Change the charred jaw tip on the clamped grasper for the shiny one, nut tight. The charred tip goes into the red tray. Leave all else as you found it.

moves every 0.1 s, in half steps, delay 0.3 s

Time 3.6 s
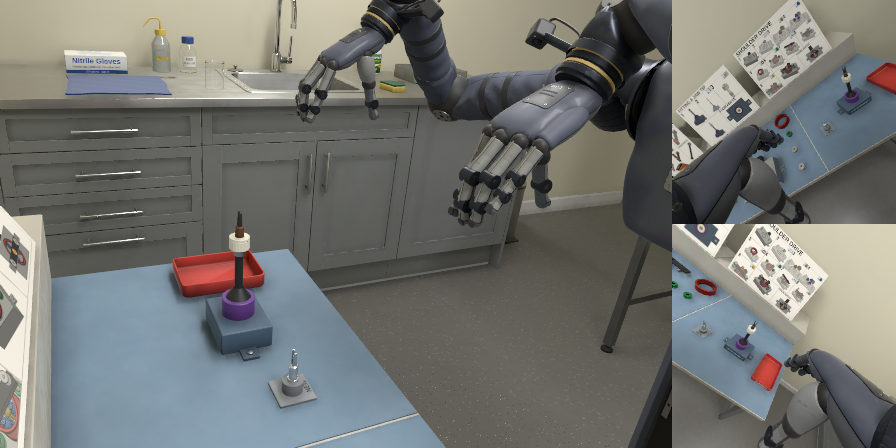C524 R507548472500600500410500457096t515488623i521606624m504606625r487607622l472604602e564549535 L550550390500600500590500543096t515512623i521394624m504394625r487393622l472396602e598503323

hold
B504500494
B513500480
B525499461
R492504502 B534498448
L490504503 B538498443
R497504504 B536498448
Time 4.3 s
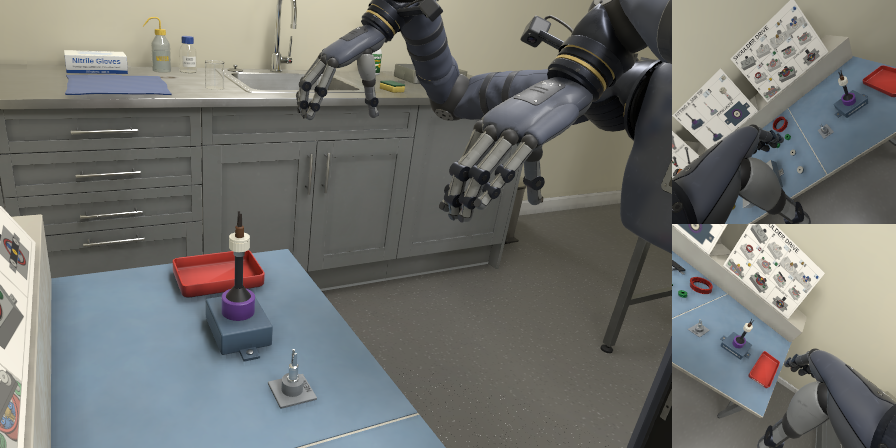C524 R506547478500600500407500462096t515488623i521606624m504606625r487607622l472604602e566549538 L544550393499600500593500538096t515512623i521394624m504394625r487393622l472396602e587503324

B528499459
R508496498 B516500477
hold
R506494495 L509496496
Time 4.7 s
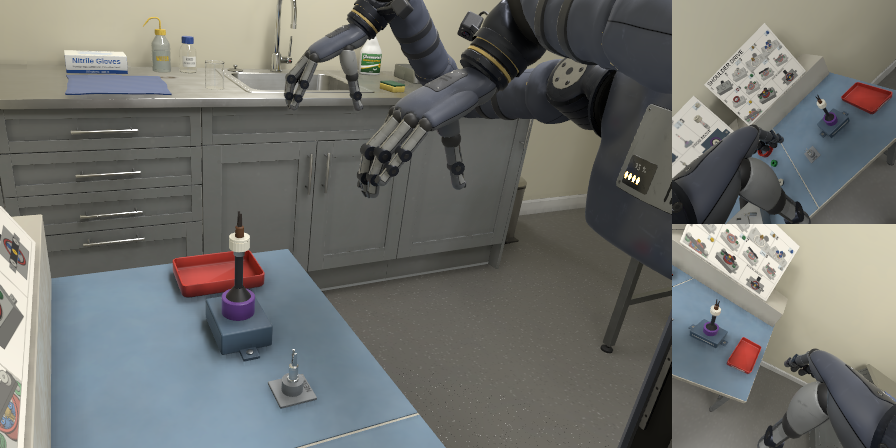C524 R500549496501600500403500477096t515488623i521606624m504606625r487607622l472604602e570549545 L524551406501600500597499523096t515512623i521394624m504394625r487393622l472396602e558503331

hold
hold
hold
hold
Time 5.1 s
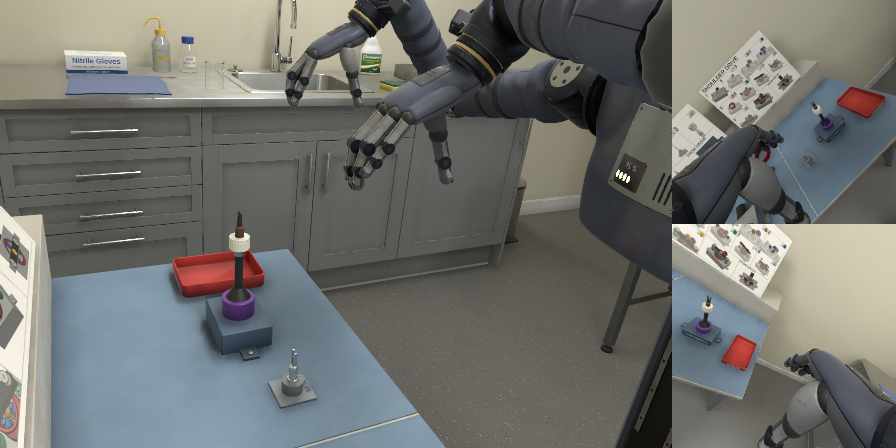C524 R501548497500600500402500478096t515488623i521606624m504606625r487607622l472604602e570549545 L524550406500600500598500522096t515512623i521394624m504394625r487393622l472396602e556503331

hold
hold
hold
Ri501500500r500492501l500499501
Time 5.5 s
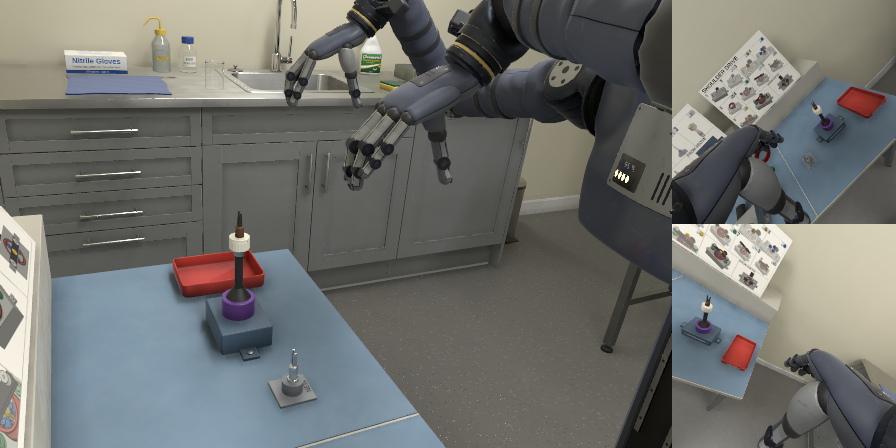C524 R500548497500600500402500478096t515488623i521606624m504606625r487607622l472604602e570549545 L523550407500600500598500522096t515512623i521394624m504394625r487393622l472396602e556503331

Ri502500500m501500500r500462496l502480507
Rm502500500r502437471l505448498
Ri502500500m502500500r502447450l507438471
Rr502474452l505459452
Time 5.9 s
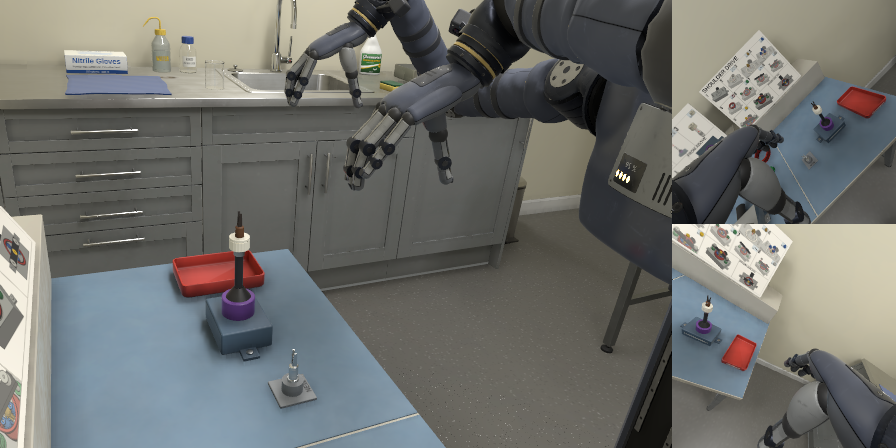C524 R500548497500600500402500478096t515488623i522605624m504606625r487593623l472599605e570549545 L523550407500600500598500522096t515512623i521394624m504394625r487393622l472396602e556503331

Rr501496473l502486462
Rl500500483
hold
Rr500500499l500501498 Lm500501500
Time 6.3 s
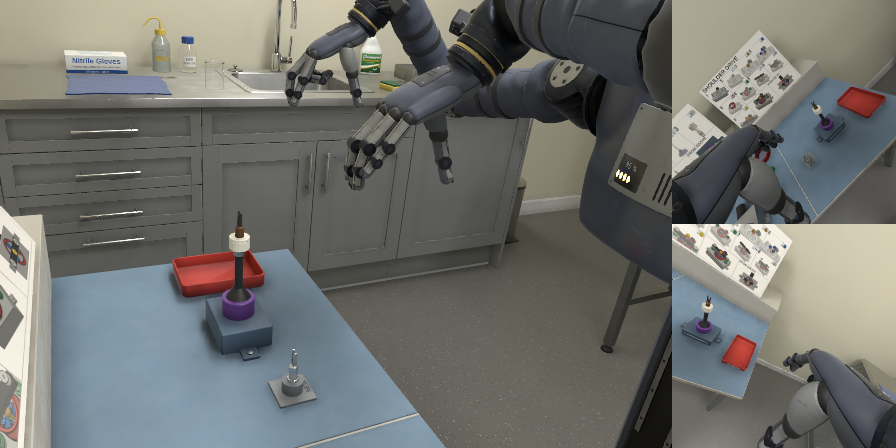C524 R500548497500600500402500478096t515488623i524605624m506606625r490540569l478538565e570549545 L524550407500600500598500522096t515512623i521394624m504394625r487393622l472396602e556503331

Rr500500499l501501499 Li498500500m500515500r500508501l500501501
Rl501501499 Li496500500m500547485r500538496l502520507
Li495500500m501555465r502563471l505552498
Lm502541453r502553450l507562471
Li498500500m502517465r502526452l505541452
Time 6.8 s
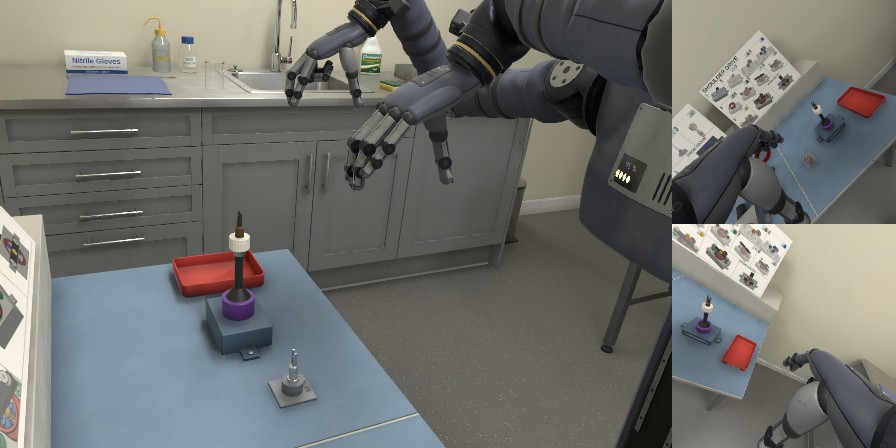C524 R500548497500600500402500478096t515488623i524605624m506606625r490540567l479539560e570549545 L524550407500600500598500522096t515512623i520394624m504404625r487399622l472397603e556503331

Lm501505483r501505473l502514462
Ll500500483
hold
R499500498 Lm500500499r500499499l500499498
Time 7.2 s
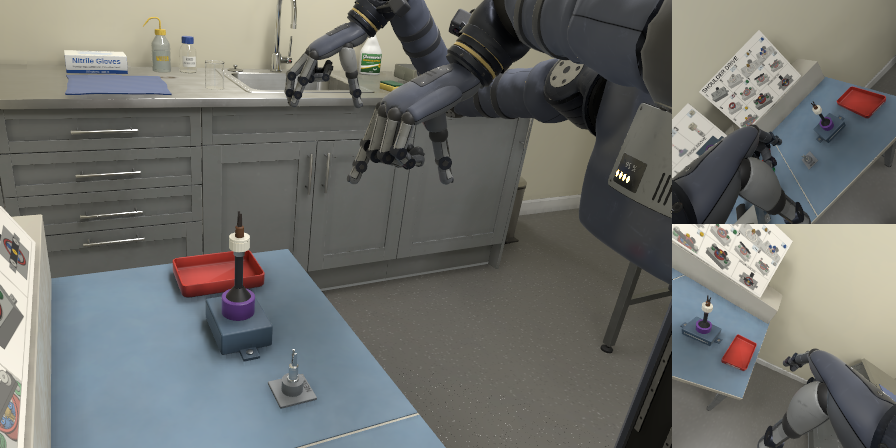C524 R500548497500600500402500478096t515488623i524605624m506606625r490540566l479539560e570549545 L524550407500600500598500522072t515512623i516395624m506455577r489460572l479462569e556503331

R496504496500498500500 Lr500499499l501499499
R487508488497494499500
R477512480495492498500
R470518470495488498500e478506487 Ll500500499
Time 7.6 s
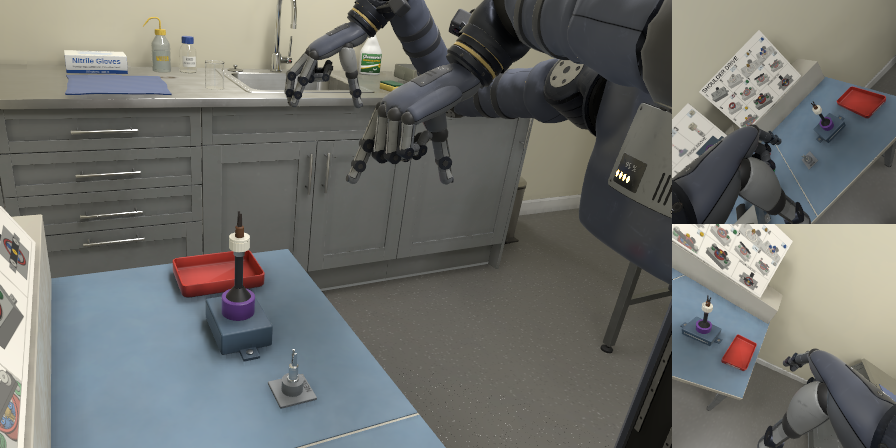C524 R500548496500600500402500478096t515488623i524605624m506606625r490540566l479539560e570549545 L524550407500600500598500522072t515512623i515394624m506456575r490460567l478461561e556503331

R462522461495484498500e471504483
R456524453495482498500e465504479
R453526445495480498500e457504472
R450526440496478500500e457500472
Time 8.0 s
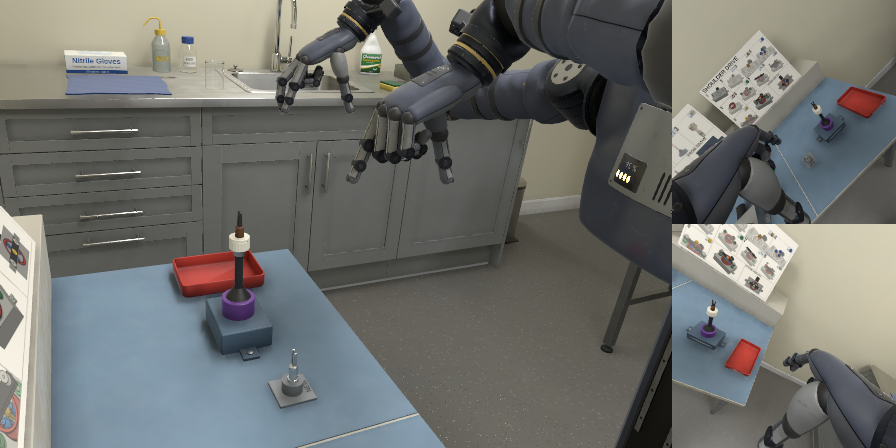C524 R495551491502600497404501471096t515488623i524605624m506606625r490540566l479539560e565551542 L523550407500600500598500522072t515512623i515394624m506456574r490460566l479461560e556503331

R451524437498478501500e456494470
R454522438499480503500e459488471
R457520441502480504500e462486472
R460518446504482504500e465482475
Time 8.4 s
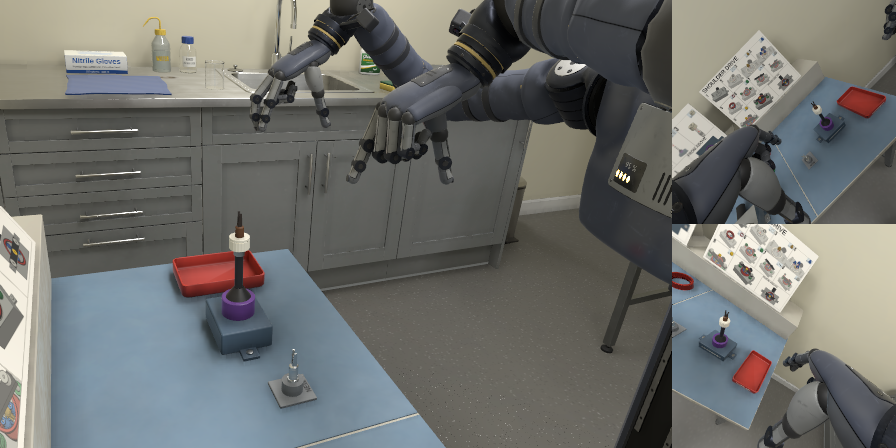C524 R484557479504600494410501456096t515488623i524605624m506606625r490540566l479539560e555550535 L523550407500600500598500522072t515512623i515394624m506456574r490460566l479461560e556503331

R464512455505486506500e469480478
R471508463505488506500e474484479
R480506474504492504500e485488487
R487504484502494504500e488490490
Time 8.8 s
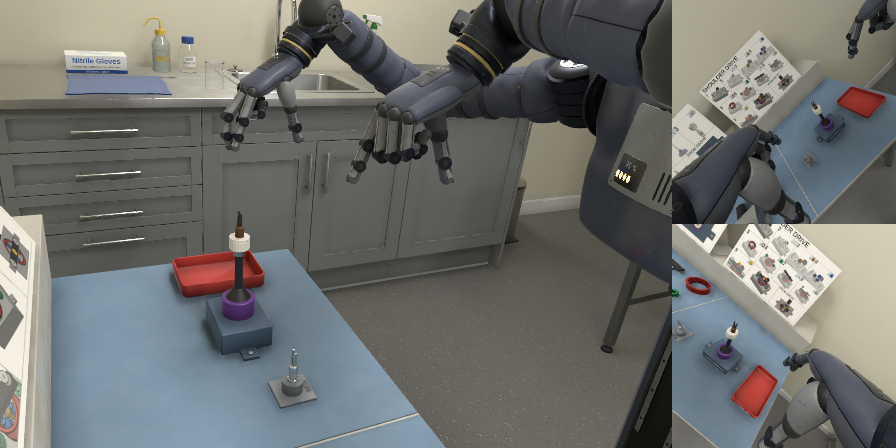C524 R475561467503600497417501444096t515488623i524605624m506606625r490540566l479539560e547547529 L523550407500600500598500522072t515512623i515394624m506456574r490460566l479461560e556503331

R495502494e496496497
hold
hold
L479510493515502504500t500496501i500504501
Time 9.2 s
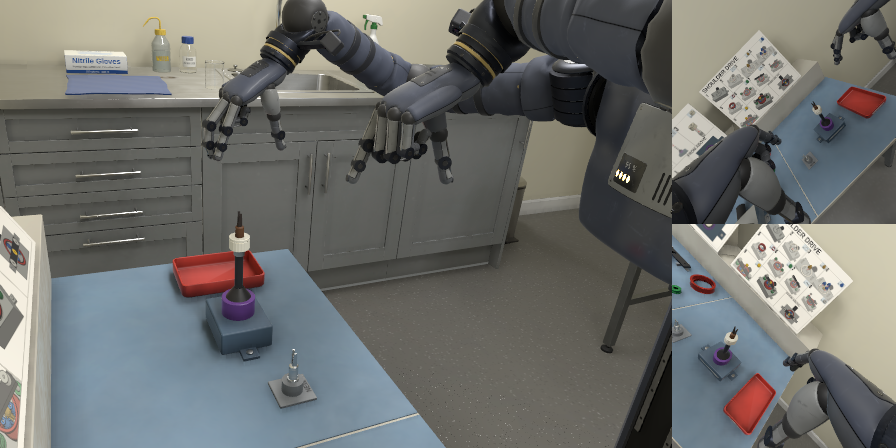C524 R471562462500600500421500439096t515488623i524605624m506606625r490540566l479539560e544545527 L523550407500600500598500522072t515512623i515394624m506456574r490460566l479461560e556503331

L453522486532504506500t500488501i500511501
L436532478545504509500i500512501
L428534476550504511500t500487500i500513500
L424536478553506512500t500488500i500513500
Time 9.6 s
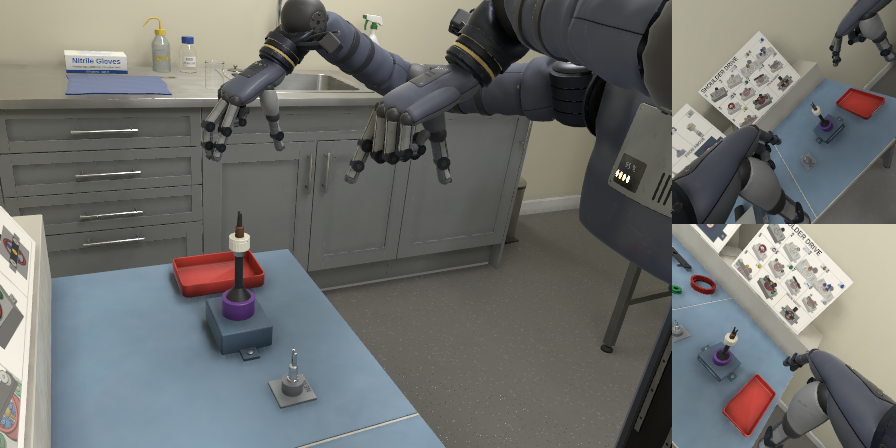C524 R471562463500600500421500439096t515488623i524605624m506606625r490540566l479539560e544545527 L520552406499600507598500521068t515510624i515397625m506456574r490460566l479461560e557508325

L425538479555506511500t500493501i500507501e539588436
L425540479555504511500t501476498i501523498m500500498r500500498l500500498
L422538478555504511500t500496500i500504500m500501500r500500499l501500500
L421540481555504508500t501477496i502521496m500500498r500500498l500500499
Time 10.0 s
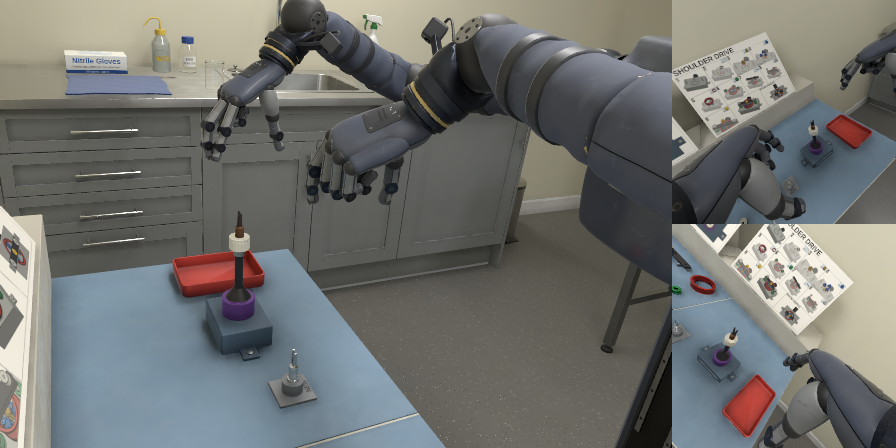C524 R471562462500600500421500439096t515488623i524605624m506606625r490540566l479539560e544545527 L505559403493590543599499517043t515493624i516415625m506456574r490460566l479461560e564527310

L424544486555504508500t499508500i499490500m500500501r500500501l500500501
R500500500 L430548504551504508500e502566517
L437550522542504508500e486552534
L456544538525500505500e478542542
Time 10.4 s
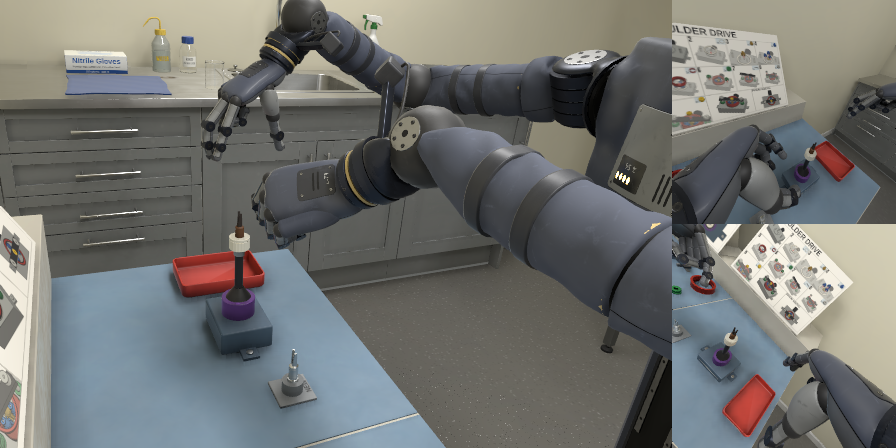C524 R471562462500600500421500439096t515488623i524605624m506606625r490540566l479539560e544545527 L488566401491566574599499513017t516476623i517432624m506457573r490460565l479461559e569544306

L475534544510498502500
L489516532
hold
hold
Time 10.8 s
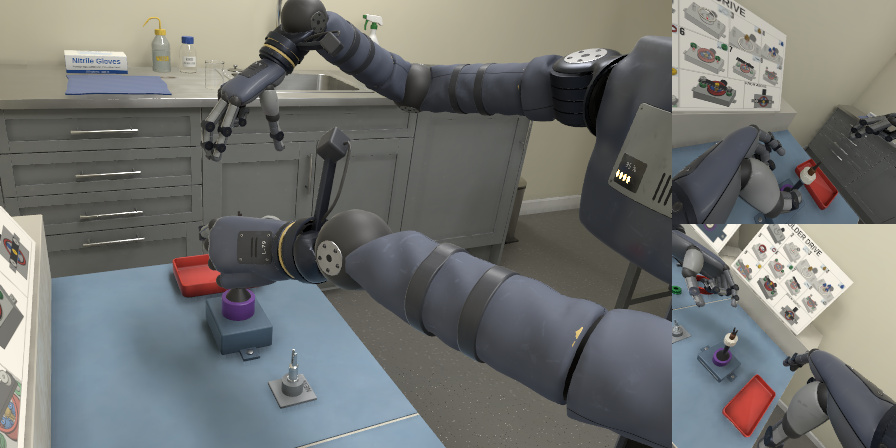C524 R471562462500600500421500439096t515488623i524605624m506606625r490540566l479539560e544544527 L477575406491546588599500511036t515488624i515418625m506457574r490460566l478461559e565553314

L501500497
hold
hold
L496510520t500494500i500505500
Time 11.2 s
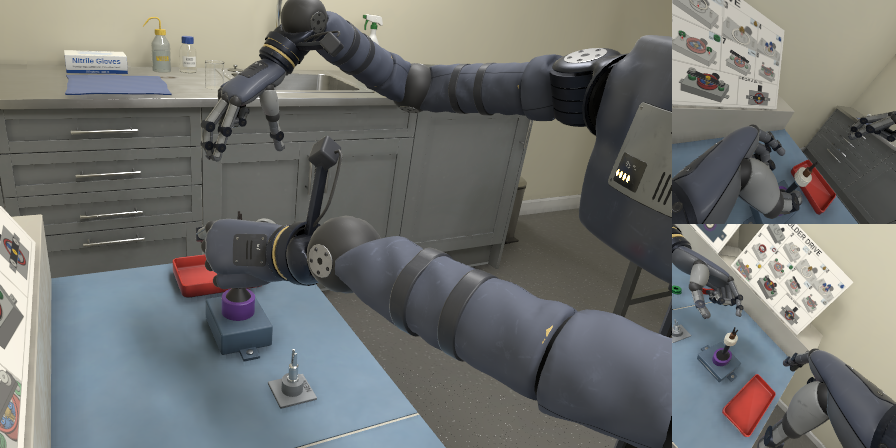C524 R471562462500600500421500439096t515488623i524605624m506606625r490540566l479539560e544544527 L476577409490545589599500511037t515489624i515418625m506457574r490460566l478461559e565554315

L495522538
L494528550i500505500
L491526549t500496500i500504500
L494520541i500504500
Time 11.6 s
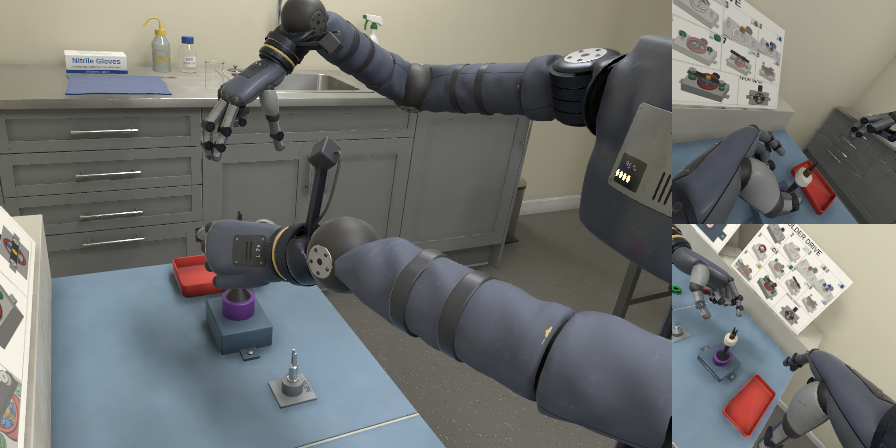C524 R471562462500600500421500439096t515488623i524605624m506606625r490540566l479539560e544544527 L476578412490545589599500511033t515486624i515420625m506457574r490460566l478461559e563556318

L496516529t500497500
L498508514t501496500i501505500
Lt502480496i502520496m500500498r500500498l501500498
Lt500494499i500506499m500500499r500500499l501500500
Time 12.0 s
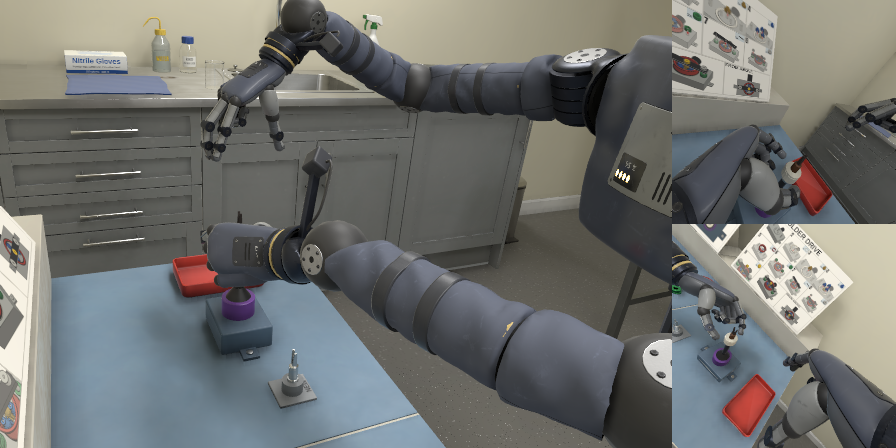C524 R471562463500600500421500439096t515488623i524605624m506606625r490540566l479539560e544544527 L474583421490545589599500511025t515481624i515426625m506457574r490460566l478461559e561561326

Lt499504501i499495501m500500501r500500501
Lt500498500i500502500m500500501r500500501l500500501
Lt502478493i503522493m500500498r500500498l500500499
Lt504460483i506539482m500500497r500500497l500500497
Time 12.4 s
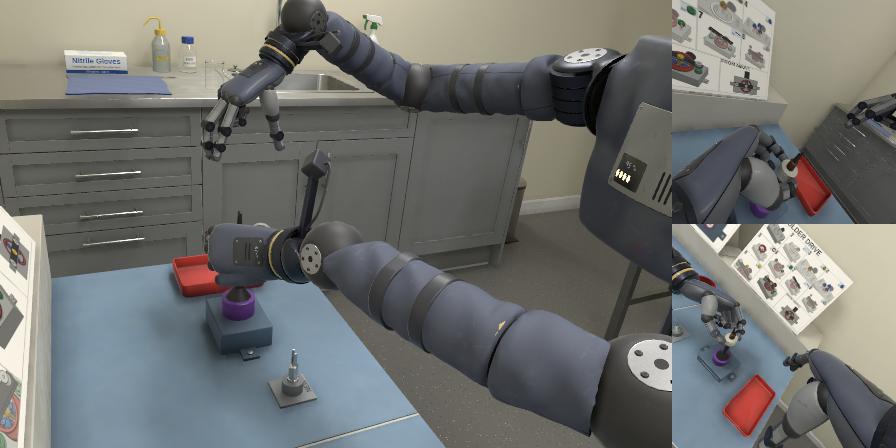C524 R471562462500600500421500439096t515488623i524605624m506606625r490540566l479539560e544544527 L474584422490545589599500511013t516473623i516433624m506457573r490460565l479461559e561562327

Lt505459479i507540478m500500497r500500497
L502500499t505459479i507540478m500500497r500500497l501500497
L505500502500494500500m500500497r500500497
L505500502500486500500i507541477m500500497r500500497l501499498
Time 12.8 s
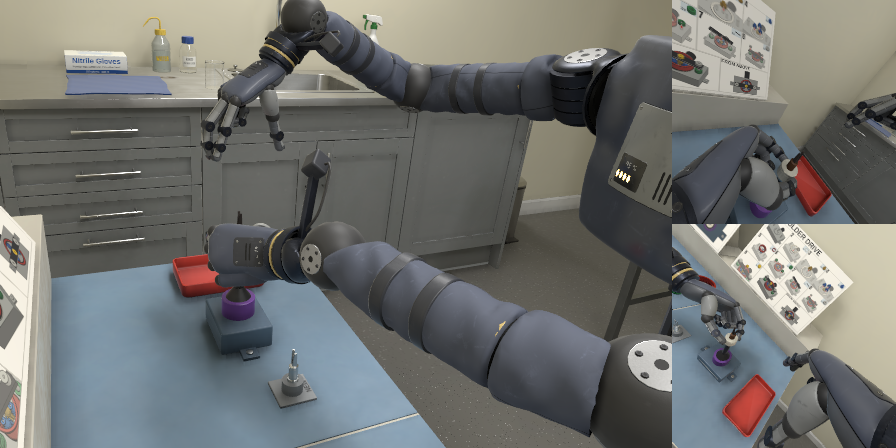C524 R471562462500600500421500439096t515488623i524605624m506606625r490540566l479539560e544544527 L474584422490545589599500511010t516471623i516435624m506457571r490460563l479461557e561562327

L505500502500474500500m500500497r500500497l500500498
L505500502500466500500e529572535
L505500502500458500500t506461480m500500497r500499497l500500498
L505502502500452500500i508543476m500500497l500499498
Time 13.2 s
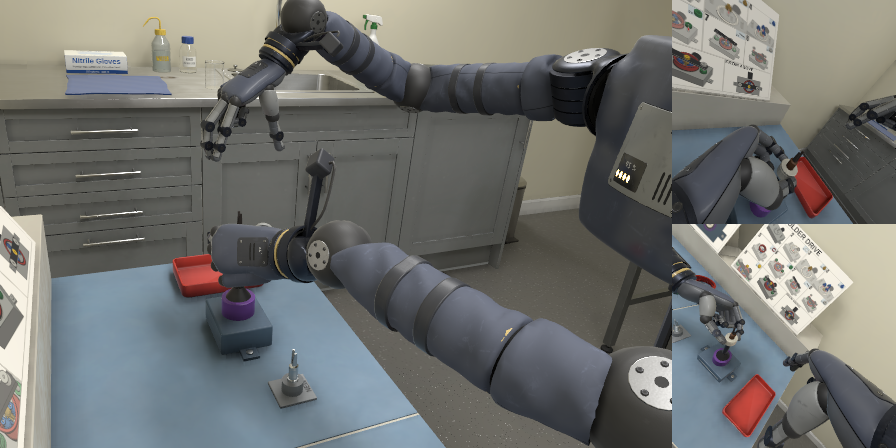C524 R471562462500600500421500439096t515488623i524605624m506606625r490540566l479539560e544544527 L474584423484545588598500518009t515469623i516434624m506456568r490460560l479460554e564571329

L505502502500444500500e527566581
L504504504498436501500t508464482i508545475m500499498r499499499l500499499
L504504504498428501500e511536611
L505504506500424500500e488504602
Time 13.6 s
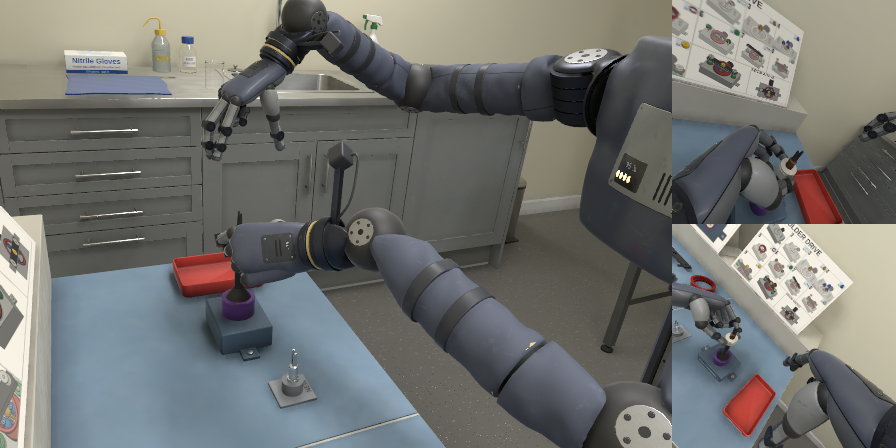C524 R471562463500600500421500439096t515488623i524605624m506606625r490540566l479539560e544545527 L475584423458545579588499547008t513467622i516433625m506456564r490459557l479460552e570585342

L505502506500430500500t507462480i509543475m500499500r500498499l500499499e469476587
L503502505500442500500e466464571
L503500501500464500500
hold
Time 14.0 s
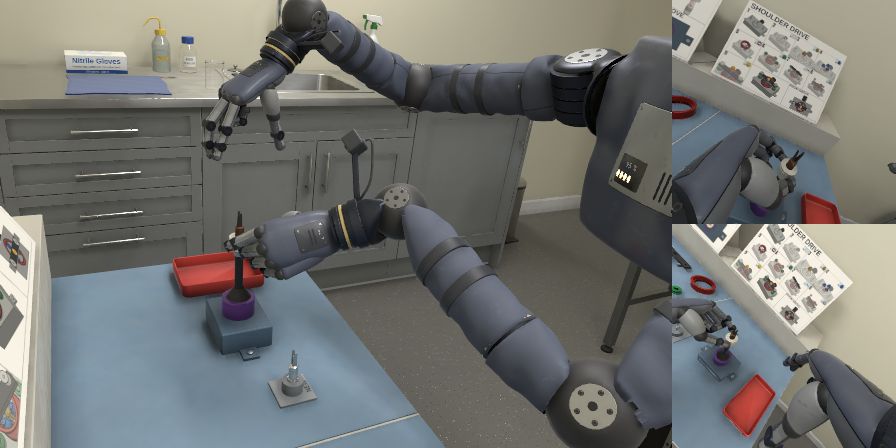C524 R471562463500600500421500439096t515488623i524605624m506606625r490540566l479539560e544545527 L475584423425545548553500585009t515469623i515434625m506455563r490458556l478459551e569587362

Li509542477
hold
L501500497500500500500
hold
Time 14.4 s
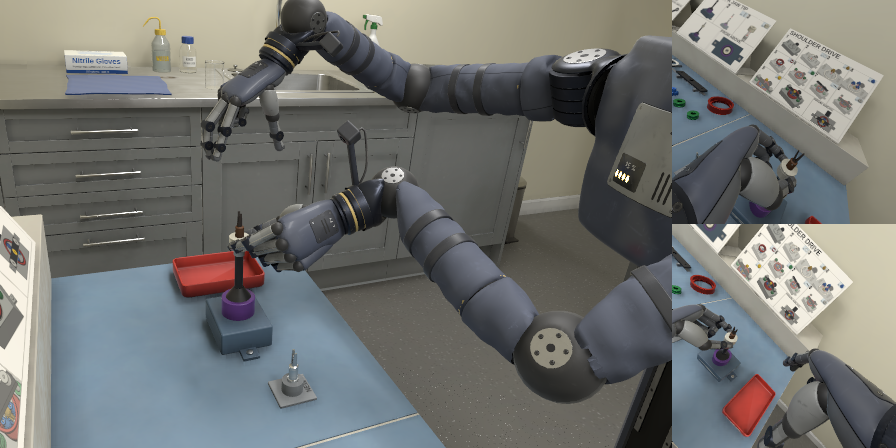C524 R471562463500600500421500439096t515488623i524605624m506606625r490540566l479539560e544545527 L475584423416545530534500594010t515469623i515434624m506455563r490457556l478458550e566584369

hold
hold
R504500476500536500500t500502501i500496501m500498500 Lt505466484i507537482
R505500453502572499500t500510501i500486501m500489500 L503500496t502485495i503517495e492492488
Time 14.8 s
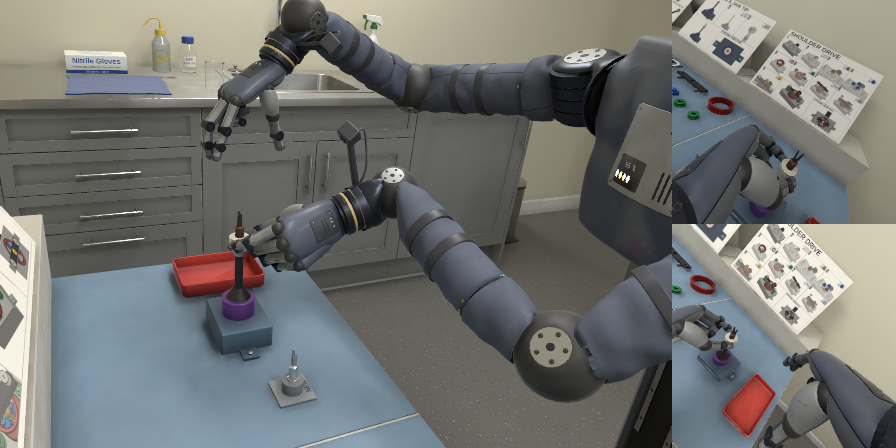C524 R471562463500600500421500439096t515488623i524605624m506606625r490540566l479539560e544545527 L475584424416545530533500594010t515469623i515434624m506455563r490457556l478458550e566584369

R505500439502588499500t500511501i500486501m500488500 L508496494t500501500i500499500e489490483
R505500437501594502500t500514501i500489500m500488500 L515492490t500502500i499498500e492492479
R505500439501596502500t500512500i500489500m500488500 L530484485t500502500i499497500e493494468
R509498442501594502500t500512500i500489500m500488500 L542476477500504500500t500501499i500496500e495496453
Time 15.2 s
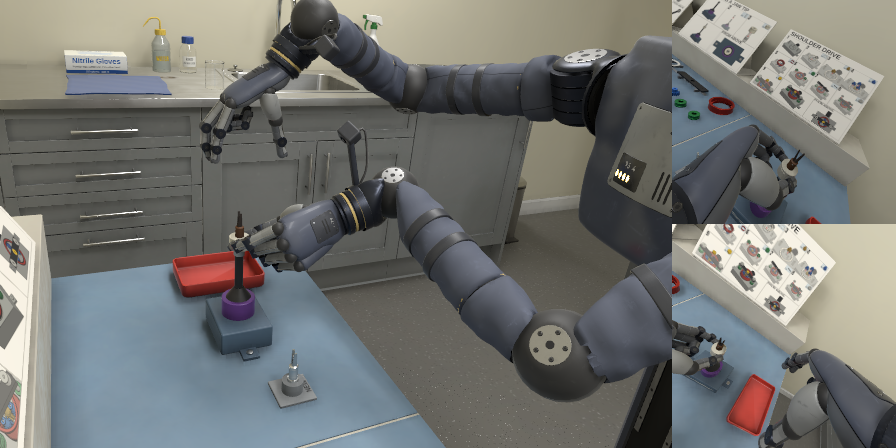C524 R471563455501600500403501477083t515496624i524593626m506597625r490540566l479539560e539545521 L475584423416545530533500594012t516471623i516434625m506455563r490457556l478458550e565583367

R508500445502588499500t500512500i500489500m500488500e449472398 L540478460499514498500t500512500i500489500m500501504r500502504l500501503e511508432
R505500446502580499500t500511500i500489500m500488500e459434413 L535482445499526498500t500513501i500490501m500502507r500501504e525514407
R504500449502578499500t500510500i500495500m500490500e467392420 L528486430500534500500m500502507r500502507l501502506e533510383
R505500448502582499500t500502500i500496500m500495500e478374411 L520490419500538500500m500500506r500500504l501501503e539498369
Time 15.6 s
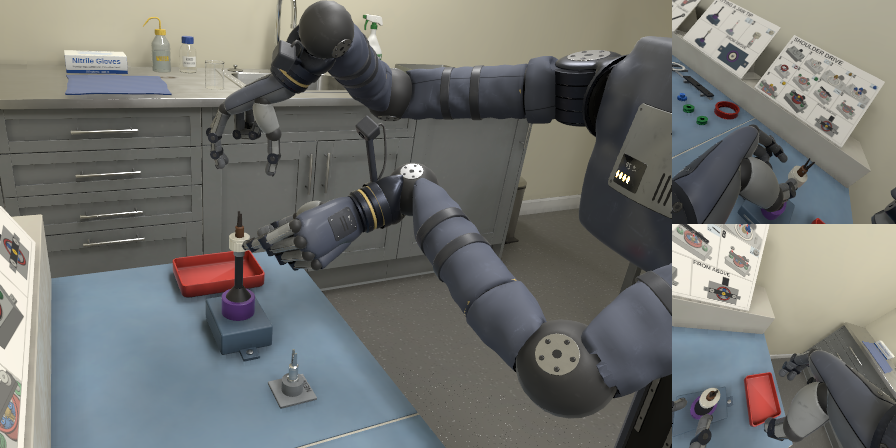C524 R473563443500600499410501544055t515511625i524580626m506583625r490540566l479539560e527543501 L483580418417545533537500593019t515476623i515428625m506455564r490457556l478458551e565583357

R506500450502588499500t500502500m500497500e488384392 L513494413500540500500m500500505r500500504l501502503e549484361
R504508449500592500500t500501499i500497499e501414377 L510494408500542500500r500500502l501501503e558468361
R504522453501586502500t501514497i499492498m500492498r500500498l500500498e506454378 L510494412500540500500r500500502e561458371
R503546465501568502500t500502500i500499500m500499500r500500499l500499500e505498403 L508496427502534499500r500500502l500500502e554456397
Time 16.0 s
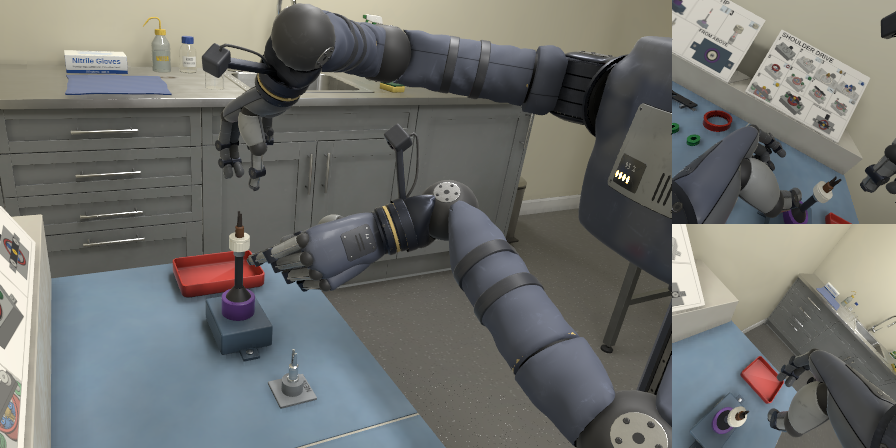C524 R473564432501600500452500588040t515518625i524573626m506573625r490540566l479539560e522519481 L488578402429546554560500580032t515486624i515421626m506457572r490459563l479460556e573583330

R503562479500546500500i500502501r500500501e502526436 L505496451502524499500r500501501e539464431
R501566493499522498500m500504501r500500501l500500501e500526469 L500496478r500501501e520480468
R499558503i500502500e499518489 L500498496e504494491
R500548504498500501500e499516498 Le502500499
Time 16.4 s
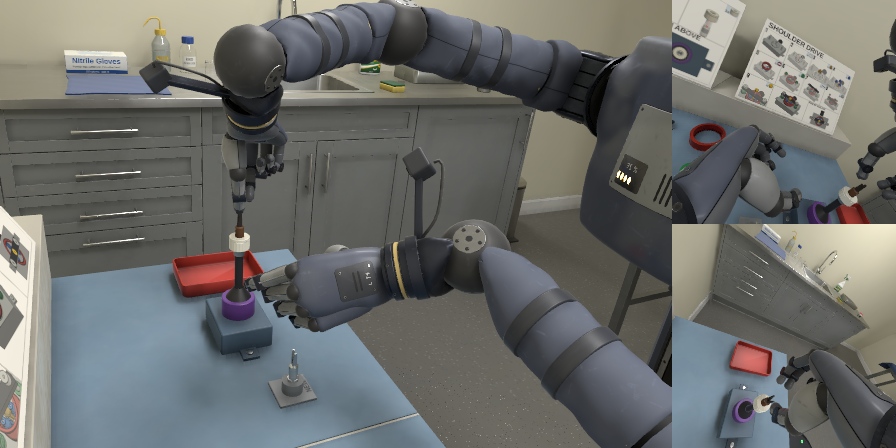C524 R474572423500600501502499600032t515523624i524570625m506570625r490540566l479539560e523516460 L490577387444545570578499563032t515486624i515421626m506457574r490459565l479461559e584574308

R502534499
R502516499 L500500500
R500504500
hold
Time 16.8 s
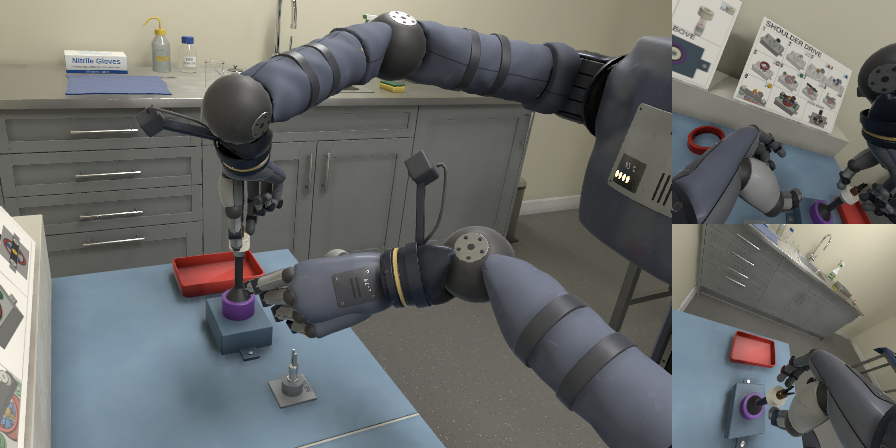C524 R474583424500600500505500600036t515521624i524572625m506572625r490540566l479539560e523520458 L490577386445546570579499562032t515486624i515421626m506457574r490460566l479461559e585573307

hold
Rt500506500i500495500m500495500
hold
Ri500495500m500495500
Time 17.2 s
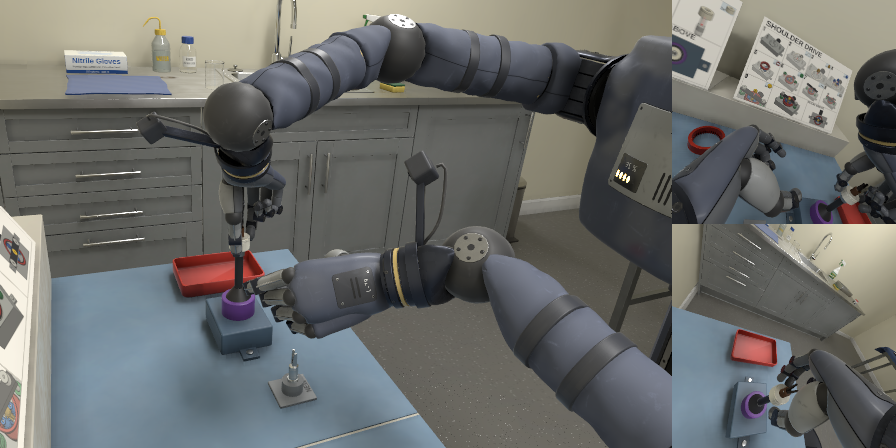C524 R474583424500600500505500600036t515521624i524572625m506572625r490540566l479539560e523520458 L490577386445546570578499562032t515486624i515421626m506457574r490460566l479461559e585573307

Rt500504500i500495500m500495500
Rt500499500i500495500m500495500
Rt500499500i500495500m500495500
Ri500500499m500497500
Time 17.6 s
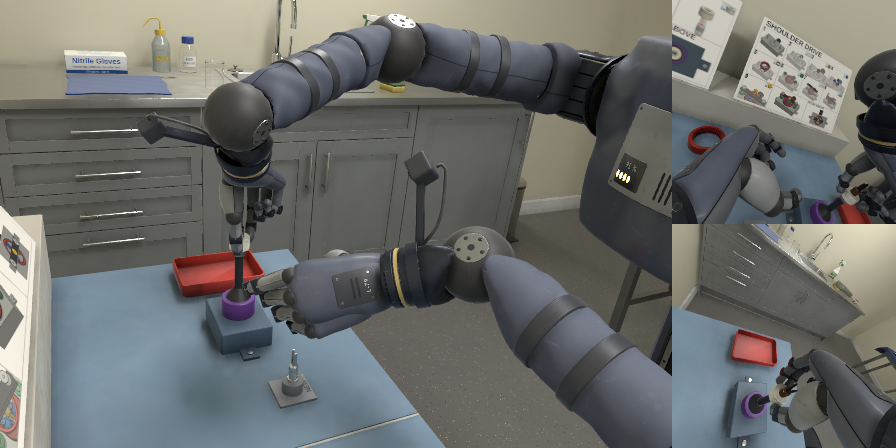C524 R474583424500600500505500600025t515526625i524566625m506566625r490540566l479539560e522520458 L490577386445546570578499562032t515486624i515421626m506457574r490460566l479461559e585573307

Rt500508499i500498499m500498499r500500499l500500499
Rt501514497i499496499m500497498r500500497l500500497
Rt501515497i499494499m500496498l501500497
R500500500500488500500t501511497r500500497
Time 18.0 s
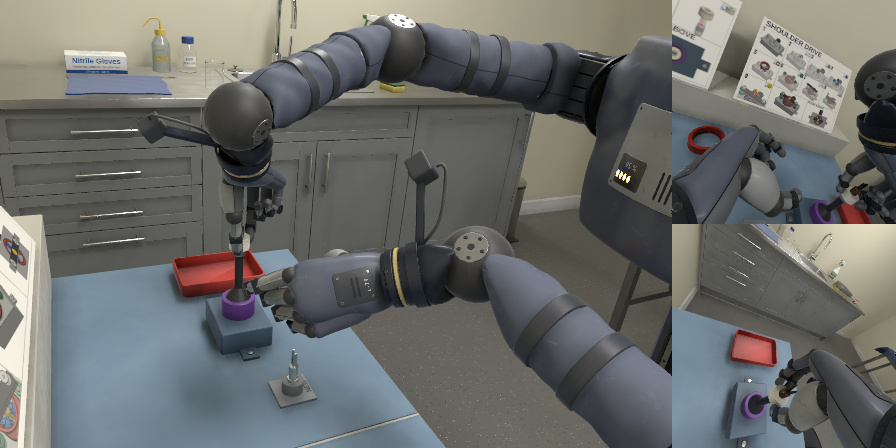C524 R474583424500600500505500600023t515526625i524565625m506563626r490540566l479539560e523520458 L490577386445546570578499562032t515486624i515421626m506457574r490460566l479461559e585573307

R501500502500460500500t501509497r500500497l501501497
R499500503500432500500
R498500501500412500500r500500497e500464563
R498500501500402500500t500511497r500500497l500500498
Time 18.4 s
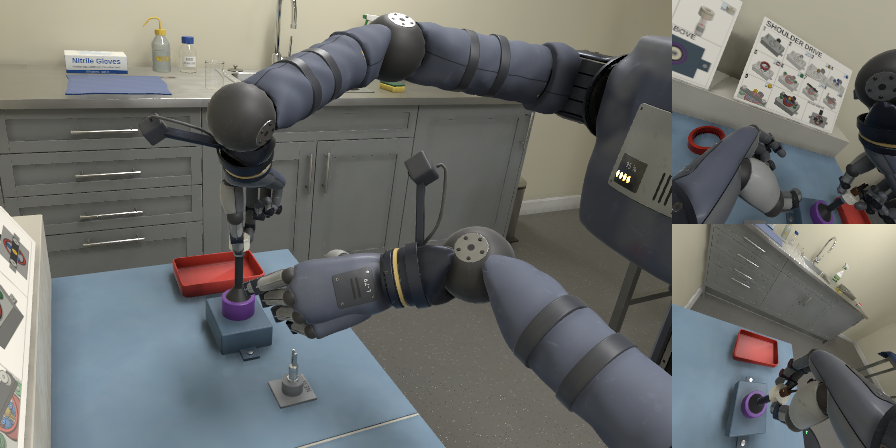C524 R474583424500600500492500600021t516528624i524565626m506563625r490540562l479539556e522519461 L490577386445546570578499562032t515486624i515421626m506457574r490460566l479461559e585573307

R498498501500398500500
R498498501500396500500t500512497i499494498m500496498r500501497l500500498e511478589
R500500500500396500500t500513497m500495498l500501498
R500500500499398498500i499493498e519494591
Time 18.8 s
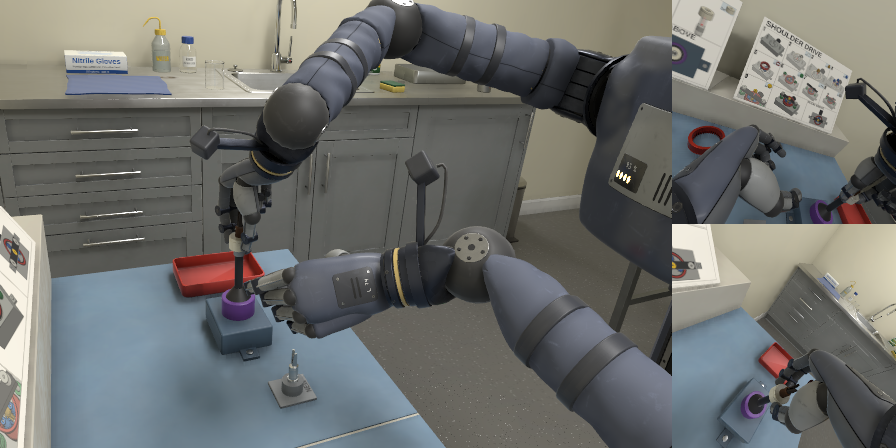C524 R474583424500600501429500570021t516528624i524564625m506563625r490540559l479540553e523512477 L490577386445546570579499562032t515486624i515421626m506457574r490460566l479461559e585573307

R500498500499398498500t500514497r499501499
R500498500498400501500i499492498l500501499e522508581
R500500500498408501500m500494498r500502499
R500500500497416499500e517502543
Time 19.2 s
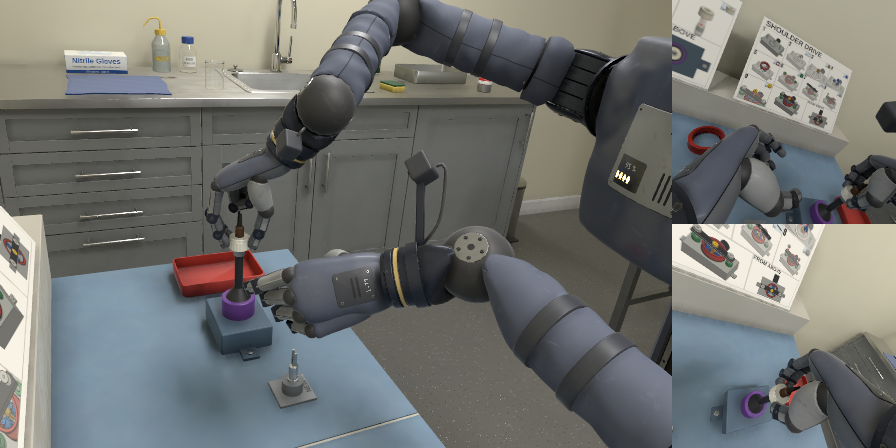C524 R474583424500600501400500501020t516528624i524565625m506563625r490541557l478541552e527511496 L490577386445546570579499562032t515486624i515421626m506457574r490460566l479461559e585573307

R499500498499424498500
R499500498499432498500
R499500498497434499500
R499500498498432501500e495562512
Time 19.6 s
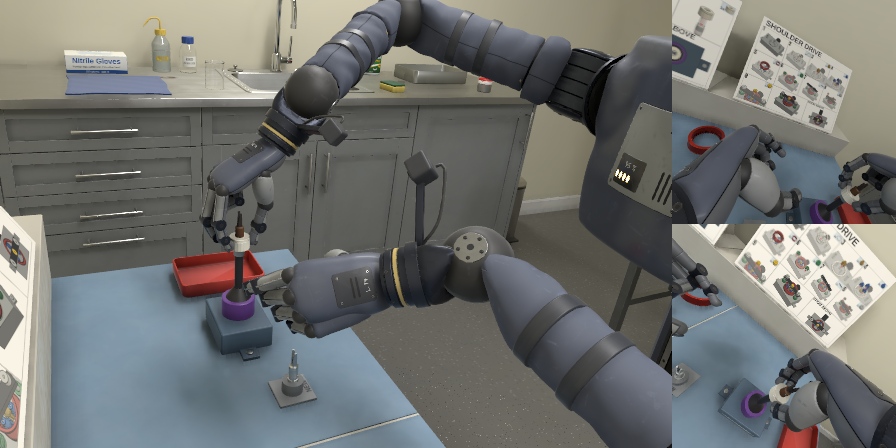C524 R474583424500600501420500440020t516529624i524565626m506563625r490543556l478542551e530512506 L490577386445546570578499562032t515486624i515421626m506457574r490460566l479461559e585573307

R502500499500428500500e494576505
R500500500500426500500
R500500500500418500500
R502500499500410500500
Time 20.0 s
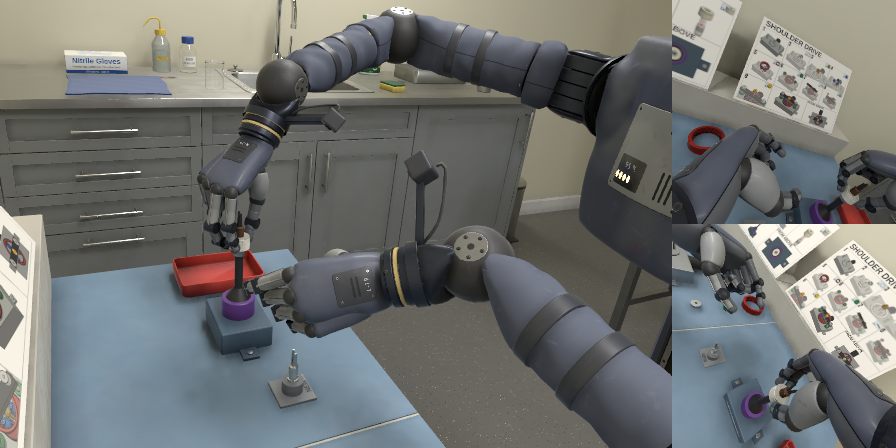C524 R473583424500600500458500409020t516528624i524564625m506563625r490543556l478542551e530523508 L490577386445546570578499562032t515486624i515421626m506457574r490460566l479461559e585573307

R502500499500404500500
R502500499500400500500
R502500499501402502500e475498383
R502500499501412502500
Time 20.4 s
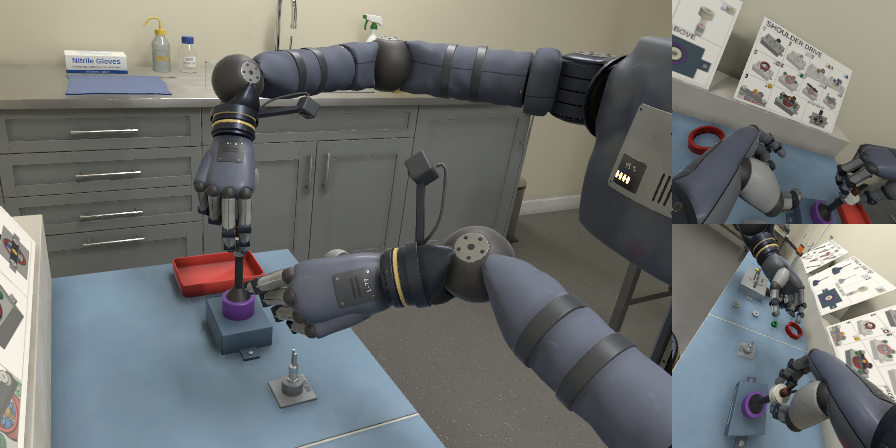C524 R473583423500600500522500402020t516528625i524564625m506563625r490543556l478542551e525532497 L490577386445546570578499562032t515486624i515421626m506457574r490460566l479461559e585574307

R502498499501428502500
R503500501502448499500
R503500501503468501500
hold
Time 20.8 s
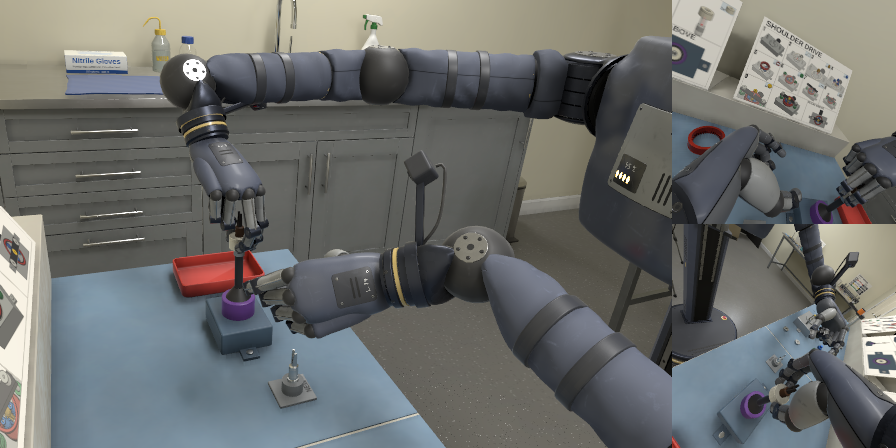C524 R473583423500600499576499435020t516528625i524564625m506563625r490543556l478542551e521532473 L490577386445546570578499562032t515486624i515421626m506457574r490460566l479461559e585573307

hold
R501498502500500500500
hold
hold
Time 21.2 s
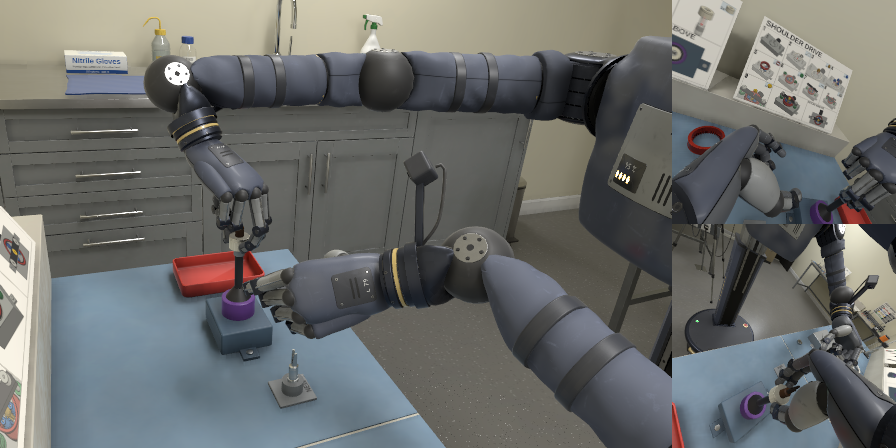C524 R474583423500600499584499446020t516527625i524563625m506562625r490543556l478542551e521532465 L490577386445546570578499562032t515486624i515421626m506457574r490460566l479461559e585573307

Rt499515496i499494498m500496498
hold
R502500499503506501500t499508498i499497499m500498499
R502500499503516501500t501501500i500499500m500499500
R500500500503534501500t501499500i500501500m500501500
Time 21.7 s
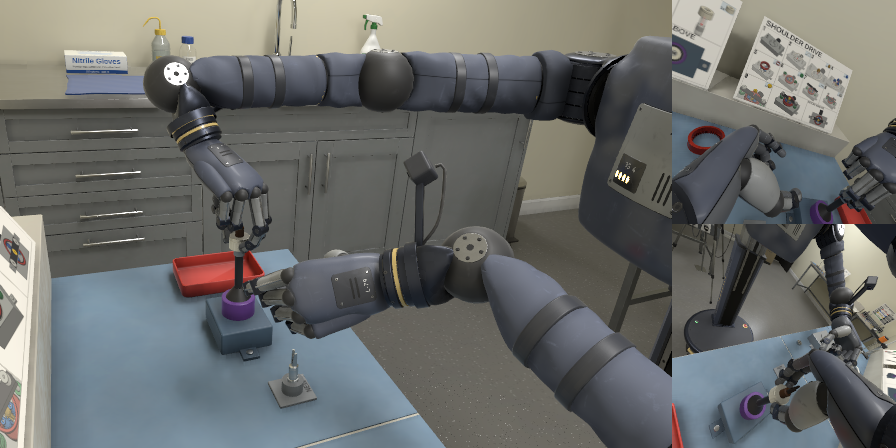C524 R474583423501600498584498446020t515528625i524563625m506562625r490543556l478542551e521532465 L490577386445546570578499562032t515486624i515421626m506457574r490460566l479461559e585573307

R498500501503560501500t501498500i500503500m500503500
R499500503503584501500t501497500i500505500m500504500e509500625
R500500504501602502500t501497500i500506500m500507500r500499502l500499501
R500498504498608501500t500499500i500504500m500505500r500498504l500498504
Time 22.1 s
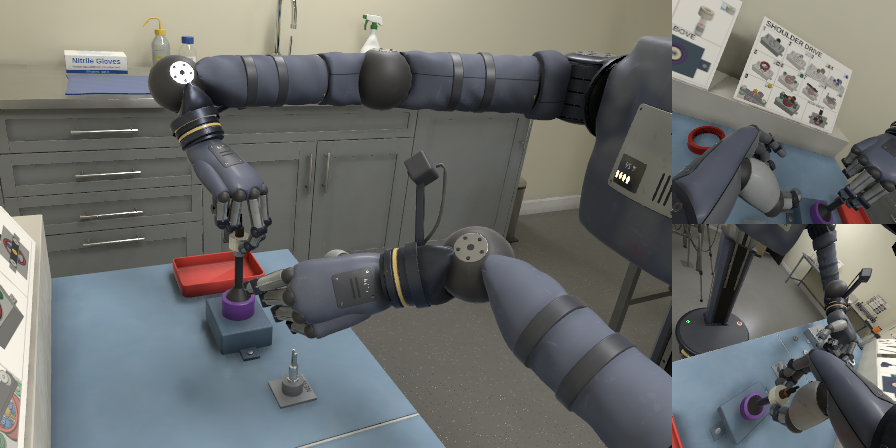C524 R474583423500600500573499432024t514525625i524564625m506563625r490543556l478542551e521533477 L490577386445546570578499562032t515486624i515421626m506457574r490460566l479461559e585573307

R501496502498602501500r500499503l501497504e530474601
R500498500499596503500r500499506l501499505
R499500498499586503500e522452549
R500500500498576501500l500500503
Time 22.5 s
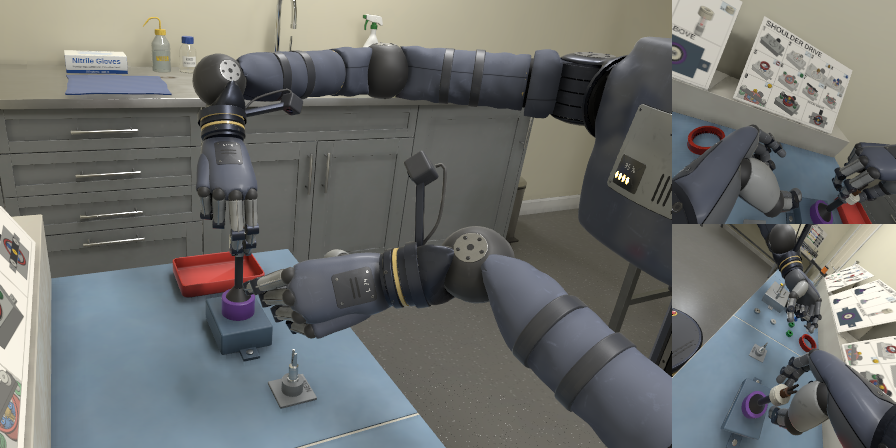C524 R473583424501600501509501400032t515522625i524570625m506570625r490541559l478540553e526531502 L490577386445546570579499562032t515486624i515421626m506457574r490460566l479461559e585573307

R501498502498570501500r500500502
R502500499498570501500r500500502l500500502
R500498500498570501500e502448486
R500498500500570500500r500500502
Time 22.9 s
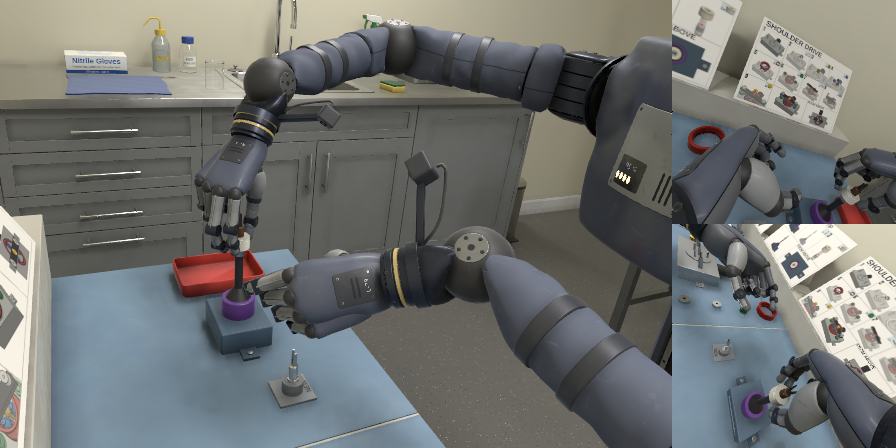C524 R473583423500600501450501413032t515523625i524570625m506570625r490541564l479539558e530521509 L490577386445546570578499562032t515486624i515421626m506457574r490460566l479461559e585574307

R500498500500576500500
R500500500500586500500
R500500500500596500500e479484435
R499500498500604500500
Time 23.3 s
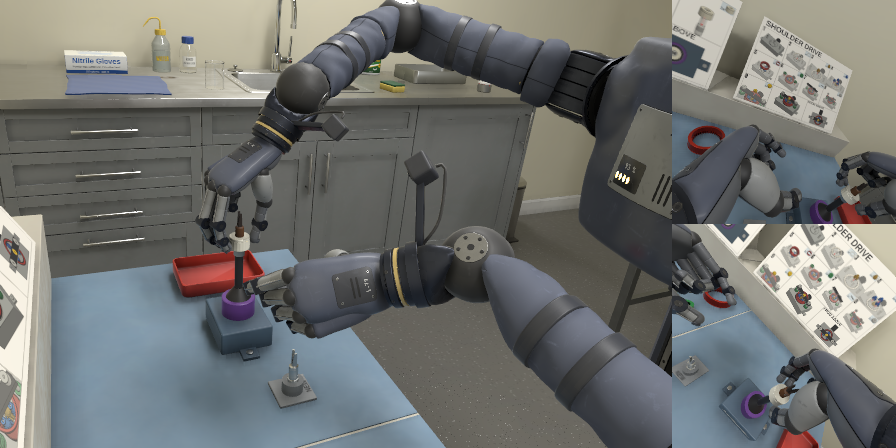C524 R473583424500600500414500450032t515523625i524570625m506570625r490541566l478539559e530513505 L490577386445546570578499562032t515486624i515421626m506457574r490460566l479461559e585574307

R499500498502610499500
R502502499502612499500e479504399
R502502499502614499500
R504500498502614499500
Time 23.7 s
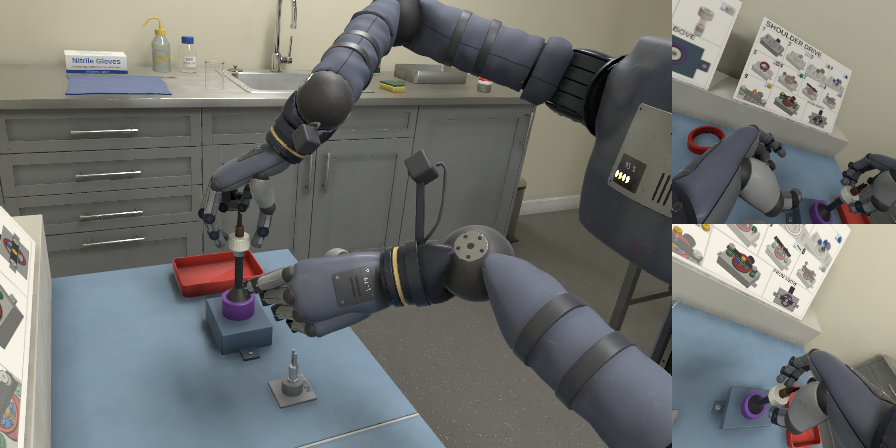C524 R473583424500600499402500520032t515523625i524570625m506570625r490541566l478539559e525511490 L490577386445546570578499562032t515486624i515421626m506457574r490460566l479461559e585573307

R506502499501608497500e494528407
R504502500501596497500
R504500498501580497500
R504502498499560498500
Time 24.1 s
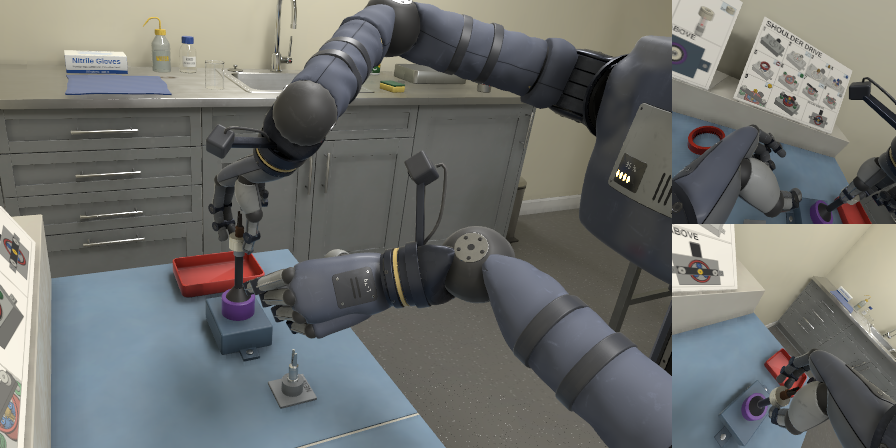C524 R473583424499600500449500586032t515523625i524570625m506570625r490541566l478539559e522515469 L490577386445546570578499562032t515486624i515421626m506457574r490460566l479461559e585573307

R503500501500540500500
R501500502500518500500
hold
hold
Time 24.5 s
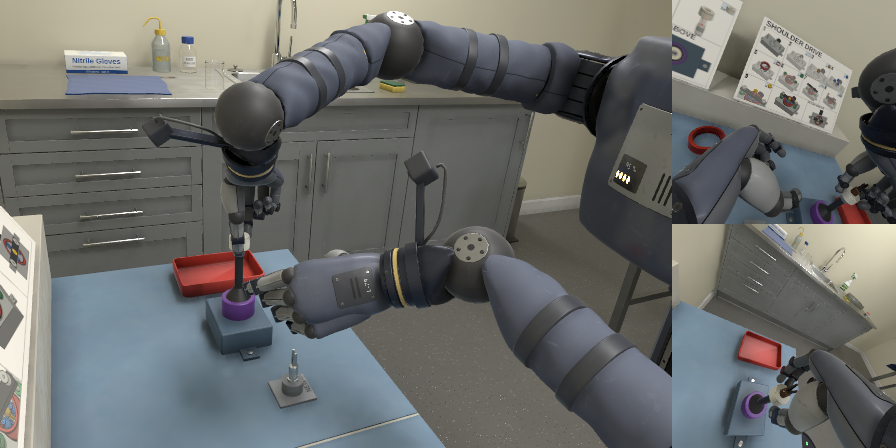C524 R474583424500600500500500600032t515523625i524570625m506570625r490541566l478539559e522521459 L490577386445546570578499562032t515486624i515421626m506457574r490460566l479461559e585573307

Rt500503499i500499500m500498500
Rt500507499i500495500m500495500
Rt500506500
Ri500495500m500495500
Rt500498500i500495500m500495500
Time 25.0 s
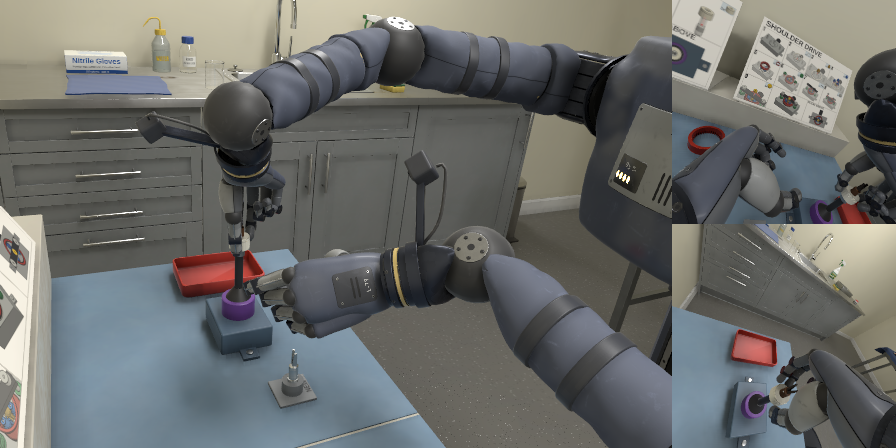C524 R474583424500600500505500600030t515524624i524570625m506569625r490541566l478539559e522521459 L490577386445546570578499562032t515486624i515421626m506457574r490460566l479461559e585573307

Ri500499500m500495500
Rt500506498i499498499m500499499r500500499
Rt501514497i499497499m500498498r500500497l501500498
Rt501514497i499495498m500496497
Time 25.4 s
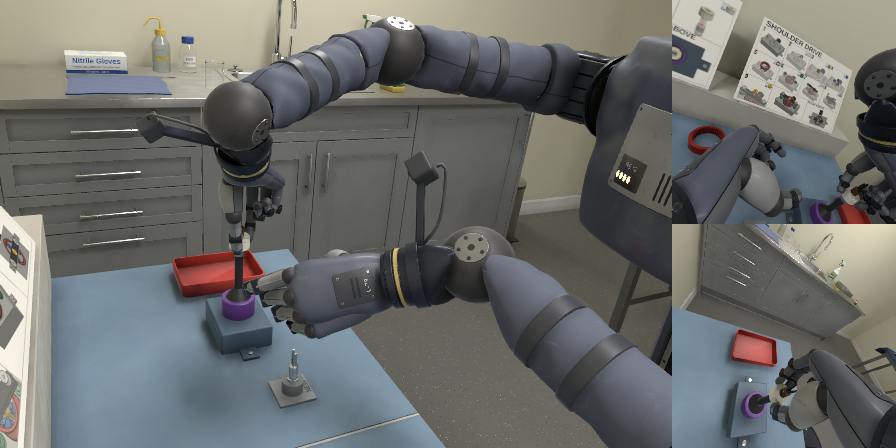C524 R474583424500600500505500600023t515526625i524565626m506564626r490541566l478539559e522521459 L490577386445546570578499562032t515486624i515421626m506457574r490460566l479461559e585573307

R500500500500478500500t501511498m500495498r500500497l501500497
R499498503500448500500r499500497
R499498503500422500500l500500498e499464556
R498498501500406500500r500500497l500500498
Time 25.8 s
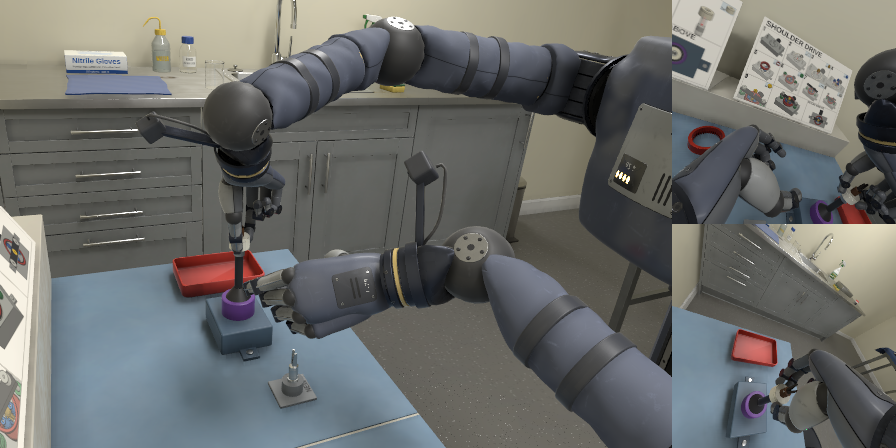C524 R474583423500600500503500600021t515529624i524565625m506564625r491541564l479540557e522520460 L490577386445546570578499562032t515486624i515421626m506457574r490460566l479461559e585573307

R498498501500400500500t500511497l500500498
R498500501500398500500t500513497i499494499m500495498r500501497l500501498e509470585
R498500501500396500500t500514496i499493499m500494498r500501497l500501498
R500498500500396500500l500501498
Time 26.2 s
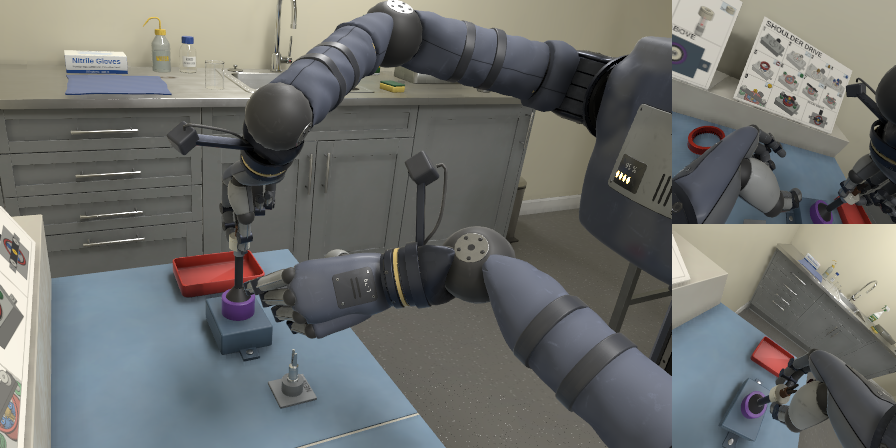C524 R474583424500600500445500584021t516528624i523564625m506563625r490540560l479540555e522514474 L490577386445546570579499562032t515486624i515421626m506457574r490460566l479461559e585574307

R500500500498398501500r500501498l500501498e520496590
R497500499497398499500i499493498
R499500498499402498500
R499500498498412501500t499514497r499501499e519508555
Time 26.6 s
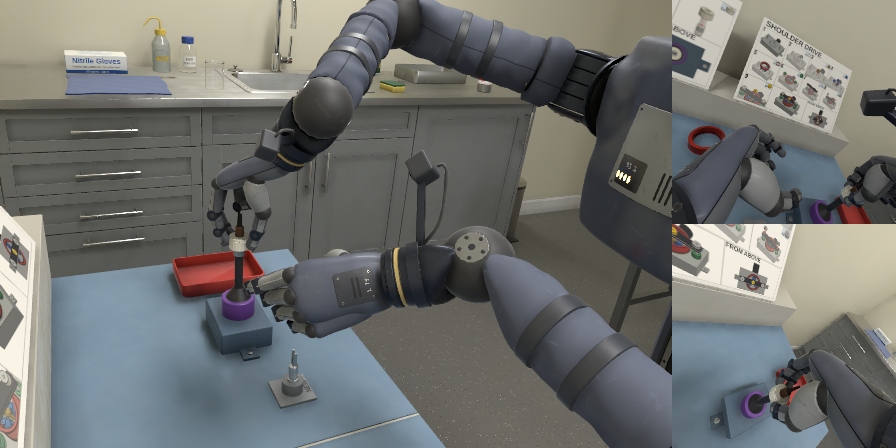C524 R474583424500600501402500521020t516529624i523564626m506563625r490541557l478541552e526511493 L490577386445546570579499562032t515486624i515421626m506457574r490460566l479461559e585574307

R499500498498418501500
R500498500498426501500e511506526
R500500500499432498500
R499500498500432500500
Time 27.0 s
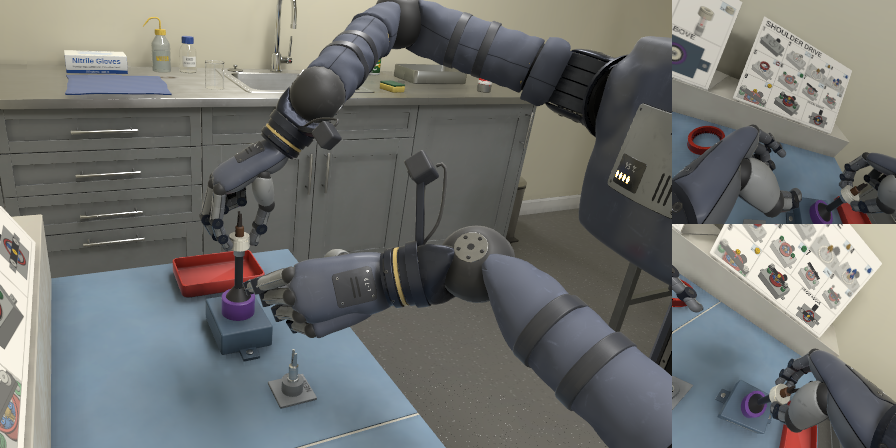C524 R474583424500600501411500454020t516528624i523564625m506563625r490542556l478541551e530512505 L490577386445546570578499562032t515486624i515421626m506457574r490460566l479461559e585573307

R499500498500428500500e494572510
R499500498498426501500e490590498 Le501500502
R499500498500422500500e487588478 Le499500503
R500500500500410500500
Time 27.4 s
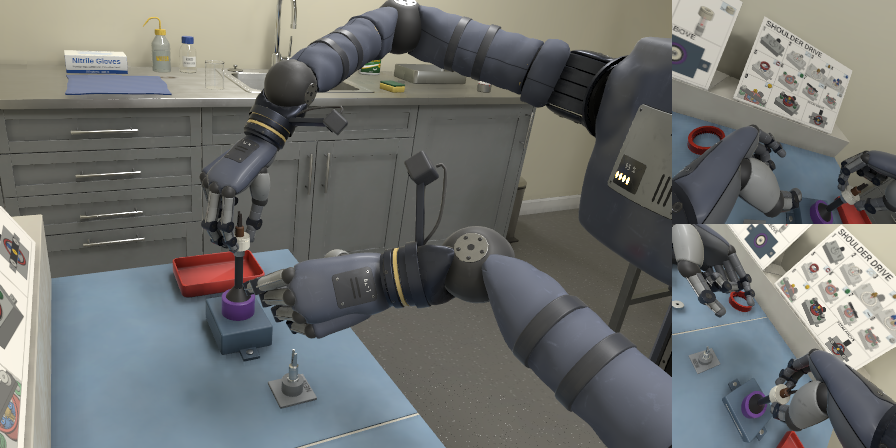C524 R473583424500600501446500416020t515528625i523564625m506563625r490543556l478541551e530521508 L490577386445546570578499562032t515486624i515421626m506457574r490460566l479461559e585574307

R500500500500398500500
R501500497500394500500
R501500497500398500500
R502500499502408499500e480486374
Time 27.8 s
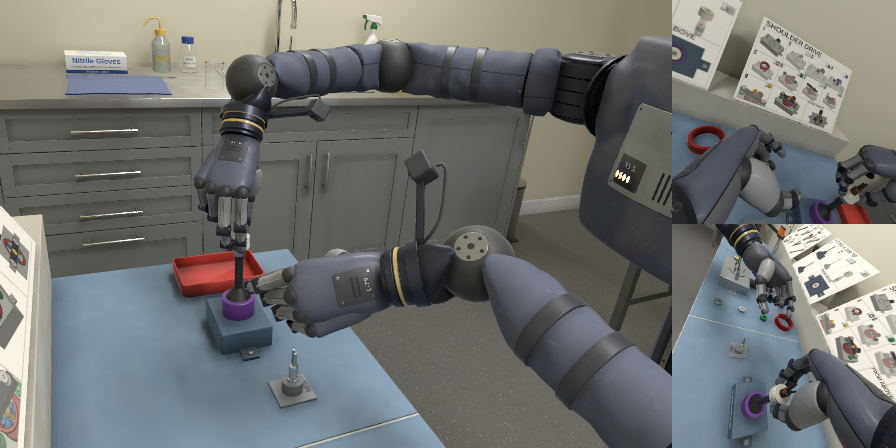C524 R473583424500600500506500400020t516529625i524564625m506563625r490543556l478541551e525535499 L490577386445546570578499562032t515486624i515421626m506457574r490460566l479461559e585574307

R502500499503422501500
R502500499503442501500
R502500499503462501500t498514496
R502500499503480501500
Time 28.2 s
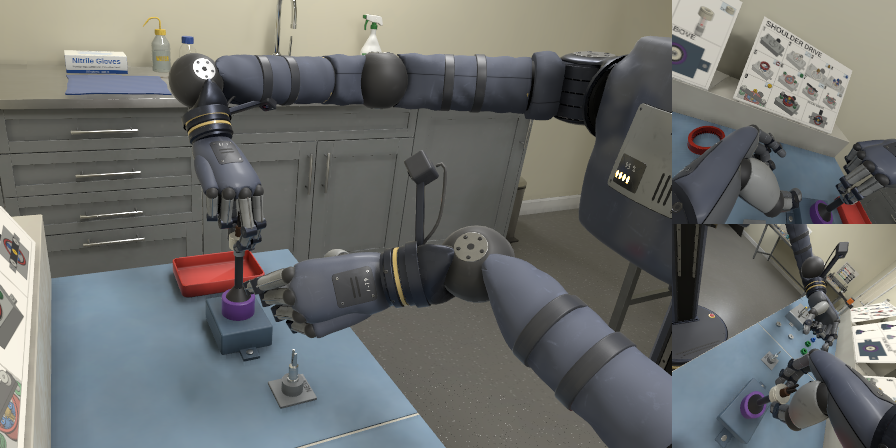C524 R473583423500600499569499428020t516529625i524564625m506563625r490543556l478541551e521534474 L490577386445546570578499562032t515486624i515421626m506457574r490460566l479461559e585574307

hold
hold
R502500499502512499500t499512496i500495498m500495498
R502500499502528499500t499505498i500498499m500498499
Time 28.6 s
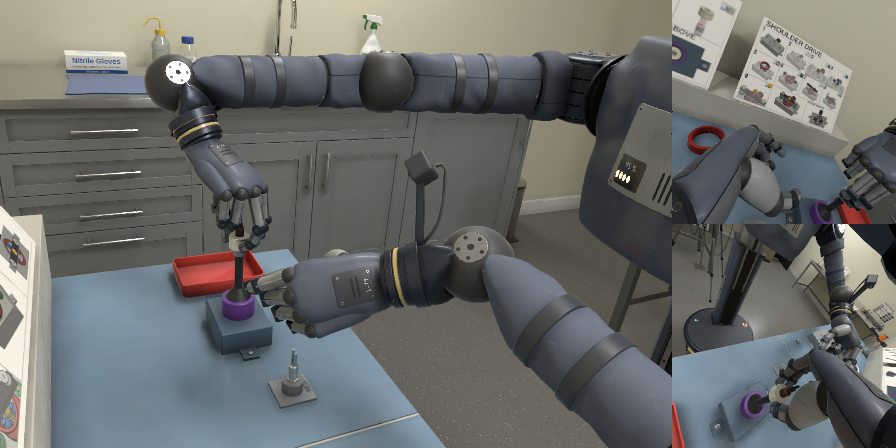C524 R474583423500600498584499446020t515528625i524564625m506563625r490543556l478541551e521533465 L490577386445546570578499562032t515486624i515421626m506457574r490460566l479461559e585574307

R500500500502552499500t501500500i500501500m500501500e501504587
R500500500500574500500t501499500i499503500m500502500
R500500500500594500500t501498500i499504500m500503500e519500632
R501500502500604500500t502497500i500504500m500504500
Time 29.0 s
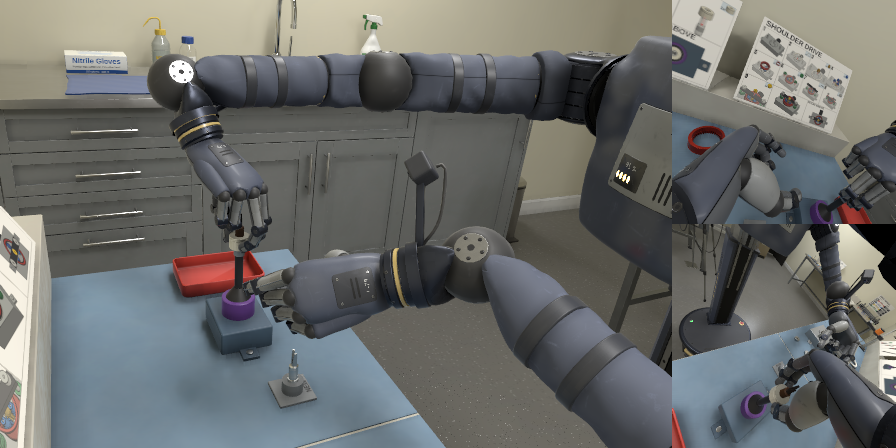C524 R474583423500600500576500435021t514527624i524564625m506563625r490543556l478541551e521533475 L490577386445546570578499562032t515486624i515421626m506457574r490460566l479461559e585573307

R501496502498604501500t501496500i500504500m500505500r500500503l500499501
R501496502498598501500t501498500r500499504l501498505e529470586
R500498500498588501500t500499500r500498507l500499504e524444557
R498500501499576503500t500501500l500499503e519426533
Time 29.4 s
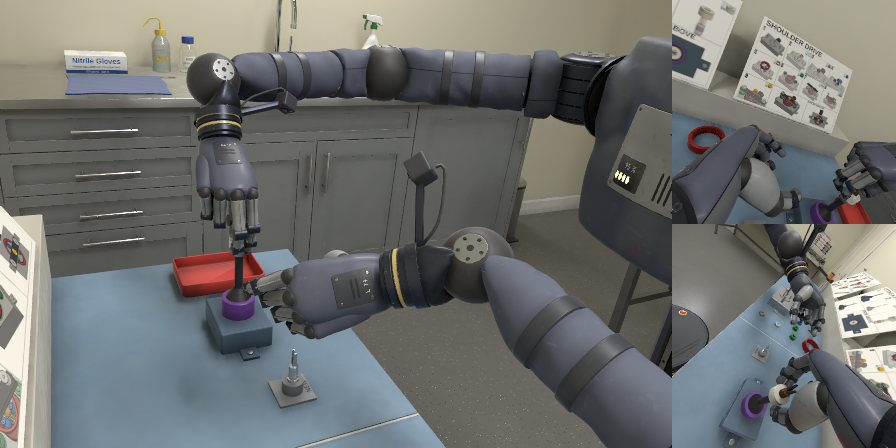C524 R473583423500600501516501401029t515524625i523569625m506567625r490543556l478541551e526533500 L490577386445546570578499562032t515486624i515421626m506457574r490460566l479461559e585574307

R498500501498570501500r500501503l500500502e511422508
R500500500498568501500r500500502
R503500501500566500500r500500502l501500502
R501500502500566500500
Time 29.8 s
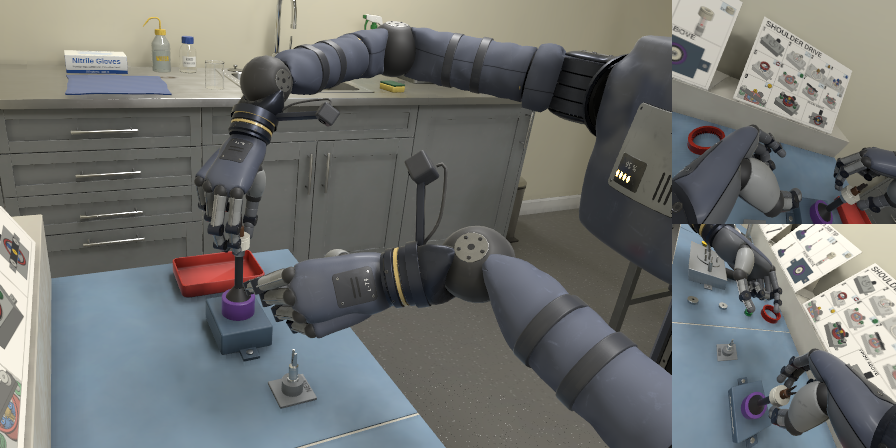C524 R473583423500600501456500410032t515523625i523570625m506570625r490541563l478540556e530519508 L490577386445546570578499562032t515486624i515421626m506457574r490460566l479461559e585574307

R498498501500568500500r500500502l501500502
R499498498500578500500r500499501
R499498498500588500500
R499500498500598500500l500500501
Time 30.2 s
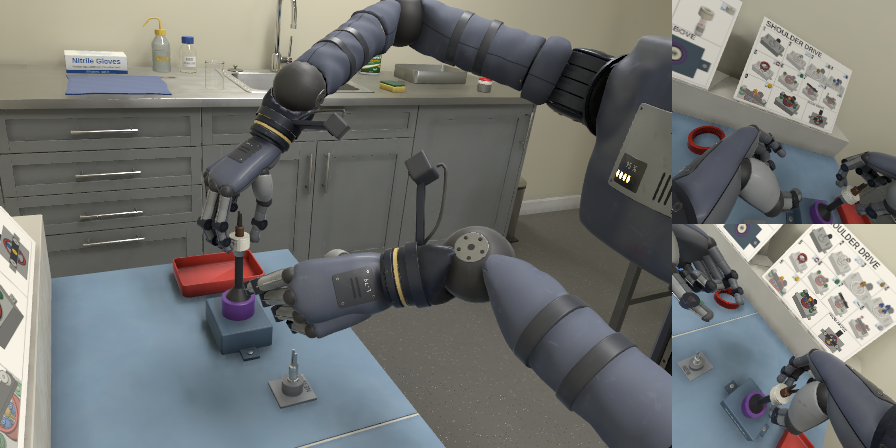C524 R474583424500600500418500442032t515523625i523570625m506570625r490541565l478539558e530510505 L490577386445546570578499562032t515486624i515421626m506457574r490460566l479461559e585573307

R500500500500606500500e478492415
R500500500502610499500
R500500500502612499500e482504397
R502500499502614499500
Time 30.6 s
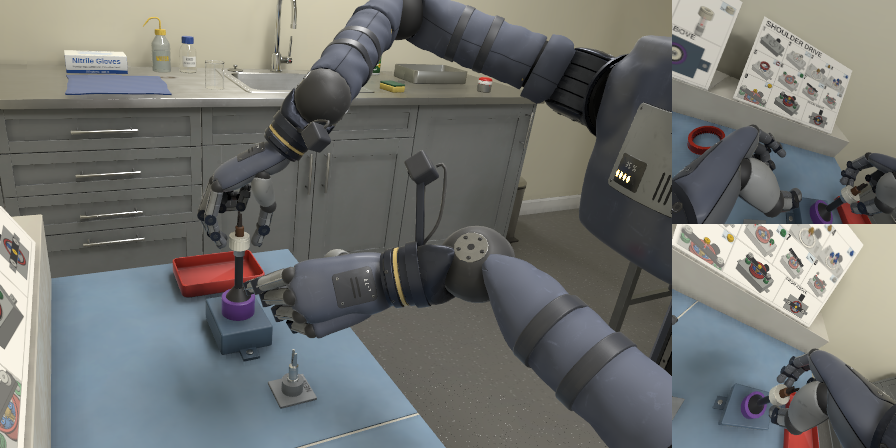C524 R473583424500600500400500505032t515523625i523570625m506570625r490540566l479539559e526508492 L490577386445546570578499562032t515486624i515421626m506457574r490460566l479461559e585574307

R504500498502614499500
R504502498501606497500e495536413
R504502498501592497500
R504500498499574498500
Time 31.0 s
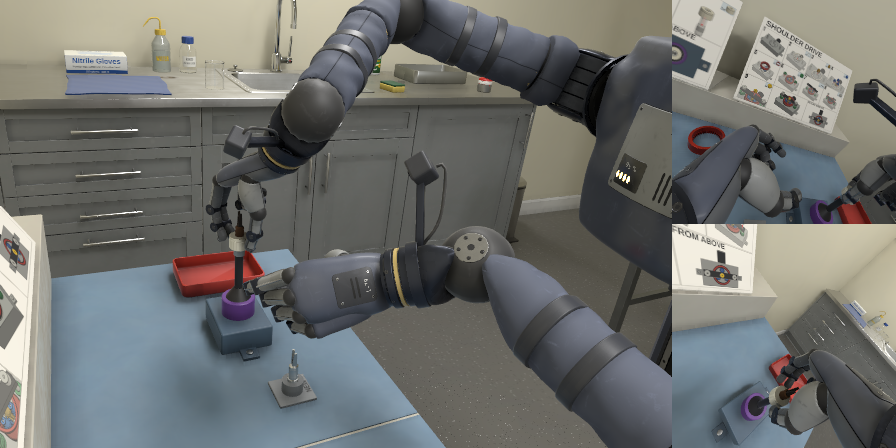C524 R473582424499600500437499577032t515523625i523570625m506570625r490540566l478539560e523511471 L490577386445546570578499562032t515486624i515421626m506457574r490460566l479461559e585574307

R504500500500554500500
R501500502500532500500
R500500500500514500500
hold
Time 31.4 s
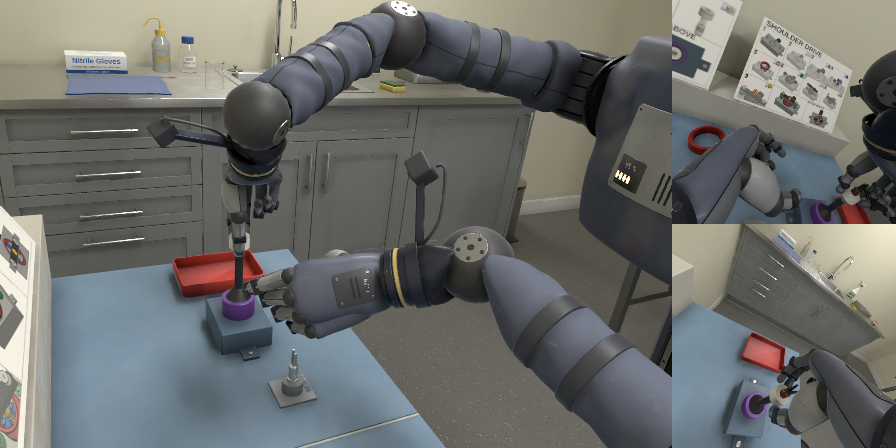C524 R474583424500600500495500600032t515523625i523570625m506570625r490540566l478539560e523518459 L490577386445546570578499562032t515486624i515421626m506457574r490460566l479461559e585574307

hold
hold
Rt500506500i500496500m500495500
hold
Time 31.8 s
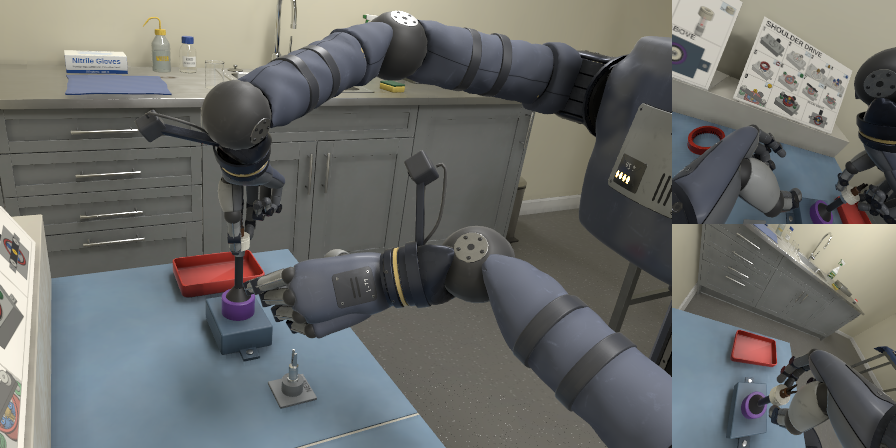C524 R474583424500600500505500600032t515523625i523570625m506570625r490540566l478539560e523519457 L490577386445546570578499562032t515486624i515421626m506457574r490460566l479461559e585574307

Rt500506500m500495500
Rt500500499i500496500m500495500
Rm500495500
Ri500496501m500500499
Rt500506499i500501500m500499499
Rt501512498i500499499m500497498r500501498l501500498
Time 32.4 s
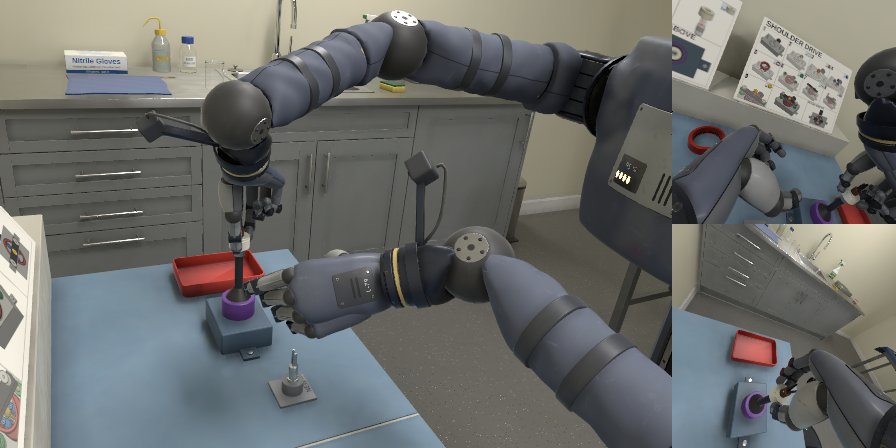C524 R474583424500600500505500600023t515527625i523566625m506565626r490540566l478539560e523519457 L490577386445546570578499562032t515486624i515421626m506457574r490460566l479461559e585574307

Rt501515497i499497498m500494498r500500497
Rt501510498l501500497
R501500502500484500500r500500497
R501500502500454500500r500500497l500500498e500470531
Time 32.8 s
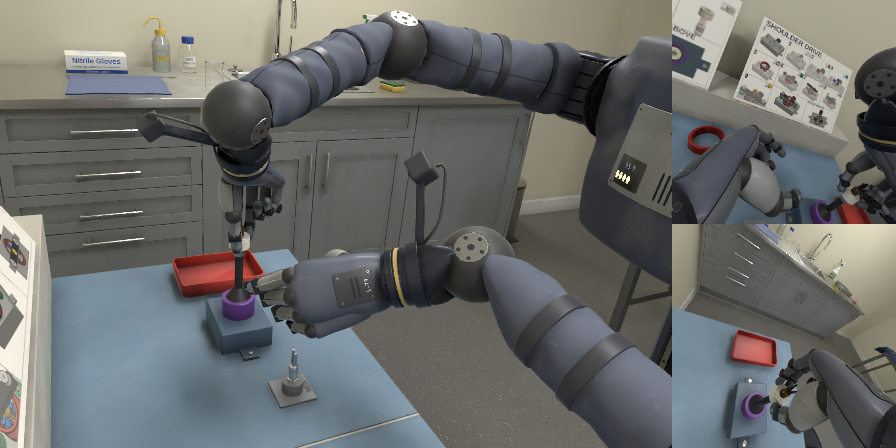C524 R474583423500600500505500600021t515528624i524565625m507564625r490540565l479540559e523519457 L490577386445546570578499562032t515486624i515421626m506457574r490460566l479461559e585574307

R499500503500426500500t500509498r500500497l500500498
R499498503500408500500
R498500501500400500500t499510497i500496499r500501497l500501498
R498500501500398500500t499512497l500501498e508470583
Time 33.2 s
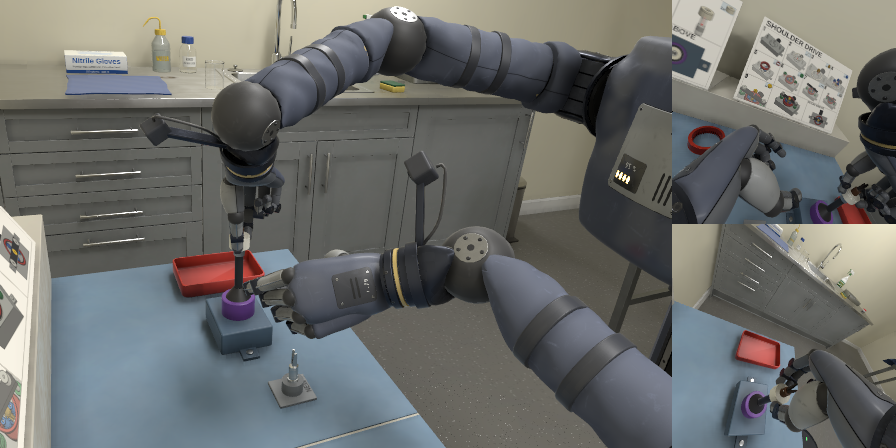C524 R474583423500600500482500598021t516529624i523565625m507564625r490540561l479540556e523514464 L490577386445546570579499562032t515486624i515421626m506457574r490460566l479461559e585574307

R498500501500396500500t499514496i500495499m499494498r500501497l500501498
R498500501500396500500r500501498l500501498e516482590
R498500501500398500500
R500500500499398498500r500501499
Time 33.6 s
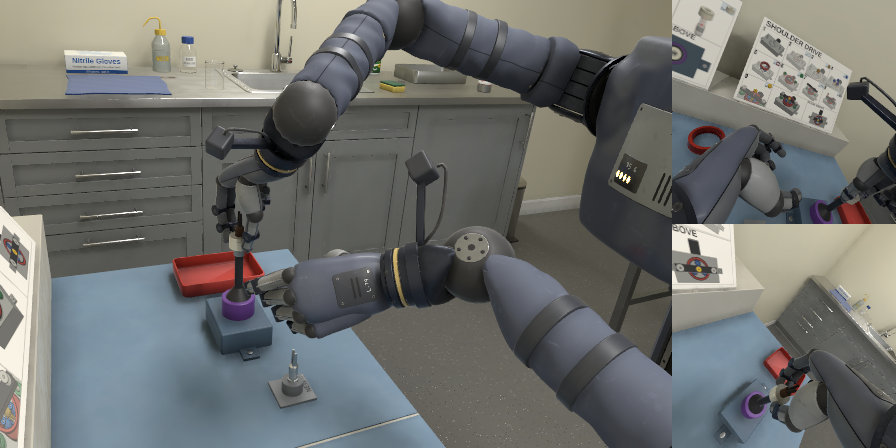C524 R474583424500600500420500560021t516528624i523565625m507564625r490541558l478541553e524508481 L490577386445546570579499562032t515486624i515421626m506457574r490460566l479461559e585574307

R498498501497402499500r500501499e521510579
R498500501497412499500
R499500498498420501500e515502539
R499500498498426501500
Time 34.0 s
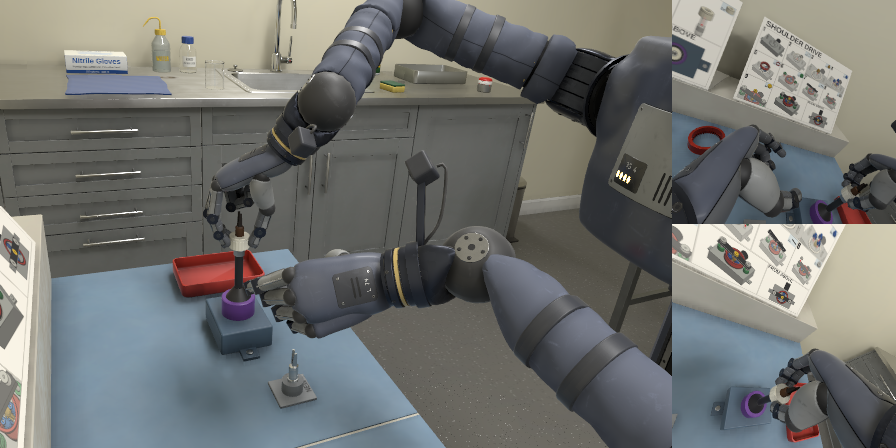C524 R474583424500600501401500487020t516529624i524565625m506564625r490542557l478541552e528508499 L490577386445546570579499562032t515486624i515421626m506457574r490460566l479461559e585574307

R499498498498432501500t499511497r499501499l500500499
R499498498499434498500e498554523
R499500498500432500500e493580517
R499500498500428500500t499512497e492590506
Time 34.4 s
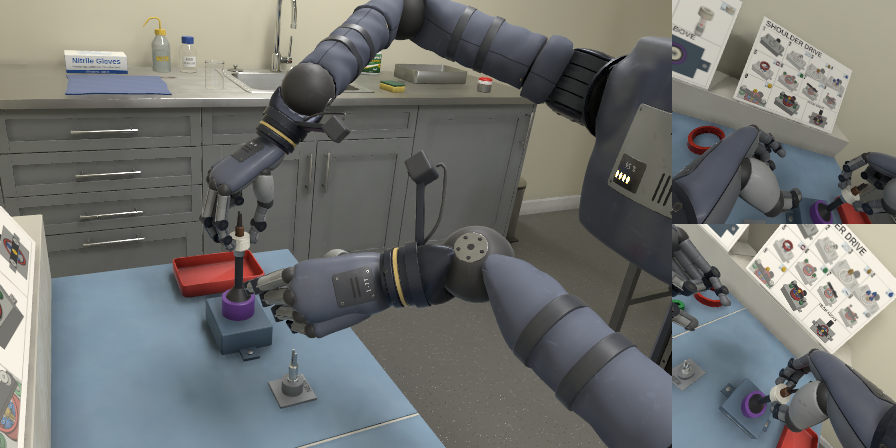C524 R474583424500600500425500434020t516529624i524565625m506564625r490542556l478541551e531511506 L490577386445546570578499562032t515486624i515421626m506457574r490460566l479461559e585574307

R499498498500424500500t500514496e488590486 Le500500500
R499500498500414500500
R499500498500404500500t499514496
R501500497500396500500
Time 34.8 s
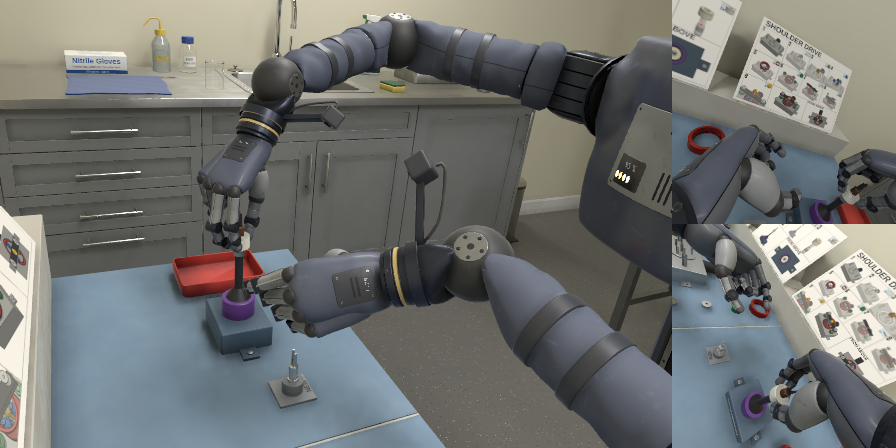C524 R474583424500600500466500406020t515528624i524564625m506563625r489543555l478542551e529529507 L490577386445546570578499562032t515486624i515421626m506457574r490460566l479461559e585573307

R501500497500396500500
R501500497502404499500
R501500497503414501500e487484375
R502498499503434501500
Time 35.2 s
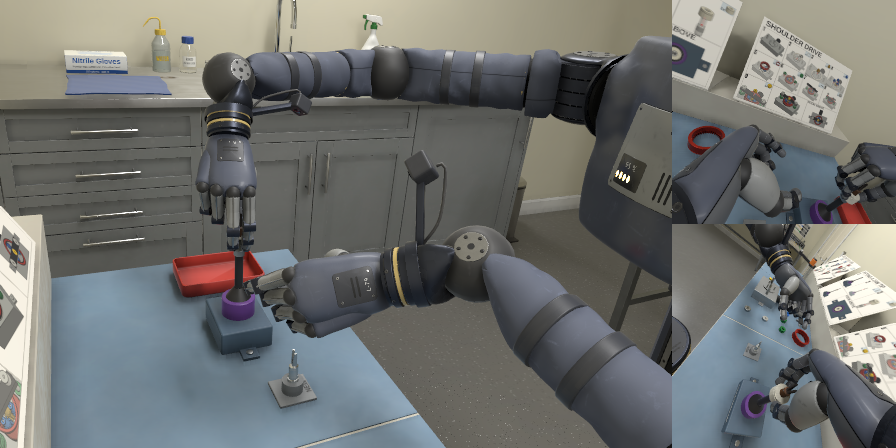C524 R473583424500600499536499407020t516529624i524564625m506563625r489543555l478542551e523535489 L490577386445546570578499562032t515486624i515421626m506457574r490460566l479461559e585573307

R502498499503452501500
R502498499504474500500
R502498499504490500500
hold
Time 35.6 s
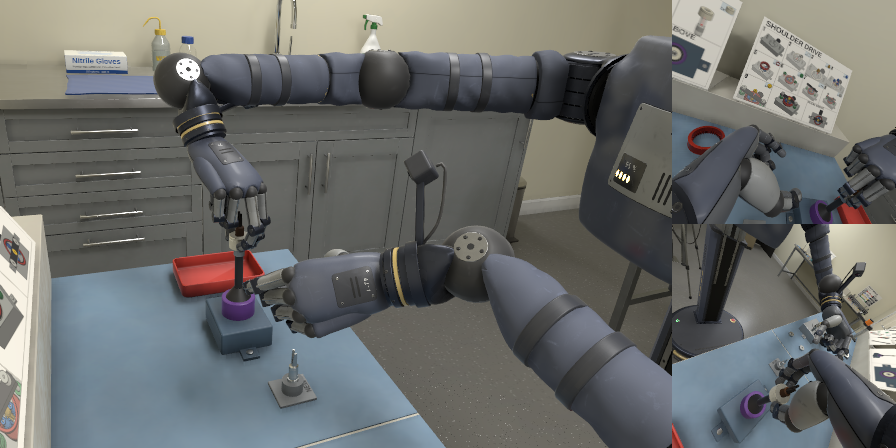C524 R473583424500600498580499440020t516529624i524564625m506563625r489543555l478542551e521533468 L490577386445546570578499562032t515486624i515421626m506457574r490460566l479461559e585573307

hold
R502498499503512501500t498511497m501495498
R502498499503526501500t499504499i500498499m500498499
R502500499503550501500t500499500i500501500m500501500
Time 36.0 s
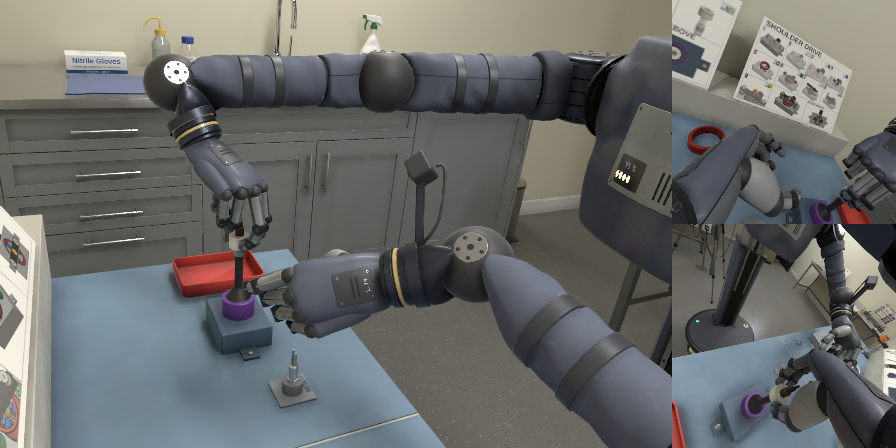C524 R473583424500600499585499447020t516529624i524564625m506563625r489543555l478542551e521533464 L490577386445546570578499562032t515486624i515421626m506457574r490460566l479461559e585573307

R500500500502574499500t501498500i500503500m499502500e507504613
R500500500500594500500t501498500i500504500m500503500
R501500502500606500500t501497500i500504500m500504500
R501498502498608501500t501498500e532484614
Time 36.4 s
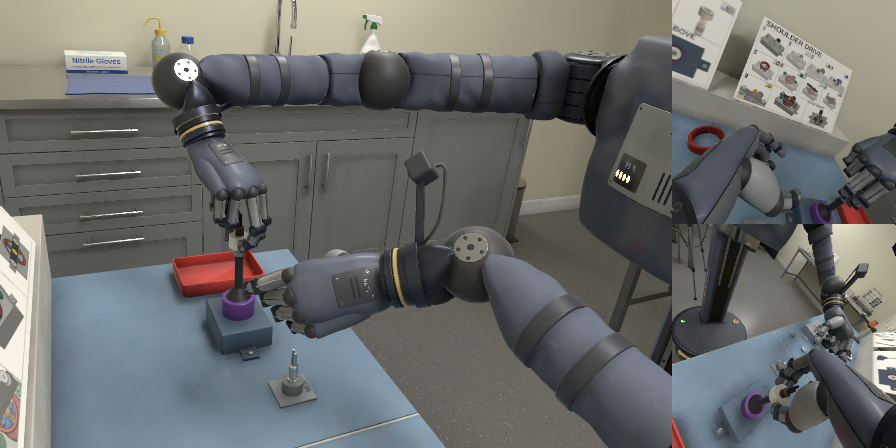C524 R474583423500600500567500426023t514526624i524565625m506564625r489543555l478542551e522534481 L490577386445546570578499562032t515486624i515421626m506457574r490460566l479461559e585573307

R500498500498604501500i500501500e529446586 Le499500498
R500498500498592501500m500502500r500499502l500499501e525418555
R501500502500578500500i500501500r500498506l501498505
R499500503501570502500t499500500r500499505l501499504e514432511
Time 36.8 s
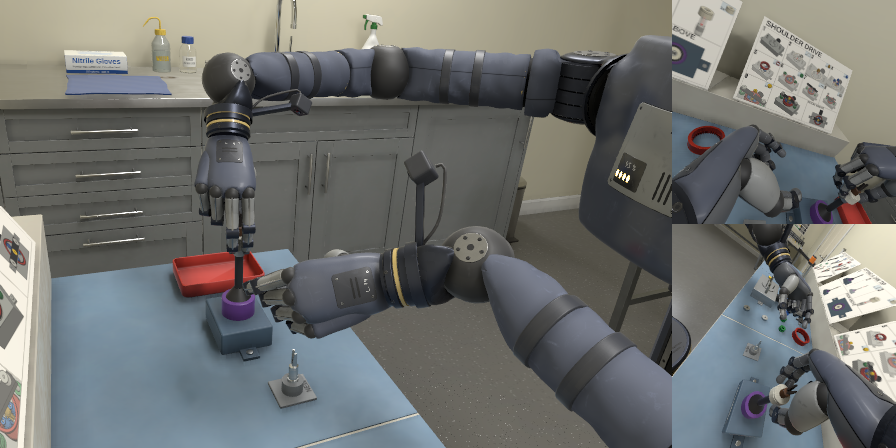C524 R473583423500600500497500400030t516524624i524569625m506568625r489543555l478542551e527529504 L490577386445546570579499562032t515486624i515421626m506457574r490460566l479461559e585573307

R498502501501568502500r500499507l501499506
R500500500500566500500
R502500499500566500500r500499504l501499504e499470485
R500500500500568500500
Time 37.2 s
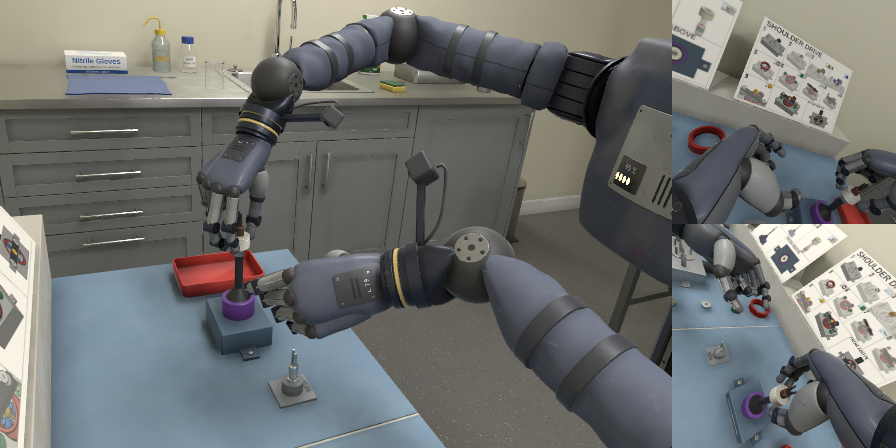C524 R473583424500600500443500418031t515523624i524570625m506570625r490541561l478540555e530514507 L490577386445546570578499562032t515486624i515421626m506457574r490460566l479461559e585573307

R498500501500580500500r500500501
R498498501500590500500e485482447
R499498498501598502500
R499498498501606502500e479490412
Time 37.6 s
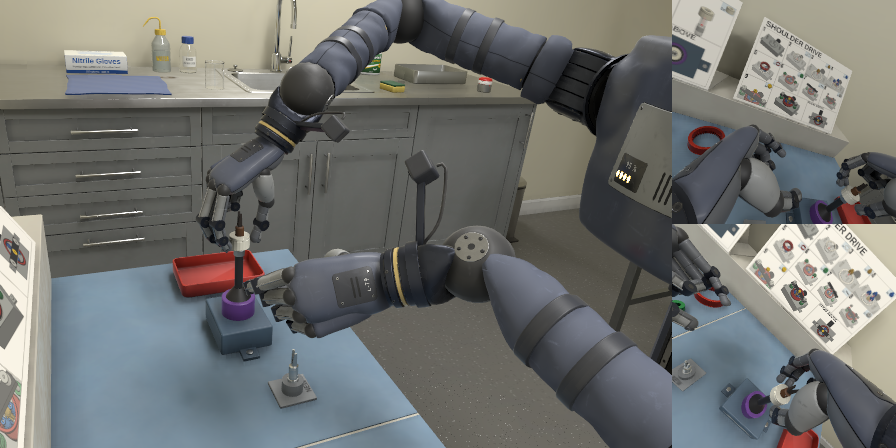C524 R474583424500600500410501456031t515523624i524570625m506570625r490540565l479539559e529509502 L490577386445546570578499562032t515486624i515421626m506457574r490460566l479461559e585573307

R502500499500612500500
R500500500502614499500e482510397
R503502501501614497500
R504500498501612497500e492526403
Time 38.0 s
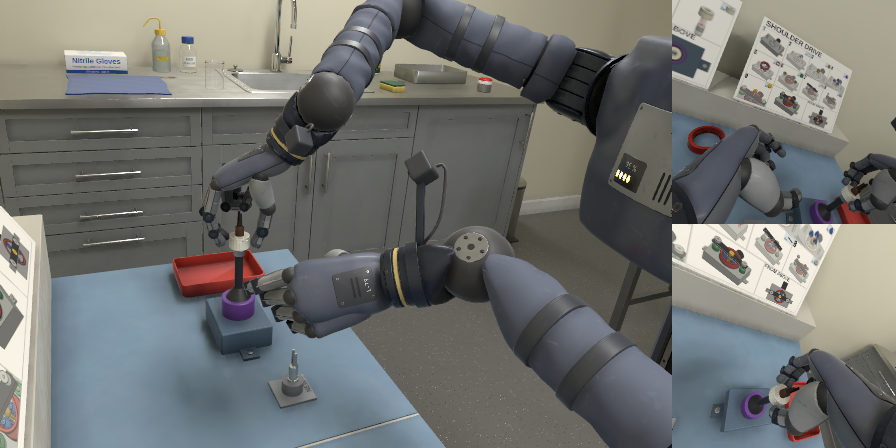C524 R473583424499600500404499529031t515523624i524570625m506570625r490540566l479539559e525507486 L490577386445546570578499562032t515486624i515421626m506457574r490460566l479461559e585573307

R504500498501604497500
R504500498502590499500
R504502500502570499500
R503502501499550498500
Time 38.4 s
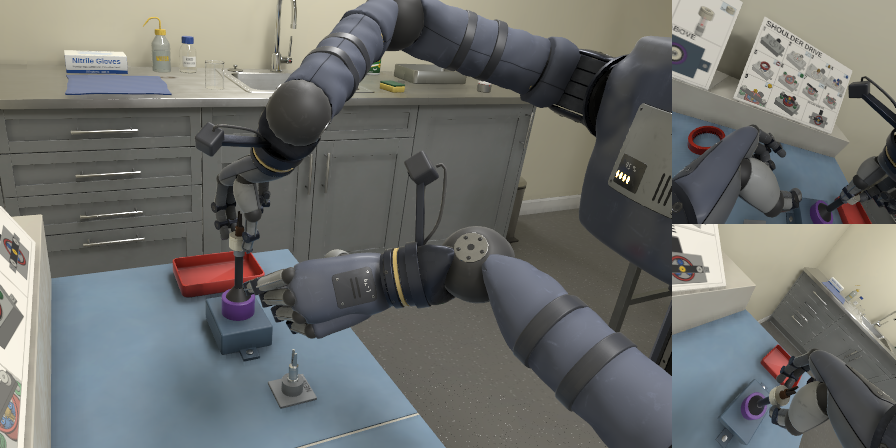C524 R473582424500600500457500590031t515523624i524570625m506570625r490540566l479539559e523513466 L490577386445546570578499562032t515486624i515421626m506457574r490460566l479461559e585573307

R501502502499528498500
R500500500500510500500
hold
hold
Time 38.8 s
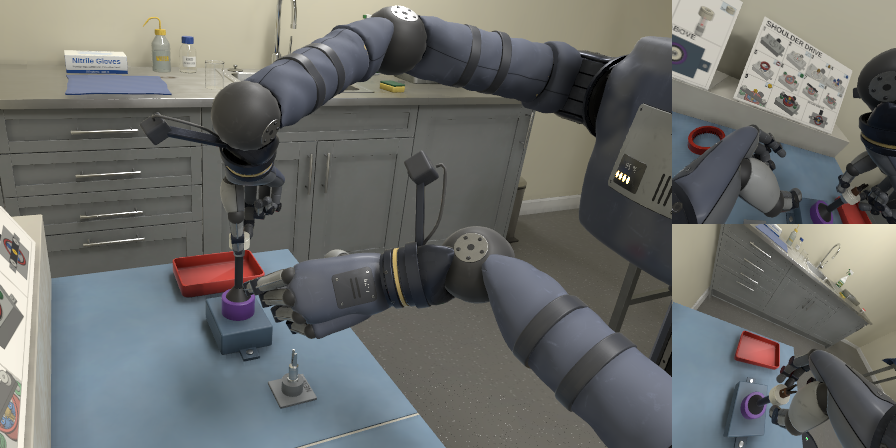C524 R474583424500600500503500600031t515523624i524570625m506570625r490540566l479539559e523518458 L490577386445546570578499562032t515486624i515421626m506457574r490460566l479461559e585573307

Rt500502500m501499500
Rt500505500i500496500m501495500
Rm500495500
Rt500504500m500495500
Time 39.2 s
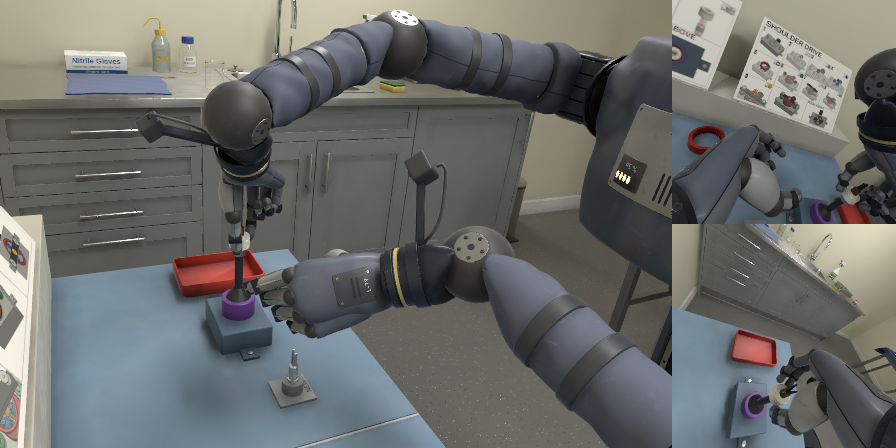C524 R474583424500600500505500600031t515524624i524570625m506570625r490540566l479539559e523519458 L490577386445546570578499562032t515486624i515421626m506457574r490460566l479461559e585573307

Rt500499500i500496500m500495500
Rm500495500
Ri500496501m500500499
Ri499496500m500501499
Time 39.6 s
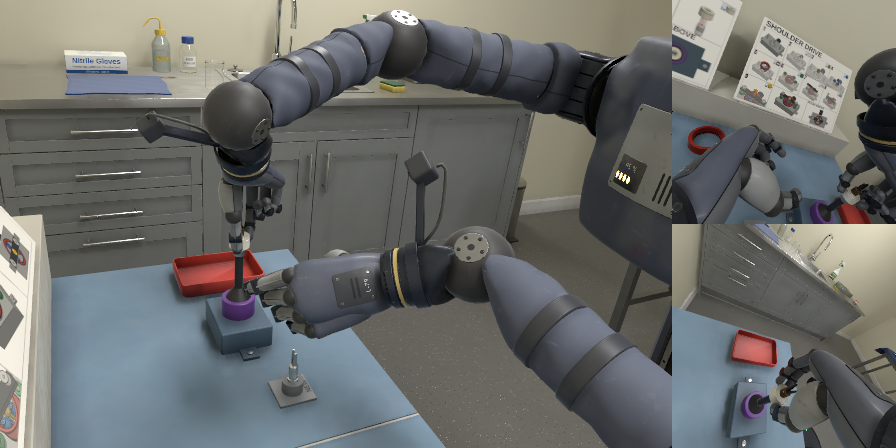C524 R474583424500600500504500600023t515527625i524566625m507565626r490540566l479539559e523519458 L490577386445546570578499562032t515486624i515421626m506457574r490460566l479461559e585573307

Ri499495500
Rt500505499i499498499m500497500
Rt501510498i499496498m500494499r500500498l500501498
Rt501514497i499493498m499492498r500500497l501500497
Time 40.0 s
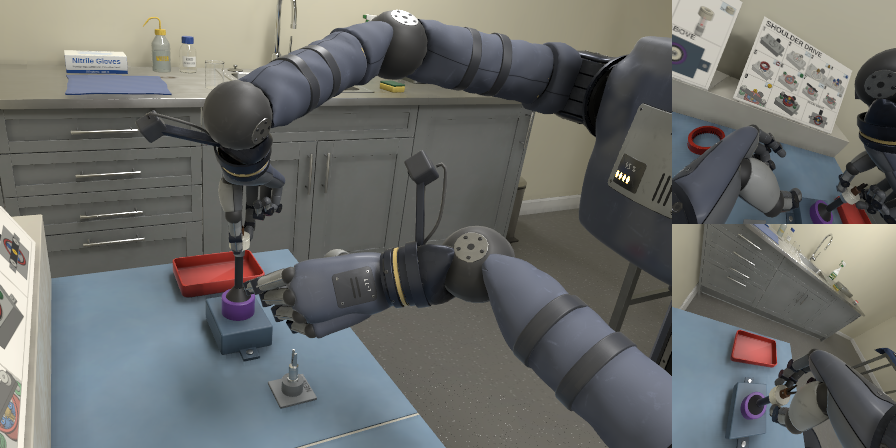C524 R474583424500600500504500600022t515526624i524563626m507564625r490540566l479539559e523519458 L490577386445546570578499562032t515486624i515421626m506457574r490460566l479461559e585573307

Rt501511497i499494498m499495498l501500497
R500500500500478500500t501510498r500500497l501501497e500484513
R500500500500448500500r500500497l501500498
R501498502500422500500l500500498
R500498500500406500500t500509498r500501497l500500498e502462571
R500500500500398500500
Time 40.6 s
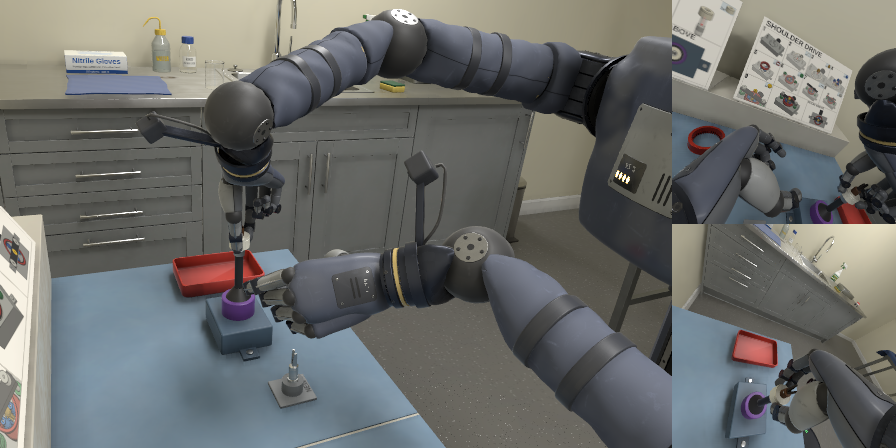C524 R474583424500600500493500600020t515527624i524563625m506563625r490540562l479540555e523516461 L490577386445546570578499562032t515486624i515421626m506457574r490460566l479461559e585573307

R500500500500396500500t499511497i499493498m500494498r500501497l500501498e509470585
R500498500500398500500t499510497i499494498m501495498
R500500500499398498500t499511497r500501498e516486590
R500500500499398498500t499513497i499493498m500494498l500501499
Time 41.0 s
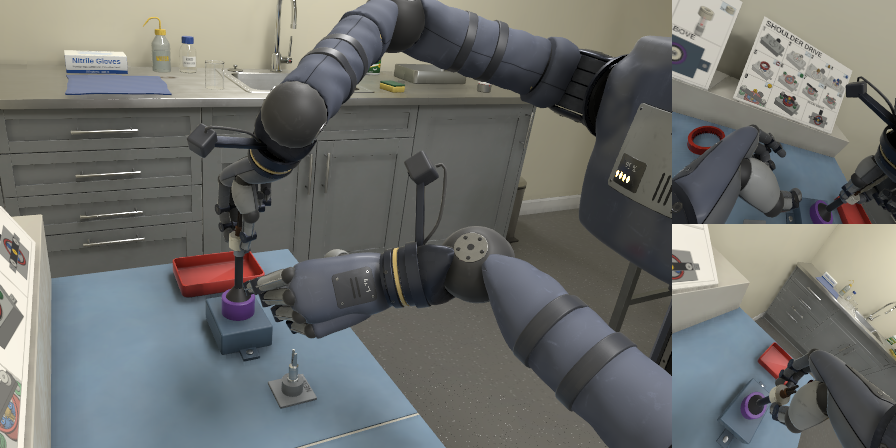C524 R474583424500600501430500571021t516527624i523563625m506563625r490541559l479540553e524508477 L490577386445546570579499562032t515486624i515421626m506457574r490460566l479461559e585573307

R502498499498398501500r500501499e521506588
R502498499498404501500m500493497r500501499l500501499
R500500500497412499500i499492498e519506555
R500500500499420498500m500492497
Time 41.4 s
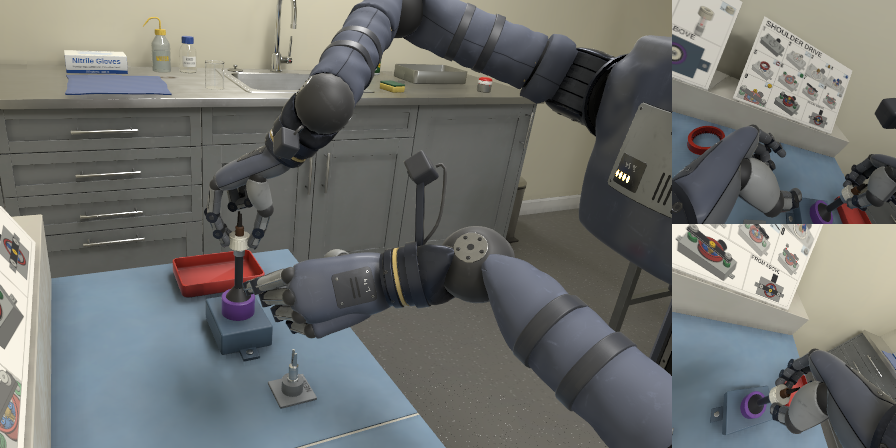C524 R473583424500600501400500502020t515528624i524563625m506563625r490542557l478541552e528507496 L490577386445546570579499562032t515486624i515421626m506457574r490460566l479461559e585573307

R500498500500428500500
R500500500497434499500
R500500500497436499500e496556520
R500498500500432500500t500509498i499495499m500495498e495578516
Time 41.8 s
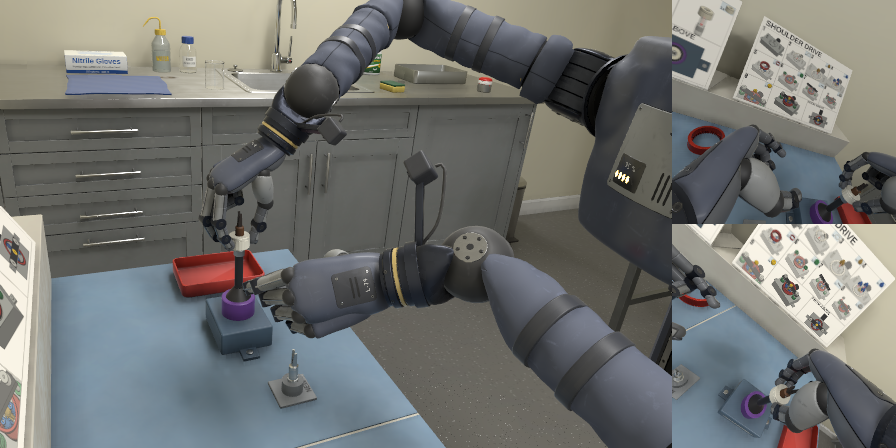C524 R473583423500600501419500442020t515528624i524563625m507563625r490543556l478542551e530510505 L490577386445546570578499562032t515486624i515421626m506457574r490460566l479461559e585573307

R500498500500428500500e489592501
R500500500500424500500e487590482 Le502498499
R500500500500412500500
R500500500500400500500
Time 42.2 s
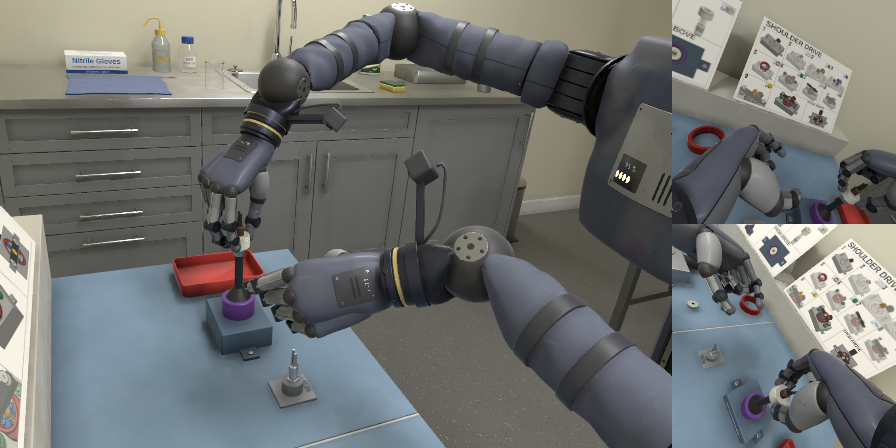C524 R473583423500600500456500410021t514527624i524563626m506563625r490543556l478542551e529525508 L490577386445546570578499562032t515486624i515421626m506457574r490460566l479461559e585573307

R500500500500396500500t500511497i499494498m500494497
R500500500500398500500t500512496m499493497
R500500500500406500500t500514496i499493497m499492497e480490378
R500498500501420502500
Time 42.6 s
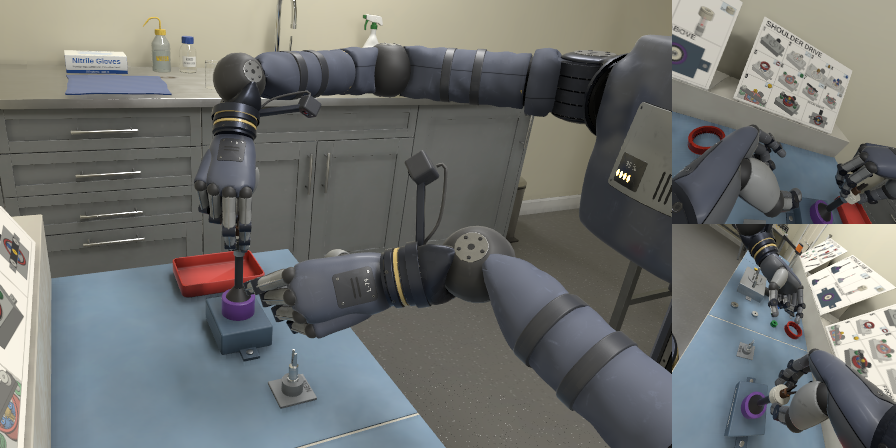C524 R474583423500600500522500402021t515527625i524563626m507563625r490543556l478542551e524535494 L490577386445546570578499562032t515486624i515421626m506457574r490460566l479461559e585573307

R500498500501438502500
R500498500503458501500m500494497
R500498500504478503500
hold
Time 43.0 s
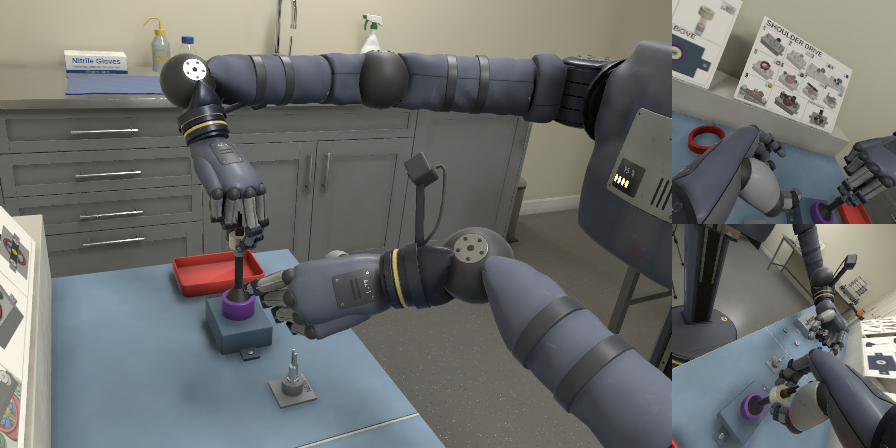C524 R474583423501600499576499435020t515527624i524563625m506562625r490543556l478542551e521534470 L490577386445546570578499562032t515486624i515421626m506457574r490460566l479461559e584574307

hold
Rt499509498i499496500m500496499
hold
Ri499495499
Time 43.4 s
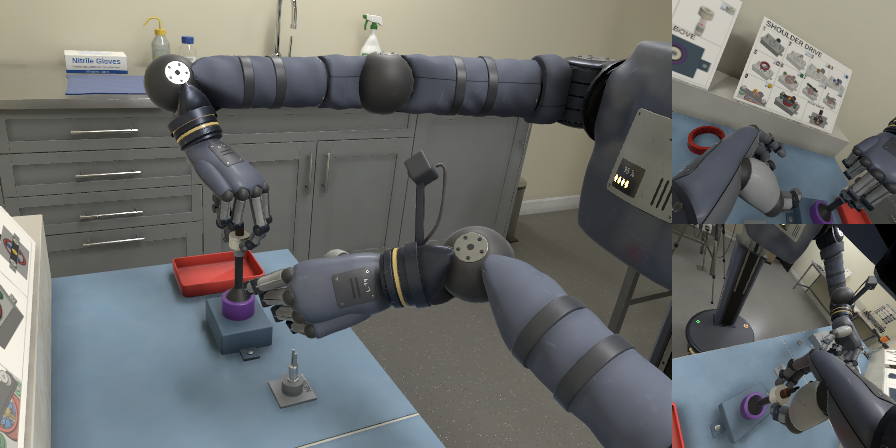C524 R474583423500600499585499447020t515527624i524562625m506562625r490543556l478542551e521533465 L490577386445546570578499562032t515486624i515421626m506457574r490460566l479461559e584574307

R500498500m500495498
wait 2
R498498501500512500500t499507499i500497499m500496499
R498498501500526500500t500502500i500499500m500499500
R498498501500550500500t500499500i500501500m500501500
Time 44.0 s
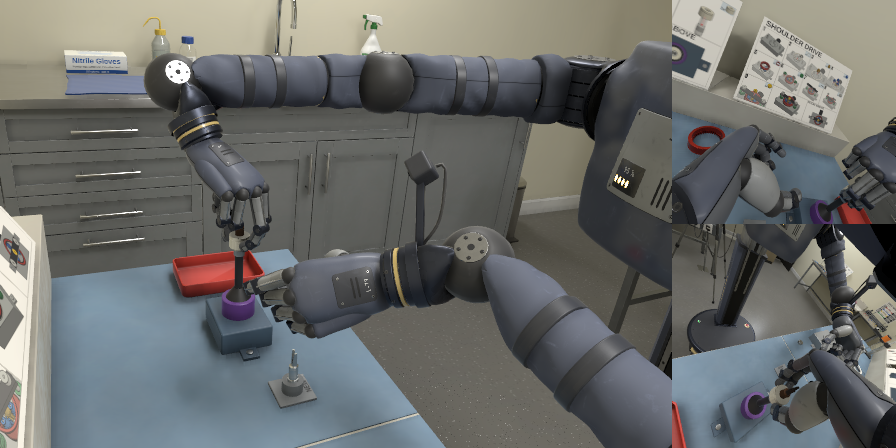C524 R474583423500600500585500447021t515527624i523563626m506562625r490543556l478542551e521533465 L490577386445546570578499562032t515486624i515421626m506457574r490460566l479461559e584574307

R498498501500574500500t501497500i499502500m500502500
R499498503498596501500t501496500i499503500m500504500e516504635
R499500503498606501500t501496500i500505500m500505500
R501500502498608501500t500498500i500506500m500505500r500498503l500499501
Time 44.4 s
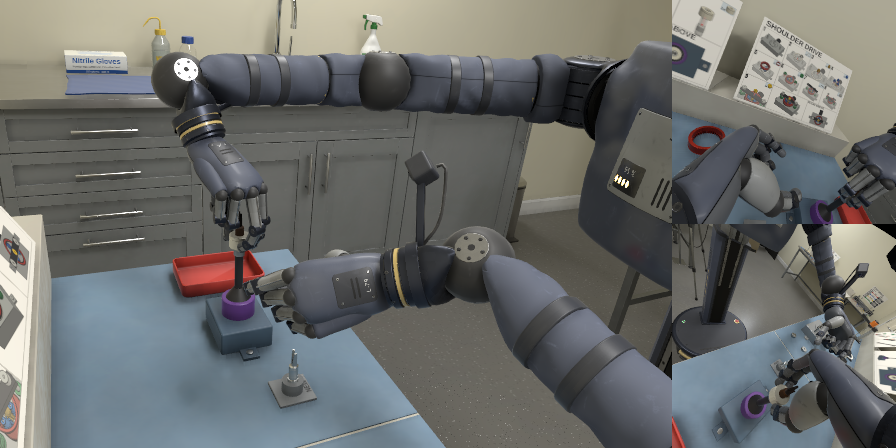C524 R474582423500600501567500426023t514526625i524565626m506564626r490543556l478542551e521535481 L490577386445546570578499562032t515486624i515421626m506457574r490460566l479461559e584574307

R502498499498604501500t500501500r500498506l501498505e532460587 Le500500500
R501498497498592501500t500501500i500501500r500499504l500499504e527426558
R502500499498578501500r500500503l500499503e519418529
R501502502498570501500r500500502l501498503
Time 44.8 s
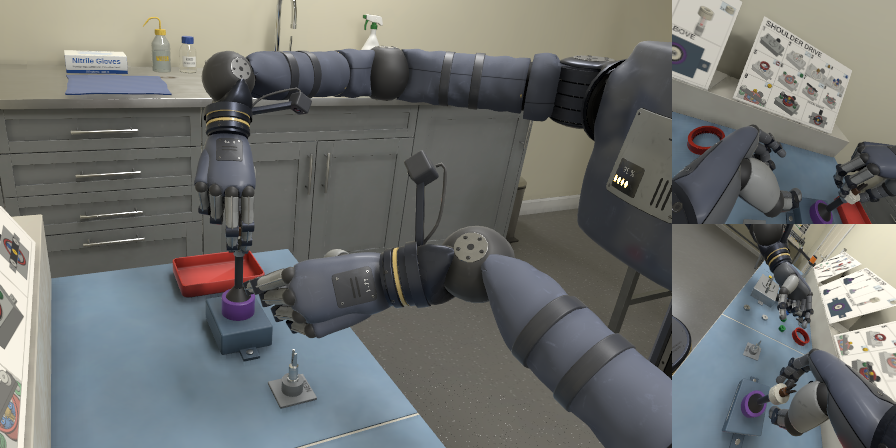C524 R473582424500600501497501400033t515522625i524570626m506569626r490541558l478541551e527531504 L490577386445546570579499562032t515486624i515421626m506457574r490460566l479461559e584574307

R499500503498568501500e511438499
R501500502500568500500r500500502l501499502e504454489
R502498499500568500500r500500502l500500501
R499500498500572500500r500500502
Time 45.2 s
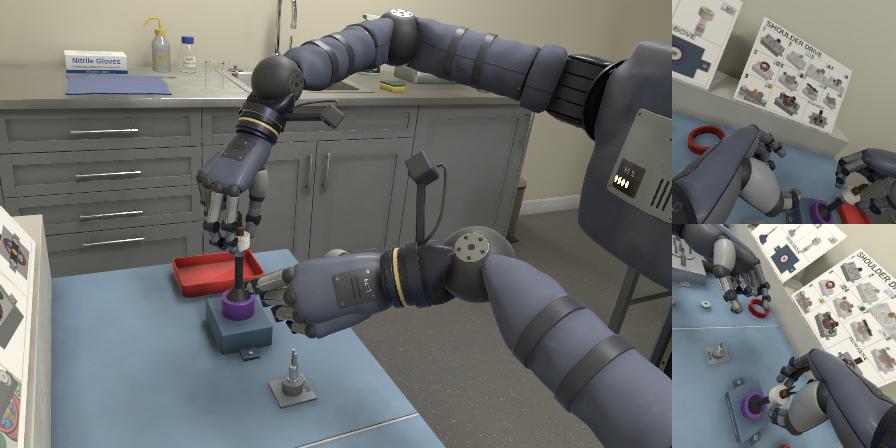C524 R473582424500600500442500418032t515523624i524571626m506570626r490541562l479538557e531516508 L490577386445546570578499562032t515486624i515421626m506457574r490460566l479461559e584574307

R497500499500580500500r500500502l500501501
R498500501500590500500e485482447
R500498500500600500500l500501501
R500498500500608500500e479486408
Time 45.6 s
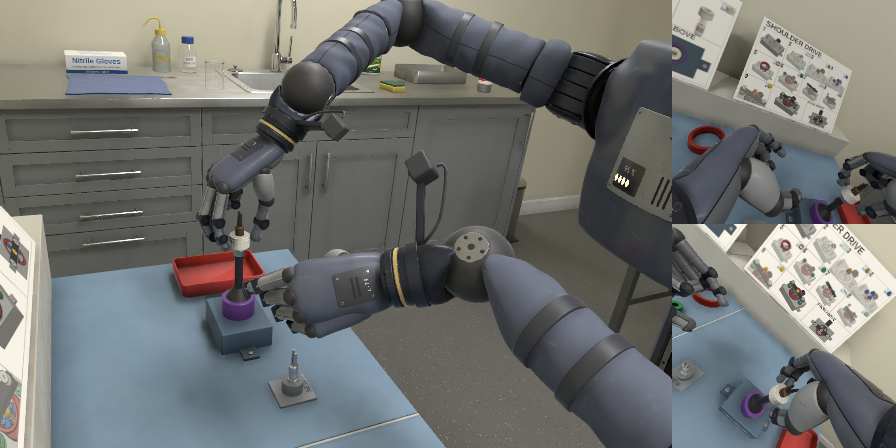C524 R474582424500600500409500458032t515523624i524571626m506570626r490541565l479538558e529510503 L490577386445546570578499562032t515486624i515421626m506457574r490460566l479461559e584574307

R502500499502612499500l500500501
R502500499502614499500
R502502499502614499500e487518397
R502502499501612497500
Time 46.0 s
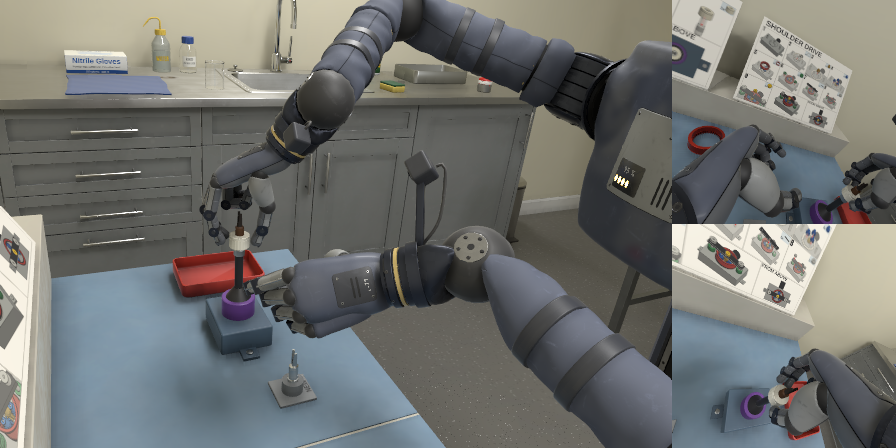C524 R473582424500600499405500531032t515523625i524571626m506570626r490541566l479539559e525508485 L490577386445546570578499562032t515486624i515421626m506457574r490460566l479461559e584574307

R504500498501602497500
R505502497501588497500
R504502498502568499500
R503502501500548500500
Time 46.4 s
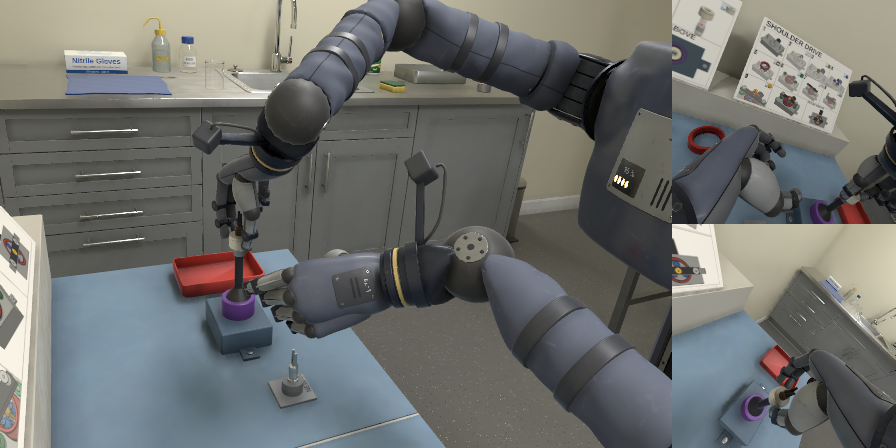C524 R473582424500600500459500591032t515523625i524571626m506570626r490541566l479539560e523514466 L490577386445546570578499562032t515486624i515421626m506457574r490460566l479461559e584574307

R503500501500526500500
hold
R500500500
hold
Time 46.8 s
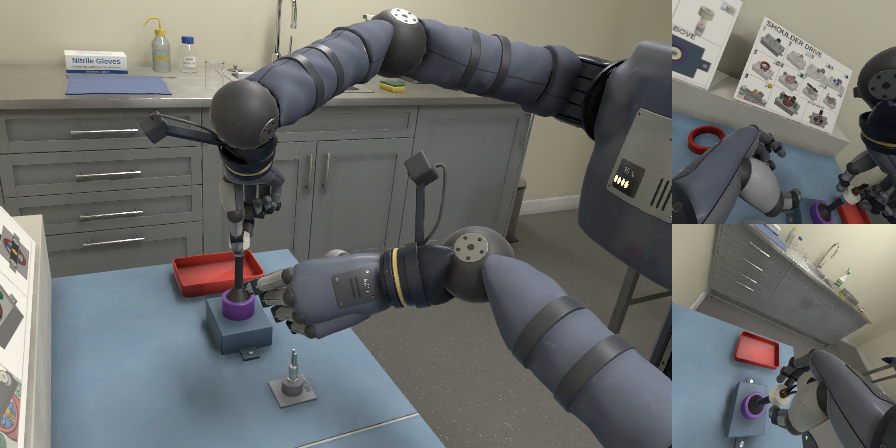C524 R474582424500600500503500600032t515523625i524571626m506570626r490541566l479539560e523519458 L490577386445546570578499562032t515486624i515421626m506457574r490460566l479461559e584574307

Rt500503500i500495500m500497500
Rt500506500i500493500m500495500
Ri500493500m500495500
Rt500505500i500493500m500494500
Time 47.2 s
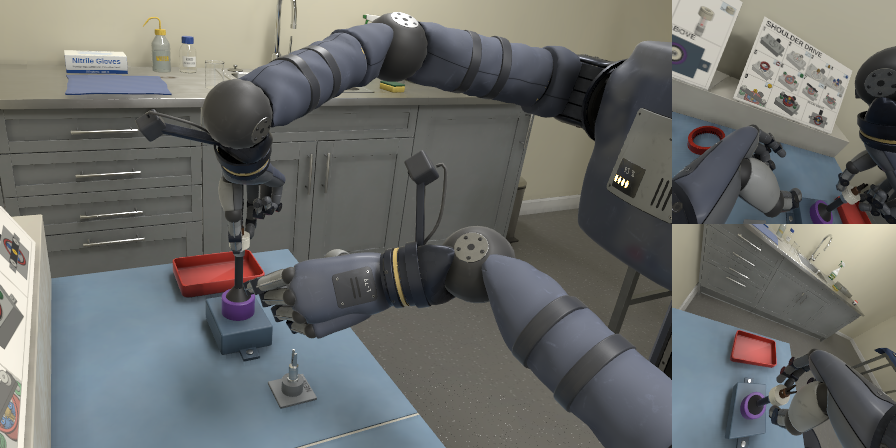C524 R474582424500600501505499600031t515523625i524570626m506570626r490541566l479539560e523519458 L490577386445546570578499562032t515486624i515421626m506457574r490460566l479461559e584574307

Rt500500499i500497500m500494500
Ri500498499m500497500
Rt500507498i499494498m500498498l500500499
Rt501514497i499492497m500497497r500500497l501500498
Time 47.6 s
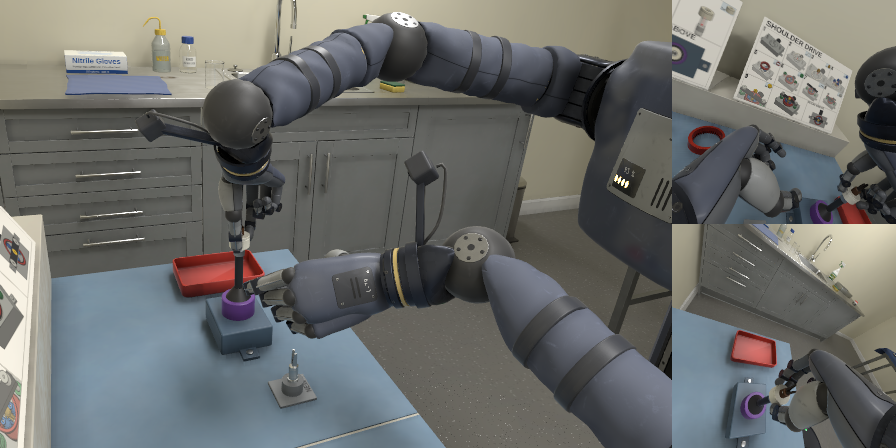C524 R474582424500600501504499600022t515526625i524564627m506564626r490541566l479539560e523519458 L490577386445546570578499562032t515486624i515421626m506457574r490460566l479461559e584574307

R502500499500498500500i499493498l501500497e502490499
R500498500500476500500i499493498r500500497
R500498500500446500500m500496499r500500497l501500497
R499498503500420500500i499492498
R499498503500404500500r500500497l500500498e503460572
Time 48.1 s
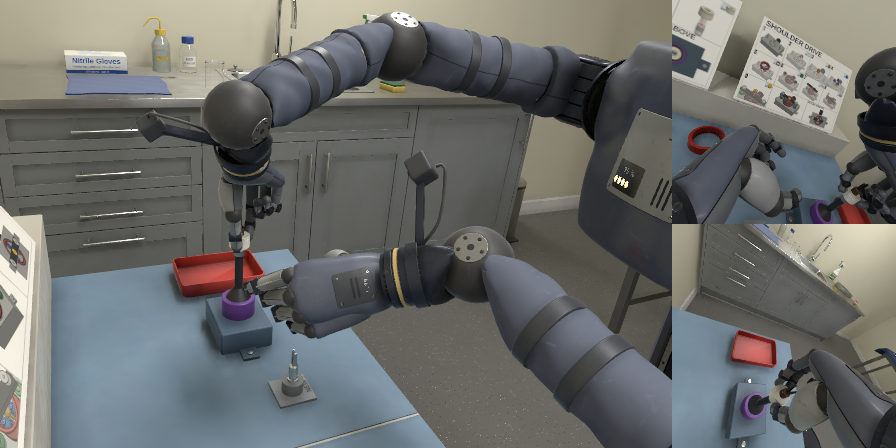C524 R474582424500600501502499600020t515527624i524563626m506563625r490541563l479539557e523517459 L490577386445546570578499562032t515486624i515421626m506457574r490460566l479461559e584574307

R498498501499398498500t501513497i498491498m500495498r500500497l500500498
R498498501499396498500t501515496i498491497m500494498l500500498
R498500501498396501500t501516496r499501497l500501498e512482592
R500498500498398501500
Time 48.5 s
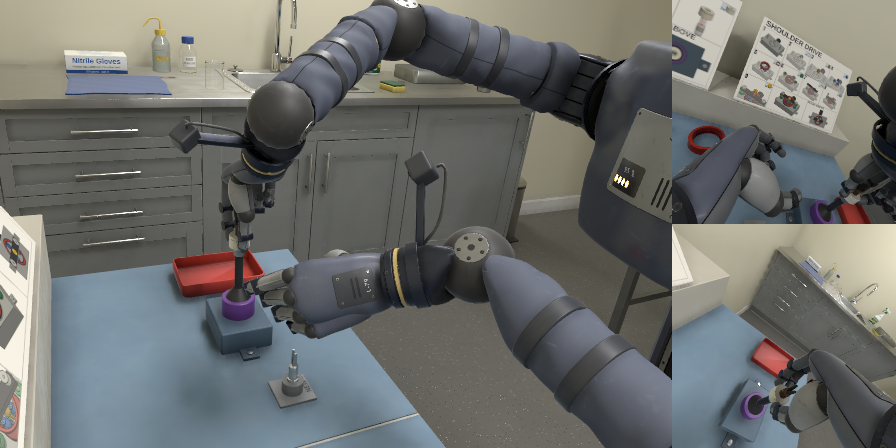C524 R474582424500600501443499582020t515527624i524563626m506563625r491540560l479539554e523510473 L490577386445546570579499562032t515486624i515421626m506457574r490460566l479461559e584574307

R500498500500398500500l500501499e520498590
R500500500500398500500r500501499l500501499
R500498500497404499500
R500498500497412499500e517514556
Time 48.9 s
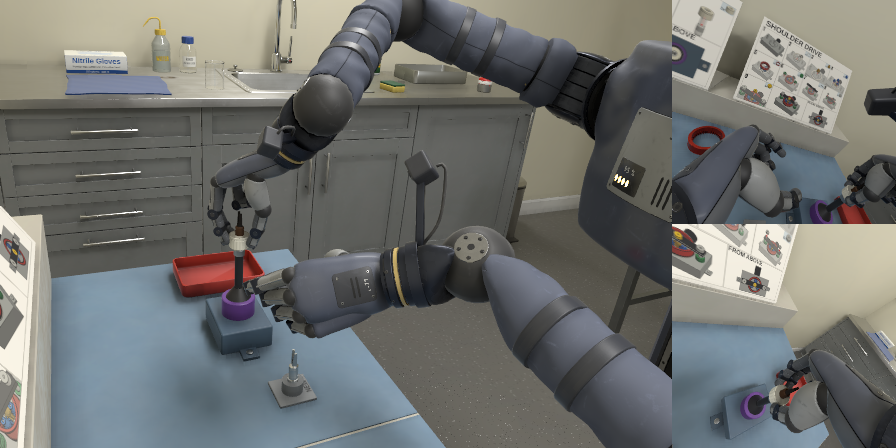C524 R473582424500600501402500519020t515528624i524563626m506563625r490541557l479540552e527508493 L490577386445546570579499562032t515486624i515421626m506457574r490460566l479461559e584574307

R498500501498420501500
R500498500500426500500
R498498501499432498500
R497500499497434499500e496552515
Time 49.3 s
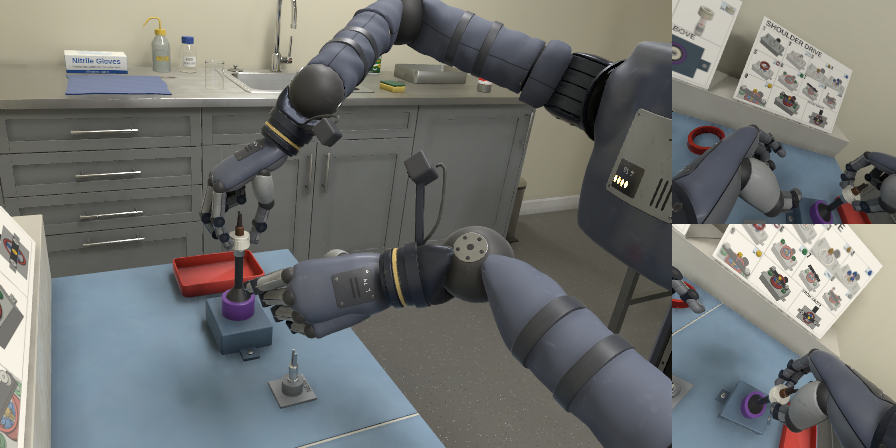C524 R473582424500600501413500451020t516528624i524563626m506563625r490542556l478541551e530511505 L490577386445546570578499562032t515486624i515421626m506457574r490460566l479461559e584574307

R499498498498430501500e493570508
R500498500500426500500
R500500500499422498500
R500500500500412500500
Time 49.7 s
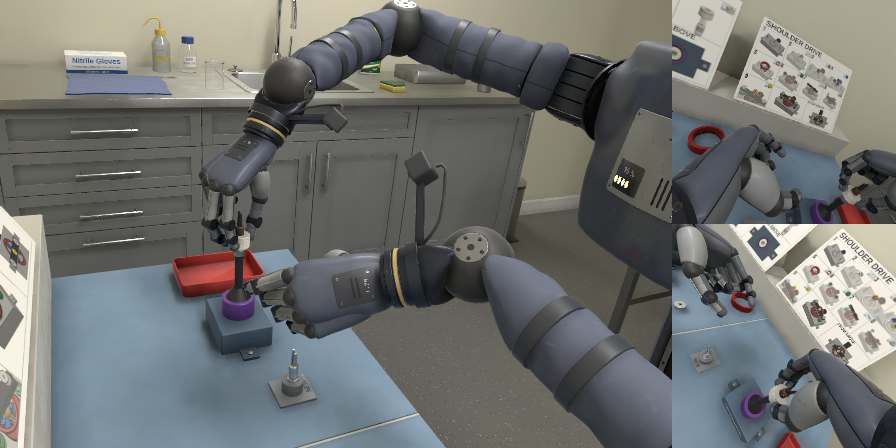C524 R473582424499600500448500415020t516528624i524563626m506563625r490542556l478541551e530522508 L490577386445546570578499562032t515486624i515421626m506457574r490460566l479461559e584574307

R500498500500402500500
R499500498502398499500e469518397
R499500498502400499500
R502498499502408499500
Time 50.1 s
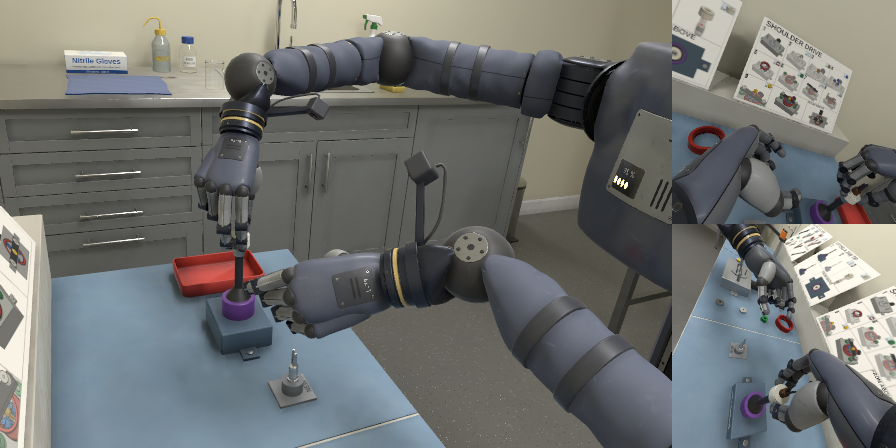C524 R473582424499600500507500400020t516528624i524563626m506563625r490542556l478541551e525532499 L490577386445546570578499562032t515486624i515421626m506457574r490460566l479461559e584574307

R502500499502422499500
R500500500502442499500
R502498499502462499500
R502498499503482501500t499515496i498489497r500501499l500501499
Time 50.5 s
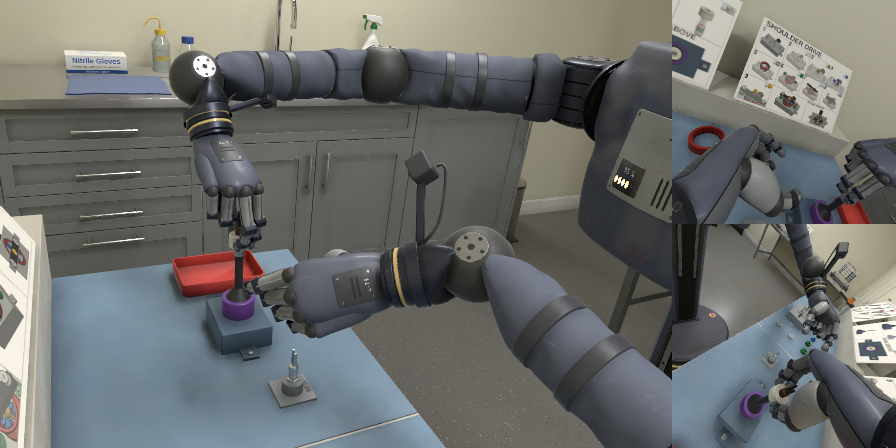C524 R473582423499600499570500428020t517528624i524563626m506563625r490542556l478541551e521533474 L490577386445546570578499562032t515486624i515421626m506457574r490460566l479461559e584574307

hold
hold
R500500500502510499500t499509498i499494499m500496499
R500500500502526499500t500502500i500499500m500499500e495494545
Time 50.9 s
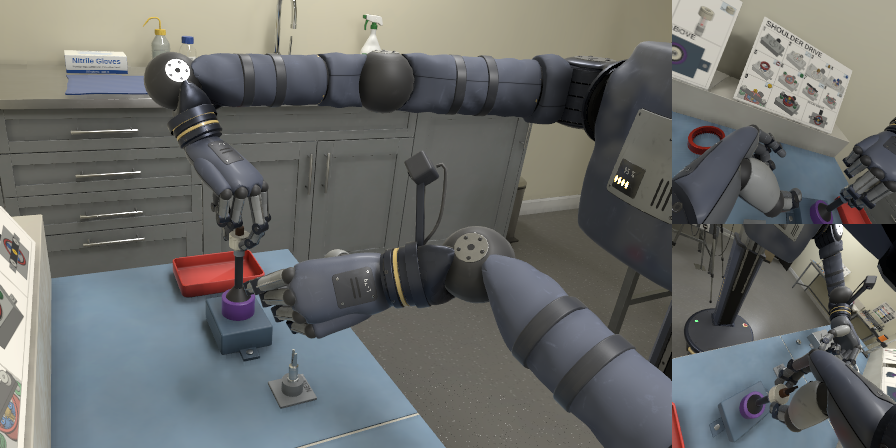C524 R474582423500600499584500446020t516528625i524563626m506563625r490542556l478541551e521533465 L490577386445546570578499562032t515486624i515421626m506457574r490460566l479461559e584574307

R500500500500552500500t501499500i500502500m500501500
R498500501500574500500t501498500i500503500m500503500
R499500503500594500500t501497500i500504500m500504500
R501500502500606500500t501495500i500507500m500506500r500499502l500499501e527492630
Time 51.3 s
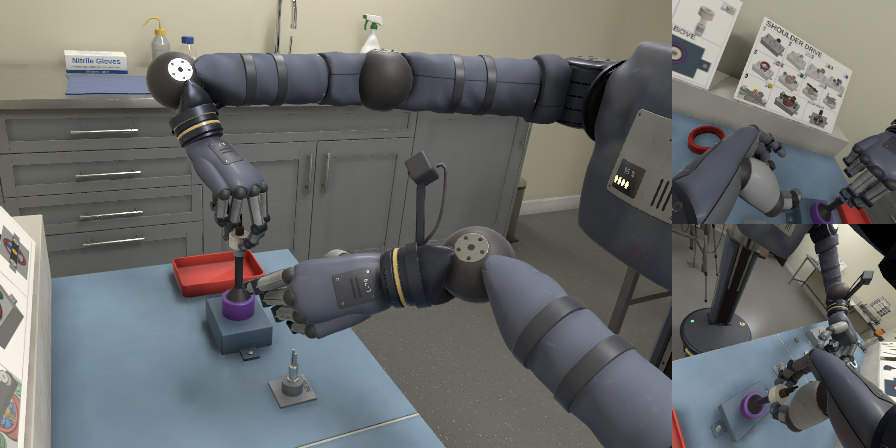C524 R474582423500600500576500435021t515527625i525564626m506563626r490543556l478542550e521532475 L490577386445546570578499562032t515486624i515421626m506457574r490460566l479461559e584574307

R503498501498604501500t500497500i499505499r500498504l500499503
R500496500496598502500t499499500r500498507l501497504e530466583
R500500500498588501500i499500499l501498505e526450556
R500500500498578501500l501499503
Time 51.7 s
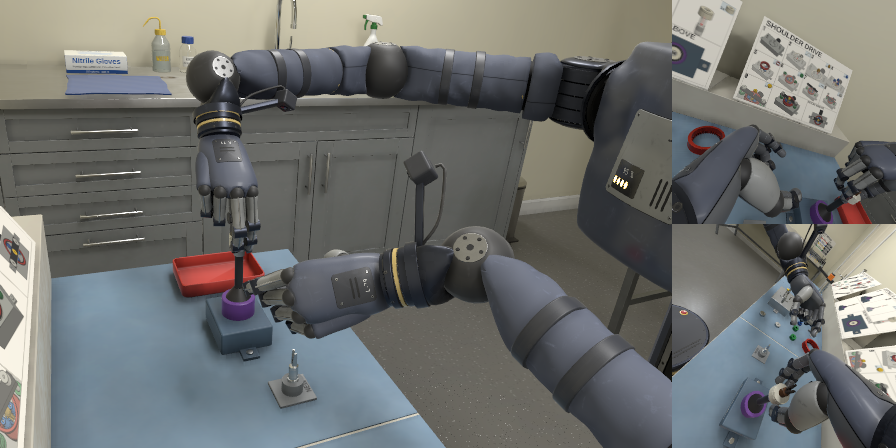C524 R473582423500600501516501401031t516523625i524570626m506568626r490542557l478541551e526530500 L490577386445546570578499562032t515486624i515421626m506457574r490460566l479461559e584574307

R500500500498572501500i500499500r500500502l500500502
R500498500498570501500r500500502l500500502
R500498500500568500500r500500502e504444487
R502500499500568500500r500500502l501500502
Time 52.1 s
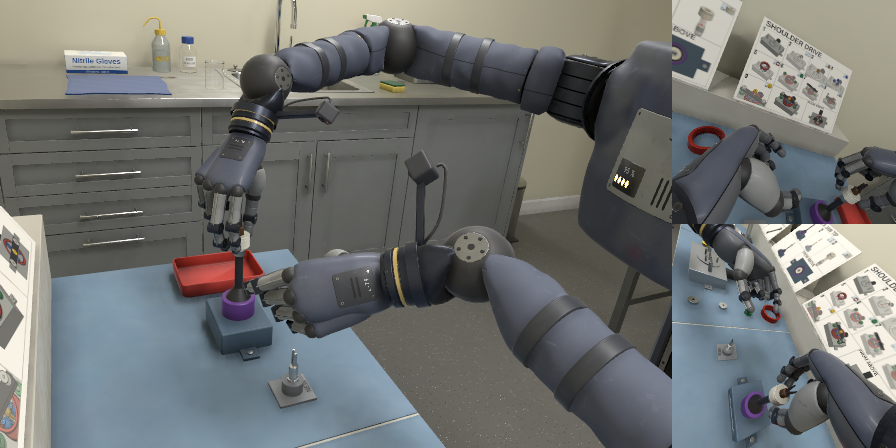C524 R473582423500600500455500411033t515522625i523571625m506570626r490540563l479539556e530520508 L490577386445546570578499562032t515486624i515421626m506457574r490460566l479461559e584574307

R502500499500570500500e496462469
R500500500500580500500l500500502
R498498501500588500500l500500501e486476445
R497500499500596500500
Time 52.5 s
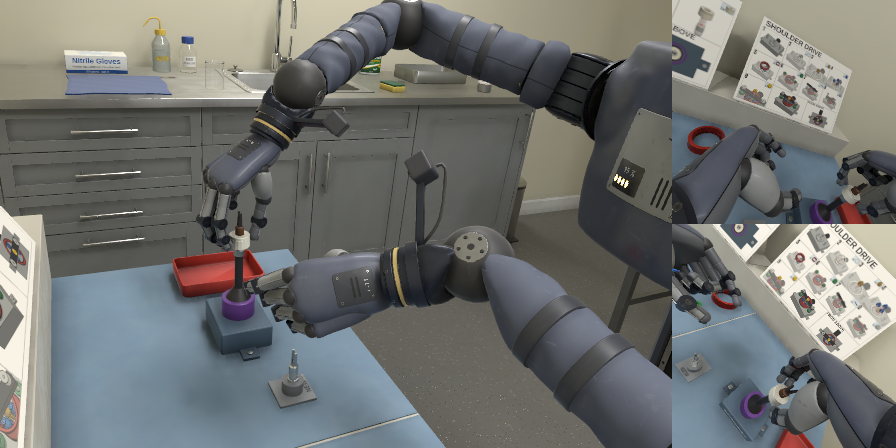C524 R474582424500600500417500444033t515523625i523570625m506570626r490540565l479539558e530510505 L490577386445546570578499562032t515486624i515421626m506457574r490460566l479461559e584574307

R497500499500604500500e479488412
R502500499502610499500
R502500499502614499500e482506397
R502502499502614499500
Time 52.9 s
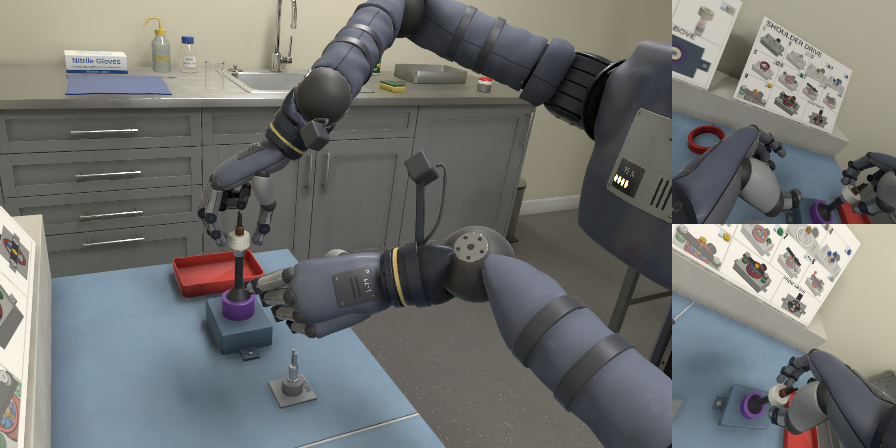C524 R473582424500600500400500507033t515523625i523570625m506570626r490540566l479539559e527507491 L490577386445546570578499562032t515486624i515421626m506457574r490460566l479461559e584574307

R502502499501614497500
R504502498501604497500e495534413
R504502498501590497500
R504500498500572500500
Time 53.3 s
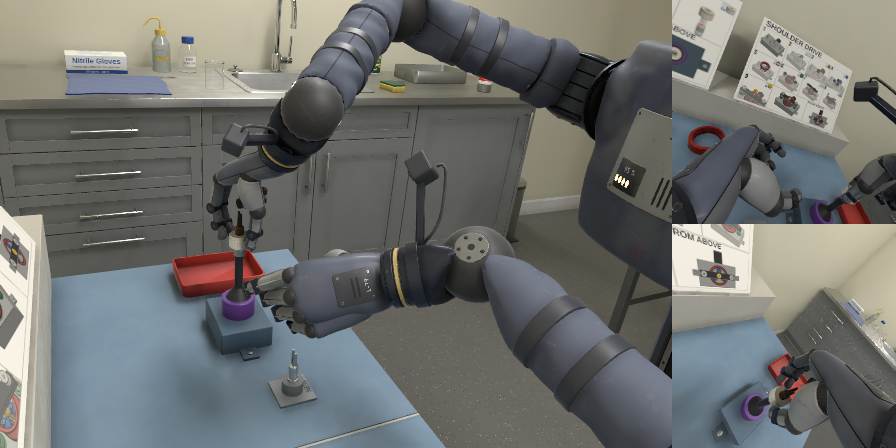C524 R473582424499600500438499578033t515523625i523570625m506570626r490540566l479539559e523510470 L490577386445546570578499562032t515486624i515421626m506457574r490460566l479461559e584574307

R504500500500552500500
R503500501499530498500
R500500500499512498500
hold
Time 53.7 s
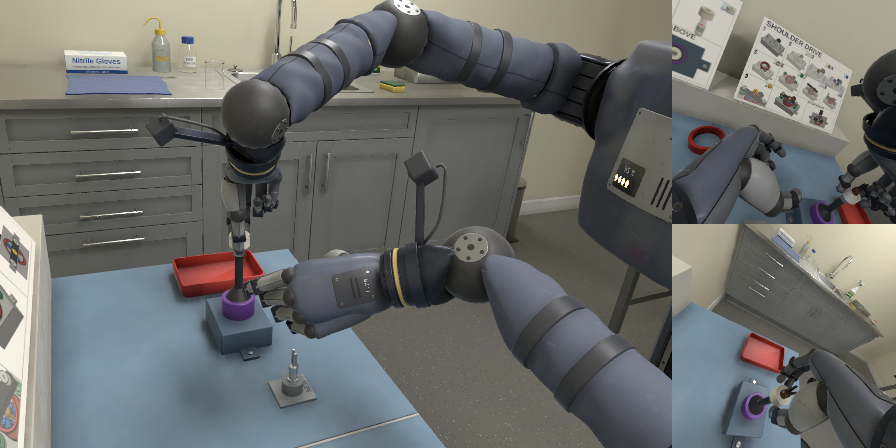C524 R474582424500600500496500600033t515523625i523570625m506570626r490540566l479539559e523517458 L490577386445546570578499562032t515486624i515421626m506457574r490460566l479461559e584574307

hold
Rt500503500i500499500m500498500
Rt500507500i500495500m500494500
hold
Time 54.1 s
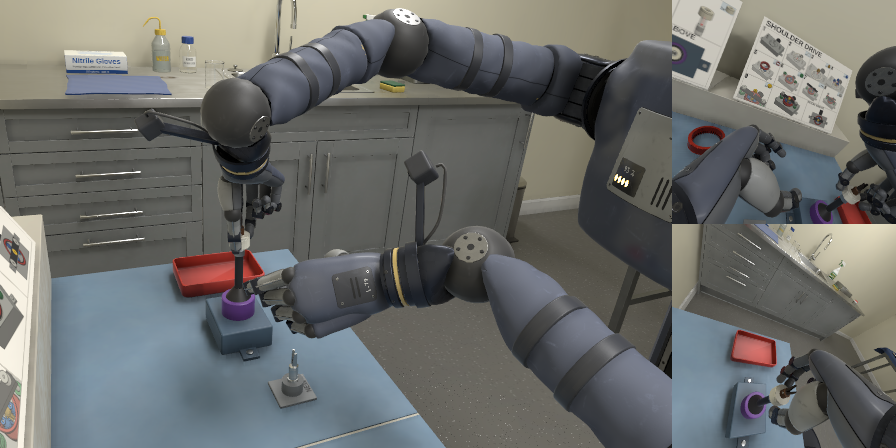C524 R474582424501600500505500600033t515523625i523570625m506570626r490540566l479539559e523518457 L490577386445546570578499562032t515486624i515421626m506457574r490460566l479461559e584574307

Rt500506500i500495500m500494500
R501500502t500501499i500495500
Ri500497500m500499499
Rt500509498i500498499m500497498
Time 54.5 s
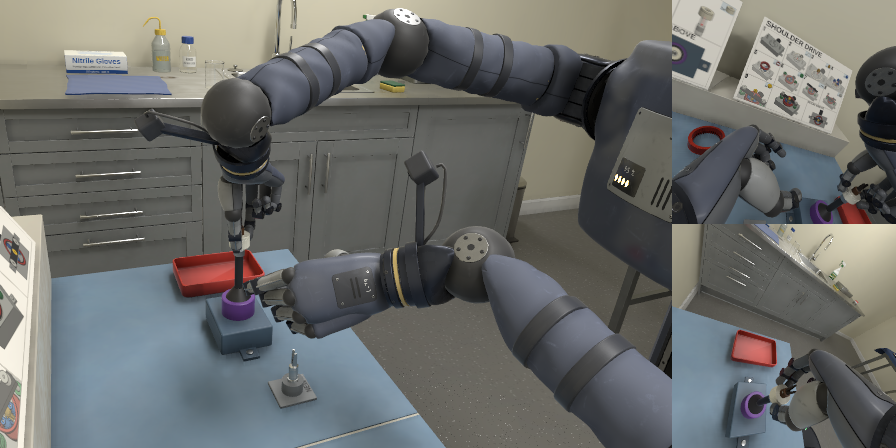C524 R474582424501600500504500600023t515527625i524566625m506565626r490540566l479539559e523518457 L490577386445546570578499562032t515486624i515421626m506457574r490460566l479461559e584574307

Rt501516496i499497498m500495497r500500497l500500498
Rt501520495i499495498m500493497l501500497
R500500500500482500500t501518495i499494498r500500497
R501500502500452500500r500500497l501501497e501472533
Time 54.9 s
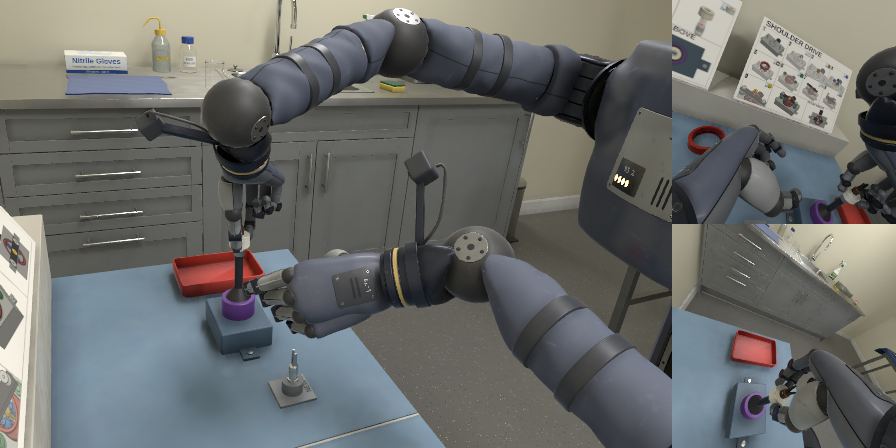C524 R474582424501600500504500600021t515528625i524564625m506564625r490540565l479539559e523518457 L490577386445546570578499562032t515486624i515421626m506457574r490460566l479461559e584574307

R499498503500424500500t501516495i499493498r500500497
R499498503500406500500r500500497l500500498
R499498503500398500500r500500497l500500498e504464581
R499498503498396501500
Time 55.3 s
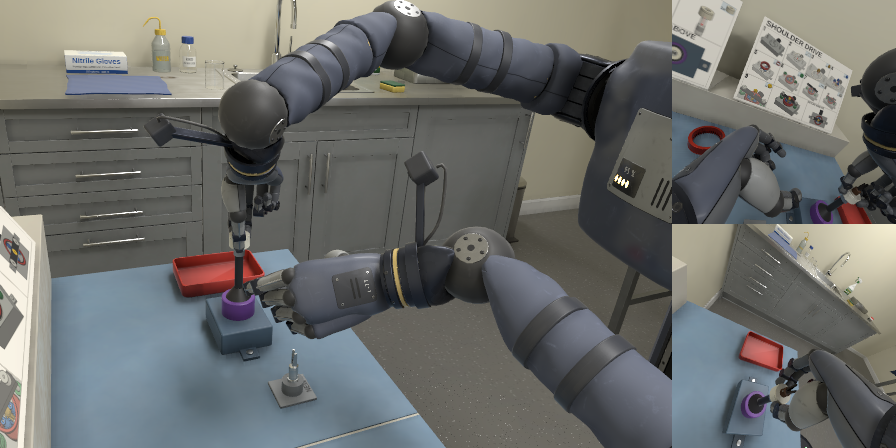C524 R474582423501600500472500596020t516529625i524564625m506564625r490540561l479540555e523513463 L490577386445546570578499562032t515486624i515421626m506457574r490460566l479461559e584574307

R498500501498396501500r500501498l500501498e512476588
R498500501500398500500
R498498501500396500500e519496591
R498498501498396501500t500516496r499501499l500501499
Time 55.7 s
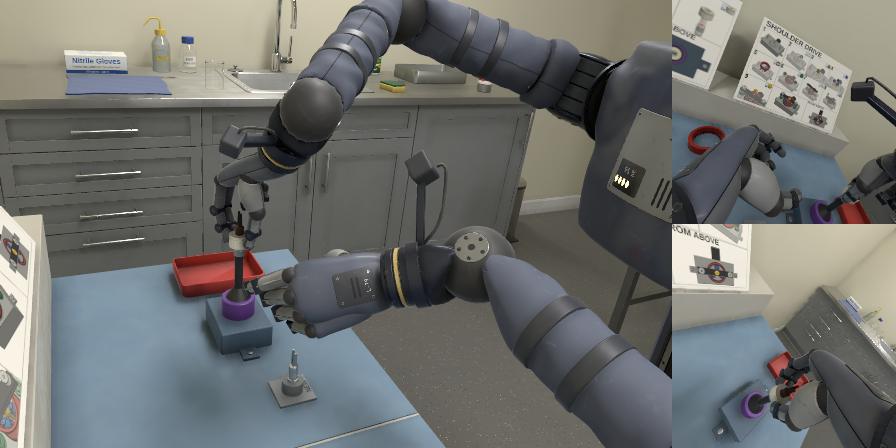C524 R474582424500600500413500550020t516529624i524564625m506564625r491540558l479540553e525507481 L490577386445546570579499562032t515486624i515421626m506457574r490460566l479461559e584574307

R498498501498402501500
R500500500498412501500e517516561
R499500498498420501500r500501499l500501499
R499498498500426500500
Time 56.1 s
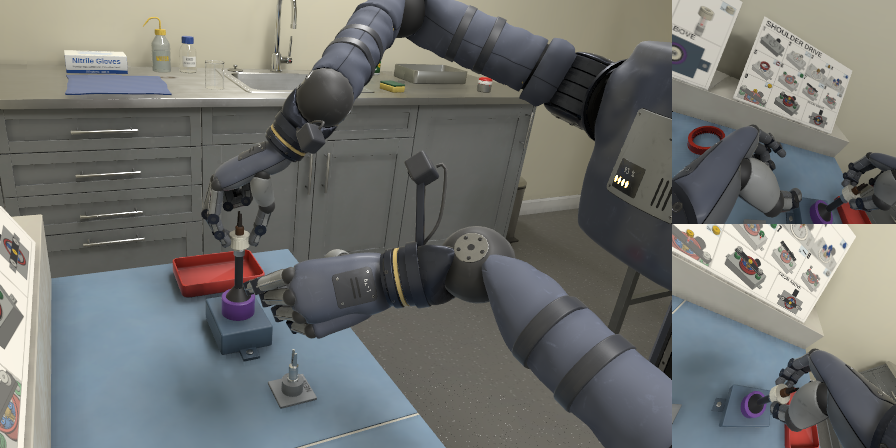C524 R474582424500600501403500477020t516529625i524564625m506564625r490542557l478541552e529508500 L490577386445546570579499562032t515486624i515421626m506457574r490460566l479461559e584574307

R497498499499430498500
R499498498497432499500
R499498498498430501500e495574516
R499498498498428501500e487594500
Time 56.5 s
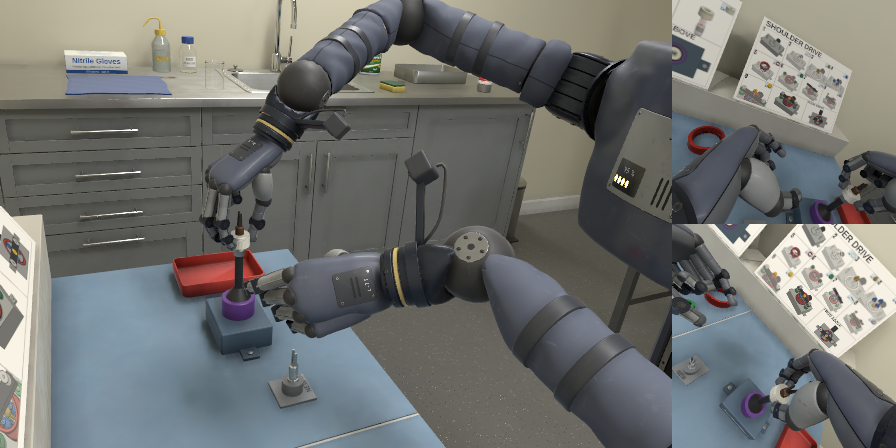C524 R474582424500600501430501429020t515529625i524564625m506564625r490542556l478542551e531513507 L490577386445546570578499562032t515486624i515421626m506457574r490460566l479461559e584574307

R499498498500422500500e485590483
R499500498501412502500
R499500498500402500500
R501500497500396500500
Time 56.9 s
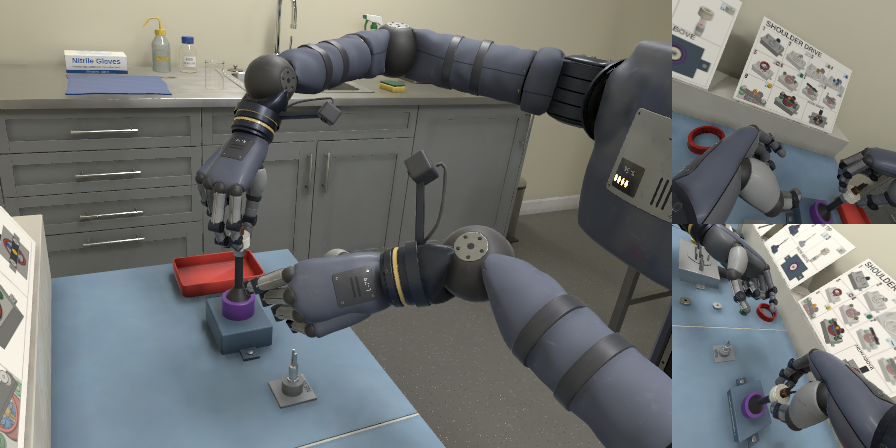C524 R474582424500600500476500403020t515529625i524564625m506564625r490542556l478542551e529530507 L490577386445546570578499562032t515486624i515421626m506457574r490460566l479461559e584574307

R501500497500396500500
R502500499502404499500e480490376
R502500499502418499500
R502500499503438501500
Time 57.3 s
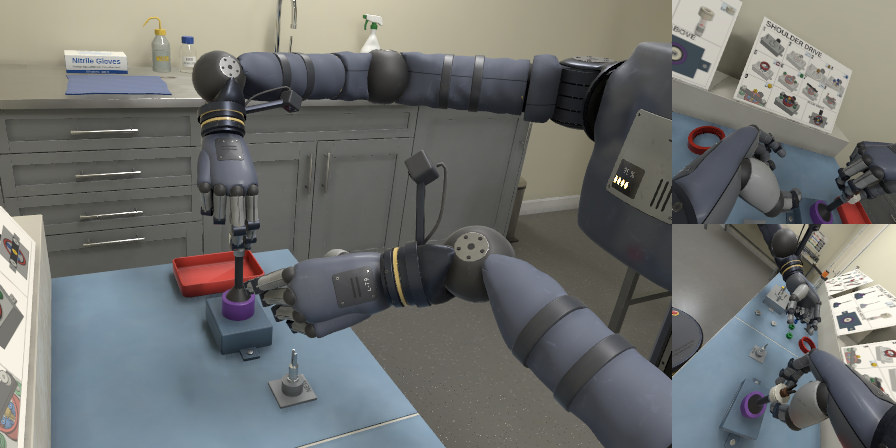C524 R473582424499600499548499412020t515529625i524564625m506564625r490542556l478542551e523536488 L490577386445546570578499562032t515486624i515421626m506457574r490460566l479461559e584574307

R502500499503458501500
R502498499504478500500
R502498499504492500500
hold
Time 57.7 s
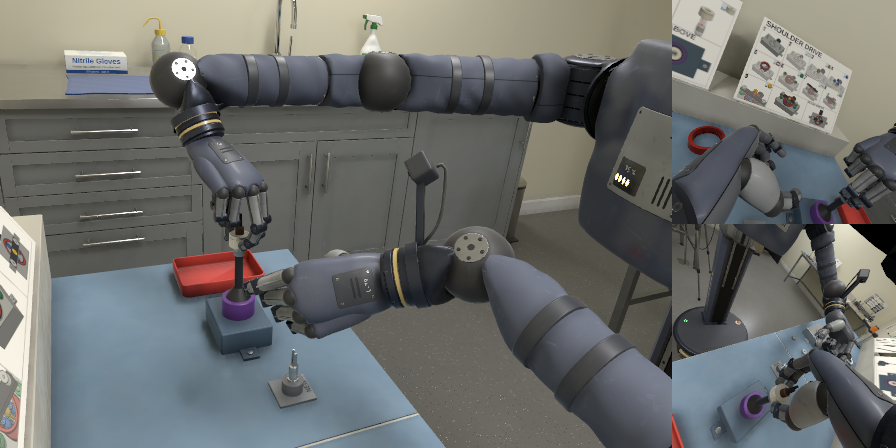C524 R474582423500600498583499444020t515529625i524564625m506564625r490542556l478542551e521533467 L490577386445546570578499562032t515486624i515421626m506457574r490460566l479461559e584574307

hold
Rt501512497i499495499m500495499 Lt500495501i500505500
Rt500503500i500499500m500499500
Rt500499500i500501500m500501500 Li500505500
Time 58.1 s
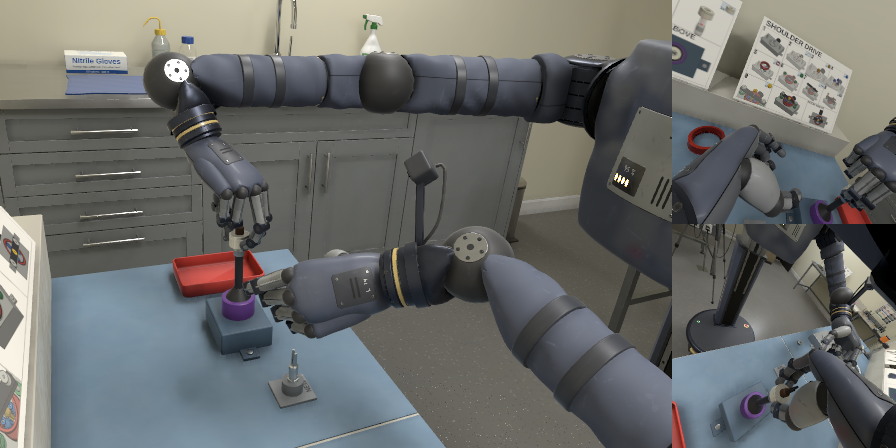C524 R474582423500600499585500447020t515529625i524564625m506564625r490542556l478542551e521533464 L490577386445546570578499562032t515486624i515421626m506457574r490460566l479461559e584574307

Rt500498500i500502500m500502500 Lt500494499i501507499
Rt500497500i500504500m500504500 Lt501483496i502517496m500500497r500500498l500499498
Rt500496500i500505500m500505500 Lt500499500i500499500m500499500r500500501l500500501
Rt500492499i500508500m500508500r500498503l500499501 Lt499504501i499494501m500500501r500500501l500500501
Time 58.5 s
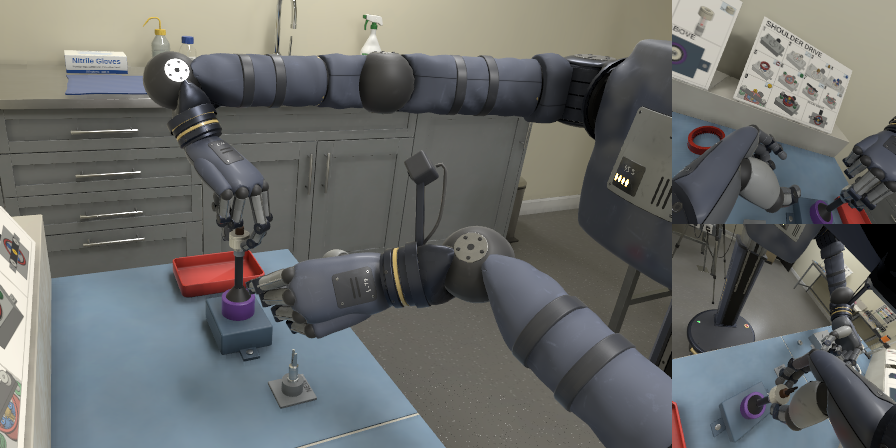C524 R474582423500600500585500447024t515526625i524565625m506565625r490542556l478542551e521533464 L490577386445546570578499562023t516480625i515427625m506457574r490460566l479461559e584574307

Rt500494499i500506500r500498506l501498505
Rt500497499r500498505l500498504
Rl501498506
R501498502r500500502
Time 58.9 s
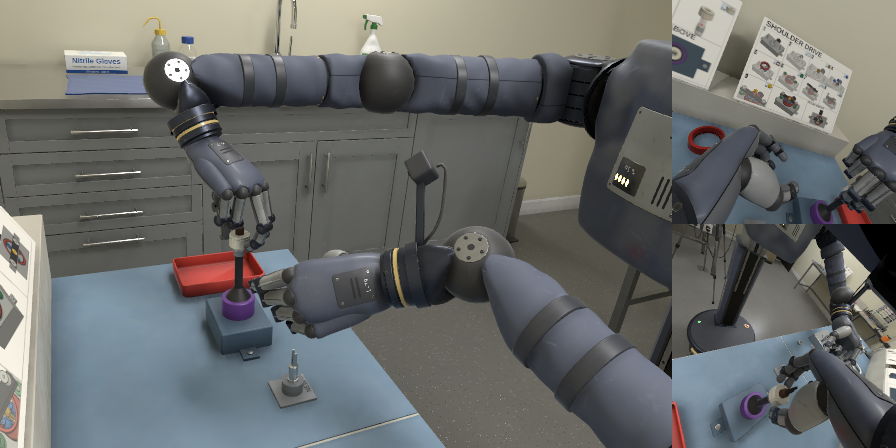C524 R474582423500600500585500447039t515520625i524573625m506573625r490541559l478541552e521533464 L490577386445546570578499562021t515478625i515428625m506457574r490460566l478461560e585574307

R501490502r500500502l501500504
R500474500r500500502l500500502 L498500505501502502500
R500452500r500500502 L491498527501506502500
R500438500502508499500r500500502 L481498552500508500500
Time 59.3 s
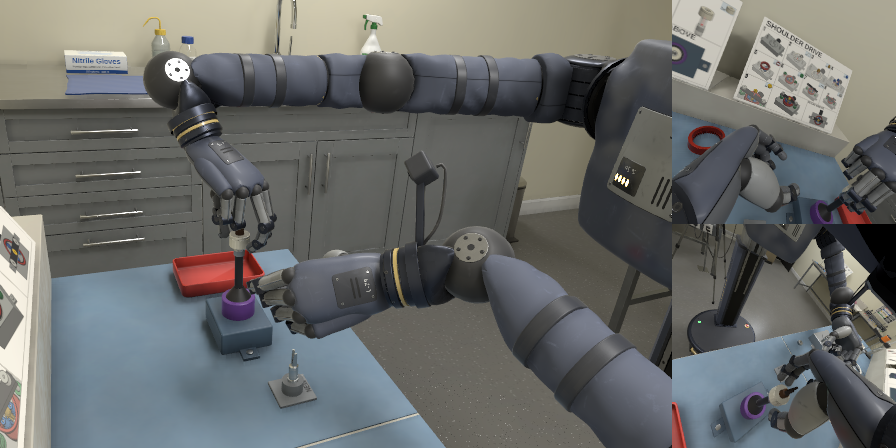C524 R474581424500600500585500447040t515519624i524574625m506574625r490540563l479539558e521533465 L490577386445546570578499562023t515479625i515427625m506457574r490460566l478461560e584574307

R498438501506540495500r500500502e499470538 L470498575498512501500
R497448508511572490500e498478581 L463500592498516501500e441498556
R495460521511588486500e503486606 L460506598500516500500e442496563
R495468531508594485500e511492615 L460514594500514500500e449500568
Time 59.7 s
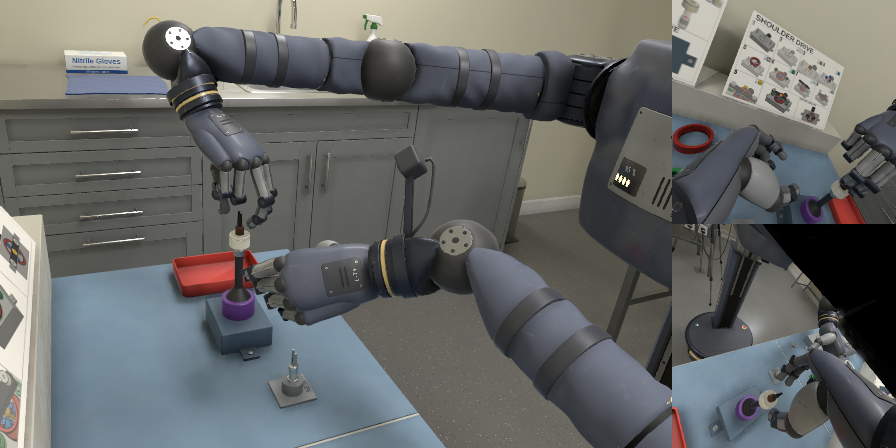C524 R474570423501600502577500437040t515519624i524574625m506574625r490540565l478539559e521527468 L486577396449545573582500557023t515479625i515427625m506457574r490460566l478461560e578575313

R495480540504596482500e520498620 L464522576e462506563
R494490546500596482500e529500622 L471526559
R493498548497594481500 L478522540
R495500552496594482500 L485516528
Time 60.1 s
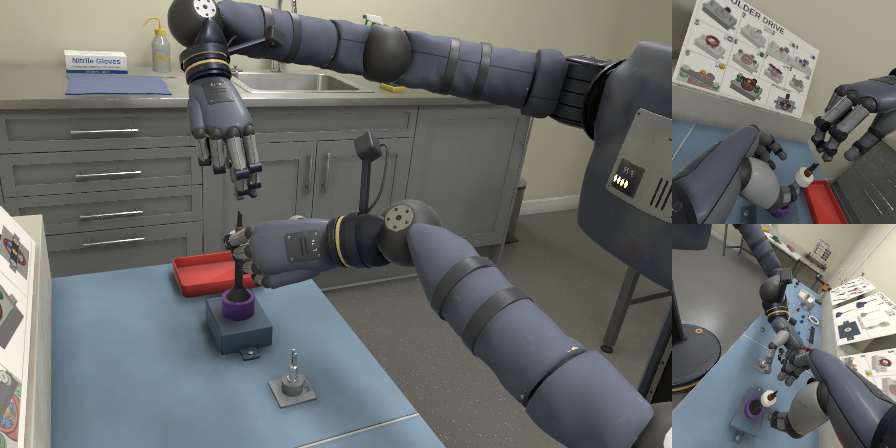C524 R473563429515599504521501402040t515519624i524574625m506574625r490540566l478539559e523525491 L478580416457545578587500548023t515479625i515427625m506457574r490460566l478461560e567575327

R496502551494594483500 L493508513
R496500551490594485500e559490596
R498500550488594486500e563486587
R501500551485592487500e562486574
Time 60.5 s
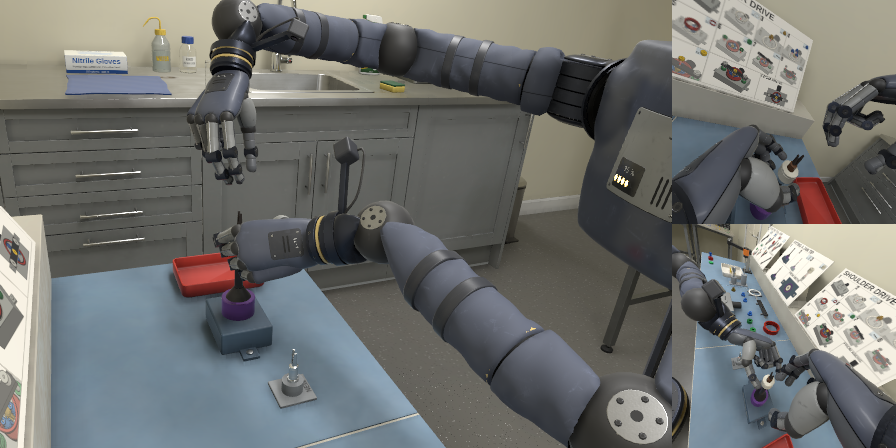C524 R472562439525596486452500412040t515519624i524574625m506574625r490540566l478539559e533525514 L474583423456545578587500549023t515479625i515427625m506457574r490460566l478461560e565576334

R501502547484588490500
R500502545483584493500
R501500542485582496500
R504500538486580498500
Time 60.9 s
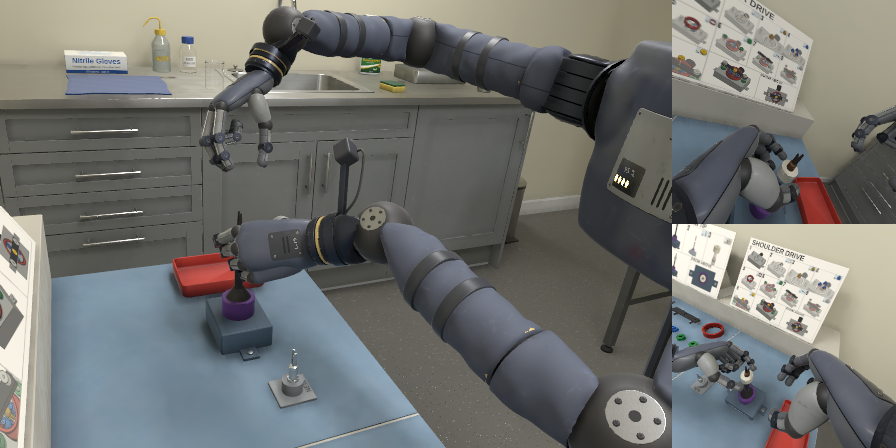C524 R471563449515591462408500462040t515519624i524574625m506574625r490540566l478539559e546522531 L474583422456545578587500549023t515479625i515427625m506457574r490460566l478461560e565577334

R504502538485580501500e525524523
R503502541484586504500e510530511
R501502538487574504500
R498500519493540504500
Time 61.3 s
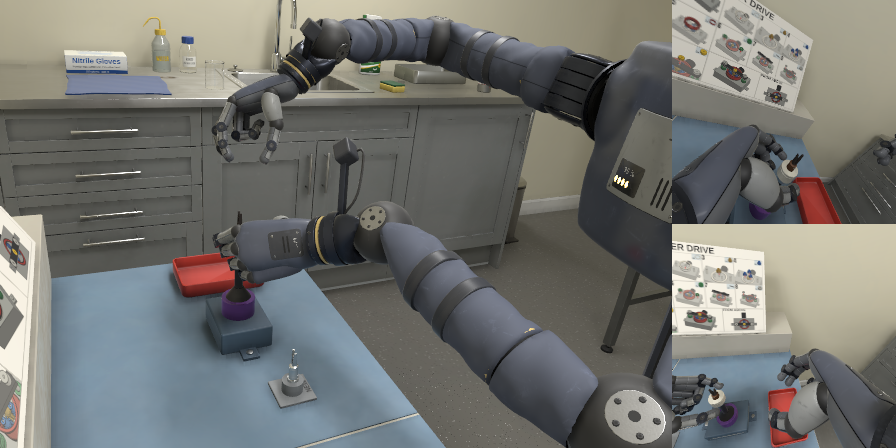C524 R471563458489586450402500521040t515519624i524574625m506574625r490540566l478539559e554524538 L474583422456545578587500549023t515479625i515427625m506457574r490460566l478461560e565577334

R498502505498512501500
hold
R500500500
Lt500493500i500505500
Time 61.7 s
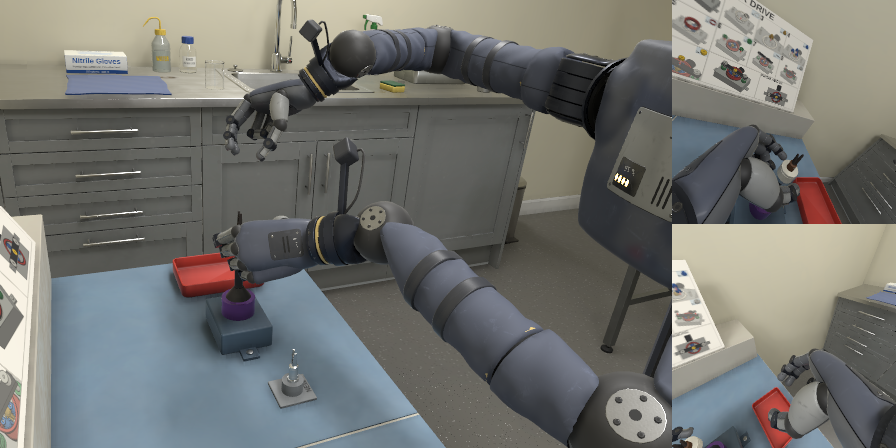C524 R471563463470582451415500552040t515519624i524574625m506574625r490540566l478539559e555526538 L474583422456545578587500549023t515479625i515427625m506457574r490460566l478461560e565577334

hold
Lt500493500i500505500
Lt500494500i500505500
Lt500499500i500505500
Lt500498499i500501499
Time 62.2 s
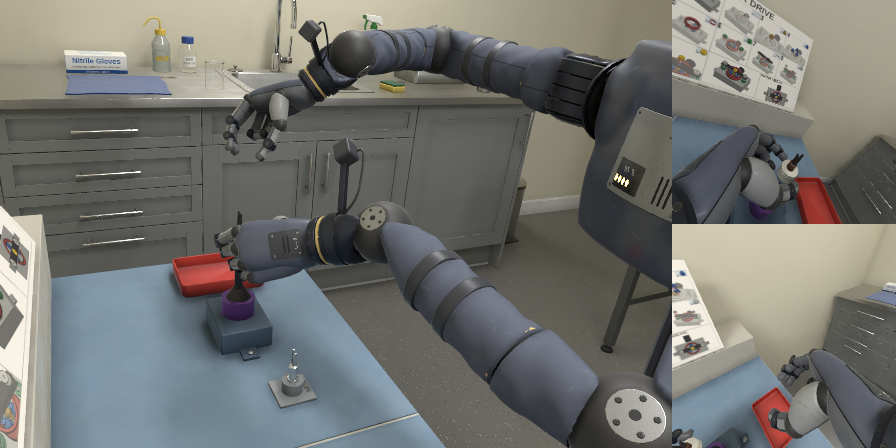C524 R471563463470582451415500552040t515519624i524574625m506574625r490540566l478539559e554526538 L474583422456545578587500549015t515474625i515431625m506457574r490460566l478461560e565577334

Lt501494498i501505498m500500499r500500499l501500499
Lt501489497i501508498m500500497r500500497l501500497
Lt501487497i501511498
Lm500500497r500500497l501500497
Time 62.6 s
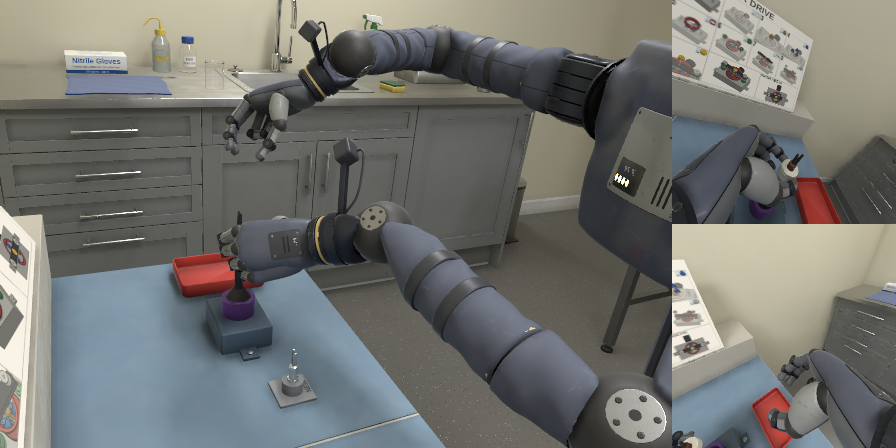C524 R471563463470582451415500552040t515519624i524574625m506574625r490540566l478539559e554526538 L474583422456545578587500549013t515473625i515433625m506457574r490460566l478461560e565577334

L500500500500494500500i501511497m500500497r500500497l501500497
L504500503500480500500m500500497r500500497
L504500504500464500500m500500497r500500497l500500498
L505500506500454500500m500500497r500500497l500500498e499530565
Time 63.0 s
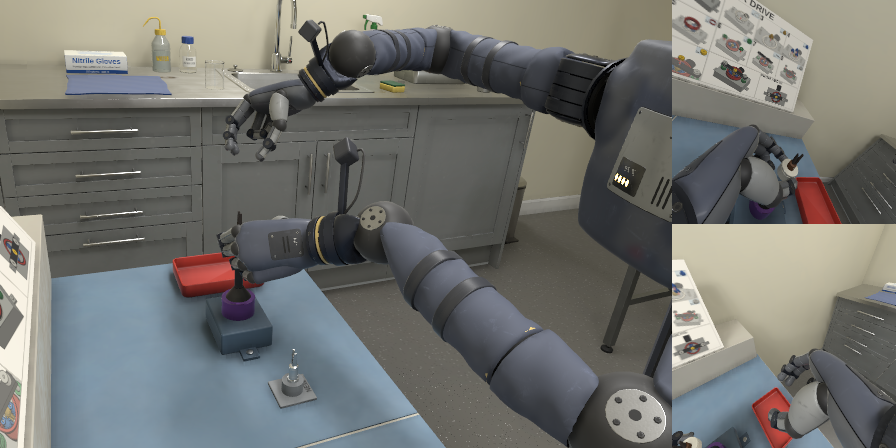C524 R471563463470582451415500552040t515519624i524574625m506574625r490540566l478539559e554526538 L474583422456545578587500549011t515471624i515434625m507457571r490460563l479461556e565577335

L505500506500450500500e495522574
L505500506500448500500m500500497r500499498l500499498e491512580
L505500506500448500500e480490577
L504500509500450500500e470468569
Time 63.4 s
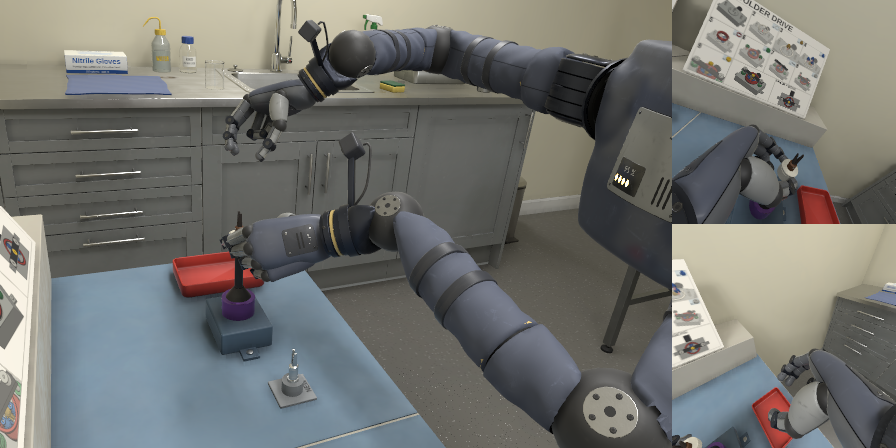C524 R471563463470582451415500552040t515519624i524574625m506574625r490540566l478539559e554527538 L475583423437545563571500571011t515471625i515434625m507457567r490460559l479461553e565583348

L503498505498460501500m500499498r499499499l500499499e470464553
L502496504e479472524
L500496500500494500500e486480503
L499494498i502511497m500499499r500499499l500499499e489484496
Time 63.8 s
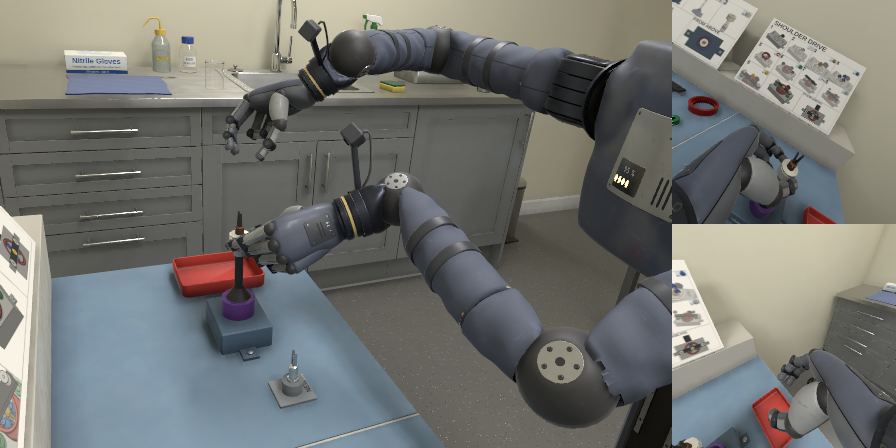C524 R471563463470582451415500552040t515519624i524574625m506574625r490540566l478539559e554527538 L475583423418545536541500591011t515471625i515434625m507457564r491459558l479460552e560579362

Le492488497
hold
hold
hold
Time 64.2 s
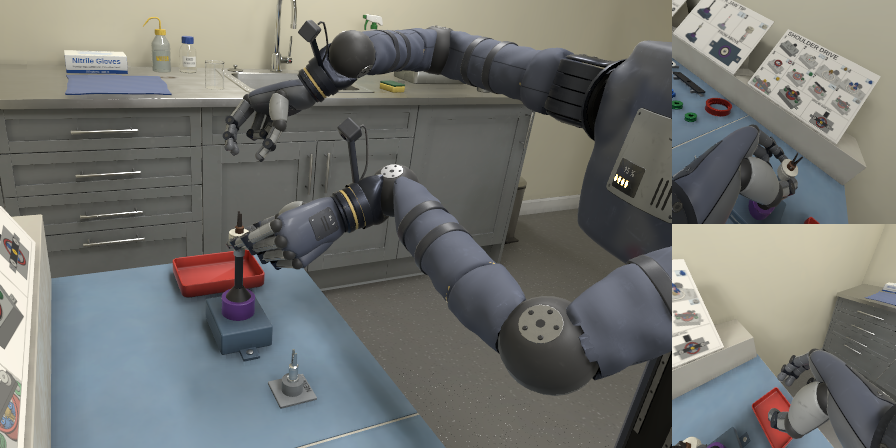C524 R471563463470582451415500552040t515519624i524574625m506574625r490540566l478539559e554527538 L475582423416545531535500594012t515471625i515434625m507455563r490458557l478459551e558575362

hold
Rt500497501i499505501m500496498
Rt500487502i497515502m499483487
Rt500477500i495525500m499471467
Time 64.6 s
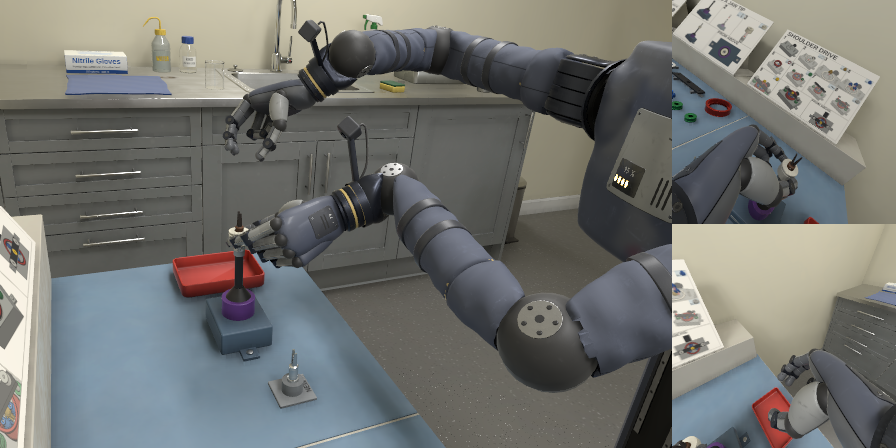C524 R471563463470582451415500552040t515519624i524574625m506574625r490540566l478539559e554527538 L475582423416545532535500594012t515471625i515434625m507455562r490458556l478458551e558575362

Rt500474498i494525497m500476458
Rt500481497i494516496m501488465
Ri496507498m501498486
Rm500499494
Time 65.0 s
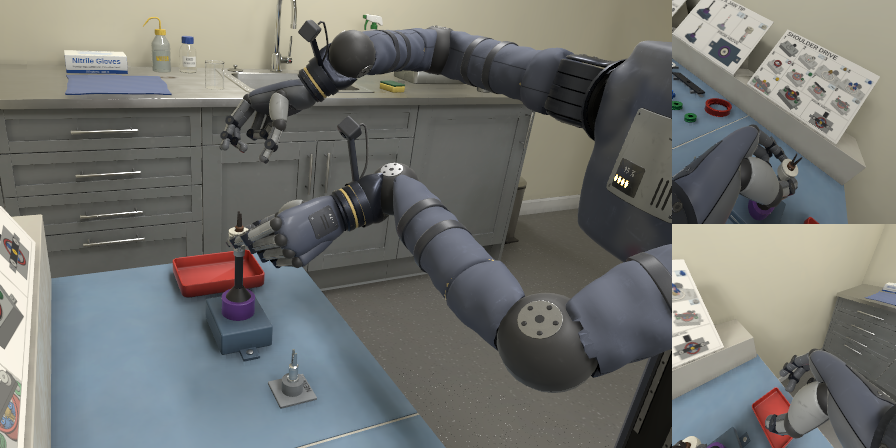C524 R471563463470582451415500552054t515502625i520595627m505550602r490540566l478539559e554527538 L475582423416545532535500593012t515471625i515434625m507455562r490458556l478458551e558575362

Rm500500497
Rt500501501i500499501
Rt500514502i500491502 L502498499504500500500t499489497i501510498r500499499
Rt501517502i500489502 L502496499509500500500t499490497i501509498e498496492
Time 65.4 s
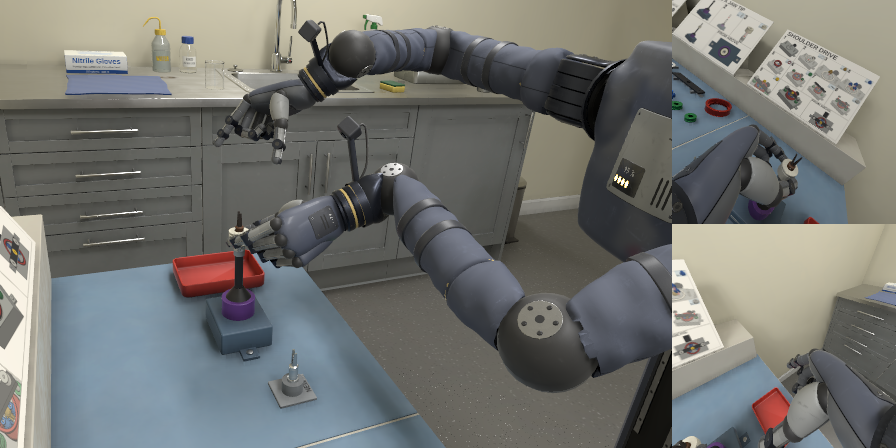C524 R471563463470582451415500552071t515488623i515606624m506544577r490540566l478539559e554527538 L475582423416545532535500593012t515471625i515434625m507455562r490458556l478458551e558575361

Rt501513501i500485501 L502488499507500501500e491484487
Ri500488500 L500478500e483470488
Ri500490500 L500468500t501491498e479460488
Rt500501498i500489500 L500466500e479456488
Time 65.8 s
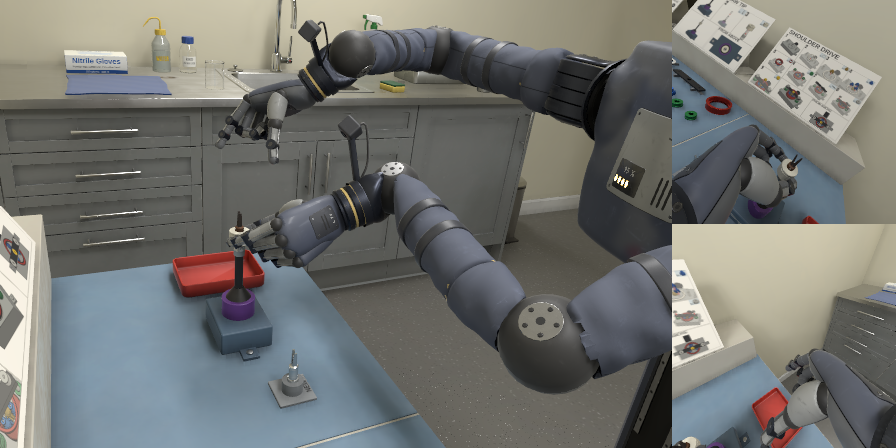C524 R470563463470582451415500552054t515501625i515596626m506544575r490540566l478539559e554527538 L475582423416544533535497593012t514471624i515433625m507455562r490457556l478458550e557574360

Rt500507499i500489500 L500464500e479456490
Rt500509500i500495500 L502464499e485464492
R505500484t500510500i500495500 L502460490i501509498e493482490
R513502460t500499500i500498500 L502452477
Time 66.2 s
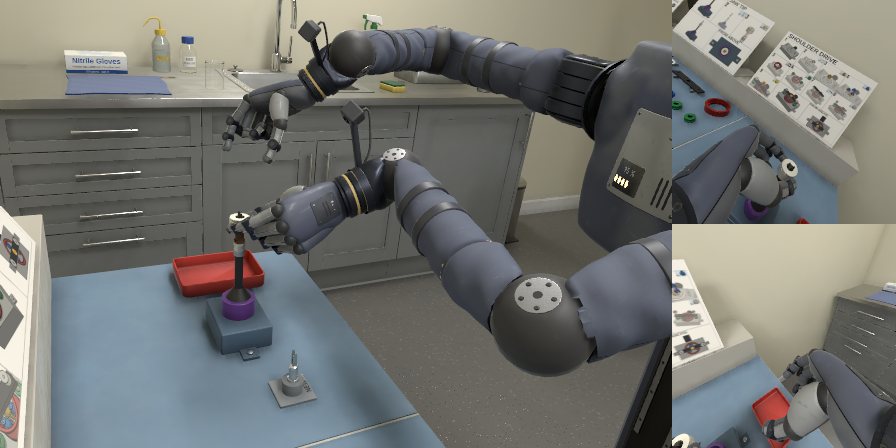C524 R470563463470582451415500552042t516505625i515581626m506544575r490540566l478539559e554527538 L475575423416543533536496593012t514471624i515434625m507455562r490457556l478458550e552565358

R522504431t500502499i501492499m500500498r500500499l500500499 L502462454500510500500
R529506410t500502500i500499500m500500499r500501500l501500500e451486455 L502482432500524500500
R530510398t500505500e441486440 L503498420500534500500
R527514397t499505500m500500501r500500501l500500501 L503500420498536501500
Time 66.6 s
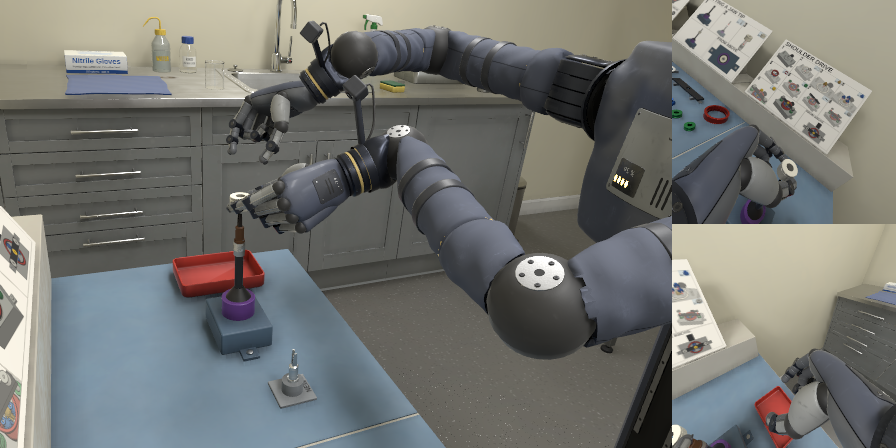C524 R472563457470582451415500552032t516513625i515575626m506544575r490540566l478539559e550526535 L475566420417543534536496593012t514471624i515433625m507455562r490457556l478458550e552561352

R516526416t500503500i500497500 L504500422498538501500e551490378
R502536441t500507499i500492499m500500498r500500498l500500498 L503502425497538499500e556484385
R495530467t500501500i500501500m500500501r499500500l501500500 L503500425497538499500e559474395
R496514488m500500501r500500501 L503500425498538501500e564472403
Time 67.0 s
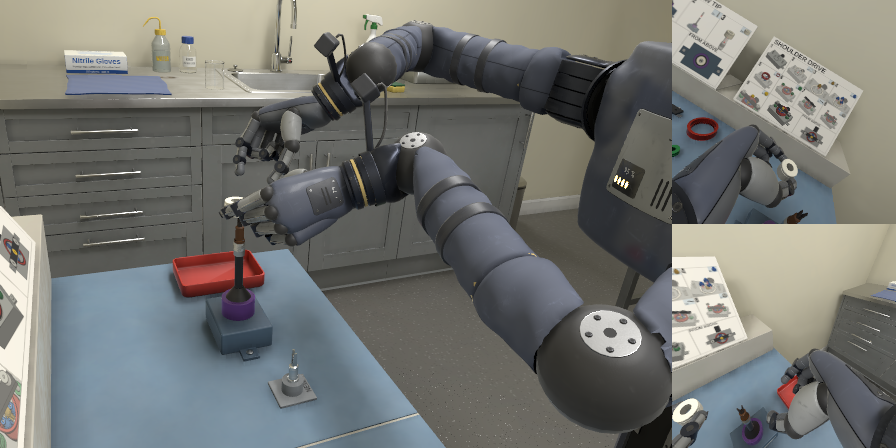C524 R478566436470582451415500552026t515517624i515574626m506544574r490540566l479539560e538525522 L476565404427544553558497582012t514471624i515433625m507455562r490457556l478458550e560561326

Rr500500501l500500501 L503500425498536501500e563466415
L503500425498536501500e559456426
L502502428498536501500
L500502433498534501500
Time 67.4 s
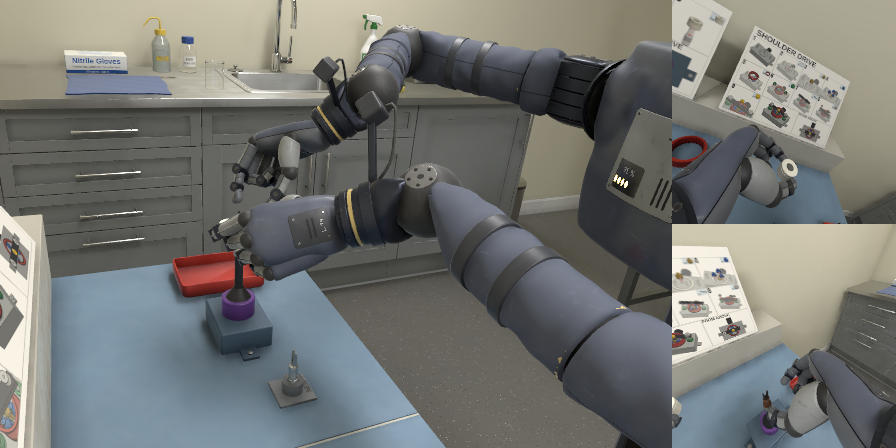C524 R477571430470582451415500552024t515520624i516574626m506544574r490540566l479539560e535527518 L477566389445545570578499562012t514471624i515433625m507455562r490457556l478458550e573555306

L500498451498522501500
L499496476500510500500
Lt502492498
L499500503500500500500
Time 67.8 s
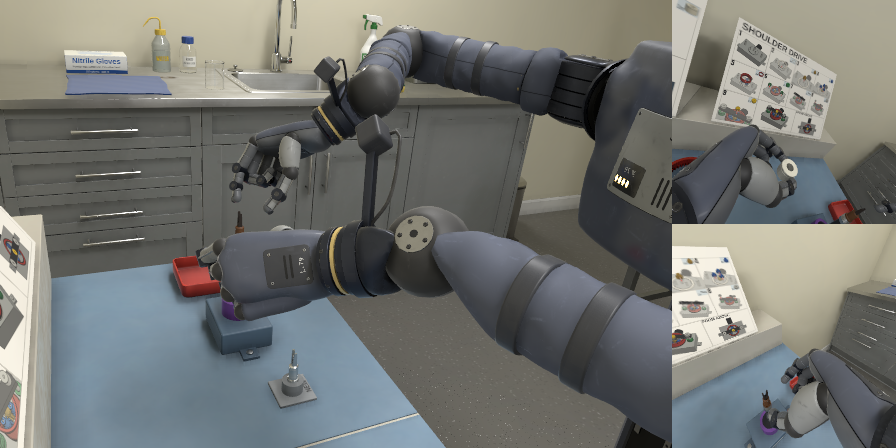C524 R477571430470582451415500552025t515519624i516574626m506544575r490540566l479539560e535527518 L478566374463546581591500541012t514471624i515433625m507455562r490457556l478458550e581545295

R500500500
hold
hold
hold
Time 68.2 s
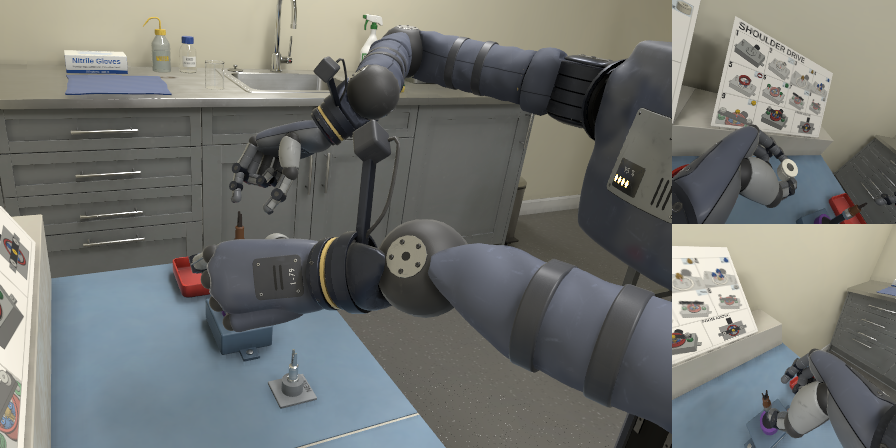C524 R477571430470582451415500552025t515519624i516574626m506544575r490540566l479539560e535527518 L478566373465545582592500539012t515471624i515434625m507455562r490457556l478458550e582544295

hold
R501502502
hold
hold
R499502498t500502500i500499500
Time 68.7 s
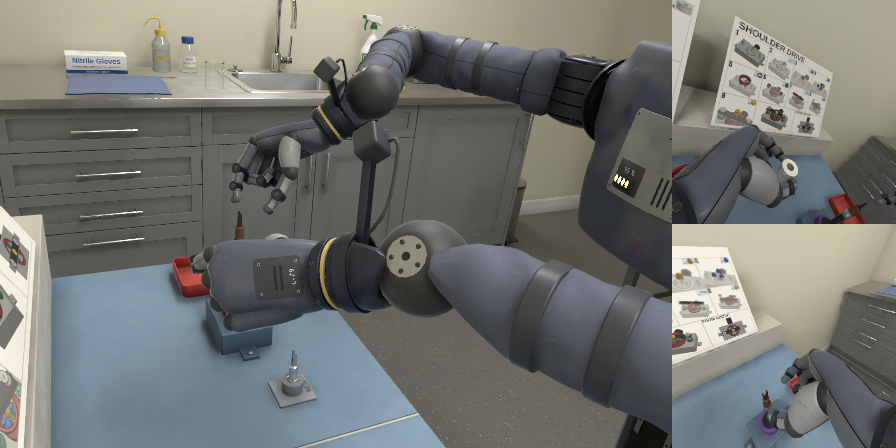C524 R477571430470582451415500552025t515519624i516574626m506544575r490540566l479539560e535527518 L478566373465545582592500539012t515471624i515434625m507455562r490457556l478458550e582544295

R496514491t500506500i500494500e493498490
R491528482
R489534479499502498500t500505500i500494500
R489534479t500501500i500498500
R489524483t500505499i500494499m500500498r500500499l500500499
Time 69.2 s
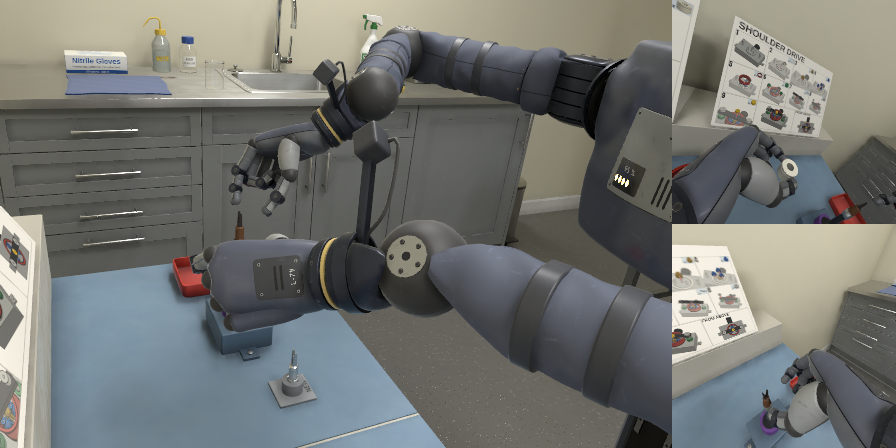C524 R477573429470582451415500552020t515522624i516571626m506544574r490540566l479539560e534527516 L478565373465546582592500539012t515471624i515434625m507455562r490457556l478458550e582543295

R495516489t499502500i499498500m500500499r499500500l501500500
R498508496t500503499i500496499r500500499
Rt500500501i500501500m500500501r500500501
R500500500i500501500 Lt500492498i502509498
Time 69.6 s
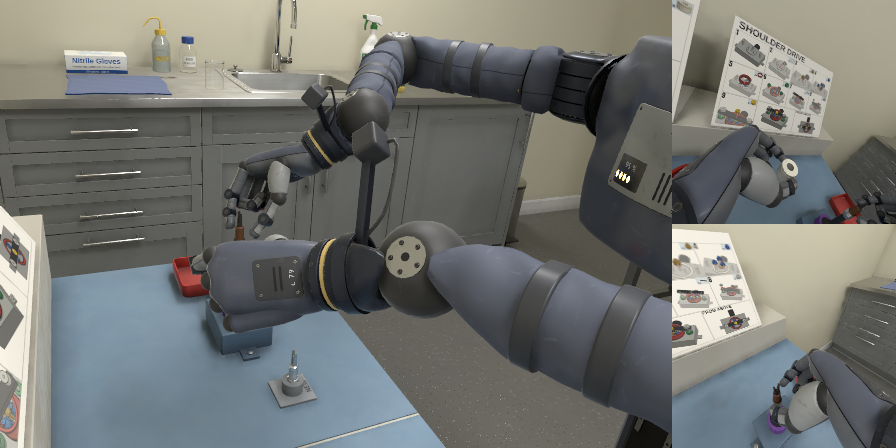C524 R474579425470582451415501553012t515527624i516566625m506544573r490540566l478539559e531530512 L478566373465545582592500539012t515471624i515434625m507455562r490457556l478458550e582543295

hold
Rt500504500i500497500
Rt500507499i500496500
Ri500495500
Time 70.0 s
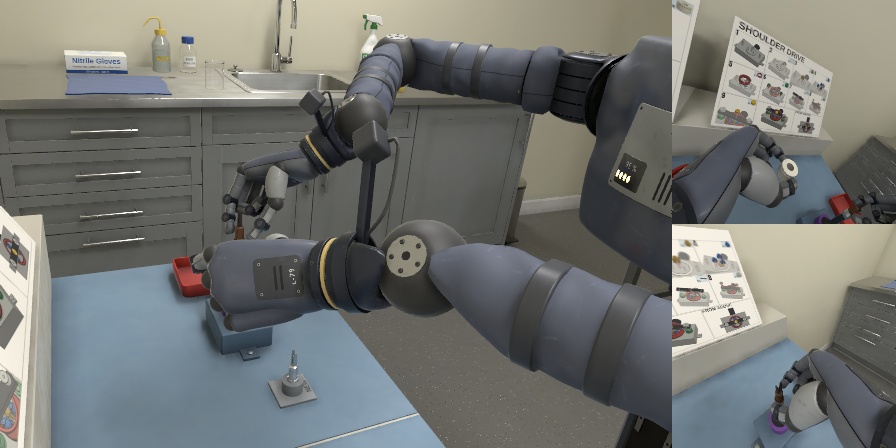C524 R474580425470582451415501553012t515528625i516566625m506544574r490540566l479539560e531531512 L478566373465545582592500539012t515471624i515434625m507455562r490457556l478458550e582543295

Rt500505500i500495500
Rt500503500i500495500
Rt500503500i501495500
Rt500501500i500498500
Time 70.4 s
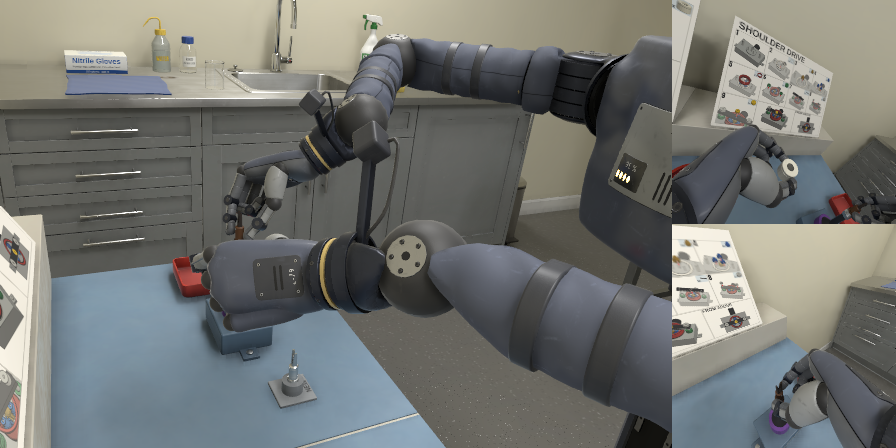C524 R474580425470582451415501553004t515534624i516562625m506544574r490540566l479539560e531531512 L478566373465545582592500539012t515471624i516434626m507455562r490457556l478458550e582543295

Rt501505498i501495498m500500499r500500499l500500499
Rt501510497i501491497m500500497r500500497l500500497
Rt501512496i502489496
R500498500m500500497r500500497l501500497
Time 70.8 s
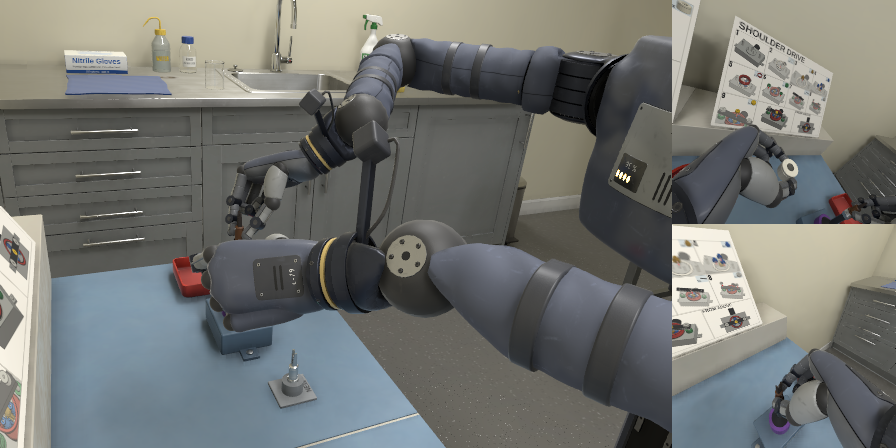C524 R474580425470582451415501553002t515535625i516559626m506544574r490540566l479539560e531530512 L478566373465545582592500539012t515471624i516434626m507455562r490457556l478458550e582543295

R500486500i502489496m500500497r500500497l501501497
R500472500m500500497r500500497
R500456504m500500497r500500497l500500498
R496450515504500498500m500500497r500500497l500500498e506466508
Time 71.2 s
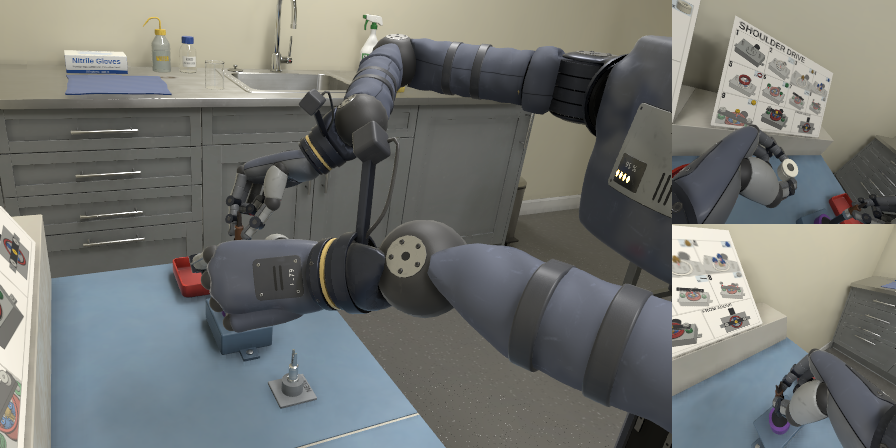C524 R474580425470582451415501553000t515536624i516558625m506544571r490540563l479539556e531530512 L478566373465545582592500539012t515471624i516434626m507455562r490457556l478458550e582543295

R486464547509500496500
R472486579513500491500m500500497r500501497l500501498
R467504595515500490500
R467514599515500490500m500500497e530498543
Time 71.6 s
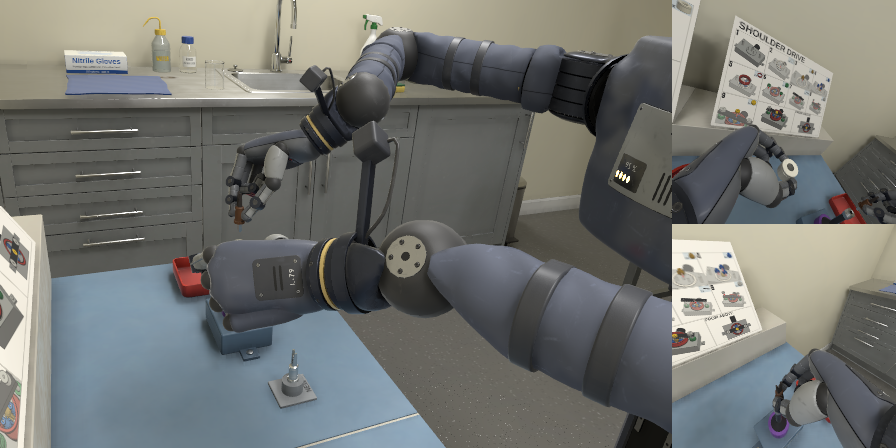C524 R473571427471583453415500553000t515536624i516558625m506544567r490540559l479540553e533525515 L478566373465545582592500539012t515471624i516434626m507455562r490457556l478458550e582543295

R469526596517500489500e527498536
R472538588518500491500m500501498r499501499l500501499e523500529
R475558575518500491500
R478574560515500490500
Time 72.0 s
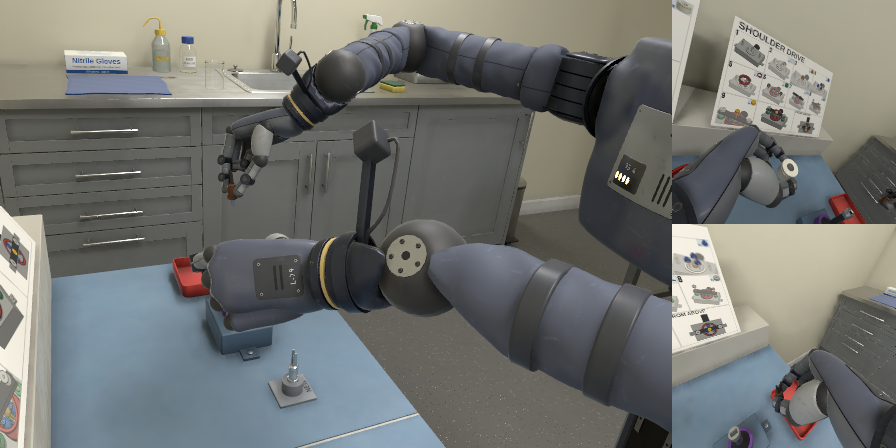C524 R467572448477590462415501553000t515536624i516558625m507544564r490541557l479540552e539524524 L478566373465546582592500539012t515471624i516434626m507455562r490457556l478458550e582543295

R485590541513500491500r500502499
R491598522513500494500
R497594508e487530484
R501582502e491526487
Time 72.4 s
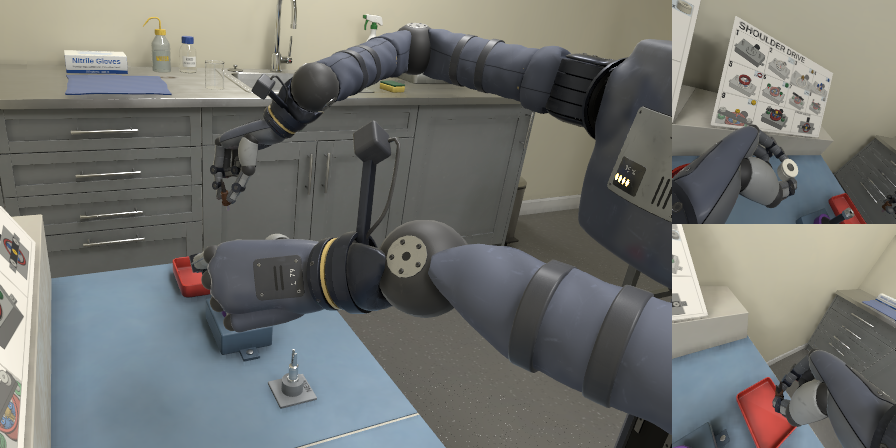C524 R462586463484595474415501553000t515536624i516558625m507545562r490542556l478541551e541528525 L478566373465545582592500539012t515471624i516434626m507455562r490457556l478458550e582543295

R501562502
R502544499
R500522500
hold
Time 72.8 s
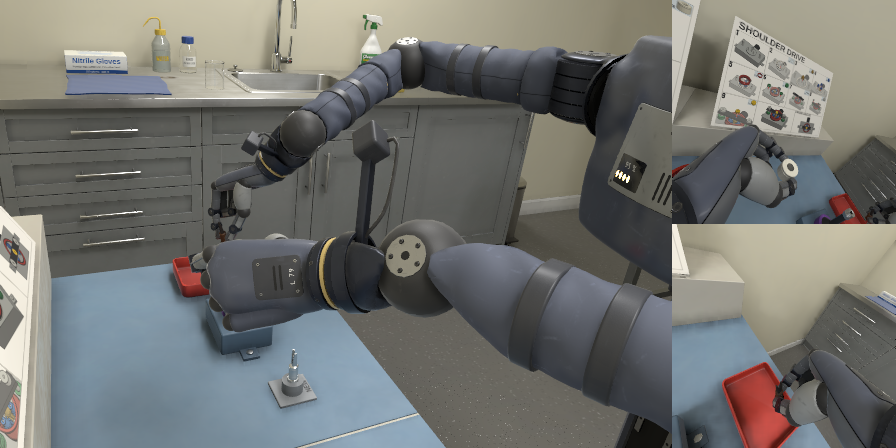C524 R462606465487597478415500552000t515536624i516558625m507545562r490543556l478541551e538534522 L478566373465546582592500539012t515471624i516434626m507455562r490457556l478458550e582543295

hold
R502498499
Lt502492498
hold
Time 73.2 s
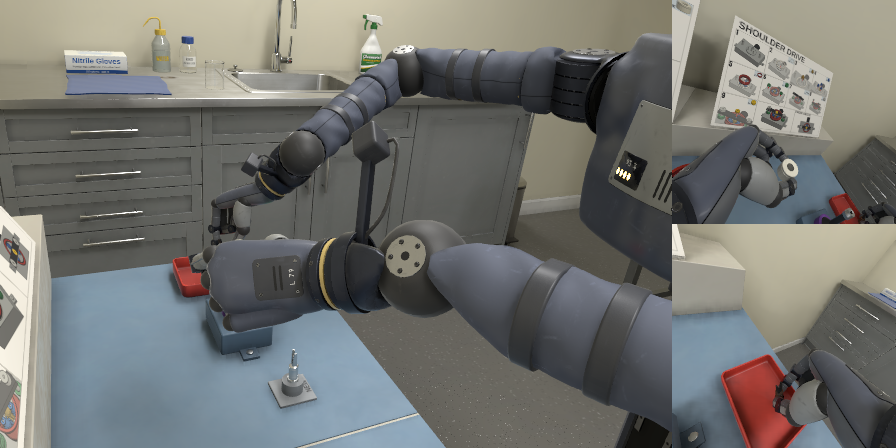C524 R461610465486597478415500553000t515536624i516558625m507545562r490543556l478541551e538536522 L478566373465545582592500539012t515471624i516434626m507455562r490457556l478458550e582543295

R500504500
R500510500t502511496
R500514500
R500512500
R498510496
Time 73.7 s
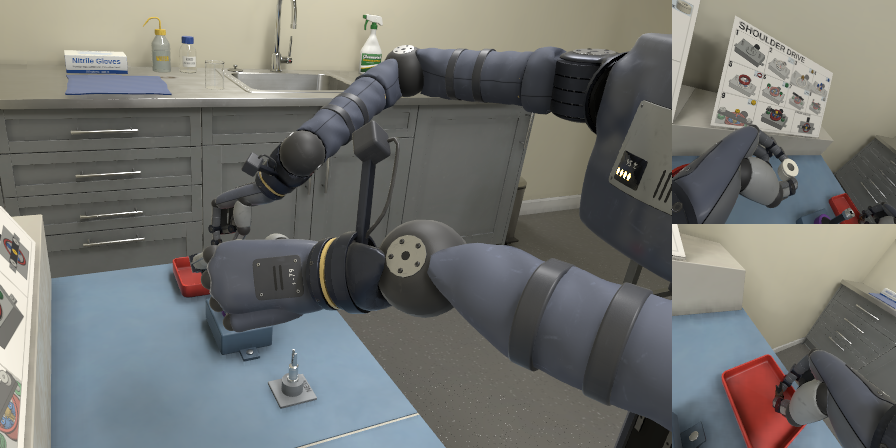C524 R461610465486596478415500553000t515536624i516558625m507545562r490543556l478541551e538536522 L478566373465545582592500539012t516472624i516434626m507455562r490457556l478458550e582543295

R495508489
R493510486
R494512487
R494514492
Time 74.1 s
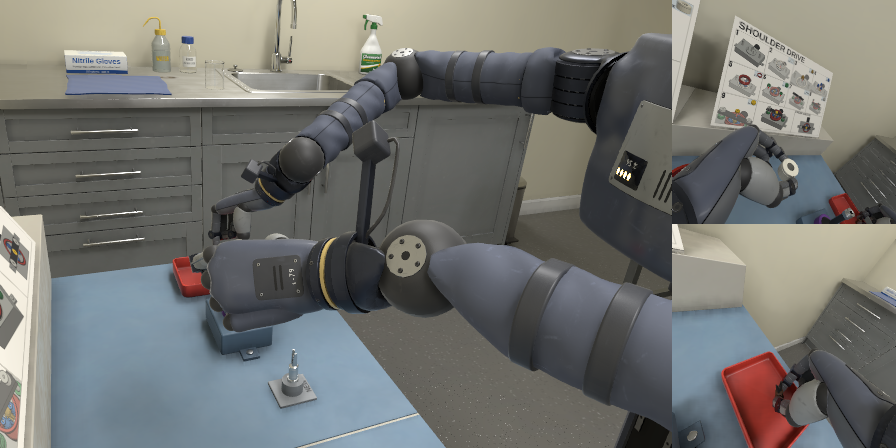C524 R461613465486596478415500553000t516536624i516558625m507545562r490543556l478541551e537538520 L478566373465545582592500539012t516472624i516434626m507455562r490457556l478458550e582543295

R495514494 L500500500
R497510495
hold
hold
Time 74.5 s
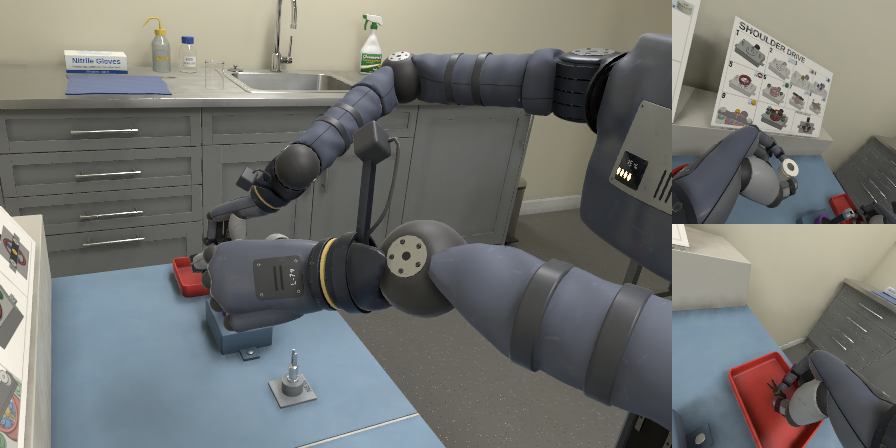C524 R460616462486597478415500553000t516536624i516557625m507545562r490543556l478541551e535539518 L478566373465545582592500539012t516472624i516434626m507455562r490457556l478458550e582543295

hold
R500500500t501505499i501495499
Rt500499500i500501500
Rt500498500i500502500
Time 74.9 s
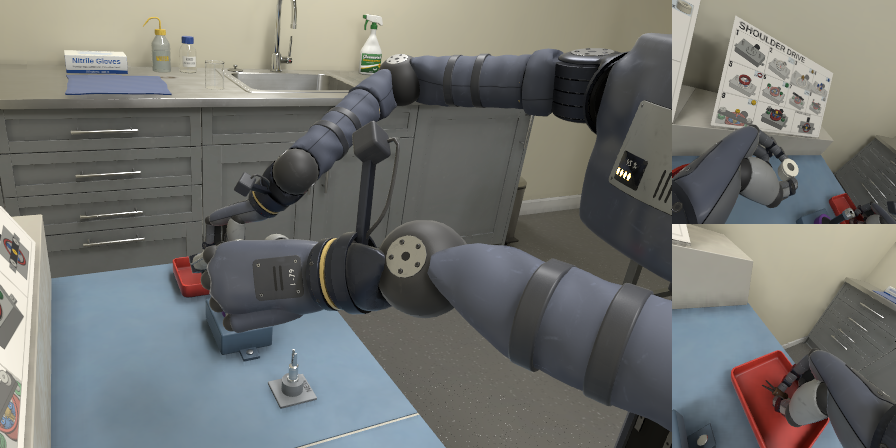C524 R459617462486597478415500553000t516537623i516557625m507545562r490543556l478541551e535540517 L478566373465545582592500539012t516472624i516434626m507455562r490457556l478458550e582543295

Rt500497500i500503500 Lt500492498i501509497
Rt500496500i499503500
Rt500492500i499508500m500500502r500499502l500499501
Rt499489501i499511500m500497504r500496503l501497503
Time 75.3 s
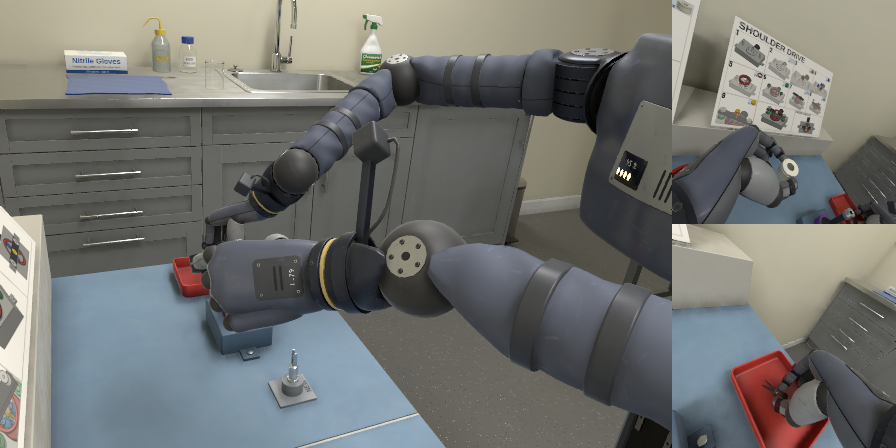C524 R459617462486597478415500553002t516535624i516559625m507545562r490543556l478541551e535540517 L478566373465545582592500539012t516472624i516434626m507455562r490457556l478458550e582543295

Rt499491501m500500505r500499505l501498505
Rt499494500m500498508r500499504
Rt500497500i500502500m500500506r500501505
Rm500500506r500499505l500501503
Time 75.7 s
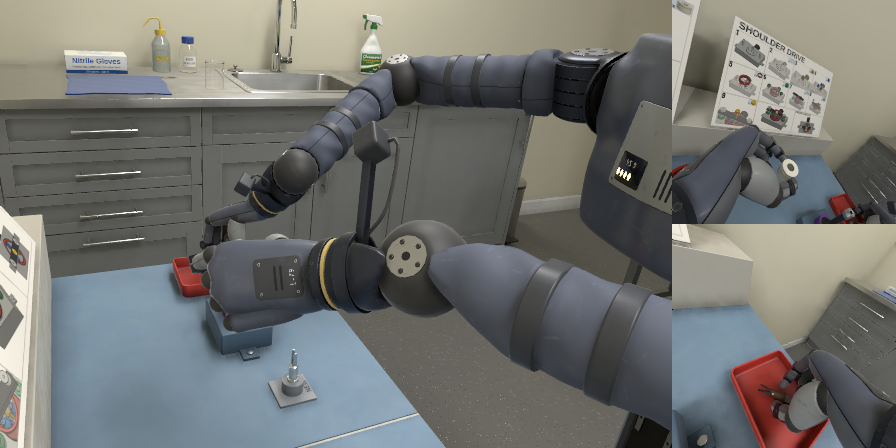C524 R459617462486596478415500553015t515526624i515569625m507543565r490540558l478539553e535540517 L478566373465545582592500539012t516472624i516434625m507455562r490457556l478458550e582543295

Rl500500504
Rr500500502l500500502
Rr500500501l500500501
R500492500l500500501
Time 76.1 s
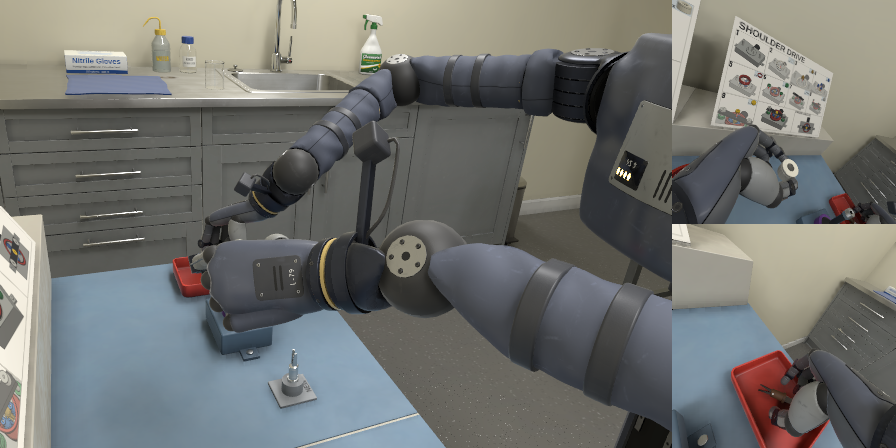C524 R459617462486596478415500553021t515521624i515572625m507543573r490540564l479540557e535540517 L478566373465545582592500539012t516472624i516434625m507455562r490457556l478458550e582543295

R500478500
R500456500e502474508
R500434500e504466512
R502414499498500501500e509462518
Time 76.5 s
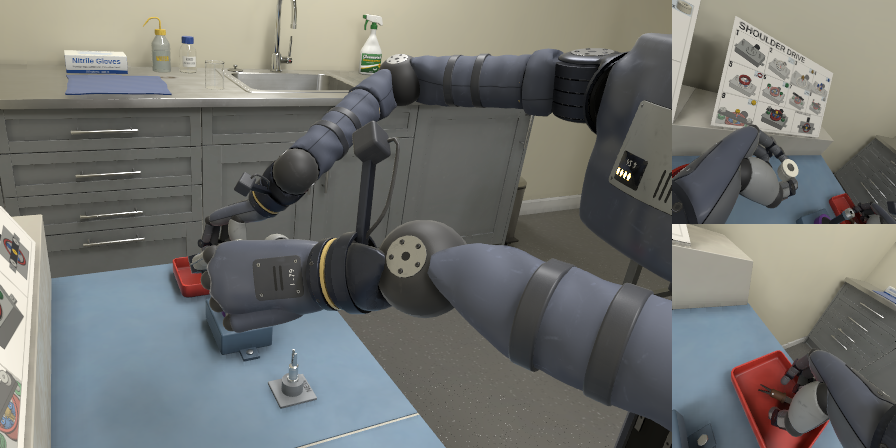C524 R459615462486596478415500553021t515521624i515572625m507544574r490540566l478539559e535539518 L478566373465545582592500539012t516472624i516434625m507455562r490457556l478458550e582543295

R505400497495500503500e514462524
R512396487491500504500e514466524
R521402474489500505500e513468518 Le500502500
R532412457490500507500e506472508
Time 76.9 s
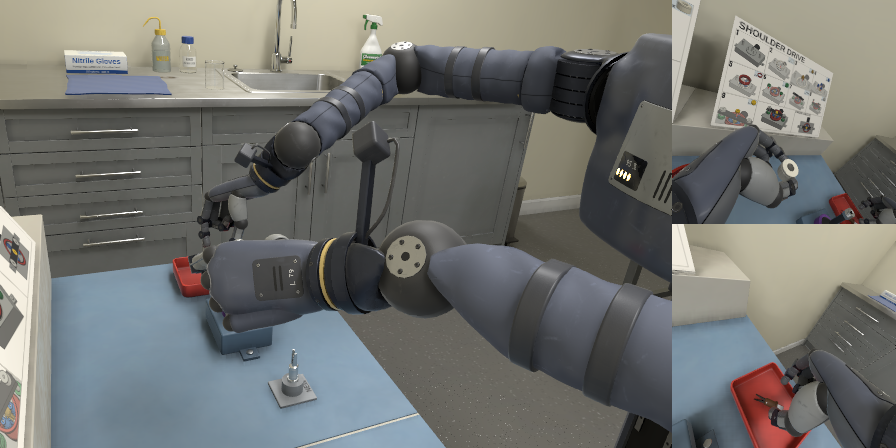C524 R459600462485596477415500553021t515521624i515572625m507544574r490540566l478539560e537531522 L478566373465545582592500539012t516472624i516434625m507455562r490457556l478458550e582543295

R545430442490498507500e501478497
R554452429489498505500e492484488
R561472420489500505500e484492477
R563484415489500505500
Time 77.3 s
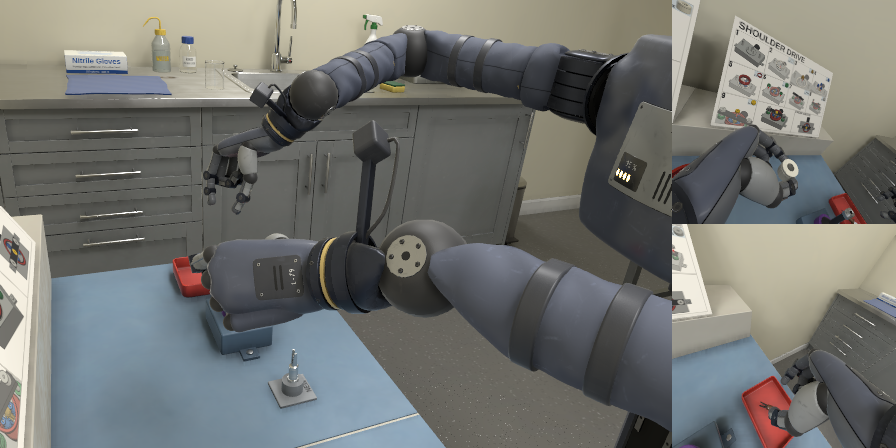C524 R465579454481593469415500553021t515521624i515572625m507544574r490540566l478539560e539525524 L478565373465545582592500539012t516472624i516434625m507455562r490457556l478458550e582543295

R564496414489498505500
R564500412489498505500
R564504414489500505500e467508447 Lt499491498i501508498
R563512415489500505500e466506436
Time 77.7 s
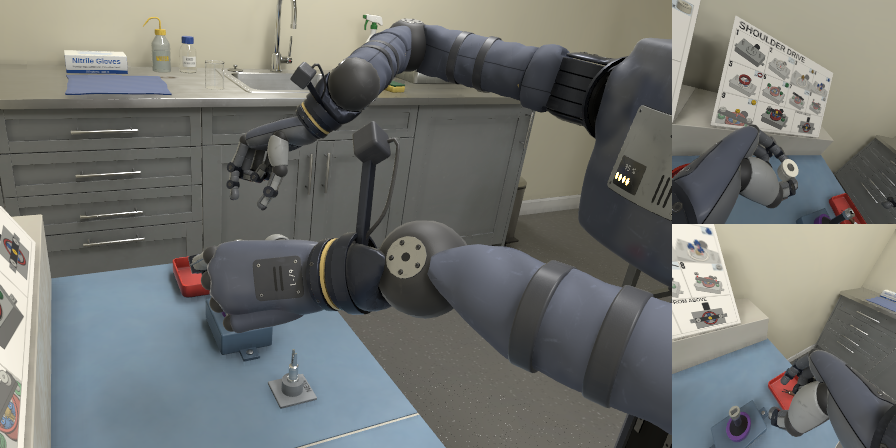C524 R478574437477590462415500552021t515521624i515572625m507544574r490540566l478539560e535525517 L478566373465545582592500539012t515472624i516434625m507455562r490457556l478458550e582543295

R560522414488500508500
R556540419489498505500
R544558427493498504500
R530578440496500502500e481548431
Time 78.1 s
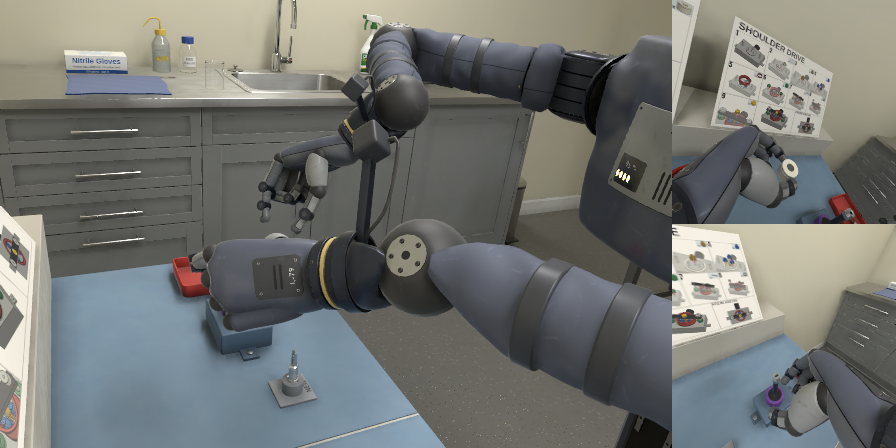C524 R491575418472585455415500552021t515521624i515572625m507544574r490540566l478539560e527527504 L478566373465545582592500539012t514472624i516434625m507455562r490457556l478458550e582543295

R519590453e489552438
R508588467e496552457
R502578481e505562479
R497552490e509554496
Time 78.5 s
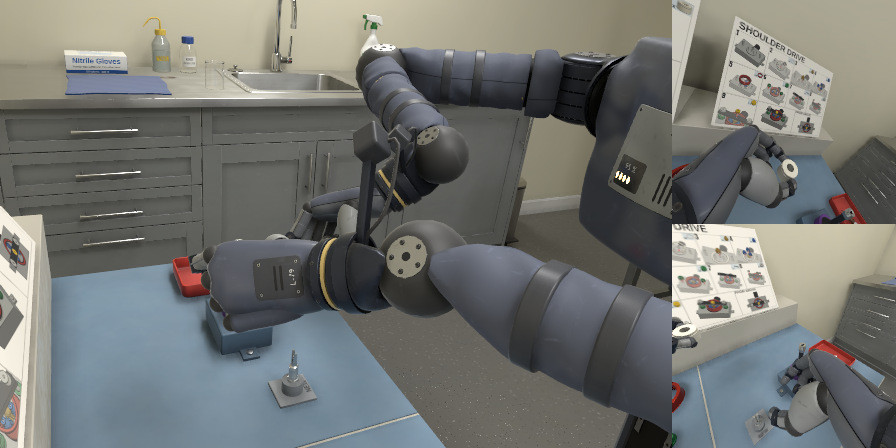C524 R499589403470582451414500552021t515521624i515572625m507544574r490540566l478539560e523538489 L478566373465546582592500539012t514472624i516434625m507455562r490457556l478458550e582543295

R499522498e505526502
R500504500e502508504 Lt502491498
hold
hold
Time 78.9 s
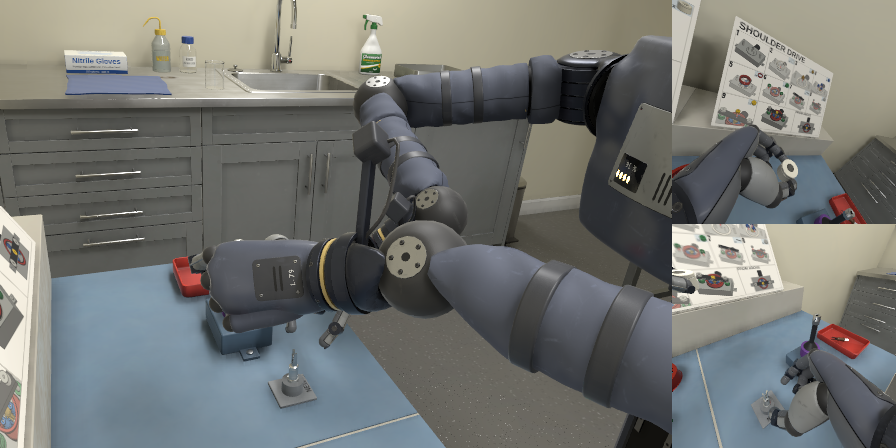C524 R500603399471582451414500552021t515521624i515572625m507544574r490540566l478539560e524548486 L478566373465545582592500539012t514472624i516434625m507455562r490457556l478458550e582543295

R494514492t500505500i500495500
R489528483
R488534479t500505500i500495500
R488532481t500504499i500496499l501500499
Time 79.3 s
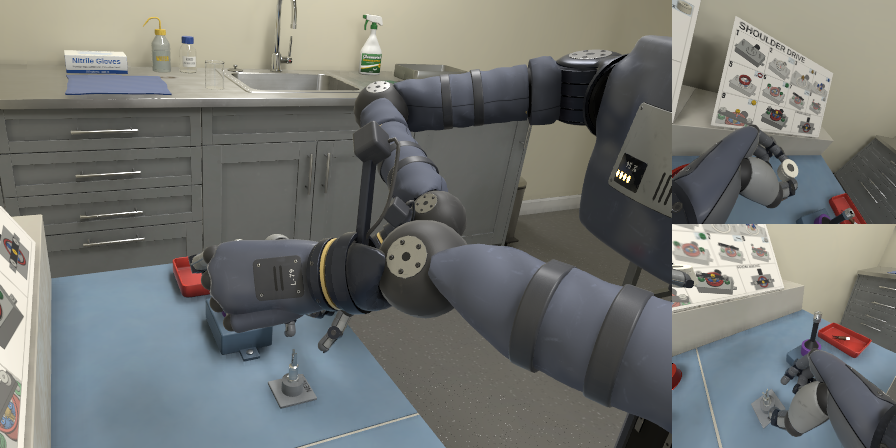C524 R500604399470582451414500552021t515521624i515572625m507544574r490540566l478539560e524549486 L478566373465545582592500539013t515472624i516434625m507455562r490457556l478458550e582543295

R492526484t500501500i500499500l501500500e500510482
R495518489t500503499i500496499
R497508495t500507499i500493499m500500497r500500498l500500498
Rt500501500i500499500m499500500r499500500l500499500
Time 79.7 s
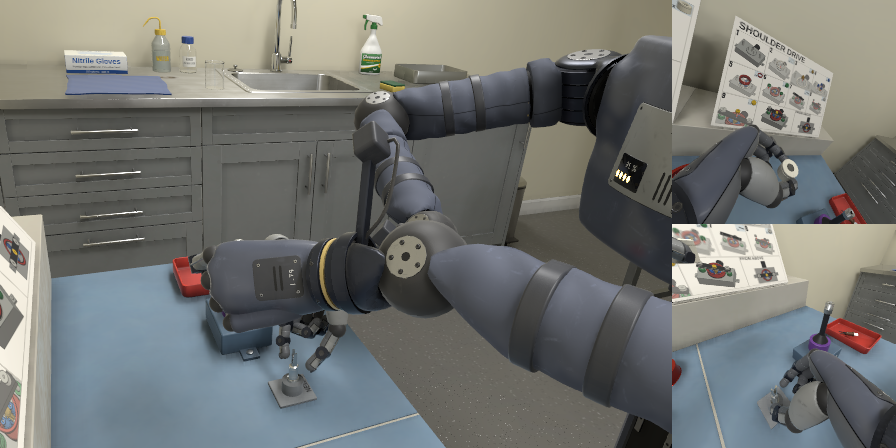C524 R497611394471582451414500552012t515528624i516566625m507544574r490540566l479539559e525552481 L478566373465545582592500539013t515472624i515434625m507455562r490457556l478458550e582543295

Rt500497501i500503501r500500501l500500501
Rm500500502r500500501l500500501
Rt500502500i500498500
Rt500505500i500496500
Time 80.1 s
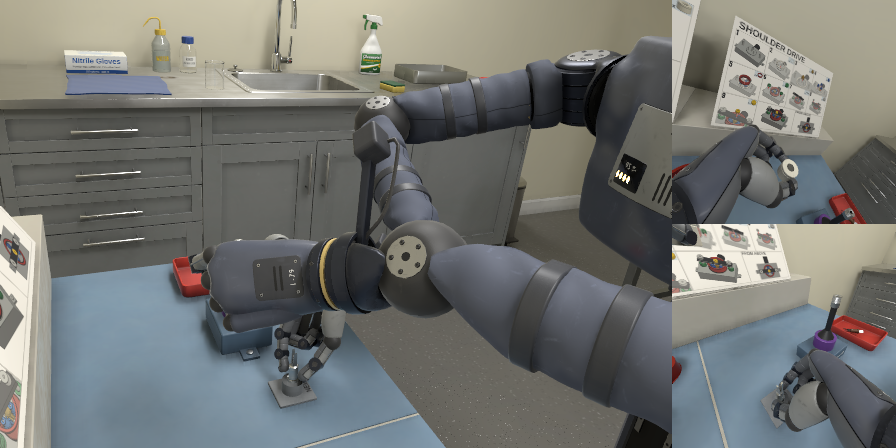C524 R496613393470582451414500552007t515531624i516562625m506543573r490540565l479539559e525553480 L478566373465545582592500539013t515472624i515434625m507455562r490457556l478458550e582543295

Rt500506500i500496500
Rt500504500i500496500
Rt500504500i500495500
Rt499504500i500495500
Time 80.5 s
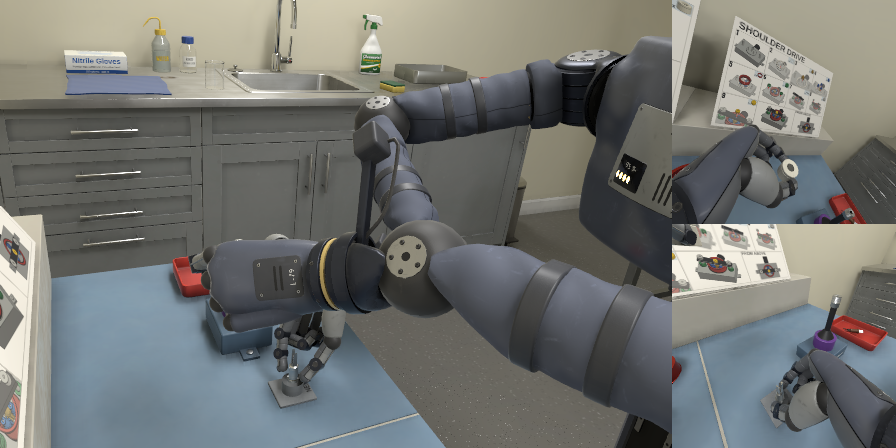C524 R496613393470582451414500552006t515531624i516562625m506544574r490540566l478539560e525553480 L478566373465545582592500539013t515472624i515434625m507455562r490457556l478458550e582543295

Rt500502500i500499500
Rt500504498i501496498m500500499
Rt501508497i502492497m500500497r500500498l500500498
Rt501511496i502489496r500500497l501500497
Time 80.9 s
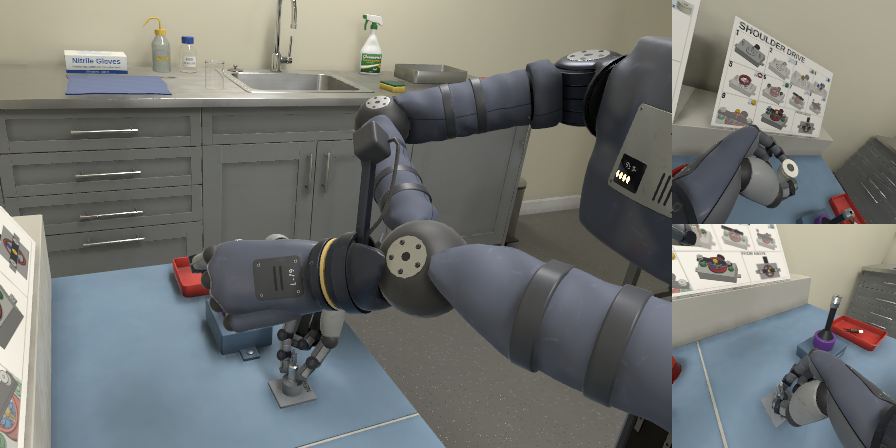C524 R496612393470582451414500552001t515535625i516559626m506544574r490540566l478539560e525553480 L478566373465545582592500539013t515472624i515434625m507455562r490457556l478458550e582543295

R500498500m500500497r500500497
R500486500m500500497r500500497l501501497
R500472500m500500497r500500497
R500454500m500500497r500500497l500500498
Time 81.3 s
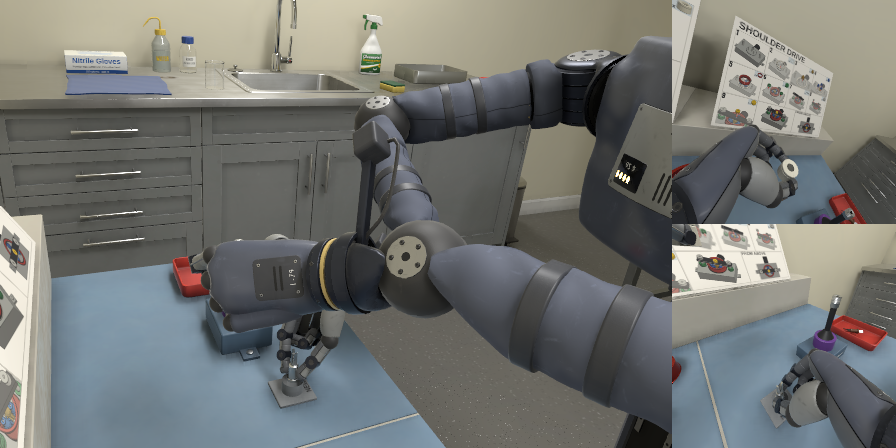C524 R496613393470582451414500552000t515536624i516558625m507544572r490540564l479539557e525553480 L478566373465545582592500539013t515472624i515434625m507455562r490457556l478458550e582543295

R502436499m500500497r500500497l500500498e491462504
R500416500e489450505
R500400500m500500497r500501497l500501498e491448509
R497394504e493442508
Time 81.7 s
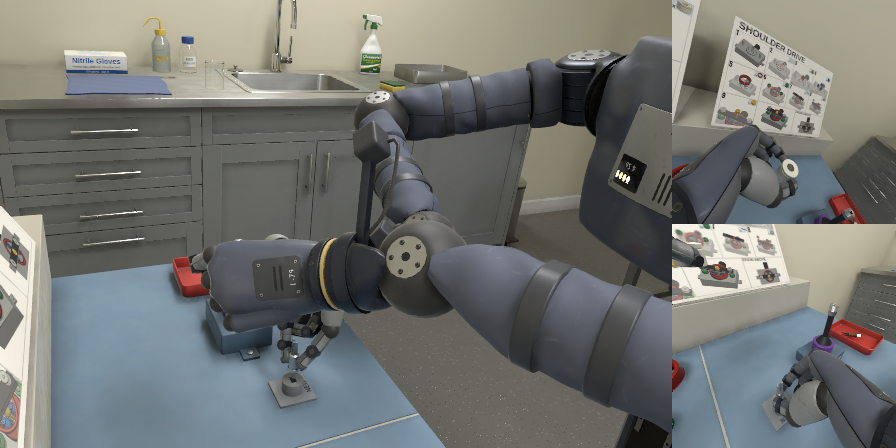C524 R496605393471582451414500552000t515536624i516558625m507544568r490540560l479540555e524548481 L478566373465545582592500539013t515472624i515434625m507455562r490457556l478458550e582543295

R494394510t502510497m500500497l500501498e496442513
R480404528e501446533
R465418546m500501498r500501499l500501499
R451446567
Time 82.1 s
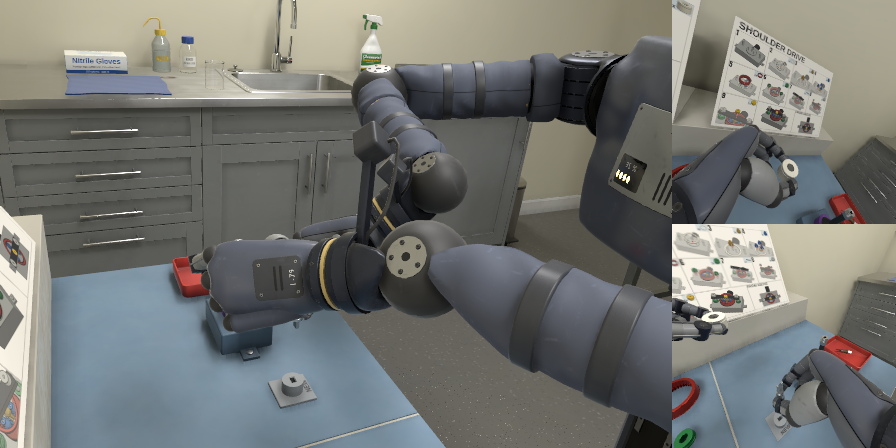C524 R496584394470582451414500552000t515536624i516558625m507544565r490541557l478541552e522536484 L478566373465545582592500539013t515472624i515434625m507455562r490457556l478458550e582543295

R442470580
R438490587r499502499e529492584
R439500584e530494574
R451516571500502500500e528506560
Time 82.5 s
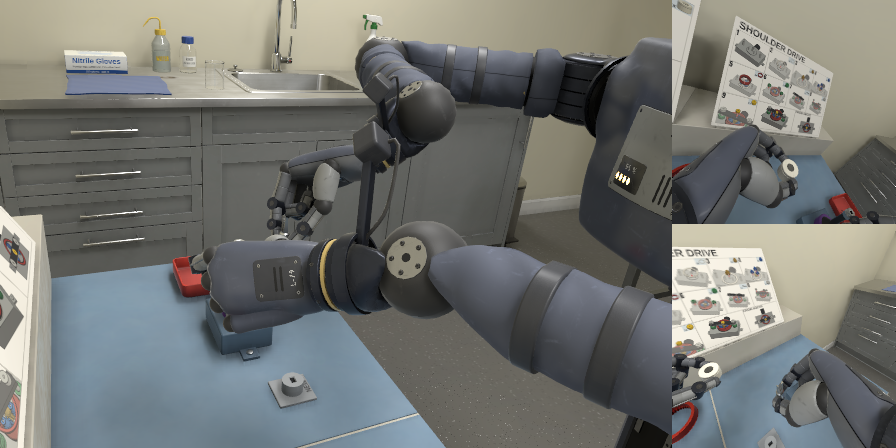C524 R488569405471582451414500552000t516536624i516558625m507545563r490541556l478542551e525530498 L478566373465545582592500539013t515472624i515434625m507455562r490457556l478458550e582543295

R464530554e521514541
R479534529
R490528512
R498516501
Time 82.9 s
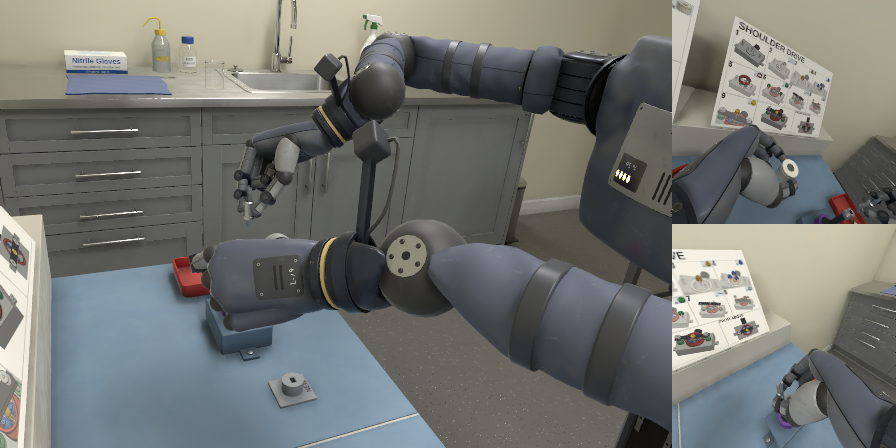C524 R476570422471582451415501552001t516536624i516558625m507545563r490543556l478542551e531530511 L478566373465545582592500539013t515472624i515434625m507455562r490457556l478458550e582543295

hold
hold
hold
R502500499501502502500
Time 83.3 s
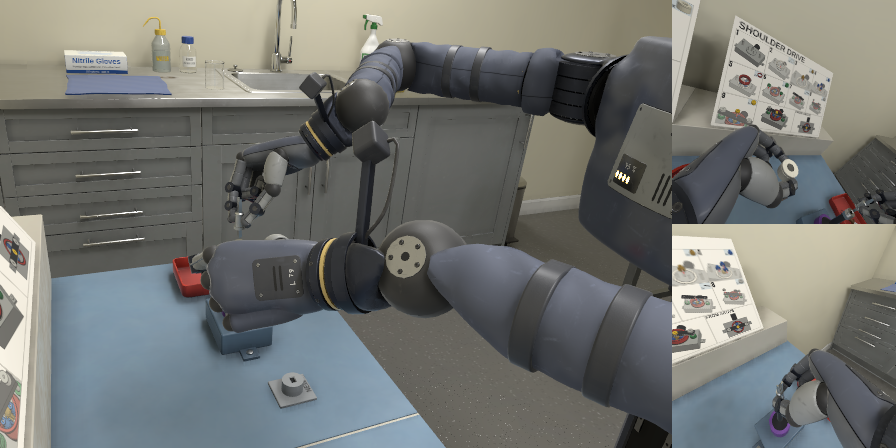C524 R474575424470582451415500552001t516536624i516558625m507545563r490543556l478542551e531532512 L478566373465545582592500539013t515472624i515434625m507455562r490457556l478458550e582543295

R504502498502506504500
R504506498504506503500
R502508499
R501508502
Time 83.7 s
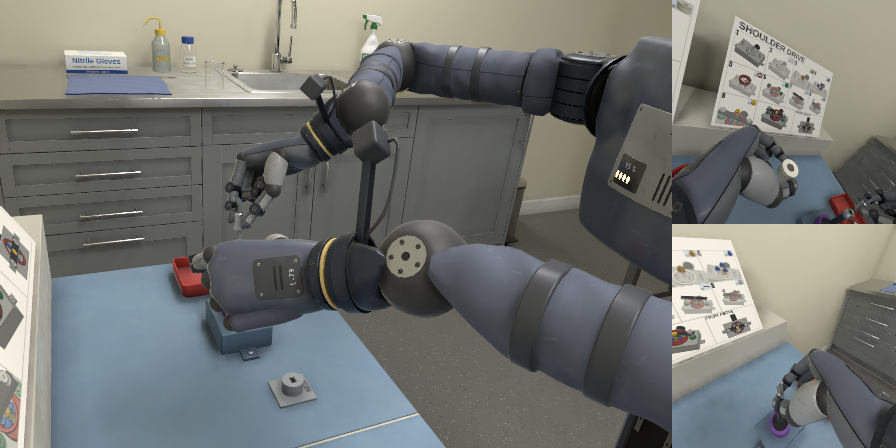C524 R474575424468582452416499554001t516536624i516558625m507545563r490543556l478542551e531533511 L478566373465545582592500539013t515472624i515434625m507455562r490457556l478458550e582543295

R501508502
R501508502
R500510500
R500510500
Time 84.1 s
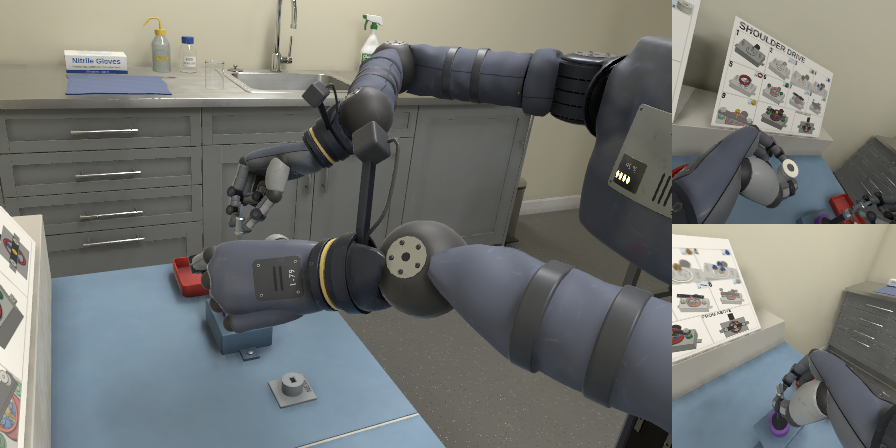C524 R474577424467582454417498555001t516536624i516558625m507545563r490543556l478542551e531533511 L478566373465545582592500539013t515472624i515434625m507455562r490457556l478458550e582543295

R500508500
R500506500
R500508500
hold
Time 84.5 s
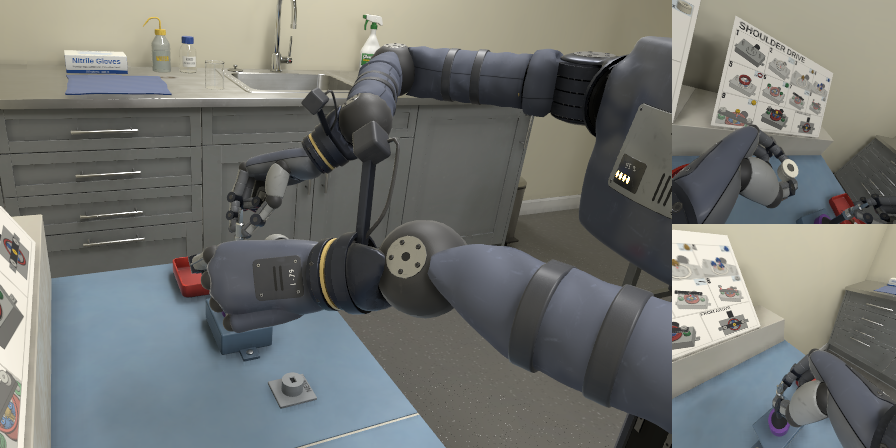C524 R474579424467582454417498555001t516536624i516558625m507545563r490543556l478542551e531535511 L478566373465545582592500539013t515472624i515434625m507455562r490457556l478458550e582543295

hold
hold
R500502500t501505499i501495499 L502502526500488500500
Rt500499500i500499500 L500500549502474499500
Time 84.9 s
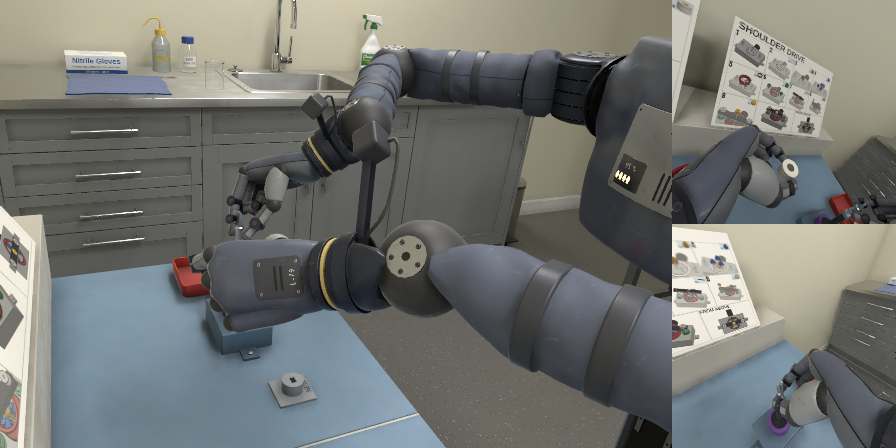C524 R474580424467582454417498555000t516536624i516558625m507545563r490543556l478542551e531535510 L478566373465545582592500539013t515472624i515434625m507455562r490457556l478458550e582543295

Rt500498500i500501500 L498500564502466499500
R501500502t500497500i500502500 L497498566502464499500e455550558
R504492504t500497500i500504500 L498500568503464501500e449542568
R507482510t500492500i499508500m500500502r500499502l500499501 L498498568503464501500e445538579
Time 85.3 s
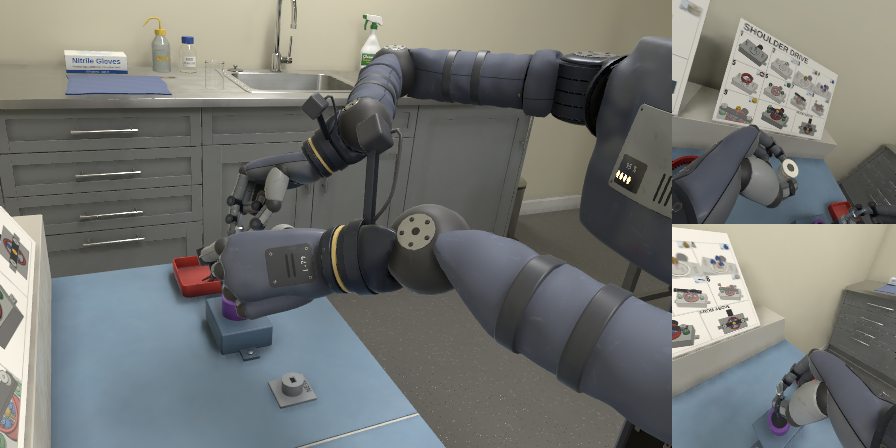C524 R474580424467582454417498555002t516534624i516559626m507545563r490543556l478542551e531535511 L478566381453545576585499553013t515472624i515434625m507455562r490457556l478458550e577553301

R514464520t500487500i499513500m500497504r501497503l500500503 L499498570503464501500e444532588
R517450530500496500500m500500505r500498506l500499504 L499500570502464499500e444524595
R512450538507468496500m500500506r500499504l501497504 L499500570502464499500e446518603
R504460540516438492500m500500506l501498505 L499500570503464501500e453514608
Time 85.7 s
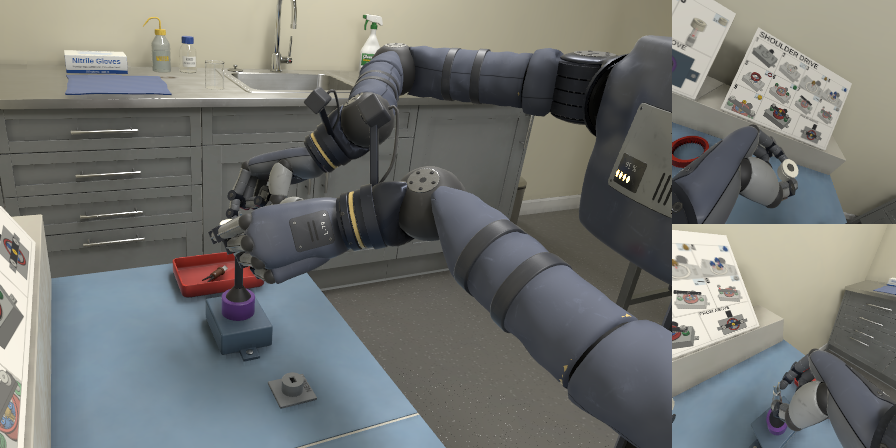C524 R476576427467582454417498555014t516527624i516567626m507544565r490542557l478541552e532533513 L477565395435544562568498573013t515472624i515434625m507455562r490457556l478458550e566561317

R495472540519426493500i500501500m499500506r500500502e550464564 L499500565501466502500e461506606
R489482537518426496500r500500502e540470545 L498500559500470500500e469500600
R487488531517428498500m500500502r500500502l500500502e528482529 L498500555502478499500e477498588
R486490530516430501500r500500502 L497504553502486499500e481488570
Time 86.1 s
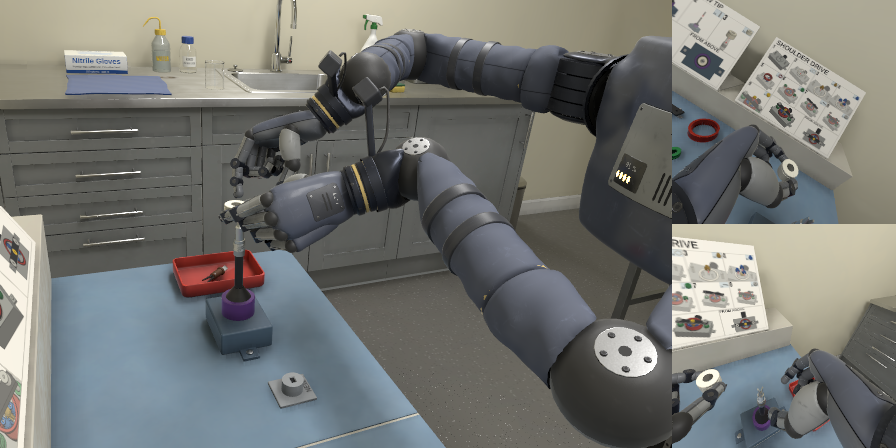C524 R478568435488588454402498521023t515520624i515574626m507543572r490540562l478539558e541526526 L476565409421543544547497588013t515472624i515434625m507455562r490457556l478458550e556564339

R486492530517432503500r500500502 L497506553500492500500e481474556
R487492531517432507500r500500502 L497510539e486472534
R488492530516428510500l501500500 L497518521e491480513
R488492530517424512500e482518482 L499520507e495488503
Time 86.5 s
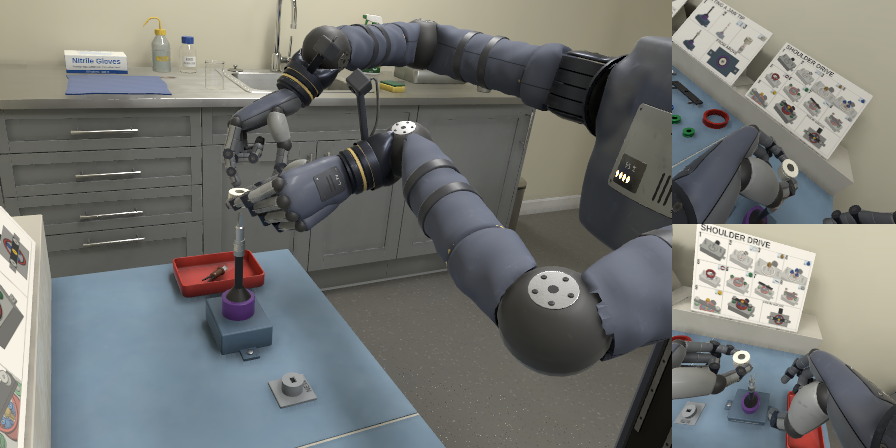C524 R476566442510593465405499470024t515520624i515574626m506543574r490540565l478539560e545523530 L475566420416543534536496593013t515472624i515434625m507455562r490457556l478458550e552561355

R489492532516420514500 Le497494499
R489492537515414517500 L500504500
R491492540512410521500
R491492540509410522500
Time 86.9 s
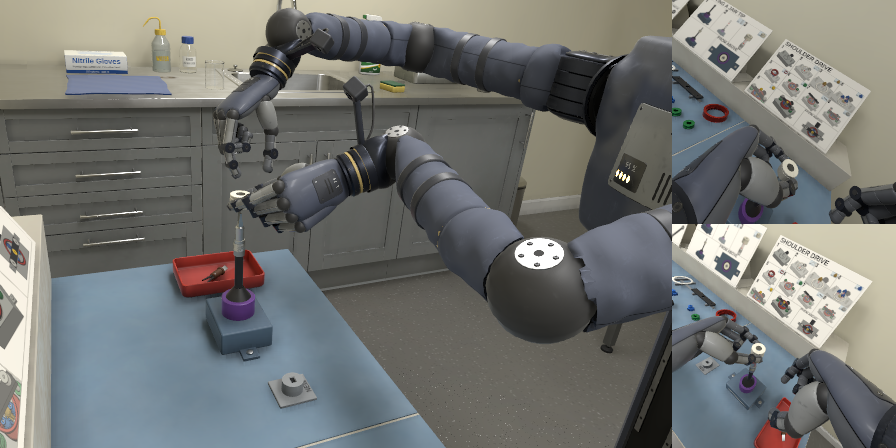C524 R474565450516597485435499424024t516520624i515574626m506543574r490540566l479539560e541526526 L475569423416543534535496593013t515472624i515434625m507455562r490457556l478458550e551558357

R490494543504410522500
R492494538504422521500
R496496520502456513500e485492479
hold
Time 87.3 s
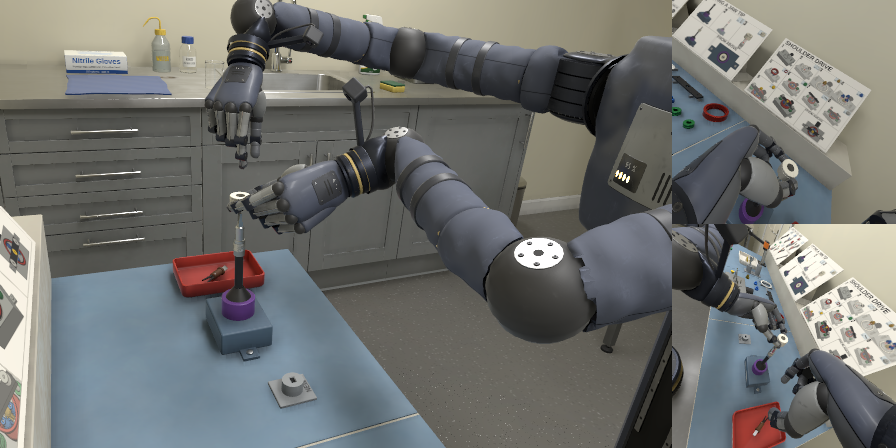C524 R471563460505600499496499400024t516520624i515574626m506543574r490540566l479539560e535528519 L475569423416543534535496593013t515472624i515434625m507455562r490457556l478458550e551558357

hold
R500500500500500500500
hold
hold
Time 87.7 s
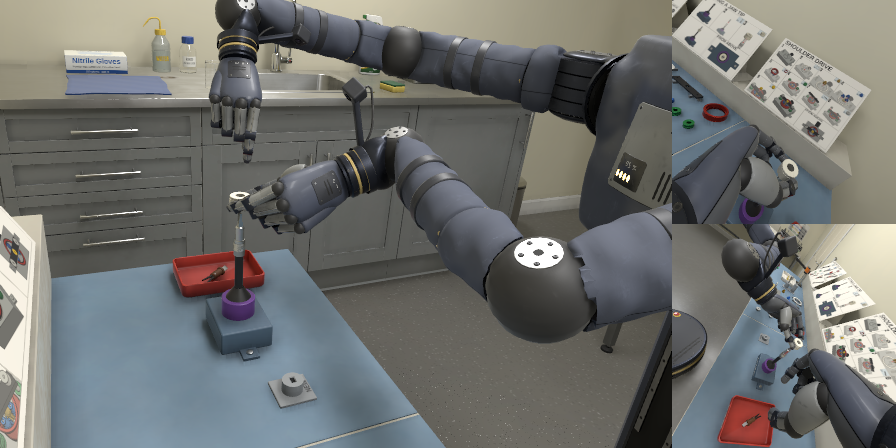C524 R470563462500600500516500401024t516520624i515574626m506543574r490540566l479539560e534527516 L475569423416543534536496593013t515472624i515434625m507455562r490457556l478458550e551558357

Rt499499500i500501500
Rt499495501i500506501m499500507
Rt499485502i503517502m499504526
Rt500475500i505526499m499535546
Rt501474498i506521498m497559541
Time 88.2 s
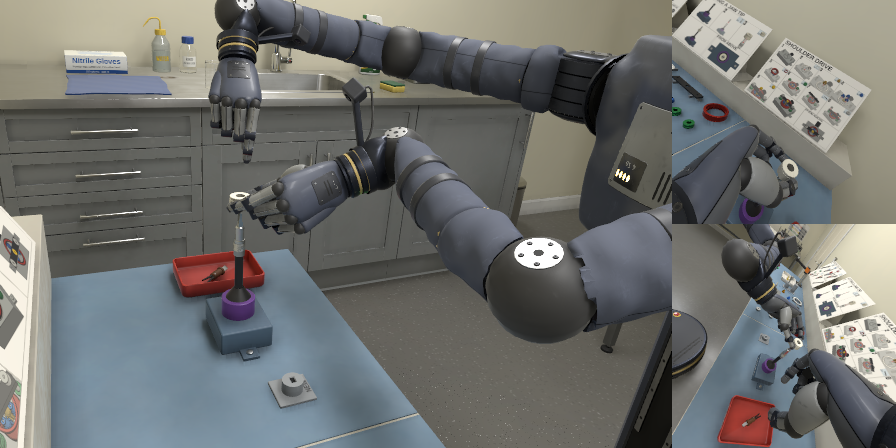C524 R470563462500600500516499401025t515519624i515575626m506543574r490540566l479539560e534527516 L475569423416543534536496593013t515472624i515434625m507455562r490457556l478458550e551558357

Ri506514497m499549523
Rm504532504
Rt500498499i502503499m503513499
hold
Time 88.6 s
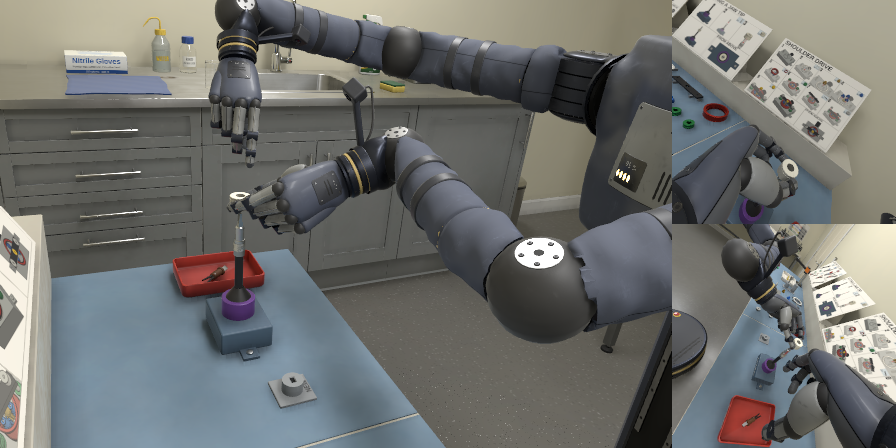C524 R470563462500600500516500401086t515492624i521601625m503586625r490540566l479539560e534527516 L475569423416543534536496593013t515472624i515434625m507455562r490457556l478458550e551558357

Rm500503500 L500502500
L501508497502500499500
L501516497
L501518497502500499500
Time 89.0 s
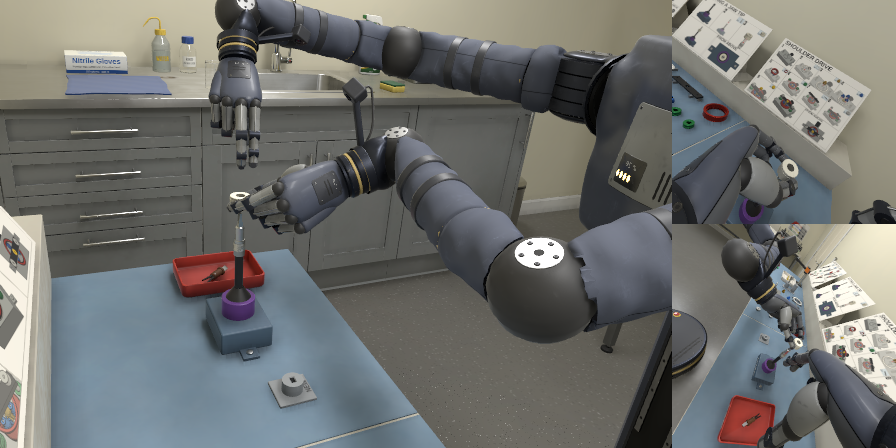C524 R470563462500600500516500401096t515488623i524606624m506606625r490540566l479539560e534527516 L475569423416543534536496593013t515472624i515434625m507455562r490457556l478458550e551558357

L500516500502500499500
L500510500502500499500
hold
hold
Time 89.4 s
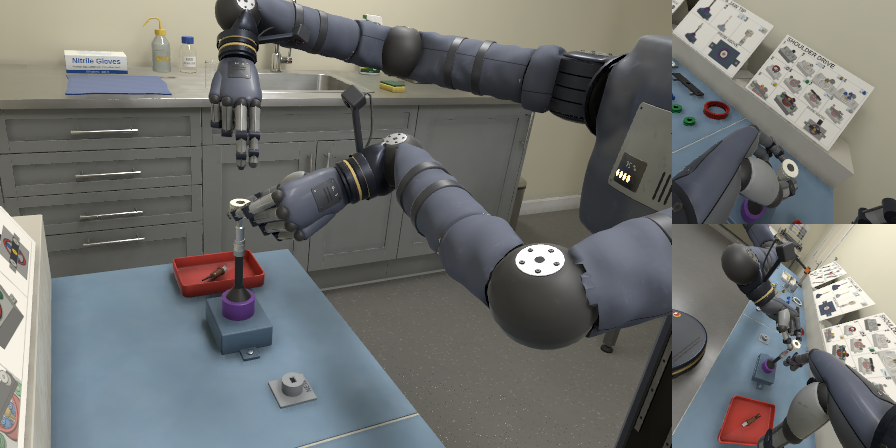C524 R470563462500600500516500401096t515488623i524606624m506607625r490540566l479539560e534527516 L475573423416543534536495593013t515472624i515434625m507455562r490457556l478458550e551560357

Lt501490498i501507499
hold
hold
hold
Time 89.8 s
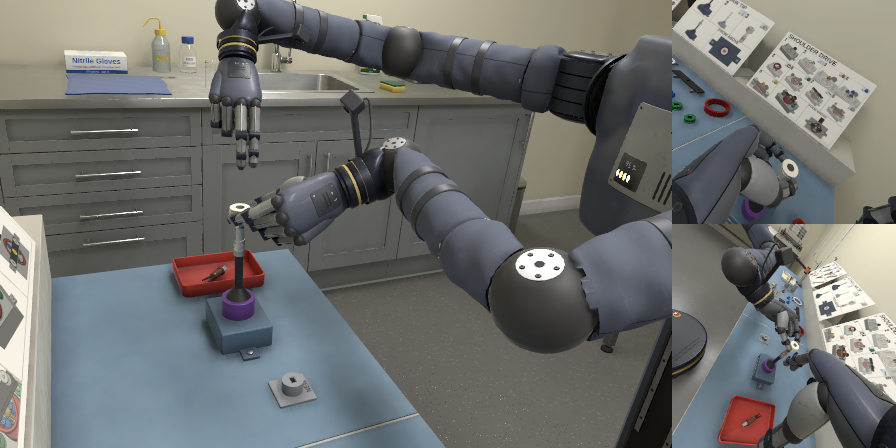C524 R470563462500600500516500401096t515488623i524606624m506607625r490540566l479539560e534527516 L475574423417543535536494593013t515472624i515434625m507455562r490457556l478458550e552561357

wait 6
Lt500492498i501510497
hold
hold
hold
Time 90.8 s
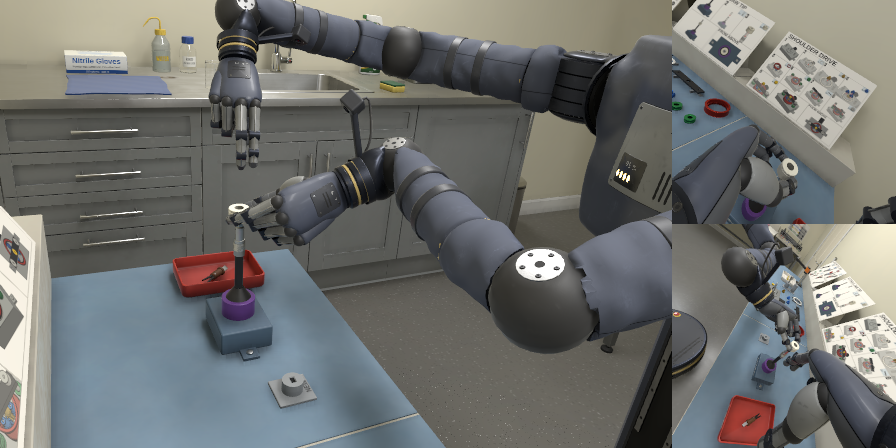C524 R470563462500600500516500401096t515488623i524606624m506607625r490540566l479539560e534527516 L475574423417543535536494593012t515471624i515433626m507455562r490457556l478458550e552561357

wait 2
L503502501
hold
L501504502
L500506500
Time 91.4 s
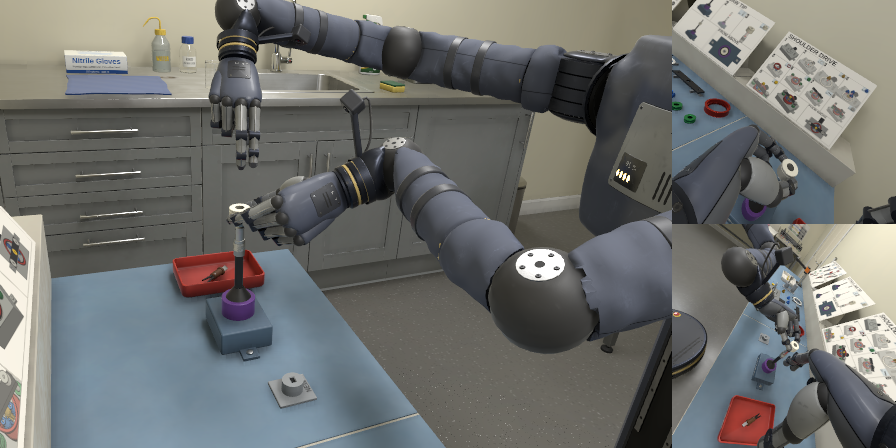C524 R470563462500600500516500401096t515488623i524606624m506607625r490540566l479539560e534527516 L475574423417543535536494593012t515471625i515434625m507455562r490457556l478458550e552561357

L500506500
L499508498
L500510500
L502510499
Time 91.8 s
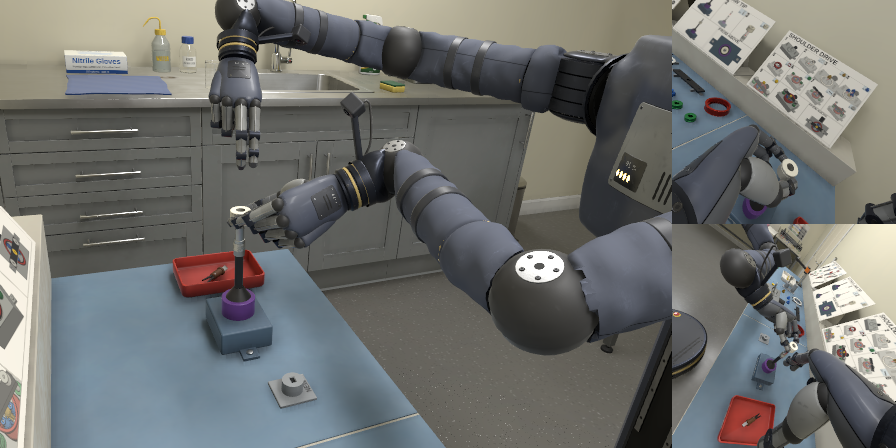C524 R470563462500600500516500401096t515488623i524606624m506607625r490540566l479539560e534527516 L475575423417543535536494593012t515471625i515434625m507455562r490457556l478458550e552561357

L500510500
L500510500
L500512500
L502512499
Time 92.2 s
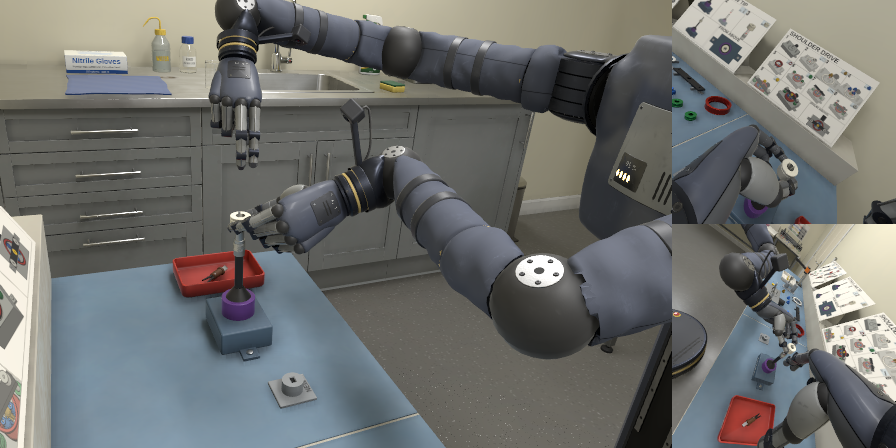C524 R470563462500600500516500401096t515488623i524606624m506607625r490540566l479539560e534527516 L475577423417543535536494593012t515471625i515434625m507455562r490457556l478458550e552563357

L502512499e499498498
L500510500
L500510500
L502512499
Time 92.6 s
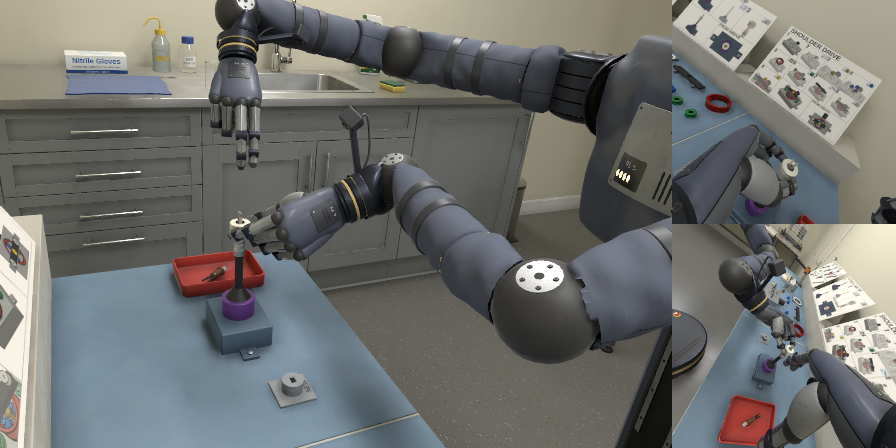C524 R470563462500600500516500401096t515488623i524606624m506607625r490540566l479539560e534527516 L475580423417543535536494593012t515471625i515434625m507455562r490457556l478458550e553563357

L502510499
L500510500
L500510500
L500506500
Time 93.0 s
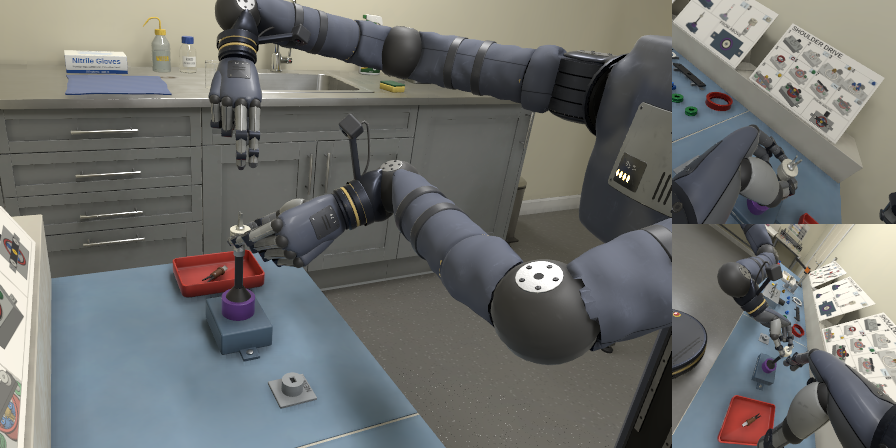C524 R470563462500600500516500401096t515488623i524606624m506607625r490540566l479539560e534527516 L475582423417543535536494593012t515471625i515434625m507455562r490457556l478458550e553564357

hold
hold
hold
L502500499500502500500
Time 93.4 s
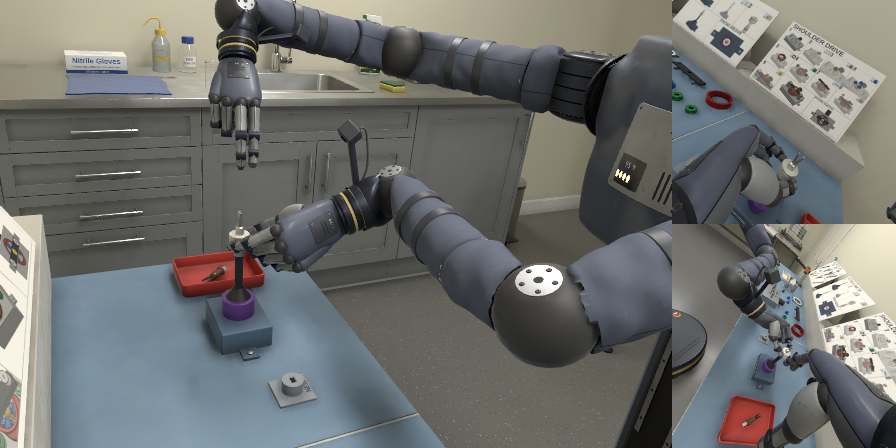C524 R470563462500600500516500401096t515488623i524606624m506607625r490540566l479539560e534527516 L475583423417543535536494593012t515471625i515434625m507455562r490457556l478458550e553565358

L501500497500512500500t501487497i502512497m500500501l500500501
L500500496500524500500t501486496i502514496e508510458
L497500495500536500500t501485496e520524441
L496500493500548500500e529528428
L496500491500556500500t500486496
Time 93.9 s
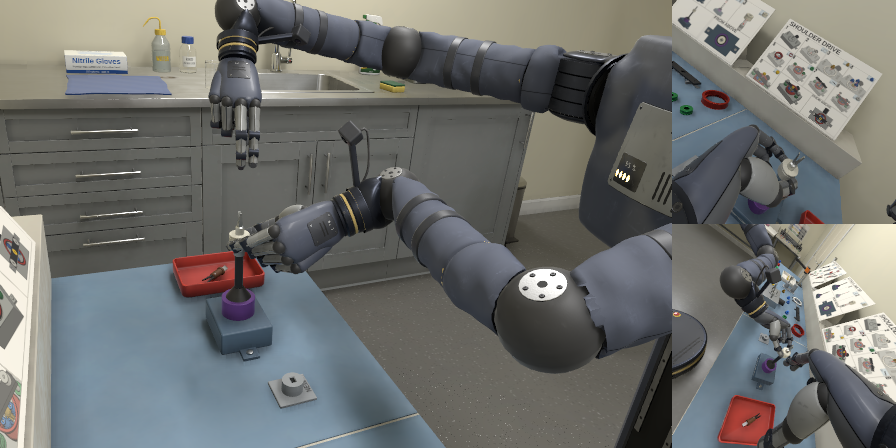C524 R470563462500600500516499401096t515488623i524606624m506607625r490540566l479539560e534527516 L475583423420543542544494590012t515471625i516434625m507455563r490457556l478458551e554566353

L494502492500560500500m500500499
L494502492500560500500e512466420
L492502493500560500500e505450430
L493500495500556500500e498442447
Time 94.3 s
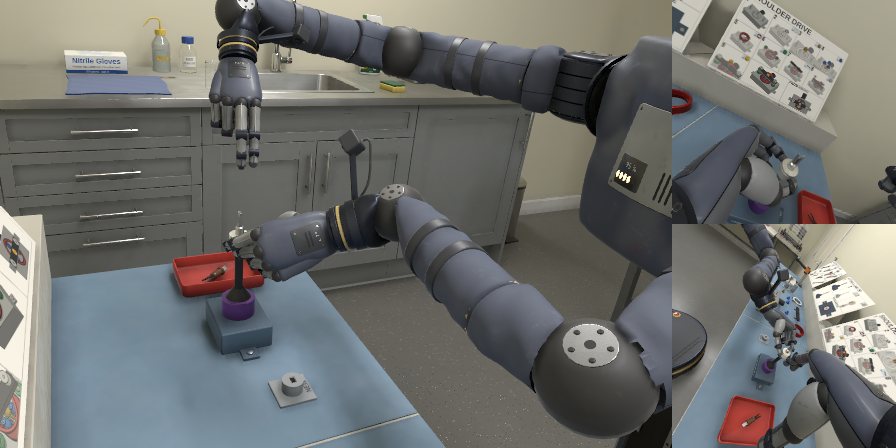C524 R470563462500600500516500401096t515488623i524606624m506607625r490540566l479539560e534527516 L475584423442543569574494567012t515471625i515434625m507455563r490457555l478458551e559567337

L494500496502548499500e492438466
L496500497502528499500
L499500498500510500500
hold
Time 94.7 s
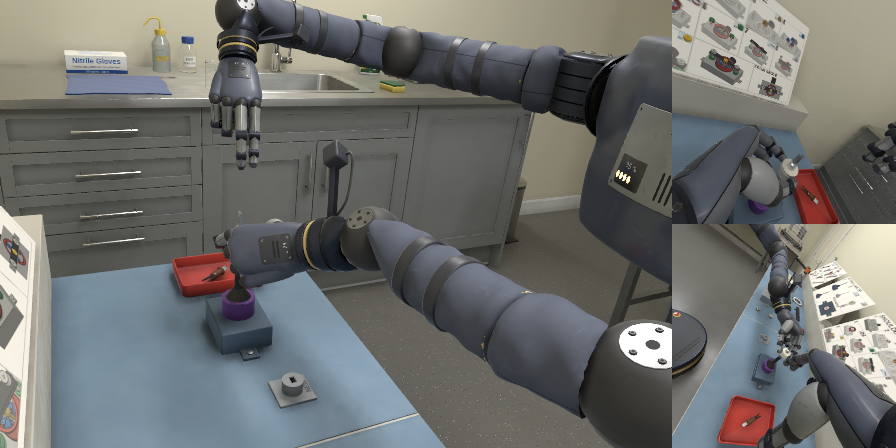C524 R470563462500600500516500401096t515488623i524606624m506607625r490540566l479539560e534527516 L474584423473543586595494532011t515471624i515434625m507455562r490457555l478458551e559556326

hold
hold
R504500471500482500500t500512502i500490501m500494500 L501500497t500491498i501509498
R505498439500462500500t500518502i500484501m500487500 L501498497t500498500i500502500
R508498409502446499500i500486501 L504496489t500501500i500499500
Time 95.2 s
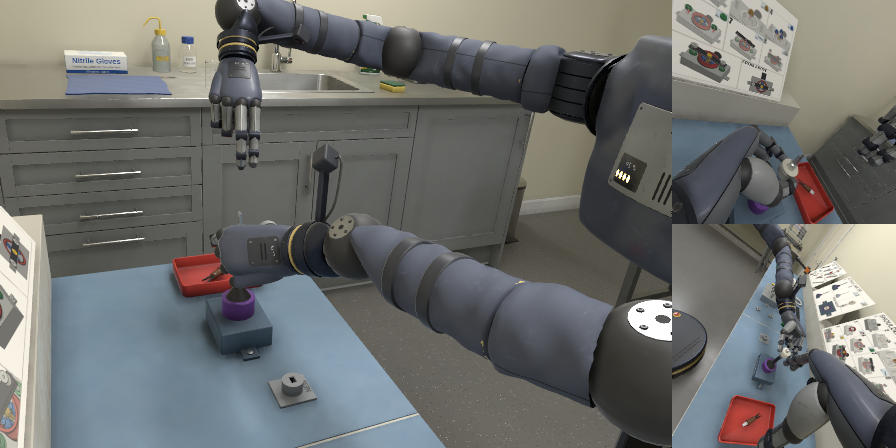C524 R470563462500600500516500401096t515488623i524606624m506607625r490540566l479539560e534527516 L474584422477543587596494528012t515471624i515434625m507455562r490457555l478458551e558554325

R509500393503434501500t500512500i500488500m500488500 L506490477t500502500i500498500
R513500386501430502500t500511500i500488500m500488500e457484360 L513482458500496500500t500504500i500497500
R512502389500432500500t500514500i500489500m500488500e471482343 L522476440498492501500t500507500i500495500m500500501r500501501l500500501
R512528407500440500500t500512500i500488500m500488500e483500350 L533476423496480502500t500513500i500489500m500501505r500502504l501502503
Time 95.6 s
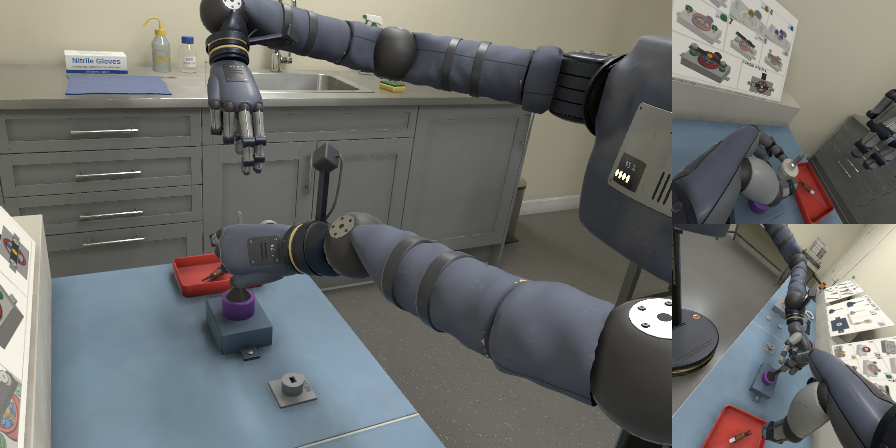C524 R471563448501600500545500411072t515505625i524590625m506595625r490540566l479539560e525527497 L475583421477543587596494528014t515472625i515432625m507455562r490457555l478458551e559553323

R509560428501450502500t500504500i500495500m500488500e498516371 L541480412497470504500i500492500m500502507r500503505l500501503
R504572462501472502500t500502500i500495500m500495500 L548490409497466504500m500502507r500501506l501502505e561524443
R501566488500490500500t500502500m501495500 L548492413496466504500i500498500m499500506l501501503e560516450
R499556503t500503499i500497499m500499499 L543492429496470504500m499500505r500500502e548510462
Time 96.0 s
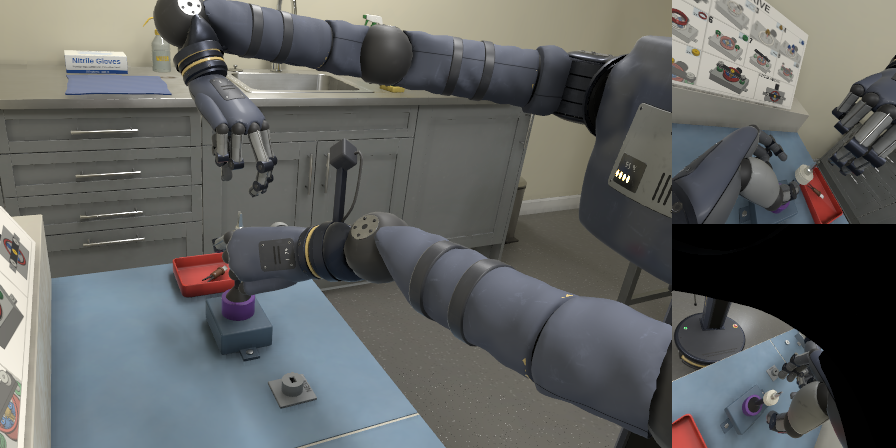C524 R474567426500600500581500442043t515519625i524575626m506580625r490540566l479539560e521526466 L480579407467544584592496538027t515482625i515424625m507456565r490459558l478460553e568555311

R500544504t500502500i500499500m500497500 L533498445496476502500r500500502l500500502
R498524501 L515500468498486501500m500500502r500500502l500500502
Lr500500502
L500500500r500500502l500500502
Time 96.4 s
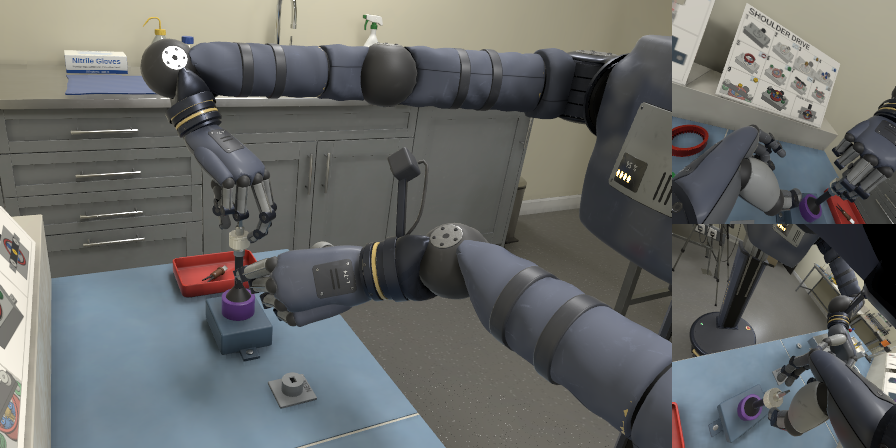C524 R474580423500600500586500449036t515521624i524572625m506574625r490540566l479539560e521532462 L489577389448545572581500559033t515486625i515421625m506457573r490460563l479461557e579557302

Lt500499500
Rt500505500i500495500m500496500
Rm500495500
Rt500505500i500495500m500495500
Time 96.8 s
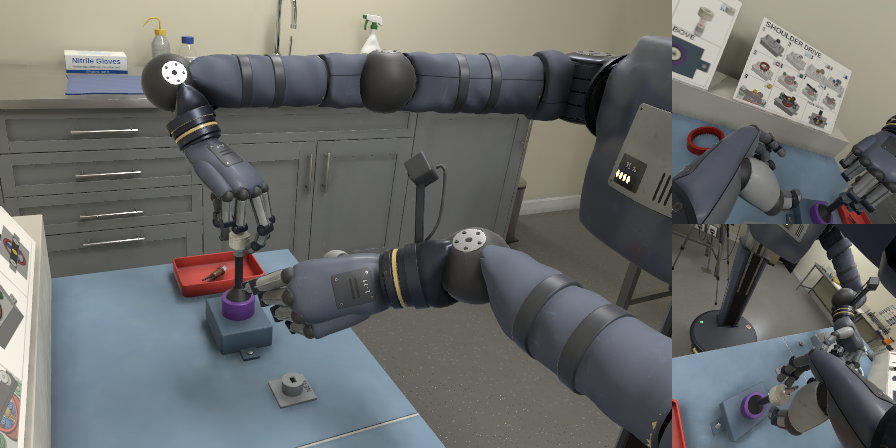C524 R474583423500600500586500449035t515522625i524572625m506572625r490540566l479539560e521532462 L490577386445545570579500562033t515486625i515421625m506457574r490460565l478461559e580557301

Rt500505500i500494500m500495500
Rt499500500i500495500m500495500
Ri500494500m500495500
R502500499t500503499i500498499m500500499
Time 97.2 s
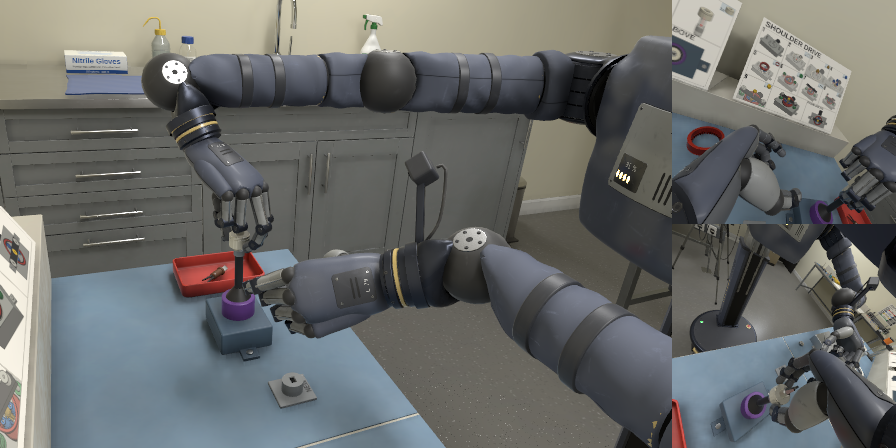C524 R474582423500600500586500449026t516526625i524567626m506567625r490540566l479539560e521532462 L490577386445545570579500562032t515486625i515421625m506457574r490460566l478461560e580557301

Rt501510498i499497499m500498499r500500499l500500499
Rt501516496i499495498m500497498r500500497l500500497
Rt501518495i499493498m500494498l501500497
R502500499500506500500i499492498r500500497
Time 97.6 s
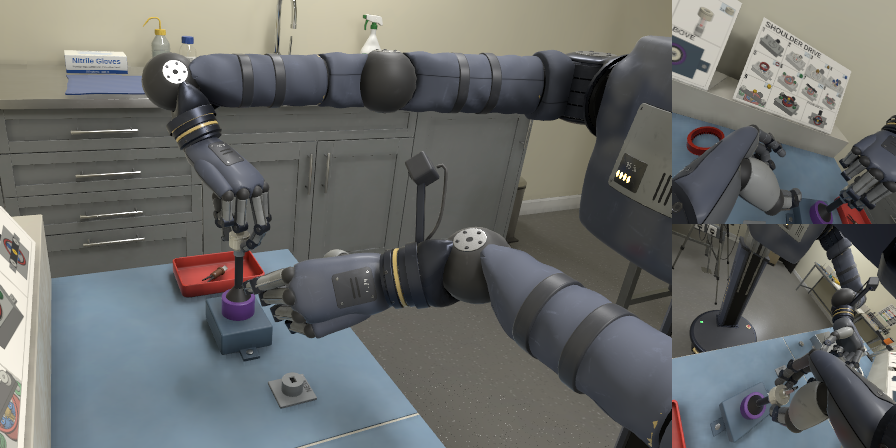C524 R474582423500600500586500449023t515525625i524564626m506564625r490540566l479539560e521532462 L490577386445545570579500562032t515486625i515421625m506457574r490460566l478461560e580557301

R500500500501530502500m500494498r500500497l501501497
R500500500501560502500t502516496
R501500502500586500500r500500497l500500498
R500500500497600499500r500501497l500500498
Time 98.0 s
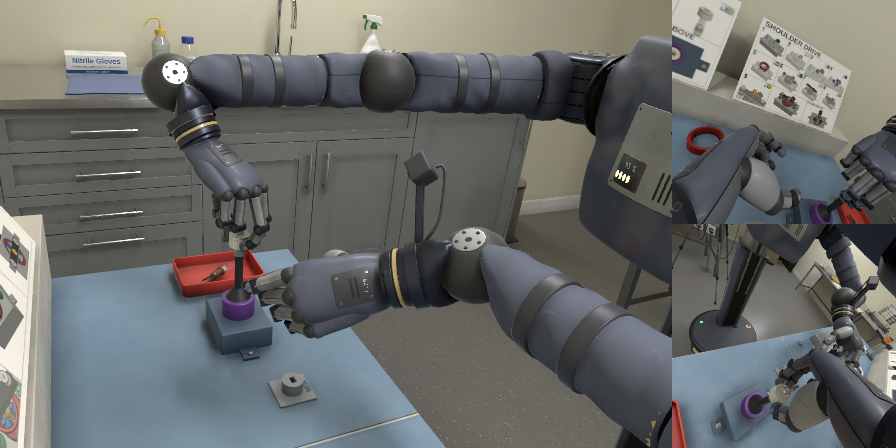C524 R474583423500600500583500445020t515528624i524564626m506563625r490540562l479539557e521533468 L489577386445545570579500562032t515486625i515421625m506457574r490460566l478461560e579557301

R500500500498604501500
R500500500498604501500e532490609
R500500500498598501500t504515496r500501498l500501498
R500500500498590501500e523464560
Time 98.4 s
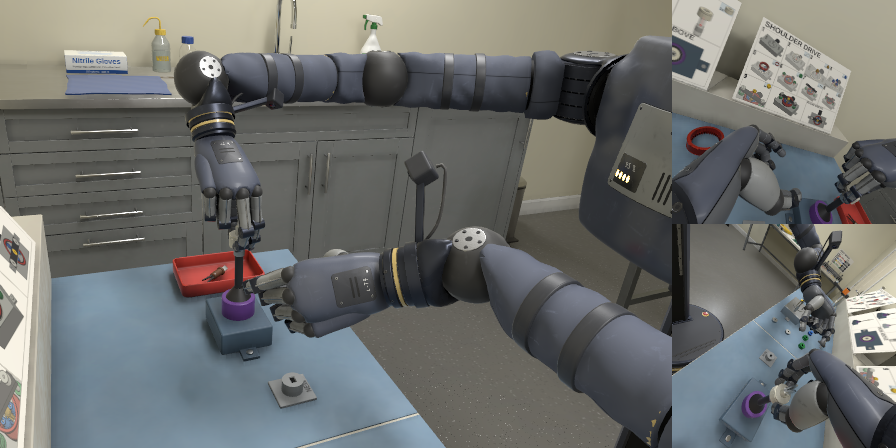C524 R473583423500600501533501406020t514528624i524563626m506563625r490541559l479540554e524536495 L490577386445545570579500562032t515486625i515421625m506457574r490460566l478461560e580557301

R500500500497582499500
R500500500497576499500r499501499l500501499
R499500498500574500500e506458508
R499500498500576500500
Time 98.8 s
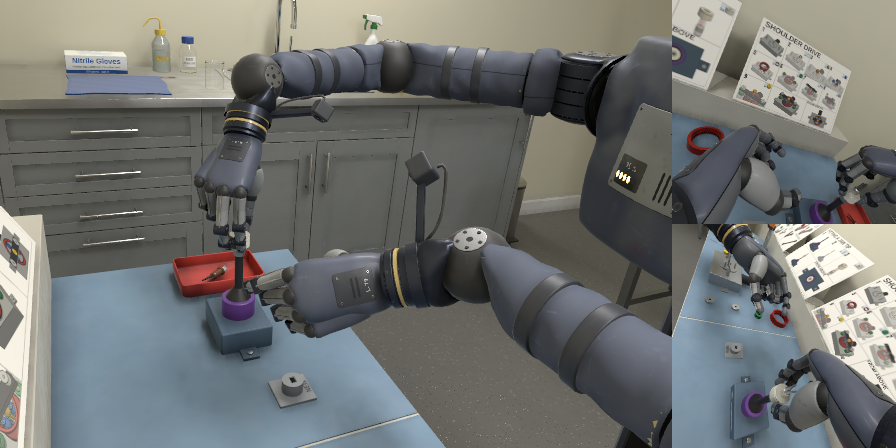C524 R473583424500600501465501406020t514528624i524564626m506564625r490542557l478541551e530529509 L490577386445545570579500562032t515486625i515421625m506457574r490460566l478461560e580557301

R500500500500578500500e494472483
R500500500500580500500
R500500500500588500500e482482455
R500500500500600500500
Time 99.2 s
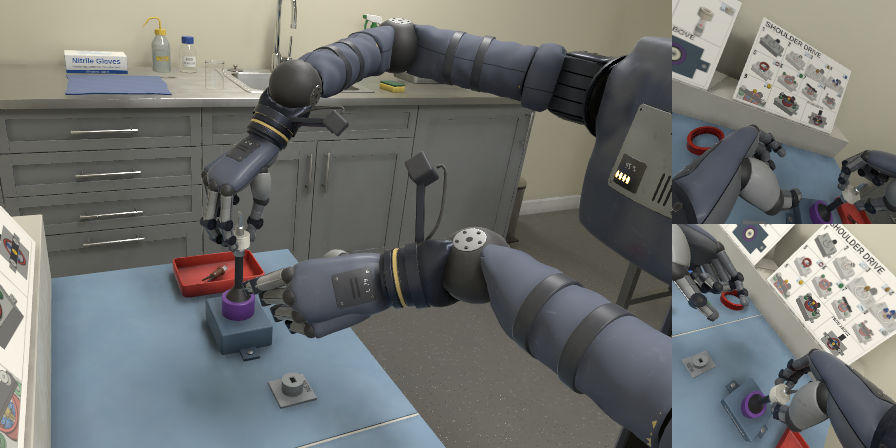C524 R474583424500600500420500439020t514528624i524563626m506564625r490542556l478542551e530522509 L490577386445545570579500562032t515486625i515421625m506457574r490460566l478461560e579557301

R500500500502606499500
R498500501502606499500e474500412
R498500501502606499500t505515496i498492497m500493497r500501500
R500500500502608499500e483510403
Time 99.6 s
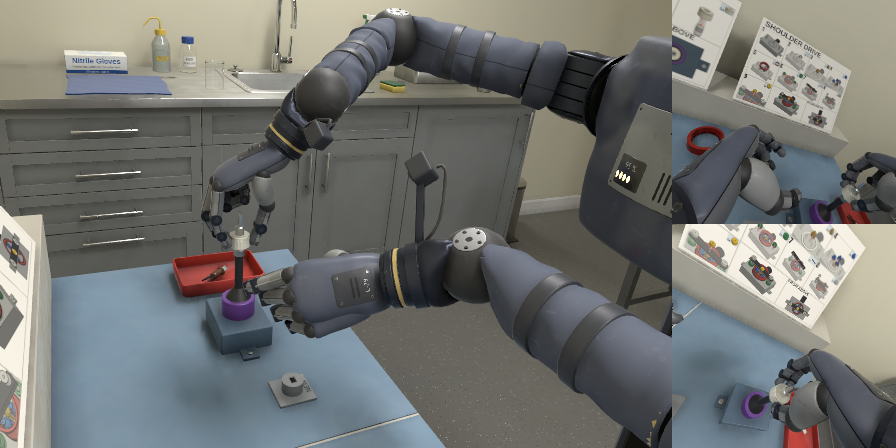C524 R474583424500600499400500503020t515528624i524564626m506564625r490542556l478542551e525520497 L490577386445545570579500562032t515486625i515421625m506457574r490460566l478461560e579557301

R500500500501608497500
R500500500501606497500e496506406
R502500499502598499500e502502414
R502500499502586499500e504506422
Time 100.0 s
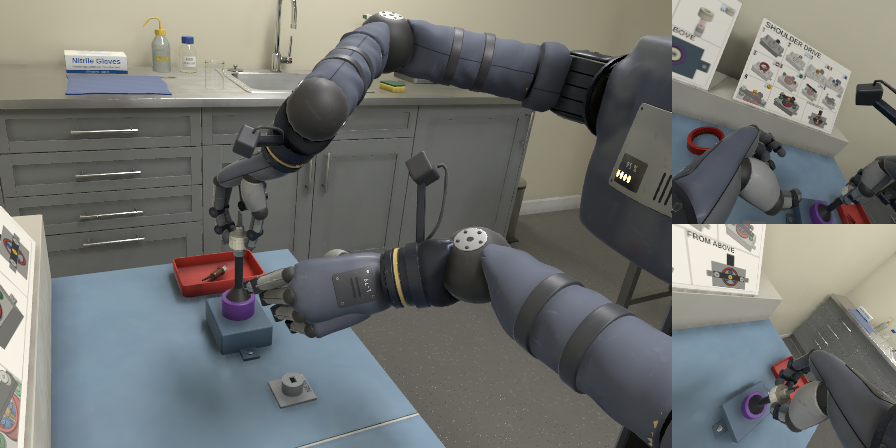C524 R474583424499600499431500572020t515528625i524563625m506563625r490543556l478542551e521522477 L490577386445545570579500562032t515486625i515421625m506457574r490460566l478461560e579557301

R500500500501566497500e507504443
R500500500499548498500
R500500500499526498500
R500500500499510498500
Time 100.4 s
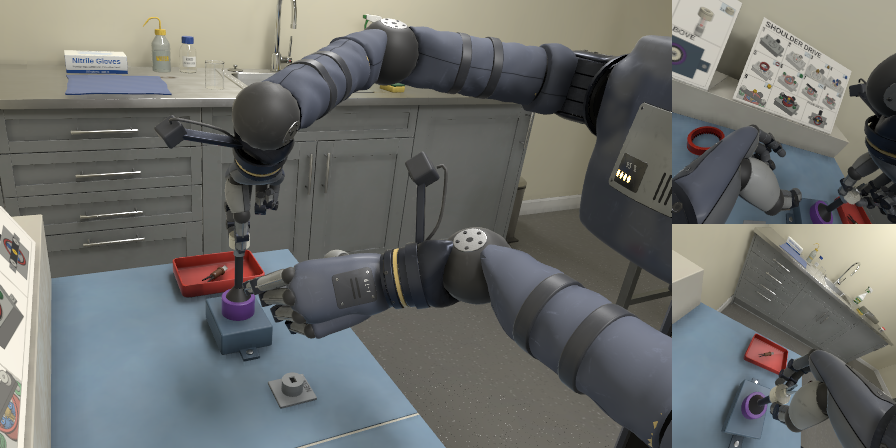C524 R474583424499600500491500600020t515528625i524563625m506563625r490543556l478542551e522522462 L490577386445545570579500562032t515486625i515421625m506457574r490460566l478461560e579557301

hold
hold
R500500500499490498500t503509498i499496499m500497499
R500500500499474498500t500501500i500499500m500499500e499486521
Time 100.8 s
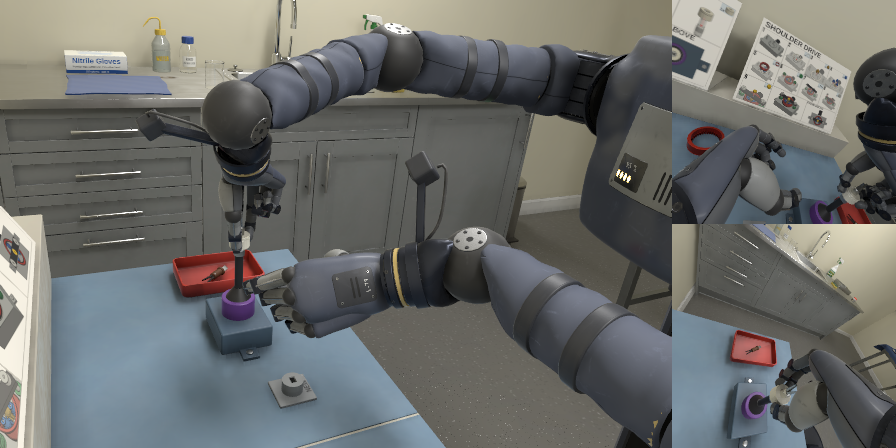C524 R474583424499600500507500600020t515528625i524563625m506563625r490543556l478542551e522523459 L490577386445545570579500562032t515486625i515421625m506457574r490460566l478461560e580557301

R500500500499448498500t500499500i500501500m500501500
R498500501499426498500t500497500i500502500m500503500
R500500500501410497500t500497500i500504500m500504500e501470569
R501500502501404497500t500496500i500505500m500505500r500499502l500499501
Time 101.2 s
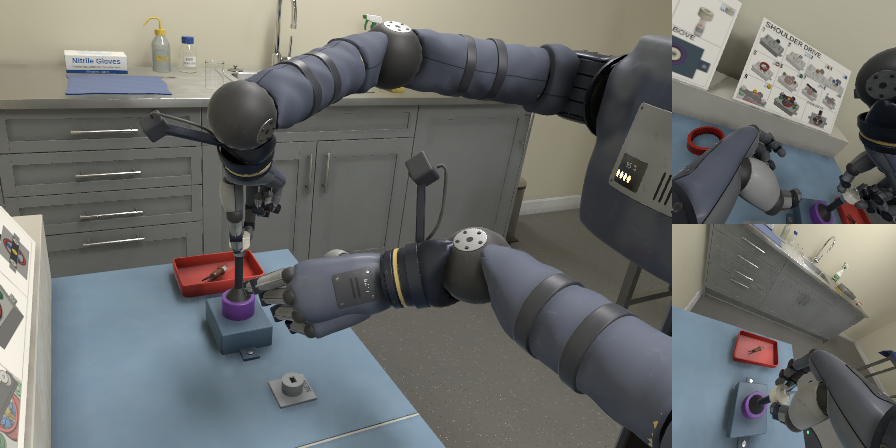C524 R474583424499600500494500600022t515527625i524564626m506564625r490543556l478542551e522521463 L490577386445545570579500562032t515486625i515421625m506457574r490460566l478461560e580557301

R503498501499400498500t500498500r500498503l500499504e508472583
R502498499499400498500r500497505l500499503
R500500500500400500500t500501500r500499506l501499505
R500502500498400501500r500500504e520498589
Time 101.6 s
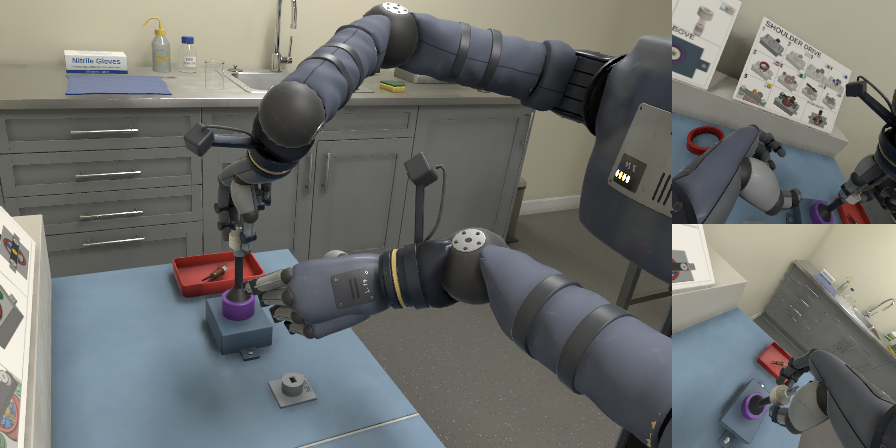C524 R473583424500600500433500574031t515523625i524569625m506569625r490543557l478541551e522515479 L490577386445545570579500562032t515486625i515421625m506457574r490460566l478461560e580557301

R500500500497400499500r500501503l500500503
R500500500499402498500r500500502l500500502e524504575
R500500500498408501500r500500502
R498498501498416501500e517504543
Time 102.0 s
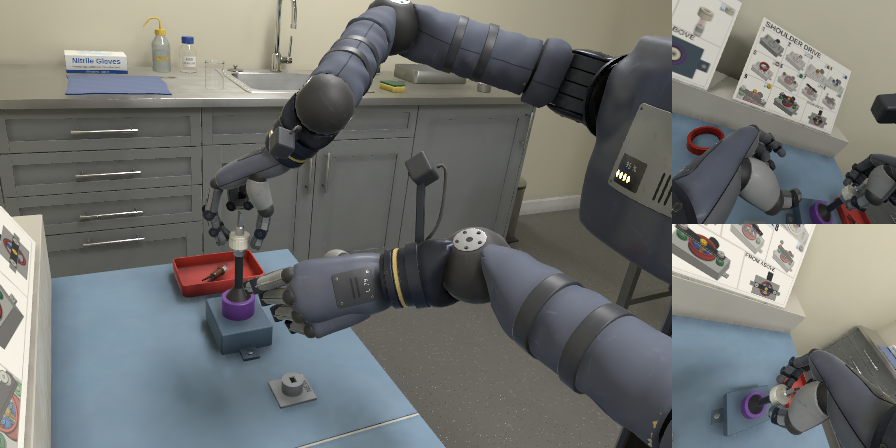C524 R474583424500600500400500507031t515523625i524570625m506570625r490541563l478540557e526514498 L490577386445545570579500562032t515486625i515421625m506457574r490460566l478461560e580557301

R498500501497422499500r500499501l501500501
R497498499497428499500m500501500
R497500499499432498500
R497500499499430498500l500499501e494554501
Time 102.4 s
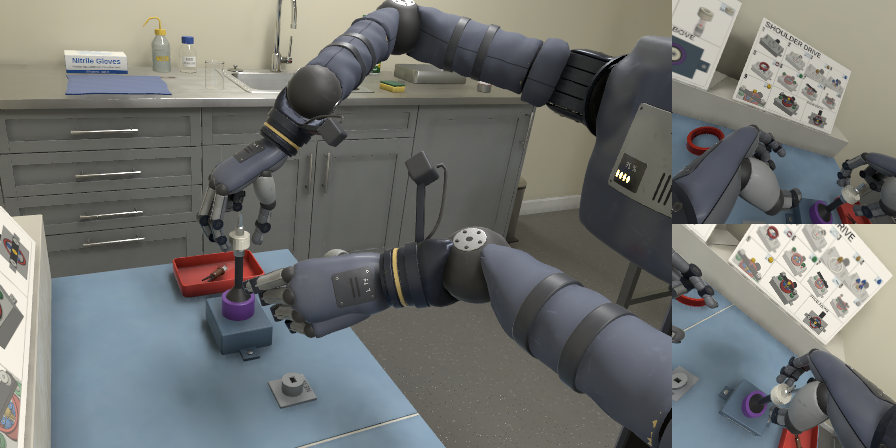C524 R474583424500600501417500444031t515523625i524570625m506570625r490541565l478540558e530515507 L490577386445545570579500562032t515486625i515421625m506457574r490460566l478461560e580557301

R498500501499424498500
R501502502500420500500
R500500500500412500500
R501500497500404500500
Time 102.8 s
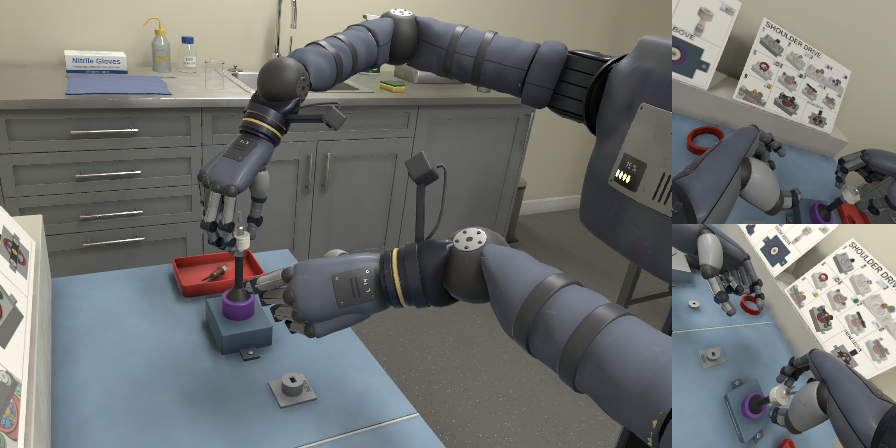C524 R474583423501600501457501410032t515523625i524570625m506571625r490540566l479539560e529525508 L490577386445545570579500562032t515486625i515421625m506457574r490460566l478461560e580557301

R501500497498400501500e469516406
R501502497500400500500
R500500500501406502500
R502500499503418501500
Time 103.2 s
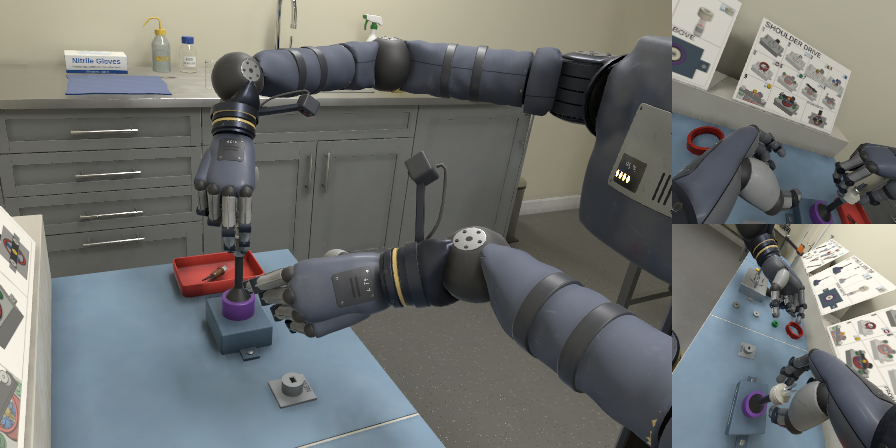C524 R474583423500600500523500403032t515523625i524570625m506571625r490540566l478539560e524532494 L490577386445545570579500562032t515486625i515421625m506457574r490460566l478461560e579557301

R501498502503436501500
R500498500503456501500
R501498502503476501500
hold
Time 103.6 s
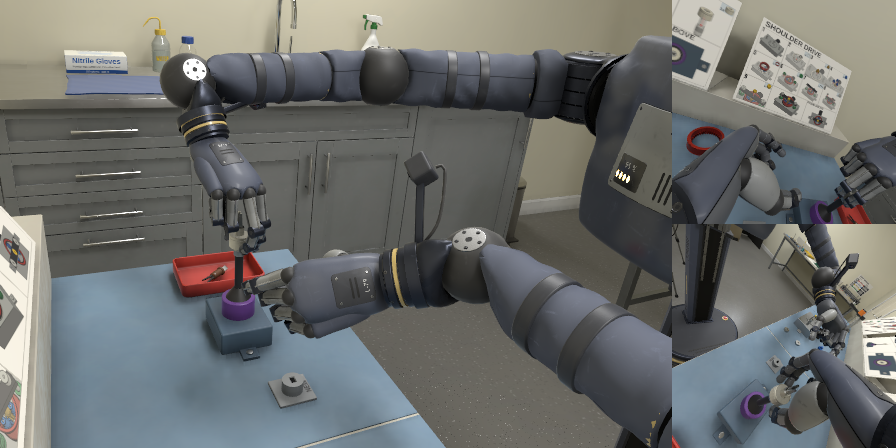C524 R474583423500600499577499436032t515523625i524570625m506571625r490540566l478539560e521532470 L490577386445545570579500562032t515486625i515421625m506457574r490460566l478461560e579557301

R499500503
hold
hold
Rt500506499i500496500m500496500
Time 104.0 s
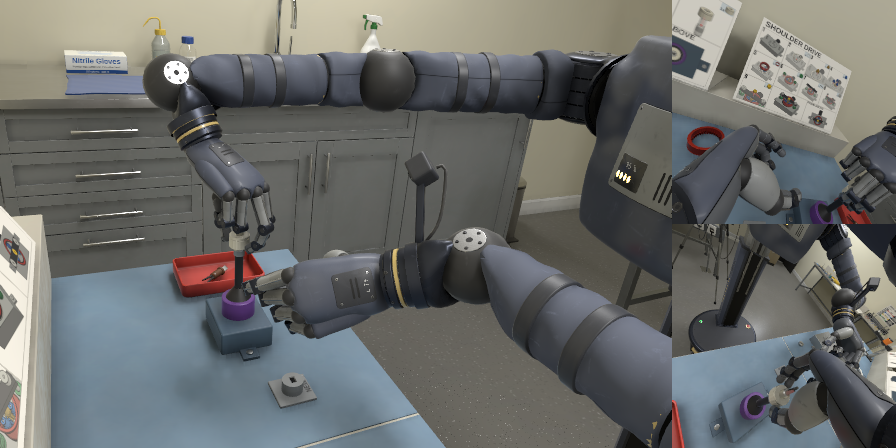C524 R474583423500600500586500449032t515523625i524570625m506571625r490540566l478539560e521532463 L490577386445545570579500562032t515486625i515421625m506457574r490460566l478461560e579557301

Ri500495500
Rt500506500i500495500m500496500
Rt499500500i500495500m500496500
Rt500499500i500495500m500496500
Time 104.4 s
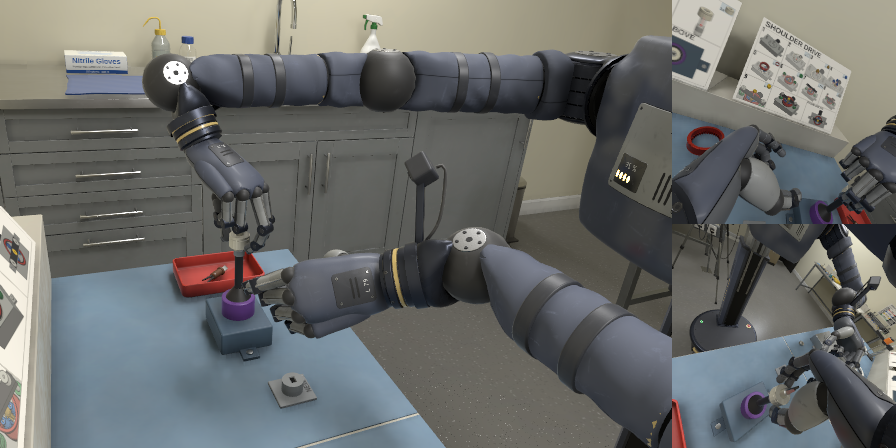C524 R474583423500600500586500449028t515526625i524568626m506569625r490540566l478539560e521532463 L490577386445545570579500562032t515486625i515421625m506457574r490460566l478461560e580557301

Ri500499499m500495500
Ri500500499m500495500
Rt500502500i500498500m500501500
Rt500508499i499495500m500499499l500500499
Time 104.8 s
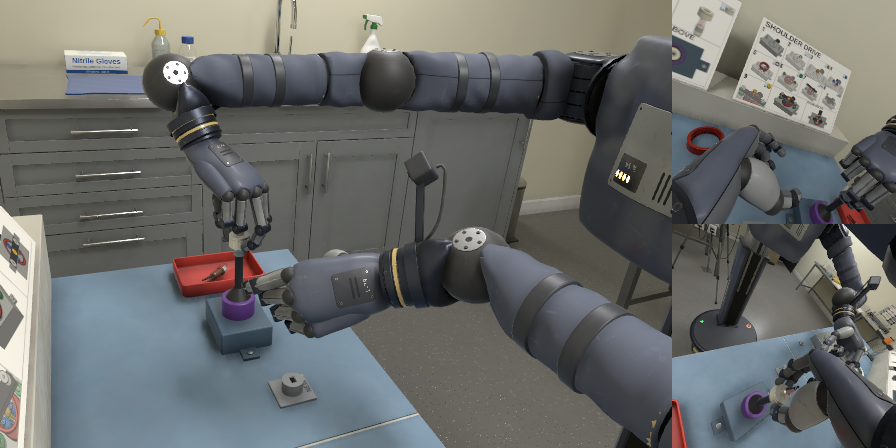C524 R474583423500600500586500449023t515525625i524563626m506564625r490540566l478539560e521532463 L490577386445545570579500562032t515486625i515421625m506457574r490460566l478461560e580557301

Rt500512497i499493499m500496498r500500497l501500497
R500500500500506500500m500495498
R498500501500532500500t501511497i499492498m500494498r500500497l501501497
R498500501500560500500r500500497l501501497e500500607
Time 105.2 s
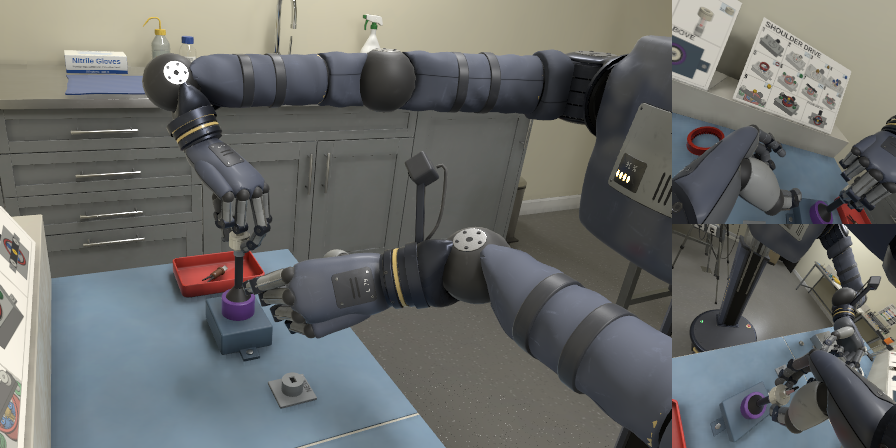C524 R474583423500600500586500448022t515526625i524563626m506564625r490540566l478539559e521532463 L490577386445545570579500562032t515486625i515421625m506457574r490460566l478461560e580557301

R499500503500584500500t501512497
R499500503500600500500t502513497i498491497m499494498r500500497l500500498
R498500501498606501500t503514496m499493497r500501497l500500498e528494629
R498500501498604501500t504515496i498491497l500500498
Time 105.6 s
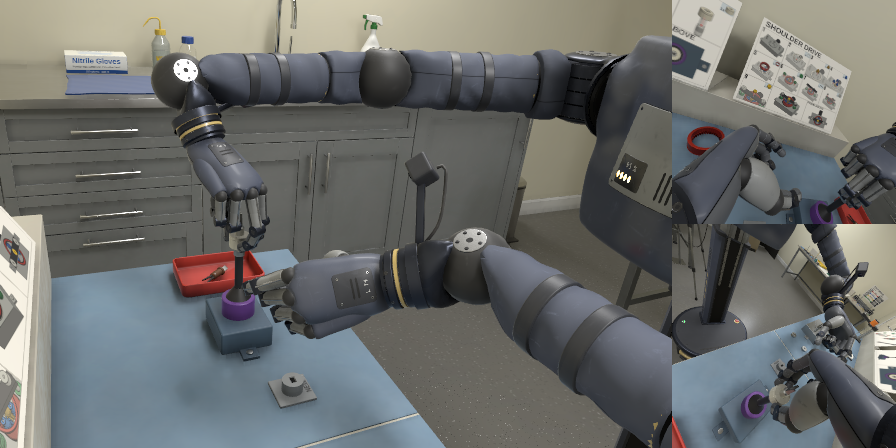C524 R474583423500600501566501425020t514527624i524562626m507563625r490540562l479540555e521532482 L490577386445545570579500562032t515486625i515421625m506457574r490460566l478461560e580557301

R500500500498596501500r500501498l500501498e529464580 Le498500501
R500500500498588501500r500501498
R500500500498580501500l500501499e520446535
R500500500498574501500
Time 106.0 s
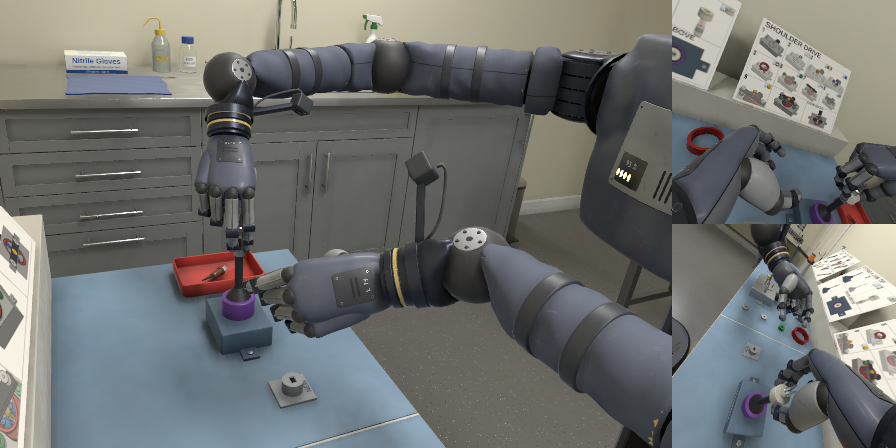C524 R474583423501600501496501400019t514527624i524562626m506562625r490541558l479540553e527528504 L490577386445545570579500562032t515486625i515421625m506457574r490460566l478461560e580557301

R500500500501570502500i498491497r499501499l500501499
R500500500500568500500
R501500502500568500500e498454479
R501500502502570499500
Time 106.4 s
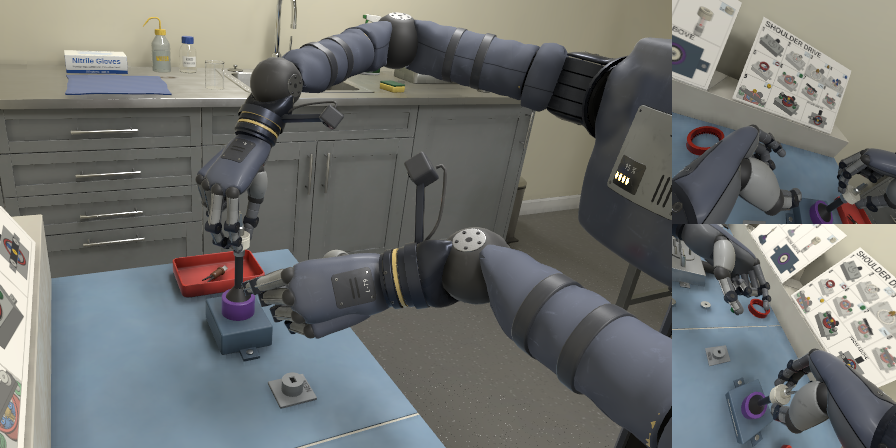C524 R473583423501600500442500419019t514528624i524562626m506562625r490541557l478541552e530518508 L490577386445545570579500562032t515486625i515421625m506457574r490460566l478461560e579558301

R500500500502576499500
R500500500503590501500
R500500500503602501500e479486426
R500500500503606501500
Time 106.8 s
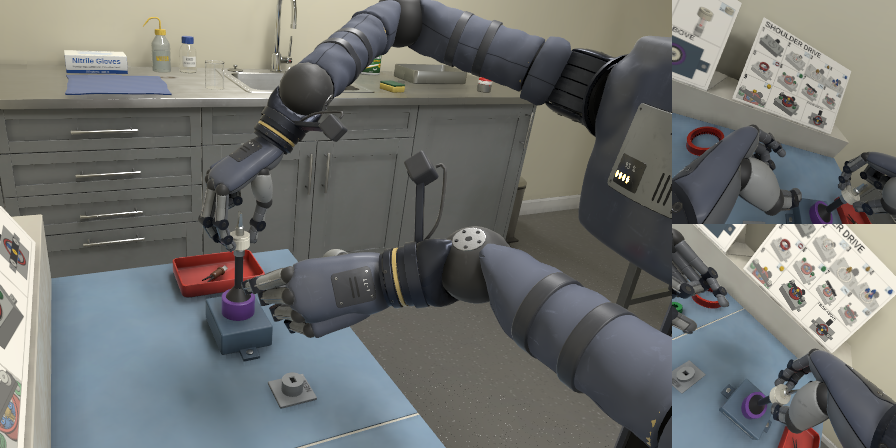C524 R473583424501600500409501458019t514528624i524562626m506562625r490542556l478542551e529511503 L490577386445545570579500562032t515486625i515421625m506457574r490460566l478461560e579557301

R500500500502606499500e480496405
R500500500502606499500
R500500500502608499500
R502500499502608499500e490528409
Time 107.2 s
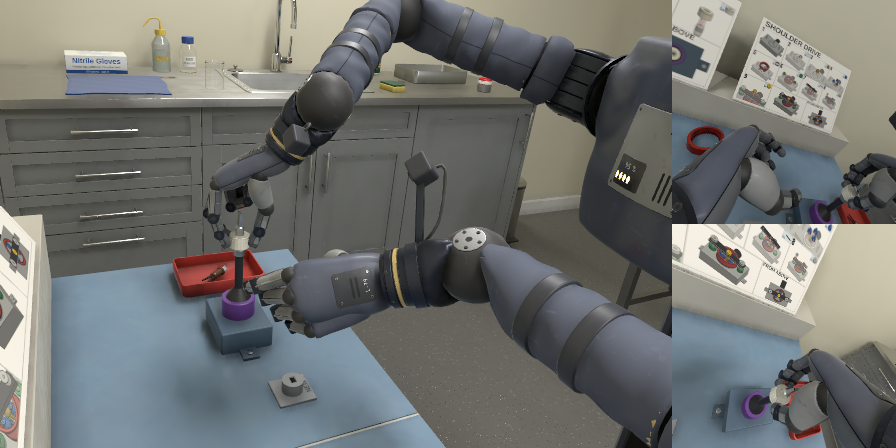C524 R473583424500600499404501530020t514528624i524562626m506562625r490542556l478542551e525509486 L490577386445545570579500562032t515486625i515421625m506457574r490460566l478461560e579557301

R502500499502602499500
R502500499502592499500
R502500499502578499500
R502500499501558497500e505518451
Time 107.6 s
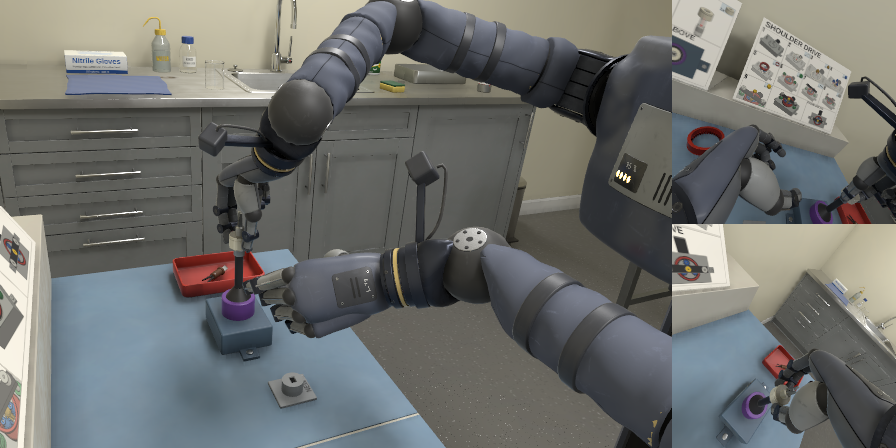C524 R473583424499600499454501589020t514527624i524562626m506562625r490542556l478542551e522514468 L490577386445545570579500562032t515486625i515421625m506457574r490460566l478461560e579557301

R502500499499538498500t505515496i498490497m500494498r500501499
R502500499500518500500
hold
hold
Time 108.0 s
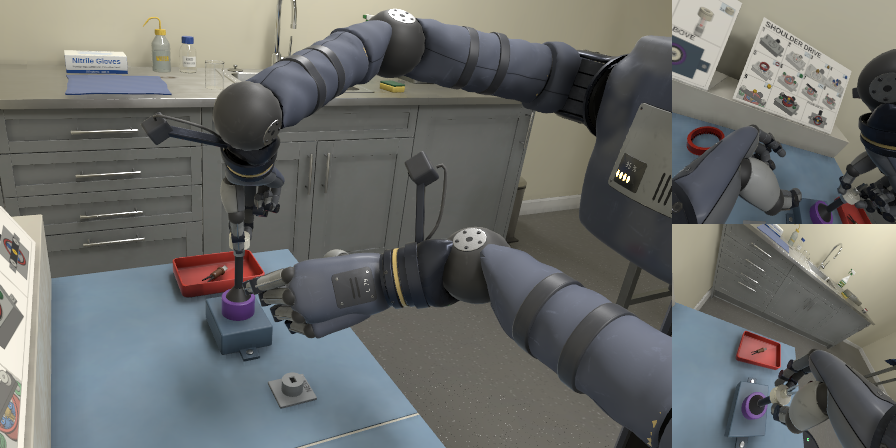C524 R474583424500600500503500600020t514527624i524562626m506562625r490542556l478542551e523519458 L490577386445545570579500562032t515486625i515421625m506457574r490460566l478461560e579557301

R500500500499488498500t502509498i499494498m500496499
R500500500500474500500t500502500i500499500m500499500
R500500500500450500500t499499500i500501500m500501500
R500500500500426500500t499498500i500502500m500503500
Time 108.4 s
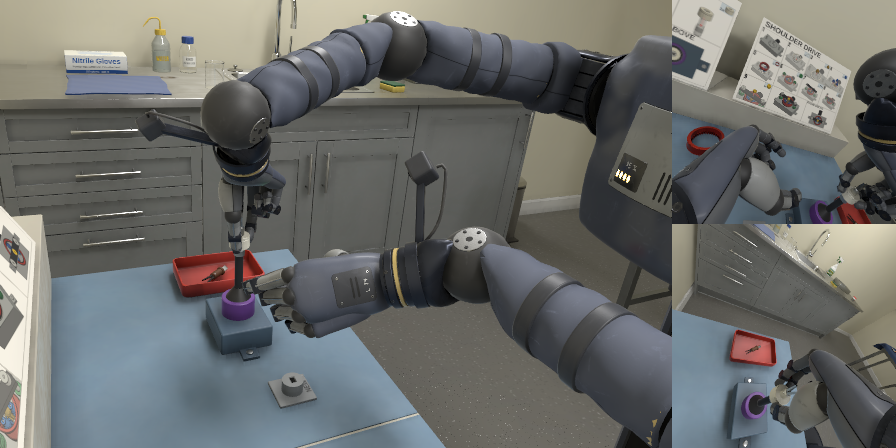C524 R474583424500600500507500600020t515527624i524562626m506562625r490543556l478542551e523519458 L490577386445545570579500562032t515486625i515421625m506457574r490460566l478461560e579557301

R497500499500410500500t499497500i500503500m500504500
R497500499500404500500t499495500i500507500m500506500r500499501l500499501e505466573
R500498500500400500500t500498500r500499502
R501498502500400500500i500504499r500500505l501498505
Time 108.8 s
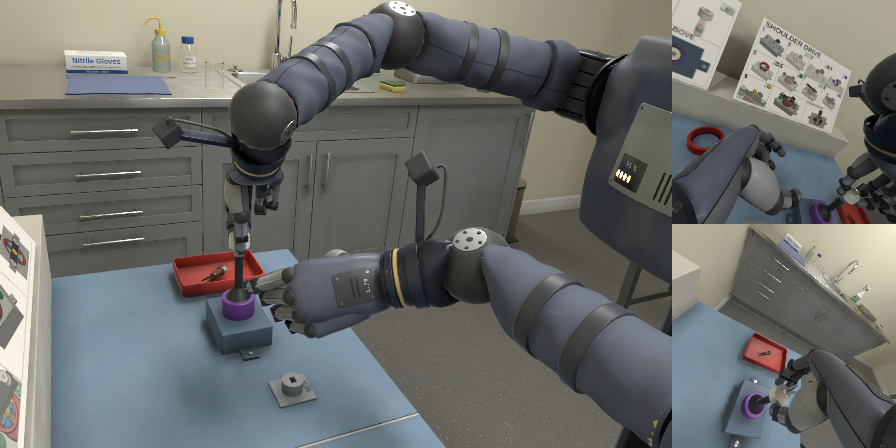C524 R474583424500600500464500593025t515525625i524565626m506564625r490543556l478542551e522514469 L490577386445545570579500562032t515486625i515421625m506457574r490460566l478461560e580557301

R501500502499400498500t500501500i500500499m501502500r500499504l501499504e515486589
R500500500499400498500r500499507
R500500500498400501500l500499504
R500500500498402501500r500499504e520512577
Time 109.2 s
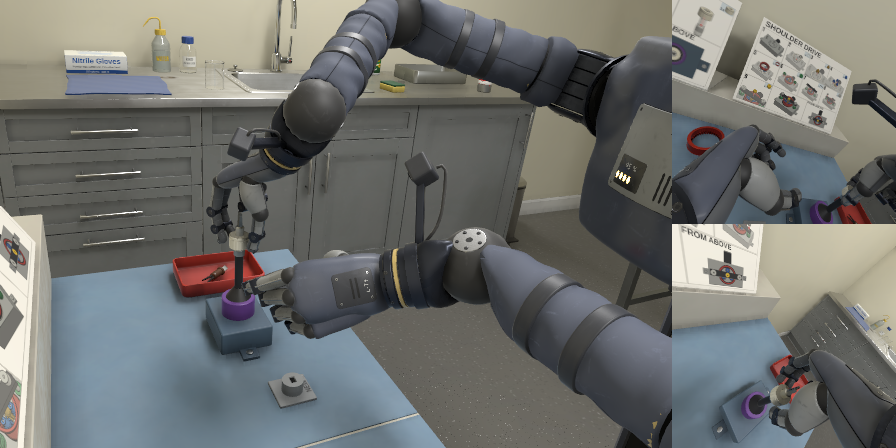C524 R473583424500600500410500544033t515522624i524571625m506570625r490542559l478540554e525509487 L490577386445545570579500562032t515486625i515421625m506457574r490460566l478461560e579557301

R498500501498412501500r500500502l501499503
R498498501497422499500e515502539
R498500501499428498500
R496498500498432501500
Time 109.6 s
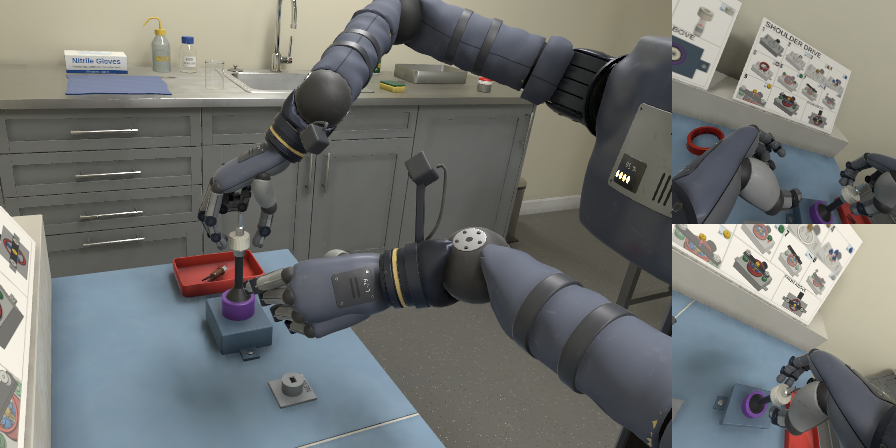C524 R474583423500600501404501472033t515523625i524570625m507571625r490540565l478539558e529511502 L490577386445545570579500562032t515486625i515421625m506457574r490460566l478461560e579557301

R497500499498434501500
R497500499500434500500e496564513
R498500501500428500500e489580501
R499502503499424498500
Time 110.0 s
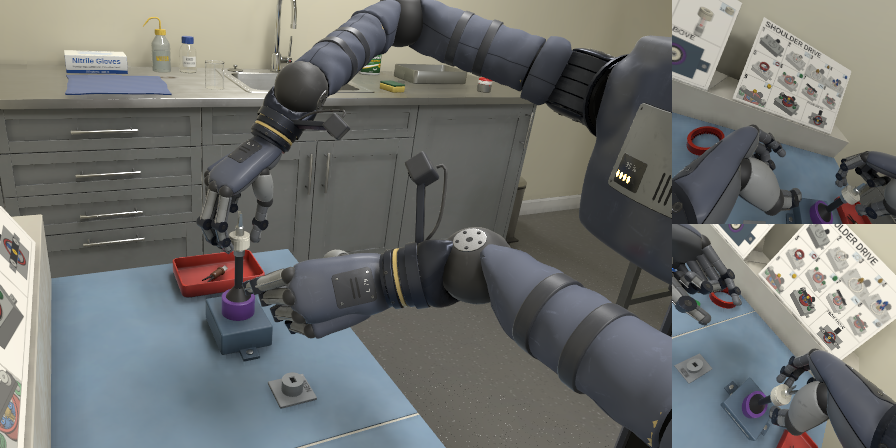C524 R474583423500600500432500427033t515523625i524570625m507571625r490541566l479539559e530515507 L490577386445545570579500562032t515486625i515421625m506457574r490460566l478461560e579557301

R500500500500416500500
R502500499500406500500
R502500499500400500500
R501502497500398500500e474510394
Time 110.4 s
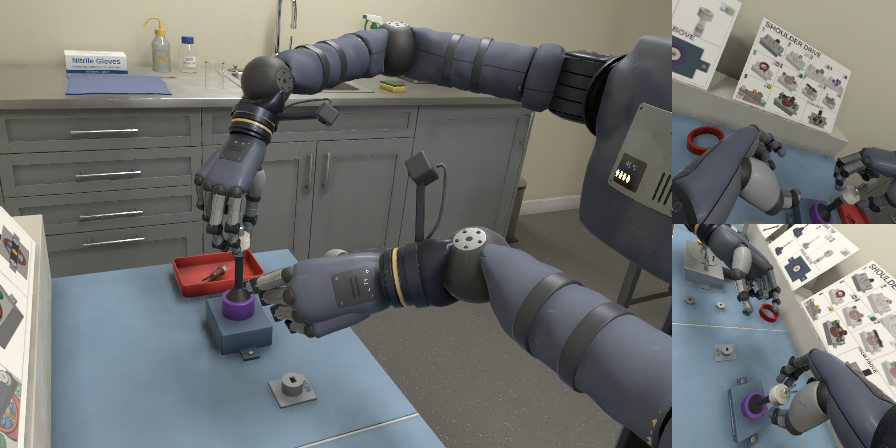C524 R473583424501600500479501402033t515523625i524570625m507571625r490541566l479539559e527529504 L490577386445545570579500562032t515486625i515421625m506457574r490460566l478461560e579557301

R501502497501404502500
R499498498501412502500
R502498499503428501500
R501498502503448501500
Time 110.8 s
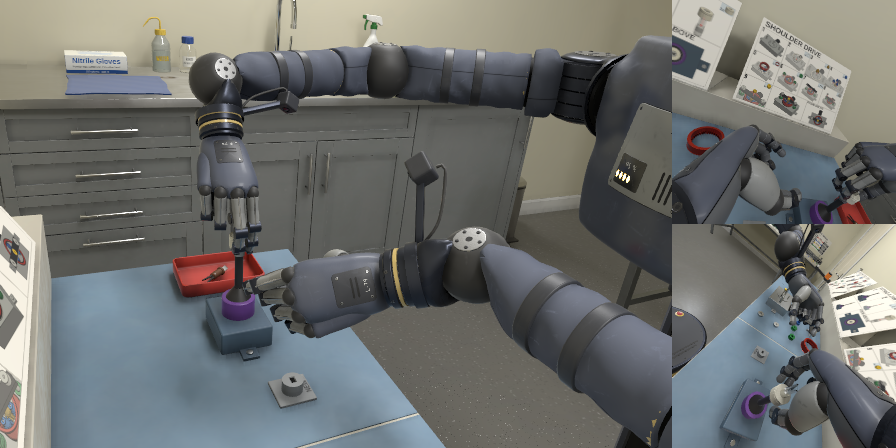C524 R474583423500600500550500414032t515523625i524570625m507571625r490541566l479539559e522533484 L490577386445545570579500562032t515486625i515421625m506457574r490460566l478461560e579557301

R499498503503468501500
hold
hold
hold
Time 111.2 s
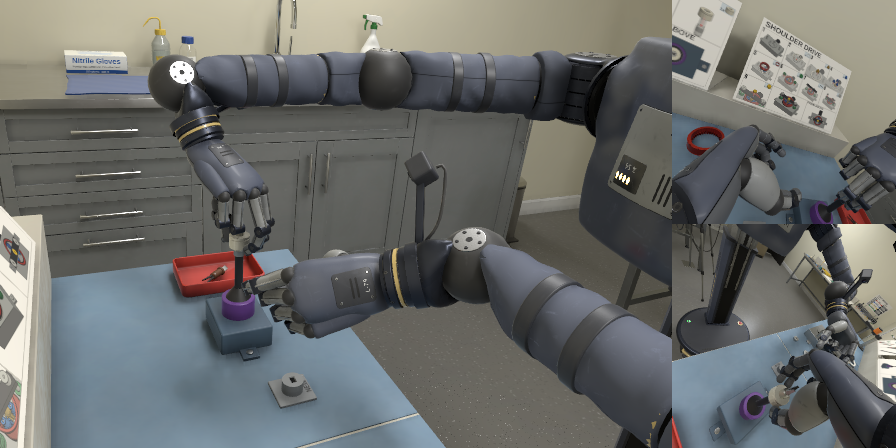C524 R474583423500600499584499446032t515523625i524570625m507571625r490541566l479539559e521532464 L490577386445545570579500562032t515486625i515421625m506457574r490460566l478461560e579557301

hold
Rt500506500i500496500m500495500
hold
Ri500496500m500495500
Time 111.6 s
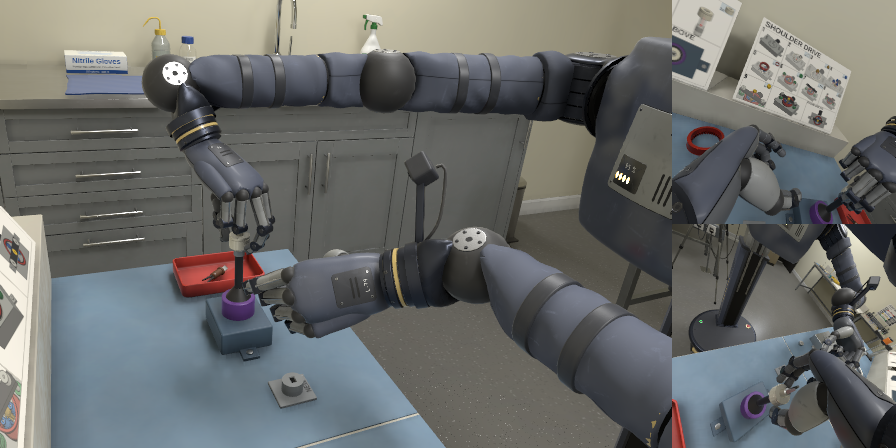C524 R474583423500600500586500448032t515523625i524570625m507571625r490541566l479539559e521532463 L490577386445545570579500562032t515486625i515421625m506457574r490460566l478461560e579557301

Rt500500499i500496500m500495500
Ri500496500m500495500
R502500499i500498500m500498500
Rt501507499m500499499
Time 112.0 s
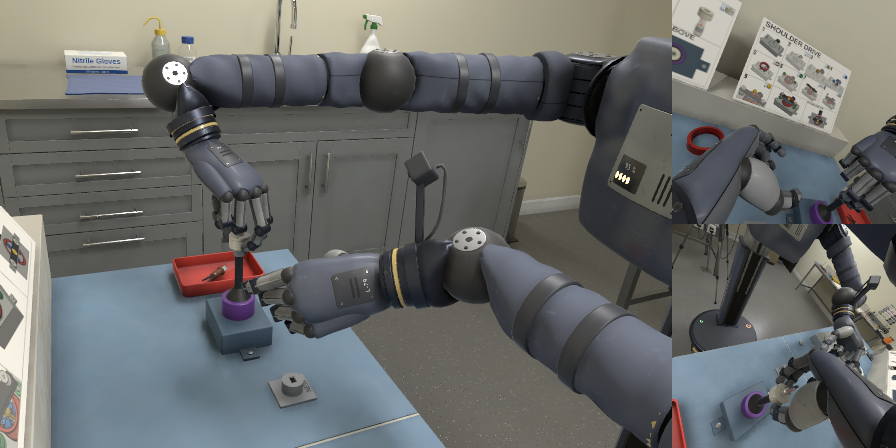C524 R473583423500600500586500448023t515527625i524566625m507565625r490541566l479539559e521532462 L490577386445545570579500562032t515486625i515421625m506457574r490460566l478461560e579557301

Rt501514498i499498499m500497498r500500497l500501498
R499500503500506500500t502517496i499495498m499495497l501500497
R500500500500534500500r500500497l501500497
R500500500500564500500i499493498m499493497r500500497l501500497e499498614
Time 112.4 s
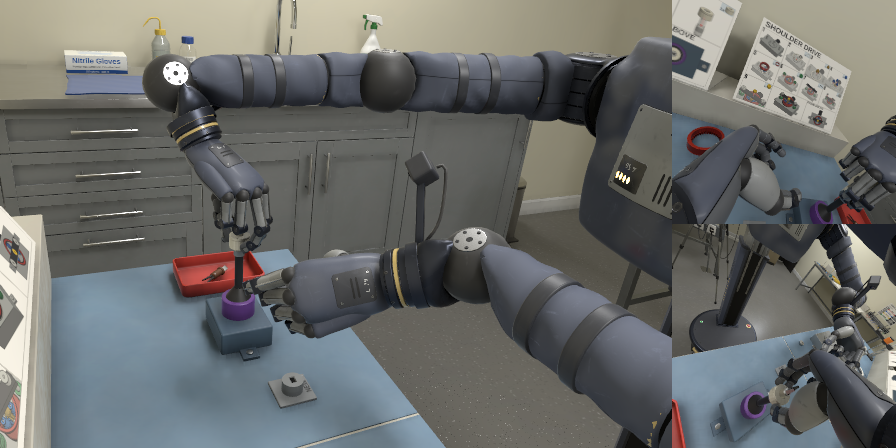C524 R474583423500600500586500448021t515527624i524565625m507563625r490541565l479539559e521532463 L490577386445545570579500562032t515486625i515421625m506457574r490460566l478461560e579557301

R501500502500586500500t501514496m500494498r500500497
R501500502500600500500r500500497l500500498
R500500500498606501500r500500497l500500498e527492625
R500500500498604501500
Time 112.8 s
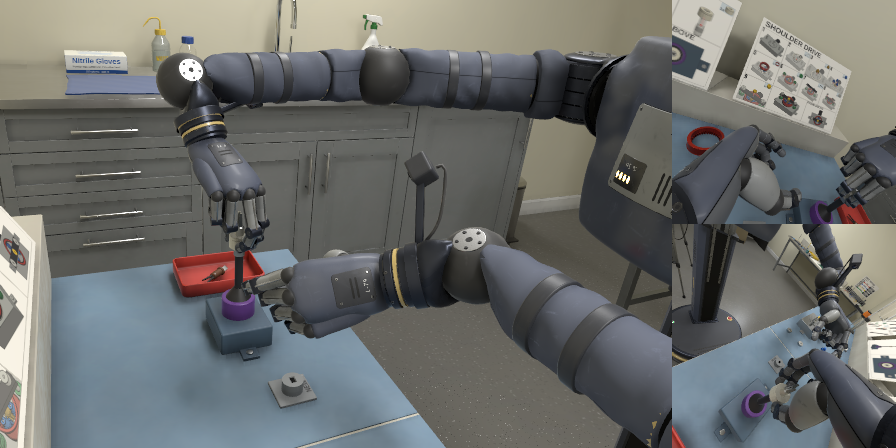C524 R473583424500600501557501418020t514529624i524565625m506563625r490540561l479539555e522532483 L490577386445545570579500562032t515486625i515421625m506457574r490460566l478461560e579557301

R500498500498594501500t503514497r500501497l500501498e529466577
R500500500498586501500e524452553
R500500500498578501500
R500500500498572501500
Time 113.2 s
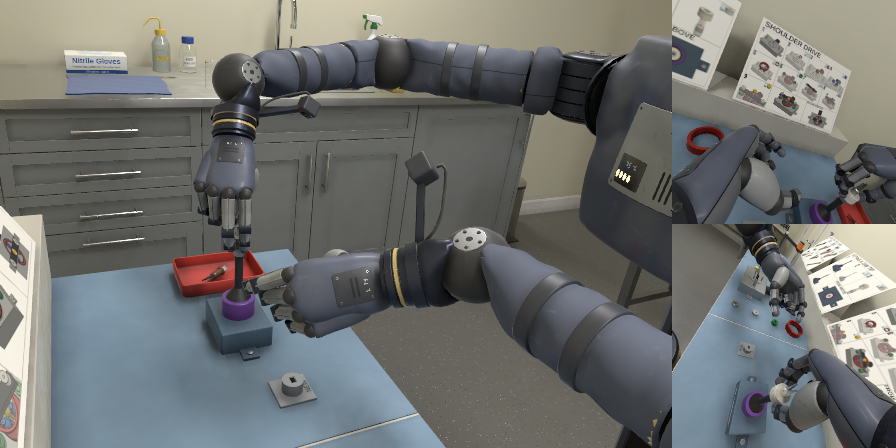C524 R473583424500600501486501401020t514529624i524564625m506564625r490540558l479539553e527528504 L490577386445545570579500562032t515486625i515421625m506457574r490460566l478461560e580557301

R499500498498570501500r499501499l500501499
R499500498500570500500e502448486
R500500500499568498500e498448474
R499500498500568500500
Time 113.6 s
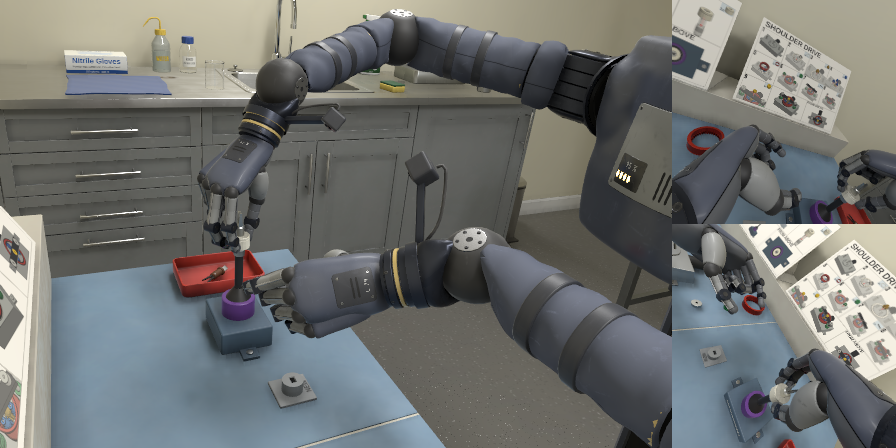C524 R473583424500600500436500423020t514529624i524564625m506563625r490541557l479540551e530518509 L490577386445545570579500562032t515486625i515421625m506457574r490460566l478461560e579557301

R499500498502576499500
R500500500500590500500
R500500500500602500500e479486426
R497500499502606499500
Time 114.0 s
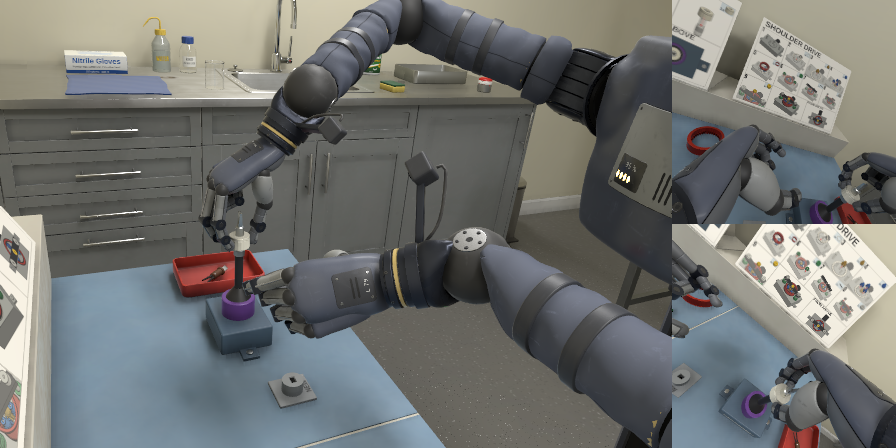C524 R474583424501600500406501465020t514529624i524564625m506564625r490542556l478541551e529510503 L490577386445545570579500562032t515486625i515421625m506457574r490460566l478461560e579557301

R497500499502606499500
R500500500502608499500e483506403
R500500500502608499500
R500500500502606499500
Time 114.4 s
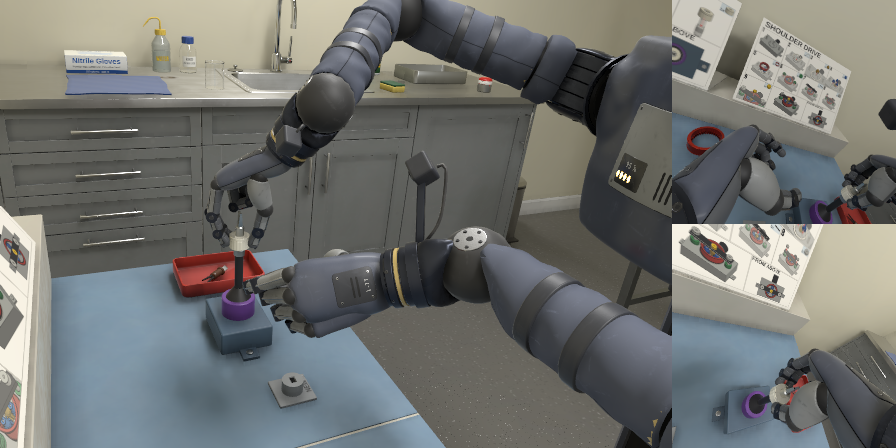C524 R474583424500600499408501539020t514529625i524564625m506563625r490542556l478541551e525509486 L490577386445545570579500562032t515486625i515421625m506457574r490460566l478461560e579557301

R500500500502602499500
R500500500502594499500e499530422
R500500500501580497500t505515496r500501499l500501500
R500500500501560497500
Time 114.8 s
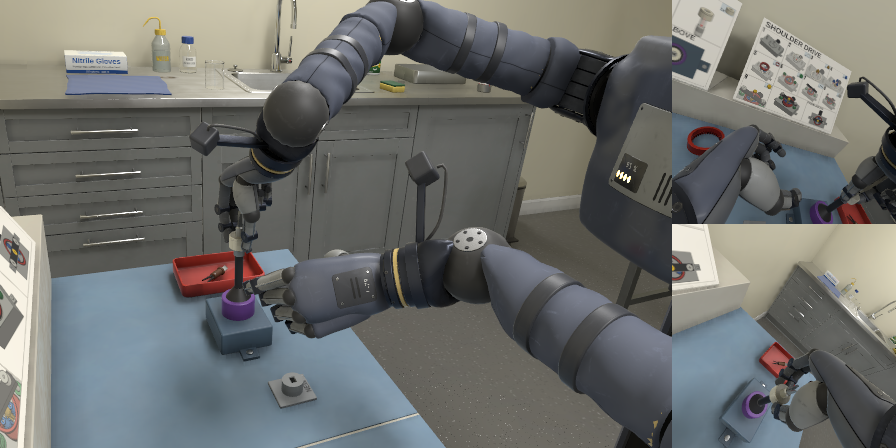C524 R474583424499600499461501592020t513528625i524564625m506563625r490542556l478541551e522514468 L490577386445545570579500562032t515486625i515421625m506457574r490460566l478461560e579557301

R501500502499538498500
R501500502499518498500
hold
hold
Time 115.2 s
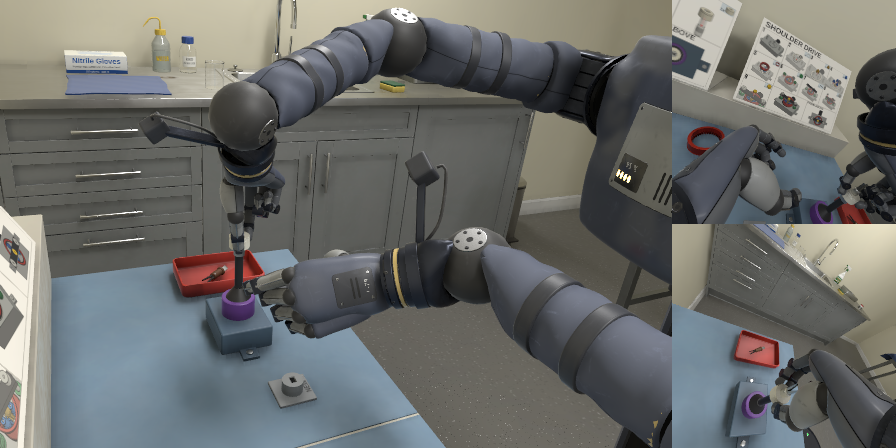C524 R474583424499600500505500600020t514529625i524564625m506563625r490543556l478542551e523519458 L490577386445545570579500562032t515486625i515421625m506457574r490460566l478461560e579557301

R501500502500490500500t502509498i499496499m500496499
R501500502500474500500t500502500i500499500m500499500
R498500501501450497500t500499500i500501500m500501500
R498500501501428497500t499498500i500502500m500503500e500470549
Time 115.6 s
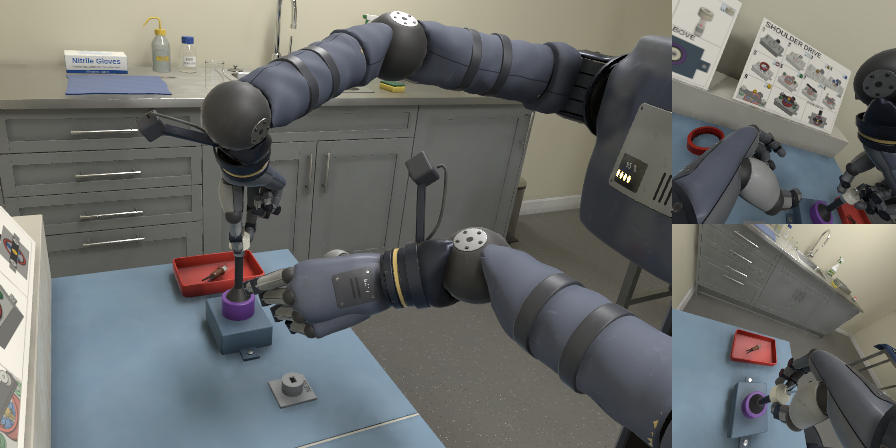C524 R474583424499600500504500600020t514528625i524564625m506563625r490543556l478542551e523519458 L490577386445545570579500562032t515486625i515421625m506457574r490460566l478461560e579557301

R501502502499412498500t499497500i500504500m500504500
R501500502499402498500t499496500i500505500m500505500r500499501l500499501e504464576
R501500502499400498500t500497499i500503500r500499502
R502498499500400500500i500502500r500500505l501498505
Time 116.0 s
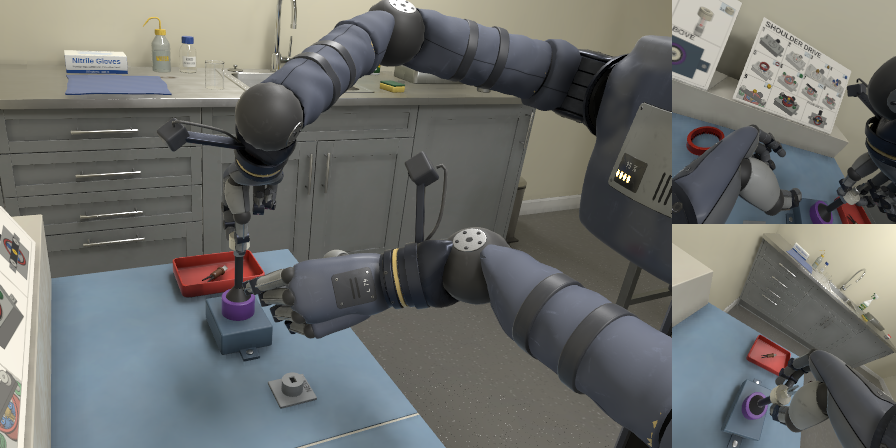C524 R473583424500600500456500590026t514525625i524566625m506566625r490543556l478542551e522513469 L490577386445545570579500562032t515486625i515421625m506457574r490460566l478461560e579557301

R502500499500400500500t501500500r500499504l501499504e514488587
R500500500500400500500r500499507l501499506
R500500500497400499500e520502586
R500500500497402499500r500499504l501499504
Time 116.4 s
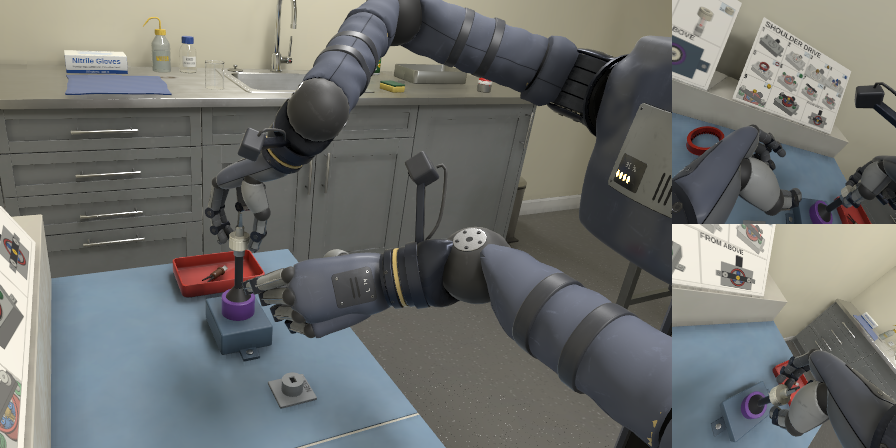C524 R474583424500600500406500535032t514522624i524570625m506570625r490542560l478540555e525509486 L490577386445545570579500562032t515486625i515421625m506457574r490460566l478461560e579557301

R498498501498410501500r500500502
R498500501500420500500e515504539
R497500499499428498500
R496498497497432499500
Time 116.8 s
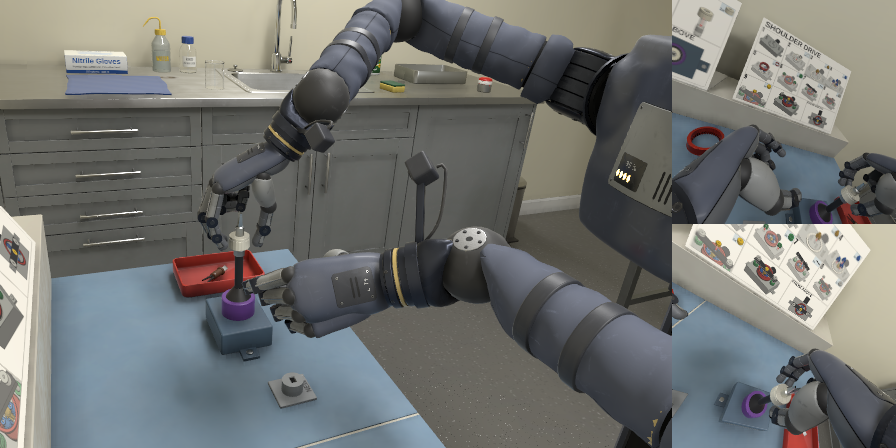C524 R474583424500600501407500464032t515523625i524570625m506570625r490540565l479539559e529510502 L490577386445545570579500562032t515486625i515421625m506457574r490460566l478461560e580557301

R497500499497434499500
R498500501500434500500e496562515
R500500500500430500500e492588506
R501502502500424500500e488586490
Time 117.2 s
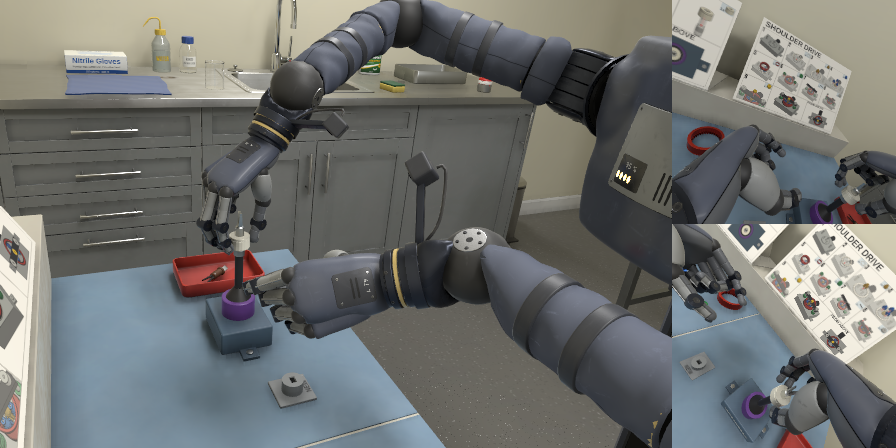C524 R473583423500600500437501422032t515523625i524570625m506570625r490540566l479539560e530514507 L490577386445545570579500562032t515486625i515421625m506457574r490460566l478461560e579557301

R501502502500416500500
R499500498500406500500
R501500497500400500500
R501500497500398500500e473510393
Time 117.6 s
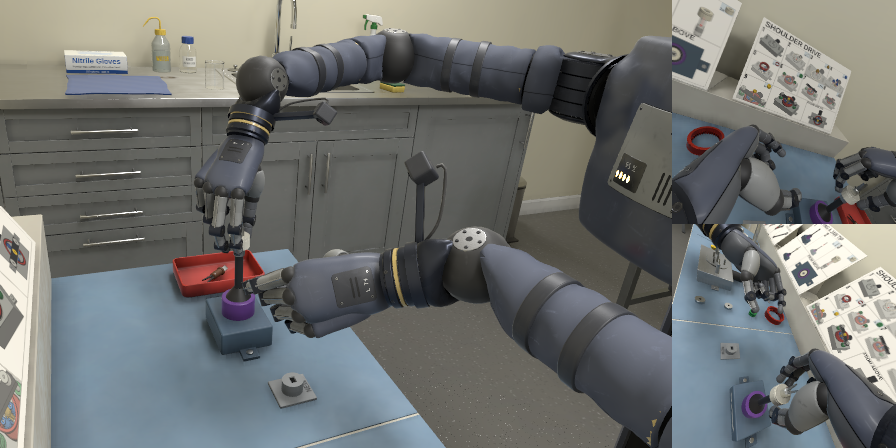C524 R473583424500600501488501401032t515523625i524570625m506570625r490540566l479539560e528530505 L490577386445545570579500562032t515486625i515421625m506457574r490460566l478461560e579557301

R502500499500404500500
R502500499501412502500
R500500500503428501500
R500498500503448501500
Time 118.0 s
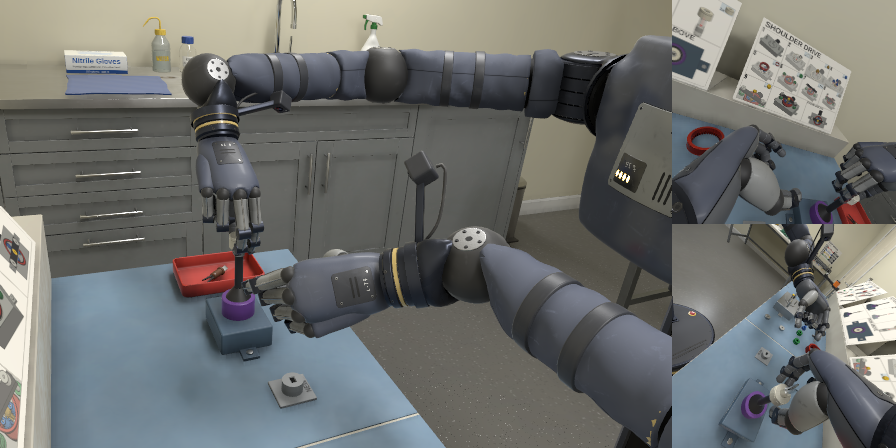C524 R474583423500600499557499418032t515523625i524570625m506570625r490540566l479539560e522534483 L489577386445545570579500562032t515486625i515421625m506457574r490460566l478461560e579557301

R500498500503470501500
R499500503504488503500
R499500503503496501500
hold
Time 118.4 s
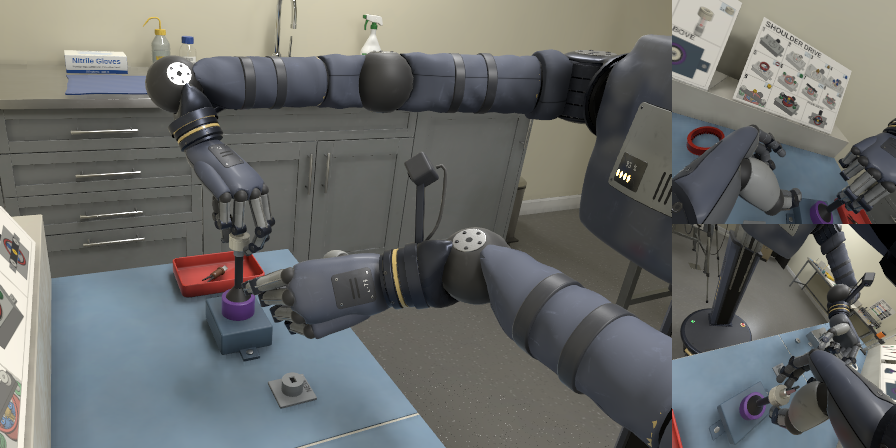C524 R474583423500600499585499447032t515523625i524570625m506570625r490540566l479539560e521533464 L490577386445545570579500562032t515486625i515421625m506457574r490460566l478461560e579557301

hold
hold
hold
Rt500506500i500496500m500495500
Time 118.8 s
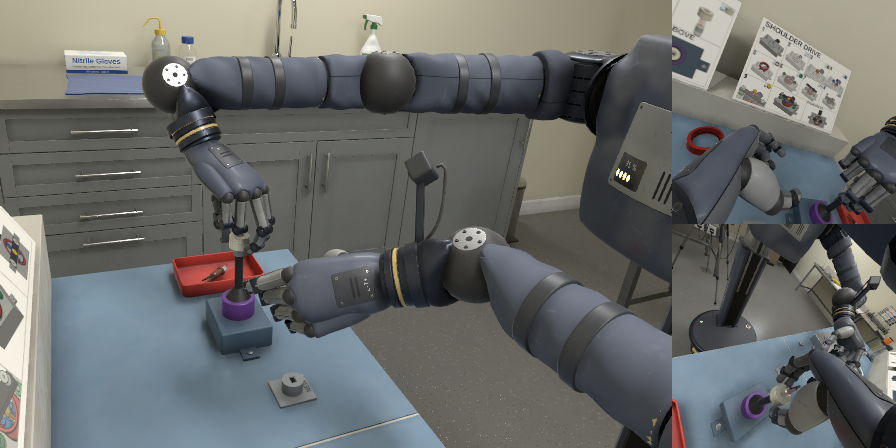C524 R474583423500600500586500448032t515523625i524570625m506570625r490540566l479539560e522533462 L490577386445545570579500562032t515486625i515421625m506457574r490460566l478461560e579557301

hold
Rt500506500i500496500m500495500
Rt500501499i500496500m500495500
Ri500496500m500495500
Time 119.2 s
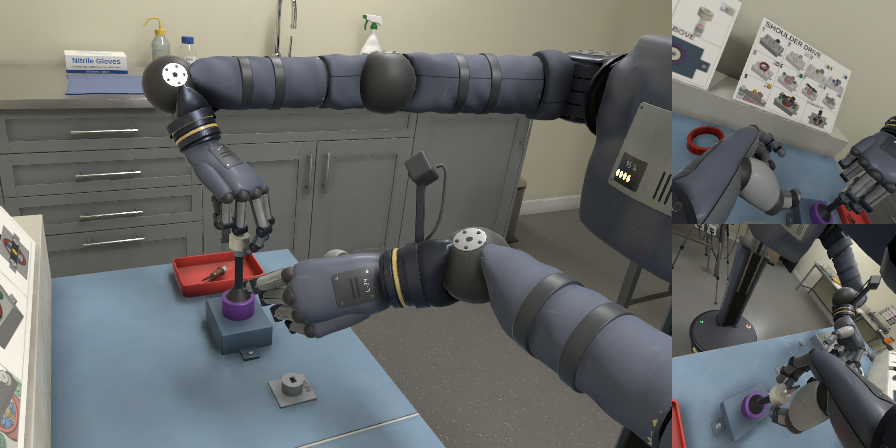C524 R474583423500600500586500448025t515526625i524567625m506567625r490540566l479539560e522533462 L490577386445545570579500562032t515486625i515421625m506457574r490460566l478461560e580557301

Ri500495500m500499500
Rt501507499i499499500m500499499
Rt501513497i499498499m500497498r500500497l500500498
Rt501516496i499497498m500495497l501500497
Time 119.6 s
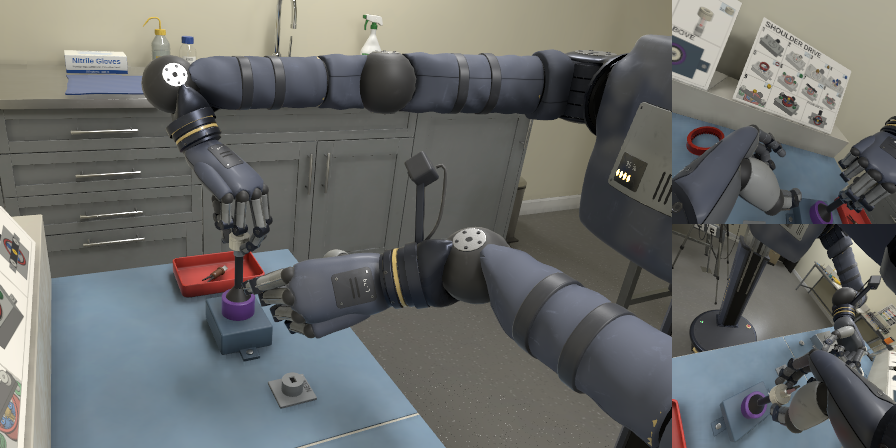C524 R474583423500600500586500449023t515526624i524564626m506563626r490540566l479539560e522533462 L490577386445545570579500562032t515486625i515421625m506457574r490460566l478461560e580557301

Rt501512497m500495498r500500497
R502498499501508502500r500500497l501501497
R502498499501534502500
R500498500500564500500t501512497i499495499r500500497l500500498e496504609
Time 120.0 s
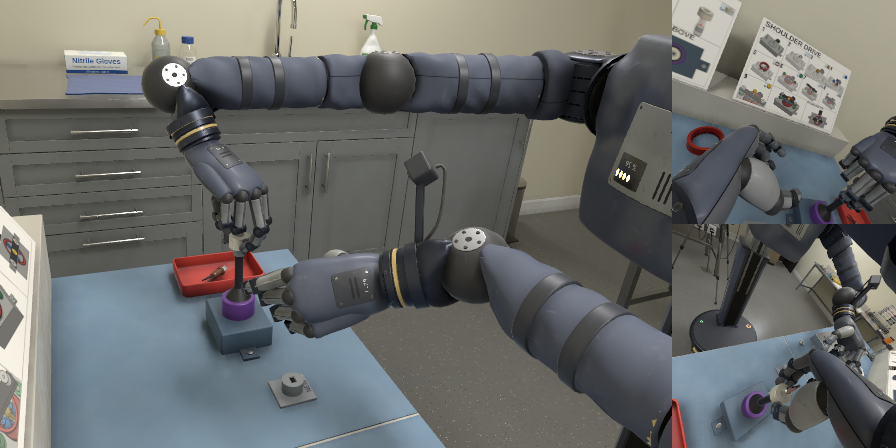C524 R473583423500600500586500448020t515528624i524565625m506564625r490540563l479539557e522533462 L489577386445545570579500562032t515486625i515421625m506457574r490460566l478461560e579557301

R500498500497586499500t502514497m500494498r500500497l500500498
R500498500498600501500t502515496i499494498m500493497l500500498e519500636
R500498500498606501500r500501497l500501498
R500498500498604501500l500501498e533484606
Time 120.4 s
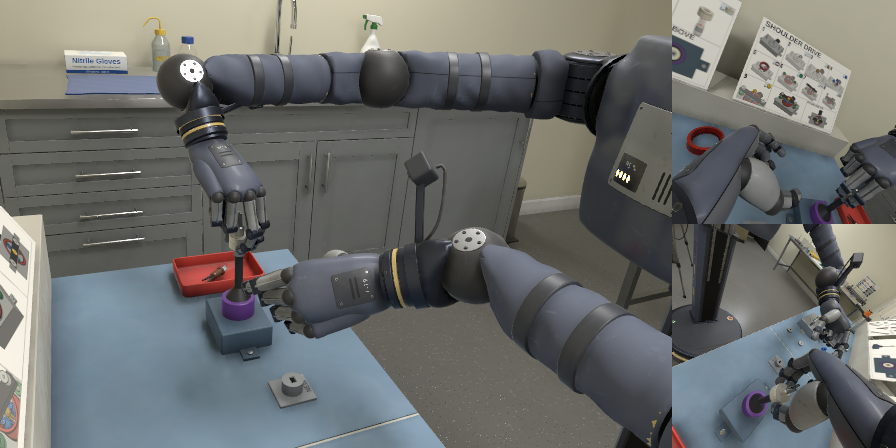C524 R473583423500600501557501418020t515528624i524565625m506563625r490540560l479539554e522534483 L490577386445545570579500562032t515486625i515421625m506457574r490460566l478461560e579557301

R500498500498598501500e528462578 Le500502500
R499498498498590501500e521428547
R501498497498582501500m499493498r500501499l500501499e518406522
R500498500498572501500
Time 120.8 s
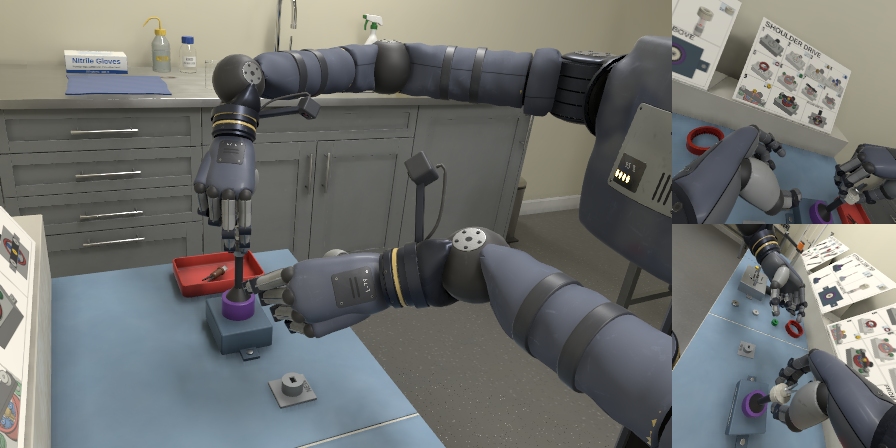C524 R473583424500600501485501401020t515529624i524564625m507563625r490541557l479541552e528529505 L490577386445545570579500562032t515486625i515421625m506457574r490460566l478461560e579557301

R500498500498566501500
R500498500500564500500
R500500500500566500500
R499500498500568500500
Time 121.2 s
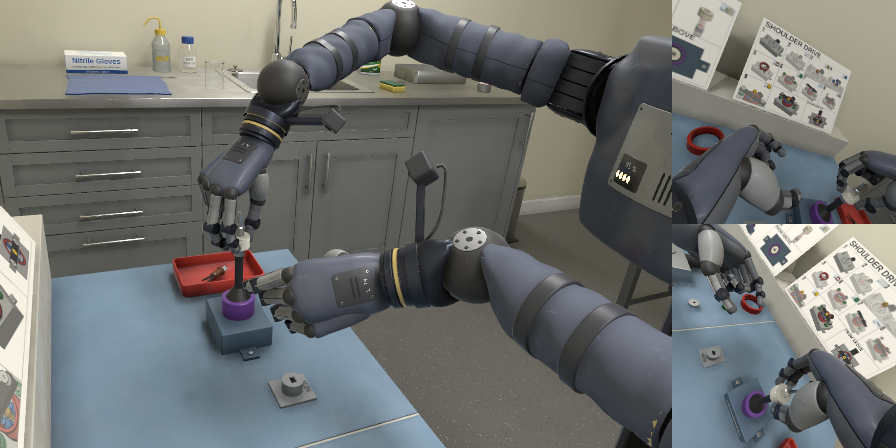C524 R474583424500600500436500424020t514529624i524564625m506563625r490542556l478542551e530513507 L490577386445545570579500562032t515486625i515421625m506457574r490460566l478461560e579557301

R499498498500576500500
R498500501502590499500
R498500501503602501500e480484425
R499498498503606501500
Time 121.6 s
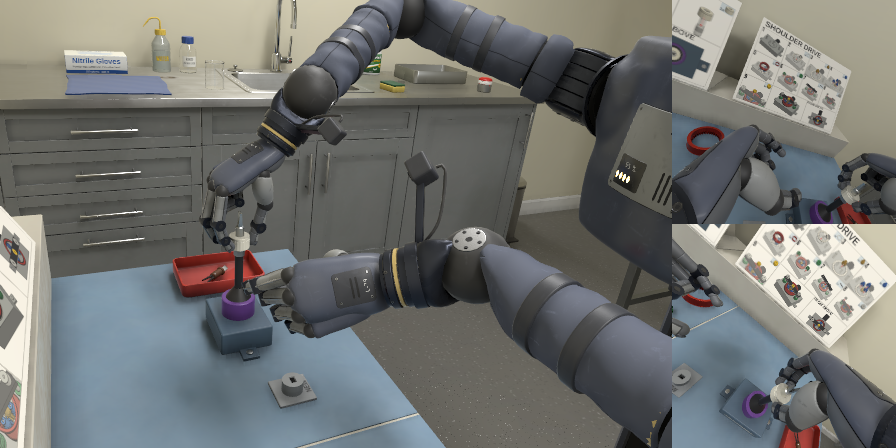C524 R474583424501600499406501465020t514529624i524564625m506564625r490542556l478542551e530507502 L490577386445545570579500562032t515486625i515421625m506457574r490460566l478461560e579557301

R497498499503606501500
R498500501502606499500e483510403
R498500501502608499500
R500498500502608499500
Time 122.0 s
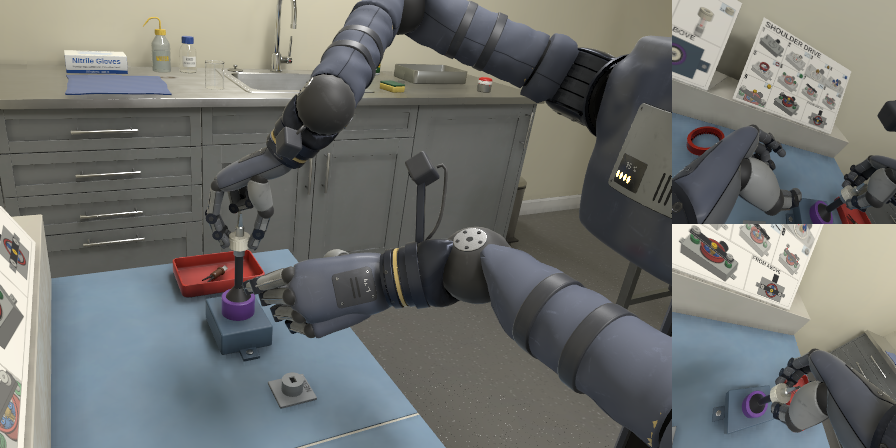C524 R474583424500600499408501539020t515529624i524564625m506563625r490542556l478542551e525506485 L490577386445545570579500562032t515486625i515421625m506457574r490460566l478461560e579557301

R500498500502604499500e494534416
R500500500502592499500
R500500500502578499500
R501498502502560499500
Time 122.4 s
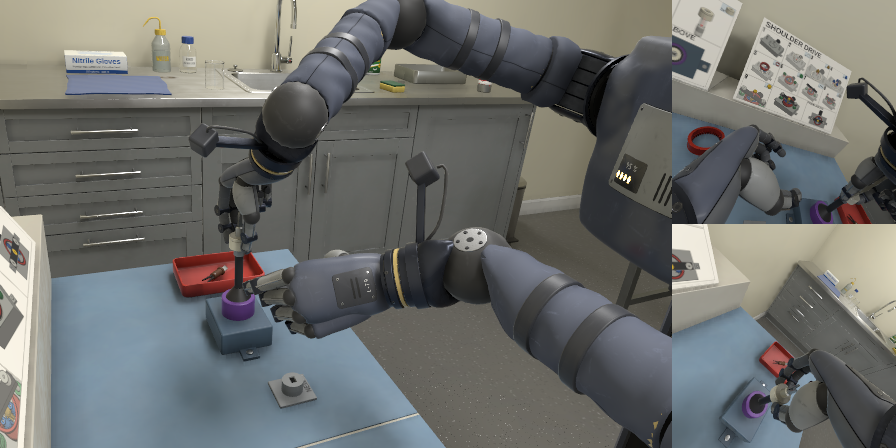C524 R474583424500600499461501592020t514528624i524564624m506563625r490542556l478542551e523511467 L490577386445545570579500562032t515486625i515421625m506457574r490460566l478461560e579557301

R501498502499540498500
R501500502499518498500
hold
hold
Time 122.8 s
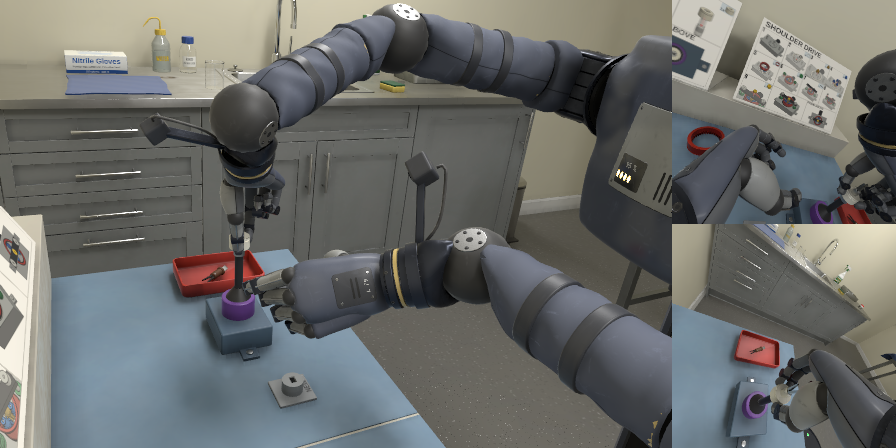C524 R474583424499600500505500600020t514528624i524564624m506563625r490542556l478542551e523517457 L490577386445545570579500562032t515486625i515421625m506457574r490460566l478461560e579557301

hold
R500498500502490499500t502509498i499497499m500496498r500501500
R501498502500474500500t500502500i500499500m500499500r500501500
R499498503500450500500t500499500i500501500m500501500r500499500e499472534
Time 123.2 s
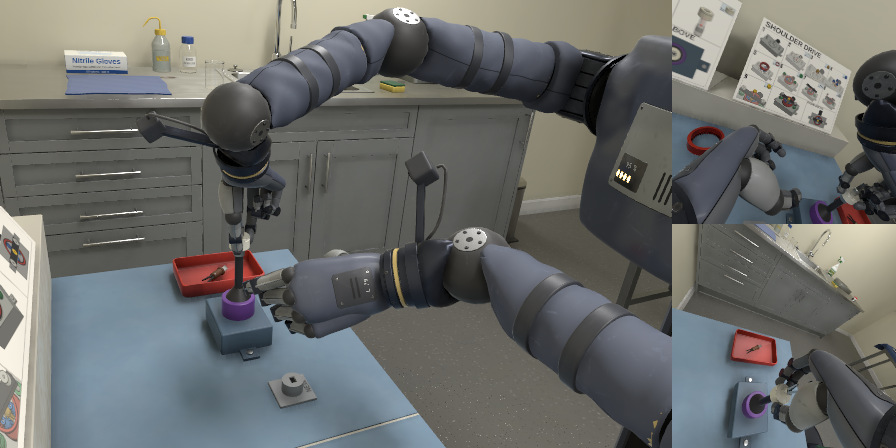C524 R474583424499600500507500600020t514528624i524564624m506563625r490542556l478542551e523518457 L490577386445545570579500562032t515486625i515421625m506457574r490460566l478461560e580557301

R498500501499428498500t499498500i500502500m500503500r500499500
R500500500499412498500t499497500i500504500m500504500e503460564
R501500502500402500500t499497500m500504500
R501498502500400500500i500501500
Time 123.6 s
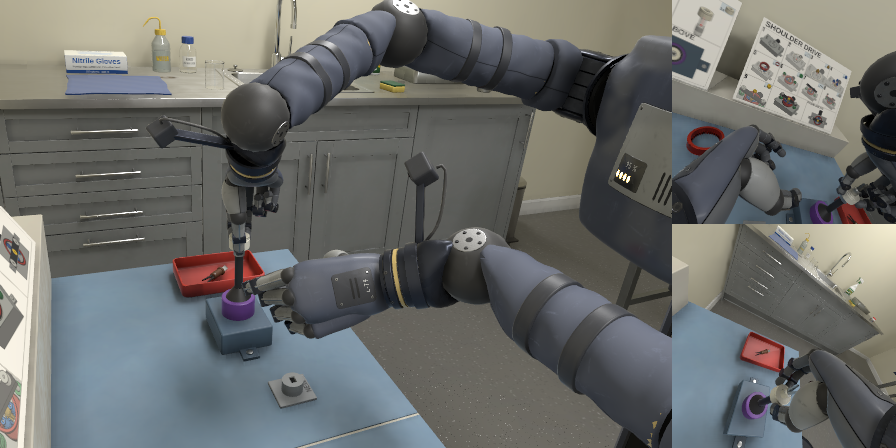C524 R473583424500600500472500596024t515526625i524565625m506565626r490542556l478542551e523513464 L490577386445545570579500562032t515486625i515421625m506457574r490460566l478461560e579557301

R500500500500400500500i500501501m500503500r500500503l500500503e512476583
R499500498498400501500i500501501r500499504l500499503
R502500499499400498500t501500500i500502501r500499507l501498506
R502498499499400498500i500501500l500499503e519502587
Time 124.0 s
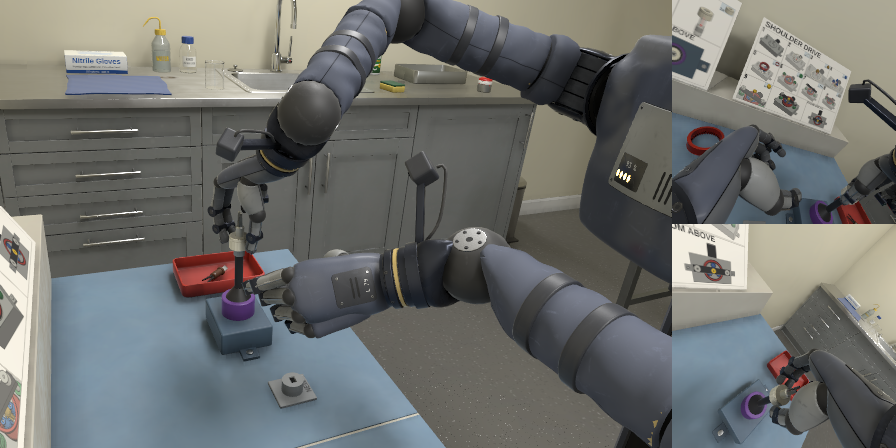C524 R473583424500600500415500552030t514523625i524568625m506569626r490542557l478541551e525506480 L490577386445545570579500562032t515486625i515421625m506457574r490460566l478461560e579557301

R500498500498402501500m501500500r500500504l500500503
R498498501498412501500l500500502
R498500501497420499500r500500502e513514545
R497500499497426499500
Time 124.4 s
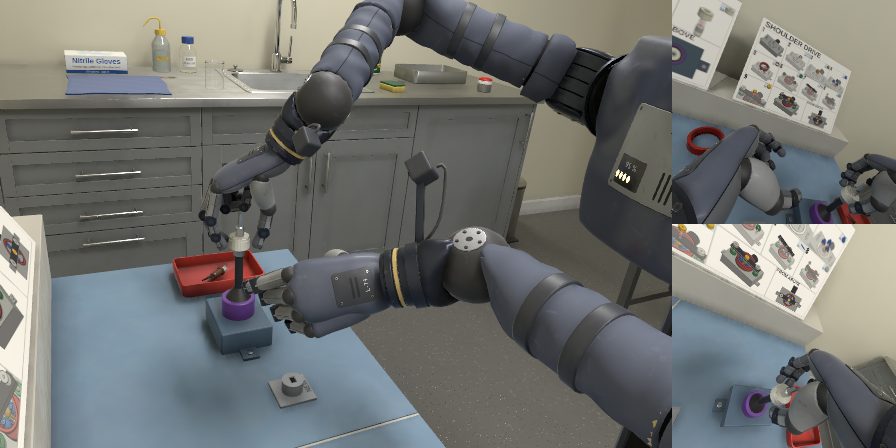C524 R474583424500600501402501480032t515523625i524570626m506570626r491541564l478540557e528507498 L490577386445545570579500562032t515486625i515421625m506457574r490460566l478461560e580557301

R497500499498432501500l500500501
R497500499498436501500e497554521
R497500499499434498500e496576518
R499502503499428498500l501499501e492584506
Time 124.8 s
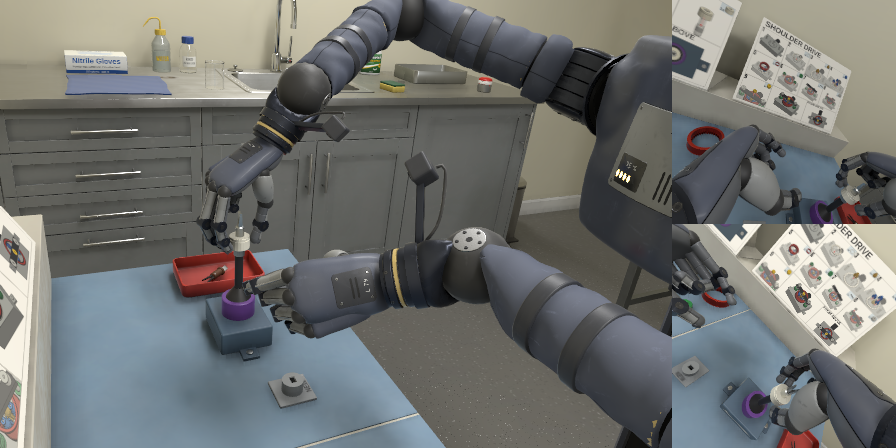C524 R474583423500600501428500431032t515523625i524570625m507570626r491540566l478540558e530511506 L490577386445545570579500562032t515486625i515421625m506457574r490460566l478461560e580557301

R499500503500424500500
R500500500501416502500
R503500496500406500500
R501500497500400500500
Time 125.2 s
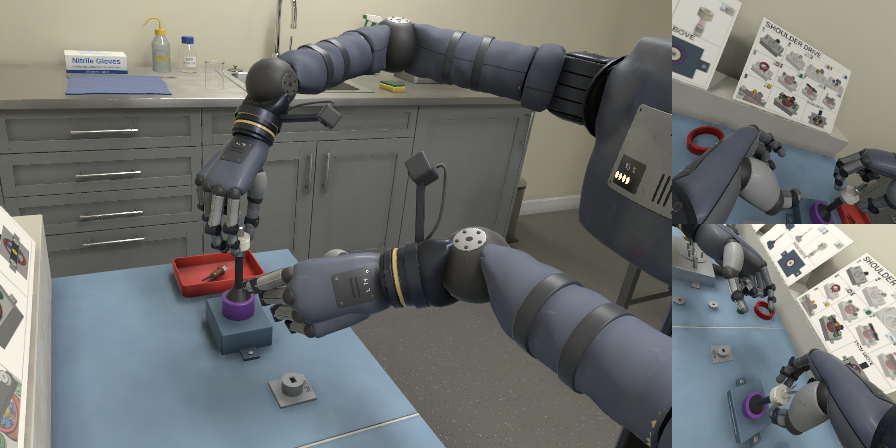C524 R473583424501600500472501404032t515523625i524570625m507570626r491540566l479539560e529526507 L489577386445545570579500562032t515486625i515421625m506457574r490460566l478461560e579557301

R499500498500398500500
R500502500500404500500e476498380
R502500499501412502500
R500496500503428501500
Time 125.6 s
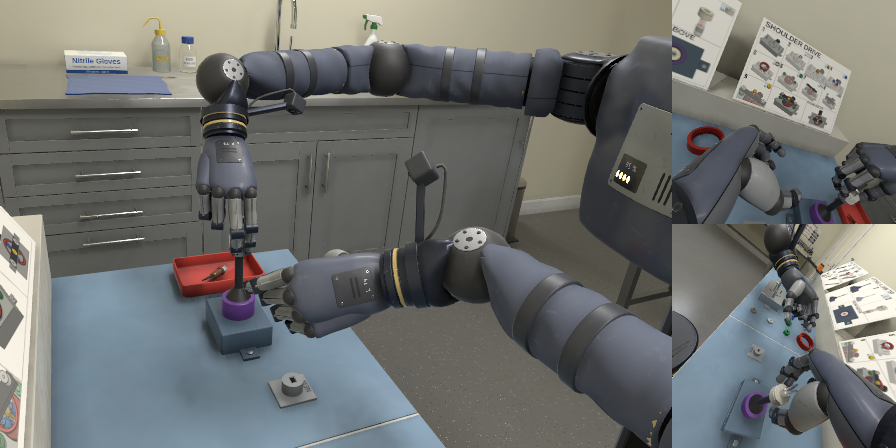C524 R473583423500600500542500409032t515523625i524570625m507570626r491540566l479539560e523533490 L490577386445545570579500562032t515486625i515421625m506457574r490460566l478461560e579557301

R500498500503448501500
R501500502504470503500
R499500503504488503500
hold
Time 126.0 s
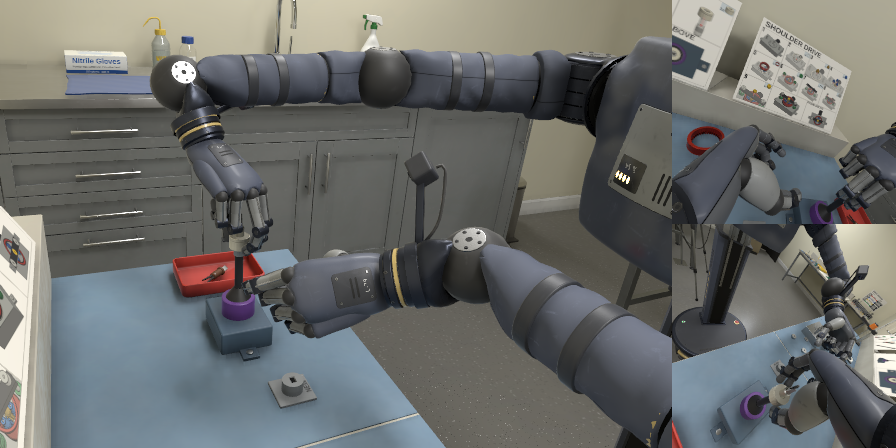C524 R474583423501600499583499444032t515523625i524570625m507570626r491540566l479539560e521532466 L490577386445545570579500562032t515486625i515421625m506457574r490460566l478461560e579557301

hold
Rt500502500i500499500m500498500
Rt500506500i500495500m500494500
hold
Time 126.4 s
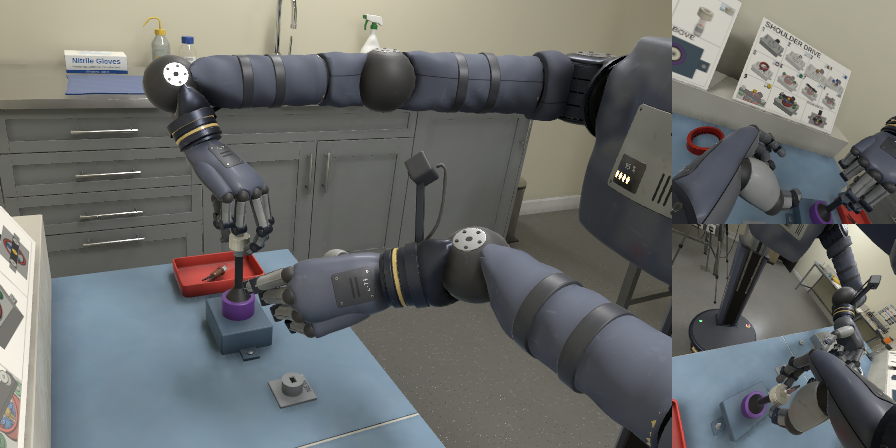C524 R474583423500600500585500448032t515523625i524570625m507570626r491540566l479539560e521532463 L490577386445545570579500562032t515486625i515421625m506457574r490460566l478461560e579557301

Rt500506500i500494500m500494500
Rt500500499i500494500m500494500
Rt500503499i499498499m500498499
Rt501509498i499497499m499497498r499500499l500500499
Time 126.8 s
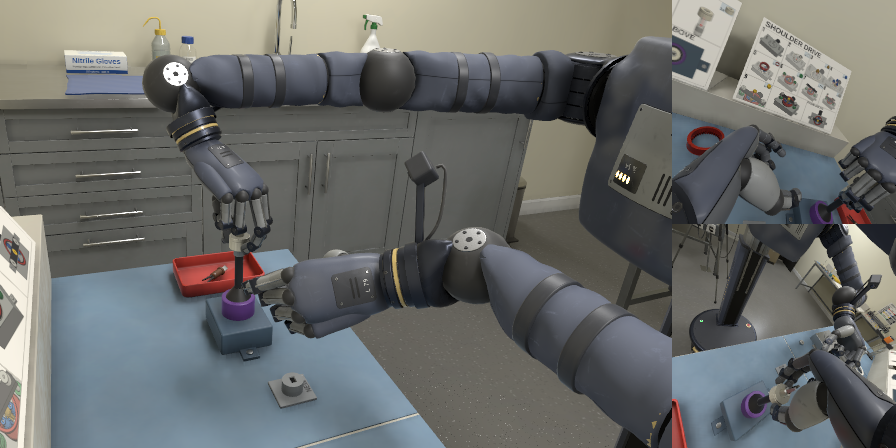C524 R473583423500600500585500448023t515527625i524566626m507565626r491540566l479539560e521532463 L490577386445545570579500562032t515486625i515421625m506457574r490460566l478461560e579557301

Rt501515496i499495498m499496497r499500497l500500497
Rt501517495i499493498m499494497
R500500500500518500500t502515496r500500497l501500497
R502500499500548500500m500493497r500500497l501501497
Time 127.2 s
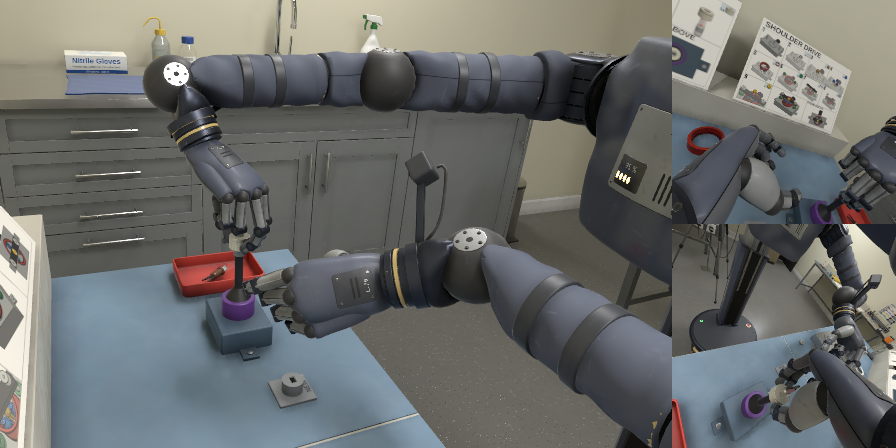C524 R473583423500600500585501448021t515528624i524565626m506564625r490540565l479539559e521532463 L490577386445545570579500562032t515486625i515421625m506457574r490460566l478461560e579557301

R500498500500576500500i498492498m500493498e502500624
R500498500500594500500r500500497l500500498
R500498500498604501500r500501497l500500498
R500500500498606501500e529484617
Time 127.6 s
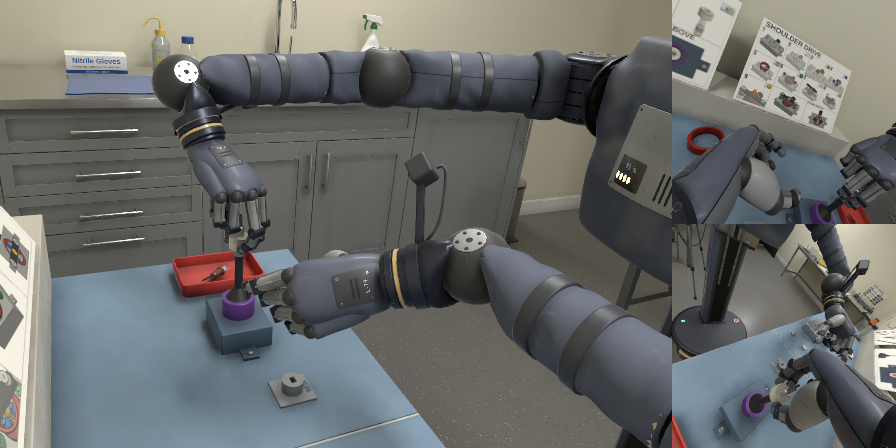C524 R473583423500600501565501424020t515529624i524564625m506563625r490540561l479540555e521532479 L490577386445545570579500562032t515486625i515421625m506457574r490460566l478461560e579557301

R500500500498600501500
R500498500498590501500t501515496i499493498r500501498l500501498e525458564
R500498500498582501500
R500500500498576501500e517446525
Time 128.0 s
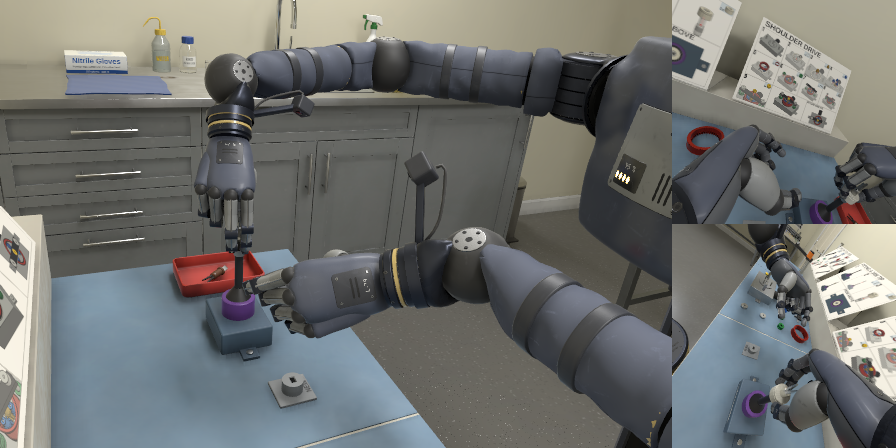C524 R473583424500600501495502400020t515528624i524564626m506563625r490541558l479540553e527529503 L490577386445545570579500562032t515486625i515421625m506457574r490460566l478461560e579558301

R500500500498572501500t502515496r500501499l500501499
R500498500500570500500
R500500500499568498500e500452482
R500500500500568500500
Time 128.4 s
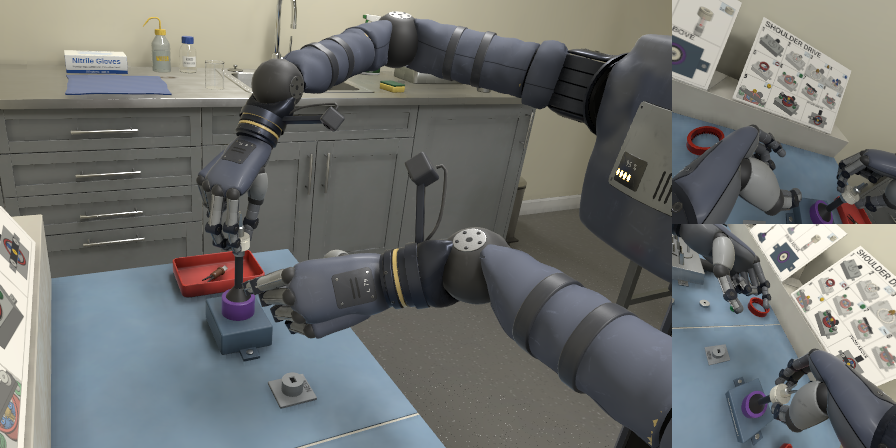C524 R474583424500600500441500419020t514529624i524564625m506563625r490542556l478541551e530518508 L490577386445545570579500562032t515486625i515421625m506457574r490460566l478461560e579558301

R500500500500570500500
R500500500500582500500e487482455
R500500500500596500500
R500500500500604500500e478488419
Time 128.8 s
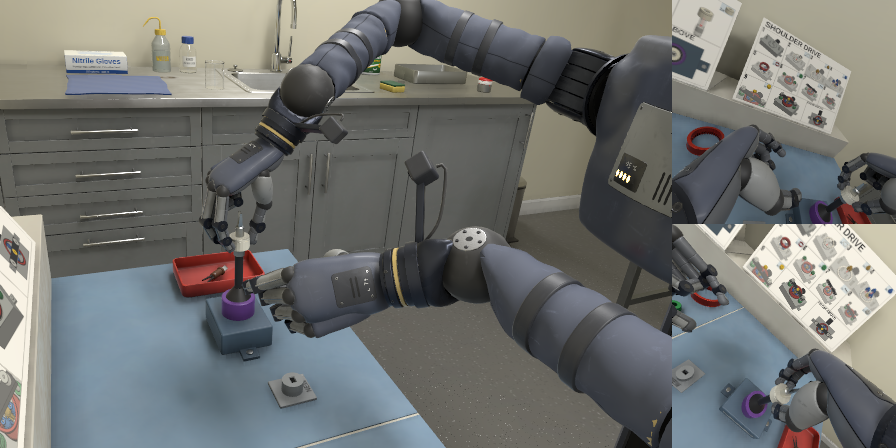C524 R474583424500600500409500458020t514529624i524564626m506563625r490542556l478542551e529511504 L490577386445545570579500562032t515486625i515421625m506457574r490460566l478461560e580557301

R498500501500606500500
R498500501502606499500e481504404
R500500500502608499500
R500500500502608499500e489520407
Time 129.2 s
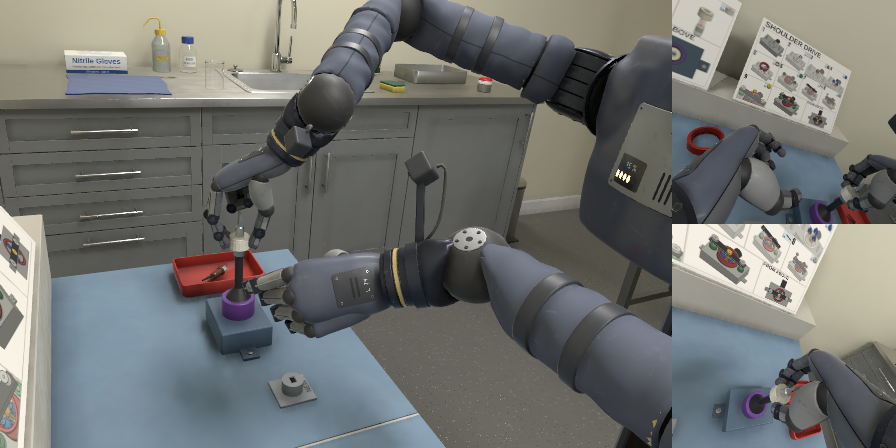C524 R474583424500600499404500529020t514528624i524564625m506563625r490542556l478542551e525509489 L490577386445545570579500562032t515486625i515421625m506457574r490460566l478461560e579557301

R500500500499606498500
R501500502499598498500
R501500502499586498500
R500500500501568497500e505526446
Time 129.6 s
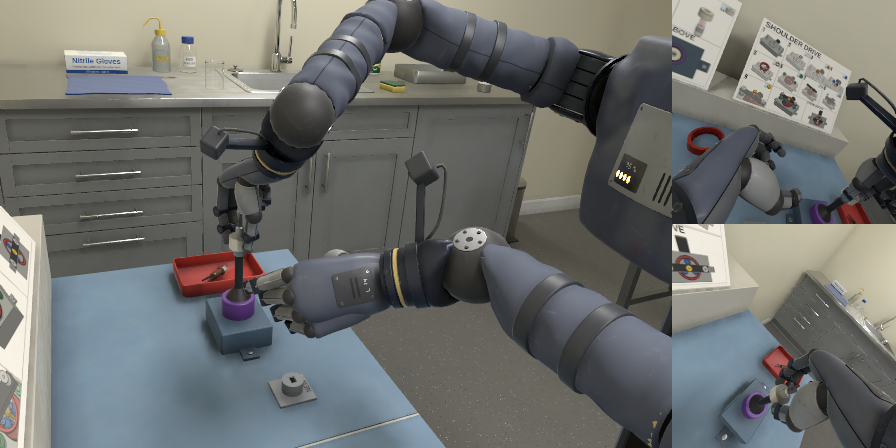C524 R474583424499600500453500588020t513528624i524564625m506563625r490542556l478542551e523513469 L490577386445545570579500562032t515486625i515421625m506457574r490460566l478461560e579557301

R501500502499548498500
R501500502500528500500t504515496i499493498
hold
hold
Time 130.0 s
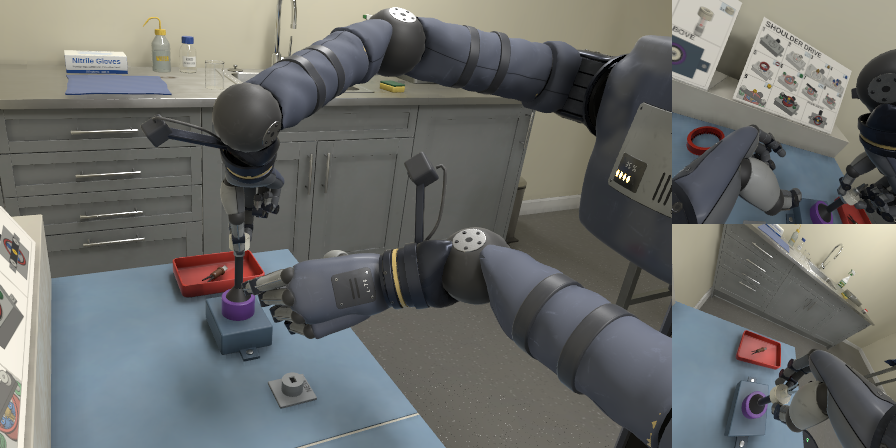C524 R474583424500600500503500600020t513528624i524564625m506563625r490542556l478542551e523519458 L490577386445545570579500562032t515486625i515421625m506457574r490460566l478461560e579557301

R501500502500488500500t503513497i499494498m500494498
R501500502500474500500t501506499i499498499m500498499
R498500501499450498500t499500500i500501500m500501500
R498500501499426498500t498498500i500502500m500502500e499468552
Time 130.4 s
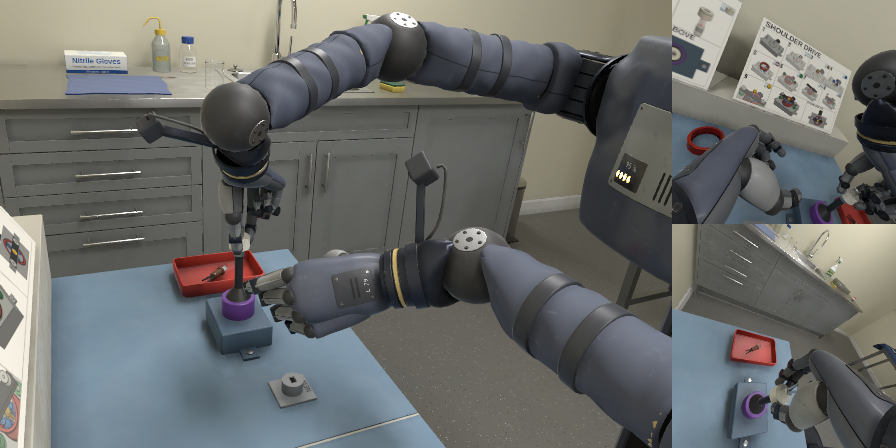C524 R474583424500600500504500600020t515528624i524564625m506563625r490542556l478542551e523519458 L490577386445545570579500562032t515486625i515421625m506457574r490460566l478461560e579557301

R498500501500410500500t499497500i500503500m500504500
R501500502500404500500t499496500i500504500m500504500
R501500502500400500500t500496499i500504500m500506500r500500503l500499503e508470583
R500498500498400501500t500498500i500503500m500504500r500499504
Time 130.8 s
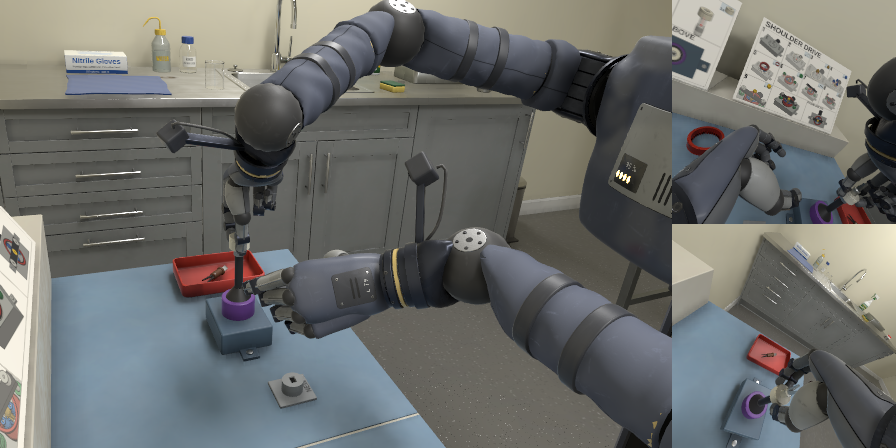C524 R473583424500600500455500590025t515525625i524566625m506565626r490542556l478542551e523513468 L490577386445545570579500562032t515486625i515421625m506457574r490460566l478461560e579557301

R502498499497400499500r500497504l501498506e515486589
R500500500499400498500t500501500r500499505l501499503
R500500500500400500500e520504584
R499500498498402501500r500500504l500500502
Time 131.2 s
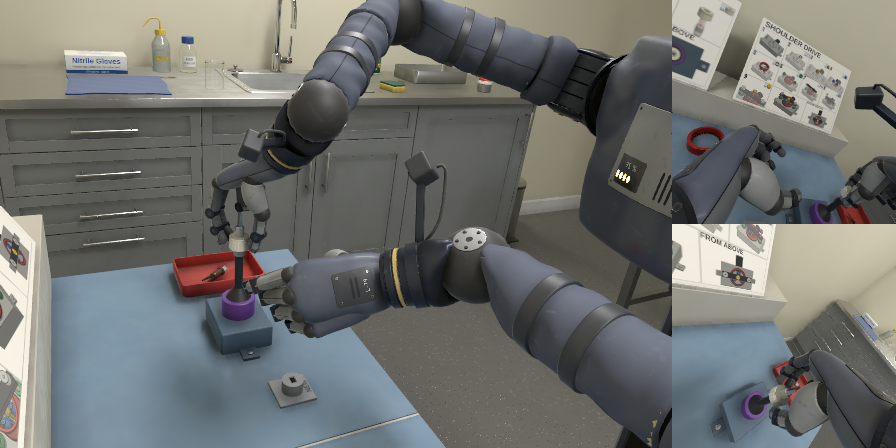C524 R474583424500600500406500535033t514522625i524570625m506571626r490541560l478540554e525509487 L490577386445545570579500562032t515486625i515421625m506457574r490460566l478461560e579557301

R499500498497410499500e519510560
R498500501497420499500r500500502e515502539
R497498499498428501500l500500502
R497498499498432501500r500500501
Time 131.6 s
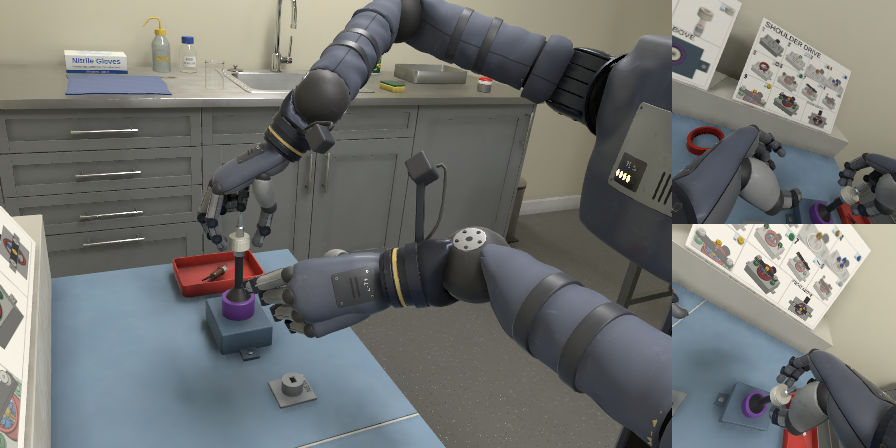C524 R474584424501600501407501464032t515523624i524570625m506571626r490540565l478539557e529510502 L490577386445545570579500562032t515486625i515421625m506457574r490460566l478461560e580557301

R498500501499434498500
R498500501499434498500l501500501e496566515
R497500499500430500500e493594508
R498502501500424500500
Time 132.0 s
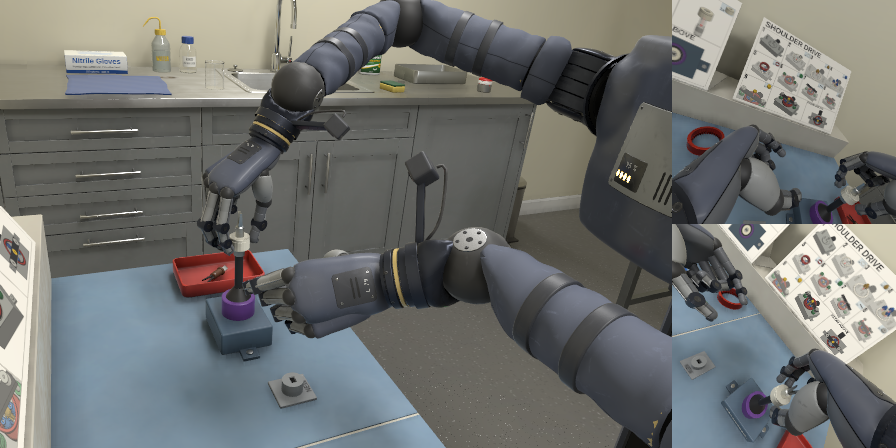C524 R474583423500600501437501422032t515523624i524570625m506571626r490540566l478539559e530514507 L490577386445545570579500562032t515486625i515421625m506457574r490460566l478461560e580557301

R499502503500416500500
R502500499500406500500
R501500497500400500500
R501500497500398500500
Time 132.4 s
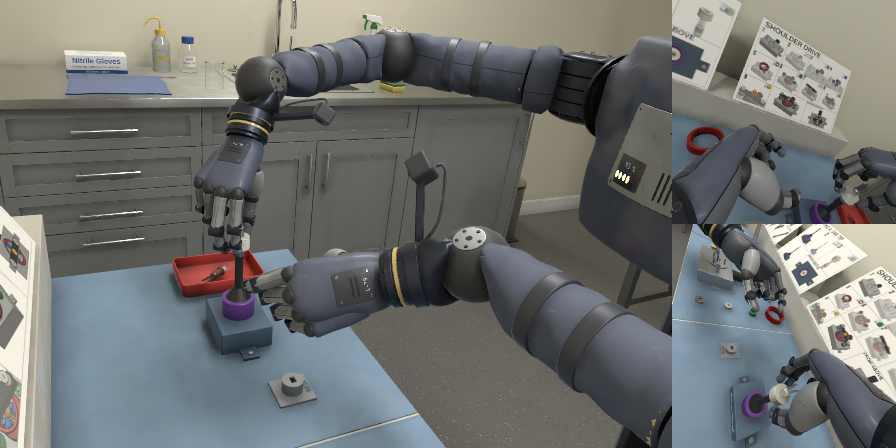C524 R473583424500600501488501401032t515523624i524570625m506571626r490540566l479539560e527530504 L490577386445545570579500562032t515486625i515421625m506457574r490460566l478461560e579557301

R501500497500404500500
R502500499500412500500
R502500499503428501500
R500498500504448503500
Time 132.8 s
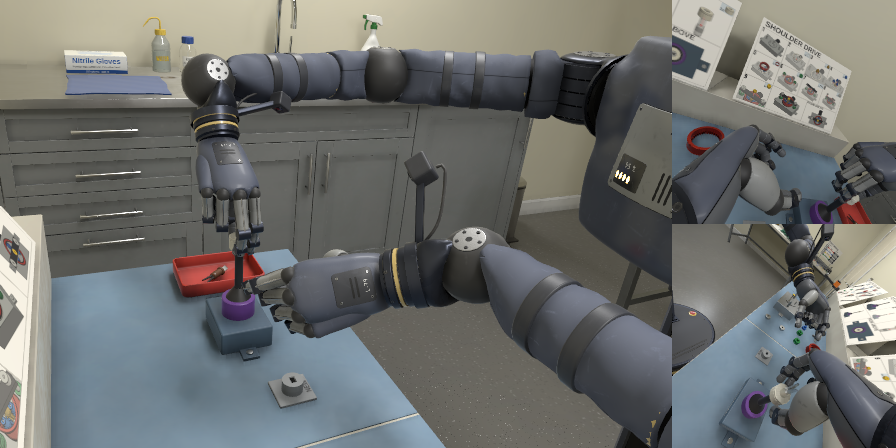C524 R473583423500600500557499418032t515523624i524570625m506571626r490540566l479539560e522534483 L489577386445545570579500562032t515486625i515421625m506457574r490460566l478461560e579557301

R499498503504470503500
R499498503503488501500
hold
hold
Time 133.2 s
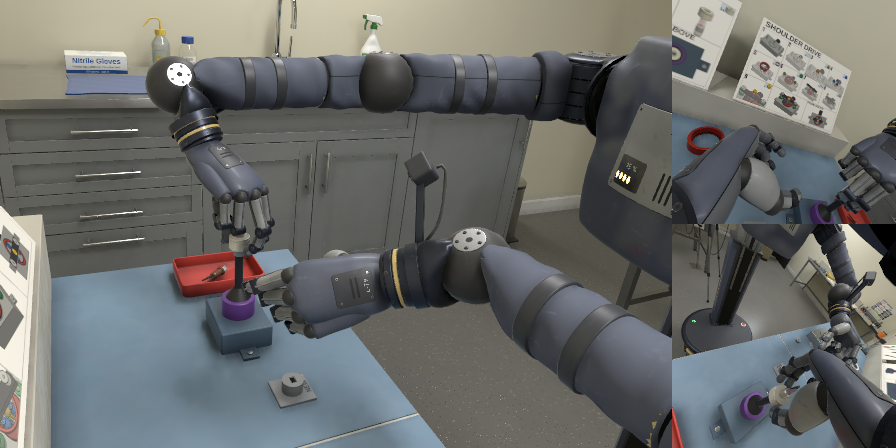C524 R474583423500600499585500447032t515523624i524570625m506571626r490540566l479539560e521533464 L490577386445545570579500562032t515486625i515421625m506457574r490460566l478461560e579557301

Rt500501500i500499500m500499500
R500500500t500505500i500495500m500495500
hold
Rt500505500i500495500m500495500
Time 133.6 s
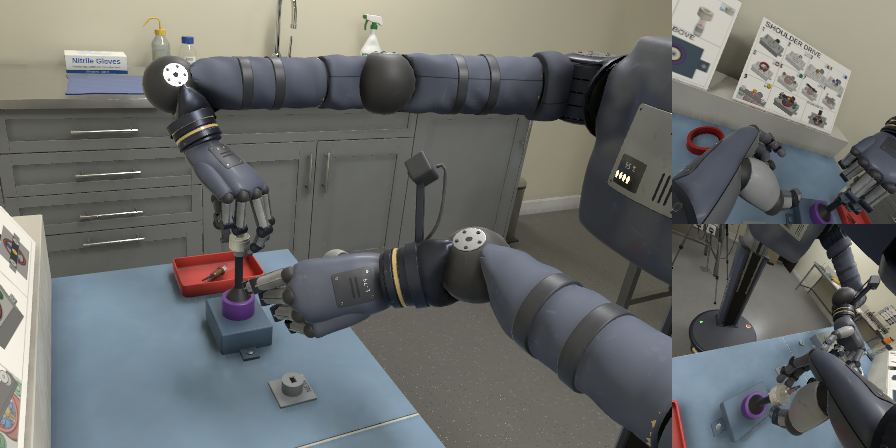C524 R474583423500600500586500448032t515523624i524570625m506571626r490540566l479539560e521533463 L490577386445545570579500562032t515486625i515421625m506457574r490460566l478461560e579557301

Rt500499500i500495500m500495500
Ri500495500m500495500
Ri500500499m500497500
Rt501508499i499498499m500498499l500500499
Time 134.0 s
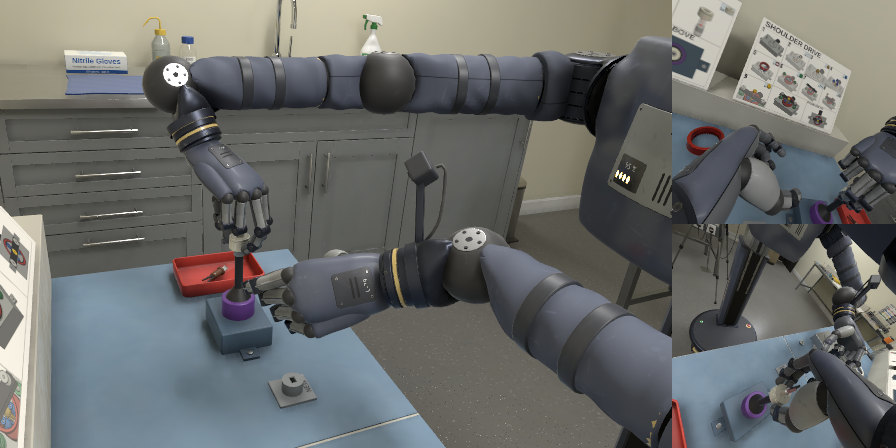C524 R474583423500600500585500448023t514526625i524565626m506565626r490540566l479539560e521533463 L490577386445545570579500562032t515486625i515421625m506457574r490460566l478461560e579557301

Rt501514497i499495498m500496497r500500497l500500497
Rt501515497i499493499m500495497
Rt501510498i499494499r500500497l501500497
R500500500500518500500r500500497l501501498
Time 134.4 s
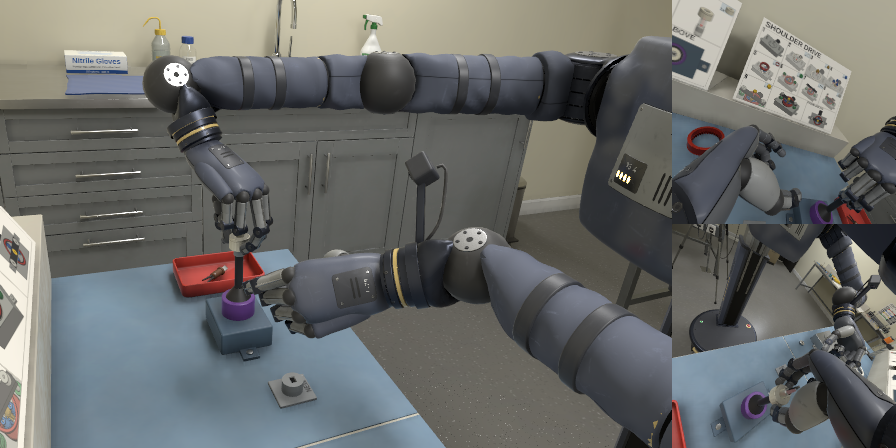C524 R474583423500600500585500448021t514527624i524564625m506563626r490540565l479539559e521533463 L490577386445545570579500562032t515486625i515421625m506457574r490460566l478461560e579557301

R500500500500548500500i499494498l501501498e496502591
R498500501500576500500t502511497r500500497l500500498
R499500503500596500500e513502639
R498500501498604501500t502512497i499493498r500500497l500500498
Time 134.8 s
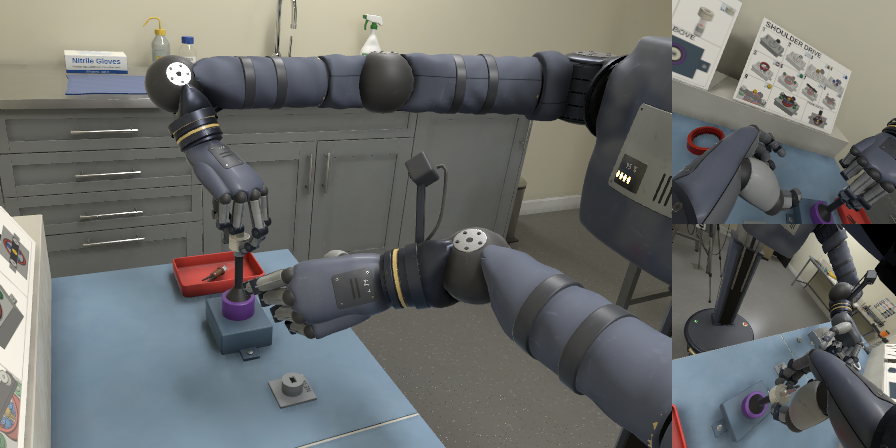C524 R474583423500600501576501435021t514527625i524564626m506563625r491540561l479540555e521533472 L490577386445545570579500562032t515486625i515421625m506457574r490460566l478461560e579557301

R500500500498606501500t502513497i499492498m500493498l500501498e533488620
R500500500498602501500r499501498l500501498
R500500500498594501500e526448565 Le500502500
R500500500498586501500t503514496r500501499l500501499e521414538
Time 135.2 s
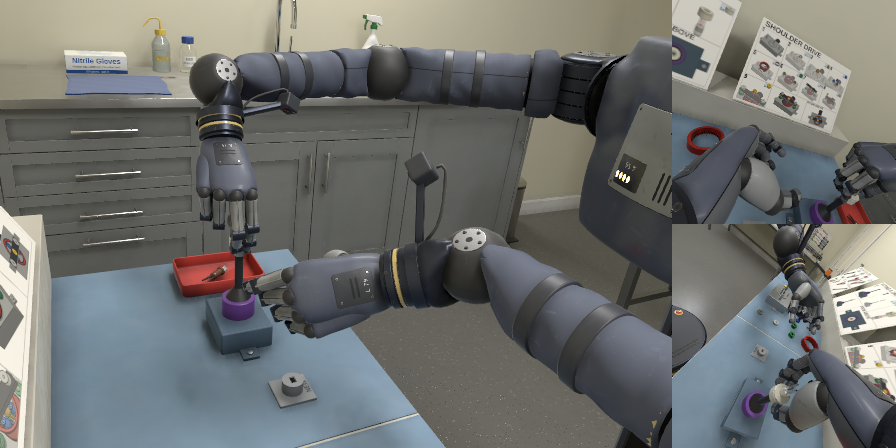C524 R473583423500600502512502401020t514528624i524564625m506563625r491540558l479540553e525532498 L490577386445545570579500562032t515486625i515421625m506457574r490460566l478461560e580557301

R500500500498576501500r500501499l500501499e515408513
R500500500498568501500i498493498m500494498
R500500500500564500500t503511497i498494498m500496498r500501499
R500500500500566500500t504512497m500495498r500501499e501464484
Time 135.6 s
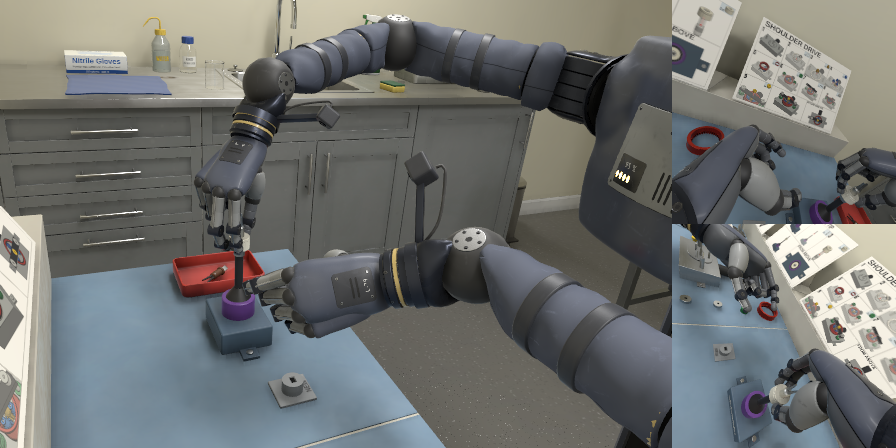C524 R473583423500600501451501413020t513528624i524563625m506563625r490541557l478542552e530517507 L490577386445545570579500562032t515486625i515421625m506457574r490460566l478461560e580557301

R500500500500568500500t504513497i499493498r500502499
R500500500500570500500
R500500500500582500500t503514496m499494497e488480454
R500500500500596500500i498492497
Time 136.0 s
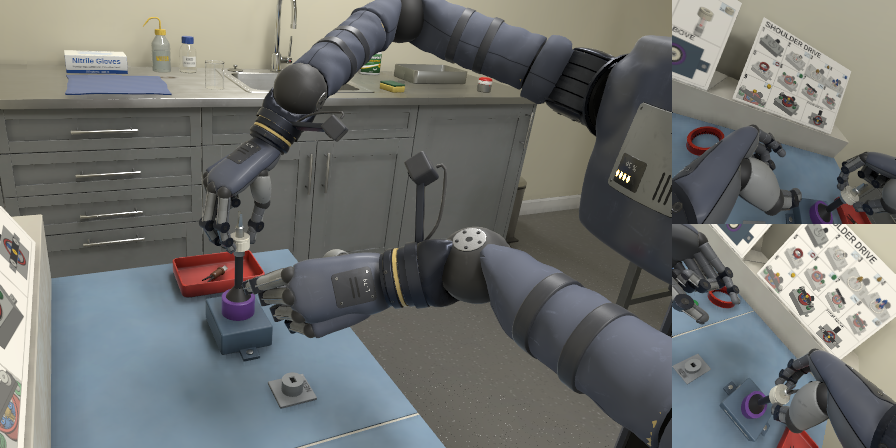C524 R473583424500600500416500446020t514528624i524564625m506563625r490542556l478542551e530509504 L490577386445545570579500562032t515486625i515421625m506457574r490460566l478461560e580557301

R500500500502604499500m500494498
R500500500502608499500e479496408
R500500500502608499500
R500500500502606499500e485514402
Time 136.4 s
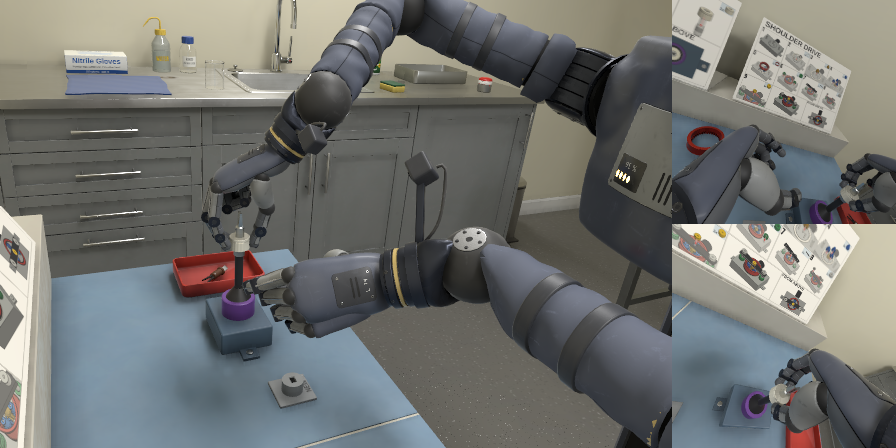C524 R473583424500600499401500510020t514527624i524563625m506562625r490543556l478542551e527506492 L490577386445545570579500562032t515486625i515421625m506457574r490460566l478461560e580557301

R500500500502606499500
R502500499502606499500t504516496i499493498m499495498
R502500499501600497500e497536421
R502500499499588498500t508516496i499494499
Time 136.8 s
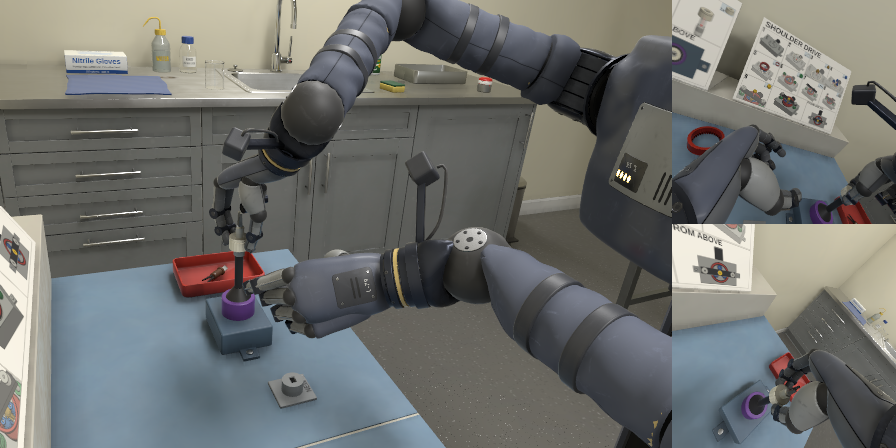C524 R473584424499600499437500577020t513527624i523562625m506562625r490543556l478542551e524509473 L490577386445545570579500562032t515486625i515421625m506457574r490460566l478461560e580557301

R502500499499568498500
R504500500501550497500t510515497
R504500500501528497500
R504500500500510500500
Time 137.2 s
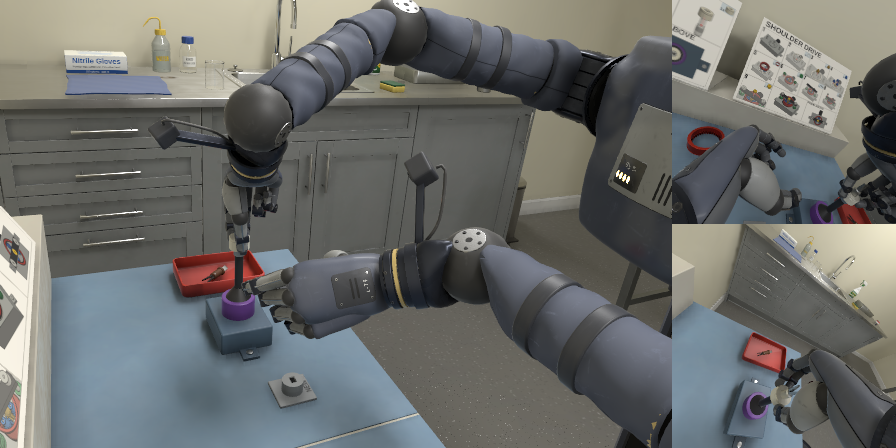C524 R473583424499600499495501600019t510528624i524561625m506564625r490543556l478542551e523516459 L489577386445545570579500562032t515486625i515421625m506457574r490460566l478461560e579557301

Rt511514496i498493497
hold
Rt508512497i498492498m500496499 Lt500497500i500502500
Rt503505499i499497499m500498499 Lt500495500i500505500
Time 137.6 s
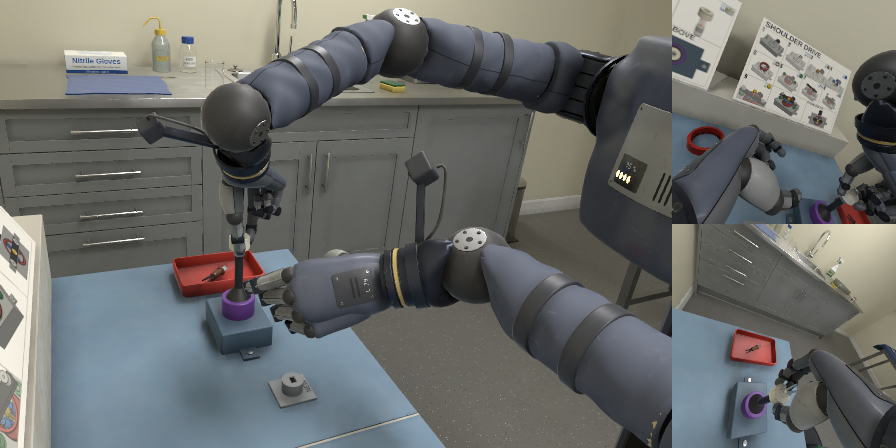C524 R474583424500600500507500600019t512528624i524563625m506562625r490543556l478542551e523518457 L490577386445545570579500562032t515486625i515421625m506457574r490460566l478461560e579557301

R496500502t500499500i500500501m500501500
Rt500498500i500502500m500502500 Lt500498500i500502500
Rt501497500i500503500m500503500 Lt500493499i500506499m500500499r500500499l501500499
Rt501497500i500505500m500504500 Lt500499500i500502500m501500500r500501500l501500500
Rt502492500i500509500m500511500r500498504l500498502 Lt500494499i500507499m500500499r500500499l501500499
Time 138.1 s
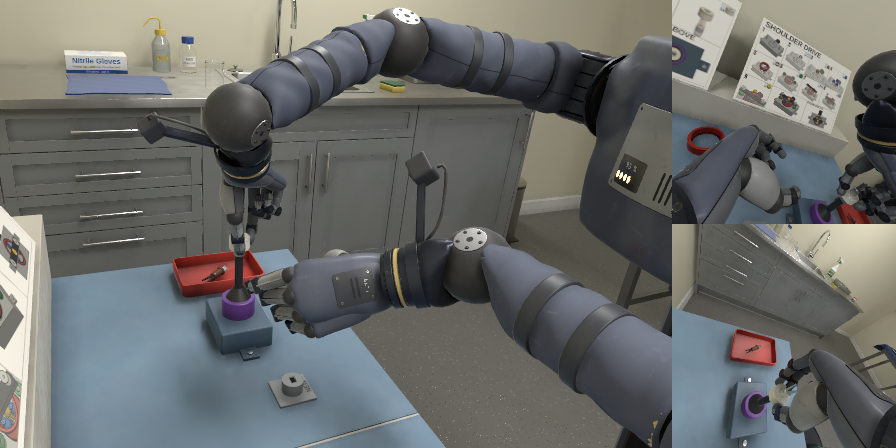C524 R474583424500600500507500600022t511527624i524564626m505563625r490543556l478542551e523518457 L490577386445545570579500562026t515481625i515425625m506457574r490460566l478461560e580557301

Rt502493500m500509500l501497503 Lt500502500i500499500m500500501r500500501l500500501
Rt502496500m501506500r500498507l501498505
Rt501500500r500500504l500500504
Rt501501500r500500504l500500503
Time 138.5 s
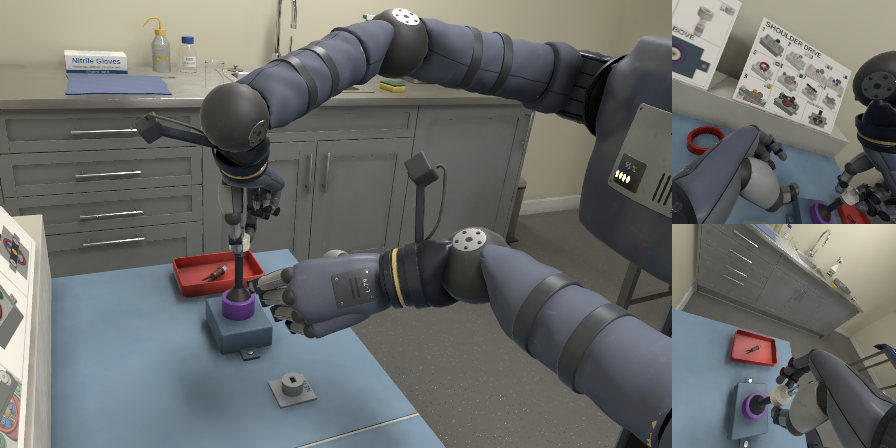C524 R473584424500600500507500600035t513521624i524572626m506571625r490542558l478541552e523518457 L490577386445545570579500562019t515477624i515430625m506457574r490460565l479461559e579557301

R502492499 Ll500500499
R502482499r499500502l500500502
R500462500
R500444500r500499501l500500502e507464501 L501500502
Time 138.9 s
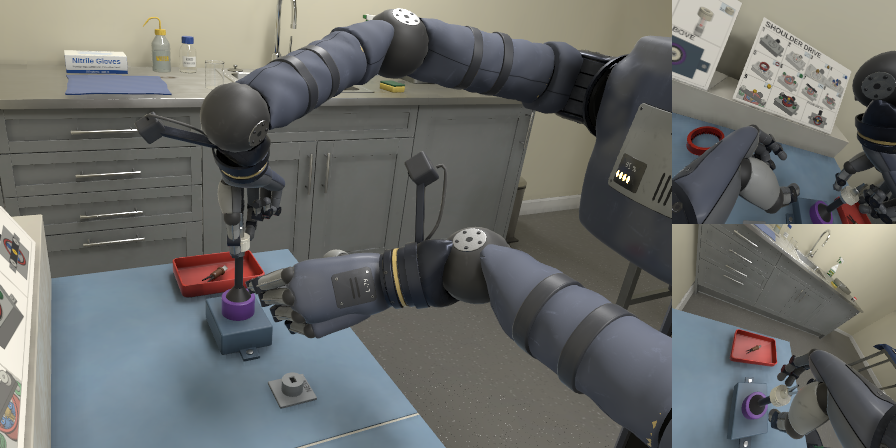C524 R474583424500600500507500600040t514519624i524574626m506574625r490541563l478539557e523518457 L490577386445545570579500562023t515480624i515427625m506457575r490460566l479461560e579557301

R500434504500476500500r500499501 L501500520500490500500
R499434507500442500500 L499500543500478500500
R499446525500422500500r500500501 L497500571500468500500e436538586
R496460542499414498500 L496502591500458500500e422544622
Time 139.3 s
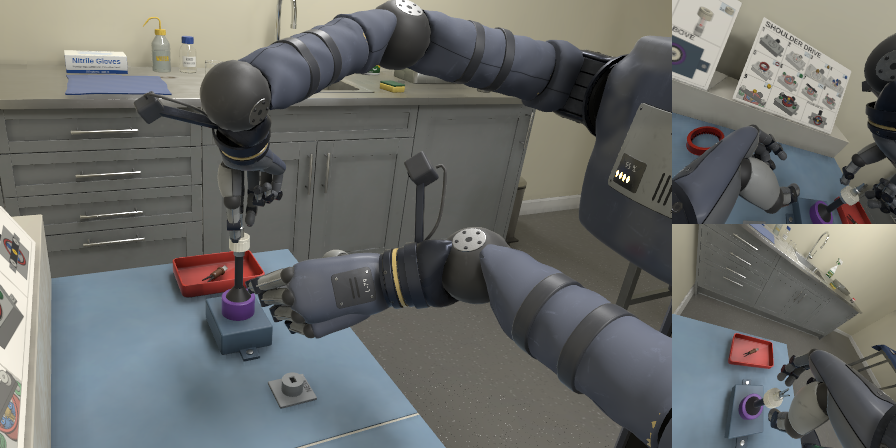C524 R474574424500600500505500600040t515519624i524574626m506574625r490541565l478539559e524510459 L489577386444545569578500563023t515480624i515427625m506457575r490460566l479461559e578558303

R495478556499410498500 L495502603500454500500e430560656
R495492561500408500500 L494504604500452500500e443556673
R495498561500408500500 L482510594500456500500e457530665
R496498560500410500500 L468516583500466500500e465500640
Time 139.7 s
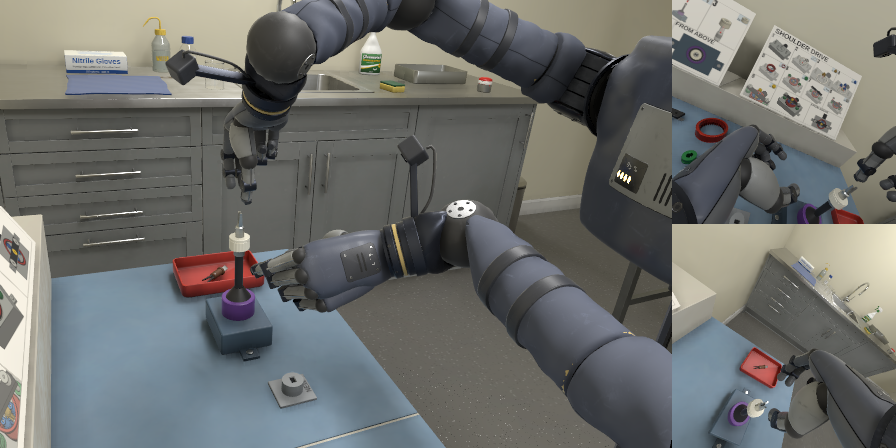C524 R473564430500600500449500586040t515519624i524574626m506574625r490540566l478539560e527499480 L488577401428545553560500580023t515480624i515427625m506457575r490460566l479461559e564569327

R496498560500410500500 L458524559500480500500e476488595
R495500561499410498500 L453524532e487490555
R495498556497412499500 L462520514e495494527
R495498552498418501500 L474514506
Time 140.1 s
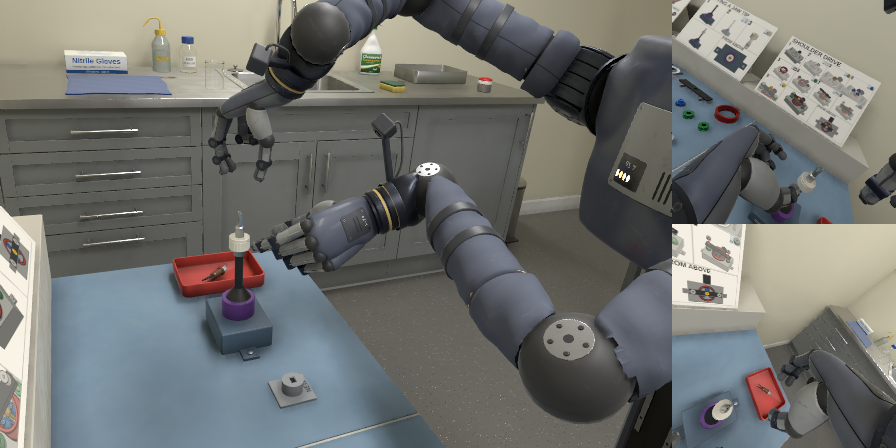C524 R472563443500600500406500534040t515519624i524574626m506574625r490540566l478539560e535500508 L483580420417545532535500594023t515480624i515427625m506457575r490460566l479461559e557571356

R495498552500422500500 L485508505
R494500550500426500500
R494500541498438501500
R496500524498466501500
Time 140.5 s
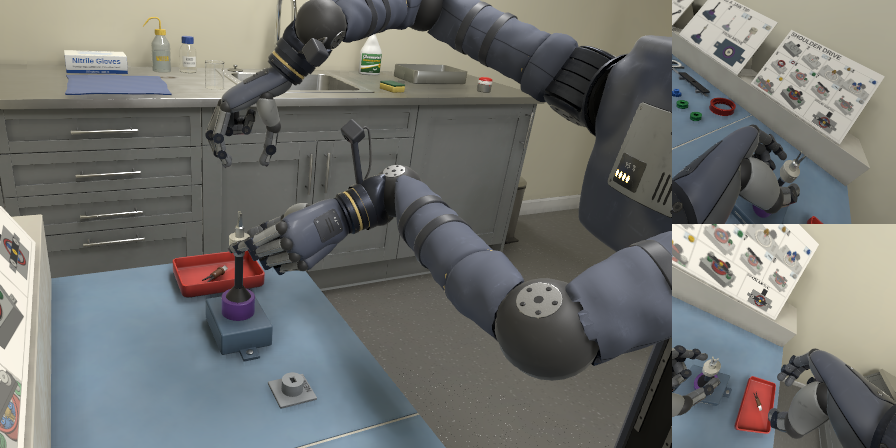C524 R471563455501600500404501471040t515519624i524574626m506574625r490540566l478539560e545508527 L475584423416545530534500594023t515480624i515427625m506457575r490460566l479461559e556570361

R501498506500488500500e504498503 L501500497
hold
R501498497
Lt500495500i500504500
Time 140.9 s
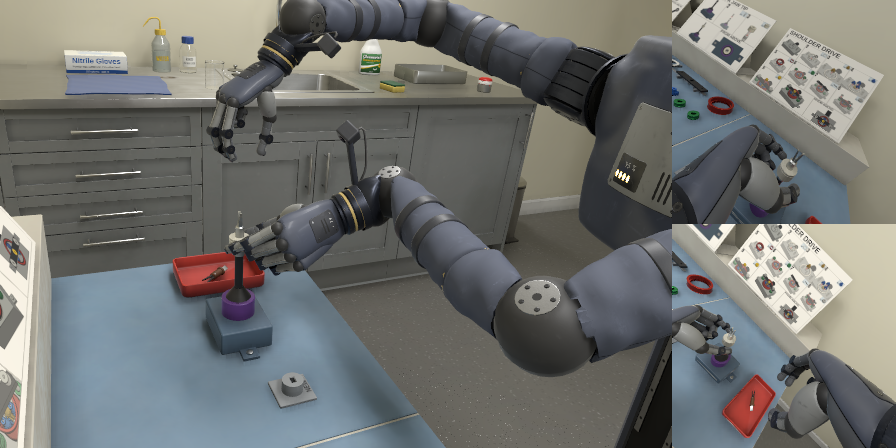C524 R470563463500600499421500439040t515519624i524574626m506574625r490540566l478539560e548512531 L475584424416545530534500594023t515480624i515427625m506457575r490460566l479461559e556570361

hold
Lt500495500
Lt500496500i500503500
Lt500496500i500503500
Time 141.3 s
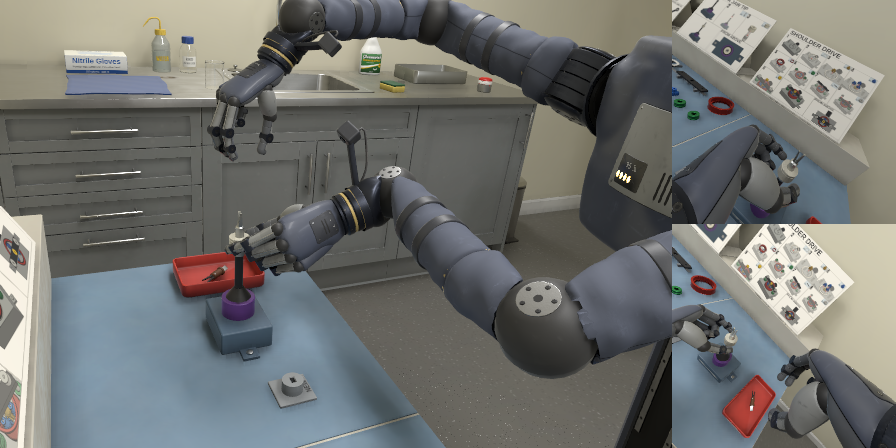C524 R470563462500600500421500439040t515519624i524574626m506574625r490540566l478539560e548512531 L475584423416545530534500594020t515478624i515429625m506457575r490460566l479461559e556570361

Lt500496500i500503500
Lt500501500i500503500
Li500501500
Lt501487496i501511497m500500499r500500499
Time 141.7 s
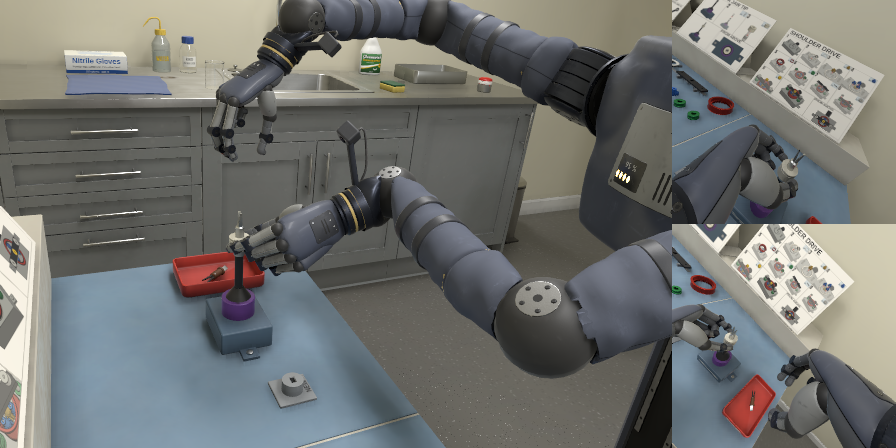C524 R470563462501600500421500439040t515519624i524574626m506574625r490540566l478539560e548512531 L475584423416545530534500594013t515472625i515432625m506457575r490460566l479461559e556570361

Lt503469488i504528489m500500497r500500497l500500498
L500500500t506456477i508541478l501500497
Lt506456477i509541477m500500497r500500497
L499500498500504500500m500500497r500500497l501499497
L498500496500514500500m500500497r500500497
L499500494500526500500m500500497r500500497l500500498
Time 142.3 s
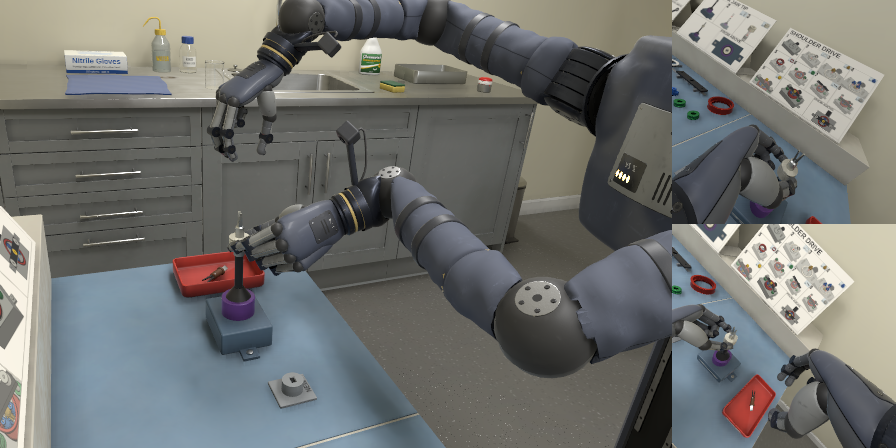C524 R470563462501600500421500439040t515519624i524574626m506574625r490540566l478539560e548512531 L475584423416545530534500594009t515470623i515435624m506457572r490460564l479461557e556570361

L497500495500534500500m500500497r500500497l500500498
L497498495500538500500e505490430
L497498495500540500500t504455475m500500497r500499497l500499498
L496498496500542500500
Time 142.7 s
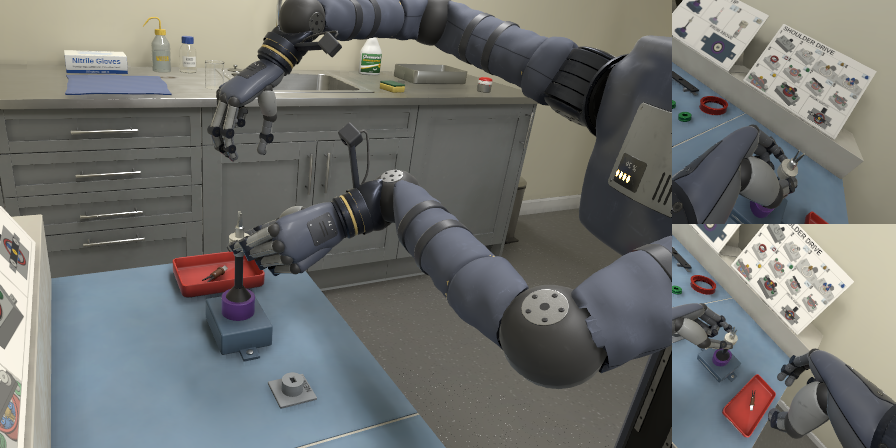C524 R470563462501600500421500439040t515519624i524574626m506574625r490540566l478539560e548512531 L475584423421546540545500589010t517471624i515435624m507457568r490460560l479460554e557570353

L496498496502542499500e509480433
L496498496502542499500t503455475m500499498r499499499l500499499
L497498495500542500500
L500498491500538500500
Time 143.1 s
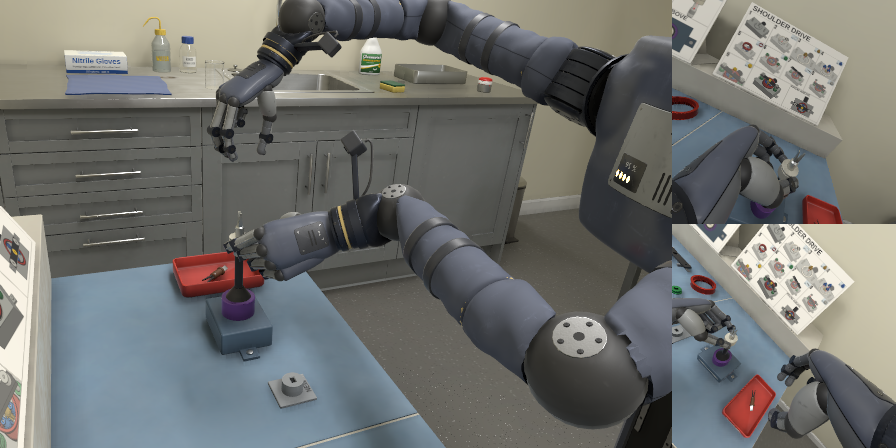C524 R470563462501600500421500439040t515519624i524574626m506574625r490540566l478539560e548512531 L474584423435546561569500573010t517471624i515436624m507457565r491459557l479459552e558567339

L500498491502534499500t502456476i508540478m500499499r500498499e505470460
L501498493502528499500e501472470
L500498496
L501498497500506500500
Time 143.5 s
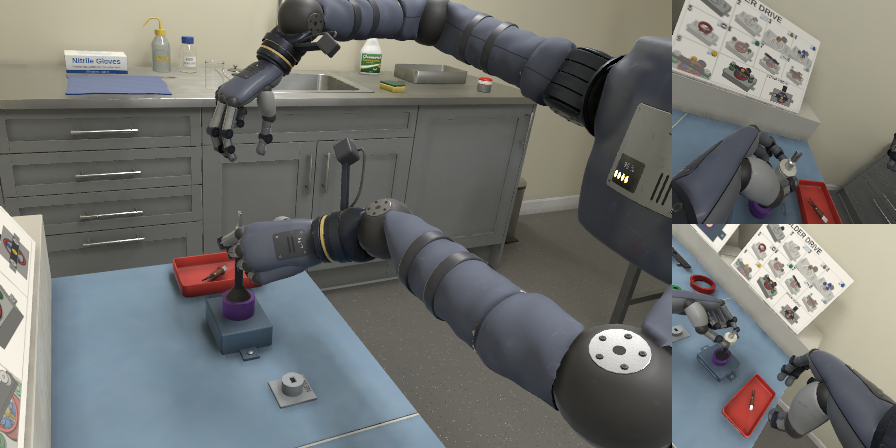C524 R470563462501600500421500439040t515519624i524574626m506574625r490540566l478539560e548512531 L474584423455546576586500551010t518470624i515436624m507456563r490458556l478458551e559562330

hold
hold
L501498497500512500500
L500498496500520500500
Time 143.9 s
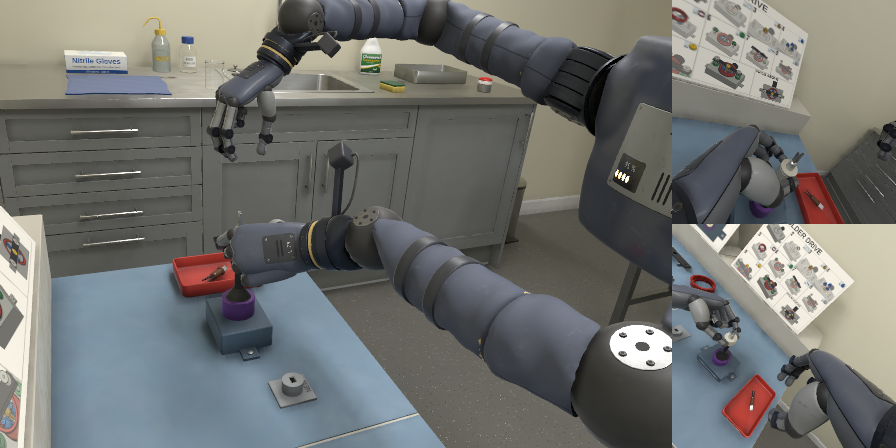C524 R470563462501600500421500439040t515519624i524574626m506574625r490540566l478539560e548512531 L474584423462546580590500543010t518470624i515436624m507455563r490457556l478458551e559561328

L500498496500524500500
L499498489500520500500
Lt502459477
L501498488500504500500
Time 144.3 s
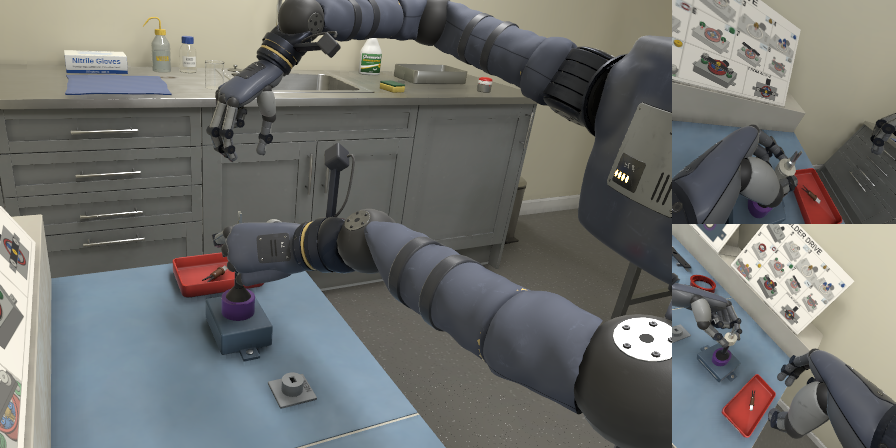C524 R470563463501600500421500439040t515519624i524574626m506574625r490540566l478539560e548512531 L474584424471546584595500533008t517468624i516435624m507455563r490457556l478458551e559557327

hold
hold
L503498496
hold
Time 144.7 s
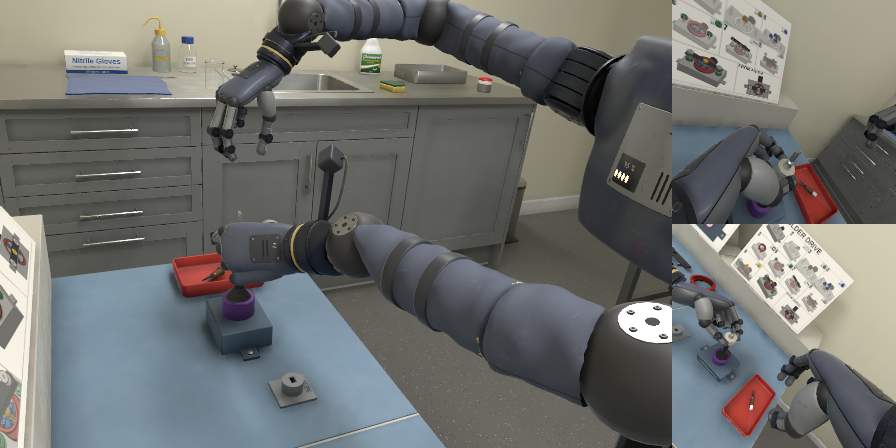C524 R470563463501600500421500439040t515519624i524574626m506574625r490540566l478539560e548512531 L474584424475546585596500528008t517468624i516435624m507455563r490457556l478458551e558555326

hold
hold
Lt501464482i506536482
L502498490t500484495i503516495
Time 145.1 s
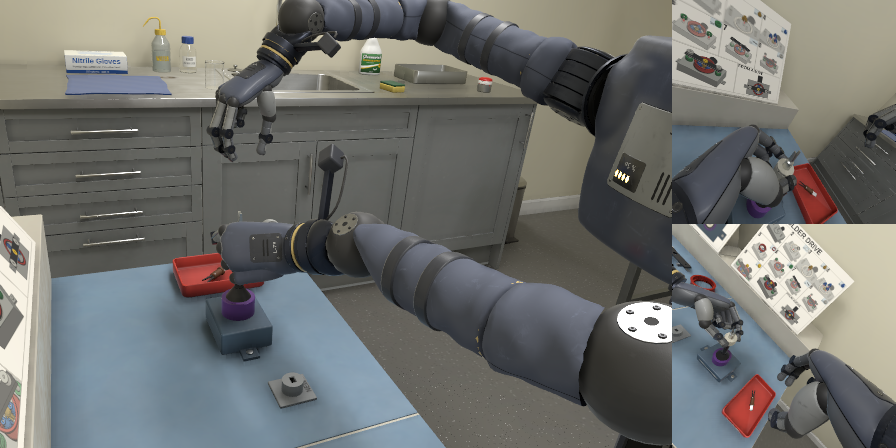C524 R470563462501600500421500439040t515519624i524574626m506574625r490540566l478539560e548512531 L474584424475546585596500528008t516468623i516435624m507455563r490457556l478458551e558555326

R502498499 L502500486t500501500i500499500
Lt500502500i499498500
Lt499502499i499497500
L500498491t499502499i499497500
R501500497 Lt499513500i500489501m500501504r500502504l500501501
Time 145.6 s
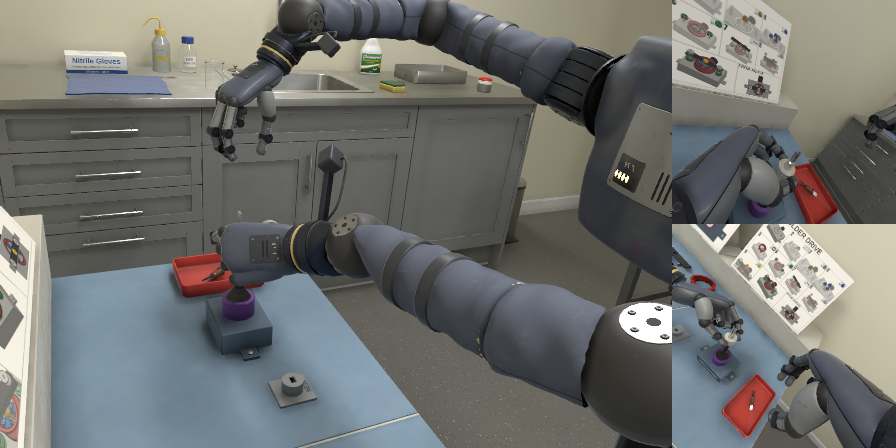C524 R470563463501600500421500439040t515519624i524574626m506574625r490540566l478539560e548512531 L474584423475546586596500528012t517471624i516433625m507455563r490457556l478458551e558555326

L500500500t499522500i500481501m500502507r500501503l501502505
Lt499519500i500486500m500501508r500502507l500501504
R501500502 L501500502t500509500i500495500m500500506r500500504l500501503
Lt500501500m500500505r500500504l500500502
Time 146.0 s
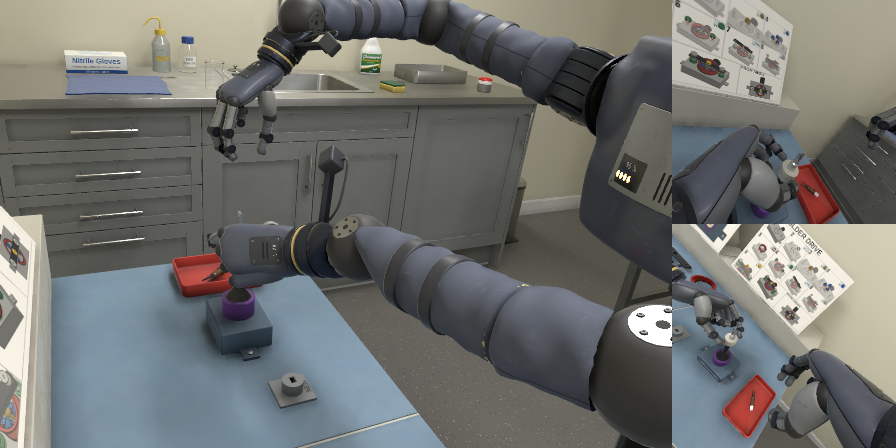C524 R470563462501600500421500439040t515519624i524574626m506574625r490540566l478539560e548512531 L474584422475546585596500528030t515483624i515421626m507456566r490458559l478460553e559555325

L501496493t500498500r500500502
L505492484r500500502l500500502
L512484465500498500500
L520476445500494500500r500501501l500500502
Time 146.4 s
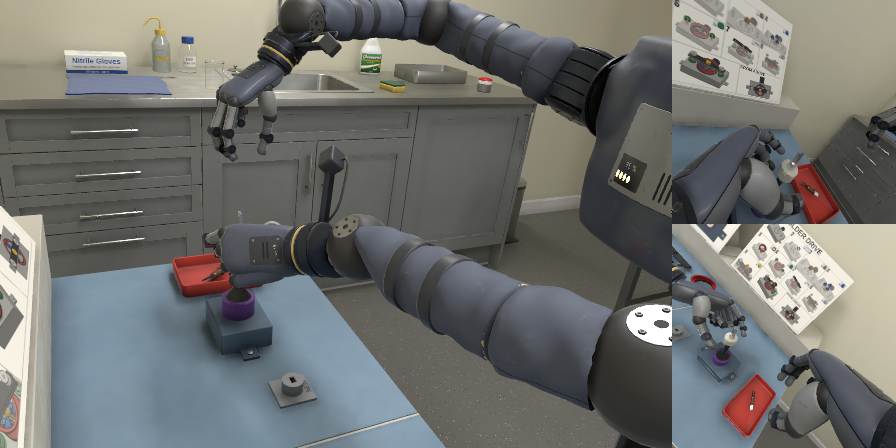C524 R470563462501600500421500439040t515519624i524574626m506574625r490540566l478539560e548512531 L474584422475546585596500528041t515492624i515416626m507457573r490459564l478460557e559555325

R501498497 L531474424500482500500r500501501e539496440
L541478412500472500500r500501501l501500501e553510436
L548486407500466500500e558520442
L548492409500464500500l501501501e559520448
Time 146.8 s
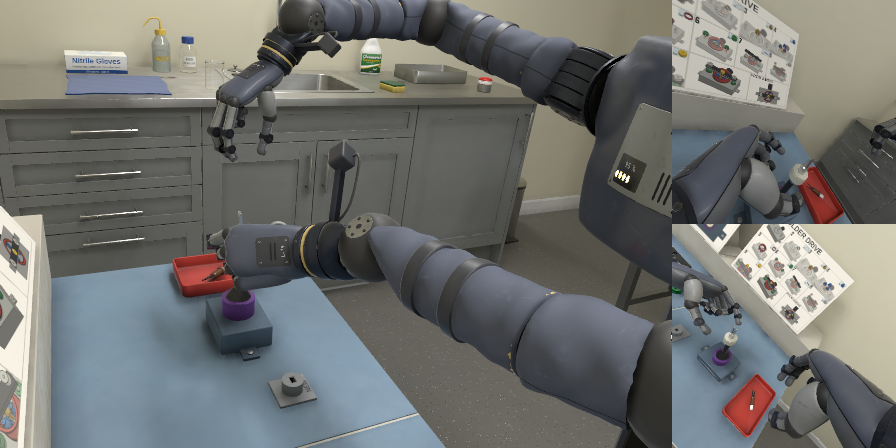C524 R470563462501600500421500439040t515519624i524574626m506574625r490540566l478539560e548512531 L478580411469546583594500534040t515491624i515416626m507457574r490459565l478460559e564553315

R500500500 L544494422502468499500e553516458
L534496438502476499500e542510468
L520500463500486500500e524504481
L506502486
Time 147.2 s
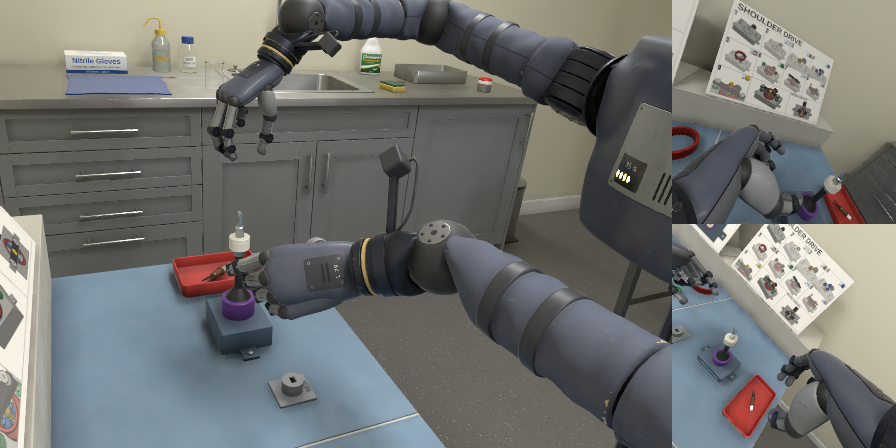C524 R470563462501600500421500439040t515519624i524574626m506574625r490540566l478539560e548512531 L487577391450546573583500556040t515491624i515416626m507457574r490460566l479461560e576557304

L502500499500498500500
hold
hold
L500500500
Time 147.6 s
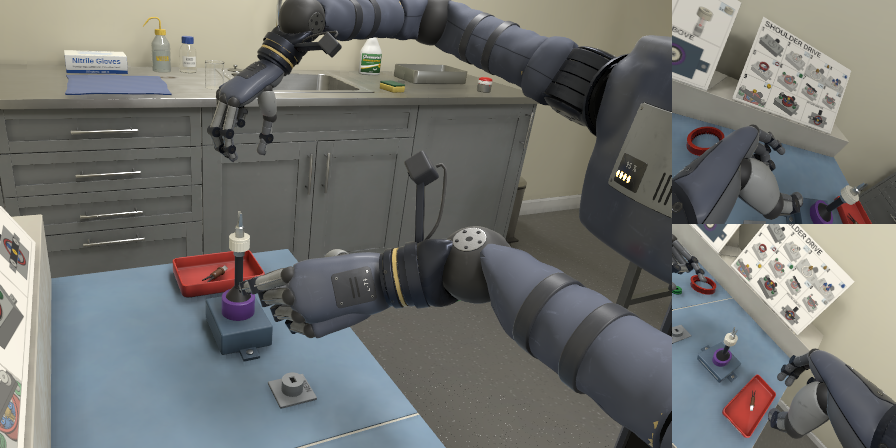C524 R470563462501600500421500439040t515519624i524574626m506574625r490540566l478539560e548512531 L490577386445546570579500562040t515491624i515416626m507457574r490460566l479461560e580557301

hold
hold
hold
hold
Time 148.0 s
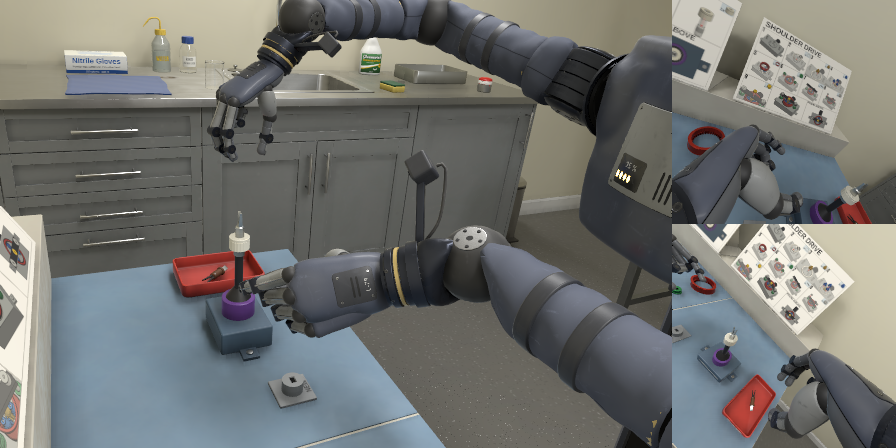C524 R470563462501600500421500439040t515519624i524574626m506574625r490540566l478539560e548512531 L490577386445546570578500562040t515491624i515416626m507457574r490460566l479461560e580557301

hold
hold
hold
hold
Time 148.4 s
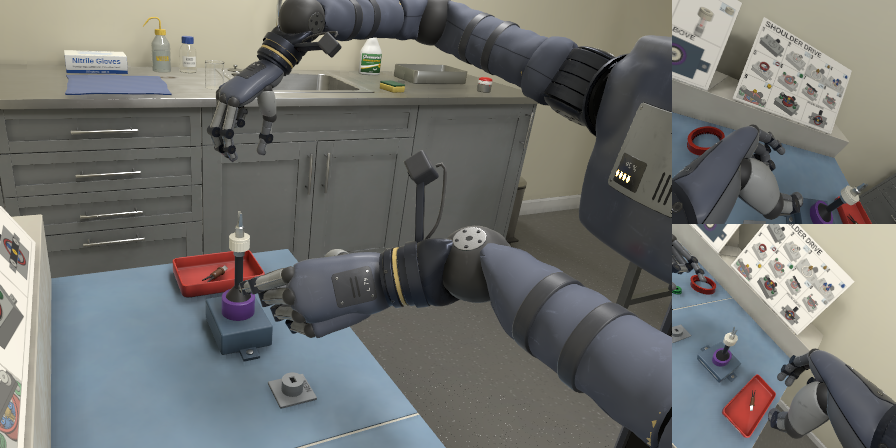C524 R470563462501600500421500439040t515519624i524574626m506574625r490540566l478539560e548512531 L490577386445546570579500562040t515491624i515416626m507457574r490460566l479461560e580557301

done
